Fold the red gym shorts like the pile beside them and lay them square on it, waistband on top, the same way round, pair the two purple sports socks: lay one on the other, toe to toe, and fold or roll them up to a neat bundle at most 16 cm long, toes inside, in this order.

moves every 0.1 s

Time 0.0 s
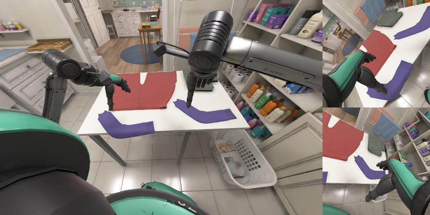C547 R526562326500600501540500592096t515488623i521606624m504606625r487607622l472604602e593531268 L452576336500600499461499408096t515512623i521394624m504394625r487393622l472396602e404588269

Lm500501500r500501500
R500499500500501500500t500506501i500494501m500494500r500494500l500496502 L503498503501502501500t500494501i500506501m500506500r500506500l500504502e495494504
R500499502500502500500t500511501i500489501m500488500r500488500l500491504e499494501 L507495509501504501500t500489501i500511501m500512500r500512500l500509504e487485511
R501498503500504500500t500511501i500488501m500488500r500488500e498489501 L511492515502507502500t500488501i500512501m500512500r500512500e485479519
R501498504500505500500t500512500i500488500m500488500r500488500e498489501 L513490519503508502500t500487500i500512500m500512500r500512500
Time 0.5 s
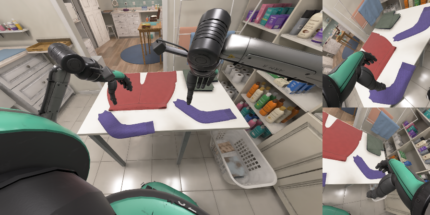C547 R527562327500600501542499591082t515498624i521595626m504595625r488596622l472596606e593529268 L455574339498600501456500410081t515502624i521405626m504405625r488405622l472403606e400582273

R501498504500505500500t500502500i500499500m500499500r500494500l501495503e496490502 L516488522503509503500t500495501i500502500m500501500r500506500l501505503
R501497505500506500500t500514500i500494500m500497500r500495500l501493503e496490502 L518487524504511503500t501480500i500510500m500505500r500506500l501507503
R501497505500506500500t500503500i500498500m500497500r500498500e495488502 L520486526505512503500t500496500i500503500m500505500
R501496505500507500500t500504500i500497500m500495500r500497500l500496501e495489502 L521485528505512503500t500500499i500503500m500505500l500504501
R501497505500507500500t500501500m500499500e493490503 L521484529505513504500t500495499i500505500m500504500
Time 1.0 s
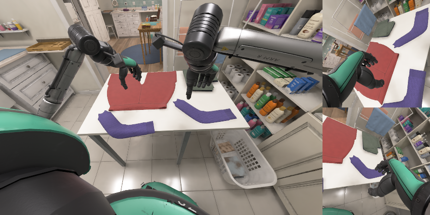C547 R527560330500600501553500585064t515508625i521587626m504588625r488587622l473588609e590523269 L465567354492599509438502421061t515490625i521415626m504414625r488414622l473412609e400571289

R502497506500507500500t501518499i500491500m500496500e492489503 L522484530505514504500t500503500i500500499m500501500
R502497506500507500500t500499500i500499500m500498500e493488502 L523483531505514504500i500499500
R502496505500508500500t500495500i500501500m500498500e493489502 L523483531505514503500i500497500
R501497505500508500500e491489503 L523484530505514503500
R501496506500507500500e491490503 L523484530505513503500
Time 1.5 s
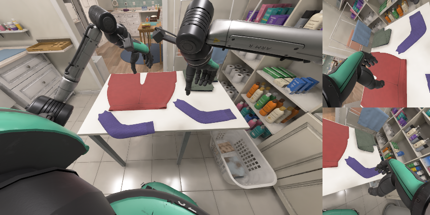C547 R528559333500600500564500577062t515509625i521586626m504586625r488586622l473588609e586518270 L476558371488597519421502439062t515492625i521415626m504415625r488414622l473412609e409563304

R501497506500507500500e493491502 L522484528505513504500
R502497505500506500500e493491502 L520485527505512504500
R501497504500506500500e493490501 L519487525505511503500e514493510
R501496504500505500500e493490501 L517487522505510502500e523491515
R501498503499505500500e493492501 L514489519503509502500
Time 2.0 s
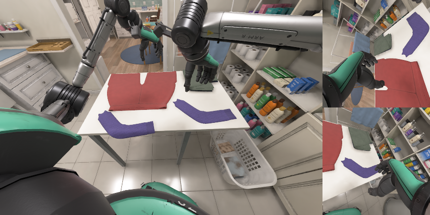C547 R528557335500600500572500570062t515509625i521586626m504586625r488586622l473588609e583513271 L485551384487595529410501456062t515492625i521415626m504415625r488414622l473412609e422557314

R501497503500504500500 L513490517503508502500
R501499502500503500500e495492500 L509493512502505502500
Re497495500
L500499500501501500500
R499500499
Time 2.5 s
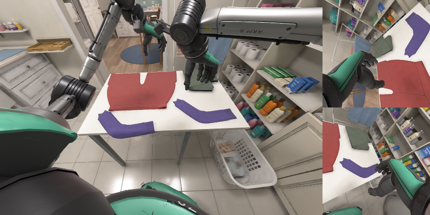C547 R529557336499600500574501567062t515509625i521586626m504586625r488586622l473588609e581510271 L488549388487594531407499462062t515492625i521415626m504415625r488414622l473412609e428554318

hold
hold
hold
R500504500 L500504500
R500510500e501508502 L500510500e500511501
R500517500e502515503 L500517500e501519503
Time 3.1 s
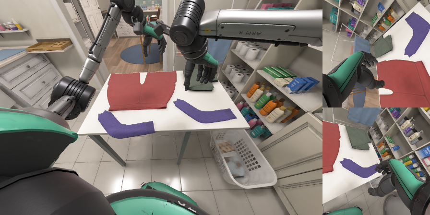C547 R528558336499600500574500567062t515509625i521586626m504586625r488586622l473588609e581511271 L488550388487594532407500462062t515492625i521415626m504415625r488414622l473412609e427556317

R501523501e503521505 L501523501499500500500e501525504
R501525502e503522505 L501525502e499526503
R501525501499500500500e503522506 L500526501e499526503
R500522499e503521506 L500523499e499525504
R500520499e503521506 L500520499e500524505
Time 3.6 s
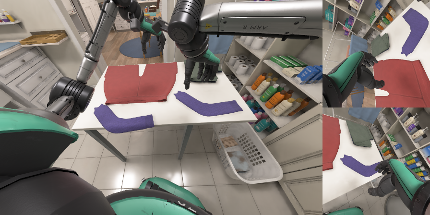C550 R527558332499600499574501567062t515509625i521586626m504586625r488586622l473588609e581509270 L486551384487594531407500462062t515492625i521415626m504415625r488414622l473412609e425556314

R500521499e503523506 L500521499e500525505
R500520500e503522506 L500520500e500524506
R500522500e503524507 L500522501e500525506
R500521500e504524507 L500521500e500525506
R500521500e504524507 L500521500e500524506
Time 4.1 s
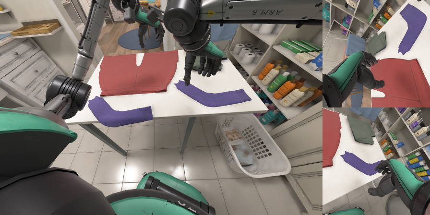C552 R524557327499600499574501568062t515509625i521586626m504586625r488586622l473588609e580509269 L484549379487594531408500462062t515492625i521415626m504415625r488414622l473412609e422557312

R500520500e503523507 L500520500e500524506
R500520500e503523507 L500521499e500524506
R500519500e503522507 L500520499e500524507
R500519500e504523508 L500519500e500524508
R500522499e504526508 L500521500e500526508
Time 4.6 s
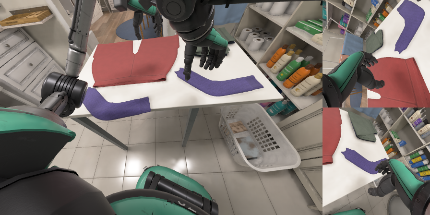C556 R521553321499600499573501568062t515509625i521586626m504586625r488586622l473588609e580506267 L480546373487594531408500461062t515492625i521415626m504415625r488414622l473412609e419555308

R500520499e504525509 L499520499e500526508
R500517499e503524508 L499516499e500524509
R499512499501500500500e503521508 L499511498e502521510
R499506498e501513505 L500505498e501513507
L500500498501500500500
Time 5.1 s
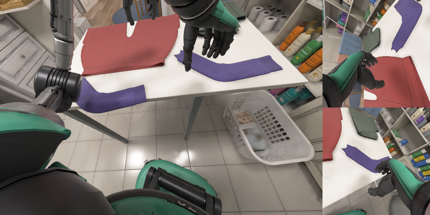C559 R518546314499600500573501569062t515509625i521586626m504586625r488586622l473588609e578502265 L476539366487594531408500460062t515492625i521415626m504415625r488414622l473412609e416551305

R500498498 L499497498
R500500498500500499500
R500502500
hold
B501502501
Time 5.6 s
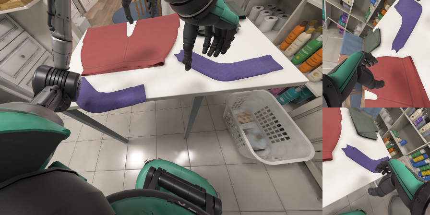C559 R518546314500600500573500569062t515509625i521586626m504586625r488586622l473588609e578502265 L476538366486594532408500460062t515492625i521415626m504415625r488414622l473412609e416551305

B502510508
B504524520
B505540532
B507552541
B508559547
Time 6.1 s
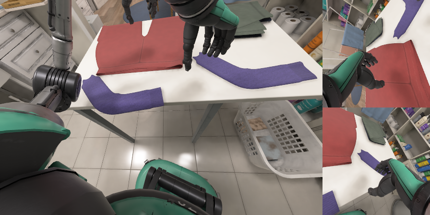C559 R518546314500600500573500569062t515509625i521586626m504586625r488586622l472588609e578502265 L476538366486594532408500460062t515492625i521415626m504415625r488414622l473412609e415551305

B508560549
B507556545
B506547539
B505535529
B503521518
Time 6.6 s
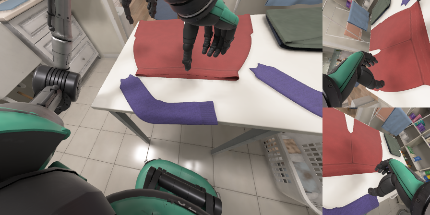C559 R518546314501600500573500569062t515509625i521586626m504586625r488586622l472588609e579502264 L476539366487594531408501460062t515492625i521415626m504415625r488414622l473412609e417551305

B502510506
B505512500
B511525499
B517541499
L493505506 B521551500
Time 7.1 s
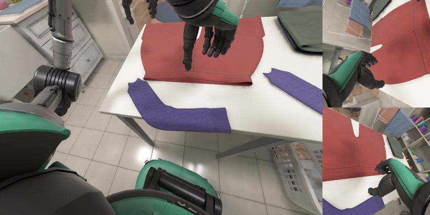C559 R518546315500600500573500569062t515509625i521586626m504586625r488586622l472588609e577502266 L476538366486594532408500461062t515492625i521415626m504415625r488414622l473412609e415552306

B522555499
B522553499
B519545499
B514534499
B508520500
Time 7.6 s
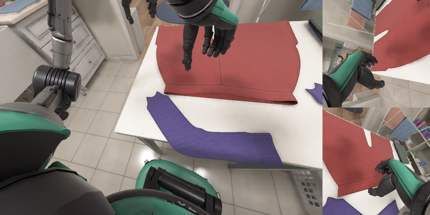C559 R518546314500600500573500569062t515509625i521586626m504586625r488586622l472588609e578502265 L476538366487594532408500460062t515492625i521415626m504415625r488414622l473412609e415551306

hold
hold
hold
hold
hold
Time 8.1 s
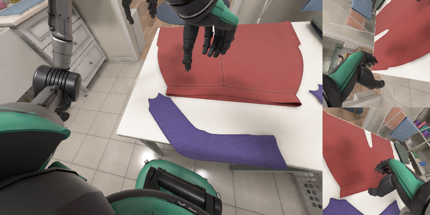C559 R518546315500600500573500569062t515509625i521586626m504586625r488586622l472588609e578502265 L476538366486594532408500460062t515492625i521415626m504415625r488414622l473412609e416551306

hold
hold
hold
hold
hold
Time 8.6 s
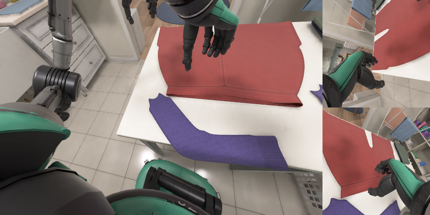C559 R518546315500600500573500569062t515509625i521586626m504586625r488586622l472588609e578502265 L476538366486594532408500460062t515492625i521415626m504415625r488414622l473412609e416551305

R497501500500501500500t500501500i500499500m500498500r500498500l500498500 L502501507t500499500i500502500m500502500r500502500l500502500
R495503501500503500500t500503500m500499500r500497500e492494502 L504502514t500497500m500501500r500503500
R493505502500504499500t501515499i500494500m500496500e489491501 L506503519501500500500t500485499i500508500m500504500l500502500
R493505502501505499500t500501500i500498500m500498500e489491501 L507504522t500500499i500501500m500501500
R491506501501505500500t500509499i500494499m500496499e487495503 L507506525502500500500t500502500
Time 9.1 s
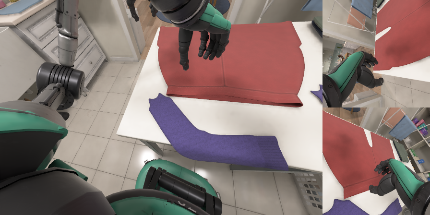C559 R516547315501600500576499566051t516517624i521582626m504583625r488584622l473586609e574499266 L478539372486594532408500460050t515484624i521420626m504417625r488416622l473415609e419550307

R491506502501506500500t499494500i500501500m500501500e486495503 L508506526502501499500
R491509502500506499500m500501500e486500505 L508510528
R491509503500507499500i500503500e484502506 L509510529502500499500
R491511502500507499500t500497500 L509512529
R490511502501507500500 L510514529502500500500
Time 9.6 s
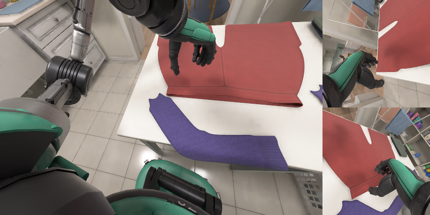C559 R511552316502600500583498555056t515511624i521583625m504583625r488583622l472586609e566499268 L483545388487593534408502461057t515489625i521417626m504417625r488416622l473415609e427549310

R491510502501507500500 L510513530
R491512502501507499500 L510515528502501499500
R492513502501507499500 L509516527503501499500
R492513501500507499500 L508516526
R493512501500506500500 L508517525502500499500
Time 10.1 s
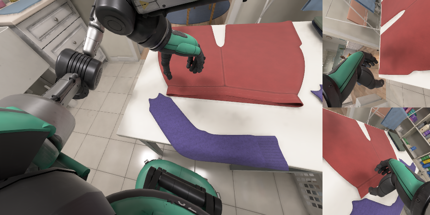C559 R506559317503600501590496544057t515511624i521583625m504583625r488583622l472586609e559503271 L487553402488592537408503462057t515489625i521417626m504417625r488416622l473415609e435547313

R494512501500506500500 L509518523502500499500
R495513501501505500500 L508520520502501499500
R495513501501505500500 L507520518502501499500
R496512501500504500500 L506519516502500499500
R496511500500504499500 L505518515502500499500
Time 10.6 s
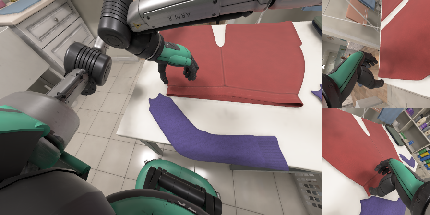C559 R503565318504600501593496536057t515511624i521583625m504583625r488583622l472586609e554507273 L491563413490592539407505463057t515489625i521417626m504417625r488416622l473415609e443544314

R497509500500503499500 L504515512
R498507500500503500500 L504512509501501499500
R499504500 L502507505
L501503502
hold
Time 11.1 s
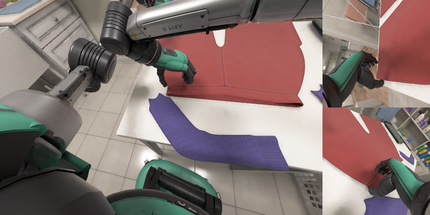C559 R502569318504600501595496532057t515511624i521583625m504583625r488583622l472586609e551509273 L493569417491591540407507464057t515489625i521417626m504417625r488416622l473415609e447543315

hold
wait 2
R500502500 L500501500
R500504500 L500503500
R500505500 L500505500
R500506500e501509502 L500506499
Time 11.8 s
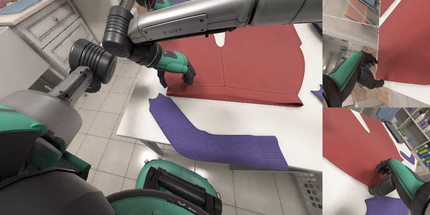C559 R503570318504600501595496532057t515511624i521583625m504583625r488583622l472586609e551509274 L493570417491591540407507464057t515489625i521417626m504417625r488416622l473415609e447543315

R500507499e501513503 L500507499
R500508499e502511502 L500508500
R500507500e502508501 L500508500
R500507500 L500507499
R500506500 L500505500
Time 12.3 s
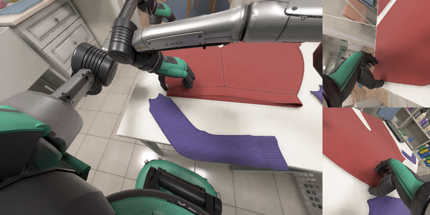C559 R503574319504600501595496532057t515511624i521583625m504583625r488583622l472586609e552515275 L493574417491591540407507464057t515489625i521417626m504417625r488416622l473415609e447545314

R500505499 L500504500
L500503500
L500502500
R500504500
hold
Rt500503500i500497500m500497500r500497500l500497500 Lt501498500i500503500m500503500r500503500l500503500
Rt500505500i500495500m500495500r500495500l500495500 Lt501496500i500505500m500505500r500505500l500505500
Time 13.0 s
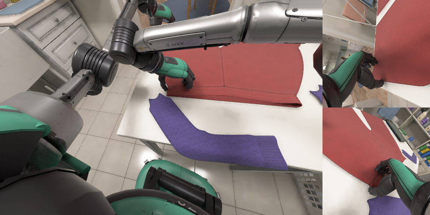C559 R503575319503600501595497532056t515511624i521582625m504582625r488583622l473585609e553515275 L493575418491591540407507464056t514489625i521418626m504417625r488417622l473416609e448546314

R501503500i500495500r500495500l500495500 L501501501m500505500r500505500l500505500
R502503501t500505500i500495500m500495500r500495500l500495500 L502501501t501496500i500505500m500505500r500505500l500505500
R503503501i500495500m500495500r500495500l500495500 L503501501t501495500i500505500m500505500r500505500l500505500
R503503501i500495500m500495500r500495500l500495500 L503501501i500505500m500505500r500505500l500505500
Rt500501500i500495500m500495500r500495500l500495500 L502501502t501495500i500506500m500505500r500505500l500505500
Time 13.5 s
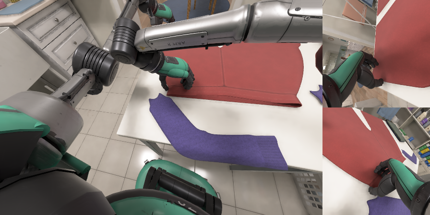C559 R503575319503600501595496532049t515512624i521575625m504577625r488574622l472576609e553515275 L494575418491591540407507464044t514485625i521426626m504426625r488426622l472424609e448545314

R502503500i500495500m500495500r500495500l500495500 L502501502t501495500i500506500m500505500r500505500l500505500
R503503500i500495500m500494500r500495500l500495500 L502501501t501495500i500506500m500505500r500505500l500505500
R503503501i500495500m500494500r500495500l500495500 L502501501t501494500i500506500m500505500r500505500l500505500
Ri500495500m500494500r500495500l500495500 L502501501t501494500i500506500m500505500r500505500l500505500
R502503501i500494500m500494500r500495500l500495500 L502501501t501494500i500507500m500505500r500505500l500505500
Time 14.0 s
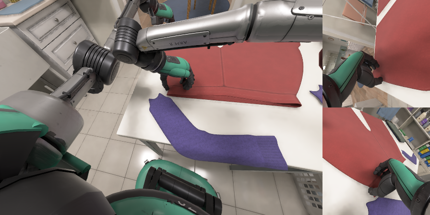C559 R504575319504600501595496532046t515509624i521568626m504573626r488567622l472569609e554515275 L495575418491591540407507464032t514480625i521433626m504433625r488433622l472432609e450544315

R502503500i500494500m500494499r500495500l500495500 L502501502t501494500i500507500m500505500r500505500l500505500
R502503500i500494499m500494499r500495500l500495500 Lt501493500i500507500m500505500r500505500l500505500
R502503500i500493499m500494499r500495500l500495500 L501501501t500493500i500508499m500505500r500505500l500505500
R502503501i500494500m500495500r500495500l500495500 L501501501t500493500i500508499m500505500r500505500l500505500
R502503501i500495500m500495500r500494500l500495500 Lt500493500i500508499m500505500r500505500l500505500
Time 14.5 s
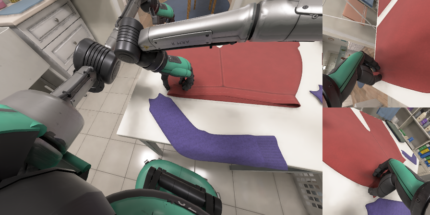C559 R505575320504600501595496532039t515509624i521560626m504565625r488559622l472560609e555515275 L496575419491591540407507464013t515471625i521443626m504442626r488442622l472440609e451543315

R502503501i500494500m500495500r500494500l500495500 L501501502t500492499i500507499m500506499r500505500l500505500
R502503500i500494500m500495500r500494500l501495500 L502502502t500492499i500507498m500506499r500505500l501505500
R501503500i500494500m500495500r500494500l501495500 Lt501492499i500507498m500505500r500506500l501506500
R501503500i500493499m500494500r500494499l500495500 L501501501m500504501r500506500l500505500
Ri500493498m500494499l500495500 Lt501493500m500505500r500505500l500504500
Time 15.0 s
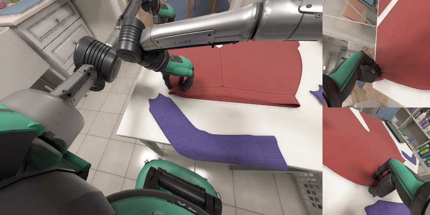C559 R507575320504600502595495532029t515511624i521552626m504559626r487549622l472552609e555515275 L497575419491591540407507464000t515463625i521449625m504450626r488450622l472449609e452542315

Rm500494499 Lt500493500i499500500
Rm500495500r500499500 Lt501489496i499505498m500503498
Rm500495500 Lt503472487i498516493m501508495
Rt501517499i500498499m500498499 Lt506459476i497525488m501513493
Rt502535493i498489495m500494496 Lt507456473i496526486m501513492
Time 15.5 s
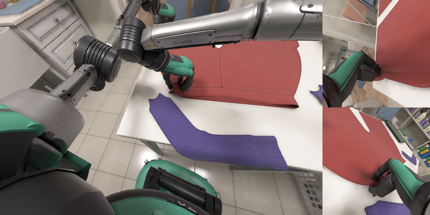C559 R507575320504600502595495532023t515512624i521547624m504554626r488547621l472549609e555515275 L497575419491591540407507464000t515460624i522450626m505452625r488453622l472451609e452542315

Rt504547484i497481490m500489494 Lm500510494
Rt505540481i498479488m501487494
Rt505537482m501490497 Lt507460475
Rt505538482m500489496
Rt504538481m498489495 Li495527486
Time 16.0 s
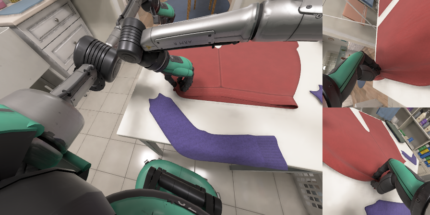C559 R507575320504600501595496532001t516531623i521546624m507549624r488547621l472549609e555515275 L497575419491591540407507464000t515456624i522449626m505456624r488453622l472451609e452542315

Rt504539480m499488494
Rt504540480m501487494
hold
hold
hold
R500500500t504540479m501487493 L501498500
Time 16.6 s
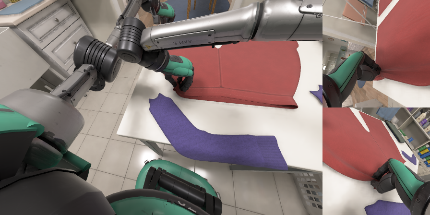C559 R507575320504600501595496532001t517532623i521547625m505548625r487547621l472549609e555515275 L497575419491591540407507464000t515457624i522449626m505456624r488453622l472451609e452542315

R501498500 L501495499
R501495500500500501500 L502490499
R501492499t504541479 L502486499
R502490499500500501500 L503483498501500501500
R502490499 L503483497
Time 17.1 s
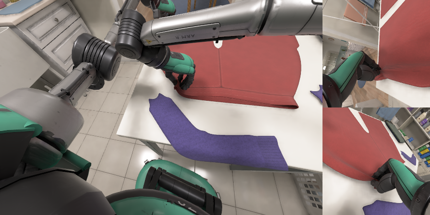C559 R507572319503600501595496532000t517532623i521548625m503547625r487547621l472549609e556513274 L497571418491591540407507464000t515457624i522449626m505456624r488453622l472451609e452540315

R502489499499500501500 L503483497
R502489499 L503483498500501500500
R502489499500500501500 L503483498
R502490499500500501500 L503483498
R502490499 L502485497500500501500
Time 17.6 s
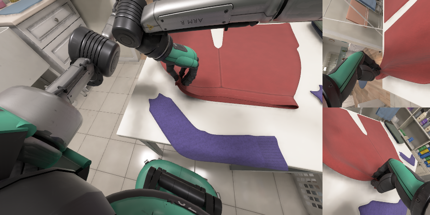C559 R508566319501600501595498532000t517533623i521548625m503547625r487547621l472549609e558511273 L499561417490591541407506465000t515457624i522449626m505456624r488453622l472451609e452537315

R502491499499500501500 L502486497
R501492499 L502488498
R501494499500500501500 L501490499
R500496499 L500495499
hold
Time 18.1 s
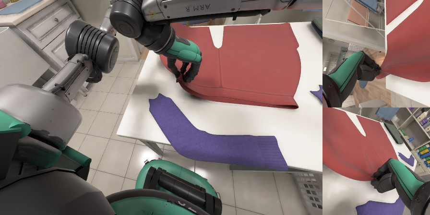C559 R509563319500600500595500532000t517533623i521548625m503547625r487547621l472549609e560509273 L500556417490591541407505465000t515457624i522449626m505456624r488453622l472451609e453534316

L500499500
hold
R500500499
hold
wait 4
R500498499500500501500 L501495498501501500500
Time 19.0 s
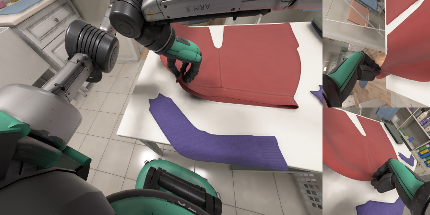C559 R509563319500600500595500532000t517533623i521548625m503547625r487547621l472549609e560509273 L500556417490591541407505465000t515457624i522449626m505456624r488453622l472451609e453534316

R500497498 L503490497502502500500
R501496497499500502500 L505485496503502500500
R502496497499500502500e503493498 L506482495503502501500
R502496497499500503500e504491497 L507481493503502501500
R502496496499500503500e504491497 L509480493504502500500
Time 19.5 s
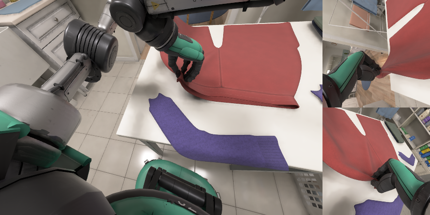C559 R509561318497600499595503532000t517533623i521548625m503547625r487547621l472549609e562507272 L502549415490589545405506468000t515456624i522449626m505456624r488453622l472451609e452534316

R501495495499500503500 L510479493504503500500
R502495495499500503500 L511482492504504501500
R503494496499500503500 L513481492504504500500
R503496496499500503500 L513482491504503500500
R503496496499500502500e507497497 L513483491504504500500
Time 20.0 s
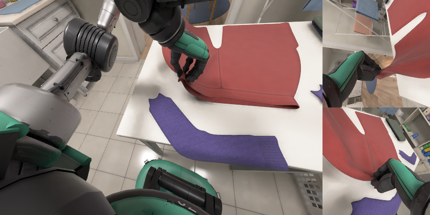C559 R510559316491600497594509532000t517533623i521548625m503547625r487547621l472549609e565505270 L509539411493585552404508474000t515456624i523449626m505456624r488453622l472451609e453534316

R502496495499500502500e506493496 L514484492504504500500
R502496495499500502500e505489495 L514486492504503500500
R503498496499500503500e505492496 L513489493503503500500
R503497498499500502500e505492496 L511490494503503500500
R502497497499500502500e502492496 L509492495503502500500
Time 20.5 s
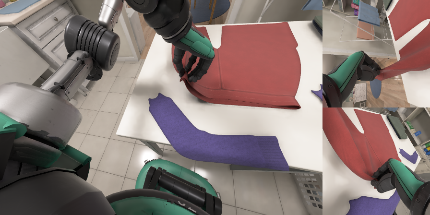C559 R511558314488599496594513532000t517533623i521548625m503547625r487547621l472549609e568501268 L515532408496581558402509481000t515456624i523449626m505456624r488453622l472451609e455533315

L505496496
hold
hold
hold
hold
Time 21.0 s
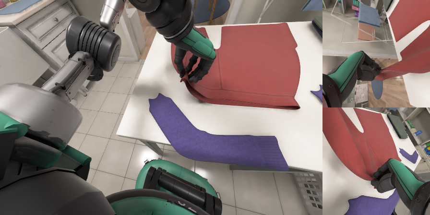C559 R512557313486599495594514531000t517533623i521548625m503547625r487547621l472549609e569500268 L517531407496581559402509481000t515456624i523449626m505456624r488453622l472451609e455533315

hold
R500499499
R500499499 L500498499
hold
hold
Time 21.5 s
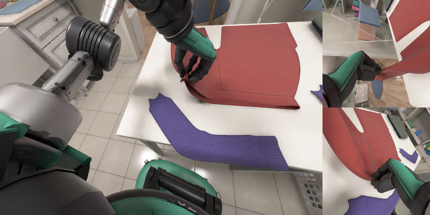C559 R512557313487599495594514531000t517533623i521548625m503547625r487547621l472549609e569500268 L517531407496581559402509481000t515456624i523449626m505456624r488453622l472451609e455533316

hold
hold
hold
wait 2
B501498500
B504490499
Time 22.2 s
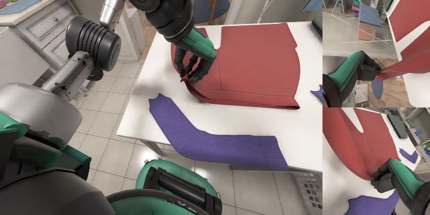C559 R512557313487599495594514531000t517533623i521548625m503547625r487547621l472549609e569500268 L517531407496581559402509481000t515456624i523449626m505456624r488453622l472451609e455533316

B509478498
L503500500 B514465497
B518455497
B521447496
R501499499 B523441495
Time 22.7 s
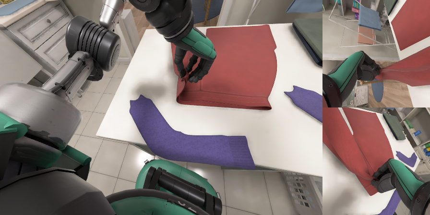C559 R512557313487599495594514531000t517533623i521548625m503547625r487547621l472549609e569500268 L517531407496581559402509481000t515456624i523449626m505456624r488453622l472451609e455533316

B524439495
B524439496
B523442496
B520447496
B517455496
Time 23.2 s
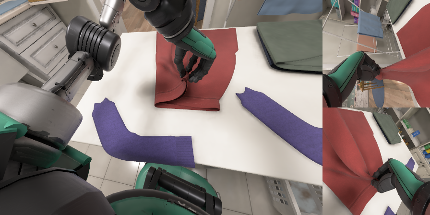C559 R512557313486599495594515531000t517533623i521548625m503547625r487547621l472549609e568500267 L517531407496581559402509481000t515456624i523449626m505456624r488453622l472451609e454533316

B513465497
B509478498
B504490499
R496499500500500499500
hold
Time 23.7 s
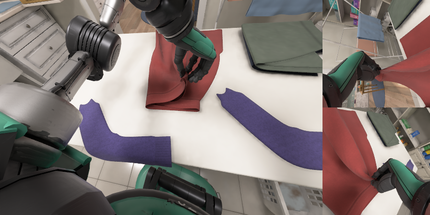C559 R512557313486599495594514531000t517533623i521548625m503547625r487547621l472549609e568500267 L517531407496581559402509481000t515456624i523449626m505456624r488453622l472451609e455533315

hold
hold
hold
hold
hold
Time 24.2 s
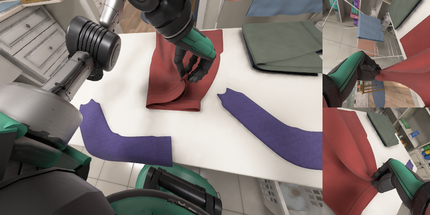C559 R512557313487599495594514531000t517533623i521548625m503547625r487547621l472549609e568500268 L517531407496581559402509481000t515456624i523449626m505456624r488453622l472451609e455533316

hold
hold
hold
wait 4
R498499499 L503501498
R496498498500500501500e498494498 L506504497500501501500
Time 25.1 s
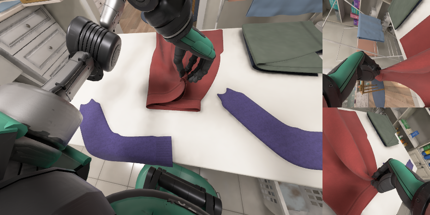C559 R511557313487599495594514531000t517533623i521548625m503547625r487547621l472549609e568500268 L518531407496581559402509482000t515456624i523449626m505456624r488453622l472451609e455533316

R494496498499500502500e495490497 L510506496501502501500
R493495498499500503500e495490497 L511506495501502501500
R491496497499500503500e494492498 L513509495500502501500
R491495497499500503500e496493498 L514506495501502501500
R490496497499500503500e495497500 L514508493501502502500
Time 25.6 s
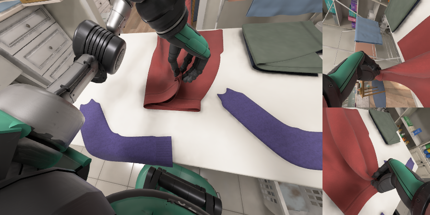C559 R507555312482598494593519531000t517533623i521548625m503547625r487547621l472549609e566495266 L524535405496580560401507485000t515456623i523449626m505456624r488453622l472451609e458535315

R490495497499500503500e496498500 L514508493501502502500
R490495497499500503500 L514509494500502501500
R491495497499500503500 L514508495500503501500
R491496497499500503500 L513508495
R492496498 L512507495501502501500
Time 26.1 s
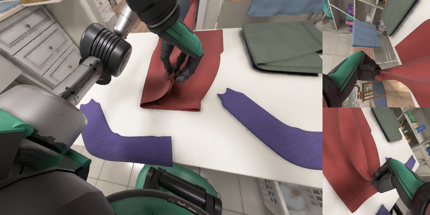C559 R502553311477597492592524530000t517533623i521548625m503547625r487547621l472549609e564495267 L530539402497579561401505489000t515456623i523449626m505456624r488453622l472451609e461537314

R493496498500500502500 L510506496
R495497498500500502500 L508504496501502501500
R497498498 L505501498
R499499499 L502500499
hold
hold
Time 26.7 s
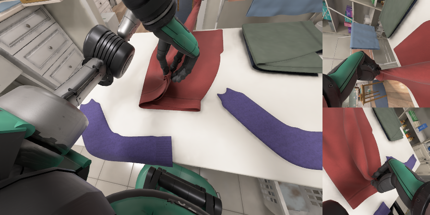C559 R500552310475597492592526530000t517533623i521548625m503547625r487547621l472549609e563495267 L534541401497579562400503491000t515456623i523449626m505456624r488453622l472451609e462538314

hold
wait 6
R502501499499500501500 L504502498
R505503498499501502500 L507505497
R507504497499502503500 L511508496500501501500
R508505496500503503500 L512509496
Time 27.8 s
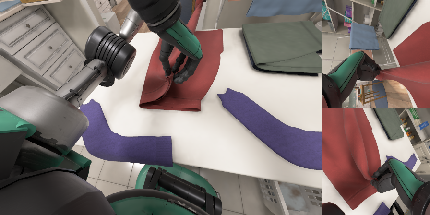C559 R501553309473596491591528529000t517533623i521548625m503547625r487547621l472549609e566495267 L536543400497579562400503491000t515456623i523449626m505456624r488453622l472451609e463538313

R508506496499503503500 L513511496501502501500
R508508496499503503500 L513513495501502501500
R509509496499503504500 L514514495501502501500
R509509495499503504500 L514514495500502501500
R509509495498504504500 L514515495500502502500
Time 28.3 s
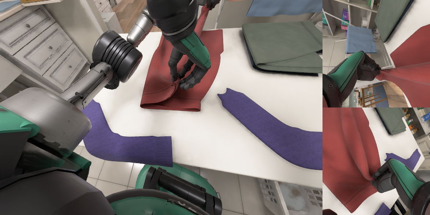C559 R506557308466594492591534523000t517533623i521548625m503547625r487547621l472549609e573498265 L543550398497578563400501494000t515456623i523449626m505456624r488453622l472451609e467540312

R509510496498504504500 L513516496501502502500
R508511496499503504500 L513516496501502502500
R507511496499503504500 L511516496501502502500
R507511496499503504500 L510516496501501503500t507461475
R506511497499502504500 L510516496501501503500
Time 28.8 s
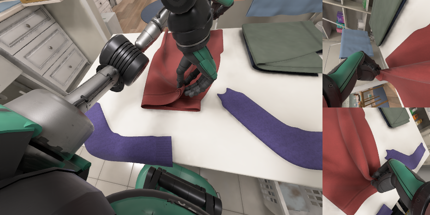C559 R509563306460591492590541517000t517533623i521548625m503547625r487547621l472549609e580502264 L549558397496577564400498497000t515456623i523449626m505456624r488453622l472451609e471542310

R506510497500502504500 L509514497500501502500
R504509497500502504500 L507513498500501502500
R504508498499502503500 L505511498501501502500
R502506498499501502500 L504509498501501501500
R501504498 L502505499
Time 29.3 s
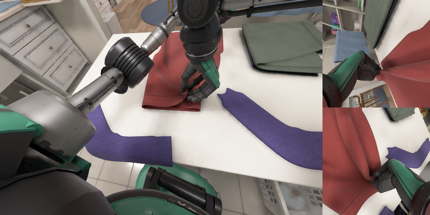C559 R512568305454588492587547513000t517534623i522548625m503547625r487547621l472549609e584505263 L553566395494576564400493499000t515455623i523449626m505455624r488453622l472451609e474543309

hold
hold
R500499500
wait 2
L500500500
L501500500
hold
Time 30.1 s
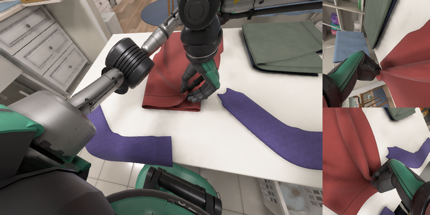C559 R512568305454588493587547513000t517534623i522548625m503547625r487547621l472549609e584506263 L553566395494576564400493499000t515455623i523449626m505455624r488453622l472451609e474543309

hold
hold
R500500499501500498500 L501501499
R501501499501500496500 L502504499500500499500
R501502498501500494500 L503506498
R501503499501500493500 L503506498500500498500
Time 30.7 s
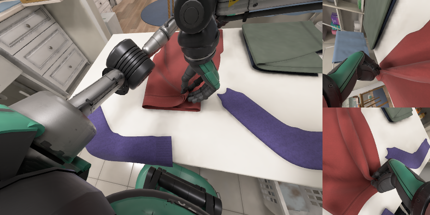C559 R512569305458591494590542514000t517534623i522548625m503547625r487547621l472549609e583505264 L554568395495576564400494499000t515456623i523449626m505455624r488453622l472451609e474544308

R501503499501500493500 L503505498
R501502499501500494500 L502504499500500498500
L502502499
R500500499500500498500
hold
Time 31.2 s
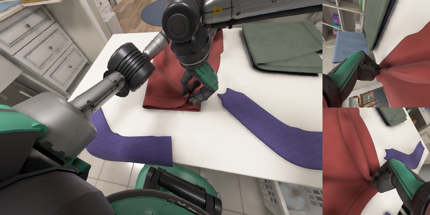C559 R513570305466594495593534514000t517534623i522549625m503547625r487547621l472549609e579503265 L555570395497577564400497499000t515456623i523449626m505455624r488453622l472451609e474546308

R500500499500500500500
hold
hold
R500499500500500499500t504539480i496476487m502489494 Lt506462476
R499499500500500497500t502528488i498488494m501499497r499508502l498507501 L500499500500500499500t504476487i497514493m500499498r499492501l498493501
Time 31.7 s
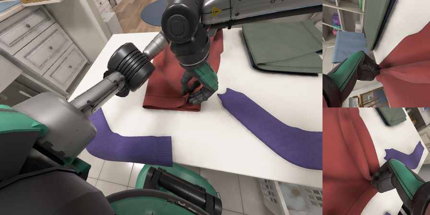C559 R513570305467594495593534514000t517534623i522549625m503547625r487547621l472549609e579503265 L555570395497577564400497499000t515456623i523449626m505456624r488453622l472451609e474546308

R499499499501500495500t499502499i500512501m500520502r499521502l497522502 Lt501505499i499490500m499483503r499480501l497482502
R499499499501500494500t498481501i500530501m500528500r499531501l500530500 L500499500500500498500t501528501i500475500m499471502r499471500l500470500
R500499499501500494500t498474502i500528499m501524500r500521499 L500499499t501535502i499476500m499467503r500479499l501478499
R499499500501500494500i499520498m501516499r502509498 L500499499500500498500t500528501i499479499m500480499r501490499l502488499
R499499500501500493500t500492500i500507499r501506498l501506499 L499499500500500498500t500511500i499491499r501493499l502493499
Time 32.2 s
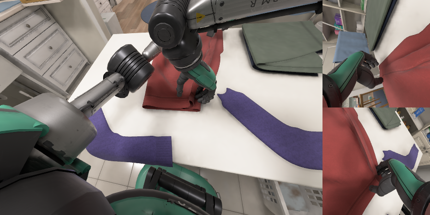C559 R513570304476597496596524514049t515514625i521579625m504577625r487576622l472580610e574501266 L556570394499577564400499499048t515485624i521422626m504421626r487424622l471422610e473547308

R499499500501500492500t500499500i500501500 L499499500500500497500t500502500i500497499
R499500499501500492500t500501500 Lt500499500
R499500499501500493500r500501500 L500499500500500498500
R499499500501500493500 L500499500500500498500
R499499500501500493500 L500500500500500498500
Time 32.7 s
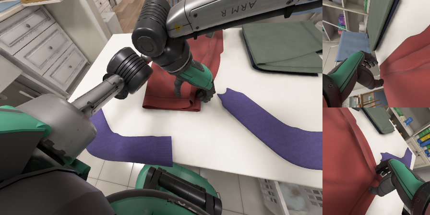C559 R513570304489599498598511514052t515513624i521580625m504580625r487581621l472583609e567500268 L556570395502577564400504499052t515487624i521419625m504420625r487419621l473417609e472548308

R499499499501500493500 L500499500500500498500
R500499499501500494500e492502503 L500499499500500498500
R500499500501500495500 L500499499500500498500
R499500500501500496500e496506504
Re499506502
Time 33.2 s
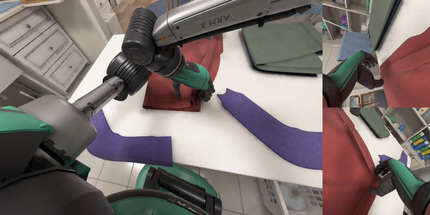C559 R513570305499600500599501514052t515513625i521580625m504580625r487581621l472583609e563501270 L556570395505576564400507499052t515487624i521419625m504420625r487419621l473417609e471550308

L500500500
hold
hold
R500500500500500498500e500503501 L499500499500500497500
R500501500501500496500e496506503 L497501499499501494500
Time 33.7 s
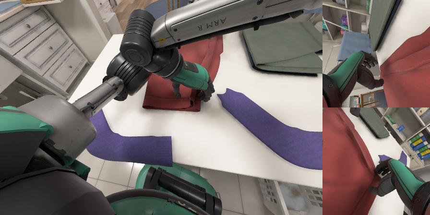C559 R513570305500600500599500514052t515513625i521580625m504580625r487581621l472583609e563502270 L556570395505576564400507499052t515487624i521419625m504420625r487419621l473417609e471550308

R500501501501500494500e495509504 L495503499499501492500
R501500501501499493500 L495501499499500491500
R502500501501499492500 L497501498498500489500
R504501501502500492500 L497501499498500489500
R507501502501500493500 L501500498498500490500
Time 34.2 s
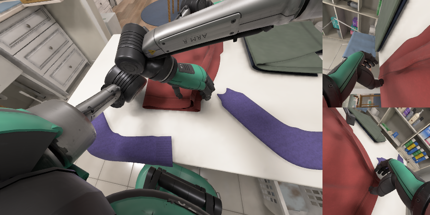C559 R515571305513599502598486515052t515513625i521580625m504580625r487581621l472583609e558504272 L554571394519576562403525499052t515487624i521419625m504420625r487419621l473417609e466558307

R511500502501500495500 L506499497498501492500
R515500502500500496500 L512500493498501493500
R519500501500500497500 L516499491498501494500
R519500500501500498500 L518499491499501495500
R520499500 L517499492
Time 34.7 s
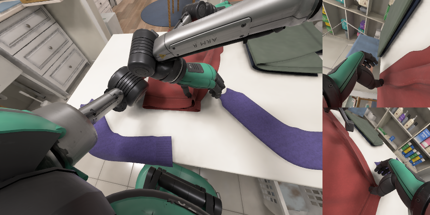C559 R523571306520598503597480515052t515513625i521580625m504580625r487581621l472583609e562503270 L561571391529575559407537500052t515487624i521419625m504420625r487419621l473417609e468560305

R519499500 L516499492500500499500
R519500500e514494495 L515499492
R518500500e509489493 L515499492
R517500500e505482491 L514499493
R515499500e504485492 L512499494
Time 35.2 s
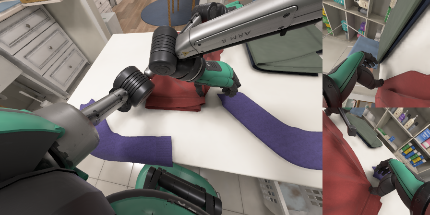C559 R532571306520598503597480515053t515513625i521580625m504580625r487581621l472583609e568498267 L569571387530575559407537499052t515487624i521419625m504420625r487419621l473417609e472559304

R512499500e504490494 L510499494500500500500
R507500499e503496497 L506501497
Re500496498
hold
hold
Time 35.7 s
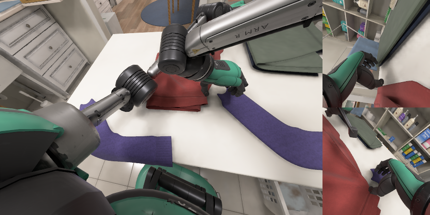C559 R536571306520598503597480515053t515513625i521580625m504580625r487581621l472583609e569495265 L572570386530575559407537499052t515487624i521419625m504420625r487419621l473417609e474558303

hold
L498494499499500501500
R499500500 L496487498498500502500
R497501499e495497500 L492481496497499503500
R496501498e493496500 L488479495496499504500
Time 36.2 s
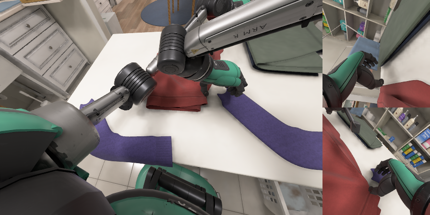C559 R535571306520598503597480515052t515513625i521580625m504580625r487581621l472583609e568494265 L570566385528577557406535498052t515487624i521419625m504420625r487419621l473417609e473557304

R496500498e495497500 L483479493495499505500
R495500498e495499501 L479481492493499505500
R494499498 L473481490492498506500e482494509
R493500498 L468482488492497506500e473492513
R492499498 L464485486492497506500e468492513
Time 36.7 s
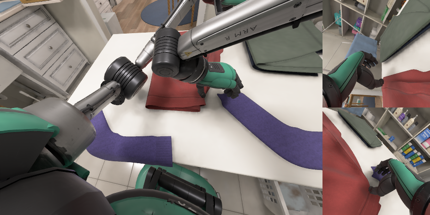C559 R532571305520598503597480515052t515513625i521580625m504580625r487581621l472583609e565493266 L558556380518585549404526491052t515487624i521419625m504420625r487419621l473417609e465554309

R492499498e498507504 L462488485492498506500e470495509
R493500497e500510505 L464490486493498505500
R495500498e501511505 L470493488494498504500
R497500499 L483496493
hold
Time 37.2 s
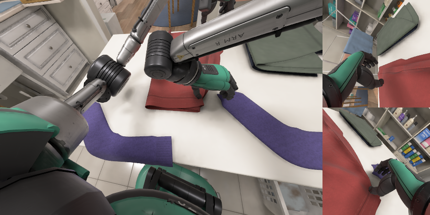C559 R530571305520598503597479515052t515513625i521580625m504580625r487581621l472583609e565497268 L542552373511591540403518485052t515487624i521419625m504420625r487419621l473417609e453553311

L499500500
L500500500
hold
L501499499e492491505
L501500499e483481509
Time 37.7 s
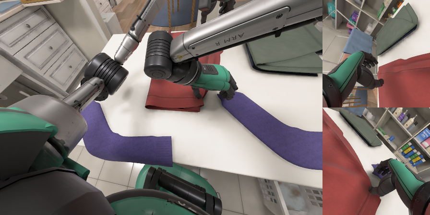C559 R529571305520598503597480515052t515513625i521580625m504580625r487581621l472583609e565497268 L542552373510591540403517485052t515487624i521419625m504420625r487419621l473417609e452552312

Le479475509
Le481474508
L500500499499501500500e483473507
L500501499e485473505
R500499500 Le487472503
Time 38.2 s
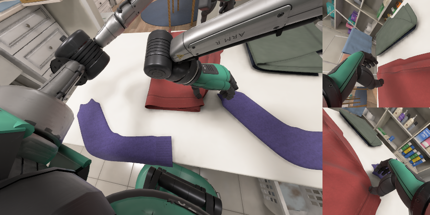C559 R529571304520598503597480515052t515513625i521580625m504580625r487581621l472583609e565497267 L541552373510591540402517486052t515487624i521419625m504420625r487419621l473417609e443538315

L500499499e488471502
Le489472501
L500501499e493472501
Le494471499
L499500499e496478499
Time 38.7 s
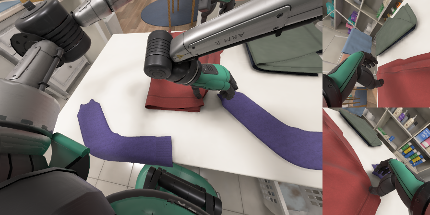C559 R529571305520598503597480515052t515514625i521580625m504580625r487581621l472583609e565497267 L542552373510591540403517486052t515487624i521419625m504420625r487419621l473417609e438524316

hold
hold
hold
hold
R500493499t500498500i500502500m500502500r500501500l500501500 L498499497499500500500t500501500i500499500m500498500r500498500l500499500
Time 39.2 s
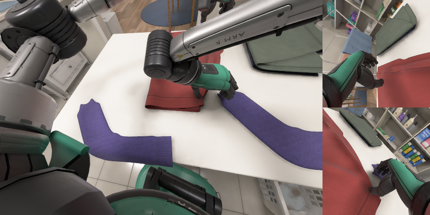C559 R529571304520598503597480515052t515513625i521580625m504581625r487581621l472583609e565497267 L541552373511591540403518486052t515487624i521419625m504420625r487419621l473417609e437521316

R500487500t500492500i500506500m500506500r500506500l500506500e497488495 L496498493t500506500i500494500m500494500r500494500l500494500
R500485500t500493500e497486494 L494498491499500501500
R500487499499499500500t500496500 L493497490498500501500
R500490499499496500500 L492498489
R501493500499492500500 L492499488498500500500
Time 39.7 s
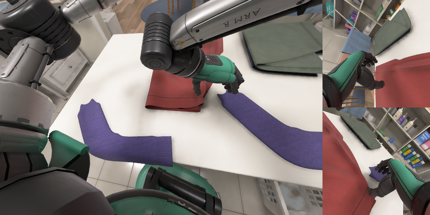C559 R529565305520598503596480519064t515507625i521586625m504586625r487587621l472589609e566493265 L538552368510592537402517485064t515493624i521414625m504414625r487413621l473411609e434521315

R501495500499488500500 L492498487498500501500
R500495499499487501500 L492497486497500501500
R501495498499487501500 L491497486497500501500
R501495498499486501500 L490498485497500500500
R502495499499485501500 L490498485497501500500
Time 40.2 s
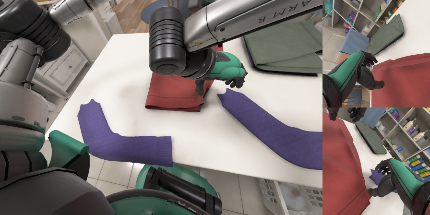C559 R530562304518598506589481542064t515507625i521586625m504586625r487587621l472589609e571490262 L533551361509594533402515485064t515493624i521414625m504414625r487413621l473411609e428520314

R502495499499485500500 L490498484497501501500
R503495499498485500500 L490499484497500501500
R503495498498484501500 L490499483497500501500e488496496
R504495498499483501500 L490499483497500501500
R504495498499483501500 L490498482497500501500
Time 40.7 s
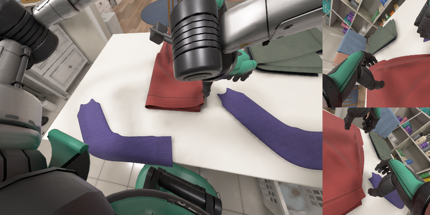C559 R531560304515598508575483564064t515507625i521586625m504586625r487587621l472589609e579487256 L529550353508595529402513485064t515493624i521414625m504414625r487413621l473411609e422519312

R505495497498483501500 L490498482496500501500
R505496497498483501500 L489499483496500501500
R506497497499483501500 L490499483496500501500
R506497497499483501500 L490499482497501501500
R506496497498483501500 L490499482497501501500
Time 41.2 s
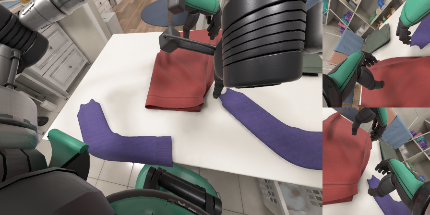C559 R534558303511599510552486584064t515507625i521586625m504586625r487587621l472589609e591488248 L524550343507597523402511484064t515493624i521414625m504414625r487413621l473411609e416519309

R507497497498482501500e524503477 L490500482496500500500
R507497497498482502500 L491500482496500500500
R508497497499483502500 L491499483497500501500
R508497497499483501500 L491499483497500501500e492497495
R508498496498483501500 L491500484496500501500e492497495
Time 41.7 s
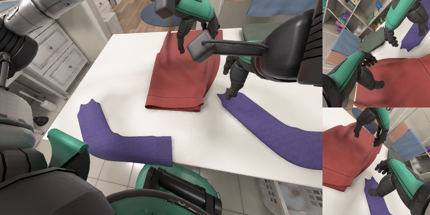C559 R538557301506599510520489597064t515507625i521586625m504586625r487587621l472589609e604491236 L518550333507598517402509484064t515493624i521414625m504414625r487413621l473411609e410519307

R508498496498484501500 L492500483496501501500e491498495
R509499496499484501500 L492501484496501501500
R509499497499484501500 L493502484496500501500
R509499497499484501500 L494503484497500500500
R508499497498485501500 L495504484497500500500
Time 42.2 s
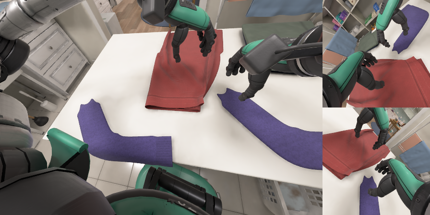C559 R542556300503600509494492599064t515507625i521586625m504586625r487587621l472589609e613498224 L515551326506599511402508484064t515493624i521414625m504414625r487413621l473411609e406519304

R508499496498486501500 L496505485496500501500
R508499497499487501500 L496505486496500501500
R509499497499487501500 L496505487497501500500
R508499497499488501500 L497505487497501500500
R508499497499489501500 L497505488
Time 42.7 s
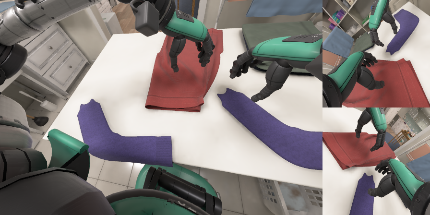C559 R547556298499600506469494595064t515507625i521586625m504586625r487587621l472589609e618505215 L513554317506600504401506484064t515493624i521414625m504414625r487413621l473411609e404521303

R507499497499489501500 L498505488498500501500
R507499497499490500500 L498504490498500500500
R506499498499491500500 L498504491497500500500
R505500498500493501500 L498503492
R503500498500496501500e500500495
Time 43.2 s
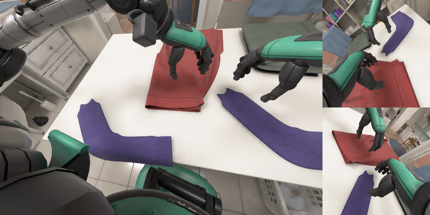C559 R550556297497600505455494589064t515507625i521586625m504586625r487587621l472589609e620509210 L512556312505600501402506484064t515493624i521414625m504414625r487413621l473411609e403521302

hold
R500499500
hold
L500500500
hold
hold
R500500500
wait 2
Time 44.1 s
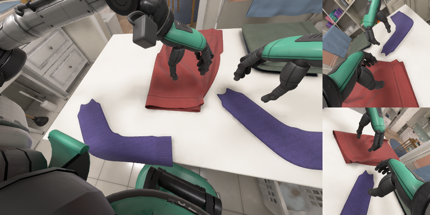C559 R550556297497600505454494589064t515507625i521586625m504586625r487587621l472589609e620508210 L512556313505600501401505484064t515493624i521414625m504414625r487413621l473411609e402522302

hold
B499501505
B497503518
B493505537
B490506552
B488507559
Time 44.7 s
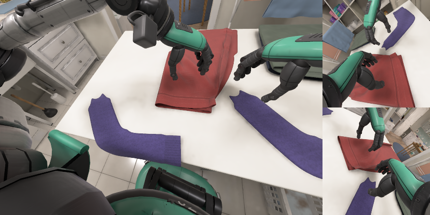C559 R550556297497600505454494589064t515507625i521586625m504586625r487587621l472589609e618508212 L512556312505600501401505484064t515493624i521414625m504414625r487413621l473411609e399521299

B489508556
B491506546
B495504528
hold
R503500500500500500500
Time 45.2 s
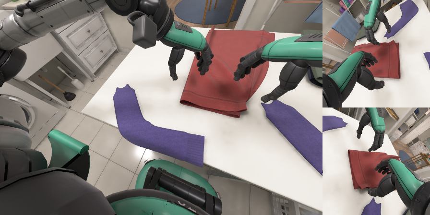C559 R550556297497600505454495589064t515507625i521586625m504586625r487587621l472589609e620508210 L512556313506600501402506484064t515493624i521414625m504414625r487413621l473411609e403522302

hold
R500500499
hold
hold
hold
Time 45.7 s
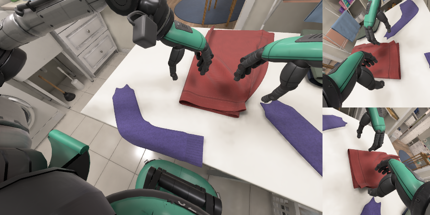C559 R550556296498600505454495589064t515507625i521586625m504586625r487587621l472589609e620508210 L512556313505600501401506484064t515493624i521414625m504414625r487413621l473411609e402522302

hold
R499502499 L500502498
R497504498 L500504496
R496507498501499500500 L500507495500499499500
R495508498 L501509494
R495510497501499501500 L501510494500499499500
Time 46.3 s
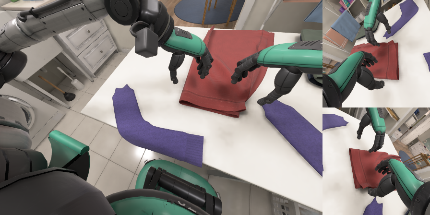C559 R549559296498600506454494588064t515507625i521586625m504586625r487587621l472589609e620509210 L513559311506600501402506483064t515493624i521414625m504414625r487413621l473411609e402523302

R495511497501499501500 L501511494500499499500
R496512498501499501500 L500512494500499499500
R497513498501498501500 L500513495500499499500
R498514498 L500514497500499499500
R498514499501499500500 L500514497500499499500
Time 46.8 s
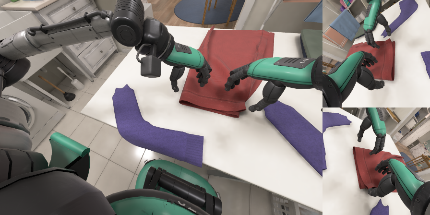C559 R547565295496600507451492587064t515507625i521586625m504586625r487587621l472589609e620512210 L513566308508600502402508481064t515493624i521414625m504414625r487413621l473411609e401525301

R499514499 L500514498
R500513499 L500514499
R500513500 L500513500
R500512500 L500512500
R500510500 L500510500
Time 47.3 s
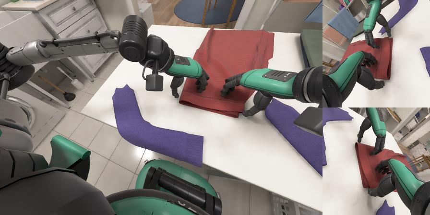C559 R547573295496600507451492587064t515507625i521586625m504586625r487587621l472589609e621514211 L513573308508600502402508481064t515493624i521414625m504414625r487413621l473411609e401528301

R500508500e500498502 L500509500
R500505500e500498500 L500505500
hold
hold
R500503500
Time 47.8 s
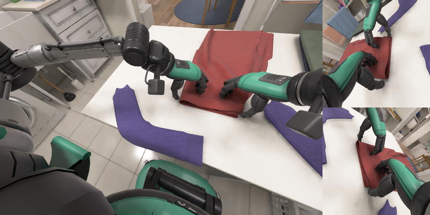C559 R547575295496600507451492587064t515507624i521586625m504586625r487587621l472589609e621514212 L513575308508600502402508481064t515493624i521414625m504414625r487413621l473411609e401528301

Rt501503500i500497500m500497500r500497500l501499500 Lt500495500i500504500m500503500r500503500l500501500
R500503501t501505500i500495500m500495500r500495500l501497500 L500502500500500499500t500493500i500506500m500505500r500505500l500503500
R499502502501500501500i500495500r500495500l500496500 L502502500i500506500r500505500l500502500
R499502503i500495500m500495500r500495500l500496500 L503502501500500498500i500506500m500505500r500505500l499499499
R499502503502500501500i500495500m500495500r500495500l500496500 L503502501i500505500m500505500r500505500
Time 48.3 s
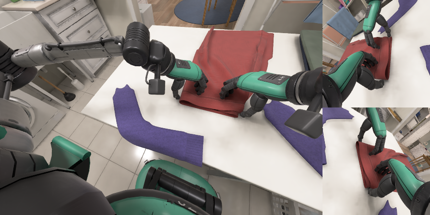C559 R546574296496600507451492587060t515507624i521581625m504581625r487581621l473584610e621514213 L514575308509600502402509481056t514491624i521420625m504419625r487419621l474417611e401529301

R499503503i500495500m500495500r500495500l500496500 L503502501t501494500i500505500m500504500r500505500l499497498
R499503503t500501500i500495500m500495500r500495500l500497500 L503503501500500498500i500505500m500504500r500505500l499492498
R500503503501500501500i500495500m500495500r500495500l500497500 L503503501t500494500m500504500r500505500
R500503503502500502500i500495500m500495500r500495500l500497500 L503503501500500498500i500504500m500504500r500505500
R500503503i500495500m500495500r500495500l500497500 L504503501501500498500i500504500m500504500r500505500
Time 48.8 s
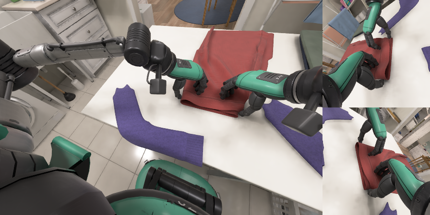C559 R546574297495599509451490587055t515504624i521574625m504574625r487573621l473579610e621514214 L515575309510599502402510481048t515489624i521426625m504426625r487427621l472410609e402529302

R500503503502500501500i500495500m500495500r500496500l500497500 L503503501501500497500t500494500i500504500m500504500r500505500
R499504503502500501500i500495500m500495500r500496500l500497500 L503503501i500504500m500504500r500505500
R499504503503500502500i500495500m500495500r500496500l500496500 L503504501500500497500t500494500i500504500m500504500r500505500
R499504503503500502500t500504501i500495500m500494500r500496500 L504504501500500497500t500494500i500504500m500504500r500505500
R499504503503500502500i500495500m500494500r500496500l500496500 L503504501500500496500i500504500m500504500r500505500
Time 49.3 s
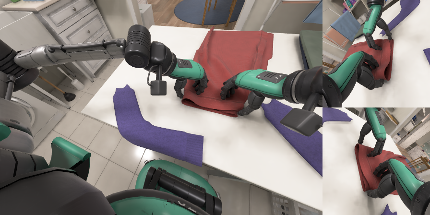C559 R545574298494599511451487586050t515502624i521567625m504566626r487566621l473573610e621515214 L516575309514599503403514480040t514488624i521432625m504432625r488435622l472409609e402529302

R499505503504500502500t500504501i500495500m500494500r500496500l500496500 L503504501501500496500t501494500i500504500m500504500r500505500
R500505503504500503500t501503501i500494500m500494500r500496500l500496500 L503505501501500495500t501494500i500504500m500504500r500505500
R500506503505500503500t501502501i500494500m500494500r500496500l500495500 L503505501501500495500t501494500i500504500m500504500r500505500
R501506504505500503500i500494500m500494500r500496500l500495500 L503505502500500495500i500504500m500504500r500505500
R500507503504500503500t501502501i500494500m500494500r500496500l500494500 L503506502500500496500t501494500i500505500m500504500r500505500
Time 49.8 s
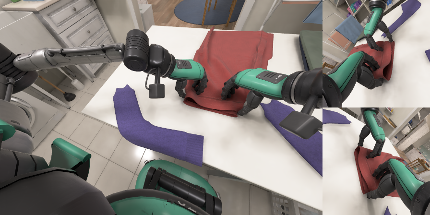C559 R544573299491598516451482585047t514496624i521558626m504557626r487560621l472566610e621516213 L518574309520598504404520481031t514484624i521438625m504438625r488442622l472409609e400530301

R501508503504501503500t501501500i500494499m500494499r500496500l500494500 L504506502i500505500m500504500r500505500
R501509503i500494499m500494499r500495500l500494500 Lt500495501i500505500m500504500r500505500
Rt502502501i500494500m500494500r500495500l500494500 Lt500495501i500505500m500504500r500505500
Rr500495500l500494500 Lt500495501i500505500m500505500r500506500
Rt502503501i500496499r500495500l500494500 Lt500494500i500506500m500505500
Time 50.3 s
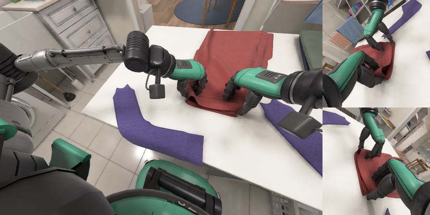C559 R544573300491598518452480585041t513493624i521550625m504548626r487553621l472557610e621516213 L518574309521598504404522481018t515478624i521445626m504445625r488450622l472409609e400531301

R502509502t502513502i499496498m500498498r500494500l500492500 Lt500494500i500506499m500505500
Rt503532502i499489495m500495496 Lt500493500i500507498m500505500
Rt504549498i498483491m501491494 Lt500493500m500505500
Rt504553495i498484491m501492495 Lt501493500m500504500
Rt504543493i499492494 L501506502t501493500
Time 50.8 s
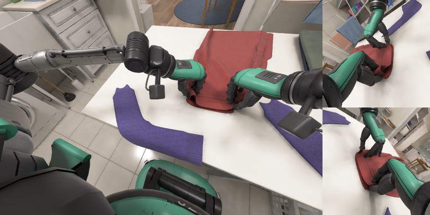C559 R544574300491598518452480585002t514521625i519535618m505539620r487547621l472549610e621516214 L518574309521598505404522481006t514473625i521451625m504452626r488453622l472409609e400531301

Rt505540483i499491495m501496499 Lt501493500
Lt500491499
Lt501488497i499503499m500504498
Ri498487492m501495497 Lt503472490i498513495m501508496l500501500
Lt505459480i498522489m502512493l500502501
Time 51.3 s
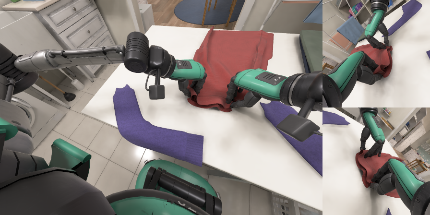C559 R544574300489598519452478585000t514525624i520538621m504540622r487547621l472549610e621517213 L518574309522598505404522481003t514470625i521450625m504452626r488453622l472410609e400531301

Rt505537484 Lt507455476i499525487m502514492l500503501
Lm502513492
hold
Li498525487l501500500
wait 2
R501503501 L500501500
R502499500 L499498500t506455475
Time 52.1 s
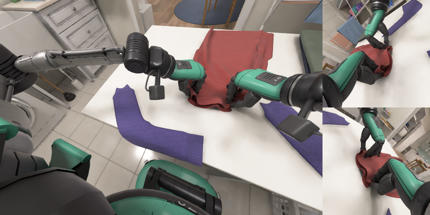C559 R544574300489598519452478585000t514525624i520538621m505541622r487547621l472549610e621517212 L518575309522597505404523481001t515468624i521451625m504452626r488453622l473412610e400531300

R502495499 L498494499499499501500
R501491497500501500500 L498491498
R500488496 L497488498500499500500i497525486e497492498
R500487496499501500500 L497487498500499500500
R501487497 L497487498500499501500
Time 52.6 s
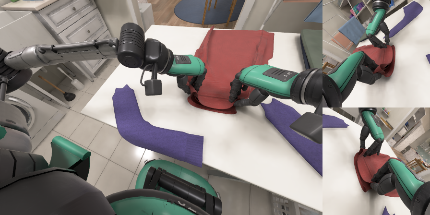C559 R544570298489598519453478586000t514525624i520538621m505541622r487547621l472549610e621516209 L517570308522598504405522479001t515467624i521450625m504452626r488453622l473412610e399528299

R501487497500501499500 L497487498500499501500t506456476
R501489497500501499500 L497487498500499501500
R501489497 L497488499
R501490497499501500500 L497490499500499501500
R501493498 L498493499
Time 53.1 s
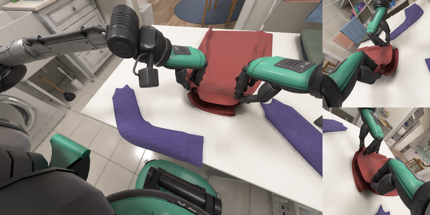C559 R545563297490598519455479587000t514526624i520539621m504541623r487547621l472549610e621514207 L516563308520598505405521478001t515467624i521450626m504452626r487452622l473412610e398526298

R500496499 L499496499
hold
hold
hold
hold
R501503499499500499500e499497501 L500502500
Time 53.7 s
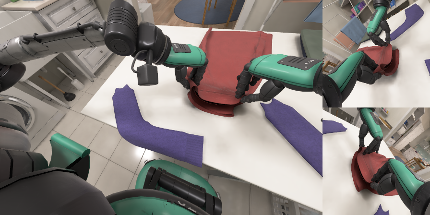C559 R545562296490598518455479587000t514526623i520539621m504541623r487547621l472549610e621514207 L515562307520598505405520477001t515467624i521450626m504452626r487452622l473412610e398526298

R501506499e499495501 L500505500
R501508500498499499500e499498504 L500507501500500501500
R501510500497499498500 L500508501
R501511500497499498500 L501509501499500501500
R501511499497499498500 L501510500499500501500
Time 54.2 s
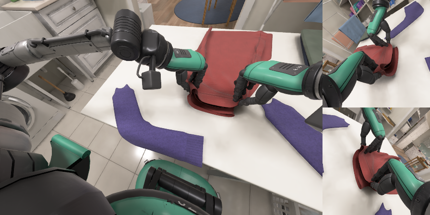C559 R545567296493599514453484587000t515527623i520540622m504542623r487547621l472549610e621513209 L516566308519598504405519477001t515466624i521449626m504451626r488453622l473412610e399527299

R501511499497498498500t505534485 L500510500500500502500
R502511500497499499500 L500509501
R502509500497499499500 L501507501
R501507499m501493495 L501506501
R500504499
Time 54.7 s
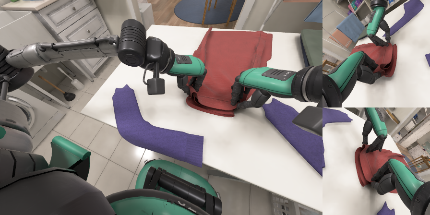C559 R546571296494599509451489587000t515529623i520541622m504542623r487547621l472549610e620514211 L516570308517598504404518477001t515466624i522449626m503451626r488453622l473412610e400528300

hold
hold
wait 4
R500500500499500499500
Rt504525490i499491495m500500498r499506501l499505501
R501500500t502505499i501518505m499520503r499521503l497520503
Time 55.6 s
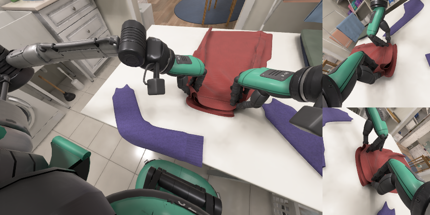C559 R546572296495600508451490587000t514530622i520543623m504544623r487551622l471552610e620513212 L516571308517598504404518477001t515466624i522449626m503451626r488453622l473412610e400528300

Rt501484502i501534504m499536504r498531502l499534501
R501500499499500500500t500476502i501537502m500537502r500527500l501528499
Rt499474501i500524499m501523499r502514498l502514498
R500499499499500499500t500489500i500514498m501510498r502510498l502508498
Rt500498500i500506499
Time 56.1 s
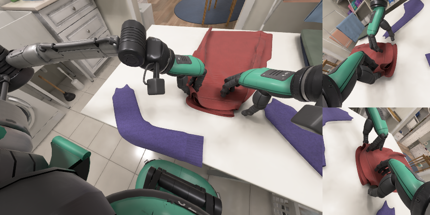C559 R546572295496600507451492587062t515506624i521582626m504584625r488582622l471584611e620513212 L516571308517598504404518477001t515466624i521449626m503451626r488453622l473412610e400528300

R500499499499500499500m500501500
Rl501502499
R500499500499500500500
R500499500499500500500l500500499
R500500499499500499500
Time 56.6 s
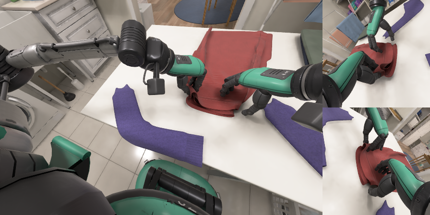C559 R546572295497600505451494587062t515508624i521585625m504585625r488586622l472588609e620513213 L516570308517598504404518477001t515466624i521449626m503451626r488453622l473412610e400528300

R500500499499500499500
hold
hold
R500499499499500500500l500500501
hold
hold
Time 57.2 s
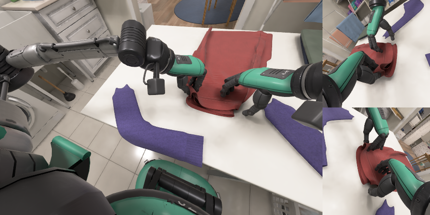C559 R546572295497600504451495587062t515508624i521585625m504585625r488586622l472589609e620512213 L516570308517598504404518477001t515466624i521449626m503451626r488453622l473412610e400528300

hold
R500501501
R499503501
R497504502
R496505502
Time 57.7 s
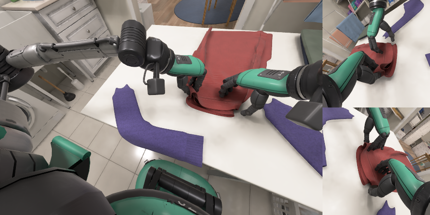C559 R546573296497600504451496587062t515508624i521585625m504585625r488586622l472588610e620512214 L516571308517598504404518477001t515466624i521449626m503451626r488453622l473412610e400528300

R497505502
R497505502
R497504502
R498503502m500501500
R499503501
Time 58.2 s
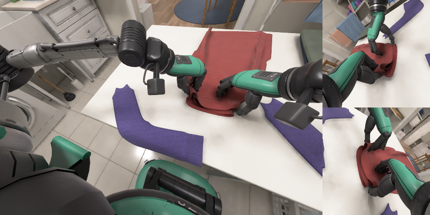C559 R544575297497600504451495587062t515508624i521584625m504584625r488586622l472588610e619512217 L516571308517598504404518477001t515466624i521449626m503451626r488453622l473412610e400528300

Rm500502501
Rm500503501
hold
Rt500504500i500497500m500498501r500498500
Rt500506500i500495500m500496500r500495500l500497500
R499503501i500495500m500495500
R499503501499500499500t500505500i500495500m500495500r500495500l500497499
R500503501t500505500i500495500r500495500l500497499
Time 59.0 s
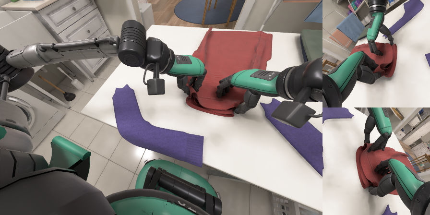C559 R544574297498600505451495587052t515513624i521580625m504579625r488580622l472584609e619512218 L516571308517598504404518477001t515466624i521449626m503451626r488453622l473412610e400528300

R500502501i500495500m500496500r500495500l500496500
R500502501t500504500i500495500m500496500r500495500l500495500
R500503501t500504500i500495500m500496500r500495500l500495500
R499503501t500504500m500496501r500494500l500495500
Rt500504500i500495500m500496501r500494500l500495500 L500500500
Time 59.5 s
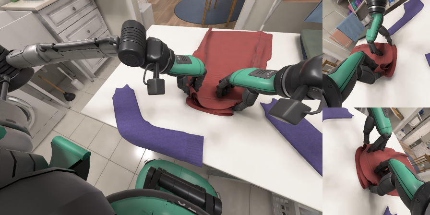C559 R543574298498600505451495587042t515518624i521575625m504574625r488572622l472576609e619512219 L516570308517598504404518477001t515466624i521449626m503451626r488453622l473412610e400528300

R500503500t500504500m500496500r500494500l500495500
R500503500t500504500i500495500m500495500r500494500l500495500
R500503501t500505500i500495500m500495500r500494500l500495500
R500503501t500505500i500495500m500495500r500494500l500495500
R500503501t500505500i500495500m500495500r500494500l500495500
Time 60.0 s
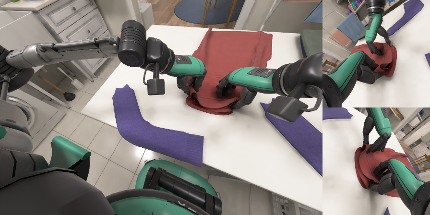C559 R543574299498600505451495587033t515523625i521571625m504569625r488563622l472569609e619512220 L516571308517598504404518477001t515466624i521449626m503451626r488453622l473412610e400528300

R500503500t500505500i500495500m500495500r500494500l500495500
R500503500t500506500i500494500m500495500r500494500l501495500
R500504500t500506500i500494500m500495500r500494499l501495500
R499504501t500506500i500494500m500495500r500494499l500495500
Rt500506500i500493500m500495500r500494500l500495500
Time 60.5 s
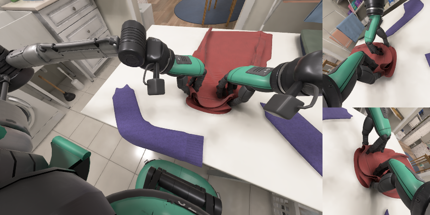C559 R542574300498600505451495587019t515530625i521565626m504563625r488553621l472560609e618511221 L516571308517598504404518477001t515466624i521449626m503451626r488453622l473412610e400528300

R500504500t500507500i500493500m500494500l500495500
R500504500t500507499i500492499m500494499r500495500l500495500
Rt500507500i500498499m500494500l500495500
R500505499t500507500m500494500l500495500
Rt500507499m500494500l500495500
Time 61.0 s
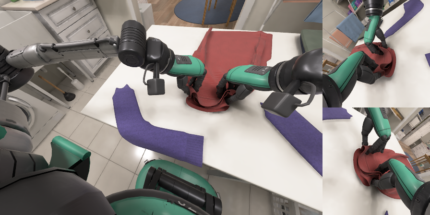C559 R542574301498600505451495587008t515537626i521561626m504557626r487548622l472552609e618511222 L516571308517598504404518477001t515466624i521449626m503451626r488453622l473412610e400528300

Rt500510499m500499499
Rt501513496i500495499m501496498r500505500l501503500
Rt503529487i499486495m501491496r500504500
Rt506541476i499478491m501486494
Rt507543472i499477489m501485493
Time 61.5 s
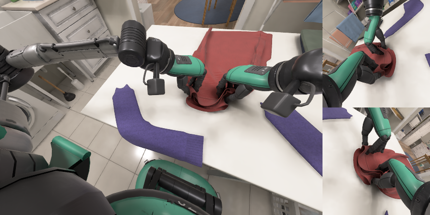C559 R542574301498600505451495587002t515541625i522559625m504558626r487552622l473554609e618511222 L516571308517598504404518477001t515466624i521449626m503451626r488453622l473412610e400528300

Rt507543473i498478490
hold
hold
hold
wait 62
R500501498e500497500 L499497500
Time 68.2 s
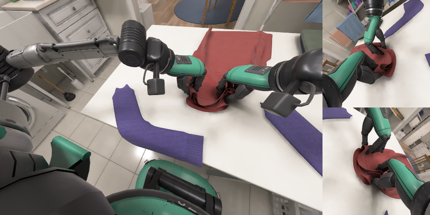C559 R542574301498600505451495587002t516541625i524558625m505558626r487552622l473554609e618511222 L516571308517598504404518477001t515466624i521449626m503451626r488453622l473412610e400528300

R499497497500501501500e500496497 L499495499500499501500
R499493496 L498493499
R499489496501501501500 L498491498500499500500
R499487496501501501500 L497490497
R499486496502502501500 L497489498
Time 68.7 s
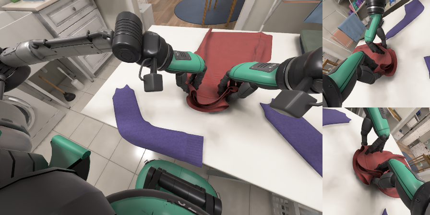C559 R542570299496600506453493588002t516542625i524558625m505559626r487552622l473554609e618510220 L515567307517598504404518476001t515466624i521449626m503451626r488453622l473412610e399527299

R499485496502502501500 L497489498500499500500
R498484496502502501500 L497489498
R498484497502502501500 L497489498500499501500
R499486496502502501500 L497489498500499501500
R499486497 L497490498
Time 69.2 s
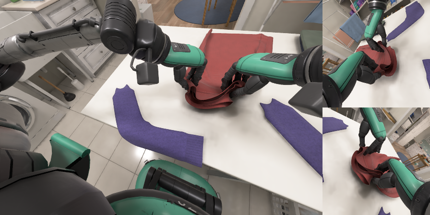C559 R541562298495599511456488589002t516542625i524558625m505559626r487552622l473554609e619509216 L514561306516599504405517475001t515466624i521449626m503450627r487452622l473412610e398525299

R499487497501501501500 L498490498500499500500
R499489497501501500500 L498492498
R500492497501501500500 L498494499
R500495498 L498496499
hold
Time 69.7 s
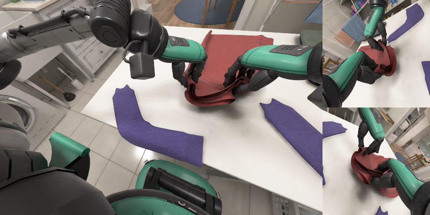C559 R540558297494599512457487589002t516542625i524558625m505559626r487552622l473554609e619508214 L513558306517599504405517474001t515466624i521449626m503450627r487452622l473412610e397524298

R500499500
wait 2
L500500500
L500499500
R499496500500501500500 L498496501500499500500
R497492499 L496492501
R496488499500501500500 L494489500500498501500
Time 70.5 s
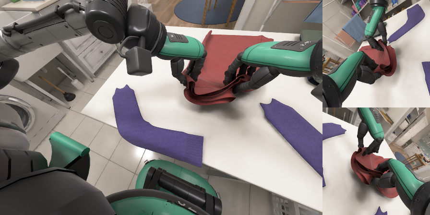C559 R540556297494599512458486590002t516542625i524558625m505559626r487552622l473554609e618507215 L512556306517598504405517473001t515465624i521449626m503450627r487452622l473412610e397524297

R496487499500502500500e496489501 L494487500
R496485499e495488502 L494485501500498502500e496492498
R495483499499502499500 L493484502500497502500
R496482499499502499500 L493482502500497502500
R497481500499503499500 L494482502499497501500
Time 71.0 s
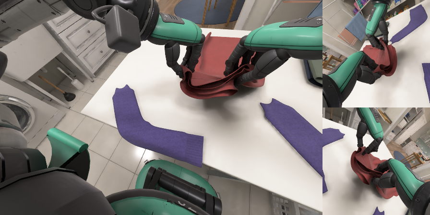C559 R537548296495599512461487591001t516542625i524558625m505559626r487552622l473554609e617502216 L509548306514599505406515470001t515465624i522449626m503450627r487452622l473412610e396520296

R498480500499503499500 L495481502499497502500m502516491
R499480500499503499500 L496481502500497502500
R500480500499503500500m500484492 L497480502500497502500
R500481501498504499500 L497480503500496503500
R500480501498504499500 L498481503499496503500
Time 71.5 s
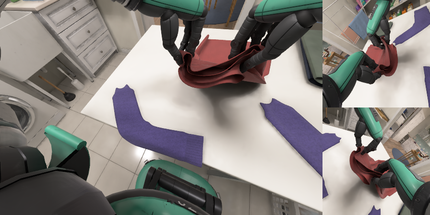C559 R536538297496599510466489593001t516542624i524559625m505559626r487552622l473554609e614497217 L508538307512599504407513465001t515465624i522449626m504449627r487452622l473412610e398517298

R501481501498503499500 L498482503499496503500
R501482501499503499500 L498482503500497503500
R501483500499503499500 L499483503500497503500
R501484500499503499500 L499485503500497502500
R502486500498503499500e498496502 L499486502499497502500e505490501
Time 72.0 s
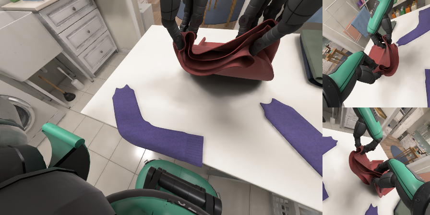C559 R536529297497600508471492595001t516542624i524559625m506559626r487552622l473554609e612493219 L508529308508600503409509459001t515465624i522449626m504449627r487452622l473412610e402513300

R502488500e498498503 L499488502499497502500
R502490500499502499500e499500503 L500490502
R502494500
hold
L498499501
hold
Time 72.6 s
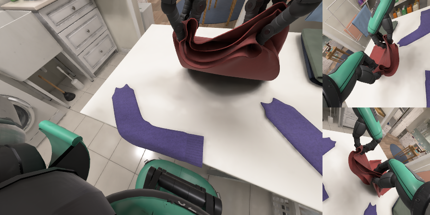C559 R536525297498600507473493596001t516542624i524559625m506559626r487552622l473554609e611492220 L508525308507600502410507458001t515465624i522449626m504449627r487452622l473412610e403510300

hold
hold
R504499505499501500500 L501499506
R506498511499502500500 L504498511500500502500
R507497515498502501500 L506498515
R508497517498503501500 L507498517500500502500
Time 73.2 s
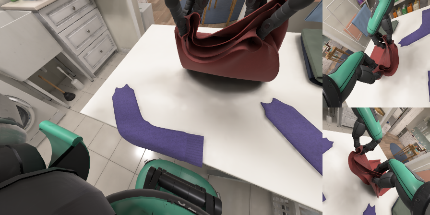C559 R537525300497600506475494597001t516542624i524558625m506559626r487552622l473554609e611492222 L509525311506600502410506458001t515465624i522449626m504449627r487452622l473412610e406510302

R509498519498503501500 L508498519500500502500
R509498521498504501500 L508498521499501502500
R510498523498504501500 L509499522499501502500
R510499524498504501500e494497512 L510499524500501502500e514496507
R510499525497504501500e493496512 L511499525500501502500e515495507
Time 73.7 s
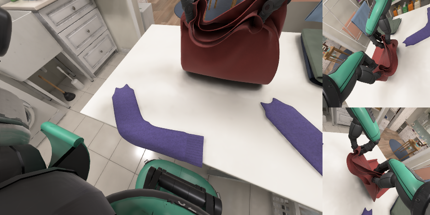C559 R541524312495600502481497598001t516542624i524558625m506559626r487552622l473554609e608492228 L514524322503600500409503459001t515465624i522449626m504450627r487452622l473412610e412509306

R511499525497505501500 L512499525500501502500
R511501526497505502500 L512501526499500503500
R512501528498505502500 L512501527
R512503528498506503500 L512502528500500502500
R512504527498506503500 L512504528500500503500
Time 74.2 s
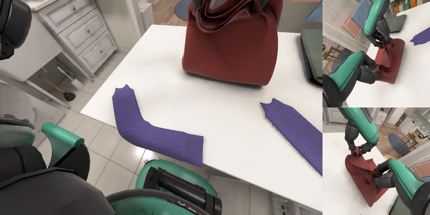C559 R547525326491600497490502600001t516542624i524558625m506559626r487552622l473554609e604493236 L520524336499600499408498460001t515465624i522449626m504450627r488453622l473412610e422508310

R512506527497506503500 L512506527499500503500
R512508526497506503500 L512508527499500503500e521497505
R511509526498506503500 L512509527499500502500
R511510525498506503500e491503514 L512509526500500502500
R511510524498506503500 L511510525500500502500
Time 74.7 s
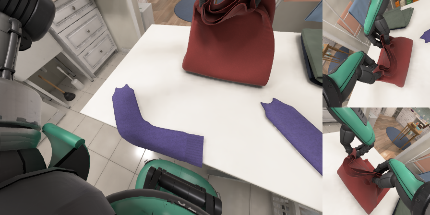C559 R553529339484599493501507600001t515542624i524558625m506559626r487552622l473554609e600495244 L526529350494600497408493460001t515465624i522449626m504450627r488453622l473412610e433508313

R510510523499506503500 L510511524500500502500
R509512522499505502500 L509513522501500501500
R509514521500505502500 L509514521502500500500
R508515519501505502500 L508515519503500500500
R508515517501505502500 L508515518
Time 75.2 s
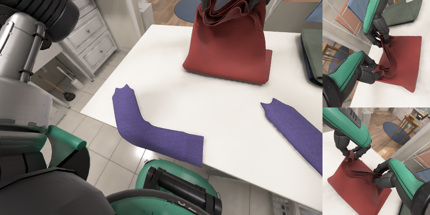C559 R557536351479598493509509599001t515542624i524558625m506559626r487552622l473554609e596499251 L531536362492600498408492461001t515465624i522449626m504450627r488453622l473412610e443511315

R508515516501504502500 L507515516502500500500
R507515515501504502500 L507515515502500500500
R506516513500504501500 L506515514502500500500
R505514512500504501500 L505515512
R504513510 L504513510502500500500
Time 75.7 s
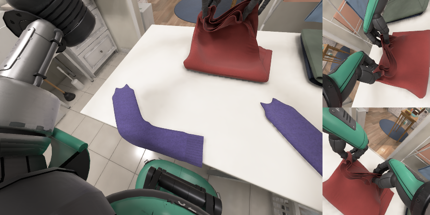C559 R560544358476597495516509598001t515542624i524558625m506559626r487552622l473554609e594504256 L534544369491600500408492461001t515465624i522449626m504450627r488453622l473412610e448514315

R504510508501502501500 L504510508
R503506505 L502506504
hold
hold
hold
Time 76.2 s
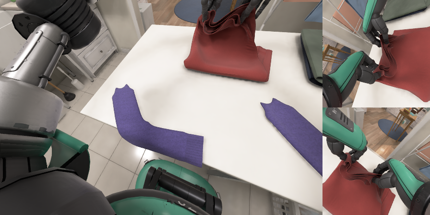C559 R562547361475597496518509598001t515542624i524558625m506559626r487552622l473554609e593506257 L535548372491600502408493461001t515465624i522449626m504450627r488453622l473412610e450516316

hold
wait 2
R500502503499501500500 L501502504
R501506507 L502505507500499501500
R502510510499501500500 L503510510
R503512512 L504512512501499502500
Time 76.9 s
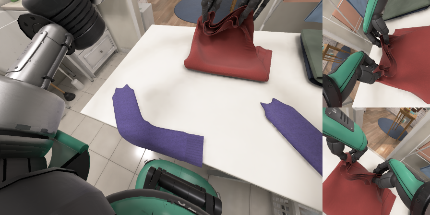C559 R562550364474597495519510598001t515542624i524558625m506559626r487552622l473554609e591508259 L536550375491600501409492460001t515465624i522449626m504450627r488453622l473412610e453517315

R503513513500502500500 L504514513501499502500e515501498
R503515513 L504514513
R502515513500502500500 L503515512500499502500
R502517513499502500500 L503517512501499502500
R502517513499502500500 L503517512501499502500
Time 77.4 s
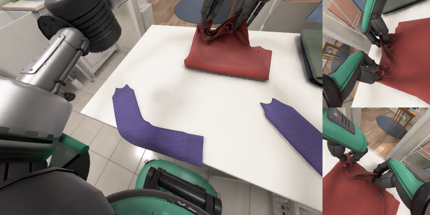C559 R564558371474596495522511597001t515542624i524558625m506559626r487552622l473554609e584513265 L537558381487599502410489458001t515465624i522449626m504450627r488453622l473412610e462519314

R502517511 L503518511502500502500
R502516509500502500500 L503517508
R501515508 L502515507502499501500
R501513507499502500500 L501513506
R501510505 L501510504501499501500
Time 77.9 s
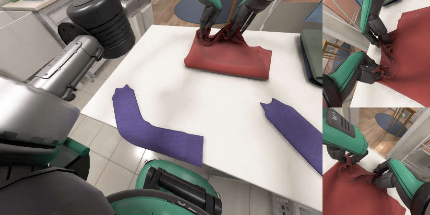C559 R565566376474596495524512596001t515542624i524558625m506559626r487552622l473554609e577519270 L538567386485599504410488457001t515465624i522449626m504450627r488453622l473412610e468523313

R500506502 L500506503501500501500
R500502501
hold
hold
hold
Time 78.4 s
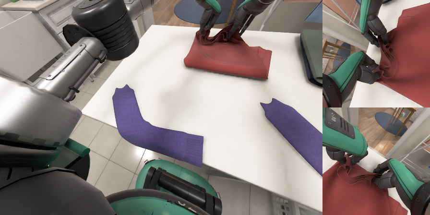C559 R565568376474596494525512596001t515542624i524558625m506559626r487552622l473554609e575520271 L539568387484599504410488457001t515465624i522449626m504450627r488453622l473412610e470523312

hold
R500499500
hold
R499499500
hold
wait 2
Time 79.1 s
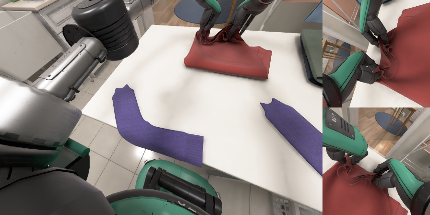C559 R565568376474596494525512596001t515542624i524558625m506559626r487552622l473554609e574520271 L539568387484599504410488457001t515465624i522449626m504450627r488453622l473412610e470523312

Rt506537478i496482492m499487494r500502500l499502500 Lt505462480i497523488m501512492r499497500
Rt503514492i497497497m499499497r499512501l499508501 Lt502483493i499502498m500496497r499490501l500504501
Rt501484500i497513500m499513499r500518501l499519501 Lt500509500i500482501m499479499r499477501l500505500
Rt501473501i498519501m500514499r501520500l500519500 Lt499520501i499477500m498478500r499471501l500505500
Rt501470501i498519501m500518500r501512499 Lt499525501i499479498m499484498r500484500l500503499
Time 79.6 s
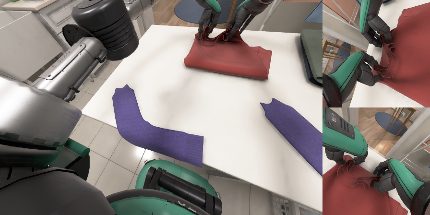C559 R565568376474596494525512596033t515524625i522573625m504571625r488572623l472573610e574520271 L538568387484599504410488457032t515476624i521430626m505429626r486427623l472418610e470523312

Rt500484500i499510500m500509500r500509499l501509499 Lt500514500i500488498m499489499r501495499l500499499
Rt500496499i500502500 L500499499t500504500m499495500r501496499l501501499
Rt500501500 Li500499500
Li500500501
hold
R500499500501500499500 L500499500500500499500
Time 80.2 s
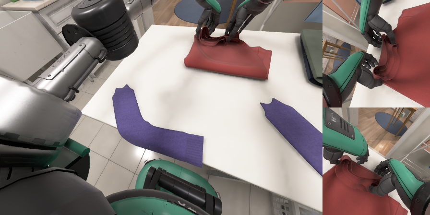C559 R565568376474596494525512596048t515515624i521578625m504578625r487578622l473580610e574520271 L538568387484599505410488457047t515485625i521422626m504422626r487422622l473419609e470523313

R501499501503500498500 L501499501501499497500
R502499502505501498500 L502499501502498495500
R501499502506501498500 L502499501502498494500
R501499502505501497500 L502499502502498494500
R501499502505500497500 L502499502502498495500
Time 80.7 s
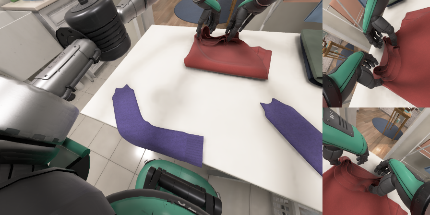C559 R566568378478597502526504596048t515515624i521578625m504578625r487578622l473580610e579519269 L540568388492599507411496454047t515485625i521422626m504422626r487421622l473419609e464525314

R501499502505500497500 L502499501502498495500
R501499502506501497500 L501499501502498494500
R501499502506501498500 L502499501502498494500
R501498502505501498500 L501499501502498494500
R502499502505501497500 L502498501502498495500
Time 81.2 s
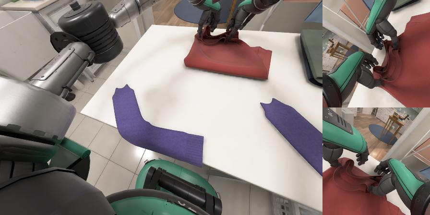C559 R566567380482598512527493596048t515515624i521578625m504578625r487578622l473580610e583517267 L541568389501599511413507451047t515485625i521422626m504422626r487421622l473419609e458527316

R501499502505501497500e503493497 L502498502502498495500e490499501
R501499502505500497500 L502499502502498495500
R501499502505500498500 L501499501502498494500
R501499502505501498500 L502499501502498494500
R501499502505501497500 L502499502502497495500
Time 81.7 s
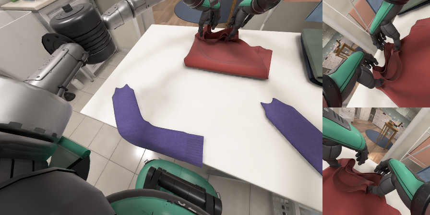C559 R567567381487597521528484595048t515515624i521578625m504578625r487578622l473580610e585514265 L542567390511598515416517449047t515485625i521422626m504422626r487421622l473419609e453527316

R501499502504500498500 L502499501502498496500
R501500500502500499500
hold
hold
hold
hold
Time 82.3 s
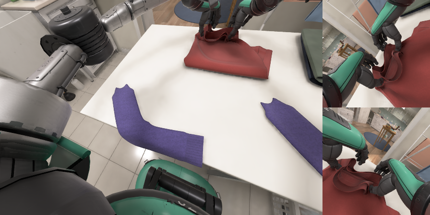C559 R567567382489596524528479594048t515515624i521578625m504578625r487578622l473580610e585514265 L543567390514598517417521447047t515485625i521422626m504422626r487421622l473419609e451528316

R503497499 L496497501
R507495498500499500500 L493495503500499500500
R510492496500498500500 L490492504500498500500
R511490495500497500500 L489491502500497500500
R511489493500497500500 L489489500500497500500
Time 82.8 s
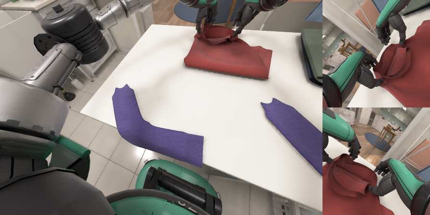C559 R571564380489596524525480595048t515515624i521578625m504578625r487578622l473580610e588513263 L539564391513598517419521445047t515485625i521422626m504422626r487421622l473419609e449526316

R508488492500497499500 L490489497499498500500
R506487490499497498500 L491488495498498500500
R504487489498497498500 L491488494497497500500
R503488488498497498500 L490487493497497499500
R501489487498497498500 L490488492497498499500
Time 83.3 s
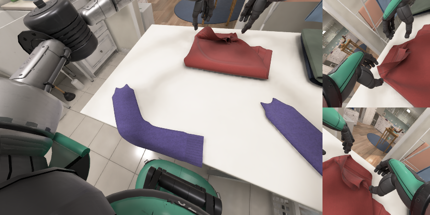C559 R574557375491597521519481596047t515515624i521578625m504578625r487578622l473580610e593510258 L534558388514598514422519441047t515485625i521422626m504422626r487421622l473419609e443524316

R499490486498497498500 L490489492497498500500
R498490487498497498500 L491490492498498500500
R497491488 L492491493498498500500
R497493490499498499500 L494493494
R498496494 L497496496499499500500
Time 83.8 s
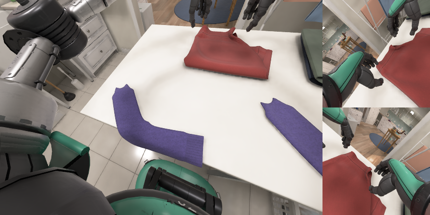C559 R573553369493598519514482597047t515515624i521578625m504578625r487578622l473580610e597506254 L530553385513598511424517438047t515485625i521422626m504422626r487421622l473419609e437522316

hold
hold
hold
hold
R499499493t500497500i500503500m500503500r500503500l500504500 L497499493499499500500t500502500i500498500m500497500r500498500l500498500e494496499
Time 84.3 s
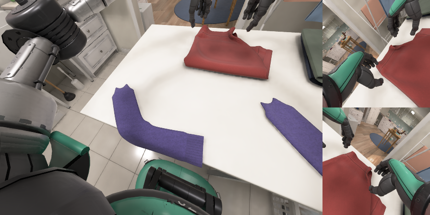C559 R573553368492598518514483597047t515515624i521578625m504578625r487578622l473580610e597506254 L530553385513599511424517437047t515485625i521422626m504422626r487421622l473419609e437521316

R498499486499499500500t500494500i500507500m500506500r500507500l500507500 L495500487499498500500t500504500i500496500m500496500r500496500l500496500e488495498
R499499481m500506500 L494499482499497500500
R498499479499498499500 L494499478498496500500
R498500476498498499500e511492484 L493500476498495501500
R497500474498497499500t500499500e511492482 L493501475498495501500e491494498
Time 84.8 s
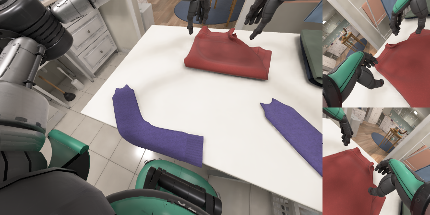C559 R573554358493598516511485598060t515510624i521585625m504585625r487585622l472587610e602504247 L527555375512599509429515432055t515488625i521418626m503419626r487418622l473416609e430520314

R497499473498497500500e511494482 L494500473498495500500
R497503472497497500500e511497483 L494503471497495500500
R497501473 L496501473497495501500
R496498472498497499500 L497498473497494501500
R496502471497497499500 L497503471497494501500
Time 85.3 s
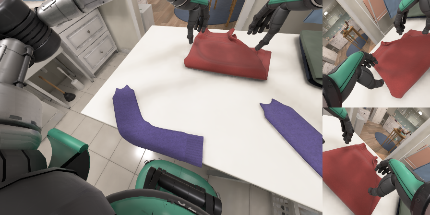C559 R571555344493599513506488599060t515509624i521585625m504585625r487585622l472587610e608501237 L525555360511599506436512424055t515488625i521418626m503419626r487418622l473416609e423519313

R496502473497497499500 L499503472497494500500
R495505473 L501506473497494500500
R494508472498498500500 L503509472498494500500e500498500
R494512474498498499500 L503512473498494500500e500497500
R495516477498498499500 L503514476498495500500e502501501
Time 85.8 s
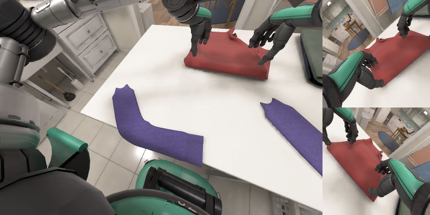C559 R568559329495599509503491600060t515509624i521585625m504585625r487585622l472587610e613502228 L526559346511599504445509417055t515488625i521418626m503419626r487418622l473416609e421518312

R496517484498498499500 L502516483498495500500e502503501
R498517490 L502517490498496500500e503506502
R499516495499499500500 L501517496499497500500e501505501
R499517498 L500517498e501507501
R499509500 L500509500
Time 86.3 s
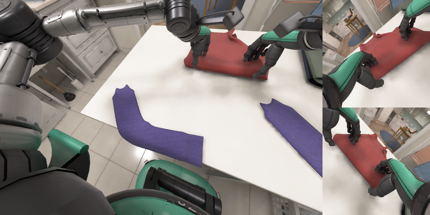C559 R567567326495600508501492600060t515509624i521585625m504585625r487585622l472587610e615505226 L527567342511599503449508414055t515488625i521418626m503419626r487418622l473416609e423520312

L500505499
L500500500
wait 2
R501501500 L500501501
R501504501 L500504501
R501506501 L501506501
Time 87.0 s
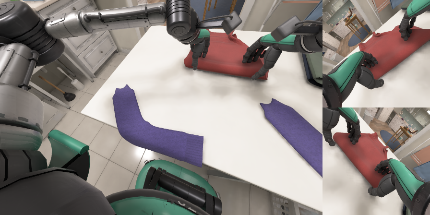C559 R568569326495600507501493600060t515509624i521585625m504585625r487585622l472587610e615506227 L527569342511599502449508414055t515488625i521418626m503419626r487418622l473416609e423521313

R500507502 L501507501
R500508502 L501508501
R501509502 L500509501
R501508501 L500508502
R501507501 L501508502m501499500
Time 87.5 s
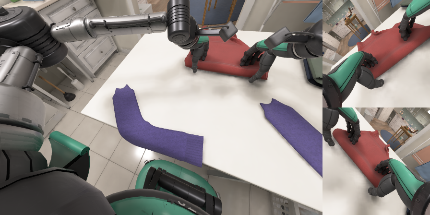C559 R568573327495600507501493600060t515509624i521585625m504584625r487585622l472587610e615507228 L527573343511599503449508414055t515488625i521418626m504419626r487418622l473416609e423523313

R500507501 L501508501
R501507502 L500508501
R501506501 L500507500499500500500
Lm500497501r500500499
Rm500502501
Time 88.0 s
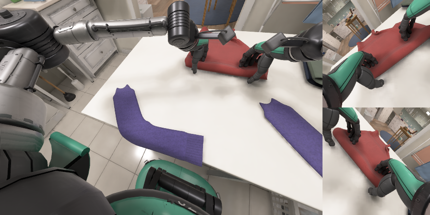C559 R568574328495599509501491600059t515509624i521584625m504583624r487585622l472587610e615508229 L527575344512599504450509414055t515489625i521419626m504420624r487418621l473416609e424524314

Lm500497501
R501505501t500503500i500497500m500499501r500497500l500498500 Lt500497500i500503500m500501501r500503500l500504500
R501505502t500505500i500495500m500496501r500495500l500496500 L501506501t500495500i500505500m500504501r500505501l500506500
Rt500505500i500495500m500496501r500495500 L501506502i500505500l500506500
R501505502t500505500i500495500m500496501r500495500l500497500 L501506502t500496500i500505500m500504501r500505500l500506500
Rt500504500i500495500m500496501r500495500l500497500 L501506501t500496500i500506500m500504501r500505500l500506500
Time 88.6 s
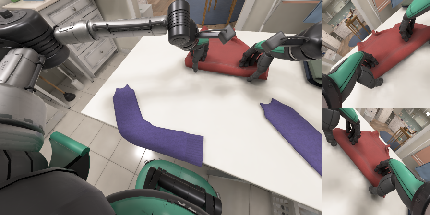C559 R568574328495599509500491600051t515514624i521580625m504580624r487580622l472583610e615508230 L528574345512599504450510414047t515484625i521422626m504423624r488421622l473422609e424524313

R500505502t500504500i500495500m500496501r500495500l500497500 L501506501t500496500i500506500r500505500l500505500
Rt500504500i499495500m500496501r500494500l500497500 L501506501t500496500i500506500m500503501r500505500l500505500
R501505501t500504500i499495500m500496501r500494500l500497500 Lt500495500i500507500m500503501r500505500l500505500
R501505501t500504500i500495500m500496500r500494500l500497500 L501507500t500495500i500507500m500503501r500505500l500505500
R500506501t500504500i500495500m499495500r500494500l500497500 L501507501t500495500i500508499m500503501r500505500l500505500
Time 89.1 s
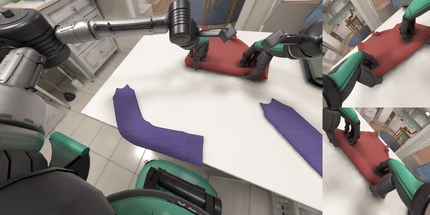C559 R568574330495599509501491600040t515519624i521575625m505575625r487571622l472577610e614508230 L528574346512599504450510414035t515478625i521429626m504428624r488427622l472432609e425524314

R500506501t500504500i500495500r500494499l500497500 L501507501t500494500i500509499m500504501r500505500l500505500
R501506501t500505500i500494500m500496501r500494499l500496500e499498504 Lt500494500i500509499r500506500l500505500
R501506501t500505500i500494500m500496501r500494500l500496500e497497503 L500507500t500493499m500504500r500506500l500505500
R501506501t500505500i500494500m500496501r500495500l500496500 L500507501t500492499i499502499r500506500l500505500
R501506501t500505500i500493500m500495500r500495500l500496500 L501507501t500495499m500504500r500507499l500505500
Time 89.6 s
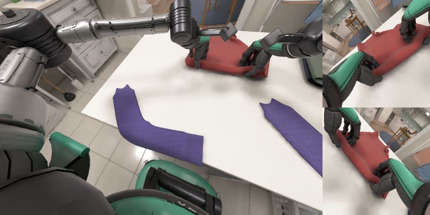C559 R568574331495599509500491600030t516525625i521570626m504570625r487563622l472572610e614507232 L529574346512599504449510414025t516474625i521435626m504433624r487433622l472440609e425524314

R501506501t499506500i500492499m500495500r500494500l500495500 L501507502t499498500m500503501r500507499l500505500
R501507501t499506500i500491499m500495500r500495500l500495500 Lm500503501r500502499l500505500
R500507501t500506499i500491499m500495500r500494500l500494500 L500507502t499498499m500503501l500505500
R500507501t500508499i500498499m500495500r500494499l500494500 L500507502i500499500m500504501l500505500
R501507501i500499499m500495500r500494499l500494500 L501507502t500486497i500503499m500501500r500501500l501493500
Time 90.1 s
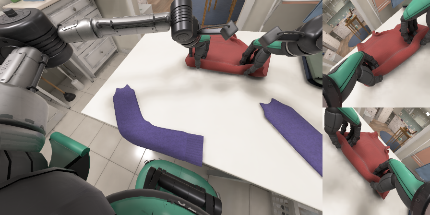C559 R568574332495599509501491600020t516529625i521564626m504565625r487556622l472563610e613507233 L529574347512599503449509414024t516476625i521436625m504437625r487435621l472447609e426524314

R501507501t499502499i500497499m499500500 L501508502t502470490i500512496m500504498r500503499l501491500
R501507501t501518494i499488497m500496498r500503500 Lt504458481i499519493m500508496r501505499
R501507502t503534485i499480493m500491496 Lt503462479i499519492m500509496
Rt505543477i499476490m501488496 Lt503469483r500504499
Rt504535480 Li500519493m501507498l500501500
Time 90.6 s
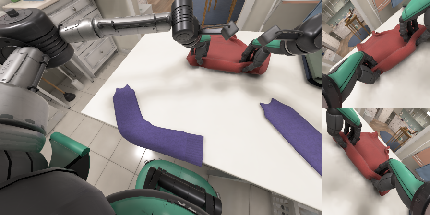C559 R568574333495599509501491600006t517540622i521560625m504561624r487557622l472559610e613507233 L530574348512599503449509414003t517458621i519440624m504440622r488439620l473439609e426525314

Ri499477490 L499506501t503469482i501520492m501508498r500503499
Rr500498500l500499500 Li501521492m501509498l500502500
Rt503534480i499475489m500490496l500498500 Ll500502500
Lt502468481i497521491m500509497
Rm500490496 Li496522491m500509497r500502500l500501500
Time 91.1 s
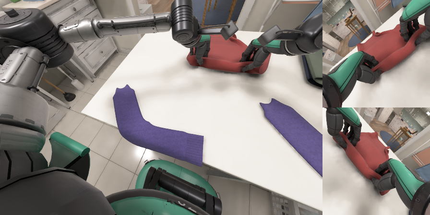C559 R568574333495599509500491600005t518541622i520560625m505561624r487557622l472558610e613507233 L530574348512599503449509414003t519458621i524440624m505441623r488441620l473441609e426525314

Rt503534480r501498500 Ll500501500
Lt502467481m500510497
Lr500503499l500501500
Rm500489496r500498499l501499500 Lt502466480
Li495522490m500510496l500501500
hold
Rt503535480 Li493522491
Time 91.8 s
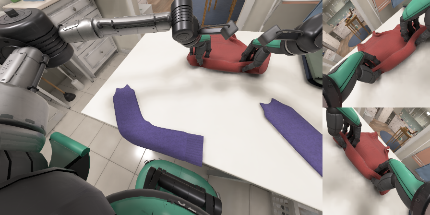C559 R568574333495599509501491600004t518541622i522560625m504560624r487556622l473556610e613507233 L530574348512599503449509414003t520459622i530442625m504441624r488442620l472443609e426525314

Ri498475489 Lt502465479i490520491l500501500
Ri498474489 Lm500511496
Rr500497500 Lt502464479
Rt503535479l500499500 Li489520491
Ri500473488m501489495
Li491522490l500501500
Ri500473488 Lt503465479i495524489
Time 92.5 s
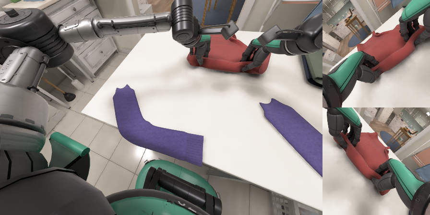C559 R568573333495599509500491600004t518541622i519560626m504560624r487556623l473555610e613507233 L530574348512599503449509414002t519458622i526440625m503441624r488442620l472444609e426525314

hold
Li493523490
Rt503536479
Li495525489
hold
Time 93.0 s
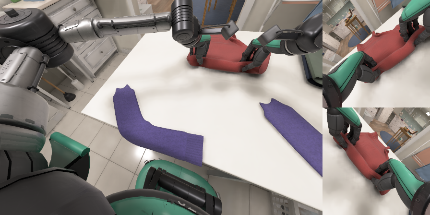C559 R568573333495599509500491600004t518541622i520560626m504560624r487556623l473555610e613507233 L530574347512599503449509414002t517457622i518439625m503441624r488442620l472445609e426525314

hold
hold
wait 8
R502504500 L500503501
R502499500500501500500 L500499501500500500500
R502495500 L500495501e499494500
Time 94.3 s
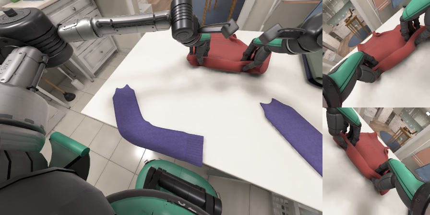C559 R568573332495599509501491600004t518541622i520560626m504560624r487556623l473555610e613507233 L530574347512599503449509414002t520457622i524440626m504441624r488442620l472445609e426524314

R501490500501500500500 L500489501501500499500m501512495
R501486501502500500500m500488496 L500485500501500499500
R501482502 L500483501502500499500r500502500
R500482501502500500500m500488495r501497499l500499500 L501482501502500499500
R501482502502501500500i499471487 L501481502
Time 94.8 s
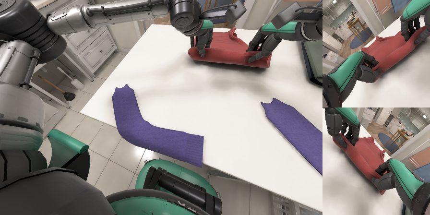C559 R568565333495599512501488599003t518542622i520561626m503559625r487555623l473555610e613504230 L530566348514599506450512415002t520457622i524439626m504442625r488444620l472445609e425520313

R501481503e498493499 L501480503501500499500r500502500
R502481504501501500500t503536478r500497499e497492500 L501481503
R502481504e497492500 L502480504502500499500r500503499
R502482504501501500500e498494499 L502482505
R502481505502501500500e498494499 L502481506
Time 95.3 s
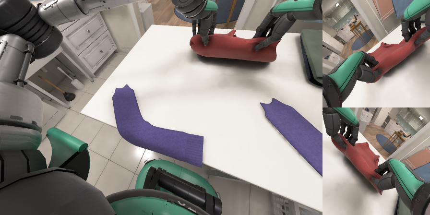C559 R569555335495599515502486599003t519542622i522560627m503559625r487554622l473554610e612501229 L530556350515598508450515415002t520457622i524439626m504442625r487445620l472445609e426517313

R503483505 L502483505501500500500
R503483506501501500500l500499500 L503482506502500499500
R502485505501501500500 L502485505
R502488505501501500500 L501488505
R502490504 L501490504
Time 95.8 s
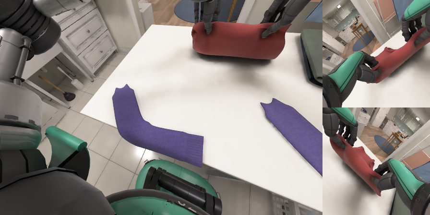C559 R571547338495598517504483599003t519542622i522560627m503559625r487554622l473553610e611499230 L532547353516598510450516415002t520457622i524439626m504442625r487445620l472445609e427515313

L501494502501500499500
Rm502488494 L500497500
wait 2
L500500500
hold
R500499500
hold
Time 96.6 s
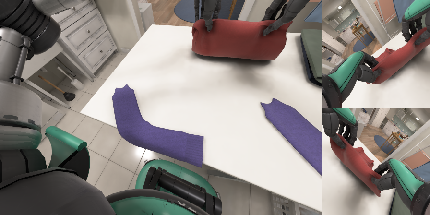C559 R571546338496598517504483598003t519542622i522560627m505559625r487554622l473553610e611499230 L532546354517598511450518415002t520457622i524439626m504442625r487445620l472445609e427514313

hold
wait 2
R501495501502500500500 L501494501501500500500
R502489503 L502489503502500500500
R503484504503501500500 L502484505503501499500e502492499
R503482505504501500500 L503482506503501499500
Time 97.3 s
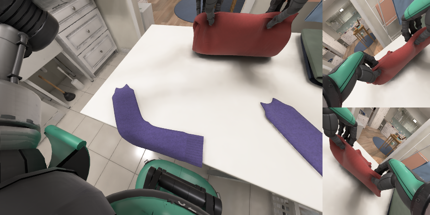C559 R572541340496598521505480598003t519542622i522561627m505559625r487554622l473553610e611498230 L532541355517598513450520416002t520457622i524439626m504442625r487445620l472445609e428513313

R503480506504501499500 L503479506504501498500
R503477506504501499500 L503477506505501498500
R503475506505501500500e497492498 L503476506505501498500
R503474506505501500500 L503474506505501498500
R503473505505502499500 L503472505505501498500
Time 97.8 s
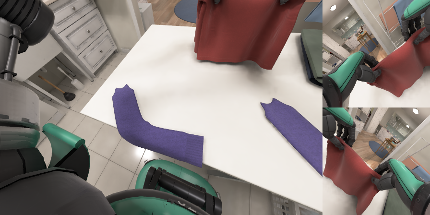C559 R574529344497596528507472596003t519542622i522561627m505559625r487554622l473553610e610495229 L534529359521596521449529419001t520457622i524439626m504442625r487445620l472445609e429509312

R503473505505502499500 L503473505505500499500
R503473504506501499500 L503473505505500499500
R503473504505501500500 L503473504506501499500e504489498
R502474503505501500500 L502474503506501499500e503489497
R501475503504501499500 L502475503505501499500e503490497
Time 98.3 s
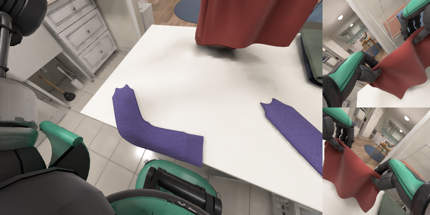C559 R575516346498593537509463593003t519542622i522561627m505559625r487554622l473553610e608493228 L536516362522593530449537423001t520457622i524439626m504442625r487445620l472445609e432505312

R501477503504501499500 L502476502504500498500
R501479502504501500500 L502479502504500499500
R501482501504501500500 L501482502503500499500
R501485500 L501485501503501499500r501502500
R500491500501501500500 L500491500l500501500
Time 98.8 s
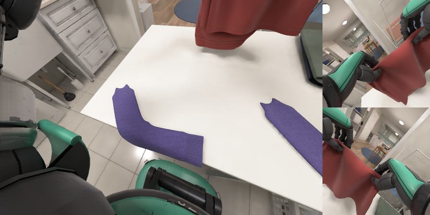C559 R576507347499591542510458590003t519542622i522561627m505559625r487553622l473553610e607491228 L537507363524591534449542425001t520457622i524439626m504442625r488446620l472445609e433502311

L500496499501500500500
Lr500503499
hold
hold
hold
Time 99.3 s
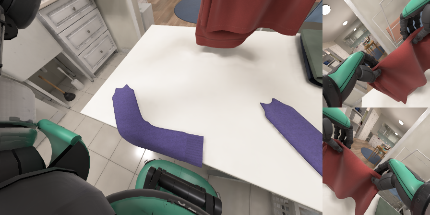C559 R576506347499591542510458590003t519542622i522561627m505559625r487553622l473553610e607490228 L537506363524591535449542425001t520457622i524439626m504442625r488447620l472446609e433501311

L499499499
hold
R500499499 L499498499
Li496526488
hold
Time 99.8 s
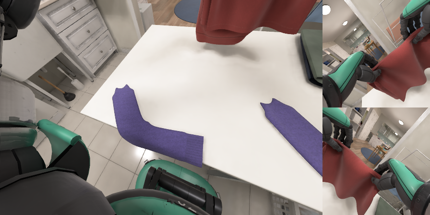C559 R576506347499591542510458590003t519542622i522561627m505559625r487553622l473553610e607490228 L537506363524591535449542425001t519457622i521439626m504442625r488447620l472446609e433501311

R499499499
Li500527488r500502499
hold
hold
hold
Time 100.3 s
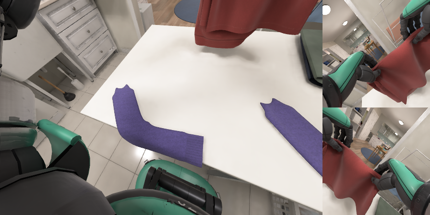C559 R576506347499591542510458590003t519542622i522561627m505559625r487553622l473553610e607490228 L537506363524591535449542425001t519456622i520439626m504442625r488448620l472446609e433501311

hold
hold
hold
hold
hold
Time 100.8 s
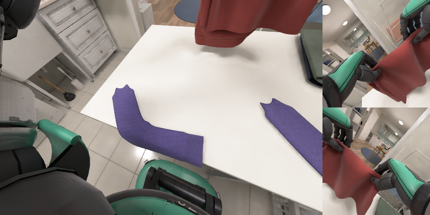C559 R576506347499591542510458590003t519542622i522561627m505559625r487553622l473553610e607490228 L537506363524591535449542425001t519456622i520439626m504442625r488448620l472446609e433501311

hold
hold
R500496500501500499500 L500496501501500499500
R501492500502501499500 L500493502502501498500
R501489501503501500500 L500490503503501498500
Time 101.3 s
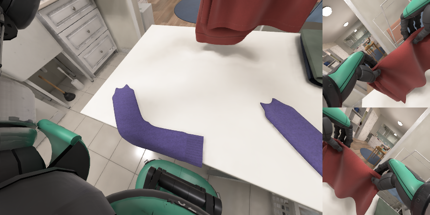C559 R576505347500590543510457590003t519542622i522561627m505559625r487553622l473553610e607490228 L537505363525590536449544426001t519456622i520438626m504442625r488448620l472446609e433502311

R502488502504501500500 L500489504504501497500
R502488502504501499500 L501488504504501497500
R502488502504502499500 L501488504504502497500
R502490502503502499500 L500489503504501497500
R501492501503501500500 L500491503503501497500
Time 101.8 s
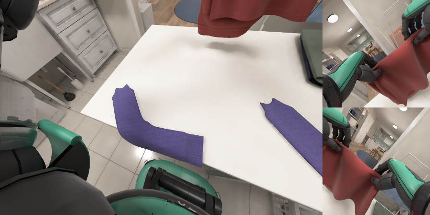C559 R577499349502587549512451586003t519542622i522561627m505560625r487553622l473553610e606489228 L538499366531586542449552431001t519456622i520438626m504442625r488448620l472446609e432502311

R501495500
L499498501501500500500
hold
R500499499
L499498499
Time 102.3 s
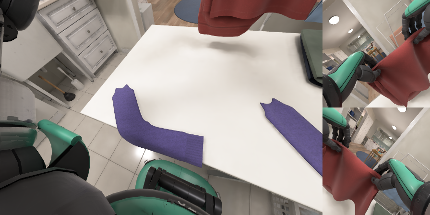C559 R577498349502586550513450586003t519542622i522561627m505560625r487553622l473553610e606489228 L538498367531585543449553432001t519456622i520438626m504442625r488448620l472446609e432502311

hold
hold
hold
hold
B501499494
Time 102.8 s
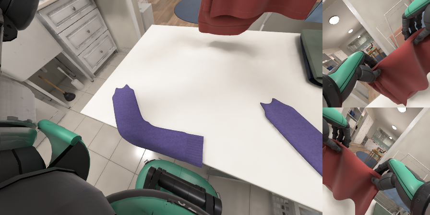C559 R577498349502586550513450586003t519542622i522561627m505560625r487553622l473553610e606489228 L538498366531585543449553432001t519456622i520438626m504442625r488448620l472446609e432502311

B503496481
B504493471
B503494474
B502497487
B501499496
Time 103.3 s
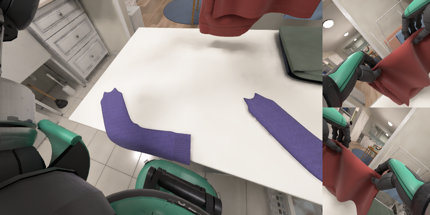C559 R577498349501586550513450586003t519542622i522561627m505560625r487553622l473553610e605489228 L538498366531585543449553432001t519456622i520438626m504442625r488448620l472446609e431502311

B500500499
B500500497
B500499494
B501498492
B501497491
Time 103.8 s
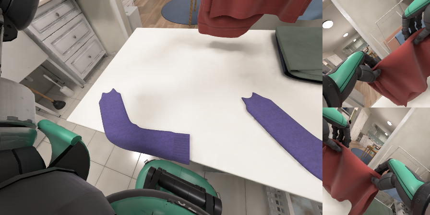C559 R577498349502586550513450586003t519542622i522561627m505560625r487553622l473553610e606489228 L538498366531585543449553432001t519456622i520438626m504442625r488448620l472446609e432502311

B502497490
L499499500 B502498489
B502498488
B502497486
B502496485
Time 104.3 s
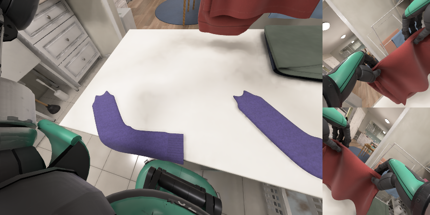C559 R577498349502586550512450586003t519542622i522561627m505560625r487553622l473553610e606489229 L538498366531585543449553432001t519456622i520438626m504442625r488448620l472446609e432502310

B502496484
B502496484
B502497483
B502497482
B503496481
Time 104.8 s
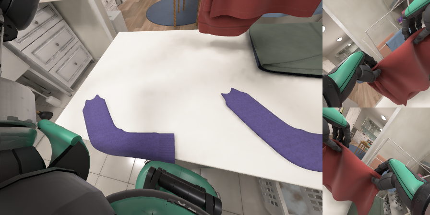C559 R577498349502586550512450586003t519542622i522561627m505560625r487553622l473553610e606489229 L538498366531585543449553432001t519456622i520438626m504442625r488448620l472446609e432502310

B503495482
B503496482
B502496482
B502496481
B502496482
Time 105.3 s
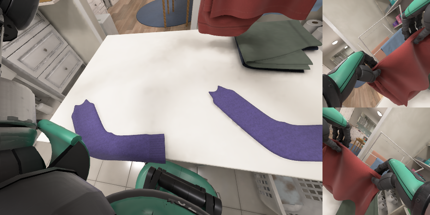C559 R577498349502586550512450586003t519542622i522561627m505560625r487553622l473553610e606489229 L538498366531585543449553432001t519456622i520438626m504442625r488448620l472446609e432502310

B503496482
B503496483
B502496484
B502497485
B502497486
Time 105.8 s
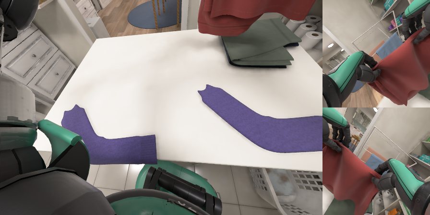C559 R577498349502586550512450586003t519542622i522561627m505560625r487553622l473553610e606489229 L538498366531585543449553432001t519456622i520438626m504442625r488448620l472446609e432502310

B502497487
B501497488
B501498489
B501498490
B501498492
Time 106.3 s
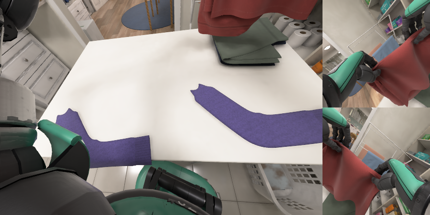C559 R577498349502586550512450586003t519542622i522561627m505560625r487553622l473553610e606489228 L538498366531585543449553432001t519456622i520438626m504442625r488448620l472446609e432502311

B501498494
B501499495
hold
B500500498
hold
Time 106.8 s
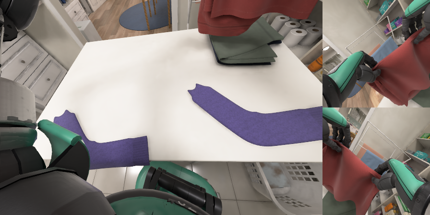C559 R577498349502586550512450586003t519542622i522561627m505560625r487553622l473553610e607489228 L538498366531585543449553432001t519456622i520438626m504442625r488448620l472446609e432502311

hold
hold
hold
hold
hold
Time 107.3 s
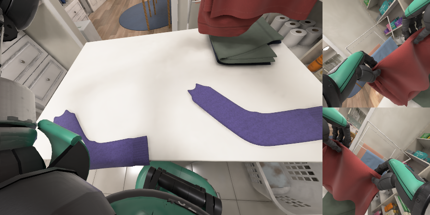C559 R577498349502586550512450586003t519542622i522561627m505560625r487553622l473553610e606489228 L538498366531585543449553432001t519456622i520438626m504442625r488448620l472446609e432502311

hold
L500499499
hold
hold
hold
hold
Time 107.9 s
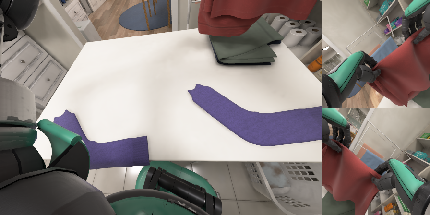C559 R577498349502586550512450586003t519542622i522561627m505560625r487553622l473553610e606489228 L538498366531585543449553432001t519456622i520438626m504442625r488448620l472446609e433502311

hold
hold
hold
hold
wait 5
B500499498
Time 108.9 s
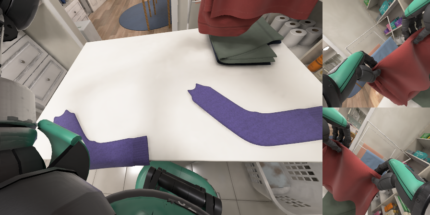C559 R577498349502586550512450586003t519542622i522561627m505560625r487553622l473553610e607489228 L538498366531585543449553432001t519456622i520438626m504442625r488448620l472446609e433502311

B500497494
B500494490
B500493489
B500495493
hold
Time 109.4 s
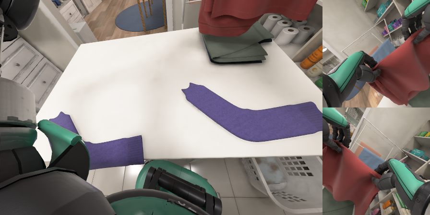C559 R577498349502586550513450586003t519542622i522561627m505560625r487553622l473553610e606489228 L538498366531585543449553432001t519456622i520438626m504442625r488448620l472446609e432502311

hold
hold
hold
hold
hold
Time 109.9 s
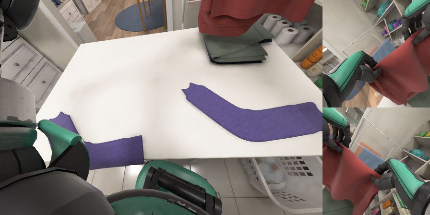C559 R577498349502586550512450586003t519542622i522561627m505560625r487553622l473553610e606489228 L538498366531585543449553432001t519456622i520438626m504442625r488448620l472446609e432502311

hold
hold
hold
hold
L500499499
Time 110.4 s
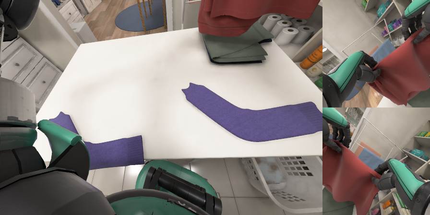C559 R577498349502586550512450586003t519542622i522561627m505560625r487553622l473553610e606489228 L538498366531585543449553432001t519456622i520438626m504442625r488448620l472446609e433502311

hold
hold
hold
hold
hold
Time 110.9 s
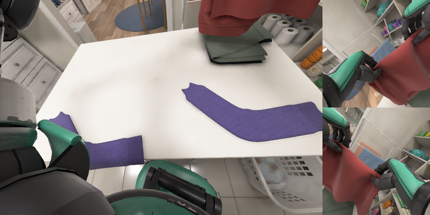C559 R577498349502586550512450586003t519542622i522561627m505560625r487553622l473553610e607489228 L538498366531585543449553432001t519456622i520438626m504442625r488448620l472446609e433502311

hold
hold
hold
hold
hold
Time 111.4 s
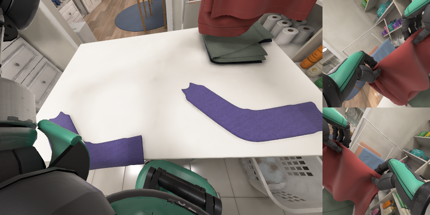C559 R577498349502586550512450586003t519542622i522561627m505560625r487553622l473553610e607489228 L538498366531585543449553432001t519456622i520438626m504442625r488448620l472446609e433502311

hold
hold
hold
hold
hold
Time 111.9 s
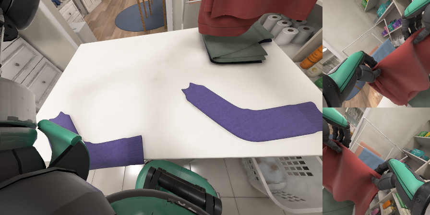C559 R577498349502586550512450586003t519542622i522561627m505560625r487553622l473553610e607489228 L538498366531585543449553432001t519456622i520438626m504442625r488448620l472446609e433502311

hold
hold
hold
hold
hold
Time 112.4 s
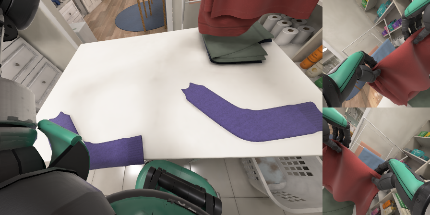C559 R577498349502586550512450586003t519542622i522561627m505560625r487553622l473553610e607489228 L538498366531585543449553432001t519456622i520438626m504442625r488448620l472446609e433502311

B500500498
B499502489
L500499499 B499504474
B498506458
B497508445
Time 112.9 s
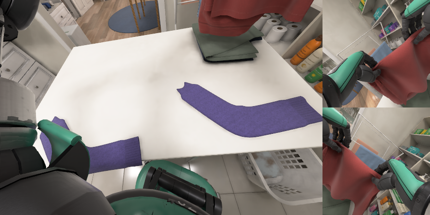C559 R577498349502587550512450586003t519542622i522561627m505560625r487553622l473553610e607489228 L538498366531585543450553432001t519456622i520438626m504442625r488448620l472446609e433502311

B497510436
B497511429
B497511425
B496511425
B497510429
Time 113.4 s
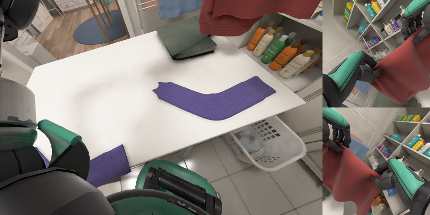C559 R577498349502586550512450586003t518542622i522561627m505560625r487553622l473553610e607489228 L538499366531585543449553432001t520456622i520438626m504442625r488448620l472446609e433502311

B497509437
B498508448
B498506461
B499503476
hold
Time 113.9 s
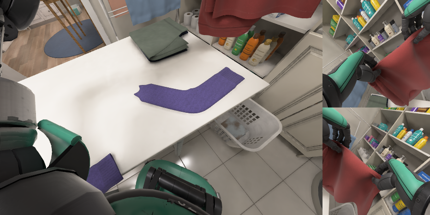C559 R577498349502586550512450586003t518542622i522561627m505560625r487554622l473553610e607489227 L538499366531585543449553432000t520456622i520438626m504443625r488448620l472446609e433502311

hold
hold
hold
hold
hold
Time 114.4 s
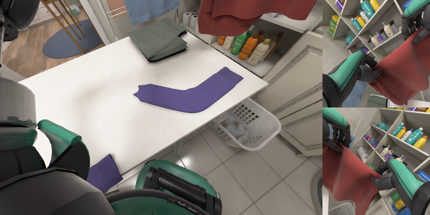C559 R577498349502586550512450586003t518542622i522561627m505560625r487554622l473553610e607489228 L538499366531585543449553432000t520456622i520438626m504443625r488448620l472446609e433502311

hold
hold
hold
hold
hold
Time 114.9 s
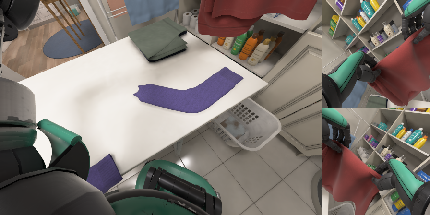C559 R577498349502586550512450586003t518542622i522561627m505560625r487554622l473553610e607489228 L538499366531585543449553432000t520456622i520438626m504443625r488448620l472446609e433502311

hold
hold
hold
hold
hold
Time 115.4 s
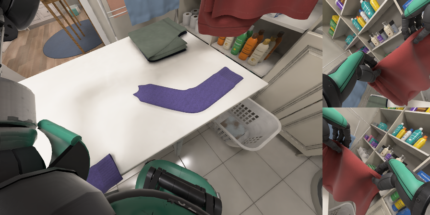C559 R577498349502586550512450586003t518542622i522561627m505560625r487554622l473553610e607489228 L538499366531585543449553432000t520456622i520438626m504443625r488448620l472446609e433502311

hold
hold
R497500502 L498499503501500500500
R494500504501501499500 L495500507502500499500
R491500507502501499500 L493500511503500499500
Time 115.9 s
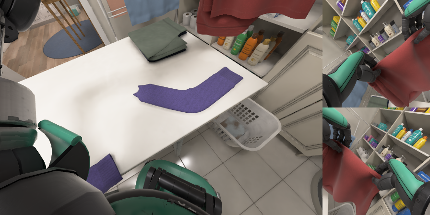C559 R576498351503586551513449585003t518543622i522561627m505560625r487554622l473553610e606489229 L537499368532584544450554433000t520456622i520438626m504443625r488448620l472446609e432502311

R489500508503501498500 L492500513503500499500
R488500509503501498500 L491500515503499498500
R487500510504501498500 L490500516504499498500
R485500512504501498500 L488500518505500498500
R484500513504502498500 L487500520505500498500
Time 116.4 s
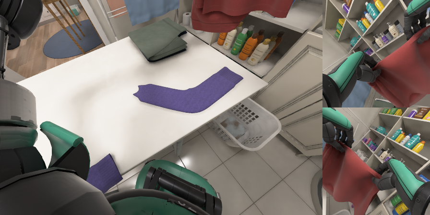C559 R570499356506583555512444582003t518543622i522561627m505560626r487554622l473553610e602488234 L532499376533580549451559436000t520456622i520438626m504443625r488448620l472446609e429506311

R482500514504502498500 L487500522505500497500
R482501515505502498500 L487500523505500497500
R481501516505502497500 L487501525506499498500e493504499
R480501516505502497500t503535479 L486500525506499498500
R479501517506502497500e483497517 L485500526507499497500
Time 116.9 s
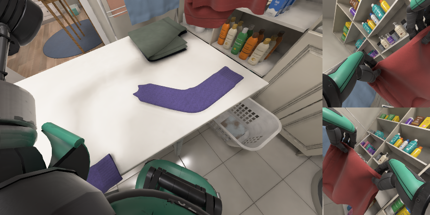C559 R560499364512578561513438577003t518543622i523561627m505560626r487554622l473553610e595487242 L526499389536574557454567442000t520456622i520438626m504442625r488448620l472446609e425508311

R478500518506501497500 L485500526507500497500
R478501518506501497500 L485501527507500497500
R478502518505502497500 L484502528506499497500
R478502519506503497500 L485502528506499497500
R478501519506502497500 L485501527507499497500
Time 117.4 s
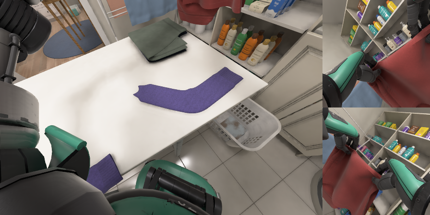C559 R548500376518570569511429569003t518543622i523562627m505560626r487554622l473553610e585487253 L517501405539564566458576451000t520456622i520438626m504442625r488448620l472446609e424513312

R477501518506502497500 L485501527507499497500
R478501518506502497500 L486500527507499497500
R479501518506502497500 L486501526507499497500
R479501518505502497500 L486501526506499497500
R480500517505502498500 L487501525506499497500
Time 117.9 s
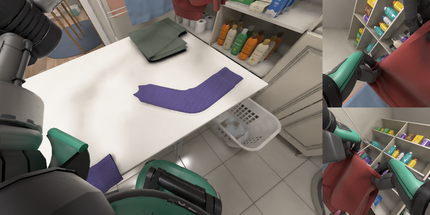C559 R536501386524563574510423562003t518543622i523562627m505560626r487553622l473553610e571491262 L510501419541554573462583459000t520455621i520438626m504442625r488448620l472446609e426517313

R480500516505502498500 L488500524506499498500
R481500515505501497500 L488501523506499498500
R482500514505501497500e477516513 L489500522505499498500
R484500513505501498500e480520513 L490501520504499498500m500512494
R485500512504501498500e481522512 L491499518504499498500
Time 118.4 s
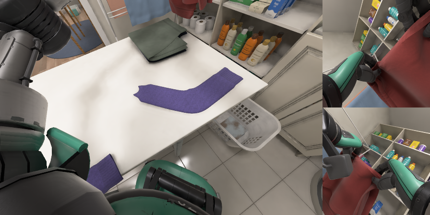C559 R527502394528556578508418556003t518544622i523563627m505560626r487553622l473553610e558499270 L505502430543546578465588467000t520455621i520438626m503442625r488447620l472446609e431516314

R487499510504501498500e481521509 L492501517504499498500
R488500509503501498500e480518508 L493501515504499498500
R491498508503501499500 L494498513503499498500
R492499505 L495499510502499499500r501502499
R496498501502500499500
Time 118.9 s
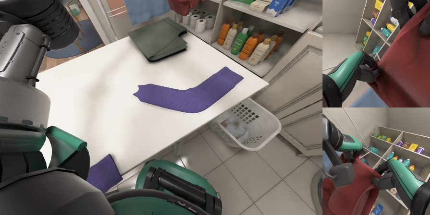C559 R522502399530553579508416553003t519544622i523563627m505560626r487553622l473553610e547506273 L502502435544541580467590472000t520455621i520438626m503442625r488447620l472446609e438515315

R499498499
hold
hold
L499499501
hold
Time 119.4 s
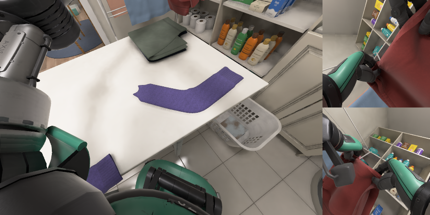C559 R522502399531552580507415552003t519544622i523563627m505560626r487553622l473553610e546507273 L501502436544541580467590472000t520455621i520438626m503442625r488447620l472446609e439514315

hold
hold
hold
hold
hold
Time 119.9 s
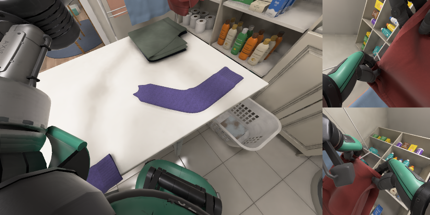C559 R522502399531552580507415552003t519544622i523563627m505560626r487553622l473553610e546507273 L501502436544541580467590472000t520455621i520438626m503442625r488447620l472446609e439514315

hold
hold
hold
hold
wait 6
R501501498499500502500 L499503501499500500500
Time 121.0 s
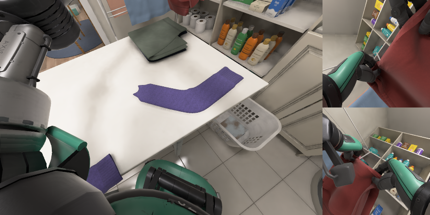C559 R522502399531552580507415552003t519544622i523563627m505560626r487553622l473553610e546507273 L501502436544541580467590472000t520455621i520438626m503442625r488447620l472446609e439514315

R500505498498500505500 L498508501498501501500
R499508497497500506500 L497511500498501502500
R499509497497500507500 L497512499498501502500
R499510497496500508500 L496515499497501503500
R499510497496500508500 L495516499497502503500
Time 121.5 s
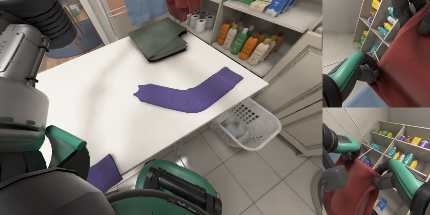C559 R521507399525559577516419557003t519544622i523563627m505560626r487553622l473553610e547508273 L500508435545545577463588470000t520455621i520438626m503442625r488447620l472446609e437514315

R498511496496500509500 L494516498497502503500
R497513496495499510500i497468486 L493517498496502503500
R496514495495499510500 L493517497496502504500
R496514495495500510500 L492517497497502505500
R495513495495500511500t503534479r500498500 L491517496497503506500
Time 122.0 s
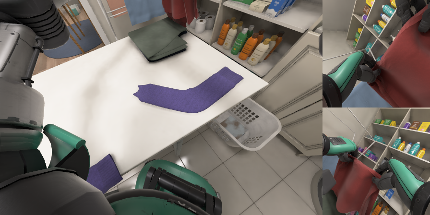C559 R518515397514568572528428563002t518544622i520563627m505560625r487553622l473553610e548510274 L497517433545552573456584468000t520455621i520438626m503442625r488447620l472446609e434513314

R495512495495500510500 L490516496498503506500
R497508496496500507500 L493509497
L497504499
hold
L500500500
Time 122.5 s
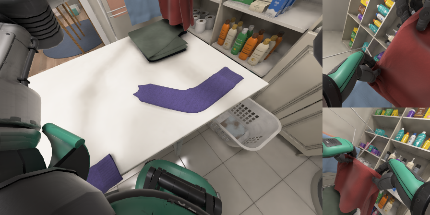C559 R516519396507573568535434567003t518544622i520563627m505560625r487552622l473553610e548511274 L494521432545555570451581468000t520455621i520438626m503442625r488448620l472446609e432513314

hold
hold
R501498498
hold
hold
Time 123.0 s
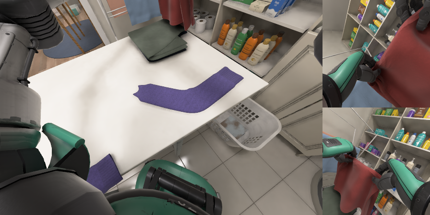C559 R516519396507573568535434567003t518544622i520563627m505560625r487552622l473553610e548511274 L494521432545555570451581468000t520455621i520438626m503442625r488448620l472446609e432513314

hold
hold
hold
hold
hold
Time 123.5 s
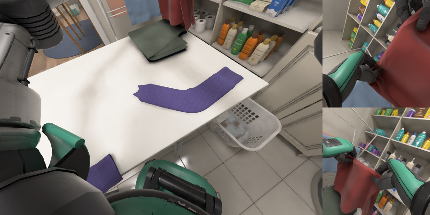C559 R516519396507573568535434567003t518544622i520563627m505560625r487552622l473553610e548511274 L494521432545555570450581468000t520455621i520438626m503442625r488448620l472446609e432513314

hold
hold
hold
hold
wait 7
R501499498
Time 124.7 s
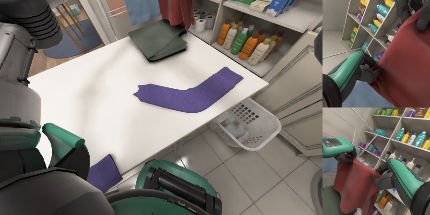C559 R516519396507573568535434567003t518544622i520563627m505560625r487552622l473553610e548511274 L494521432545555570450581468000t520455621i520438626m503442625r488448620l472446609e432513314

R499503497499500502500 L499503500499500502500
R497508496498500504500 L498506499498501503500
R495512495497500506500 L496508499498501504500
R494514495496500507500 L494509498498501504500
R492514494496500508500 L492510497499501504500
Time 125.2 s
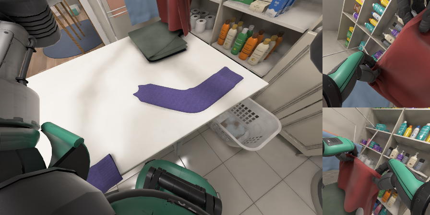C559 R514525395501576565541441569003t518544622i520563627m505560625r487552622l473553610e549512274 L493525431544560567445577468000t520455621i520438626m503442625r488448620l472446609e432511313

R490512493496500508500 L491510496498501504500
R489510491496500508500 L489510494498501504500m502512494
R488509490497500507500 L486508493499501504500
R486508490497500507500 L484509492499501503500e481503495
R485508490497501507500 L483509491499501503500
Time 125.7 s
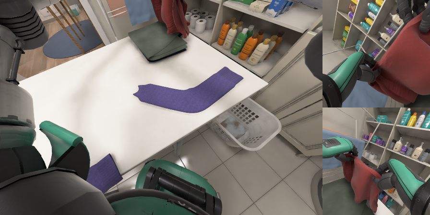C559 R508530391492579561547449572002t518544622i520563627m505560625r487552622l473553610e550514275 L487530428542563565440573468000t521455621i520438626m504442625r488448620l472446609e425511312

R483510490497500506500 L482511491499500503500
R483512489498500505500 L482512491499500503500
R484513489499499503500 L483513490499499503500
R484514489 L483513490499499503500
R484515489 L483515491498498502500
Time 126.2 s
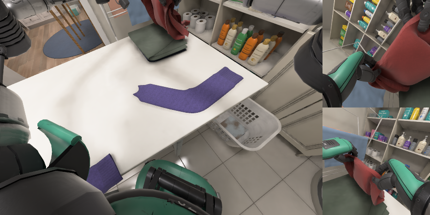C559 R499537387486580559550454573002t518544622i520563627m505560625r487552622l473553610e549516275 L478537423538566564436569467000t521455621i520438626m504442625r488448620l472446609e415512308

R484516489499499500500 L484515492498498502500
R485515490 L485515492499498502500
R487514491499499501500 L486514493499499502500
R488513492 L488513494499499502500
R491511493 L490510495
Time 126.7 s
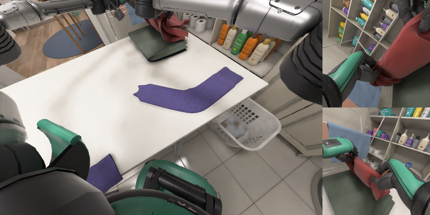C559 R491545382485580558550455574002t518544622i520563627m505560625r487552622l473553610e547519275 L470545419535569563434566464000t521455621i520438626m504442625r488448620l472446609e408514304

R495506495 L494505497
Re502504500
Lt501467480
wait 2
Lm501512494
Li500528488
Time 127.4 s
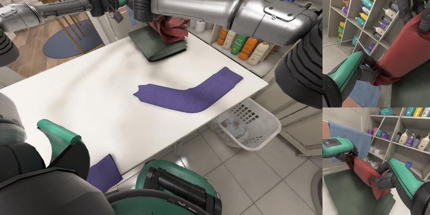C559 R490546382485580558550455574002t518544622i520563627m505560625r487552622l473553610e547521275 L469546418535569563434566464000t521455622i520438626m504442625r488448620l472446609e406514303

hold
hold
hold
hold
R500499498
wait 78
R501499498 L501500501
R504500498 L504500501 B500500502
R508500498 L509499501500500501500 B500500506
R512499498500502500500 L514499502500501501500 B500499509
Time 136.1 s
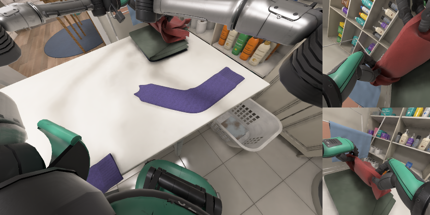C559 R492546382485580558550455574002t518544622i520563627m505560625r487552622l473553610e548521275 L472546418535569563433566465000t521455621i519438626m504442625r488448620l472446609e408514304

R516499498500503500500 L518499502500502500500 B500499512
R519499498499503500500 L522500502500502500500 B500499515
R522499498499503500500 L526500502500503500500 B500499518
R524499497500504500500 L529499502500503500500 B500499519
R527500496500504500500 L532499502500503500500 B500499521
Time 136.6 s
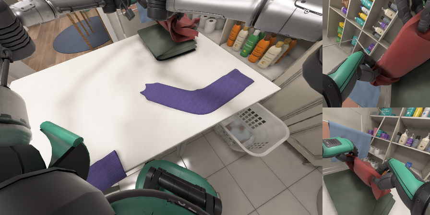C559 R503546381489580559555455571002t518544622i520563627m505560625r487552622l473553610e555520275 L484546419539569561431565469000t521455621i519438626m504442625r488448620l472446609e415514309

R528499496499504500500 L534499501500504500500 B500499522
R529499495499505500500 L535499501500504499500 B500499523
R530499494500505501500 L536499500500504499500 B500499524
R529500494500505500500 L536500499500504500500 B500498524
R529499494500505500500 L535500499500504500500 B501498523
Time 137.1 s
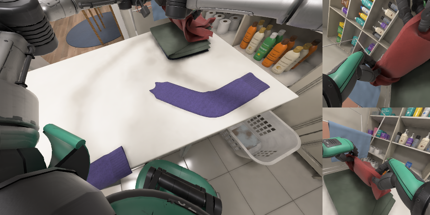C559 R517546380494580560560455566002t518544622i520563627m505560625r487552622l473553610e565519273 L503546419544569557429566475000t521455621i519438626m504442625r488448620l472446609e427515313

R528499493499504500500 L534499498500504500500 B501498522
R527499493499504500500 L532499498500503500500 B500499521
R523500494499504500500 L528500498500502500500 B500499519
R519499493500503500500 L524499498500502500500 B500499516
R517499494500503500500 L521499498500502500500 B500499514
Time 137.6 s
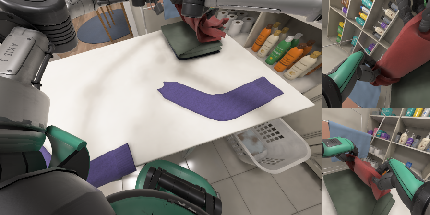C559 R529546377498580560565455562002t518544622i520563627m505560625r487552622l473553610e573519271 L517546417548570554427566480000t521455621i519438626m504442625r488448620l472446609e438516316

R515499495 L518500499500502500500 B500500512
R510499495500502500500 L513499499 B500500509
R506499496 L507500500 B500500505
hold
hold
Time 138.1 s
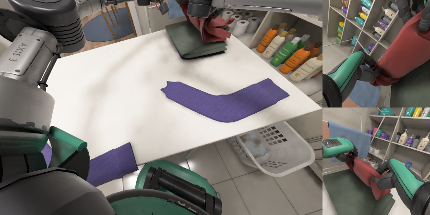C559 R533546376500580560566455560002t518544622i520563627m505560625r487552622l473553610e575518270 L522546417549569553427566481000t521455621i519438626m504442625r488448620l472446609e442517316

L501499501
L500499501
hold
R500499498
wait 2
R499500499500500500500 L499500499500500500500
R496503498499501499500 L496503499500500501500
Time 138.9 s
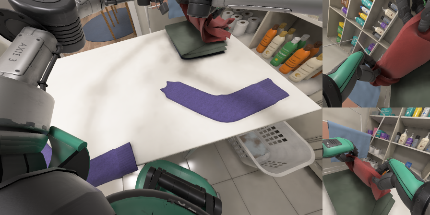C559 R533546377500580560566455560002t518544622i520563627m505560625r487552622l473553610e575518270 L522546417549569553427566482000t521454621i519438626m504442625r488448620l472446609e441517316

R492507497497501499500 L492507499499501502500
R488511496496502498500 L489510498498501502500
R486513495495502498500 L487513498498501503500
R484514495494503497500 L485514498498501503500
R483514494494503497500 L484514497497501504500
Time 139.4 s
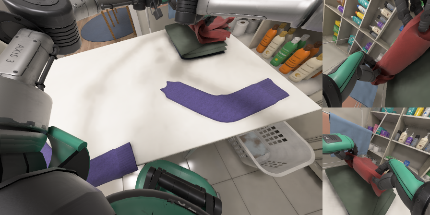C559 R527552375505584555567457560002t518544622i520563627m505560625r487552622l473553610e568520273 L516552415547573550424562482000t521455621i519438626m504442625r488448620l472446609e438518315

R482515494494503497500 L483515497497502504500
R482515494493503497500 L483514497497502504500
R482515494493503497500 L483514498497502504500
R482514494494503498500 L483513498497502504500
R483513495495503498500 L484512497498502503500
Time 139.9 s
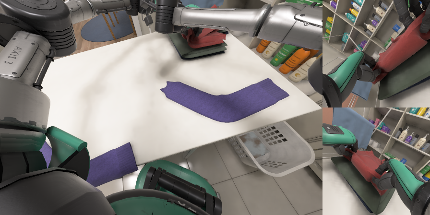C559 R520559373512588546568459561002t518544622i520563627m505560625r487552622l473553610e556522275 L509559414545578544419556483000t521455622i519438626m504442625r488448620l472446609e436519315

R485511495496503498500 L485511497498502502500
R486510495496503499500 L487509498498502502500e496507500
R488509495496502499500m500487494 L489508499498502502500e497508500
R490507496497502499500 L490506499498501502500e497506500
R492506496497501500500 L492506499m500512494
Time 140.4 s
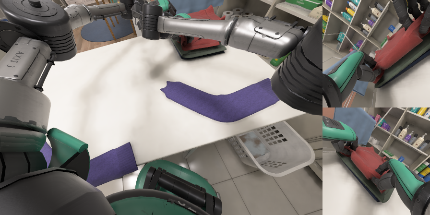C559 R513564372517590540570460560003t518544622i520563627m505560625r487553623l473553610e547525276 L502564412544581540416553485000t521455622i519438626m504442625r488448620l472446609e433522315

R494504497498501500500 L495504500499500501500
hold
Ll500501500
hold
hold
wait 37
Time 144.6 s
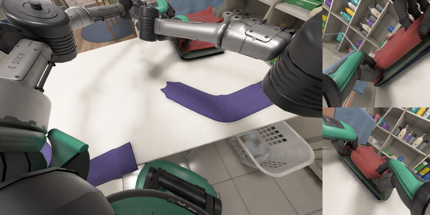C559 R512565371518590540570460559003t518544622i520563627m505560625r487553623l473553610e545525276 L501565412544581538416552486000t521455622i518438626m503443625r488448620l472447609e433522315

hold
R498502499t503532481i499470487m499488495r501499499l500501500 L498502501t500470482i501527489m502511495r499500500l500498500
Rt500513493i500485494m499499498r500509500l499509501 L498501500t497488493i502513495m501500498r499490502l498490502
R498501499t497485502i500507498m499513500r500517500l498520501 Lt494517502i501492499m501485500r499480502l498481502
R498499499t497470502i500518498m500515499r501520500l499523500 L499500499t493531503i500483499m500483500r500478501l500479500
R498498499t497468502i500519498m500519500r501519499l501515499 L499498499t493533502i500481499m500481500
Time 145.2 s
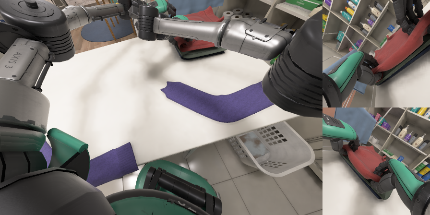C559 R511565371517591539571461559035t516524624i521574626m504573625r488572623l471575610e545525275 L500564411543581539416552485031t516472624i521426626m504427625r487427622l471426611e432521315

R498498499i500513499m500511500r500510499l501511499 L499497499t496529500r500490500l501490499
R498498499t499494500i500503500m500504500r500506499l501506499 L498500499t498521499i500496500m500495500r500494500l501493499
R497498499t500501500 L497499499t499514498i500501500
R496498499 L497497499t501500500r500501500l501500499
R496498498i500499500 L497496498t502477500i500509500m500504500r500504500l500504500
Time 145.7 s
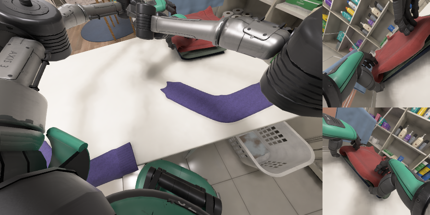C559 R509564370517591539571461559053t515513624i521581625m504580625r488581622l472583609e544524275 L499563411543582538416552485061t514495623i521420625m504420625r487420622l473419609e431520314

R497498498 L497497498t501497501i500500501m500501500r500499500l500499500
R497498499 L497497499t500498500m500499500r500498500
R497498499 L497497499t500502500i500496500m500498500
R497498499 L496497499
R496498499 L496498499
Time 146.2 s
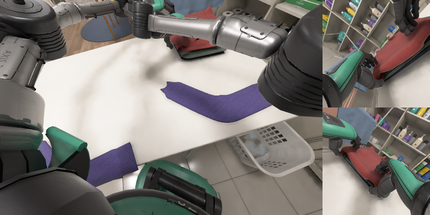C559 R508563370517591538571461559052t515513624i521580625m504580625r488581622l472583609e542524275 L497562411543582539416552485053t515487624i521420625m504420625r487419622l473417609e429519314

R496497499 L497498499
R496497499 L496498498
R496496498 L495497498
R495495498 L495495498
R495493498500499500500 L495493498
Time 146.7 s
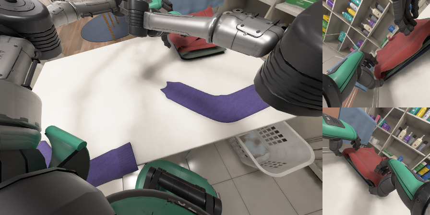C559 R506561369517591538571461559052t515513624i521580625m504580625r488581622l472583609e541523275 L495561410543582538416552485052t515487624i521420625m504420625r487419622l473417609e426518313

R497491498501498501500 L494491498
R499489496502497501500 L494489497
R501486495504495502500 L494486497e491496497
R501485494505493502500 L494484496
R502484493505493503500 L494483496
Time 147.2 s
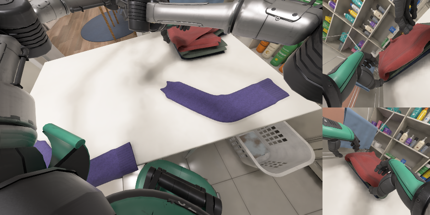C559 R505554367511589545566460563052t515513624i521580625m504580625r488581622l472583609e548519275 L491554408543582538416552484052t515487624i521420625m504420625r487419622l473417609e422515311

R503482492505492503500 L496481495500499501500
R506483492505492503500 L497481494499498501500
R509483491505492503500 L498481495499498501500e493491496
R510485491504493504500 L498483496499499502500e495493496
R510487492503493503500e529499493 L498484496
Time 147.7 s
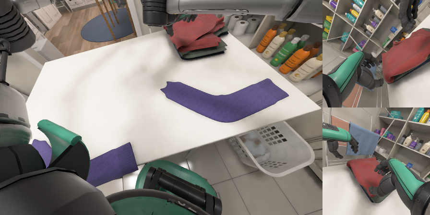C559 R508546364501585553560458568052t515513624i521580625m504580625r488581622l472583609e563515273 L490546406540583538415550482052t515487624i521420625m504420625r487419622l473417609e418510309

R510489493503494502500 L499486496500499501500
R509492494503495502500 L499490497
R505495496 L499494499500499500500
hold
hold
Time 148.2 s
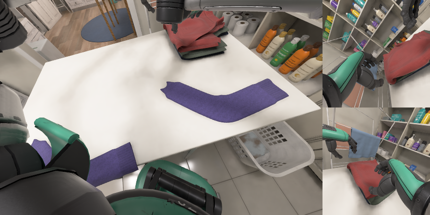C559 R511543361494583556557456570052t515513624i521580625m504580625r488581622l472583609e572515271 L489541405539583539415549481052t515487624i521420625m504420625r487419622l473417609e417508308

hold
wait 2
L501500500
R501500500 L502500500
hold
hold
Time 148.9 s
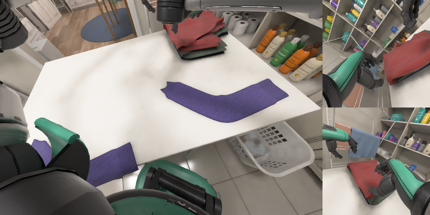C559 R511543361495583556557457570052t515513624i521580625m504580625r488581622l472583609e572515271 L490541405539583539415549481052t515487624i521420625m504420625r487419622l473417609e417508308

hold
Lt509510500i500491500m500508500r500508500l500506500
Lt517519500i499493501m499509503r499510502l499517501
Lt517518500i501481498m500517495r499517496l499517500
Lt517512498i502482497m501517494r500517495l500516499
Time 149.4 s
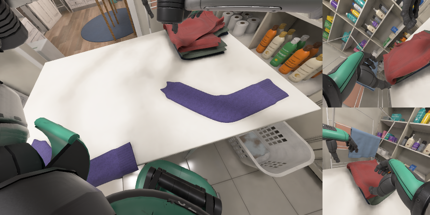C559 R511543361495583556557457570052t515513624i521580625m504580625r488581622l472583609e572515271 L490541405539583539415549481071t533506624i521404625m504435623r486435620l472434610e417508308

Lt518504496i503482496m501517493r502517494l503515497
Lt519501495i503482494m501515491r502515492l505514496
Lt518500494i502483492m500515490r502515491l505513495
Lt516499494i501483491m500514489r502514490l505513493
Lt516498494i501485491m500512489r502512489l505512492
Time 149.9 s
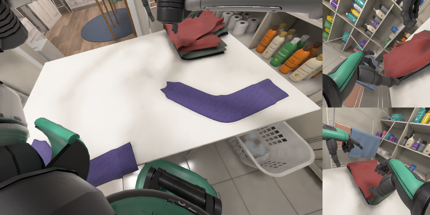C559 R511543361495583556557457570052t515513624i521580625m504580625r488581622l472583609e572515271 L490541405539583539415549481075t559507617i525378615m505457610r489457609l478454603e417508308

Lt515498494i501486490m499511488r502511489l505511491
Lt515497492i501490491m501510487r501510488l505510491
Lt516496490i501492492m501507489r501509487l504507492
Lt514496490i501491490m501503491r501506489l503505493
Lt510497493m500501494r500503491l503502495
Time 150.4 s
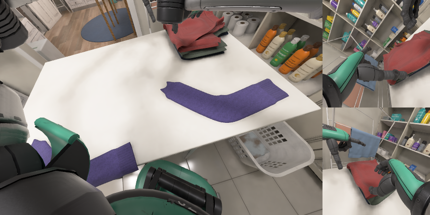C559 R511543361495583556557457570052t515513624i521580625m504580625r488581622l472583609e572515271 L490541405539583539415549481072t586502602i526359599m506471590r492473588l481470589e417508308

Lt508498494m500499495r500501493l503501495
Lt507498494m500499495r500500494l502500495
Lt509497491m500499495r500499494l502500495
L499500499t510496490m500499495r500499495l502500495
R499500500499501500500 L497503499499500501500t508497492m500498495r500499495l502500495
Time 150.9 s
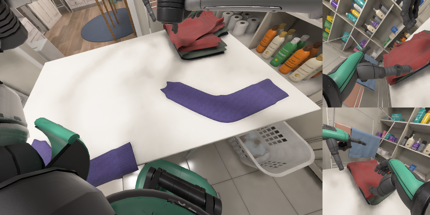C559 R511543361495583556557457570052t515513624i521580625m504580625r488581622l472583609e572515271 L490542405539583539415549481069t600498590i527356596m506470582r492473578l482471581e417508308

R498501501497502499500 L495506499497500502500t507496492m500498495r499498495l502500495e498503500
R496502502496502499500e495501502 L493509498496499503500t508495488m500498495r499498495l502500495e497506500
R496504502495502499500e489499503 L491512498496499503500t509494487m500498495r499498496l502499495
R496504503495504499500 L490512498496499503500m500497495r500497496l502499495
R496505502495504498500 L488512496495499503500t504497493m500497496r500497496l501499495
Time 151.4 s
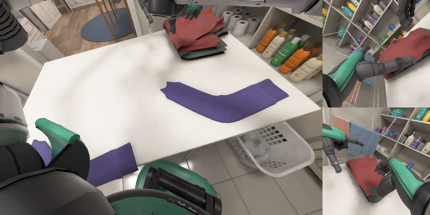C559 R510544362498587550559461570052t515513624i521580625m504580625r488581622l472583609e567515272 L486546404535587534413544477064t611491575i527356596m506466574r491470571l482470574e416509307

R496511502494504498500 L487518495494499504500t505495490r499497496l501499495e497508501
R496511503493504498500 L488517498494499504500t505496490l501499495e496508499
R496513503493505498500 L487518498494499504500t503497493l501499495e498505500
R496512503493505498500 L487516497494499504500l501498496e499504500
R497514502493505498500 L486517496494499504500l500498496e499504500
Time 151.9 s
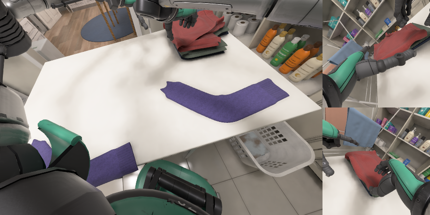C559 R508551364505593538564468570052t515513624i521580625m504580625r488581622l472583609e558517275 L478557402528593524411534470060t617485563i527356596m506464572r491467566l481468567e415512308

R497515502493504499500 L486518496494499504500l500498496e499507502
R498517503493504498500 L487518497493499504500e500508501
R498516503494504498500 L487517497494499504500l501499498e501505502
R497516501496503499500 L488517496494499504500e502502501
R498516501497502499500 L489515497495499504500e501505501
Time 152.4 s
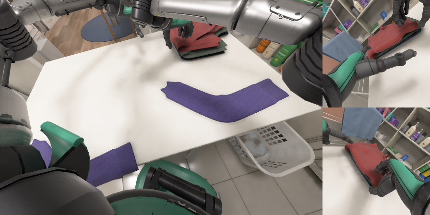C559 R507560364510596527568474568052t515513624i521580625m504580625r488581622l472583609e549520275 L471566400521597514410525465060t617485563i527356596m506464572r491467567l480467563e415514308

R499517501 L490513498495499504500e500507500
R499517501 L490512498495499503500
R500516500 L491512497496499503500
R500513500 L493509498497499502500
R500508499 L496505498
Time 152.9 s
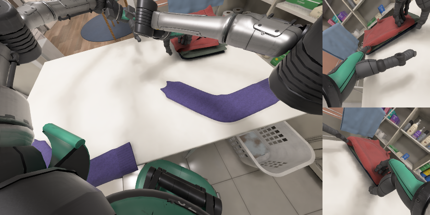C559 R506567365511596527568473568052t515513624i521580625m504580624r488581622l472583609e547524276 L466572398517598507409518462060t617485563i527356596m506464572r491467567l480467563e415517309

Rm500500501 L499502499499500501500
R500504500
hold
Rr500499500
hold
L500500501
Rm500499501 L500500502
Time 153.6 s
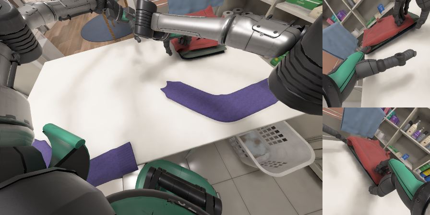C559 R506567365511596527568473568052t515513624i521581625m504581625r488581622l472583609e547524276 L466572398516599507409517462060t617485563i527356596m506464572r491467567l480467563e416517309

Rm500499502
hold
hold
Ri500499500
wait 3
Ri499499501
hold
hold
R500504500i500499500
R501503499
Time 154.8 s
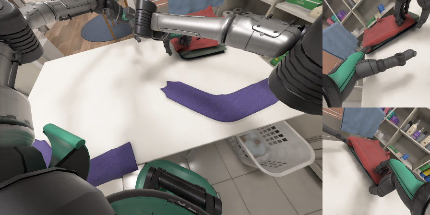C559 R506567365512596527568472568052t515513624i521580626m504581626r488581622l472583609e546524276 L466572399516599507409517462060t617485563i527356596m506464572r491467567l480467563e416517310

R501503497i500499499
R502503496
R502503494
R503503494i501500500m499498500
R502503494m499497499
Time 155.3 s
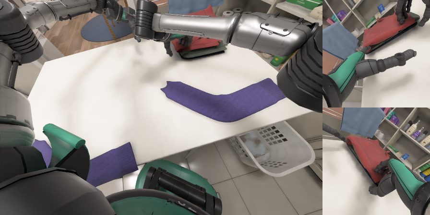C559 R507567362511596527568473568053t515513624i521580625m505582626r488581622l472583609e549523276 L466572399516599507409517462060t617485563i527356596m506464572r491467567l480467563e416517309

R502503495
hold
Rm499496500
hold
hold
Ri499500500
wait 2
Rm499496500
hold
Rm498496499
hold
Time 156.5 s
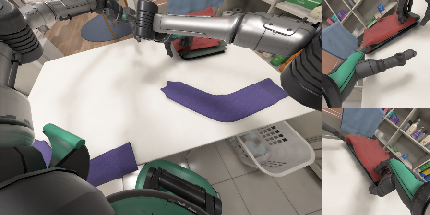C559 R507567362511596527568473568052t515513624i521580625m504581626r488581622l472583609e550523276 L466572399516599507409517462060t617485563i527356596m506464572r491467567l480467563e416517309

Rm499496499
hold
Rm500497500
L502502500
L505505501
Rm500498501 L509508502
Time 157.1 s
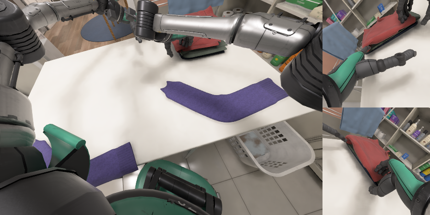C559 R507567362511596527568473568052t515513624i521580625m503580625r488581622l472583609e550523276 L468573399516599507409517462060t617485563i527356596m506464572r491467567l480467563e417517310

L511509503
L513510504
Rm501498500 L515509505
L516508506
L517506507
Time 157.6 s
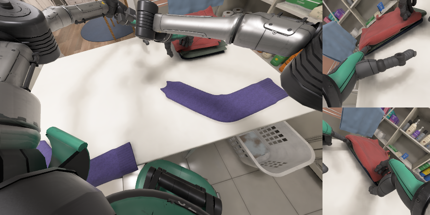C559 R507567361511596527568473568052t515513624i521580625m504579625r488581622l472583609e550523276 L475578402516599506409517462060t617485563i527356596m506464572r491467567l480467563e423520313

Ri501499500m500499500 L517505507
L516502507
L514502506i500501501
L512501505i500502502
Ri500499500 L508501503i500502503
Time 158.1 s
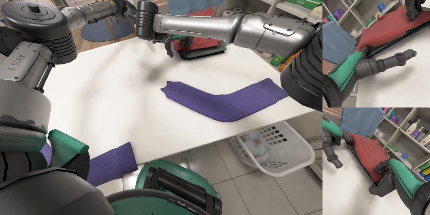C559 R507567361511596527568473568052t515513624i522580625m504580625r488581622l472583609e550523276 L482579405517598507409518462060t617485563i527357596m506464572r491467567l480467563e432523315

L504501502i500504505
Rm499499500 Li499505506
Li499503504
Li499501502
Li499500500
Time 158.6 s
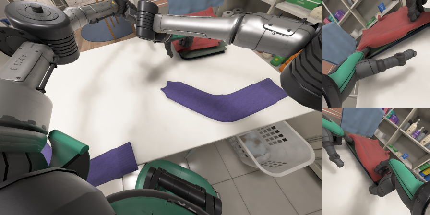C559 R507567362511596527568473568052t515513624i521580625m504580625r488581622l472583609e550524276 L483578405517598507409519462059t617485563i527358599m506464572r491467567l480467563e433524315

Ri499499500 Li499497496
Li499495493
Rm500499501 Li498495493
Li499495493
Li500495493
Li502495493
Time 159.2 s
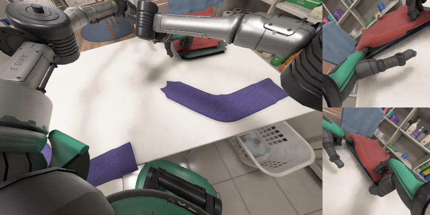C559 R507567361511596527568473568052t515513624i521580625m504580626r488581622l472583609e550523276 L483579405516598507409518462061t617485563i526354594m506464572r491467567l480467563e433524315

hold
Ri500499500m499500500 Li501502502
Li500504505
Li499505506
hold
Li499505506
Ri501499500 L500500500i499506507
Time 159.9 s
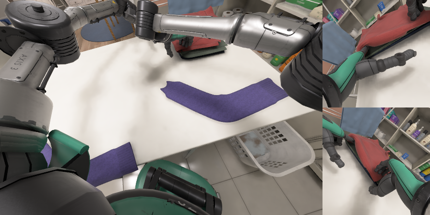C559 R507567361511596527568473568052t515513624i521580625m504580625r488581622l472583609e550523276 L483579405516598507409517462061t617485563i527355595m506464572r491467567l480467563e433524315

L501498501500499500500i499507508
L501496502500497500500i499507508
L501495503500496500500
Rm500501500 L501495505500495501500i498502502
L501495508499494501500i497497497
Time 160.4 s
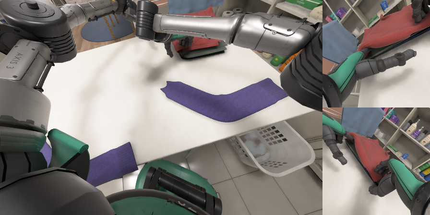C559 R507567361511596527568473568052t515513624i521580625m504580625r488581622l472583609e550523276 L483577406516598508411518458057t617485563i527362603m506464572r491467567l480467563e433522315

L502495509499493500500i497492490
L502496510500492500500i499494492
L502496510501492500500i501498497
Ri500499500m500500501 L501496510500492500500i501501501
L501497509500492500500
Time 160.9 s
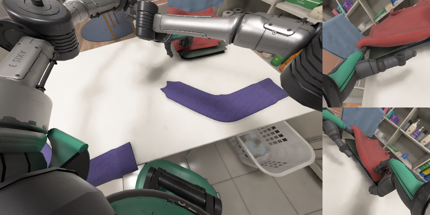C559 R507567361511596527568473568052t515513624i521580625m504581625r488581622l472583609e550523276 L484574411515598509418518446060t617485563i526356596m506464572r491467567l480467563e436521316

L501498508500493500500
Ri499499499 L501499508500494500500
L500500507500495500500
L500500505500496501500
Ri500499500 L500499503
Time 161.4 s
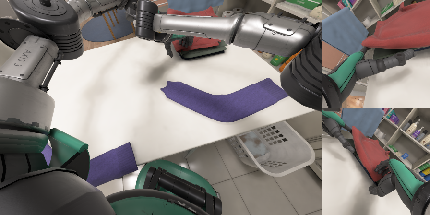C559 R507567361511596527568473568052t515513624i521580625m504580625r488581622l472583609e550523276 L484574414514598511423518438060t617485563i526357597m506464572r491467567l480467563e438521316

L500499501500499500500
Ri500499501
L500500500
L500501501
L498502503500499500500
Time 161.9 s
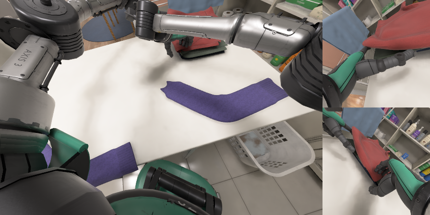C559 R507567361511596527568473568052t515513624i521580626m504580625r488581622l472583609e550523276 L484574415513599511424517437060t617485563i526357597m506464572r491467567l480467563e439522316

L496504504500498500500
L493504505500498500500
L491505505500498500500
L489505504500498500500
L487505503500498500500
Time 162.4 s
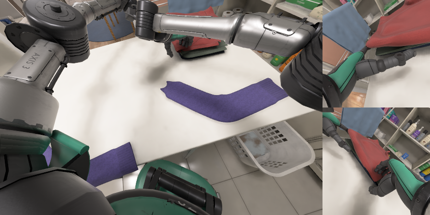C559 R507567361511596527568473568052t515513624i521580626m504580625r488581622l472583609e550523276 L480576417513598511426517435060t617485563i526357597m506464572r491467567l480467563e440524316

L484504502500497500500
L482503502500497500500
L480501501
Ri501500500 L479500500
L478498499
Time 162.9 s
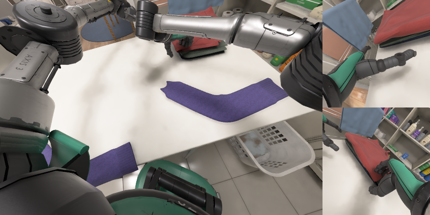C559 R507567361511596527568473568052t515513624i521580626m504580625r488581622l472583609e550523276 L471577418513598512429517432060t617485563i526357597m506464572r491467567l480467563e435524316

L479497497
L483495495500501500500
L487493495501501499500
L490491494501502499500
Ri500500499m499500500 L492489494501502499500
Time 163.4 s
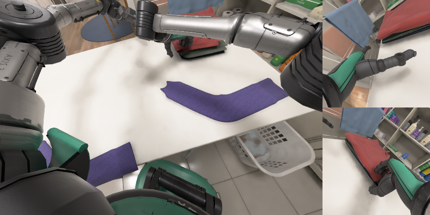C559 R507567361511596527568473568052t515513624i522580626m504580625r488581622l472583609e550523276 L462574415514598513428519433060t617485563i526357597m506464572r491467567l480467563e426521313

L494489494501502499500
Ri499500500 L495489494501502499500
L496489494
L498490495500501499500
Ri500499500m500500501
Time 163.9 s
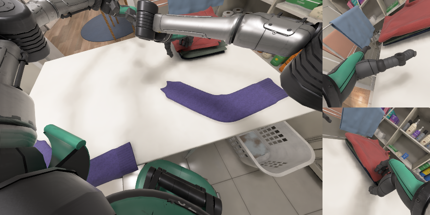C559 R507567361511596527568473568052t515513624i521581625m504581625r488581622l472583609e550523276 L460569412516598514426521436060t617485563i526357597m506464572r491467567l480467563e419517311

L500499499500501500500
L500500500
hold
R500500499
R500493499
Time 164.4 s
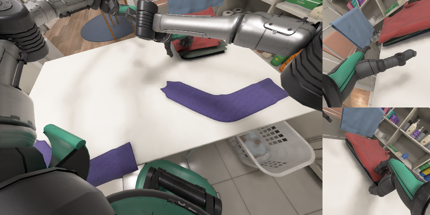C559 R507567361511596527568473568052t515513624i521580625m504581626r488581622l472583609e550523276 L460568412516598514426521436060t617485563i526357597m506464572r491467567l480467563e419517311

R501484500
R502477499501499501500
R504475497502497501500
R508475493502496501500
R513475491502495502500m500500499
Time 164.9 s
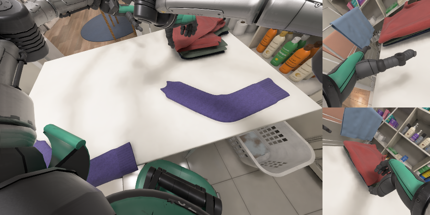C559 R509555359508595529565473571052t515513624i521580625m504581626r488581622l472583609e555518275 L460568412516598514426521436060t617485563i526357597m506464572r491467567l480467563e419517311

R518476488502494502500
R521477486502493502500
R521477485500493501500
R519477487497493500500
R517477488494492500500
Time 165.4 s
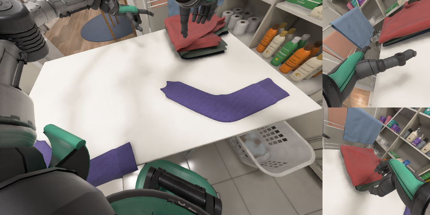C559 R519543353503595530557474578052t515513624i521580625m504581625r488581622l472583609e573512270 L460568412516598514426521436060t617485563i526357597m506464572r491467567l480467563e419517311

R517478490492491499500
R517479490491491499500
R517481491491492499500
R516482491492493499500
R514484492492493498500
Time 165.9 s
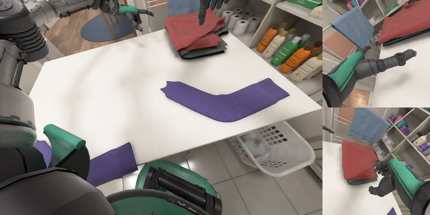C559 R528533347501599515544486589052t515513624i521580625m504581625r488581622l472583609e581507265 L460568412516598514426521436060t617485563i526357597m506464572r491467567l480467563e419517311

R512486493492493498500
R512488494493494499500
R510490494495495500500
R508493495496496500500
R505495497
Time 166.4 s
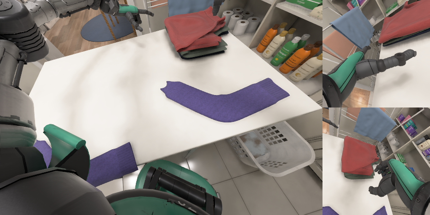C559 R533528344501600505535494594052t515513624i521580625m504581625r488581622l472583609e585505263 L460568412516598514426521436060t617485563i526357597m506464572r491467567l480467563e419517311

hold
hold
Rt502497500i500502500m500502500r500502500l500502500
Rt517480499i500512500m500518500r500516500l502507499
Rt517480500i500515500m501519501r500518499l500516495
Rt517485499i501518498m501519500r499518498l498515495
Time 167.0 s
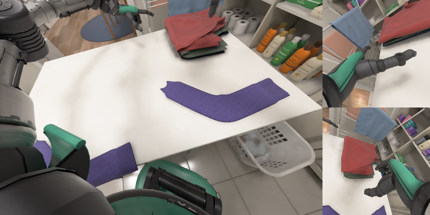C559 R533528344501600505535495594081t528497624i521591625m504595626r488594622l473591608e585505263 L460568412516598514426521436060t617485563i526357597m506464572r491467567l480467563e419517311

Rt517495497i502518496m501519497r498518496l495514494
Rt519499496i502518495m500519496r498518495l495513493
Rt518500495i502518493m500519494r498518493l496510493
Rt517501494i502517492m500518493r498517492l497509494
Rt516502493i502516490m500515493r499513493l497508493
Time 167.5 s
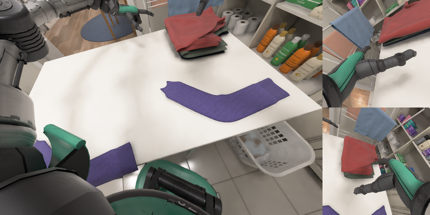C559 R533528344501600505535495594096t556492618i524620617m505625619r485622613l467611597e585505263 L460568412516598514426521436060t617485563i526357597m506464572r491467567l480467563e419517311

Rt513501494i502515489m500511495r499509495l497509492
Rt512501495i501513490m500507497r500507496
Rt512502494m500506498r500505497
Rt513503492m500505497r500505497
Rt514504491m500506497r499504498
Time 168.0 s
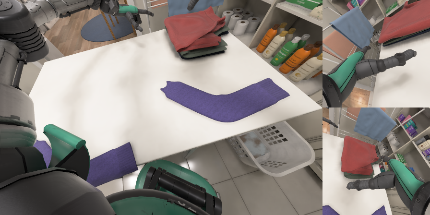C559 R533528344501600505535495594096t578495608i525638604m505640613r484635606l464620589e585505263 L460568412516598514426521436060t617485563i526357597m506464572r491467567l480467563e419517311

Rt510503493m500505497r499504498 Le499504501
Rt508503494m500504498 L500499500e497510500
Rt509503492 L500499500e496513500
Rt508503492 Le497513500
Rt508503493e499503502 L500499500e498513500
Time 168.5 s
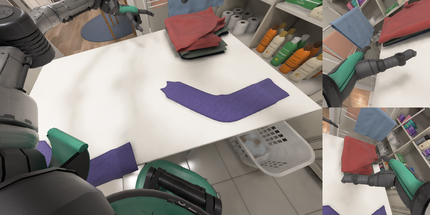C559 R533528344501600505535495594096t594500595i525638604m504646610r483639604l464620589e585505263 L460569412516598513426521436060t617485563i526357597m506464572r491467567l480467563e418522311

Rt507503494 L500498500e498512500
Rt507503493 Le499513500
Rt510505488 L501499500e500513500
Rt511507485 Le501513499
Rt510508483 L500499499e501514500
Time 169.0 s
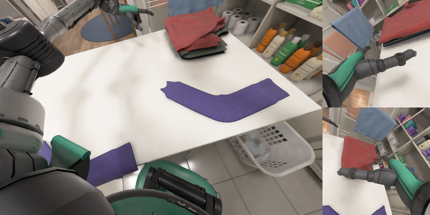C559 R533528344502600505535495594096t608507580i525638604m504646610r483639604l464620589e585506263 L460569412516598513426521436060t617485563i526357597m506464572r491467567l480467563e417529311

Rt509508484 L500498500e503513500
L500499500501500500500e502513501
Le503514500
L500499500e505513501
L500498501e507512501
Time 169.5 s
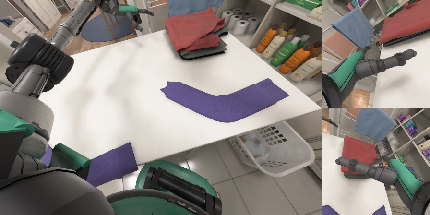C559 R533528344502600505535494594096t617515564i525638604m504646610r483639604l464620589e585506263 L460569412516598514426521436060t617485563i526357597m506464572r491467567l480467563e419536311

R500500500 Le508512501
Le508512500
L499498500e510511501
Le511512500
Le511511500
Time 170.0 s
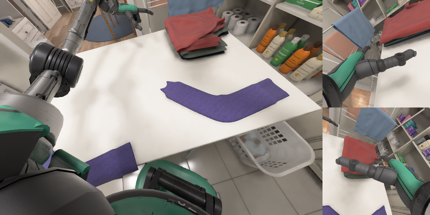C559 R533528344502600505535494594096t617515564i525638604m504646610r483639604l464620589e585506263 L460568412516598513426521436060t617485563i526357597m506464572r491467567l480467563e424542311

L500499500e513511501
Le515510501
L499499500e515509500
L499498500501499501500e515508501
L499499500e516507501
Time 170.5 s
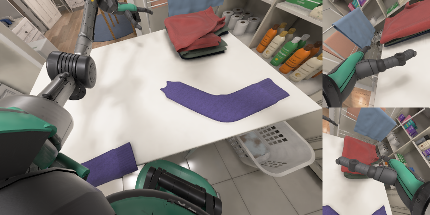C559 R533528344502600505535495594096t617515564i525638604m504646610r483639604l464620589e585506263 L460568412516598513426521436060t617485563i526357597m506464572r491467567l480467563e431547312

R501501501500499500500 L500497498t482512528i496535525m499481540r498484540l499493528e512506500
R503505505 L500493495500499500500t455516548i495556529m498453553r497450555l494463546e504508499
R505508510501498501500 L499488491t427511552i496550521l490448539e497511496
R506511512502498501500 L498485488500498499500t417497533i498528506e494512495
R508511514502497501500 L499483486501498499500t443491513i499508501m500491502
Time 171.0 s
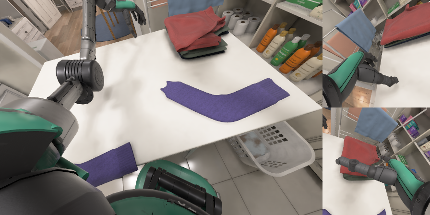C559 R535531348501600506533494594096t617515564i525638604m504646610r483639604l464620589e585508263 L459564409516598514427521435069t543500622i521413625m504419625r488419622l471419610e433551311

R508512515502497501500 L499482485501498499500t472491502i500504500
R509514516502497502500 L498482483500498499500t493500500m500501500
R510515518502497502500 L497482483500498499500t499486499i500511499m500505499
R511515519503497502500 L497483481501498499500t500497500i500501500m500499500
R510516519503496501500 L497485480501497499500t501486499i500505500m500502500
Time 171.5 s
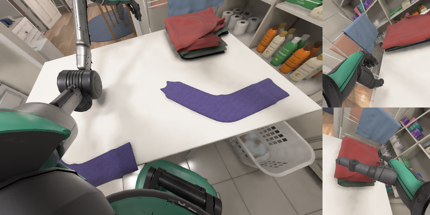C559 R539539357497600510527492596096t617515564i525638604m504646610r483639604l464620589e587513264 L458555401517597517430524432049t515485624i521422625m504420625r488417622l472414610e428557307

R510516520503496501500 L496486479500496499500t500504500i500495500m500497501
R510517520503496502500 L495487479500495499500
R511517520503497502500 L494487479500495500500m500498500
R511517520503497502500 L493489479500495500500
R510516520503496502500 L491489479500495500500
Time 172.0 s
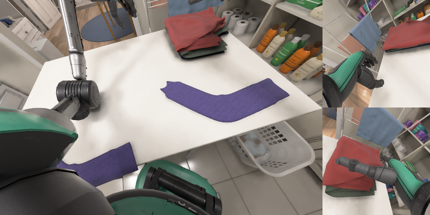C559 R545548368494599514521488597096t617515564i525638604m504646610r483639604l464620589e586519265 L456548390516597520437525427057t515489624i521417625m504417625r488417622l472414610e424563303

R509516519503496502500 L491490479499495500500e499509494
R509515519503497502500 L490491480500495500500e502509495
R499498498500501500500 L500501500500500500500
hold
hold
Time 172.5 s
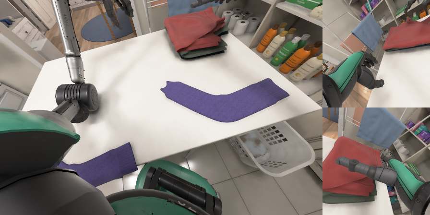C559 R547550372492598515519486597096t617515564i525638604m504646610r483639604l464620589e585521266 L454547387515597520439525425057t515489624i521417625m504417625r488417622l472414610e422564301

L498499499
hold
hold
L500501500e487495498
Le472489494
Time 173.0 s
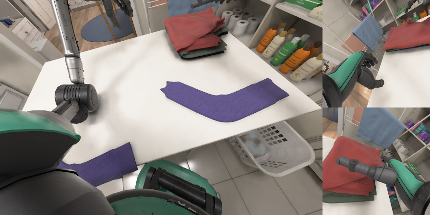C559 R547551372492599515519487597096t617515564i525638604m504646610r483639604l464620589e585521266 L454547387515597520439525425057t515489624i521417625m504417625r488417622l472414610e420564301

L500499500e465483492
Le466480491
L501500499e468478491
Le470476491
L500500499499501500500e473474492
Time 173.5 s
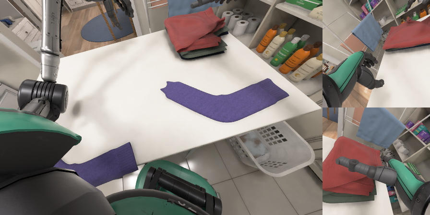C559 R547551372492599515519486597096t617515564i525638604m504646610r483639604l464620589e586521266 L454547387515597521439525425057t515489624i521417625m504417625r488417622l472414610e403554296

L500500499e476473492
L500500499500500499500e482478493
Le491489495
hold
hold
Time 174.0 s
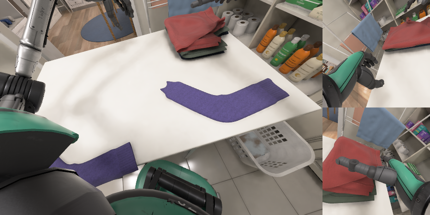C559 R547551372492599515519486597096t617515564i525638604m504646610r483639604l464620589e586521266 L454547387515597520439526425057t515489624i521417625m504417625r488417622l472414610e396545294

hold
R501501501
R503503504500499500500
R506507508
R508510511501498501500
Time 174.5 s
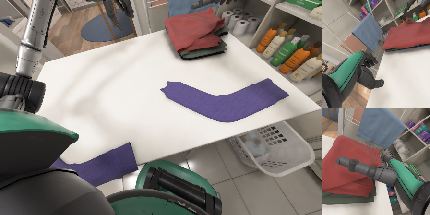C559 R548552373492599515518487597096t617515564i525638604m504646610r483639604l464620589e585522266 L454547387515597520439526425057t515489624i521417625m504417625r488417622l472414610e396545294

R509512513
R509513514502498501500
R509514514502498501500
R509514513502498501500
R508514512502498501500
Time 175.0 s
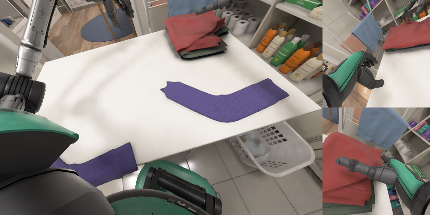C559 R553559380490598517515485598096t617515564i525638604m504646610r483639604l464620589e581526268 L454547387515597520439526425057t515489624i521417625m504417625r488417622l472414610e396545294

R506514509502498501500
R505514506502498501500
R503515504
R502515503
R501515502
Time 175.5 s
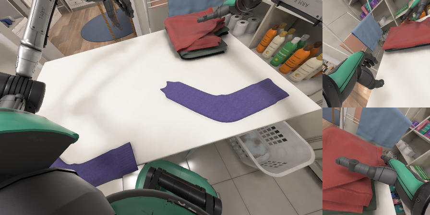C559 R555567384488598519512483598096t617515564i525638604m504646610r483639604l464620589e580530269 L454547387515597520439526425057t515489624i521417625m504417625r488417622l472414610e396545294

R501513501
R501510499
R502506497
R503504493
R503502489
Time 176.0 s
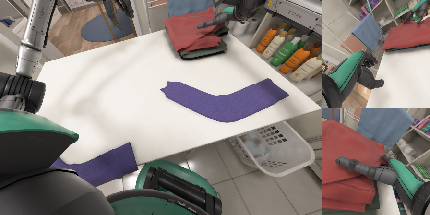C559 R556572383488598519512483598096t617515564i525638604m505646610r483639604l464620589e581533268 L454547387515597520439526425057t515489624i521417625m504417625r488417622l472414610e396545294

R503502487
R503503487
R502504489
R502504490
R502504492
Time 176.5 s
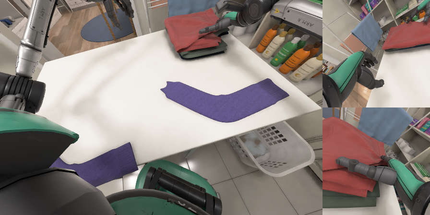C559 R557574377488597519512482598096t617515564i525638604m505647608r483639604l464620589e588534264 L454547387516597520439526425057t515489624i521417625m504417625r488417622l472414610e396545294

R502504494
R502504496
R501505497
R501505497
R501505498
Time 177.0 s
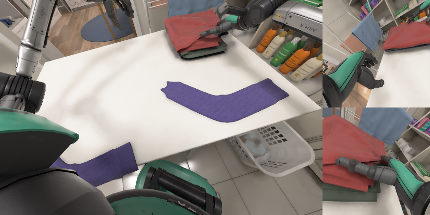C559 R558575376489597520512481598096t617515564i525638603m506650605r483639604l464620589e591535262 L454547387515597520439526425057t515489624i521417625m504417625r488417622l472414610e396545294

hold
Ri500499501
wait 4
R501501499
R501499499
R501496499
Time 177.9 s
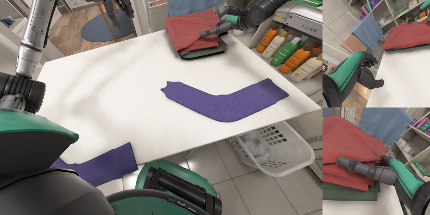C559 R558575375489597520512481598096t617515564i526638603m506650605r483640603l464620589e591535262 L454547387515597520439526425057t515489624i521417625m504417625r488417622l472414610e396545294

R500493499
R500489499
R500486500
R500482499499501500500
R499480498498502499500
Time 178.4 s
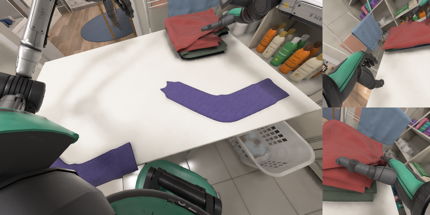C559 R558569375489598519513483598096t617515564i525637604m505646609r483639604l464620589e591532262 L454547387515597520439526425057t515489624i521417625m504417625r488417622l472414610e396545294

R498474494498503499500
R497472490499504499500
R498481492499503499500
R499493496
hold
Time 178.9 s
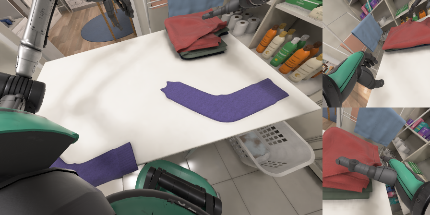C559 R557560372491598517517485597096t617515564i525637604m505646610r483639604l464620589e591527262 L454547387515597520439526425057t515489624i521417625m504417625r488417622l472414610e396545294

hold
hold
R500499500
R499493496500501500500t482487527i496460521m499455516r504462518l508481515
R497481488499503499500t455480548i496452522m499449516r504457518l509476517
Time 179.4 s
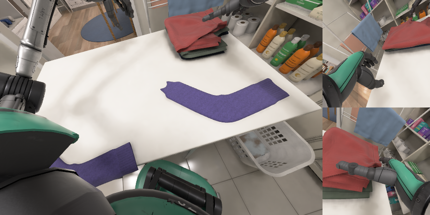C559 R557558371491598517518485597095t607507581i523615619m504619623r486617617l468610598e592526262 L454547387515597520439526425057t515489624i521417625m504417625r488417622l472414610e396545293

R495473481498505498500t426484552i497460514r503465510
R493473477497507498500t417497532i499480502r501486501
R491478475496509498500t443504513i499490500m500491500r501489500l501494503
R489480473495509497500t472506502i500496500m500488500r500488500l501491502
R489482470495509497500t492509500i500498500r500495500l501495501
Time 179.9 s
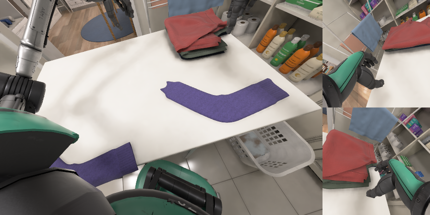C559 R552546358497599512531490595069t516501625i521584626m504587626r487586621l473588609e594518260 L454547387515597520439526425057t515489624i521417625m504417625r488417622l472414610e396545294

R488483468495509498500t498510500r500496500l500496500
R487486467496508498500t500503501i500497500
R487488468496507498500t501516499i500490499m500494499
R489491471496507498500t500502500i500501500m500499500
R490492474497506498500t500500499i500503500
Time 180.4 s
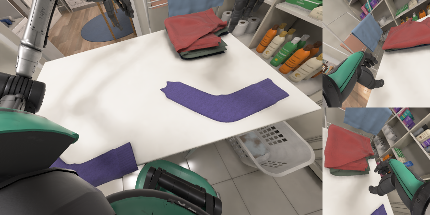C559 R547539342502600506544494590052t515513625i521580625m504581625r488584622l472586609e595512258 L454547387515597520439526425057t515489624i521417625m504417625r488417622l472414610e396545294

R492495481498504499500t500496499r500499500l500499500
Rt500499500l500500501
Ri500501500l500500501
R500500500l501500500
Rl500500499
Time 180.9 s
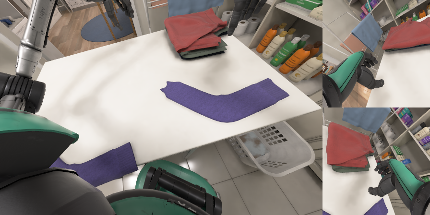C559 R545539338502600505546495589057t515511625i521583625m504583626r488583622l473585610e595511257 L454547387515597520439526425057t515489624i521417625m504417625r488417622l472414610e396545294

R499497499 L500497500
R499491499e498493499 L500491499e500492499
R499485499e496484496 L499484499e500485497
R499478498e495475493 L499477498501500500500e501478496
R500475497501500499500e495472492 L500474498501500500500e503476497
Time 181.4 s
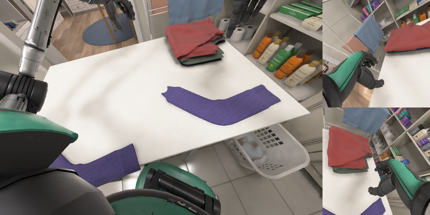C558 R546538341502600505546494589057t515511625i521583625m504583626r488583622l472586609e595512259 L455546389516597521439526425057t515489624i521417625m504417625r488417622l472414610e398547297

R500473498e494471492 L500472499e504475497
R500475500e494472493 L500474500e504475497
R500478501e494474493 L500478500e503476497
R500479500e495476494 L500480500e503477497
R500481500e495477494 L500481500e503478496
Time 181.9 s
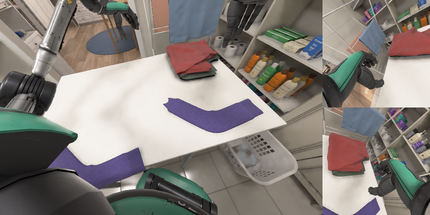C554 R549540346503600506547494588057t515511625i521583625m504583626r488583622l472586609e594511260 L459548395516596521438526426057t515489624i521417625m504417625r488417622l472414610e403547302

R500480500e495475493 L500480500e503476496
R500478499e494474494 L500477500e503475497
R500478499e495476494 L500478500e503477497
R500481500e495478495 L500481500e503478497
R500480501e495477495 L500481500e503477497
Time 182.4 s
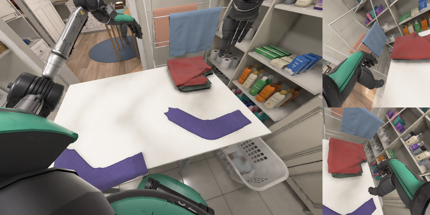C551 R552543352503600505547494588057t515511625i521583625m504583626r488583622l472586609e594514262 L462552402516597521438526426057t515489624i521417625m504417625r488417622l472414610e407550307

R500480501e495476495 L501480500e503476497
R500480500e495476495 L500480500e503476497
R500480500499500500500e495476495 L500479500e503476497
R500479500e495476496 L500479500e503476498
R501480501e495477496 L501481500e503477498
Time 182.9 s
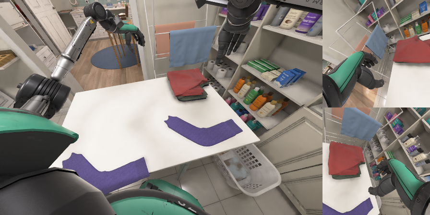C548 R555546357503600505547494588057t515511625i521583625m504583626r488583622l472586609e593514265 L465554407516597521438526426057t515489624i521417625m504417625r488417622l472414610e411551311

R501484501e496479496 L500485501499500500500e503478497
R501490500500500501500e497483497 L500490501e502481497
R500497500e500491497
L501500500
hold
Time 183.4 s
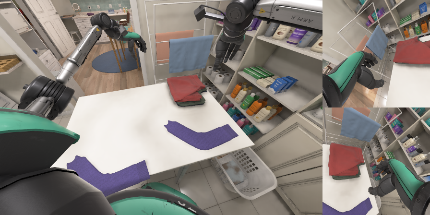C547 R556550359502600504547495588057t515511625i521583625m504583626r488583622l472586609e593515266 L466559410516597520438525426057t515489624i521417625m504417625r488417622l472414610e413551312

hold
hold
hold
B497501506
B490503519
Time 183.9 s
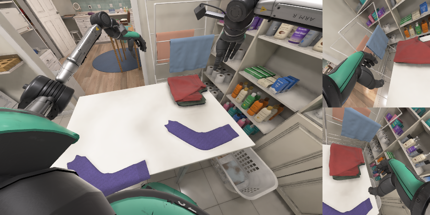C547 R556550359502600504547495588057t515511625i521583625m504583626r488583622l472586609e592515265 L466558409516597520438525426057t515489624i521417625m504417625r488417622l472414610e413551312

B482505535
R496497497500500499500 B474507549
B468508561
B464509569
B462509573
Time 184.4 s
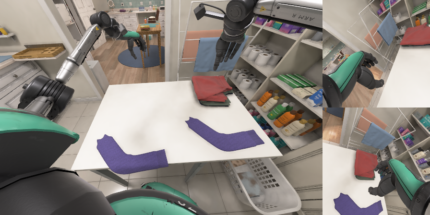C547 R556550359503600504547495588057t515511625i521583625m504583626r488583622l472586609e595514264 L466558410516597520438525426057t515489624i521417625m504417625r488417622l472414610e417551316

B462509573
B464508570
B468507562
B474506551
B481505537
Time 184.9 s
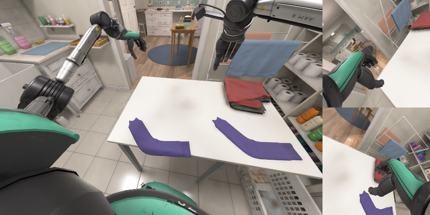C547 R556549359503600504547495588057t515511625i521583625m504583626r488583622l472586609e593514266 L466558410516597520438526426057t515489624i521417625m504417625r488417622l472414610e414551313

B489503522
Rr500501500
L503501502
hold
hold
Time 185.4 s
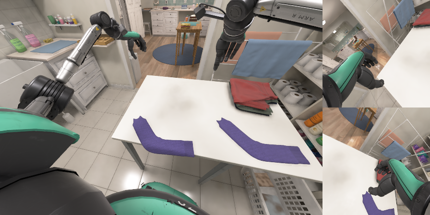C547 R556550359503600504547495588057t515511625i521583625m504583626r488584622l472586609e592514265 L466558409516597520438525426057t515489624i521417625m504417625r488417622l472414610e413551312

hold
hold
hold
hold
hold
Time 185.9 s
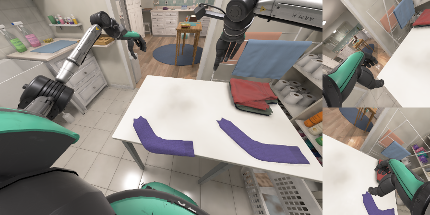C547 R556550359503600504547495588057t515511625i521583625m504583626r488584622l472586609e592514266 L466558409516597520438525426057t515489624i521417625m504417625r488417622l472414610e413551312

hold
hold
hold
R499501499500502502500
R498503500501503504500
R497505500501505506500
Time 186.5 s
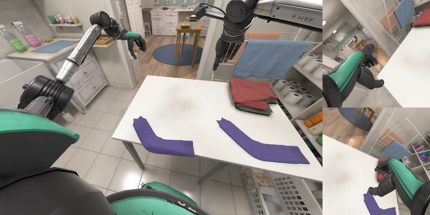C547 R556550359500600505550496587057t515511625i521583625m504583626r488584622l472586609e593515266 L466558409516597520438525426057t515489624i521417625m504417625r488417622l472414610e413551312

R496507499502507508500
R495509498502510511500e504503498
R495510498502511513500e504502498
R494511498502513514500
R493512498501515516500
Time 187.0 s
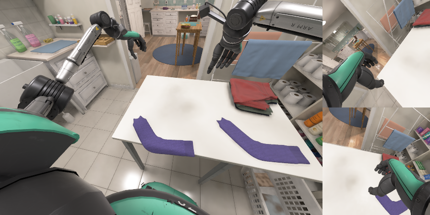C547 R552555359482598510564504577057t515511625i521583625m504583626r488584622l472586609e594517265 L466558409516597520438525426057t515489624i521417625m504417625r488417622l472414610e413551312

R492514497501518518500
R492515497501520520500e506509497
R492516496501522521500e506508497
R492515495500524522500e506509497
R493517495499526523500e506511497
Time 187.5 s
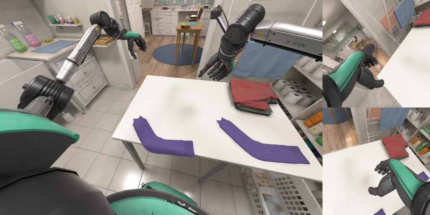C547 R547563358454586524582530549057t515511625i521583625m504583626r488584622l472586609e597522264 L466558409516597520438525426057t515489624i521417625m504417625r488417622l472414610e413551312

R494517494498527524500e506511497
R494518493496529524500e506511496
R495519491495531525500e507513495
R495520490494533525500e507513495
R496520489493534525500e507513494
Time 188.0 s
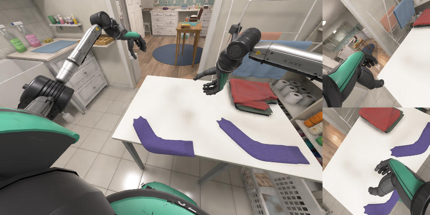C547 R544571355440566546576564508057t515511625i521583625m504583626r488584622l472586609e601529261 L466558410516597520438525426057t515489624i521417625m504417625r488417622l472414610e413551312

R497522487491535525500e507513494
R497521486489536524500e507512493
R498524483487537523500e506514494
R497521482486538523500e506513493
R497522480485538522500e506513492
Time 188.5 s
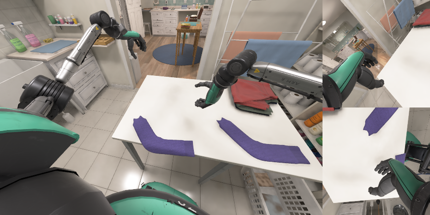C547 R543582349453552571530585457057t515511625i521583625m504583626r488584622l472586609e604535258 L466558409516597520438525426057t515489624i521417625m504417625r488417622l472414610e413551312

R497522477483537521500e506512492
R496522476482537520500
R495521475481537519500
R494520474480535518500
R494518473479534517500
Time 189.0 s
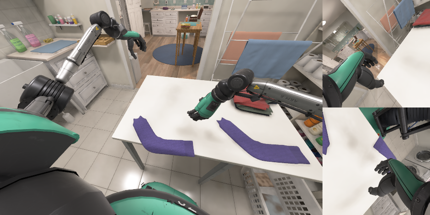C547 R541595336485566574456562435057t515511625i521583625m504583626r488584622l472586609e608542253 L466558409516597520438525426057t515489624i521417625m504417625r488417622l472414610e413551312

R492516473479533515500
R491514473479532514500
R491513473479530513500
R491510474479528512500
R491509476480526510500
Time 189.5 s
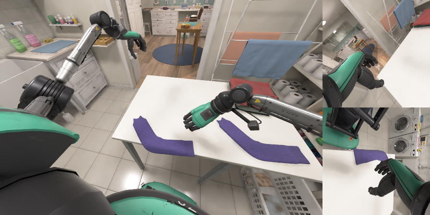C547 R538603321501588548413524457057t515511625i521583625m504583626r488584622l472586609e610548248 L466558409516597520438525426057t515489624i521417625m504417625r488417622l472414610e413551312

R490507478481524509500
R490506479481521508500
R491504481483519508500
R492503483485517507500
R493502485486515505500
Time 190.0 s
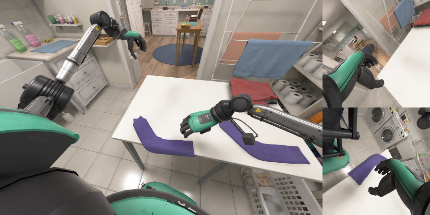C547 R533607310499598517401501489057t515511625i521583625m504583626r488584622l472586609e611551245 L466558409516597520438525426057t515489624i521417625m504417625r488417622l472414610e413551312

R494501488488513504500
R495500491490510503500
R496500493493508503500
R497500494495505502500
R498500496497503501500
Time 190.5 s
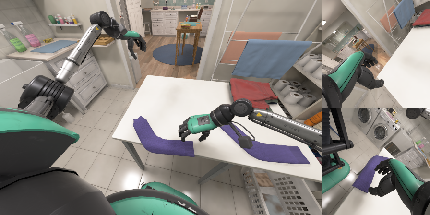C547 R530607304495600502400495507057t515511625i521583625m504583626r488584622l472586609e612551243 L466558409516597520438525426057t515489624i521417625m504417625r488417622l472414610e413551312

hold
hold
hold
hold
R500500500 L499503495500503500500
R500501500 L498506491500507500500
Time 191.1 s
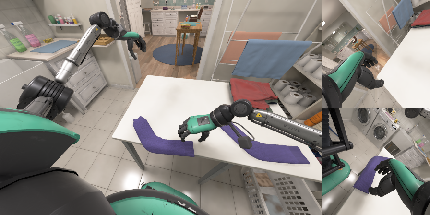C547 R530607304495600501400495508057t515511625i521583625m504583626r488584622l472586609e612551243 L466559408516597519436525428057t515489624i521417625m504417625r488417622l472414610e412551312

R500502500 L497508488500509501500
R500502500 L497509487499510501500
R500502500 L497510486499511501500
R500502500 L497511485500512501500
R500503500 L497512484500513501500
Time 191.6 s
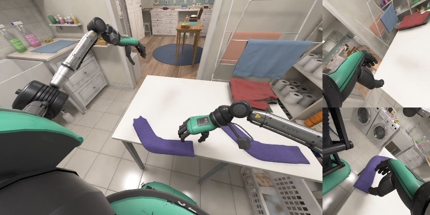C547 R530608304495600501400495508057t515511625i521583625m504583626r488584622l472586609e612552243 L464564401518597516422524442057t515489624i521417625m504417625r488417622l472414610e409553309

R500503500 L496513483499513501500
R500503500 L496514482499514501500
R500503500 L497514482499515501500
R500503499 L497514481499516501500
R500503499 L497515481499516501500
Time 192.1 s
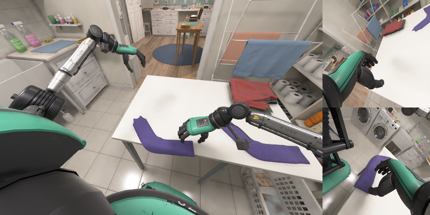C547 R530610304495600501400495508057t515511625i521583625m504583626r488584622l472586609e611553243 L463571391520598510409522464057t515489624i521417625m504417625r488417622l472414610e406555306

R500504500 L496516480499517501500
R500504500 L496516480499517501500
R500504500 L497517480499518502500
R501504500 L498517480499518502500
R501504500 L498517479499519502500
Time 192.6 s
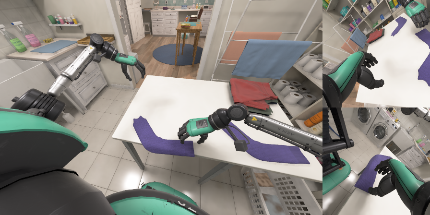C547 R530612304495600500400495508057t515511625i521583625m504583626r488584622l472586609e611554243 L461580381519598503402519494057t515489624i521417625m504417625r488417622l472414610e405557304

R500504499 L498518479499519502500
R500504499 L498518480499519501500
R500504500 L498518480499519501500
R500504500 L499517479500518502500
R500504500 L500517478501518503500
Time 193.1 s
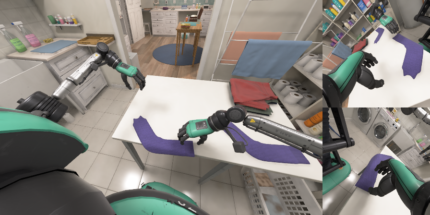C547 R530614304495600501400495508057t515511625i521583625m504583626r488584622l472586609e611554243 L461589371517599497404517524057t515489624i521417625m504417625r488417622l472414610e406559304

R500503500 L499518477501518503500
R500503500 L500517476501518502500
R500504500 L500517476501517502500
R500504500 L500517477501517502500
R500504500 L500517478501517502500
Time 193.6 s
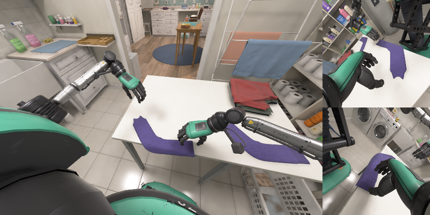C547 R530617304495600501400495508057t515511625i521583625m504583626r488584622l472586609e611555243 L460598359511599495416512554057t515489624i521417625m504417625r488417622l472414610e405561302

R500504499500500501500 L500516480501517502500
R500504499 L500516481501517502500
R500503500 L501516484501517502500
R500503500 L501516487501516502500
R500503500 L501516490501515502500e504500503
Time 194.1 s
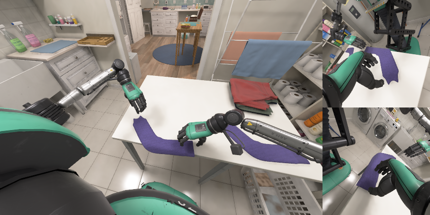C547 R530619304494600501400494508057t515511625i521583625m504583626r488584622l472586609e610556243 L460608349505600495438507578057t515489624i521417625m504417625r488417622l472414610e406563301

R500504500 L501515493501514502500e505499505
R499503500 L500514496501513502500e506498506
R499503500 L500515498501508501500e505499505
R500503500 L500515500e502499502
R500503499 L500514500
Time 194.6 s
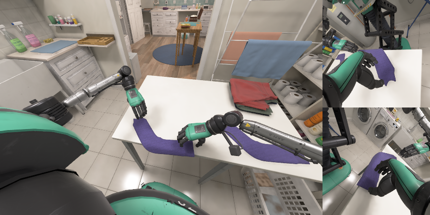C547 R530621304494600500400494508057t515511625i521583625m504583626r488584622l472586609e610557243 L460616348502600496451505587057t515489624i521417625m504417625r488417622l472414610e408563303

R500502500 L500513500
R500502500 L500513499
R500502500 L500512499
R500502500 L500510500
R500501500 L500508501500500500500
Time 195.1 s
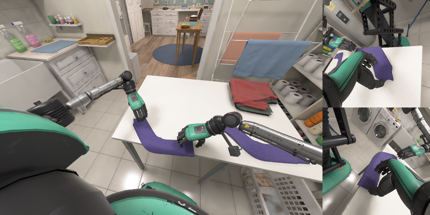C547 R530622304494600500400494508057t515511625i521583625m504583626r488584622l472586609e610558243 L460622348502600496450505587057t515489624i521417625m504417625r488417622l472414610e409565303

L500505500
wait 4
R500500500
hold
hold
R501502499 L499501499
R502504499 L499503498
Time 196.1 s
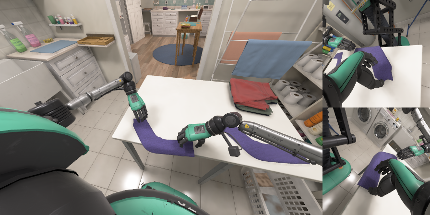C547 R530622304494600501400494508057t515511625i521583625m504583626r488584622l472586609e610558243 L460623348502600496450505587057t515489624i521417625m504417625r488417622l472414610e409565303

R502506499 L499506498
R502506499 L499507498
R502508499 L499508499
R502509499 L499508499
R501509500 L500508499
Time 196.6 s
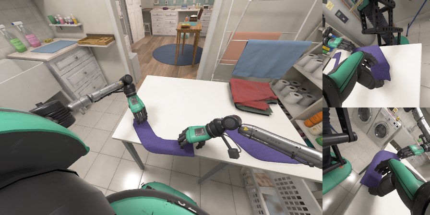C547 R531626303494600500400494508057t515511625i521583625m504583626r488584622l472586609e609560242 L460627347502600496450505587057t515489624i521417625m504417625r488417622l472414610e409566302

R501508500 L500508499
R500508500 L500508500
R500507500 L500508500
R500506500 L500506500
R500505500 L500505500
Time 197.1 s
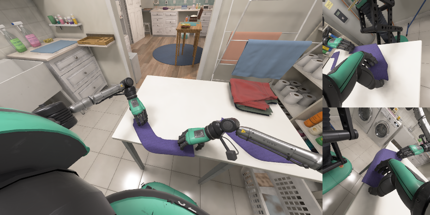C547 R531630304494600500400494508057t515511625i521583625m504583626r488584622l472586609e609561242 L460631347502600496451505587057t515489624i521417625m504417625r488417622l472414610e410567302

R500503500
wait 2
R500501500 L500501500
R500502500 L500502500
hold
L500503500t499500500
R500503500
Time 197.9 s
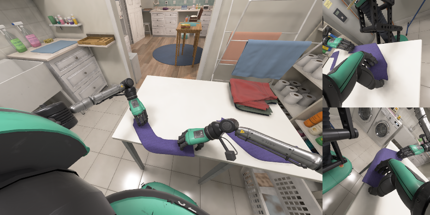C547 R531631304495600501400495508057t515511625i521583625m504583626r488584622l472586609e608562243 L460632347502600497450504587057t515489624i521417625m504417625r488417622l472414610e410568303

Rt500500499
hold
Lt499501500
Rt500503500i500497500m500497500r500497500l500495500 Lt499497500i500503500m500503500r500503500l500501499
R501502500t500506501i500495500m500495500r500495500l500493500 Lt500495500i500505500m500505500r500505500l500503499
R502502500i500495500m500495500r500495500l500493500 L499502501i500505500m500505500r500505500l500504500
R502502500i500495500m500495500r500495500l500493500 L499502502i500505500m500505500r500505500l500506500
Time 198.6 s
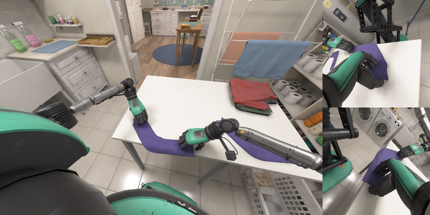C547 R532631304495600501400495508050t516513624i521578625m504578626r488579622l472578609e608561243 L459631347502600497450504587050t515487624i521422625m504422625r488422622l472418609e410568303

R502502499t500505500i500495500m500494500r500495500l500493500 L499502502t500495500i500505500m500505500r500505500l500506500
Ri500495500m500495500r500495500l500494500 Lt500495500i500505500m500505500r500505500l500505500
R501502500t500505500i500495500m500494500r500495500l500494500 L499502501i500505500m500505500r500505500l500505500
R501502500t500505500i500495500m500494500r500495500l500494500 L499502502t500495500i500505500m500505500r500505500l500505500
R502502500t500505500i500495500m500494500r500495500l501495500 Lt500495500i500505500m500505500r500505500l500505500
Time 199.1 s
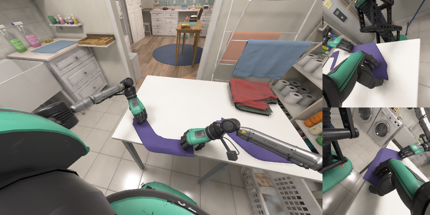C547 R533631304495600501400495508039t515516624i521571625m504570626r488572622l472569609e609561242 L459631348502600496451504587040t515484624i521429625m504429625r488429622l472426609e411568303

R502502499t500506500i500495500m500494500r500495500l501495500 L499502501t500495500i500505500m500505500r500505500l500505500
R502502500t500506500i500495500m500494500r500495500l500495500 L499502501t500495500i500505500m500505500r500505500l500505500
R501502500t500506500i500495500m500494500r500495500 L499503502t500494500i500505500m500505500r500505500l500505500
R501502500t500507500i500495500m500494500r500495500l500496500 Lt500494500i500505500m500505500r500505500l500505500
R501502499t499507500i500495500m500494500r500495500l500496500 L499502501t500494500i500505500m500505500r500505500l500505500
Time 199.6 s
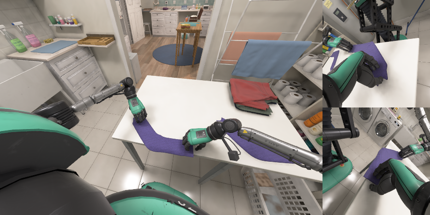C547 R534631304495600501400495508024t515521625i521562626m504559626r488563622l472561609e609561242 L458631349502600497450504587027t515479625i521437625m504437626r488438622l472435609e411567303

R501502499t499508500i500494500m500494500r500495500l500496500 L499503501t500493500i500505500m500506500r500505500l500505500
R501502500t500508500i500494500m500494500r500495500l500496500 L499503502t500493500i500506500m500506500r500505500l500505500
R502502500t500509499i500494500m500493499r500495500l500496500 Lt500493500i500506500m500506500r500505500l500505500
R502503500t500509499i500494500m500493499r500495500l500496500 L500503501t500492500i500506500m500506500r500506500l500505500
R502502500t500508499i500494499m500493499r500495500l500495500 L499503501t500491499i500507499m500506499r500506500l501505500
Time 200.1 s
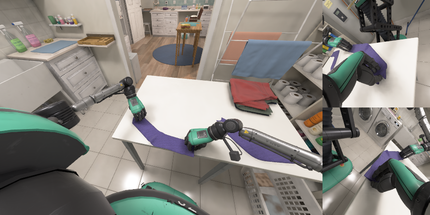C547 R535631304495600501400495507006t515531625i521554626m503551626r488555622l472554609e609561241 L458631350502600496450504587012t515473625i521445626m504445626r488446622l472443609e412567304

R502502499t500507500i500493499r500495500l501495500 L499503501t500491499i500507499m500506499r500506500l501505500
Rt500506500r500495500l501495500 L499503501t500491499i500506499m500506499r500506500l500505500
R502502500t500506500i500496499m501499500r500495500 Li500505499m500505500l500505500
R502502500t500508499r500496500 Lt500493500m500504500l500504500
Rt500505499m501497499 Lt500493500
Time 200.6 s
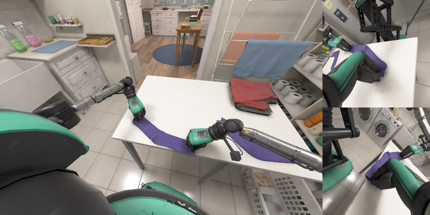C547 R535631304494600501400494507000t515536626i522550626m504550626r488548622l473549609e610561241 L458631350502600496451505587000t515466625i522450625m503451626r488453622l472451609e412567304

Rt501521492i498489495m501492496 Lt500491499m501501499
Rt504536483i497480491m501488494 Lt500491499
Rt506545473i497474486m501485492 Lt502478492i498511496m501507497
Ri497474486 Lt504464482i497519491m501512494
Lt507453471i497526486m501515492
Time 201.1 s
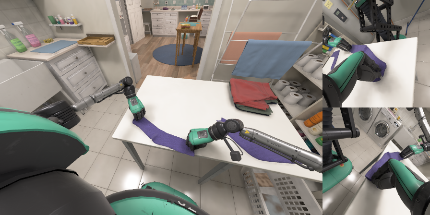C547 R535631304494600501400494507000t515539625i521548625m504549626r488547622l473549609e610561241 L458631350502600496451504587000t515462625i521449626m503453625r488453622l472451609e412567304

hold
Li496527486
Rt507535478
hold
Rm502484491 Li496527485
hold
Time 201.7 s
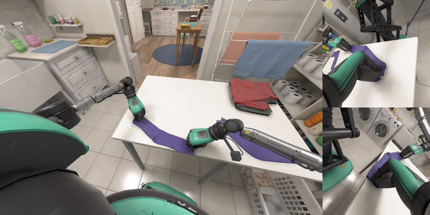C547 R535631304494600501400494507000t513548622i521545624m503550627r488547622l473549609e610561241 L458631350503600496451505587000t515462625i522449626m504453625r488453622l472451609e412567304

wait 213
Lt506455473
R501500500t507525485i498485492m502490494r499504501l498504501 L500501500t505461479i497522489m500508495r499496500l499496501
R500498500t503499499i500508502m501508499r499514502l496515503 L500499499t502487493i499500498m499489500r498482502l497484502
R499496500t503471504i500530503m500528501r498529501l499528502 L500496498t500518500i500476500m500472501r499468501l499471501
R498495500t504464504i501537502m501528500r499533500l502530499 L501494498t500531500i500469500m501465502r500470500l501471499
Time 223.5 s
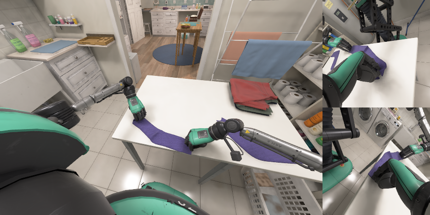C547 R535630303494600501400494507000t512545621i521554626m502559626r486562624l469564612e610561240 L458631350502600496451505587003t515460623i521442626m502441626r486435624l470435612e412567303

R498494500t503465503i500527500m502518499r501520498 L502493498t500534501i499476499m502478500r502483498
R497493500i500512498m502511498r502509498l502509498 L501494498t500516500i499488499m501489499r501492498l502491498
R497493500l501504499 L501494497m501497499r501497499l501496499
R497494500t500498500 L501494497t500499500i500499500
R497495500 L501495497
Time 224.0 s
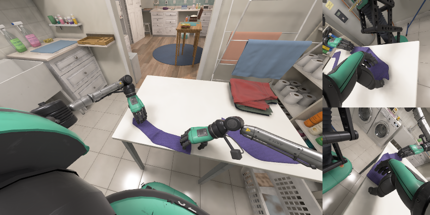C547 R534627303494600501400494508057t515511624i521583625m504582625r488583622l473585609e610560241 L458628349502600496450505587058t515490625i521417625m504417626r488417622l472415609e410566303

R497496500 L502496497
R497497500 L502497497
R498497500 L501497498
R498498500 L501498498
R498498500 L501498498
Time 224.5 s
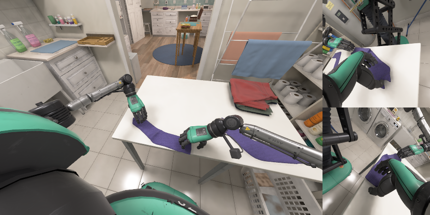C547 R532626304494600500400494508057t515511625i521583625m504583625r488583622l473586609e610559242 L459626347502600496450505587057t515489624i521417625m504417626r488417622l472415609e409566303

R498499500 L501499498
R498500500
L500500499
R499500500 L500500499
hold
hold
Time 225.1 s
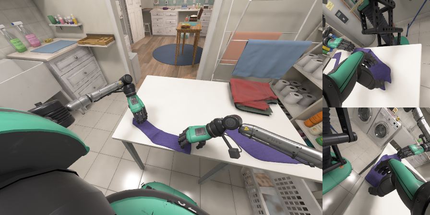C547 R531625304494600500400494508057t515511625i521583625m504583625r488583622l473586609e610559242 L460626347502600496450505587057t515489624i521417625m504417626r488417622l472415609e409566302

hold
R499500501500501500500 L501500500500498500500
R498500502500503500500 L501500501500496500500
R497500503500504500500 L500500501500494500500
R496500504500505500500 L500500501500492500500
R496501504500506500500 L501501501500491500500
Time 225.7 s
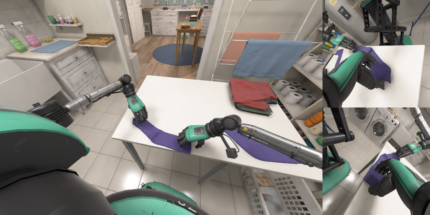C547 R530626305494600501401494512057t515511625i521583625m504583625r488583622l473586609e609559242 L460626347503600496445505583057t515489624i521417625m504417626r488417622l472415609e407565301

R496502504500506500500 L501501501500491500500
R497502503500507500500 L501502501500490500500
R498503503500507500500 L500502501500490500500
R499503502500506500500 L500503501500490499500
R499504501500505500500 L500503501500491499500
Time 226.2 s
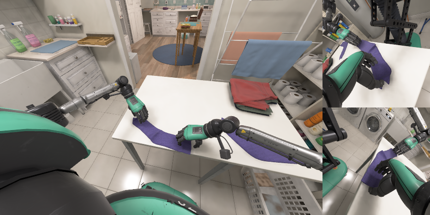C547 R529627307494600501403494523057t515511625i521583625m504583625r488583622l473586609e609560242 L460627348503600496431505573057t515489624i521417625m504417626r488417622l472415609e405565299

R499506500500504500500 L500506500500494500500
R500508499 L500508500500497500500
R500509499 L500510500
R500509500 L500510500
L500507499
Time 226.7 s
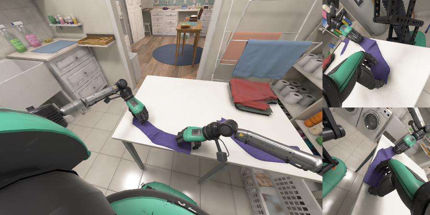C547 R529631307494600501404494528057t515511625i521583625m504583625r488583622l473586609e608562242 L460631348504600496426505567057t515490624i521417625m504417626r488417622l472415609e405566298

R500502500
hold
L500502500
Rt500503500i500497500m500498500r500497500l500497500 Lt500496500i500503500m500503500r500503500l500503500
R499502500t500505500i500495500m500495500r500495500l500495500 L501502499t500494500i500505500m500505500r500505500l500505500
R498502501i500495500r500495500l500495500 L502502498i500505500m500505500r500505500l500505500
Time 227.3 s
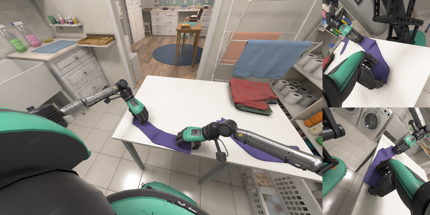C547 R528631307495600501404495528055t515510624i521580625m504581625r488581622l473582609e608562243 L460631348503600497426505567055t515489624i521420625m504420626r488419622l472418609e405566299

R498502501501500501500i500495500m500495500r500495500l500495500 L502502497499500499500i500505500m500505500r500505500l500505500
R497502501t500505500i500495500m500495500r500495500l500495500 L502502497t500495500i500505500m500506500r500505500l500505500
R497502501500500502500i500495500m500495500r500495500l500495500 L502502498i500505500m500505500r500505500l500505500
R497502501t500505500i500495500m500496500r500495500l500495500 L502502498498500499500t500495500i500505500m500506500r500505500l500505500
R497502500t500506500i500496500m500496500r500495500l500495500 L503502497t500494500i500505500m500506500r500505500l500505500
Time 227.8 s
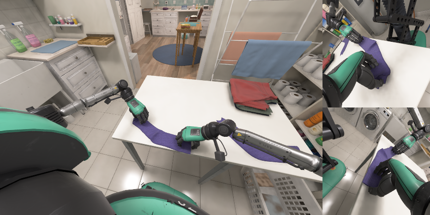C547 R527631308494600501404494528046t515511625i521572625m504573625r488573622l473574609e608562243 L461631347504600497426505567045t515487624i521428625m504428626r488427622l472426609e404566298

R497502500501500502500i500496500m500496500r500495500l500495500 L503502497498500498500i500505500m500506500r500505500l500505500
R497502500t500506500i500496500m500496500r500495500l500495500 L503502497t501494500i500505500m500506500r500505500l500505500
R497502501t500507500i500496500m500496500r500495500l500495500 Lt501493500i500505500m500506500r500505500l500505500
R496502501500499502500t500507500i500496500m500496500r500495500l500495500 L503503497498501498500i500505500m500506500r500505500l500505500
R496502501501499503500t500508500i500496500m500496500r500495500l500495500 Lt500493500i500505500m500506500r500505500l500505500
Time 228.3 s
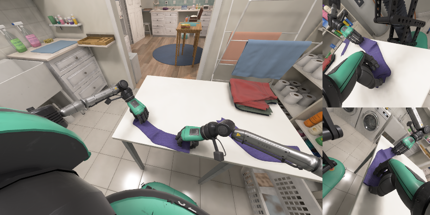C547 R526631308492600502404492528037t515514625i521566625m504567625r488565622l472566609e607562243 L462631347506600495426507567033t515485625i521436625m504438626r488435622l472434609e404567298

R497502500501500503500t500508499i500495500m500496500r500495500l500495500 L503503497498500498500t500492500i500505500m500506500r500505500l500505500
R497503500501500503500t500508499i500495500m500496500r500495500l500495500 L503503497497500498500t500492500i500505500m500506500r500505500l501505500
R496503501501500503500t500508500i500495500m500496500r500495500l500495500 L503503497497500497500t500491500i500506500m500506500r500505500l501505500
R496502501501500503500t500507500i500495500m500495500r500494500l500495500 L502504497497500497500t500490500i500506500m500506500r500505500l500505500
R497503501500500503500t500507500i500495500m500495500r500494500l500495500 L502504497t500490499i500506499m500506499r500505500l500505500
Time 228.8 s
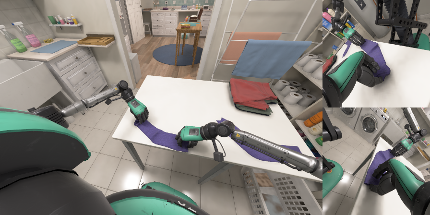C547 R525631308489599504404489527025t515520625i521559625m504561625r488558622l472559609e607564243 L463631346508599493426511566020t515480625i521443626m504446626r488442622l473441609e405567298

R497503501500500503500t500508500i500495500m500495500r500494500l500495500 L503504497498501498500t501489499i500506499m500506499r500505500l500505500
R496503501t500508500i500495500m500495500r500494500l500495500 L503504497t501490499i500505499r500505500l500505500
Rt500508500i500495500m500495500r500494500l500494500 L502504498t501492500i500504500m500503500r500505500l500505500
R498503500t500509499i500494499m500495500 L502504498t500493500i500504500r500505500l500504500
Rt500508500i500494499m500495500 Lt500492500
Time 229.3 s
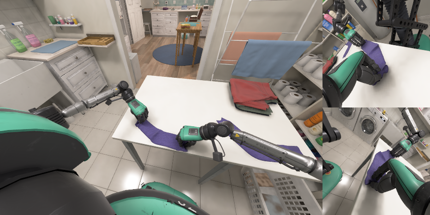C547 R523631309487599504405486527009t515528625i522552626m504553625r487548622l472551610e607564243 L464631345510599492426513567004t515470625i521450625m504453626r488450622l472449609e405568298

R499503500t500508500m500495500 Lt500490499
Rt500507500m500496500 Lt500489499
Rt500509500 Lt500493498i500501500
Rt500510499 L500504499t502477492i499510496m500506497
Rt501514496i499495498m500496498 Lt505462482i498520491m501511494
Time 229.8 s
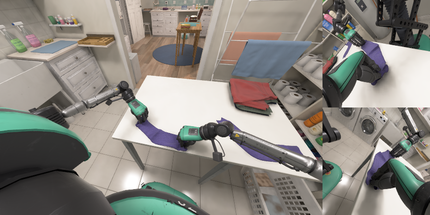C547 R523631309487599504405486527000t515534626i522548625m504548626r488547622l472549609e607564243 L464631345510599492426513567000t515467626i521451625m504452626r488453622l472451609e405568298

Rt503531487i498487494m501492496 Lt507452473i497525487m502514492
Rt506544475i496479488m502487492
Rt507547472i497476487m502487492 Li497524487
Lt506453473
hold
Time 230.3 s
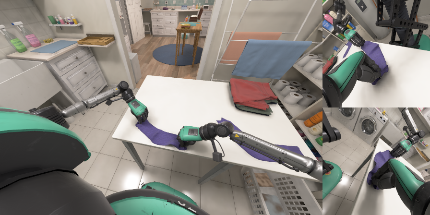C547 R523631309486599504405486527000t514539625i521546624m503547626r488547622l472549609e607565243 L464631345510599492427513567000t516464625i521451625m503454625r488453622l472451609e405568298

Lt506453473i496526486
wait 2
R500500500 L500501499
R500498500 L500499499
R500495500 L500496499
R500492500 L500493500
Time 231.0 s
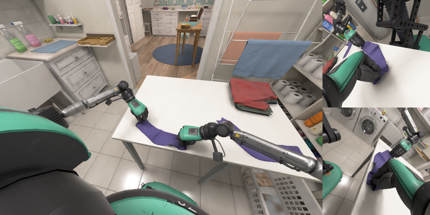C547 R523630308486599504405486527000t513540624i521546624m503548626r488547622l472549609e607564242 L464631344510599491427514567000t516464625i522450626m503454625r488453622l472451609e405568298

R500490500 L500491500
R500490499 L500490500
R500491499 L500490500
R500492500 L500491500
R500493500 L500493500
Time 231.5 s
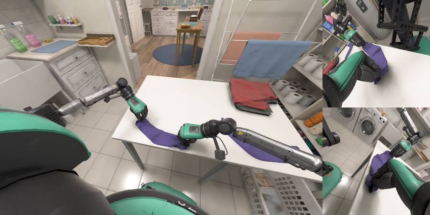C547 R523626308486599504405486527000t513540624i521546624m503548626r488547622l472549609e608562242 L464626344510599491427514566000t516463625i522450626m503455625r488453622l472451609e404566298

R500494500 L500494500
hold
hold
hold
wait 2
R501494500 L500494499
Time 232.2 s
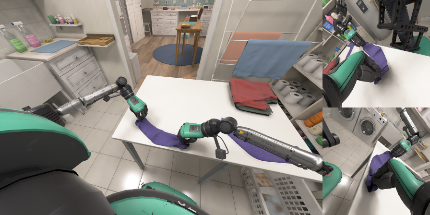C547 R523624308486599504405486527000t513540624i521546624m503548626r488547622l472549609e608562242 L464624344510599491427514567000t516463625i522450626m503455625r488453622l472451609e403565298

R502488499500500499500 L500488499
R503484499 L501483499501499501500
R503483498499499499500 L502482499
R504481498499499499500e506487500 L503480499
R506479497 L504479498500500501500
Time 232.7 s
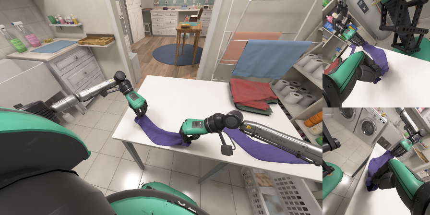C547 R525615308488599503404487527000t513540624i521546624m503548626r488547622l472549609e610557242 L465615344509599492426512566000t516463625i522450626m503455625r488453622l472451609e401562298

R508478497500499499500 L504478497
R509478497499499499500 L505477497501499501500
R511479496 L506478497501499501500
R512479496499500499500 L508479496501499501500
R514479496500499498500 L510479495500498501500
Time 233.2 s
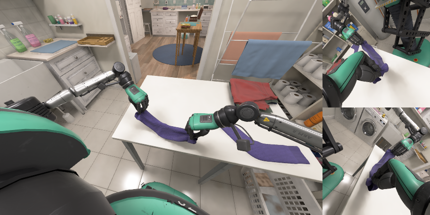C547 R530604306490599503404489526000t513540624i521546624m503548626r488547622l472549609e614552239 L469604342508600494425510565000t516463625i522450626m503455625r488453622l472451609e399559298

R516480496 L512479495500498501500
R520481496500499499500t508542474 L515480494501498501500
R522481495499499499500 L518481492501498501500
R524482495499499499500 L520482491501497501500
R526483496 L522483490
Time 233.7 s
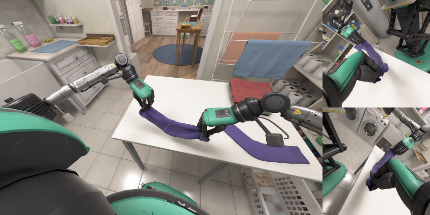C547 R541594303492600502403491524000t513541624i521546624m503548626r488547622l472549609e618546233 L477594339506600495422507562000t516463625i522450626m503454625r488453622l472451609e400557300

R528484496500500499500 L523484489501498500500
R528486496499499498500 L524486489500498501500
R528488495 L525487489500498501500
R527489496 L524489489500498500500
R526490496500500499500 L523491490501498500500
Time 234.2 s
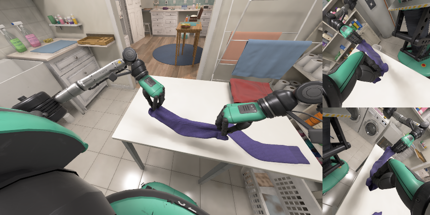C547 R555588301493600501403493523000t513541624i521546624m503548626r488547622l472549609e621543225 L489588334505600496420506559000t516463625i522450626m503454625r488453622l472451609e405559304

R524491497 L521492490
R522494497499499499500 L519492492501499500500
R518495497 L516495493500499500500
R511497498 L509497496500499500500
L503499498
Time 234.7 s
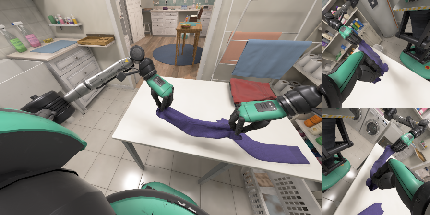C547 R565585300494600501403494523000t513541624i521546624m503548626r488547622l472549609e622541220 L498585330504600497419505558000t516463625i522450626m503454625r488453622l472451609e410560306

hold
hold
hold
hold
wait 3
B502494497
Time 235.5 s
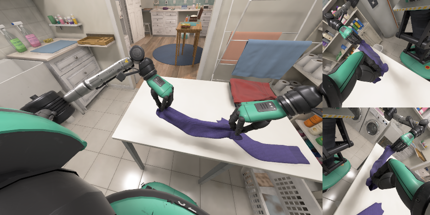C547 R565585300494600501403494523000t513541624i521546624m503548626r488547622l472549609e622541220 L498585330505600497418506558000t516463625i522450626m503454625r488453622l472451609e410560306

B507483493
R502500500 B512469487
B516458482
B520449478
B522443476
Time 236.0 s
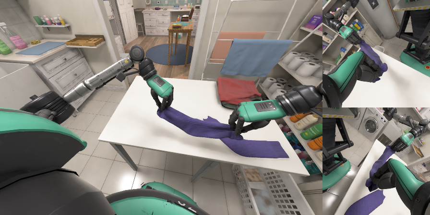C547 R565585300495600501403495522000t513541624i521546624m503548626r488547622l472549609e623541220 L498585330505600497418506558000t516463625i522450626m503454625r488453622l472451609e410560306

L501499500500500501500 B523439474
B523439474
B523441474
B520446477
L498500500 B517454480
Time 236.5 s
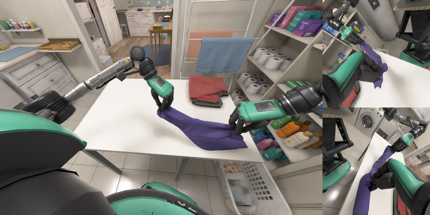C547 R565585300494600501403494523000t513541624i521546624m503548626r488547622l472549609e622541220 L498585330504600497418505558000t516463625i522450626m503454625r488453622l472451609e409560306

B514464484
B510476489
B505489495
hold
hold
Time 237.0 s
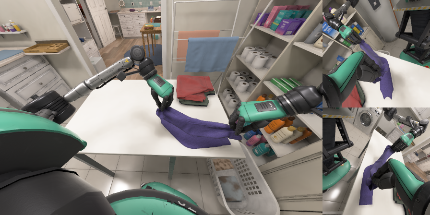C547 R565585300494600501403494523000t513541624i521546624m503548626r488547622l472549609e622541220 L498585330504600497418505558000t516463625i522450626m503454625r488453622l472451609e409560307

hold
hold
hold
hold
hold
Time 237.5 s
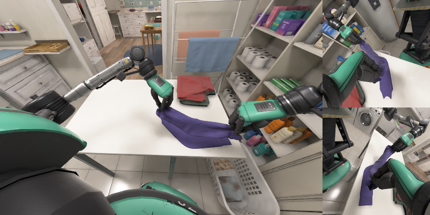C547 R565585300494600501403494522000t513541624i521546624m503548626r488547622l472549609e622541220 L498585330504600497418505558000t516463625i522450626m503454625r488453622l472451609e410560307

hold
hold
hold
R502504498 L502504498
R502508496 L502508496
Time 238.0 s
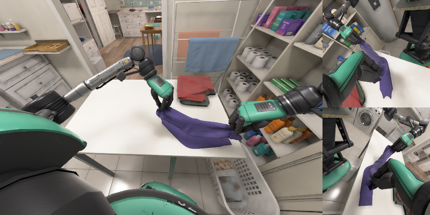C547 R565585300494600501403494523000t513541624i521546624m503548626r488547622l472549609e622541220 L498585330504600497418505558000t516463625i522450626m503454625r488453622l472451609e410560306

R502511495 L502511494
R503512494 L503511494
R504513494 L504513494
R504514494 L504514494
R503515495 L503515494
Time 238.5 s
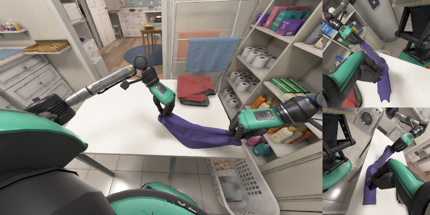C547 R567592297494600501403494523000t513541624i521546624m503548626r488547622l472549609e623543217 L500592327504600497418505558000t516463625i522450626m503454625r488453622l472451609e410563305

R503516494 L503515494
R502517495 L503516495
R502517496 L502517496
R502517497 L502517497
R501517499 L501517498
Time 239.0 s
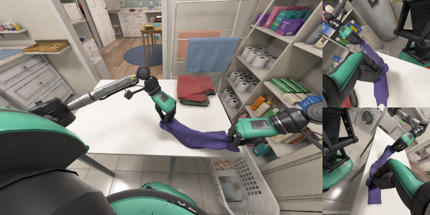C547 R568601295495600501403495522000t513541624i521546624m503548626r488547622l472549609e623545214 L501601324504600497418505558000t516463625i522450626m503454625r488453622l472451609e409565303

R500518500501499500500 L500517500
R500517500 L500517500
R500517500 L500517501500501500500
R500516502500499500500 L500516501
R501514503500498500500 L500514503501502500500
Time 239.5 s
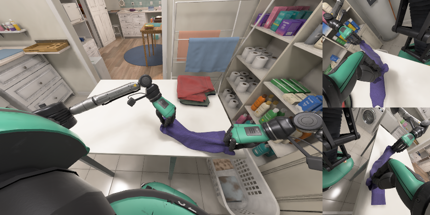C547 R568609295495600501402494521000t513541624i521546624m503548626r488547622l472549609e622548216 L501609325504600497419505558000t516463625i522450626m503454625r488453622l472451609e410568302

R502512505500496500500 L500512506500504500500
R503510510500495500500 L501510511500505500500
R505509514500495500500 L502509515500505500500
R506509517500495500500 L502509518500505500500t506454473
R507508517500495500500 L503508518500505500500
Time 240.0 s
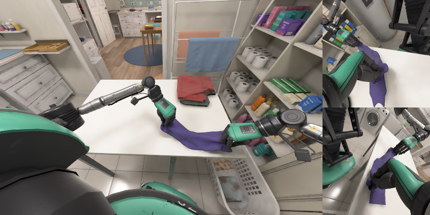C547 R570616300494600500401494513000t513541624i521546624m503548626r488547622l472549609e620551223 L502615331504600496424505565000t516463625i522450626m503455625r488453622l472451609e415570304

R506508516500495500500 L503508517501505500500
R506508515501496500500 L503508515501505500500
R505508513501496500500 L503508514500504499500
R505508512500495500500 L503508513500504499500
R504508511500495500500 L503508512500504500500
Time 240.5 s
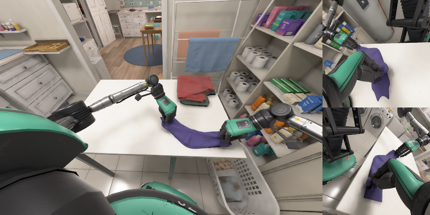C547 R573620307494600500400494505000t513541624i521546624m502548626r488547622l472549609e616555232 L503619338504600496429506570000t516463625i522449626m503455625r488453622l472451609e423571307

R504507510500496500500 L503507511500504500500
R503506509501497500500 L503506510500503500500
R503505508500497500500 L503506509500502500500
R502505507500497500500 L503505508500502500500
R502505506500497500500 L502505507500502500500
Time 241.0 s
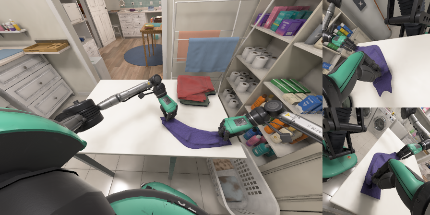C547 R575623312493600500400493499000t513541624i521546624m502548626r488547622l472549609e613557238 L505623343504600495433506574000t516463625i522449626m503455625r488453622l472451609e430572310

R501503503
hold
hold
hold
hold
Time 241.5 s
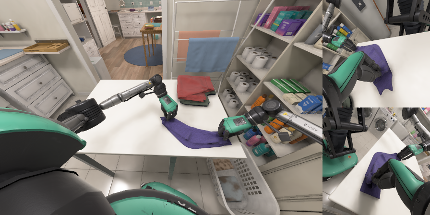C547 R575624313494600500400494497000t513542624i521546624m502548626r488547622l472549609e612557239 L505624345504600495434506575000t516463625i522449626m503455625r488453622l472451609e431572310

hold
R499500501 L499500501
R499499501500500501500
hold
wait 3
R500501501 L501501500500501499500
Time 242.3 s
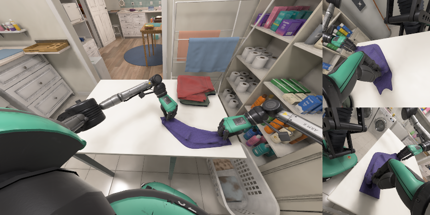C547 R575624314493600500400493497000t513541624i521546624m502548626r488547622l472549609e612557239 L505624345504600495434506575000t516463625i522449626m503455625r488453622l472451609e431572310

R500502503500499500500 L501502501
R500502504500499501500 L501503501499501499500
R501502504500499501500 L501503502
R501504504500498501500 L502505502499502499500
R500505505500498501500 L502506502499502499500
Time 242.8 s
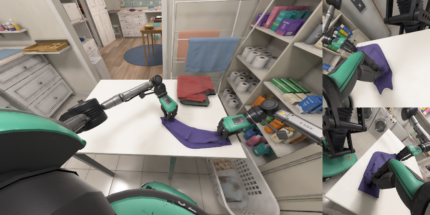C547 R575626316491600500401491495000t513542624i521546624m502548626r488547622l472549609e610558242 L506626346506600494436508576000t516463625i522449626m503455625r488453622l472451609e433572311

R500506505500499502500 L501506502
R500506504500499502500 L501506502499501499500
R500507502 L501506502
R500507501 L500506501
R500507501 L500506501
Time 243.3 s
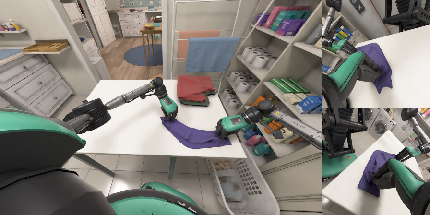C547 R575629317489599499401489493000t513542624i521546624m502548626r488547622l472549609e608560244 L506629346507599492437511577000t516463625i522449626m503455625r488453622l472451609e436573311

R500506501 L500506501
hold
hold
hold
hold
hold
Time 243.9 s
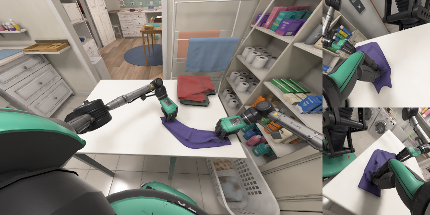C547 R575630318489599499401489493000t513542624i521546624m502548626r488547622l472549609e607561245 L506631347507599492437510577000t516463625i522449626m503455625r488453622l472451609e437573311

R502501500500500499500t508540476i496479488r500501500 L499501501501500501500t505455474i496527486m502510493
R503501500500500498500t506527486i498491495m502498496r499509501l498508502 L498501503t502470485i498514493m501499497r499491501l498492502
R504502500500500498500t503497499i501517503m501518501r498524502l497520502 L497500504501500501500t499501498i499489500m500483501r499480502l497477502
R505502500500500498500t502471502i501534502m499534502r499532500l500532500 L497500503501500501500t498524500i500473500m500468501r499469501l500469500
R505501500500500498500t502463502i501532500m501527500r500522499 L498500503502500502500t499532500i495470499m501472500r500473499
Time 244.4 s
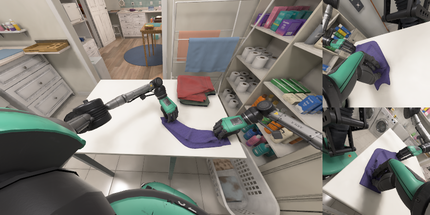C547 R577630318492600500401492493024t515532624i521569627m503572627r486574623l470575611e607560245 L505631348505600494437508577027t515473625i523431626m504431626r486427624l470424611e436572311

R504500500500500498500t501464500i500528497m502521498r502510498l502514498 L498500503i497475498r501484498l502488498
R505502499500500498500t501471497i499517496m502515496r501506499l502506498 L498499503502500501500t500510500i498490499m500491500l502494499
R505502500500500498500t501480497i500505499m501506499 L498500503i500499500l501496499
R505502500500500498500t501494499i500498501m500500501r500502500l501500500 L498500503502500501500
R504501500500500498500t500518501i500489502m499494501r500498500l500497500 L498500503501500502500t500499500
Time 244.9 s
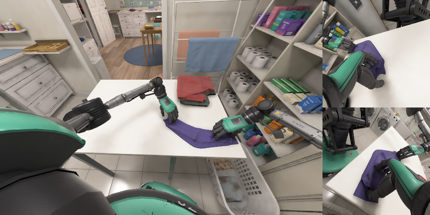C547 R579631318496600500400496493068t516503623i521586625m505586625r487582622l472584609e608559245 L504631350503600497437504577058t515490625i521417625m504417626r487417622l472415609e436572311

R505501500t501537498i500482500m499490500 L497499503
R504501500t503549489i499476497m500487498 L497500503
R504501500t503535489i499481496m500488498r500496500l500497500 L497500503
R504500500t501515495i500488497m500488499r500490500l500491500 L498500503
R504499500t499497503i500495499r500487500l500487500 L498499503
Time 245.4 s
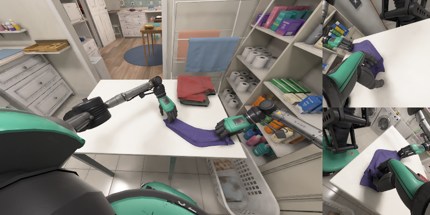C547 R581631318496600500400496493005t517547616i520565623m504571623r487576622l472578609e608559245 L502631351502600497437504577057t515489625i521417625m504417626r487417622l472414609e436571312

R504499500t499490506i500498501m500495501r500489500l500489500 L498499503
R505500500t499489505i500499501r500492500l500492500 L497500504m500501499
R505500500t499491503r500494500 L497500504
R504500501t499494502m500498500l501496500 L497500503
R504500501t499495501i501501500r500497500 L498499503
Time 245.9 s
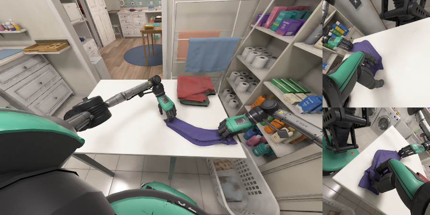C547 R583630318496600500400496493016t516535622i520563624m504567625r487563622l472564609e608559245 L501631353502600497437504577057t515489625i521417625m504417625r487417622l472414609e437571312

R503498500i501501501 L498498502
R501495499t500497501i500501501m500499500 L499495501
R500492500t500497501 L500492500
R500490500 L500490499
R500490500r500499500 L500490499m500501501
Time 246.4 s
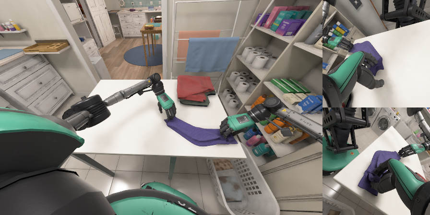C547 R584627318496600500400496493021t515530624i521565625m504566625r487561622l473563609e609558245 L501627353502600497437503577057t515489625i521417625m504417625r487417622l472414609e436570313

R499490500l500499500 L500490500
R499492500 L500492500
R500494500 L500494500
Lm500499500
R500498500
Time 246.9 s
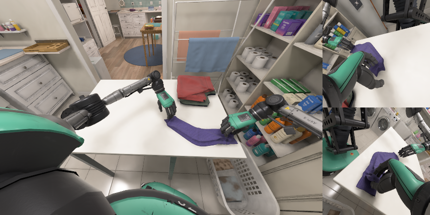C547 R583624318496600500400496493021t515530624i521565625m504566625r487560622l473562609e610556244 L501624353502600497437503577057t515489625i521417625m504417626r487417622l472414609e435569313

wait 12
Rt500499500i500501500l500501500
Rt500494501i500505501m500505501r500506500l499506501
R500499500t500486501i500514501m500513501r500517501l499516502
Rt500481500i500518500m500518500r500521500l500519501
Rt500485500i500514500m500514500l500518499
Ri500508499r500510499l501511498
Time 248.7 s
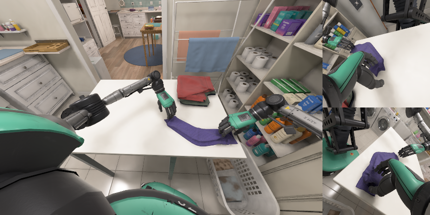C547 R583624318496600500400496493052t515514625i521581626m504581625r487579623l472580611e610556244 L501624353502600497437504577057t515489625i521417625m504417626r487417622l472414609e435569313

hold
hold
hold
R500499499
hold
R500498500
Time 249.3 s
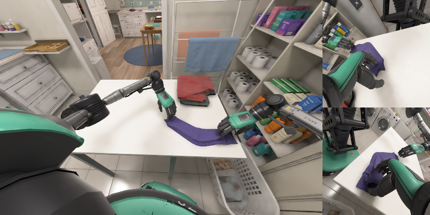C547 R583624318496600500400496493062t515508625i521586625m504585626r487585622l473588609e610556244 L501624353502600497437504577057t515489625i521417625m504417626r487417622l472414609e435569313

hold
R500498500
hold
R500498500
R500497500
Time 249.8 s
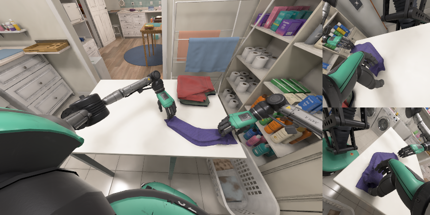C547 R583623318496600500400496493062t515508625i521586625m504585626r487585622l473588609e610556244 L501624353502600497437504577057t515489625i521417625m504417626r487417622l472414609e435569313

R500497500
R500497500
R500497500
R500497499
R500498499
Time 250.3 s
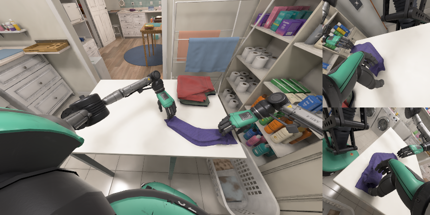C547 R583622318496600500400496493062t515508625i521586625m504585626r487585622l473588609e610555244 L501624353502600497437504577057t515489625i521417625m504417626r487417622l472414609e435569313

hold
R500499500
hold
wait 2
R498500500500502498500 L504500496
R496500500500503496500 L507500493500498500500
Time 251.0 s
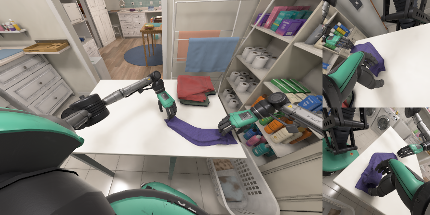C547 R583622318498600500400498495062t515508625i521586625m504585626r487585622l473588609e611555243 L502624352502600497437504577057t515489625i521417625m504417626r487417622l472414609e435569313

R496500500500505495500 L510501491500497499500
R496500499500506494500 L511502490500496499500
R495501500500507493500 L512503489500496499500
R495501500500507493500e504492498 L512503490500495499500
R496501500500508492500e504492498 L509503492499495499500
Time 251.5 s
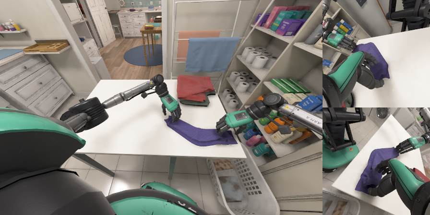C547 R581622318510600499401510506062t515508625i521586625m504585626r487585622l473588609e612553241 L508626347503600497431504572057t515489625i521417625m504417626r487417622l472414609e434571311

R497502499500508492500 L505504495499495499500
R497504499500505495500 L503505497
R499505500 L501506499
R500507500 L500506500
R500508500 L500506500
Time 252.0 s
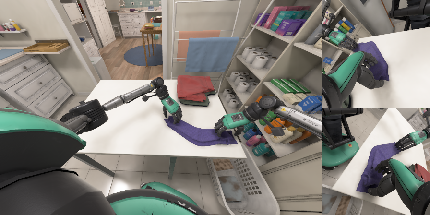C547 R581624318516599498402516512062t515508625i521586625m504585626r487585622l473588609e613552241 L509628347504600497428505570057t515489625i521417625m504417626r487417622l472414609e434573310

R500509500 L500506500
R500509500 L500506500
R500508500 L500506500
R500507500 L500505499
hold
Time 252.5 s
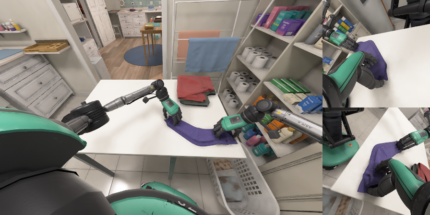C547 R581629318516599498402516512062t515508625i521586625m504585626r487585622l473588609e612554242 L509631346504600497428505570057t515489624i521417625m504417626r487417622l472414609e434574310

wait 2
Lm500500499
L500502500
R500501500 L501503499500500501500
L501503499501500501500
R500501500i501499501
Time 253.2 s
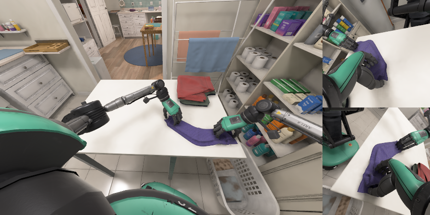C547 R581629319515599499402515512062t515508625i521586625m504585625r487585622l473588609e612554242 L509632347503600498428504570058t515490624i521417625m504417625r487417622l472414609e435573310

R500501500 Lm500500501
Rm500501499
hold
Ri500500499
hold
Rm500500501
Lt500498500i500499501m501499501
R500501500
Lt500495500i500505500m500505500r500505500l500506500
L501503498t500495500i500504500
Ri500501500 L502503498499500500500t500495500i500504500m500505500r500505500l500505500
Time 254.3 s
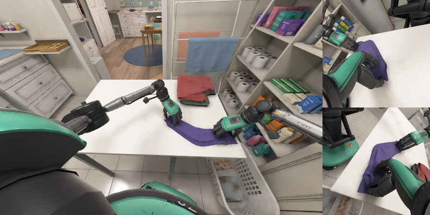C547 R581629318515599499402515512062t515508625i521585625m504585625r487585622l473588609e612554242 L509631346504600498428504570054t515488624i521419626m504419625r487420622l472418609e434574310

L502503498t500495500i500505500m500505500r500505500l500506500
L502503498i500505500m500505500r500505500l500506500
L502503497i500506500m500505500r500505500l500506500
Ri500501501 Lt500495500i500506500m500505500r500506500l500505500
Rm501501501 L501503498499500499500t500495500i500507500m500505500r500506500l500505500
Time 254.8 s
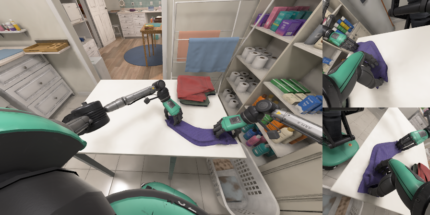C547 R581629318515599499402515512062t515508625i521585625m504585625r487585622l473588609e612554242 L510631345504600497428505570043t515484625i521426626m504427625r488428622l472428609e435574310

L501503498t500495500i500507500m500505500r500506500l500505500
Rm501501500 L501503498t500494500i500507500m500505500r500506500l500505500
L501504498499500500500i500508500m500505500r500506500l501505500
L502504498499500499500t500493500i500508499m500505500r500506500l501505500
Rm500501500 L501504498498500499500t500493500i500509499m500505500r500506500l500505500
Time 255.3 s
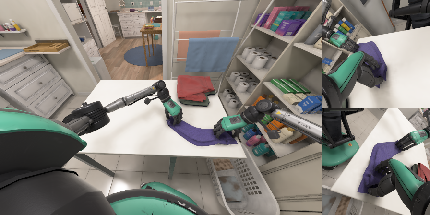C547 R581629319515599499402515512062t515508625i521585626m505586625r487585622l473588609e612554242 L511631344505600496429507570030t515480625i521436626m504434625r487438622l473436609e435574310

L501504498498500499500t500492499i500508499m500505500r500506500l500505500
Ri500501499 L501504498498500499500t500491500i500506500m500505500r500506500l500505500
Rm499501500 L502504497498500498500t500492500i500506500m500505500r500506500l500505500
L502504497498500498500t500492500i500506500m500505500r500506499l500505500
L502504497497500498500t500491499i500507499m500506500r500506499l500505500
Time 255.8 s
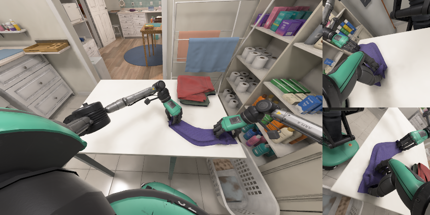C547 R581629318515599499402515512062t515508625i521586625m504586625r487585622l473588609e612554242 L512631344508599493429510569014t515473625i521446626m504442626r487448622l472444609e435575309

L502504497497500498500t500490499i500507499m500506500r500505500l500505500
L502504498498500498500t501491499i500506498m500506499l500505500
L501504498t501491499m500506499r500502500
Lt501495499i499502499m500506499
hold
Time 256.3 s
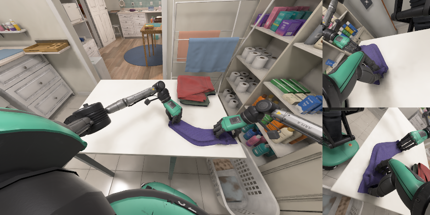C547 R581629318515599499402515512062t515508625i521586625m504586625r487585622l473588609e612554242 L513631343510599491429513569003t514469626i521451625m504449626r487453622l472450609e436575309

Lt502484496i499506498m500502498
Ri501500501 L500505499t504468488i498515493m501506496
Lt507454477i497522488m501510494
Lt507453473i496526486m501512493
hold
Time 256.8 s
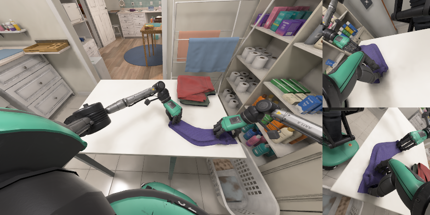C547 R581629318515599499402515512062t515508625i521585626m504586625r487585622l473588609e612554242 L513631343510599491429513569001t514465625i522450626m505449625r487453622l472451609e436575309

hold
Rm501501501 Lt507455474
hold
Ri500501500
Rm500501500
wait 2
L500501499499499500500
Ri500500499 L500498499499498500500
L499495499500498500500
L498492499500497500500
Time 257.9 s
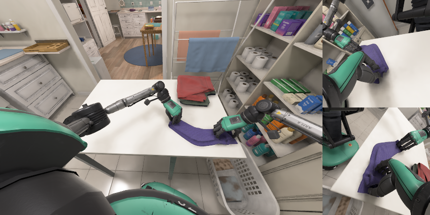C547 R581629318515599499402515512062t515508625i521585625m504586625r487585622l473588609e612554242 L513630342510599491428514568001t514465625i522450626m506448625r487453622l472451609e434575309

L498492499500496500500
Rm499501500 L497493498500495500500
L496495498499494500500
L494496499499493499500
Ri499500501 L493497499499492499500
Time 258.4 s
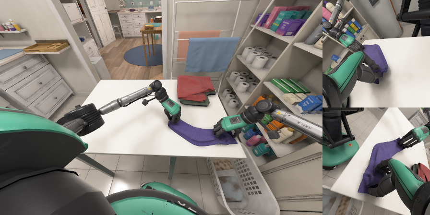C547 R581629318515599499402515512062t515508625i521586625m504586625r487585622l473588609e612554242 L511627342512599491422515560001t514465625i522450626m506448625r487453622l472451609e429575307

L492498498499492499500
L491499498499493499500
L491499499499494499500
Rm501500500 L492499500500494499500m499513493e489503492
Ri501500500 L493500499500496499500e491503493
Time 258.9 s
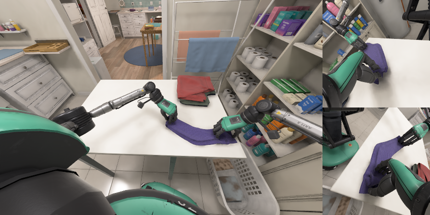C547 R581629318515599499402515512063t515508625i520586626m503586625r487585622l473588609e612554242 L508626341514599492416517551001t514465625i522450626m506448626r487453622l472451609e421575303

hold
Ri501499500 L498500500500499500500
Rm500499500
hold
Ri500498500
R503501499
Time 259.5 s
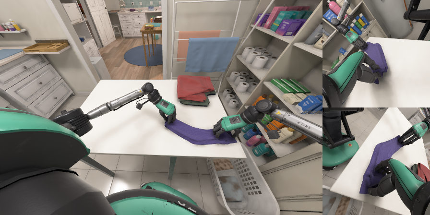C547 R580629318515599499402515512063t515508625i521586626m504586625r487585622l473588609e612554242 L506627341515598492414517548001t514465625i522450626m507448626r487453622l472451609e420576302

R505501499
R507501499m500498500 L499501501500499500500
R508501498
R509500498i500497499 L498501501
R510500498 L498500500500499500500
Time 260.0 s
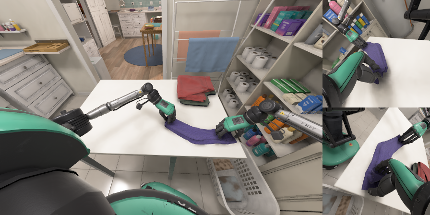C547 R583629318515599499402515512062t515508625i521586625m504586625r487586622l473588609e612554241 L506627341516598492414517548001t514465625i522450626m507448626r487453622l472451609e420576302

R511500498 L498500500
R512500498 L499500500500499500500
R514500498 L498501501500499501500
R515501498i501498501 L498501500500499501500
R516501497 L498500500500499500500
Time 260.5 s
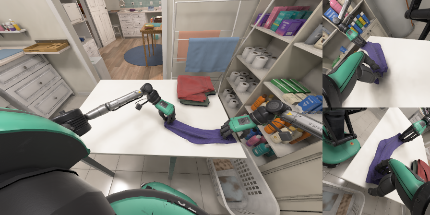C547 R590629317515599499402515512064t515508625i521588625m504587625r487586622l473588609e613554239 L505627341515599492413517546001t514464625i522450626m507448626r487452622l472451609e419576302

R516501497m499498500 L498500500500499500500
R517501497i500494500 L497500501
R517501497i500493500 L497500501
R518501497i500491500m500497500 L496500501
R518501497i500489501
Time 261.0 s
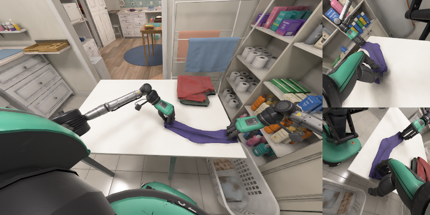C547 R597629316514599499402514512066t515508625i521592625m503587625r487586622l473588609e614554238 L505627341516598492413518545001t514463624i522449626m507446627r487452622l472451609e418576301

R516501498i500487501m501496501 L496500501
R515501498i500485500m501496500
R513500498i500483500m500495500
R512498498499500498500i500481500m500494500
R511494498i501480500m500494500
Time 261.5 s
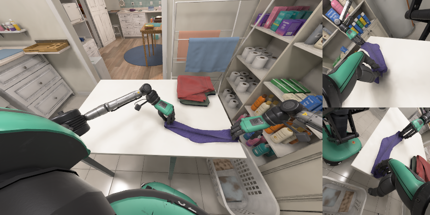C547 R602628315514599498402514512065t515508625i520593625m504584626r487586622l473588609e614553238 L504627341516598492413518545000t514461624i522447627m507443628r487452622l472451609e418576301

R510492498i501479499m500496499
R508492498i501477499m500500499
R507493498i501475499m500503500 Lt507460476
R506495499i500474499
Ri500473498m500503500 L496501502
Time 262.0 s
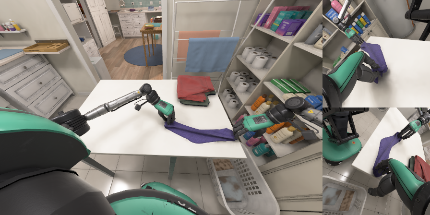C547 R603624315514599498402515512065t515508625i521593625m504584625r487586622l473588609e615552237 L505627341517598492413518545000t514460624i522446627m507443628r487453622l472451609e418576301

Ri500471498
Ri500471497
Ri500470497
Ri500470496
hold
Ri500471496
Ri501471496
Ri501471496
Ri500471496
hold
Ri499471495
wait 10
Ri500471496
hold
hold
hold
hold
hold
Ri500473495
hold
hold
hold
hold
hold
Ri501474495
hold
hold
Ri499475495
hold
hold
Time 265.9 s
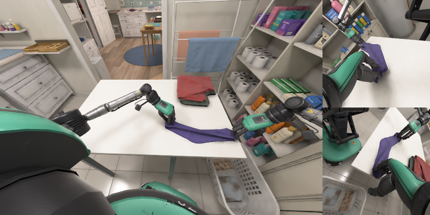C547 R602624315514599498402514512062t515508625i521585625m504586625r487586622l473588609e615552237 L505627341517598492413519545000t514459623i522445627m507442628r487453622l472451609e418576301

hold
hold
hold
Ri500475496
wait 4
Ri500476496
hold
hold
hold
R504501498
R501501498
R499502498
R497502498
R495502498
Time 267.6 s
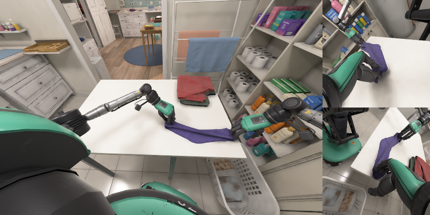C547 R600625315514599498402515512062t515508625i521584625m504586625r487586622l473588609e615552237 L505627341517598492413518545000t514459623i522445627m507442628r487453622l472451609e418576301

R494502498i500477497
R493502499
R492502499i499481497
R491502499i499483497
R491502499i500486498
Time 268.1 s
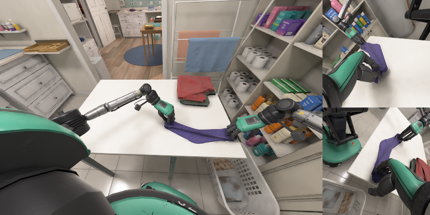C547 R595626315515599498402515512058t515508625i520577625m504586625r487586622l473588609e615552237 L504628341516598492413518545000t514459623i522445627m507442628r487453622l472451609e418576301

R491501499i500488498
R490501499i501491499
R491501499i500493499
R492501499i500495499
R493501499i500497500
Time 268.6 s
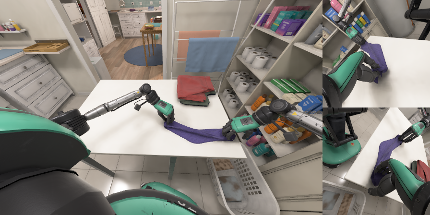C547 R590626315515599498402516512058t515508625i521576625m504586625r487586622l473588609e615553237 L504628341516598492413518545000t514459623i522446627m507443628r487453622l472451609e418576301

R494500500i501498500
Ri501499500
R499499500i501500500
Ri500501500
hold
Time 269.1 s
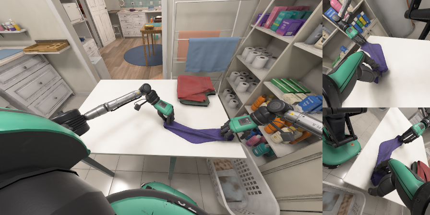C547 R588627315515599498402516512060t515508625i522581626m504586625r487586622l473588609e614553237 L504628341516598492412517545000t514459623i522446627m507443628r487453622l472451609e418576301

Ri500499500
hold
Ri500498500
Ri500498500
hold
hold
Ri499497499
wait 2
R499499500i500497500
R498497500
R497495500
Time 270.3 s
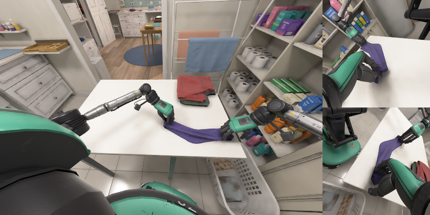C547 R588626315516599498402516512062t515508625i520585625m504586625r487586622l473588609e615553237 L504628341515599492412517545000t514459623i522446627m507443628r487453622l472451609e418575301

R497493500i501499501
R496493500i501502500 Lm498518490
R496492500
R496492500
R497492500i500501500
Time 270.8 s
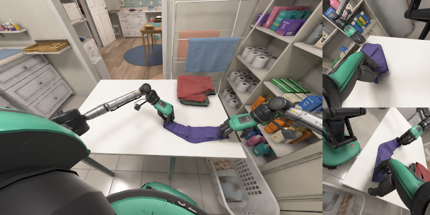C547 R586623315516599498402516512062t515508625i521585625m504586625r487586622l473588609e615552237 L504628341515599492412517545000t512458623i522446627m500446627r488454621l472451609e418575301

R497492500
R497492500
R498494500
R499495500
R499497500
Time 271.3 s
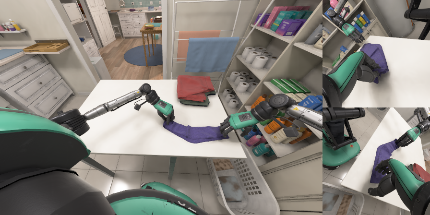C547 R585619315516599498402516512062t515508625i521586625m504586625r487586622l473588609e616550237 L504628341515599492412517545000t512458623i522446627m501446627r488454621l472451609e418575301

hold
hold
R502497499 L501496499
R505494499500500501500 L502492498501499501500
R508492499 L503488497501499502500
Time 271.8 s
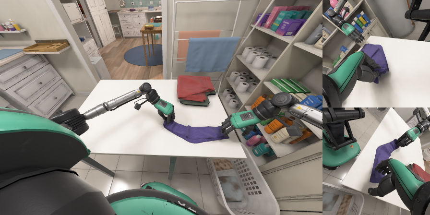C547 R586617315515599498402515512062t515508625i521586625m504586625r487586622l473588609e616550236 L504626341515599493412516545000t512458623i522446627m501446627r488454621l472451609e417575301

R509492499500499501500 L504488496501499502500
R509491499500499501500 L506487496501499502500
R509491499 L507487496501498503500
R510491498500499501500 L508487495501498503500
R511490498500499502500 L509487494501498502500
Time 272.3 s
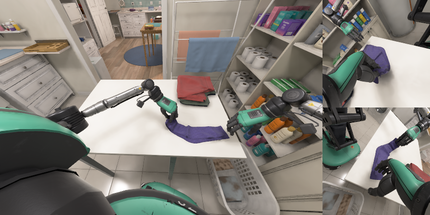C547 R591613314513599499401513510062t515508625i521586625m504586625r487586622l473588609e617548235 L508619339510599495410511543000t512458623i522446627m501446627r488454621l472451609e417573303

R512490498 L511486493501498502500
R513490498500500502500 L513486492501497503500
R514490498 L516486490502497504500
R515489498500499502500 L518487489502496504500
R516489497500499502500 L520487488502496503500
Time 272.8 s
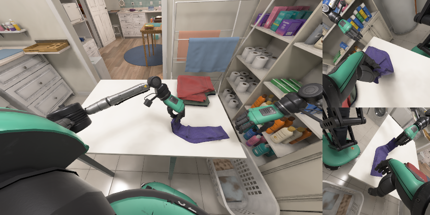C547 R598608313510600499401510509062t515508625i521586625m504586625r487586622l473588609e618547233 L515612334504600499407505537000t512458623i522446627m501446626r488454621l472451609e420572305

R515490497500499502500 L521489488501496503500
R514492498501499502500 L522492488501496503500
R513493498501499502500 L523495488502496504500
R512494498500499502500 L524498489502496504500
R511494498500499502500 L525501491502496504500
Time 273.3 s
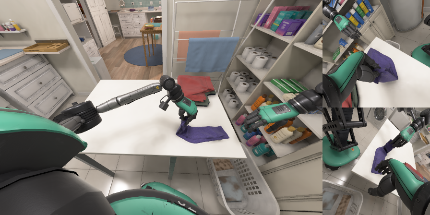C547 R605604312506600500400506508062t515508625i521586625m504586625r487586622l473588609e618546232 L527609328498600501405498531000t512458623i522446627m501446626r488454621l472451609e428572309

R510495498500499502500 L526503493501496505500
R510496498500499503500 L528505494501496505500
R509497499500499503500 L528506495502496505500
R507498499500499502500 L527507496502496505500
R504498499500499502500 L525507497502497504500
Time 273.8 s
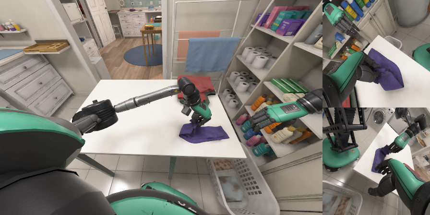C547 R609602311501600500400501506062t515508625i521586625m504586625r487586622l473588609e618545233 L541613326488599503404488524000t512458623i522447627m501446626r488454621l472451609e443574311

R503499499 L523508496501497504500
L522509497501496504500
R501500500 L521511497501497504500
R501500500 L519512499502497503500
L518513499502497503500
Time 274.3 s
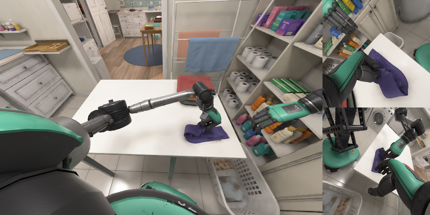C547 R610602311500600500400500505062t515508625i521586625m504586625r487586622l473588609e618546233 L551618325481598504404480518000t512458623i522447627m501446626r488454621l472451609e456574311

L516513499501497503500
R500499500 L513512499500498502500
L510511500501498501500
L509510500501498501500
L507509500
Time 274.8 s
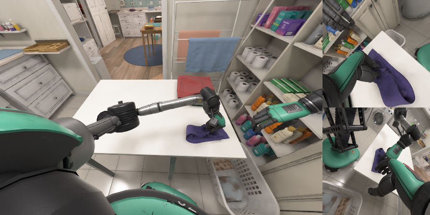C547 R610602311500600500400500505062t515508625i521586625m504586625r487586622l473588609e618545233 L558624325477597504404477514000t512458623i522447627m501446626r488454621l472451609e464574309

L506508500
L505508500500499501500
L504506500
L502503500
hold
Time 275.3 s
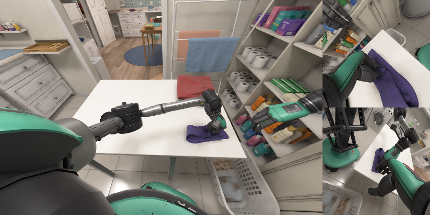C547 R610602311500600500400500505062t515508625i521586625m504586625r487586622l473588609e618545233 L560627325476597503404476514000t512458623i522447627m501446626r488454621l472451609e467574308

hold
hold
L501501500
L503502500
L504503500
L505503500
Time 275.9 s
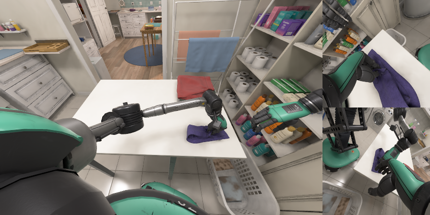C547 R610602311500600500400500505062t515508625i521586625m504586625r487586622l473588609e618545233 L561628325476597503404476514000t512458623i522447627m501446626r488454621l472451609e468574308

L504503500
L503502500
L502501500
hold
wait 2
L501500500t508466480i496526487m504512493r500497501l500498500
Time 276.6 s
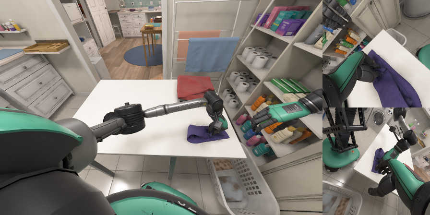C547 R610602311500600500400500505062t515508625i521586625m504586625r487586622l473588609e618545233 L562629325476597504404476514000t512458623i522447627m501446626r488454621l472451609e470574307

L501499500t505487493i498508496m503500497r500491501l498490502
L502499500t504513501i499486500m502485500r498473502l499478501
L502499500t503523502i499479500m501484499r499471502l500478500
L503498500t503526502i499479499m502483499r501478499
L503498500t501516501r502493498l502492499
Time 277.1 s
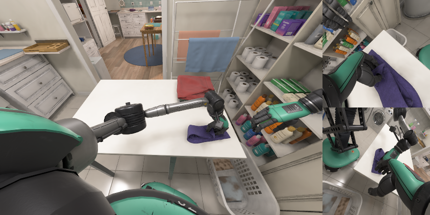C547 R610602311500600500400500505062t515508625i521586625m504586625r487586622l473588609e618546233 L563629325476597504404476514034t515478624i521428626m503429625r487424623l471427610e471574307

L503498499t500505500i500496499m501496500r501500498l501496499
L503498499t500499500r500502500
L504498500i500501500
L504498500
L504498499
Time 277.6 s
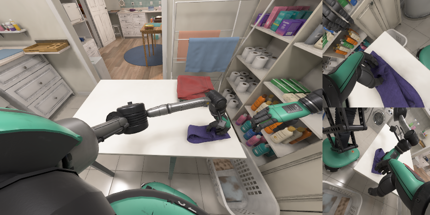C547 R610602311500600500400500505062t515508625i521586625m504586625r487586622l473588609e618545233 L565628325476597503404476513042t515482624i521425625m504425625r488424622l472423609e473573307

L503497499
L503497500
L502497500
L502497500
L502496500
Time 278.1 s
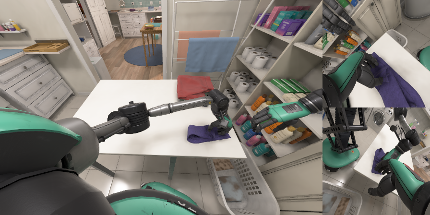C547 R610602311500600500400500505062t515508625i521586625m504586625r487586622l473588609e618545233 L566627325476597503404476513042t515482624i521425625m504425625r488425622l472423609e474572307

L502495500
L502494500
L502492500
L501490499
L501488499
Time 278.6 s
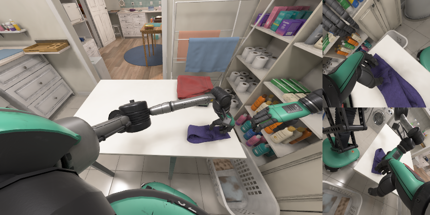C547 R610602311500600500400500505062t515508625i521586625m504586625r487586622l473588609e618545233 L567623324476597504404476514042t515482624i521425625m504425625r488425622l472423609e475571307

L500487500
L499487500
L498490500
L499494500
hold
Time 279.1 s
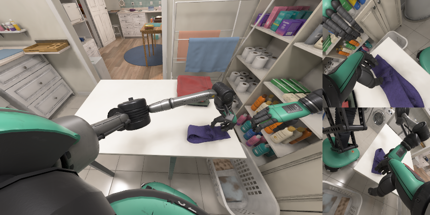C547 R610602311500600500400500505062t515508625i521586625m504586625r487586622l473588609e618545233 L567618325476597504404476513042t515482624i521425625m504425625r488425622l472423609e475569309

hold
hold
Rt500504499i500495500m500495500r500495500l500495500 L497495500500501499500
R499499500 L493490500500502498500
R497499501t500499500i500499500m500499500 L489486501500503497500
R495498501t500509500i500495500m500498500 L487485501499503497500
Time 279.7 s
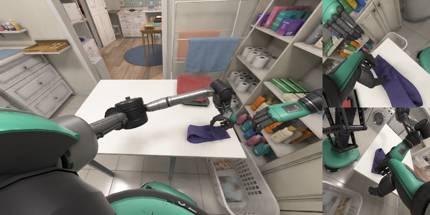C547 R609602311500600500400500505055t515511624i521582625m504582625r487581622l473583609e618545233 L565614325479598504404478516042t515482624i521425625m504425625r488425622l472423609e471570310

R493499501500501499500t500502500i500499500 L485484502499503497500
R492499502t500508500i500496500 L483484503499503496500
R490499502t500498500i500501500 L481484503499503496500
R488499503500500499500 L478486503499503496500
R485500504500501499500t500496500 L474487504499504497500
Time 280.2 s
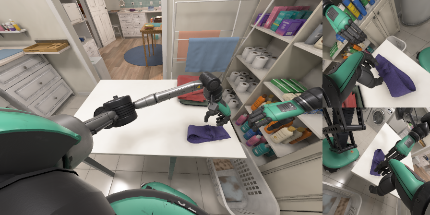C547 R606601312501600500400501506049t515516624i521579625m504580625r487581622l473583609e618545233 L557607326485599504403485521042t515482624i521425625m504425625r488425622l472423609e460570313

R481500505500501499500e500497502 L470489505499504497500
R476500505500501498500 L466489507499504497500
R471500507500501498500 L463490508498504497500
R465501508500501498500 L459490509498504497500
R462501509500501498500 L456491509498504497500
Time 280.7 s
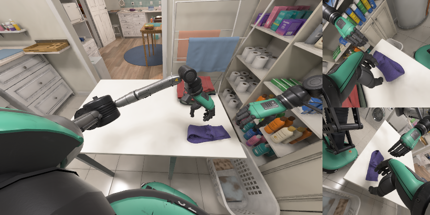C547 R594602315505600500400505508052t515513624i521580625m504580625r487581622l473583609e617545236 L541601329492600503404491528042t515482624i521425625m504425625r488425622l472423609e443571313

R460501508500501498500 L454492509498504496500
R459502508500501498500 L453493510498504496500
R461502508 L454494510499504497500
R463502508500501499500 L456494509499504497500
R466504506500501498500 L459496508499503498500
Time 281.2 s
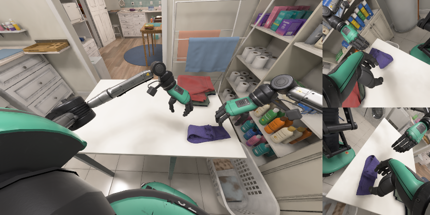C547 R574603320508600499401508510052t515513624i521580625m504580625r487581622l473583609e614546242 L517597334499600501406499535042t515482624i521425625m504425625r488425622l472423609e421568309

R468505505 L461497508498502498500
R470506505500500499500 L462497507498502499500
R471508504 L463497507499502499500
R472510504500500499500 L464497507499502499500
R473511503500501499500 L466498506499501498500
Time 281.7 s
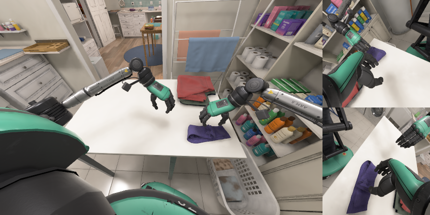C547 R556607323511599498401511511052t515513624i521580625m504580625r487581622l473583609e609548249 L495595338504600499408503539042t515482624i521425625m504425625r488425622l472423609e407563302

R475511503 L468498506499501499500
R476512502 L469498506499502499500
R479512502501500499500 L472498505499502499500
R480512501 L474499504499501499500
R482511501500500499500 L476499504499501499500
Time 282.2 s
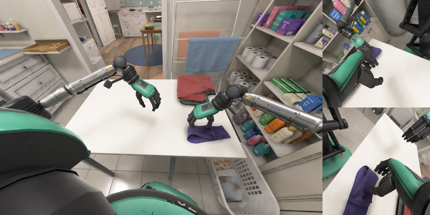C547 R544613324512599499401512511052t515513624i521580625m504580625r487581622l473583609e604551254 L480594340506600498409507541042t515482624i521425625m504425625r488425622l472423609e397557297

R484510501 L478500504499501499500
R486509501 L481500503499501499500
R488508501 L485500502
R493504500 L491500501
hold
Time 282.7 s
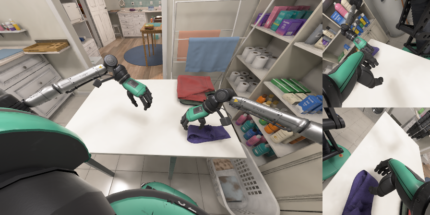C547 R537618325513599498401513511052t515513624i521580625m504580625r487581622l473583609e601553257 L471594342508600497410509542042t515482624i521425625m504425625r488425622l472423609e393553294

L500499500
L500499500
R500500500
R500502500
R500504500
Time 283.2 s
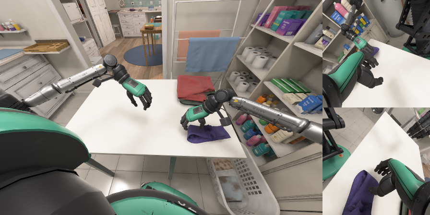C547 R537618325513599498401513511052t515513624i521580625m504580625r487581622l473583609e601553257 L470594342508600497410508542042t515482624i521425625m504425625r488425622l472423609e393552294

R500506500
R500508500
R500509500500501501500
R500510500
R500511500500500501500
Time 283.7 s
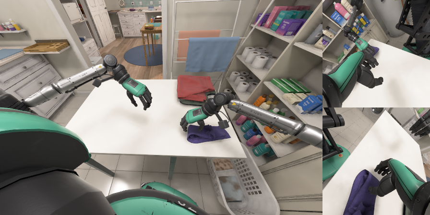C547 R537622325512599498401512512052t515513624i521580625m504580625r487581622l473583609e600555257 L470594342508600497410508542042t515482624i521425625m504425625r488425622l472423609e393552294

R500511499
R500511499501500501500
R501511500
R501510500
R500509500
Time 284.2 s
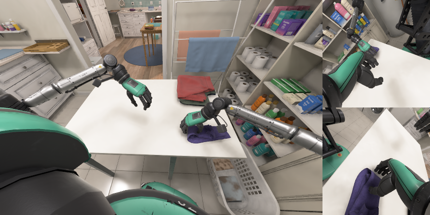C547 R537628325511599499401511512052t515513624i521580625m504580625r487581622l473583609e599558257 L470594342508600497410508542042t515482624i521425625m504425625r488425622l472423609e393552294

R499508500
R500507500
hold
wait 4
Rt500501500
hold
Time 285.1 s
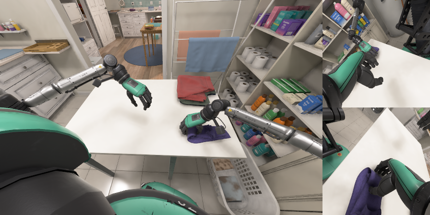C547 R537630325511599499401511512052t515513624i521580625m504580625r487581622l473583609e598559257 L471594342508600497410508542042t515482624i521425625m504425625r488425622l472423609e393552294

R500502499500500501500
R500502500500500502500
Ri499501501
R500502500
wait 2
R502503500t500504500i500497500m500497500r500496500l500497500
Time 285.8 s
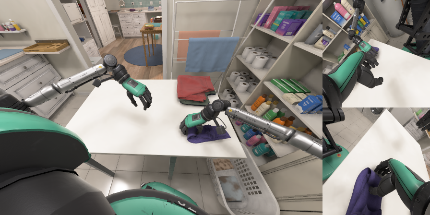C547 R537630325509600499401509512052t515513624i521579626m504580625r487581622l473583609e598559257 L471594342508600497410508542042t515482624i521425625m504425625r488425622l472423609e393552294

R503503499500500499500t500505500i500495499m500495500r500495500l500495500
R503503499t500505500r500495500l500495500
R503503499499500498500t500505500i500494500m500495500r500495500l500495500
R503502500i500496500m500496500r500495500l500495500
R503502500500500499500t501505500i500496500m500496500r500494500l500495500
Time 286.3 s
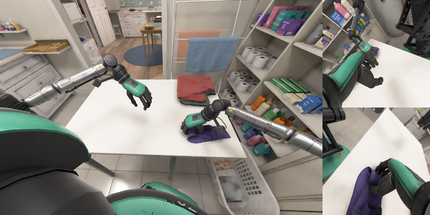C547 R538630325511599499401511512043t515516624i521574625m504574625r487574622l472576609e598559257 L471594342508600497410508542042t515482624i521425625m504425625r488425622l472423609e393552294

R503503499500500498500i500495500m500496500r500494500l500495500
R504503499t500505500m500496500r500494500l500495500
R504503499499500498500t500505500i500495500m500496500r500494500l500495500
R504503499499500498500t500505500i500495500m500496500r500494500l500495500
R503503499500500497500t500505500i500495500m500495500r500494500l500495500
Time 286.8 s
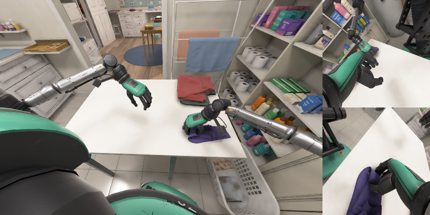C547 R539630325514599498402514512031t515522624i521568625m504567625r487564622l472567609e599558257 L471594342508600497410508542042t515482624i521425625m504425625r488425622l472423609e393552294

R503503499500500497500t500505500i500495500m500495500r500494500l500495500
R504503499499500496500t500506500i500495500m500495500r500494500l500495500
R504503499499500496500t500506500i500495500m500495500r500494500l500495500
R504503500499500496500t500506500i500495500m500495500r500494500l500495500
R504503500500500496500t500507500i500494500m500495500r500494499l500495500
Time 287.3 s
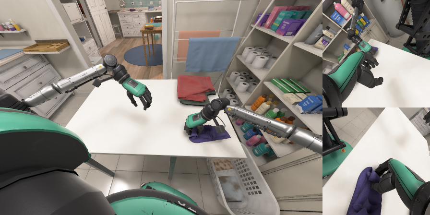C547 R541630324520598497403520512019t515527625i521561626m504560625r487554622l472559609e598557258 L471594342508600497410508542042t515482624i521425625m504425625r488425622l472423609e393552294

R504503499500500497500t500508500i500494500m500495500r500493499l500495500
Rt500508500i500494500m500494500l501494500
R503504499t500507499i500493500m500494500r501496500l501494500
Rt500504499i500492499m500494499l500495500
Ri500491498m500493499
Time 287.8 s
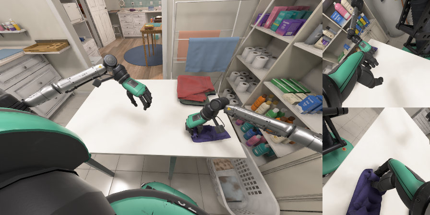C547 R541630324522597498403522512009t515530626i521554627m504554626r487548622l472551609e598556259 L471594342508600497410508542042t515482624i521425625m504425625r488425622l472423609e393552294

Ri500495499m500493499
Rt502524493i499488496m501494497
Rt504541483i498480491m501491494
Rt507551473i497474487m501488492
hold
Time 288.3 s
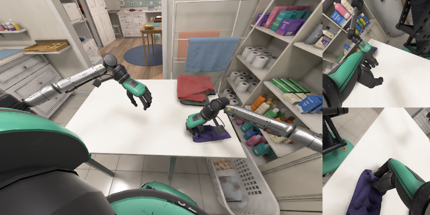C547 R542631324523597498403523512005t515531625i521550625m504552626r487548622l472549609e598556259 L471594342508600497410508542042t515482624i521425625m504425625r488425622l472423609e393552294

hold
Rt507549473m500486492
Ri497475486
hold
Rt507550473i497474486
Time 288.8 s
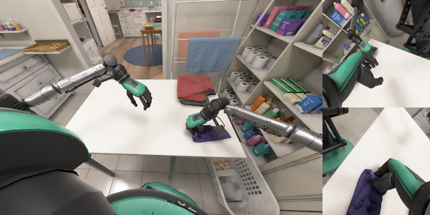C547 R542631324523597498403523512004t514532625i521551626m502551626r487549623l472549609e598556259 L471594342508600497410508542042t515482624i521425625m504425625r488425622l472423609e393552294

Rt507549473
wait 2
R501500500500500501500
R502497500500500502500e502496499
R503494500500499503500
R504491501500499504500
R505490500500499504500
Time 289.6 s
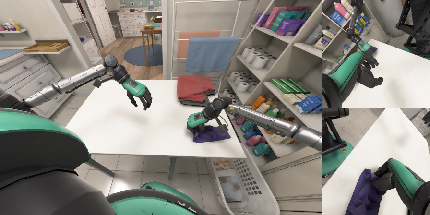C547 R543629324519598498402519511003t515533625i521551626m502552626r487549623l472549609e600555258 L471595342508600497410508542042t515482624i521425625m504425625r488425622l472423609e393553294

R507489501500499504500
R508488501501499505500
R510488501501499507500
R512488500501498508500
R514489500500498508500
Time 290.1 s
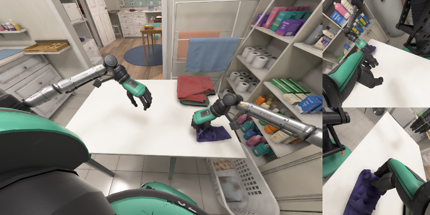C547 R546623325510599499401510509003t515533625i521551626m502552626r487549623l472549609e603555254 L471595342508600497410508542042t515482624i521425625m504425625r488425622l472423609e393553294

R516491500500498509500
R517493501500498509500
R519494501500498509500
R520495502501498510500
R521496501501498510500
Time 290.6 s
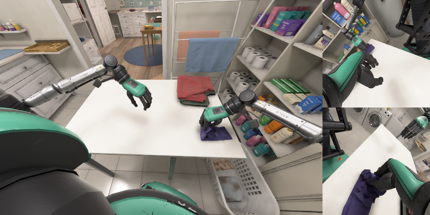C547 R554619325494600500400494505003t515533625i521551626m502552626r487549623l472549609e606557249 L471595342508600497410508542042t515482624i521425625m504425625r488425622l472423609e393553294

R521497501500497509500
R519499501500497509500
R518501502500498509500
R517505501500498508500
R516507501500498507500
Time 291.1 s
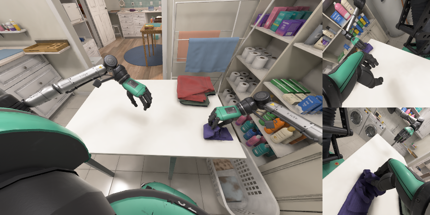C547 R565619326476597500403476501003t515534625i521552626m502552626r487549623l472549609e605560249 L471595342508600497410508542042t515482624i521425625m504425625r488425622l472423609e393553294

R515509501500498506500
R513509502500499506500
R511509501500499505500
R508508500500499504500
R507506500
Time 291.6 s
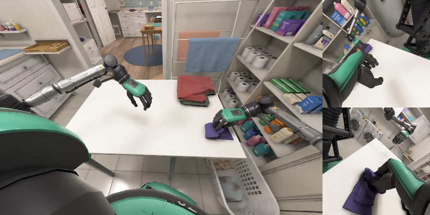C547 R571623326467594500406467498003t515534625i521552626m502552627r487549623l472549609e600562253 L471595342508600497410508542042t515482624i521425625m504425625r488425622l472423609e393553294

R505506500500500501500
R505505501500500501500
R503504500500500502500
R501502501
R501502500
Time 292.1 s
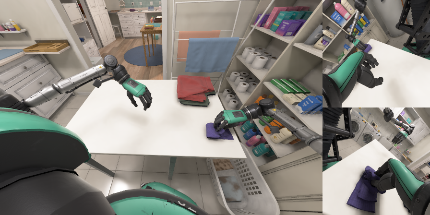C547 R573625326464593500407464498003t515534625i521552626m502552627r487549623l472549609e598563254 L471595342508600497410508542042t515482624i521425625m504425625r488425622l472423609e393553294

hold
hold
R502498500499501499500
R503496500499501498500
R505494500500501497500
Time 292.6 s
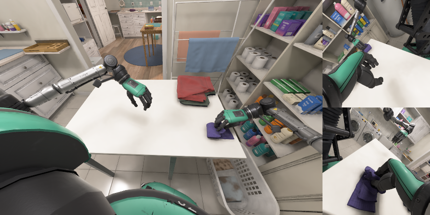C547 R574625326466594499406466499003t515534625i521552626m502552627r487549623l472549609e599563254 L471595342508600497410508542042t515482624i521425625m504425625r488425622l472423609e393553294

R505495499501501497500
R507496499500501497500
R508498499500501497500
R507500500500501496500
R507502499500501496500
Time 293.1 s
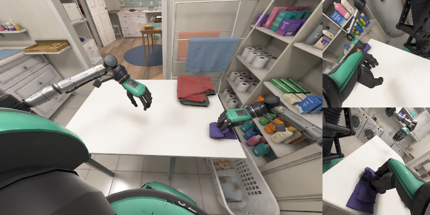C547 R577624326472596500404472501003t515534625i521552626m502552627r487549623l472549609e602561252 L471595342508600497410508542042t515482624i521425625m504425625r488425622l472423609e393553294

R507503499
R506504499500501498500
hold
R501501500
hold
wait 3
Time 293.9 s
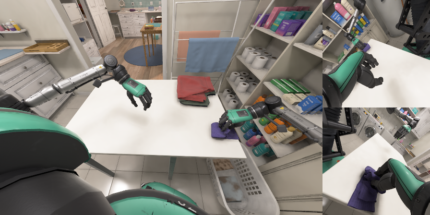C547 R579625326474597500403474502003t515534625i521552626m502552626r487549623l472549609e602561252 L471595342508600497410508542042t515482624i521425625m504425625r488425622l472423609e393553294

R500501500500500499500
R500502500500500498500
R500503500500500498500
R500503500500500498500
hold
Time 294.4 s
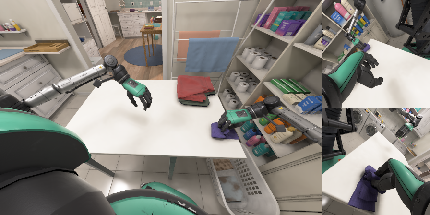C547 R580626326477597500403477502003t515534625i521552626m502552626r487549623l472549609e602561252 L471595342508600497410508542042t515482624i521425625m504425625r488425622l472423609e393553294

hold
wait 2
R500500500500500499500t506543477i497476488m503488493r500500499l500502500
R500500500500500498500t503524490i499495497m502500496r500508500l499509501
R501501500500500496500t501499498i500512500m501512499r500518500l499519501
R501501499500500495500t500488500i499517500m501513499r500519499l500521500
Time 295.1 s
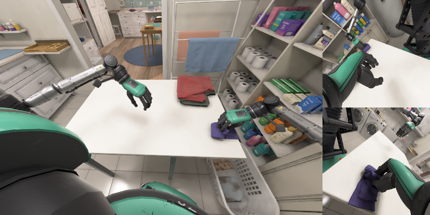C547 R580626326479598500402479502005t515536624i521555627m503556626r487554622l471555610e603560251 L471595342508600497410508542042t515482624i521425625m504425625r488425622l472423609e393553294

R502500499500500495500t499484501i500518499m502515500r501514499l501513499
R503500500500500495500t499487501i500513498m502513500r500507499l502507499
R503500500500500495500t500496500i500508498m501506500r500503500
R502499500500500496500t500501500m499500500
R502499500500500496500i500499500m499497500
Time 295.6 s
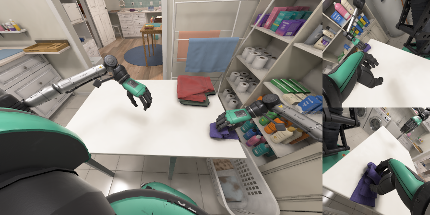C547 R581626326488599500401488502039t515521625i521576624m505574625r487572621l473573609e605558250 L471595342508600497410508542042t515482624i521425625m504425625r488425622l472423609e393553294

R503499500500500495500i500496501
R503500499500500496500i500495501
R503500499500500497500
R501500500499500497500
R501500500i500498500
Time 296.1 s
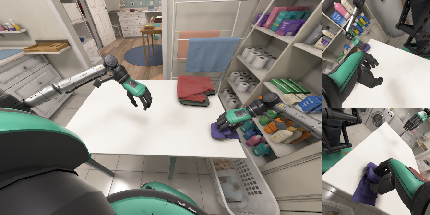C547 R583626326495600500400495502034t515523625i521571625m504571625r487572621l473574609e606557250 L471595342508600497410508542042t515482624i521425625m504425625r488425622l472423609e393553294

R500500500500500499500
hold
hold
hold
hold
R500500500500500497500
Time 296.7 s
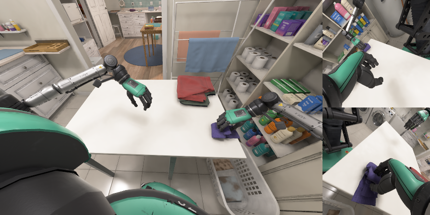C547 R583626326497600500400497502033t515523625i521570625m504571625r487572621l473574609e606557250 L471595342508600497410508542042t515482624i521425625m504425625r488425622l472423609e393553294

R499501500500500495500
R499501500500500493500
R498500500500500492500
R498500500500500491500i500500501
R497501499500500491500
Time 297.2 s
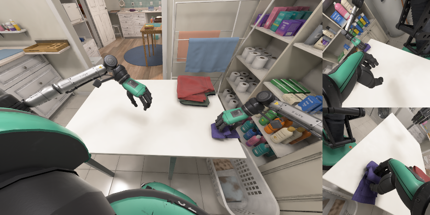C547 R583626326510599500401510502033t515523625i521571626m504571625r487572621l473574609e607555250 L471595342508600497410508542042t515482624i521425625m504425625r488425622l472423609e393553294

R497501500500500494500
R496501500
R494500500
R492500500i500501500
R490500500i501502499
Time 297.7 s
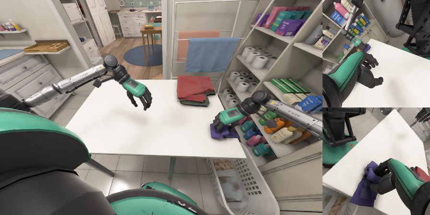C547 R580626326514599500401514502033t515523625i521570626m504571625r487572621l473574609e607554250 L471595342508600497410508542042t515482624i521425625m504425625r488425622l472423609e393553294

R490501500m500501501
R491500500
R492500501i500501500
hold
R498500500
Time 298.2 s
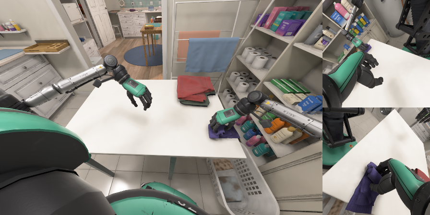C547 R576626326514599500401514502034t515523625i522571625m504571626r487572621l473574609e606554250 L471595342508600497410508542042t515482624i521425625m504425625r488425622l472423609e393553294

Ri499500500
hold
Rm500500499
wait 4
R501500500t500496500i501504501m500504501r500504500l500504500
R503500500t500494500i501507501m500506501r500506500l500506500
R504500500500500504500i500508500m500505500
R505501500500500509500
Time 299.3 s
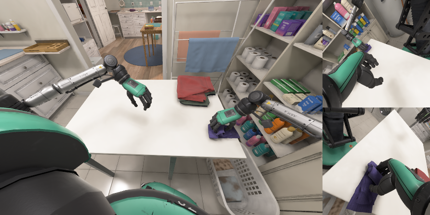C547 R577626326512599500401512502044t515518625i521577626m504576626r487577622l473579609e606555250 L471595342508600497410508542042t515482624i521425625m504425625r488425622l472423609e393553294

R505502500500500511500
R505503500500500512500i500499500
R503503500500500512500i500498500
R502503500500500511500i500498500
R502503500500500510500
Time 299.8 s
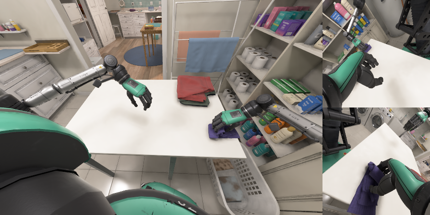C547 R578628326491600500400491502046t515517625i521578625m504577625r487578622l473579609e604559250 L471595342508600497410508542042t515482624i521425625m504425625r488425622l472423609e393553294

R502502500501500510500i500499500
R501503500500500509500
R501502500500500507500
R500502500500500504500
hold
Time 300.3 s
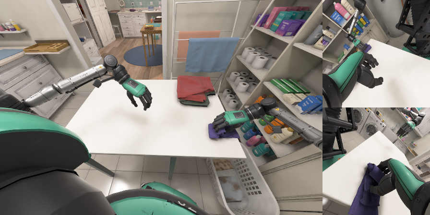C547 R578628326477597501403477502046t515516625i521578625m504577625r487578622l473579609e601562252 L471595342508600497410508542042t515482624i521425625m504425625r488425622l472423609e393553294

hold
hold
Rt500500499
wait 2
R497502499
R495502500
R494502500t500501501
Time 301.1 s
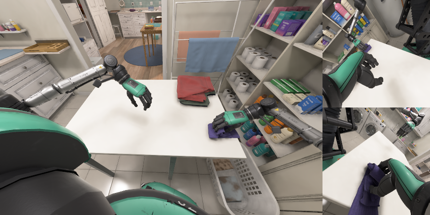C547 R577628326477597501403477502046t515516624i521578625m504577625r487578622l473579609e601562252 L471595342508600497410508542042t515482624i521425625m504425625r488425622l472423609e393553294

R492502500
R491502499
R491502499
R492502500
R492502500
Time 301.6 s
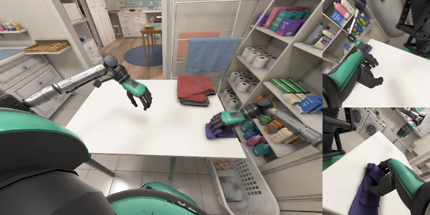C547 R574628327478597501403478502046t515516624i521578625m504577625r487578622l473579609e602562251 L471595342508600497410508542042t515482624i521425625m504425625r488425622l472423609e393553294

R492502500
R494502499
hold
R498502499
hold
hold
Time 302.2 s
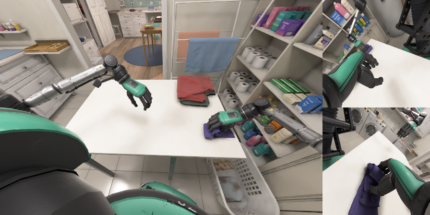C547 R571628327478597501403478502046t515516624i521578625m504577625r487578622l473579609e602562251 L471595342508600497410508542042t515482624i521425625m504425625r488425622l472423609e393553294

R496502500
R493502500t501501500
R490502500
R488502500
R486502500
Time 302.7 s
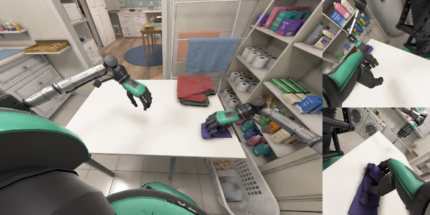C547 R567628327478597501403478502046t515516624i521578625m504577625r487578622l473579609e601563251 L471595342508600497410508542042t515482624i521425625m504425625r488425622l472423609e393553294

R485502499
R485502500
R484502500
R483502500t500501500
R482502500
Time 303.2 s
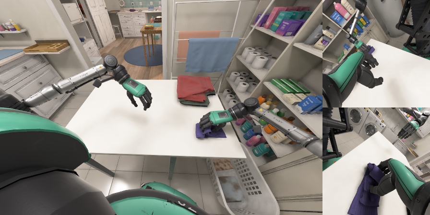C547 R559628327478597501403478502046t515516624i521578625m504577625r487578622l473579609e601564251 L471595342508600497410508542042t515482624i521425625m504425625r488425622l472423609e393553294

R482502500
R482502500
R482502500
R482502500
R483502500
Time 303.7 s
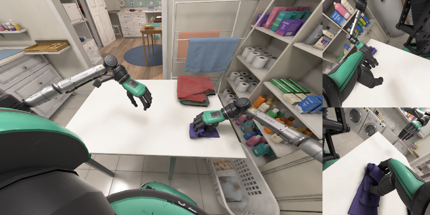C547 R551628328478597501403478502046t515517624i521578625m504577625r487578622l473579609e599564252 L471595342508600497410508542042t515482624i521425625m504425625r488425622l472423609e393553294

R485502500500500499500
R486502500
R487501500
R489501500
R491501499499500502500
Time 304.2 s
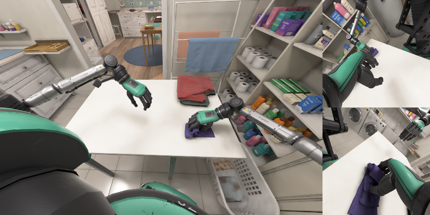C547 R545628328479598501402479502046t515517624i521578625m504577625r487578622l473579609e598565253 L471595342508600497410508542042t515482624i521425625m504425625r488425622l472423609e393553294

R495500499500500507500
R500499500500500513500
R504498500500500516500
R505498499500500517500
R504499500500500515500
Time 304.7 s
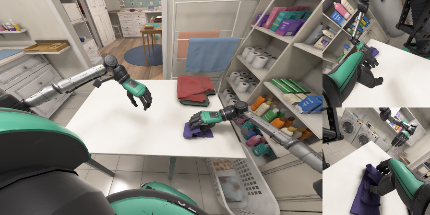C547 R545627328459591501409459501045t515517624i521578625m504577625r487578622l473579609e596569253 L471595342508600497410508542042t515482624i521425625m504425625r488425622l472423609e393553294

R502500500500500511500t499499500 L500500500
R501500500500500506500
hold
R499500499500500501500
Rt500498500
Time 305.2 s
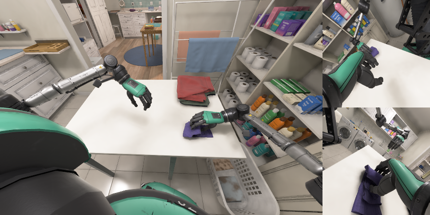C547 R545626328449586501414449502045t515517624i521577625m504577625r487578622l473579609e594571253 L471595342508600497410508542042t515482624i521425625m504425625r488425622l472423609e393553294

R500501500
hold
hold
Rt500498501
Rt500497501
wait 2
R499499499500500495500t500497500
R499496499500500490500
R499494499500500488500
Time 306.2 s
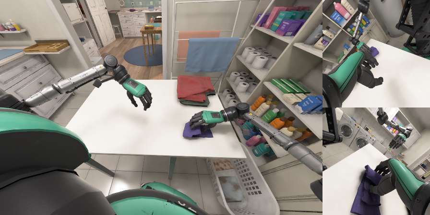C547 R545626328453588501412453501046t515517625i521577625m504577625r487578622l473579609e596569252 L471595342508600497410508542042t515482624i521425625m504425625r488425622l472423609e393553294

R499494499500500488500
R499494499500500488500t501500500
R499494499500500489500t500501500
R500496499500500493500t500502500
R500498499
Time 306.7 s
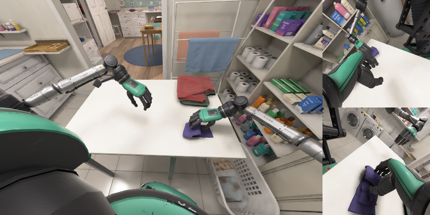C547 R545623327473596501404473502047t515515625i521577625m504577625r487578622l473579609e600564252 L471595342508600497410508542042t515482624i521425625m504425625r488425622l472423609e393553294

hold
hold
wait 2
R500499500500500498500t500497500i500502500m500503500r500503500l500503500
R500498500500500497500t500492500i500508500m500508500r500508500l500509500
R500497500500500496500t500487500i500513500m500513500r500513500l500510499
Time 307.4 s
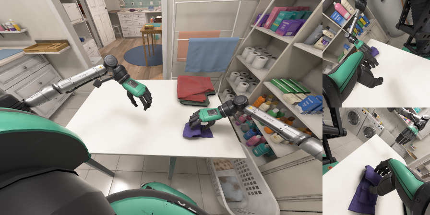C547 R545623327475597501403475502052t515513625i521580625m504581625r487581622l473584610e600563252 L471595342508600497410508542042t515482624i521425625m504425625r488425622l472423609e393553294

R500497499499500495500t500484500i500516500m500516500r500516500l500511497
R500497499499500494500t500486500i500513500m500514500r500513500l500510496
R500497499500500494500m500508500r500508500
R500498500500500494500
R499498500500500493500l500501500
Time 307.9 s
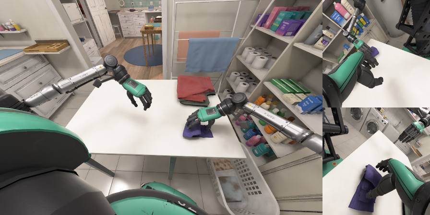C547 R546622327484599500401484502088t515495625i521598626m504598625r487599622l473597606e601560253 L471595342508600497410508542042t515482624i521425625m504425625r488425622l472423609e393553294

R499499499500500492500
R500498499500500493500l500501500
R500499500500500493500
R500500500500500493500
R499500500500499493500
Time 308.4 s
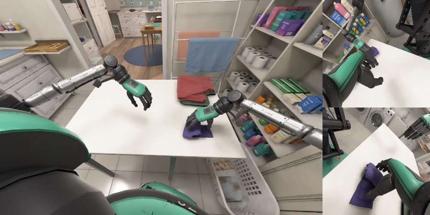C547 R546621327498600500400498502089t515495625i521598626m504598625r487599622l473598606e601557255 L471595342508600497410508542042t515482624i521425625m504425625r488425622l472423609e393553294

R500501499500500495500
R500502499500500496500
R500504499500500497500
R500506500500500497500
R500507500500500498500
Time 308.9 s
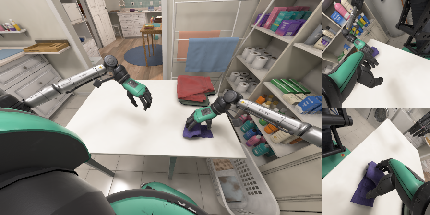C547 R546623327506600500400506502089t515495625i521598626m504598625r487599622l473598606e601556256 L471595342508600497410508542042t515482624i521425625m504425625r488425622l472423609e393553294

R500505500500500498500
R500504500
R500502500500500499500
hold
R500500500
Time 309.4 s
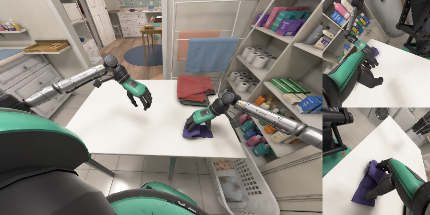C547 R547625327508600500400508502089t515495625i521598626m504598625r487599622l473598606e600556256 L471595342508600497410508542042t515482624i521425625m504425625r488425622l472423609e393553294

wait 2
R501500500
R502500500
R503500499
R504500499
R505500500
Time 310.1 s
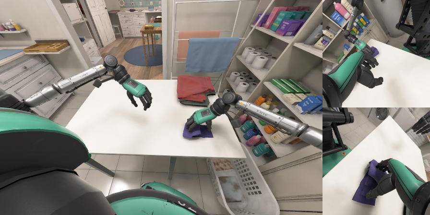C547 R548625327508600500400508502089t515495625i521598626m504598625r487599622l473598606e600556256 L471595342508600497410508542042t515482624i521425625m504425625r488425622l472423609e393553294

R505500500
R505500500
R505500500
R506500500
R506500499
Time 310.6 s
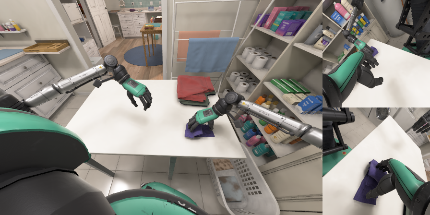C547 R550625327508600500400508502089t515495625i521598626m504599625r487599622l473598606e601556255 L471595342508600497410508542042t515482624i521425625m504425625r488425622l472423609e393553294

R505500499
R505500499
R504500500
R504500500
R503500500
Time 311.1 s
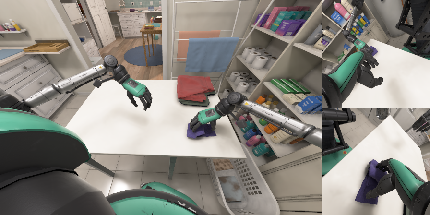C547 R553626327508600500400508502089t515495625i521598626m504599625r487599622l473598606e602556255 L471595342508600497410508542042t515482624i521425625m504425625r488425622l472423609e393553294

R503500500
hold
hold
hold
R499500500500500501500t500504500i500495500m500494500r500495500l500495502
R498501500500500502500t500509500i500489500m500489500r500489500l500490504
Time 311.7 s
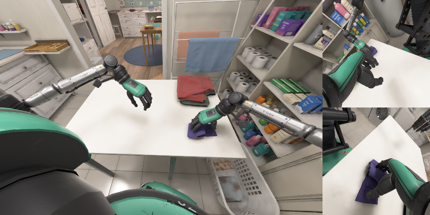C547 R553626327508600500400508502086t515496625i521597626m504597625r487598622l473596606e602556254 L471595342508600497410508542042t515482624i521425625m504425625r488425622l472423609e393553294

R498502500500500503500t500509499i500489500m500488500r500489500l500489503
R498502500500500503500t500508499i500489500m500488500r500489500l500494501
R498501500500500503500t500509500i500496500m500495500r500495500l500498499
R497501500500500503500t500504500i500496500m500496500r500495500l499502499
R497501500500500503500t500504500l499503498
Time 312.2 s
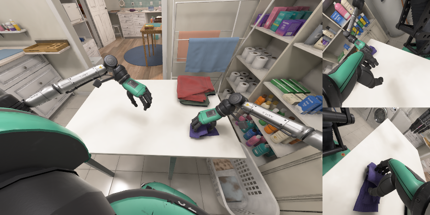C547 R552626327503600500400503502059t515509625i521584626m504583625r487584622l474582611e601558254 L471595342508600497410508542042t515482624i521425625m504425625r488425622l472423609e393553294

R498501500500500504500t500505500i500497500m500498500r500495500l499500498
R498501500500500504500t501521497i500489499m500493499r500494500l499497498
R498501500500500504500t502532493i500483497m500490498r500494500l499495498
R497501500501500505500t501522496i500486498m500490499r500493500l499494499
R498501500501500505500t500506499m500492500r500491500l500491500
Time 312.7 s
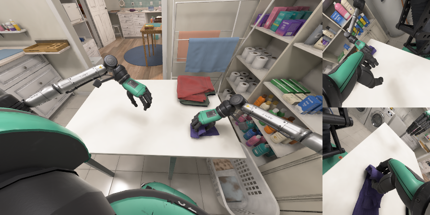C547 R550627327495600500400495502017t516538620i521567624m504573624r487575622l472577609e601560253 L471595342508600497410508542042t515482624i521425625m504425625r488425622l472423609e393553294

R500502500500500506500t499495502m500494500r500490500l500490500
R501502500500500507500t499493503i500499501r500492500l500492500
R501503500500500507500t500494502i500500501m500498500r500495500l500495500
R501502500500500506500t500495502m500498501r500497500l500497500
R500502500500500505500r500497500l500497500
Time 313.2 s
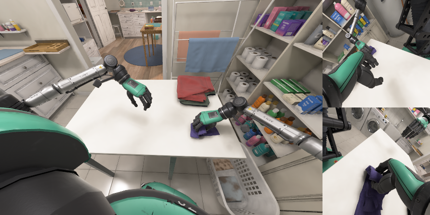C547 R550628327483599500401483502020t516531623i521565624m504567624r487564622l472565609e600563252 L471595342508600497410508542042t515482624i521425625m504425625r488425622l472423609e393553294

R500501500500500504500t500497501
Rm500499500r500497500l500498500
Ri500500501m500499500
hold
Rm500499500l501499500
Ri500499500
Rm500499500r500499499l500499500
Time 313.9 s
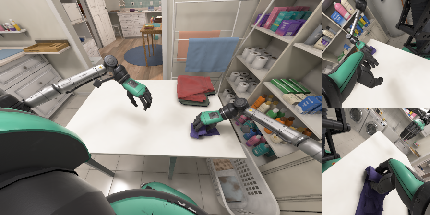C547 R550629327480598500402480502021t516529624i521564625m504564625r487560621l472561609e600564252 L471595342508600497410508542042t515482624i521425625m504425625r488425622l472423609e393553294

Rl500499500
Rm500499500r500499500
hold
Rr500499500
hold
R501500500500500501500
R501499500500500503500t499500500
R502498500500500506500
R503497500500500509500
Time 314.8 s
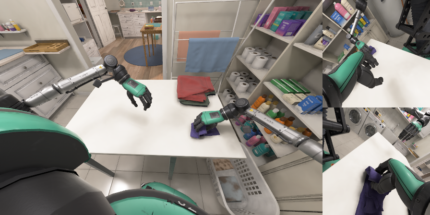C547 R550628327476597500403476502021t515529624i521564625m504564625r487559622l473561609e599565252 L471595342508600497410508542042t515482624i521425625m504425625r488425622l472423609e393553294

R504495500500500511500
R505495500500500512500
R506496500500500513500l500499500
R507496500500500512500
R508496500500500510500
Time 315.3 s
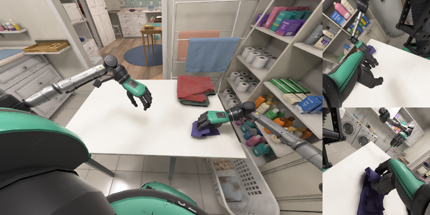C547 R552626327456590500410456501020t515529624i521564625m504564625r487559622l472560609e597568252 L471595342508600497410508542042t515482624i521425625m504425625r488425622l472423609e393553294

R510496501500500508500
R512496501500500506500m500499500
R512497501500500505500
R510498501500500504500r500499500
R506499500i500499500
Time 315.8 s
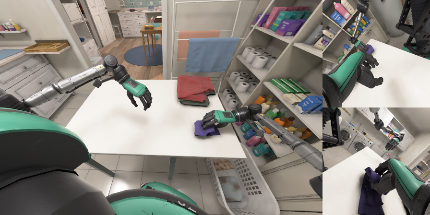C547 R557624327446584500416446502020t515529624i521564625m504563625r487559622l472560609e594569254 L471595342508600497410508542042t515482624i521425625m504425625r488425622l472423609e393553294

hold
hold
hold
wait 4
Ri500511500m500511500r500510500l500512500
Ri500516501m500512501r501512501l500516501
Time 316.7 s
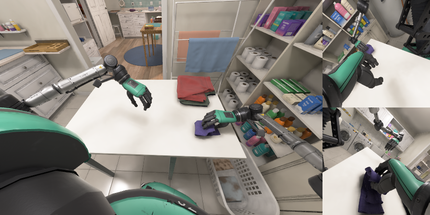C547 R558624327446584500416446501026t515528624i521570626m504569625r487564622l472567609e594569254 L471595342508600497410508542042t515482624i521425625m504425625r488425622l472423609e393553294

Ri499519501m500518504r501518504l501517500
Ri500519500m500519503r501518502l503517498
Ri500515499m500519501r500519501l502516497
Ri500511499m500517499r500519499l500515496
Ri500507500m500516498r499519498l499511497
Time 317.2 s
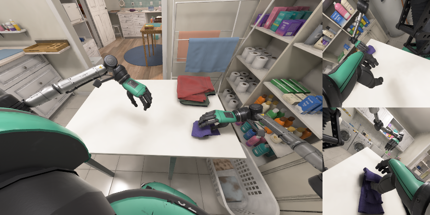C547 R558624327446584500416446501053t515528624i521595626m504597628r488594624l474593606e594569254 L471595342508600497410508542042t515482624i521425625m504425625r488425622l472423609e393553294

Ri500504500m500515497r499519496l499508497
Ri500505499l499506498
Ri500506499l499505498
hold
Ri501504499l499504498
Ri501505498
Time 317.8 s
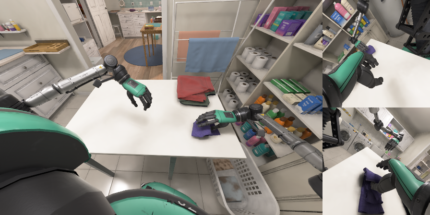C547 R558624327446584500416446501063t515528624i521604625m504609625r487609621l472603603e594569254 L471595342508600497410508542042t515482624i521425625m504425625r488425622l472423609e393553294

Rl499503499
Ri500502500
R499501501500500499500
R499503501500500497500i499500500
R499505501500500495500i500501500
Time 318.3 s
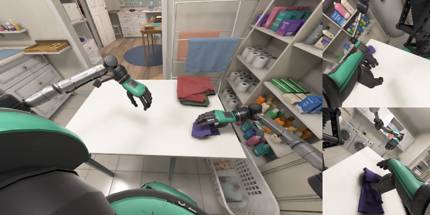C547 R558624328447585500415447501065t515529624i521608623m504609625r487609621l472604602e594569254 L471595342508600497410508542042t515482624i521425625m504425625r488425622l472423609e393553294

R499506501500500495500
R498505501500500494500
R498505501500500494500
R498504501500500492500
R498504500500500492500
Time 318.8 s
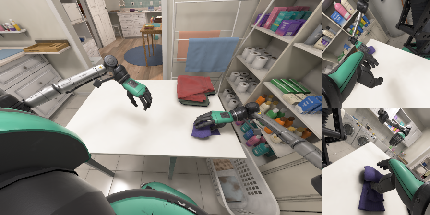C547 R557628328457590500410457501065t515529624i521609623m504609625r487609621l472604602e595568254 L471595342508600497410508542042t515482624i521425625m504425625r488425622l472423609e393553294

R498503500501500491500
R498503500500500491500
R498503500500500491500
R498503499500500492500
R498502499500500493500
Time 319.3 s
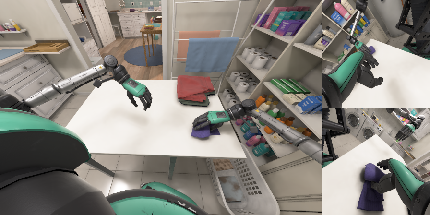C547 R557629328472596501404472501064t515530623i521609623m504609625r487609621l472604602e598565253 L471595342508600497410508542042t515482624i521425625m504425625r488425622l472423609e393553294

R499502500500500495500
R499502500500500497500
hold
hold
hold
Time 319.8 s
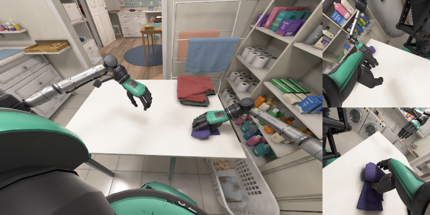C547 R557629328477597501403477501064t515531623i521609623m504609625r487609621l472604602e599564253 L471595342508600497410508542042t515482624i521425625m504425625r488425622l472423609e393553294

Ri500495502m500486501r500490502l501489505
Ri500492503m500481502r500486503l501485507
Ri500494502m500483501r500487502
Ri500498500m500490499r500491500
Ri500502499r500493499
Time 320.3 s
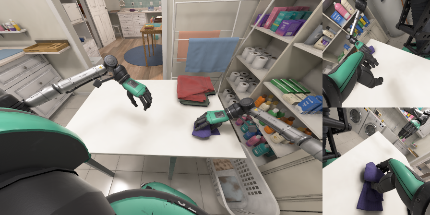C547 R557629328477597501403477501049t515530623i521599626m504589626r487593623l473590609e599564253 L471595342508600497410508542042t515482624i521425625m504425625r488425622l472423609e393553294

Ri500505498m500497499r500494499
Rr500496499
hold
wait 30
R501501499500500503500
R501501500500500505500
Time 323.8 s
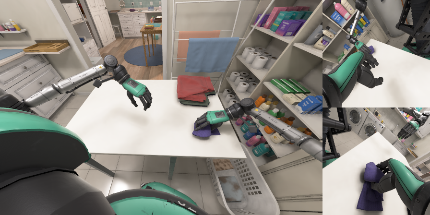C547 R557629328476597501403476501049t515530623i521601626m504587625r487587622l473589609e599564253 L471595342508600497410508542042t515482624i521425625m504425625r488425622l472423609e393553294

R502501500500500507500
R502501500500500507500
hold
hold
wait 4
Ri500507498m500493500r500493500l498503499
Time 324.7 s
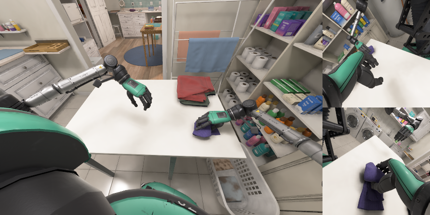C547 R557629328469595501405469501049t515531623i521601626m504587625r487587622l473589609e598566253 L471595342508600497410508542042t515482624i521425625m504425625r488425622l472423609e393553294

Ri501499500m500487500r500485500l496499500
Ri501489503m500487500r500486500l496499500
Rm500490500l497501500
Ri500494501
Ri500497501
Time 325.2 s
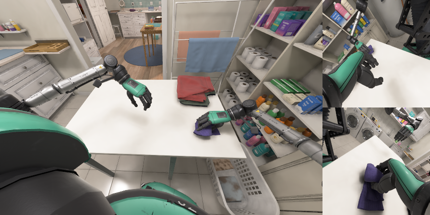C547 R557629328469595501405469501035t515530623i522589628m504572626r487572622l468590609e598566253 L471595342508600497410508542042t515482624i521425625m504425625r488425622l472423609e393553294

Ri500499500l501500500
Rl501499500
Ri500497500
Ri500495500l500498500
Ri500495500l501495501
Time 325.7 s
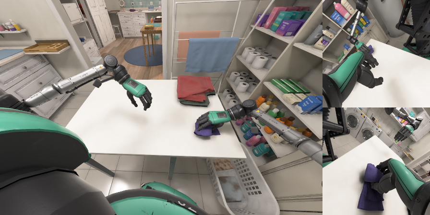C547 R557629328469595501405469501034t515530623i522586628m504572626r487572622l469588609e598566253 L471595342508600497410508542042t515482624i521425625m504425625r488425622l472423609e393553294

Ri500495500l501494501
Ri499495500l502495500
Ri499495500l501496500
Ri500496499l501496500
Ri500497499l501495500
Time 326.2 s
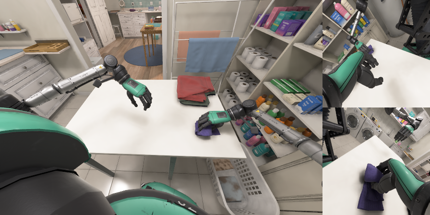C547 R557629328469595501405469501030t515530623i521578628m504572626r487572622l471579610e598566253 L471595342508600497410508542042t515482624i521425625m504425625r488425622l472423609e393553294

Ri500497499
Ri500495499l501496499
Ri500495499
Ri500495499
Ri500497499
hold
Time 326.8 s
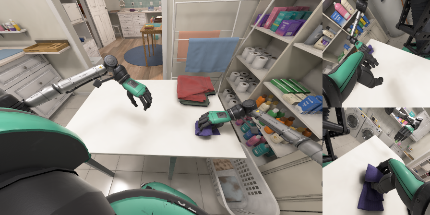C547 R557629328469595501405469501027t515530623i521573626m504571626r487572622l472574609e598566253 L471595342508600497410508542042t515482624i521425625m504425625r488425622l472423609e393553294

hold
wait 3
R501501499500500504500
R501501499500500507500
hold
R500501500
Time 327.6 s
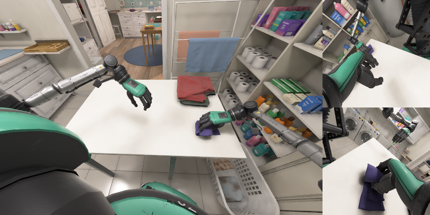C547 R557629328463593501407463501026t515530623i521572626m504571626r487572622l472574609e597567253 L471595342508600497410508542042t515482624i521425625m504425625r488425622l472423609e393553294

R500501500500500501500
hold
hold
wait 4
Ri500493500m500494500r500493500
Ri500489500m500490500r500489500
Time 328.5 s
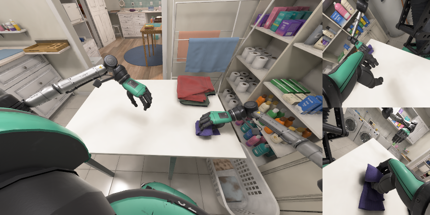C547 R557629328463593501407463501023t515530623i521568626m504568626r487568622l472574609e597567253 L471595342508600497410508542042t515482624i521425625m504425625r488425622l472423609e393553294

hold
hold
hold
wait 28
R500501500500500497500
R499501500499500494500
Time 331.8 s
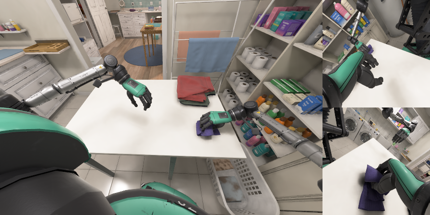C547 R557629328464593501407464501017t515530623i521562626m504562626r487562622l472574609e597567253 L471595342508600497410508542042t515482624i521425625m504425625r488425622l472423609e393553294

R499501500499500491500
R500500499500500490500
R500500499500500488500
R499499500500500487500
R499499500500500488500
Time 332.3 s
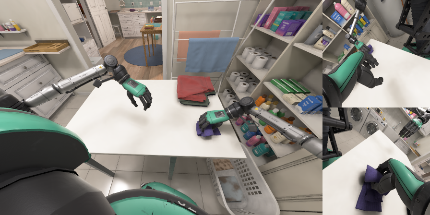C547 R557628328483599500401483502018t515529624i521562626m504562626r487562622l472574609e600563253 L471595342508600497410508542042t515482624i521425625m504425625r488425622l472423609e393553294

R499499500500500489500
R499499500500500490500
R499498500500500492500
hold
R500500500500500498500
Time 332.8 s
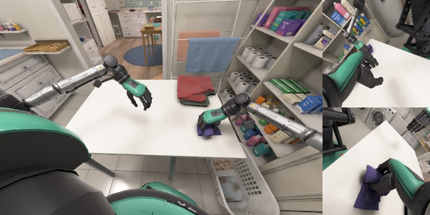C547 R558628328498600500400498502018t515528624i521562626m504562626r487561622l472574609e602559253 L471595342508600497410508542042t515482624i521425625m504425625r488425622l472423609e393553294

hold
hold
hold
hold
Rt499489500
Rt497474500
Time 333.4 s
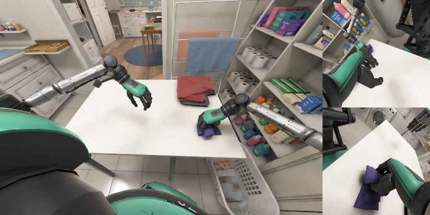C547 R558628328499600500400499502024t514522624i521561626m504561626r487561622l472574609e602559254 L471595342508600497410508542042t515482624i521425625m504425625r488425622l472423609e393553294

Rt495472501
Rt496474499
Rt496479496
Rt497481494
hold
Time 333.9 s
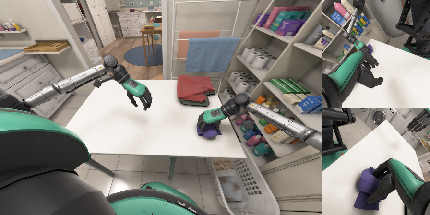C547 R558628328499600500400499502060t508486622i521561626m504561626r487561622l472574609e601559254 L471595342508600497410508542042t515482624i521425625m504425625r488425622l472423609e393553294

hold
Rt500498499
hold
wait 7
R500497500
R500494500
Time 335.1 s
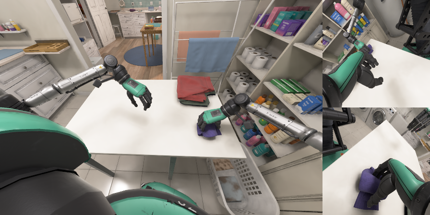C547 R557628328499600500400499502067t507479619i521561626m504561626r487561622l472574609e602559254 L471595342508600497410508542042t515482624i521425625m504425625r488425622l472423609e393553294

R500492500
R500490500
R500488500e504492501
R499487500
R500487500
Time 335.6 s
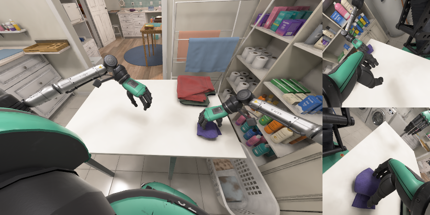C547 R557622328499600500400499502067t507479619i521561626m504561626r487561622l472574609e603556253 L471595342508600497410508542042t515482624i521425625m504425625r488425622l472423609e393553294

R500486500
R500485500
R501486499
R501486499
R501486500
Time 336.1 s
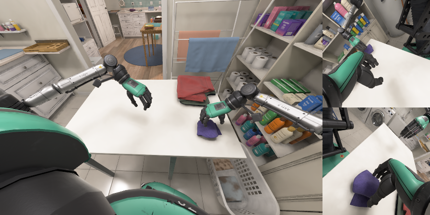C547 R558615328499600501400499502067t507479619i521561626m504561626r487561622l472574609e605553253 L471595342508600497410508542042t515482624i521425625m504425625r488425622l472423609e393553294

R501486500
R502487500
R502488500
R502489500
R502491500
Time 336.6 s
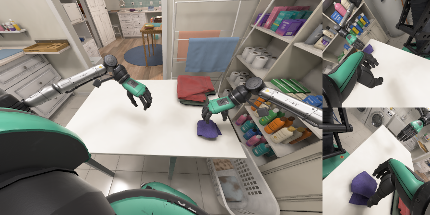C547 R558608328499600500400499502067t507479619i521561626m504561626r487561622l472574609e606550252 L471595342508600497410508542042t515482624i521425625m504425625r488425622l472423609e393553294

R502493500
R501496500
hold
hold
Rt500503502i500508500m500509500r500509500l500508500
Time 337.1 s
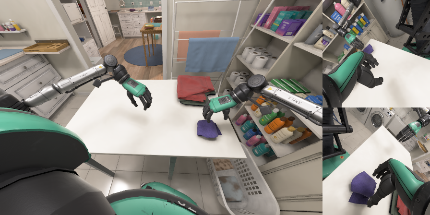C547 R559607328499600500400499502067t507479619i521561626m504561626r487561622l472574609e607549252 L471595342508600497410508542042t515482624i521425625m504425625r488425622l472423609e393553294

Rt502513505i499509500m500510500r501512501l503508500
Rt504521505i499519502m500515502r501518503l502516497
Rt505528505i500519501m500519503r501518502l500516496
Rt504523502i500519500m500519502r500519500l498515495
Rt503522500i501519498m500519501r499519499l499510497
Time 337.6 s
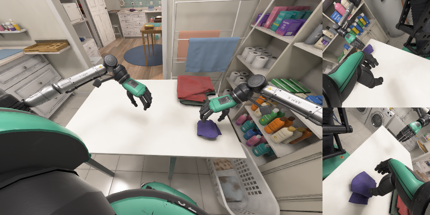C547 R559607328499600500400499502062t513511625i521589627m504588628r488590624l472597605e607549252 L471595342508600497410508542042t515482624i521425625m504425625r488425622l472423609e393553294

Rt502514499i501517497m500519499r499519497l499507498
Ri500513497m500517497r499518496l499505498
Ri500509498m500515496r499513497l499506497
hold
Ri500505499
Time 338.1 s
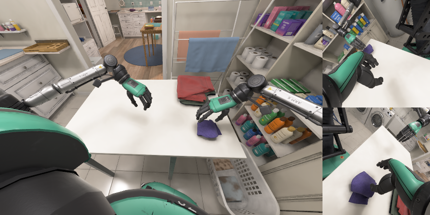C547 R559607328499600500400499502073t514523624i521608623m504612625r487612620l471606601e607549252 L471595342508600497410508542042t515482624i521425625m504425625r488425622l472423609e393553294

Ri500505498
hold
R505500501499499502500
R509501503499499504500
R513503505500499506500
R514505506500498507500
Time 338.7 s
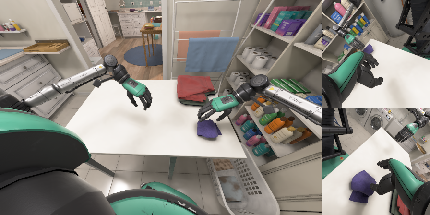C547 R562607329494600500400494501074t514523624i521612622m504613625r487613620l471606601e606550253 L471595342508600497410508542042t515482624i521425625m504425625r488425622l472423609e393553294

R515507505500498508500
R514508505500498509500
R514509505500498509500
R512510506500497509500
R511512505499497509500
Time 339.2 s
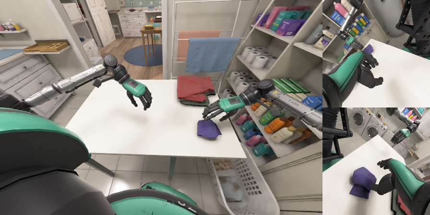C547 R568611332479598499402479497074t514523624i521612622m504613625r487613620l471606601e601555256 L471595342508600497410508542042t515482624i521425625m504425625r488425622l472423609e393553294

R508514505499498510500
R507514504500498510500
R505514503500498509500
R503510501500498506500
R501505500500499503500
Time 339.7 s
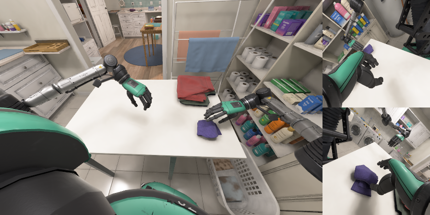C547 R571618333462593497408462493075t514523624i521612622m504613625r487613620l471606601e585558267 L471595342508600497410508542042t515482624i521425625m504425625r488425622l472423609e393553294

hold
R500500500
hold
hold
R500502500e493499504
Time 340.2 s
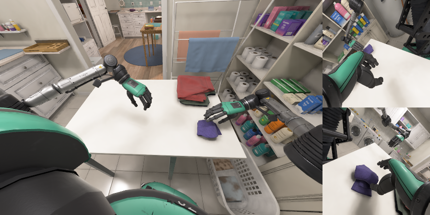C547 R571619333461592497408461492075t514523624i521612622m504613625r487613620l471606601e582557269 L471595342508600497410508542042t515482624i521425625m504425625r488425622l472423609e393553294

R500504499500500499500e490499505
R499505499e498502500
R499506498500500499500e507504495
R499508498e505505496
R499508499500501499500e500503499
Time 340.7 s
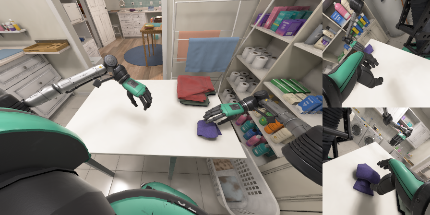C547 R571621333462593497408462492075t514523624i521612622m504613625r487613620l471606601e582558269 L471595342508600497410508542042t515482624i521425625m504425625r488425622l472423609e393553294

R498508499e500504499
R497507499500500499500
R498507499500500498500
R498505499
R497504498500501499500
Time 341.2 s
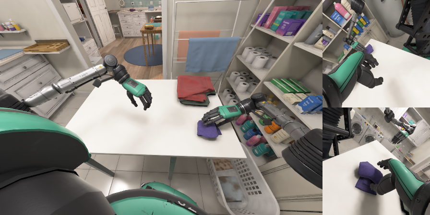C547 R570625332465593497407464493075t514523624i521612622m504613625r487613620l471606601e583560268 L471594342508600497410508542042t515482624i521425625m504425625r488425622l472423609e393553294

R496504498
R495503498500500499500
R493502499
R493501500
R493501500
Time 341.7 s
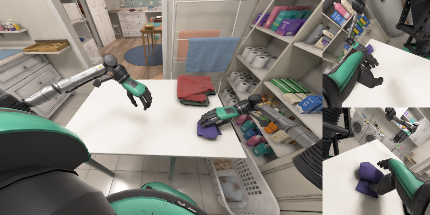C547 R567627332466594497406466493075t514523624i521612622m504613625r487613620l471606601e587561264 L471594342508600497410508542042t515482624i521425625m504425625r488425622l472423609e393553294

R494500499
R495500499500500499500
R497500500
R498500500
hold
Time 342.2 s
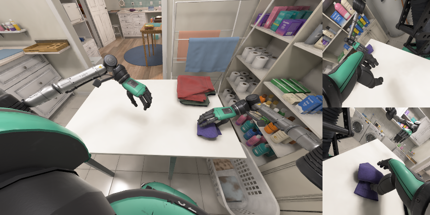C547 R565627332467594497406467493075t514523624i521612622m504613625r487613620l471606601e589562263 L471594342508600497410508542042t515482624i521425625m504425625r488425622l472423609e393553294

hold
R500500500501500499500
R499501500501500497500
R499502499500500495500
R498503499500500495500
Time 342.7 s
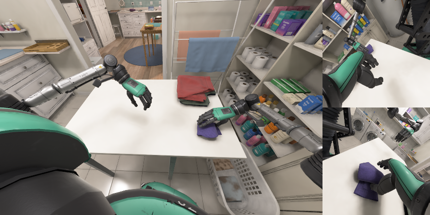C547 R564628332470595497405470493075t514523624i521612622m504613625r487613620l471606601e590562262 L471594342508600497410508542042t515482624i521425625m504425625r488425622l472423609e393553294

R498502500501500495500
R498502500501500494500
R499502499500500495500
R499502499500500496500
R500501500
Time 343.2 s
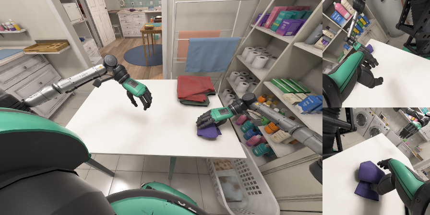C547 R564629332479598498402479493074t514523624i521612622m504613625r487613620l471606601e593561260 L471594342508600497410508542042t515482624i521425625m504425625r488425622l472423609e393553294

hold
hold
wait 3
Ri500493503m500491501r501493502l501496502
Rm500481503r500487503l501489506
Ri500492503m500481502r500487503
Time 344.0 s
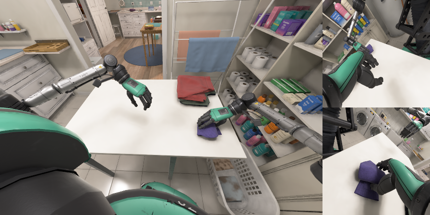C547 R564629332480598498402480493067t514523624i521606624m504603626r487605622l472599605e593561260 L471594342508600497410508542042t515482624i521425625m504425625r488425622l472423609e393553294

Rm500484500r500490501
Rm500490498r500493500
Rr500494499
Rr500494499
Rr500495499
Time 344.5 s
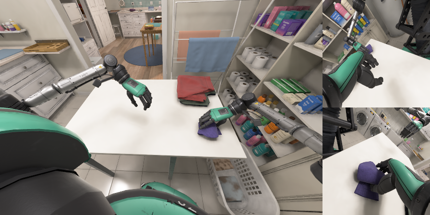C547 R564629332480598498402480493057t514522624i521602625m504587625r487592622l472595607e593561260 L471594342508600497410508542042t515482624i521425625m504425625r488425622l472423609e393553294

hold
hold
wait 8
R501500500500500503500
R501500500500500506500
R501501500500500505500
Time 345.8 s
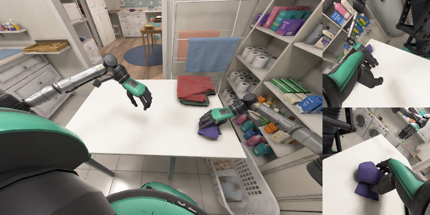C547 R564629332475597498403475493057t514523624i521602625m504587625r487589622l472595607e592561261 L471594342508600497410508542042t515482624i521425625m504425625r488425622l472423609e393553294

hold
hold
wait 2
Ri500502499m500487500r500485500l500494502
Ri501488503
Rm500489500
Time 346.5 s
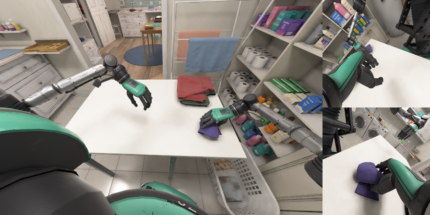C547 R564629332474597498404474493047t514523624i522595627m504576625r487576622l472590609e591562261 L471594342508600497410508542042t515482624i521425625m504425625r488425622l472423609e393553294

hold
Ri500497500
hold
Ri500497500
Ri499493500
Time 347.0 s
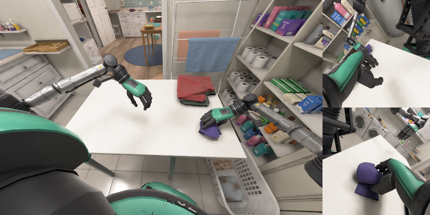C547 R564629332474597498404474493043t514523624i522588628m504573625r487574622l472589609e592562261 L471594342508600497410508542042t515482624i521425625m504425625r488425622l472423609e393553294

Ri499492500
Ri499493500
Ri500494499
Ri500494499
Ri500495499
Ri500494498
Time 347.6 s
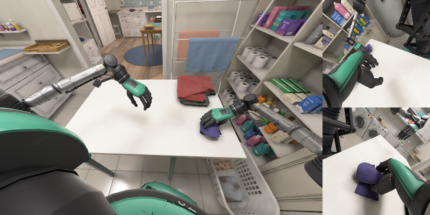C547 R564629332474597498404474493036t514523624i521575627m504573625r487574622l472589609e592562261 L471594342508600497410508542042t515482624i521425625m504425625r488425622l472423609e393553294

hold
Ri500496499
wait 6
R499501499500500498500
R499500499500500495500
R499500500500500493500
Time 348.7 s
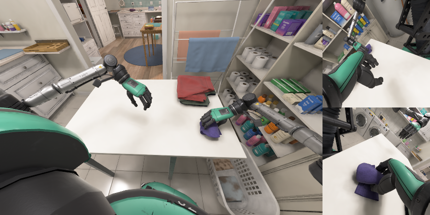C547 R564629332478598498403478493035t514522624i521572626m504573625r487574622l472589609e593561260 L471594342508600497410508542042t515482624i521425625m504425625r488425622l472423609e393553294

R499499500500500491500
R500498499501500491500
R500498499501500491500
R500498499501500493500
R499499500500500494500
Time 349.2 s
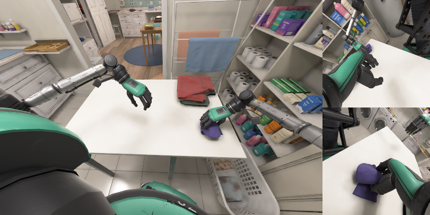C547 R564628332493600499401493493035t514522624i521572626m504573625r487574622l472589609e597558259 L471594342508600497410508542042t515482624i521425625m504425625r488425622l472423609e393553294

R499499500500500496500
hold
R501500500
hold
hold
Rt499491500
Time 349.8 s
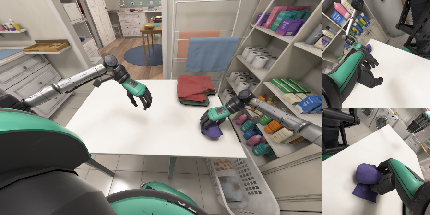C547 R564628332495600499400495493035t514522624i521572626m504573625r487574622l472589609e597557259 L471594342508600497410508542042t515482624i521425625m504425625r488425622l472423609e393553294

Rt496476500
Rt495473500
Rt496474497
Rt497477493
Rt498484494
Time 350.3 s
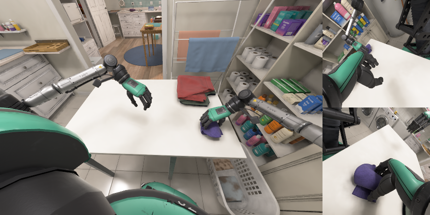C547 R564628332495600499400495493070t509487622i521572626m504573625r487574622l472589609e597557259 L471594342508600497410508542042t515482624i521425625m504425625r488425622l472423609e393553294

hold
hold
hold
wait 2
R500498500
R500495500
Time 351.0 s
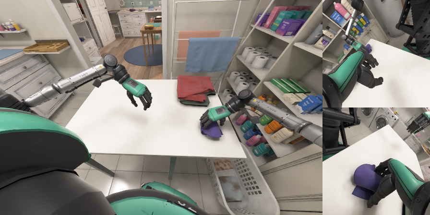C547 R564628332495600499400495493079t507478618i521572626m504573625r487574622l472589609e597557259 L471594342508600497410508542042t515482624i521425625m504425625r488425622l472423609e393553294

R500492500
R499491500
R499489500
R499489500
R500488499
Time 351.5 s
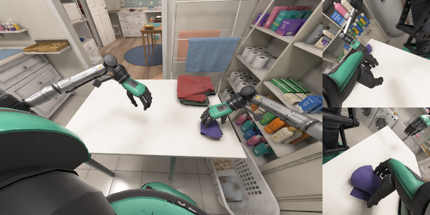C547 R564623332496600499400496493079t507478618i521571626m504573625r487574622l472589609e599555258 L471594342508600497410508542042t515482624i521425625m504425625r488425622l472423609e393553294

R500488499
R500487500
R500487500
R500488499
R500489498
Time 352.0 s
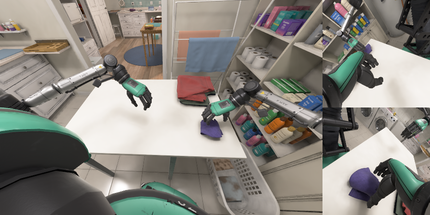C547 R564617331496600499400496493079t507478618i521571626m504573625r487574622l472589609e601553257 L471594342508600497410508542042t515482624i521425625m504425625r488425622l472423609e393553294

R500489499
R501490499
R500491499
R500493499
hold
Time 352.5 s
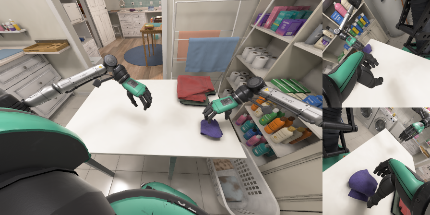C547 R564612331495600500400495493079t507478618i521571626m504573625r487574622l472589609e602551256 L471594342508600497410508542042t515482624i521425625m504425625r488425622l472423609e393553294

hold
hold
R500496500t508521506i500523499m500520500r500521500l500507498 L500499499t500506500i500494500m500494500r500494500l501495500
R499492500t508516506i500529500m500523501r501523500l500511496 L499498498t500512500i500488500m500488500r500488500l500488500
R499488499t506506503i500525500m500528500r501522500l500513494 L499497498t500516500i500484500m500484500r500484500l501487499
R499486499t502496500i500512499m500518499r500516499l500509495 L499497498t500517500i500483500m500483500r500483500l500488497
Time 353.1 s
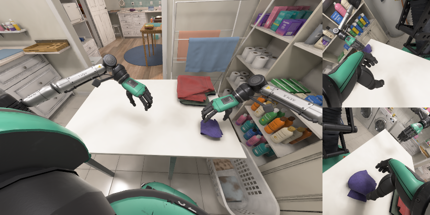C547 R564609331495600499400495493091t515492624i521600626m504597626r488597622l472599605e603549256 L470594341508600497410508542064t515492624i521413625m504413625r488413622l472411609e393552294

R500485499i500506498r500509499l500505497 L499496497t500517499i500485500m500483500r500484500l500488495
R500485498r500505499 L499496497t500514499i500490500m500486500r500486499l499488495
R499484498 L499496497i500493499l499491496
R499484498500501500500 L499496497i500496499l500496498
R499484497500503500500 L498495496t500501500r500499500
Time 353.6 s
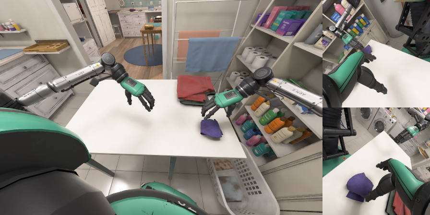C547 R563601330495600500400495493096t515488623i521602625m504607625r488607621l473602604e605546255 L470592340508600497410508542096t515511623i521395625m504394626r488394621l472396602e391550293

R499485496500503500500 L498495496
R498484495500503500500 L499495496
R498485495500503500500 L499495497
R499486494500504500500 L498495497
R498486493499504500500 L498495497
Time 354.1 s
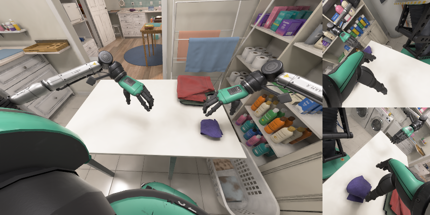C547 R563593328495600500400495499096t515488623i521602626m504607625r488607621l473602604e609543251 L469589338508600497410508542096t515512623i521395624m504394625r488393621l472396602e390547292

R498487492500503500500 L498495496
R498488492500503500500 L499495496
R498489492500503500500 L499496496
R498490493500503500500 L499496497
R498492493500503500500 L498496498
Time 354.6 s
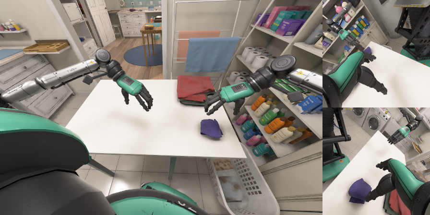C547 R562587324496600500400496505096t515488623i521602626m504607625r488607621l473602604e612541247 L468587337508600497410508542096t515512623i521395624m504394625r488393621l472396602e388545291

R498493493 L499496498
R499494494500502500500 L499497498
R499495495 L500497498
R500497497
hold
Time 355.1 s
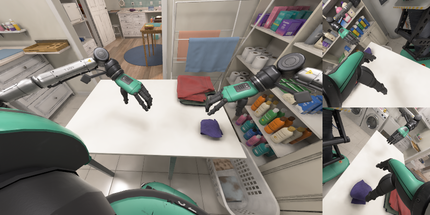C547 R561585321496600501400496508096t515488623i521602626m504607625r488607621l473602604e614540244 L468586336508600497410508542096t515512623i521395624m504394625r488393621l472396602e388543290

hold
hold
hold
hold
hold
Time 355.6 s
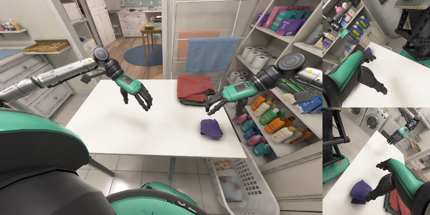C547 R561585321496600500400496508096t515488623i521602626m504607625r488607621l473602604e614540244 L468586336508600497410508542096t515512623i521395624m504394625r488393621l472396602e388543290

hold
hold
hold
hold
hold
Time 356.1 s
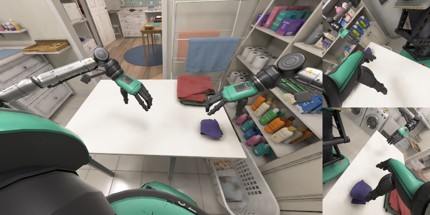C547 R561585321496600500400496508096t515488623i521602626m504607625r488607621l473602604e614540244 L468586336508600497410508542096t515512623i521395624m504394625r488393621l472396602e388543290

done
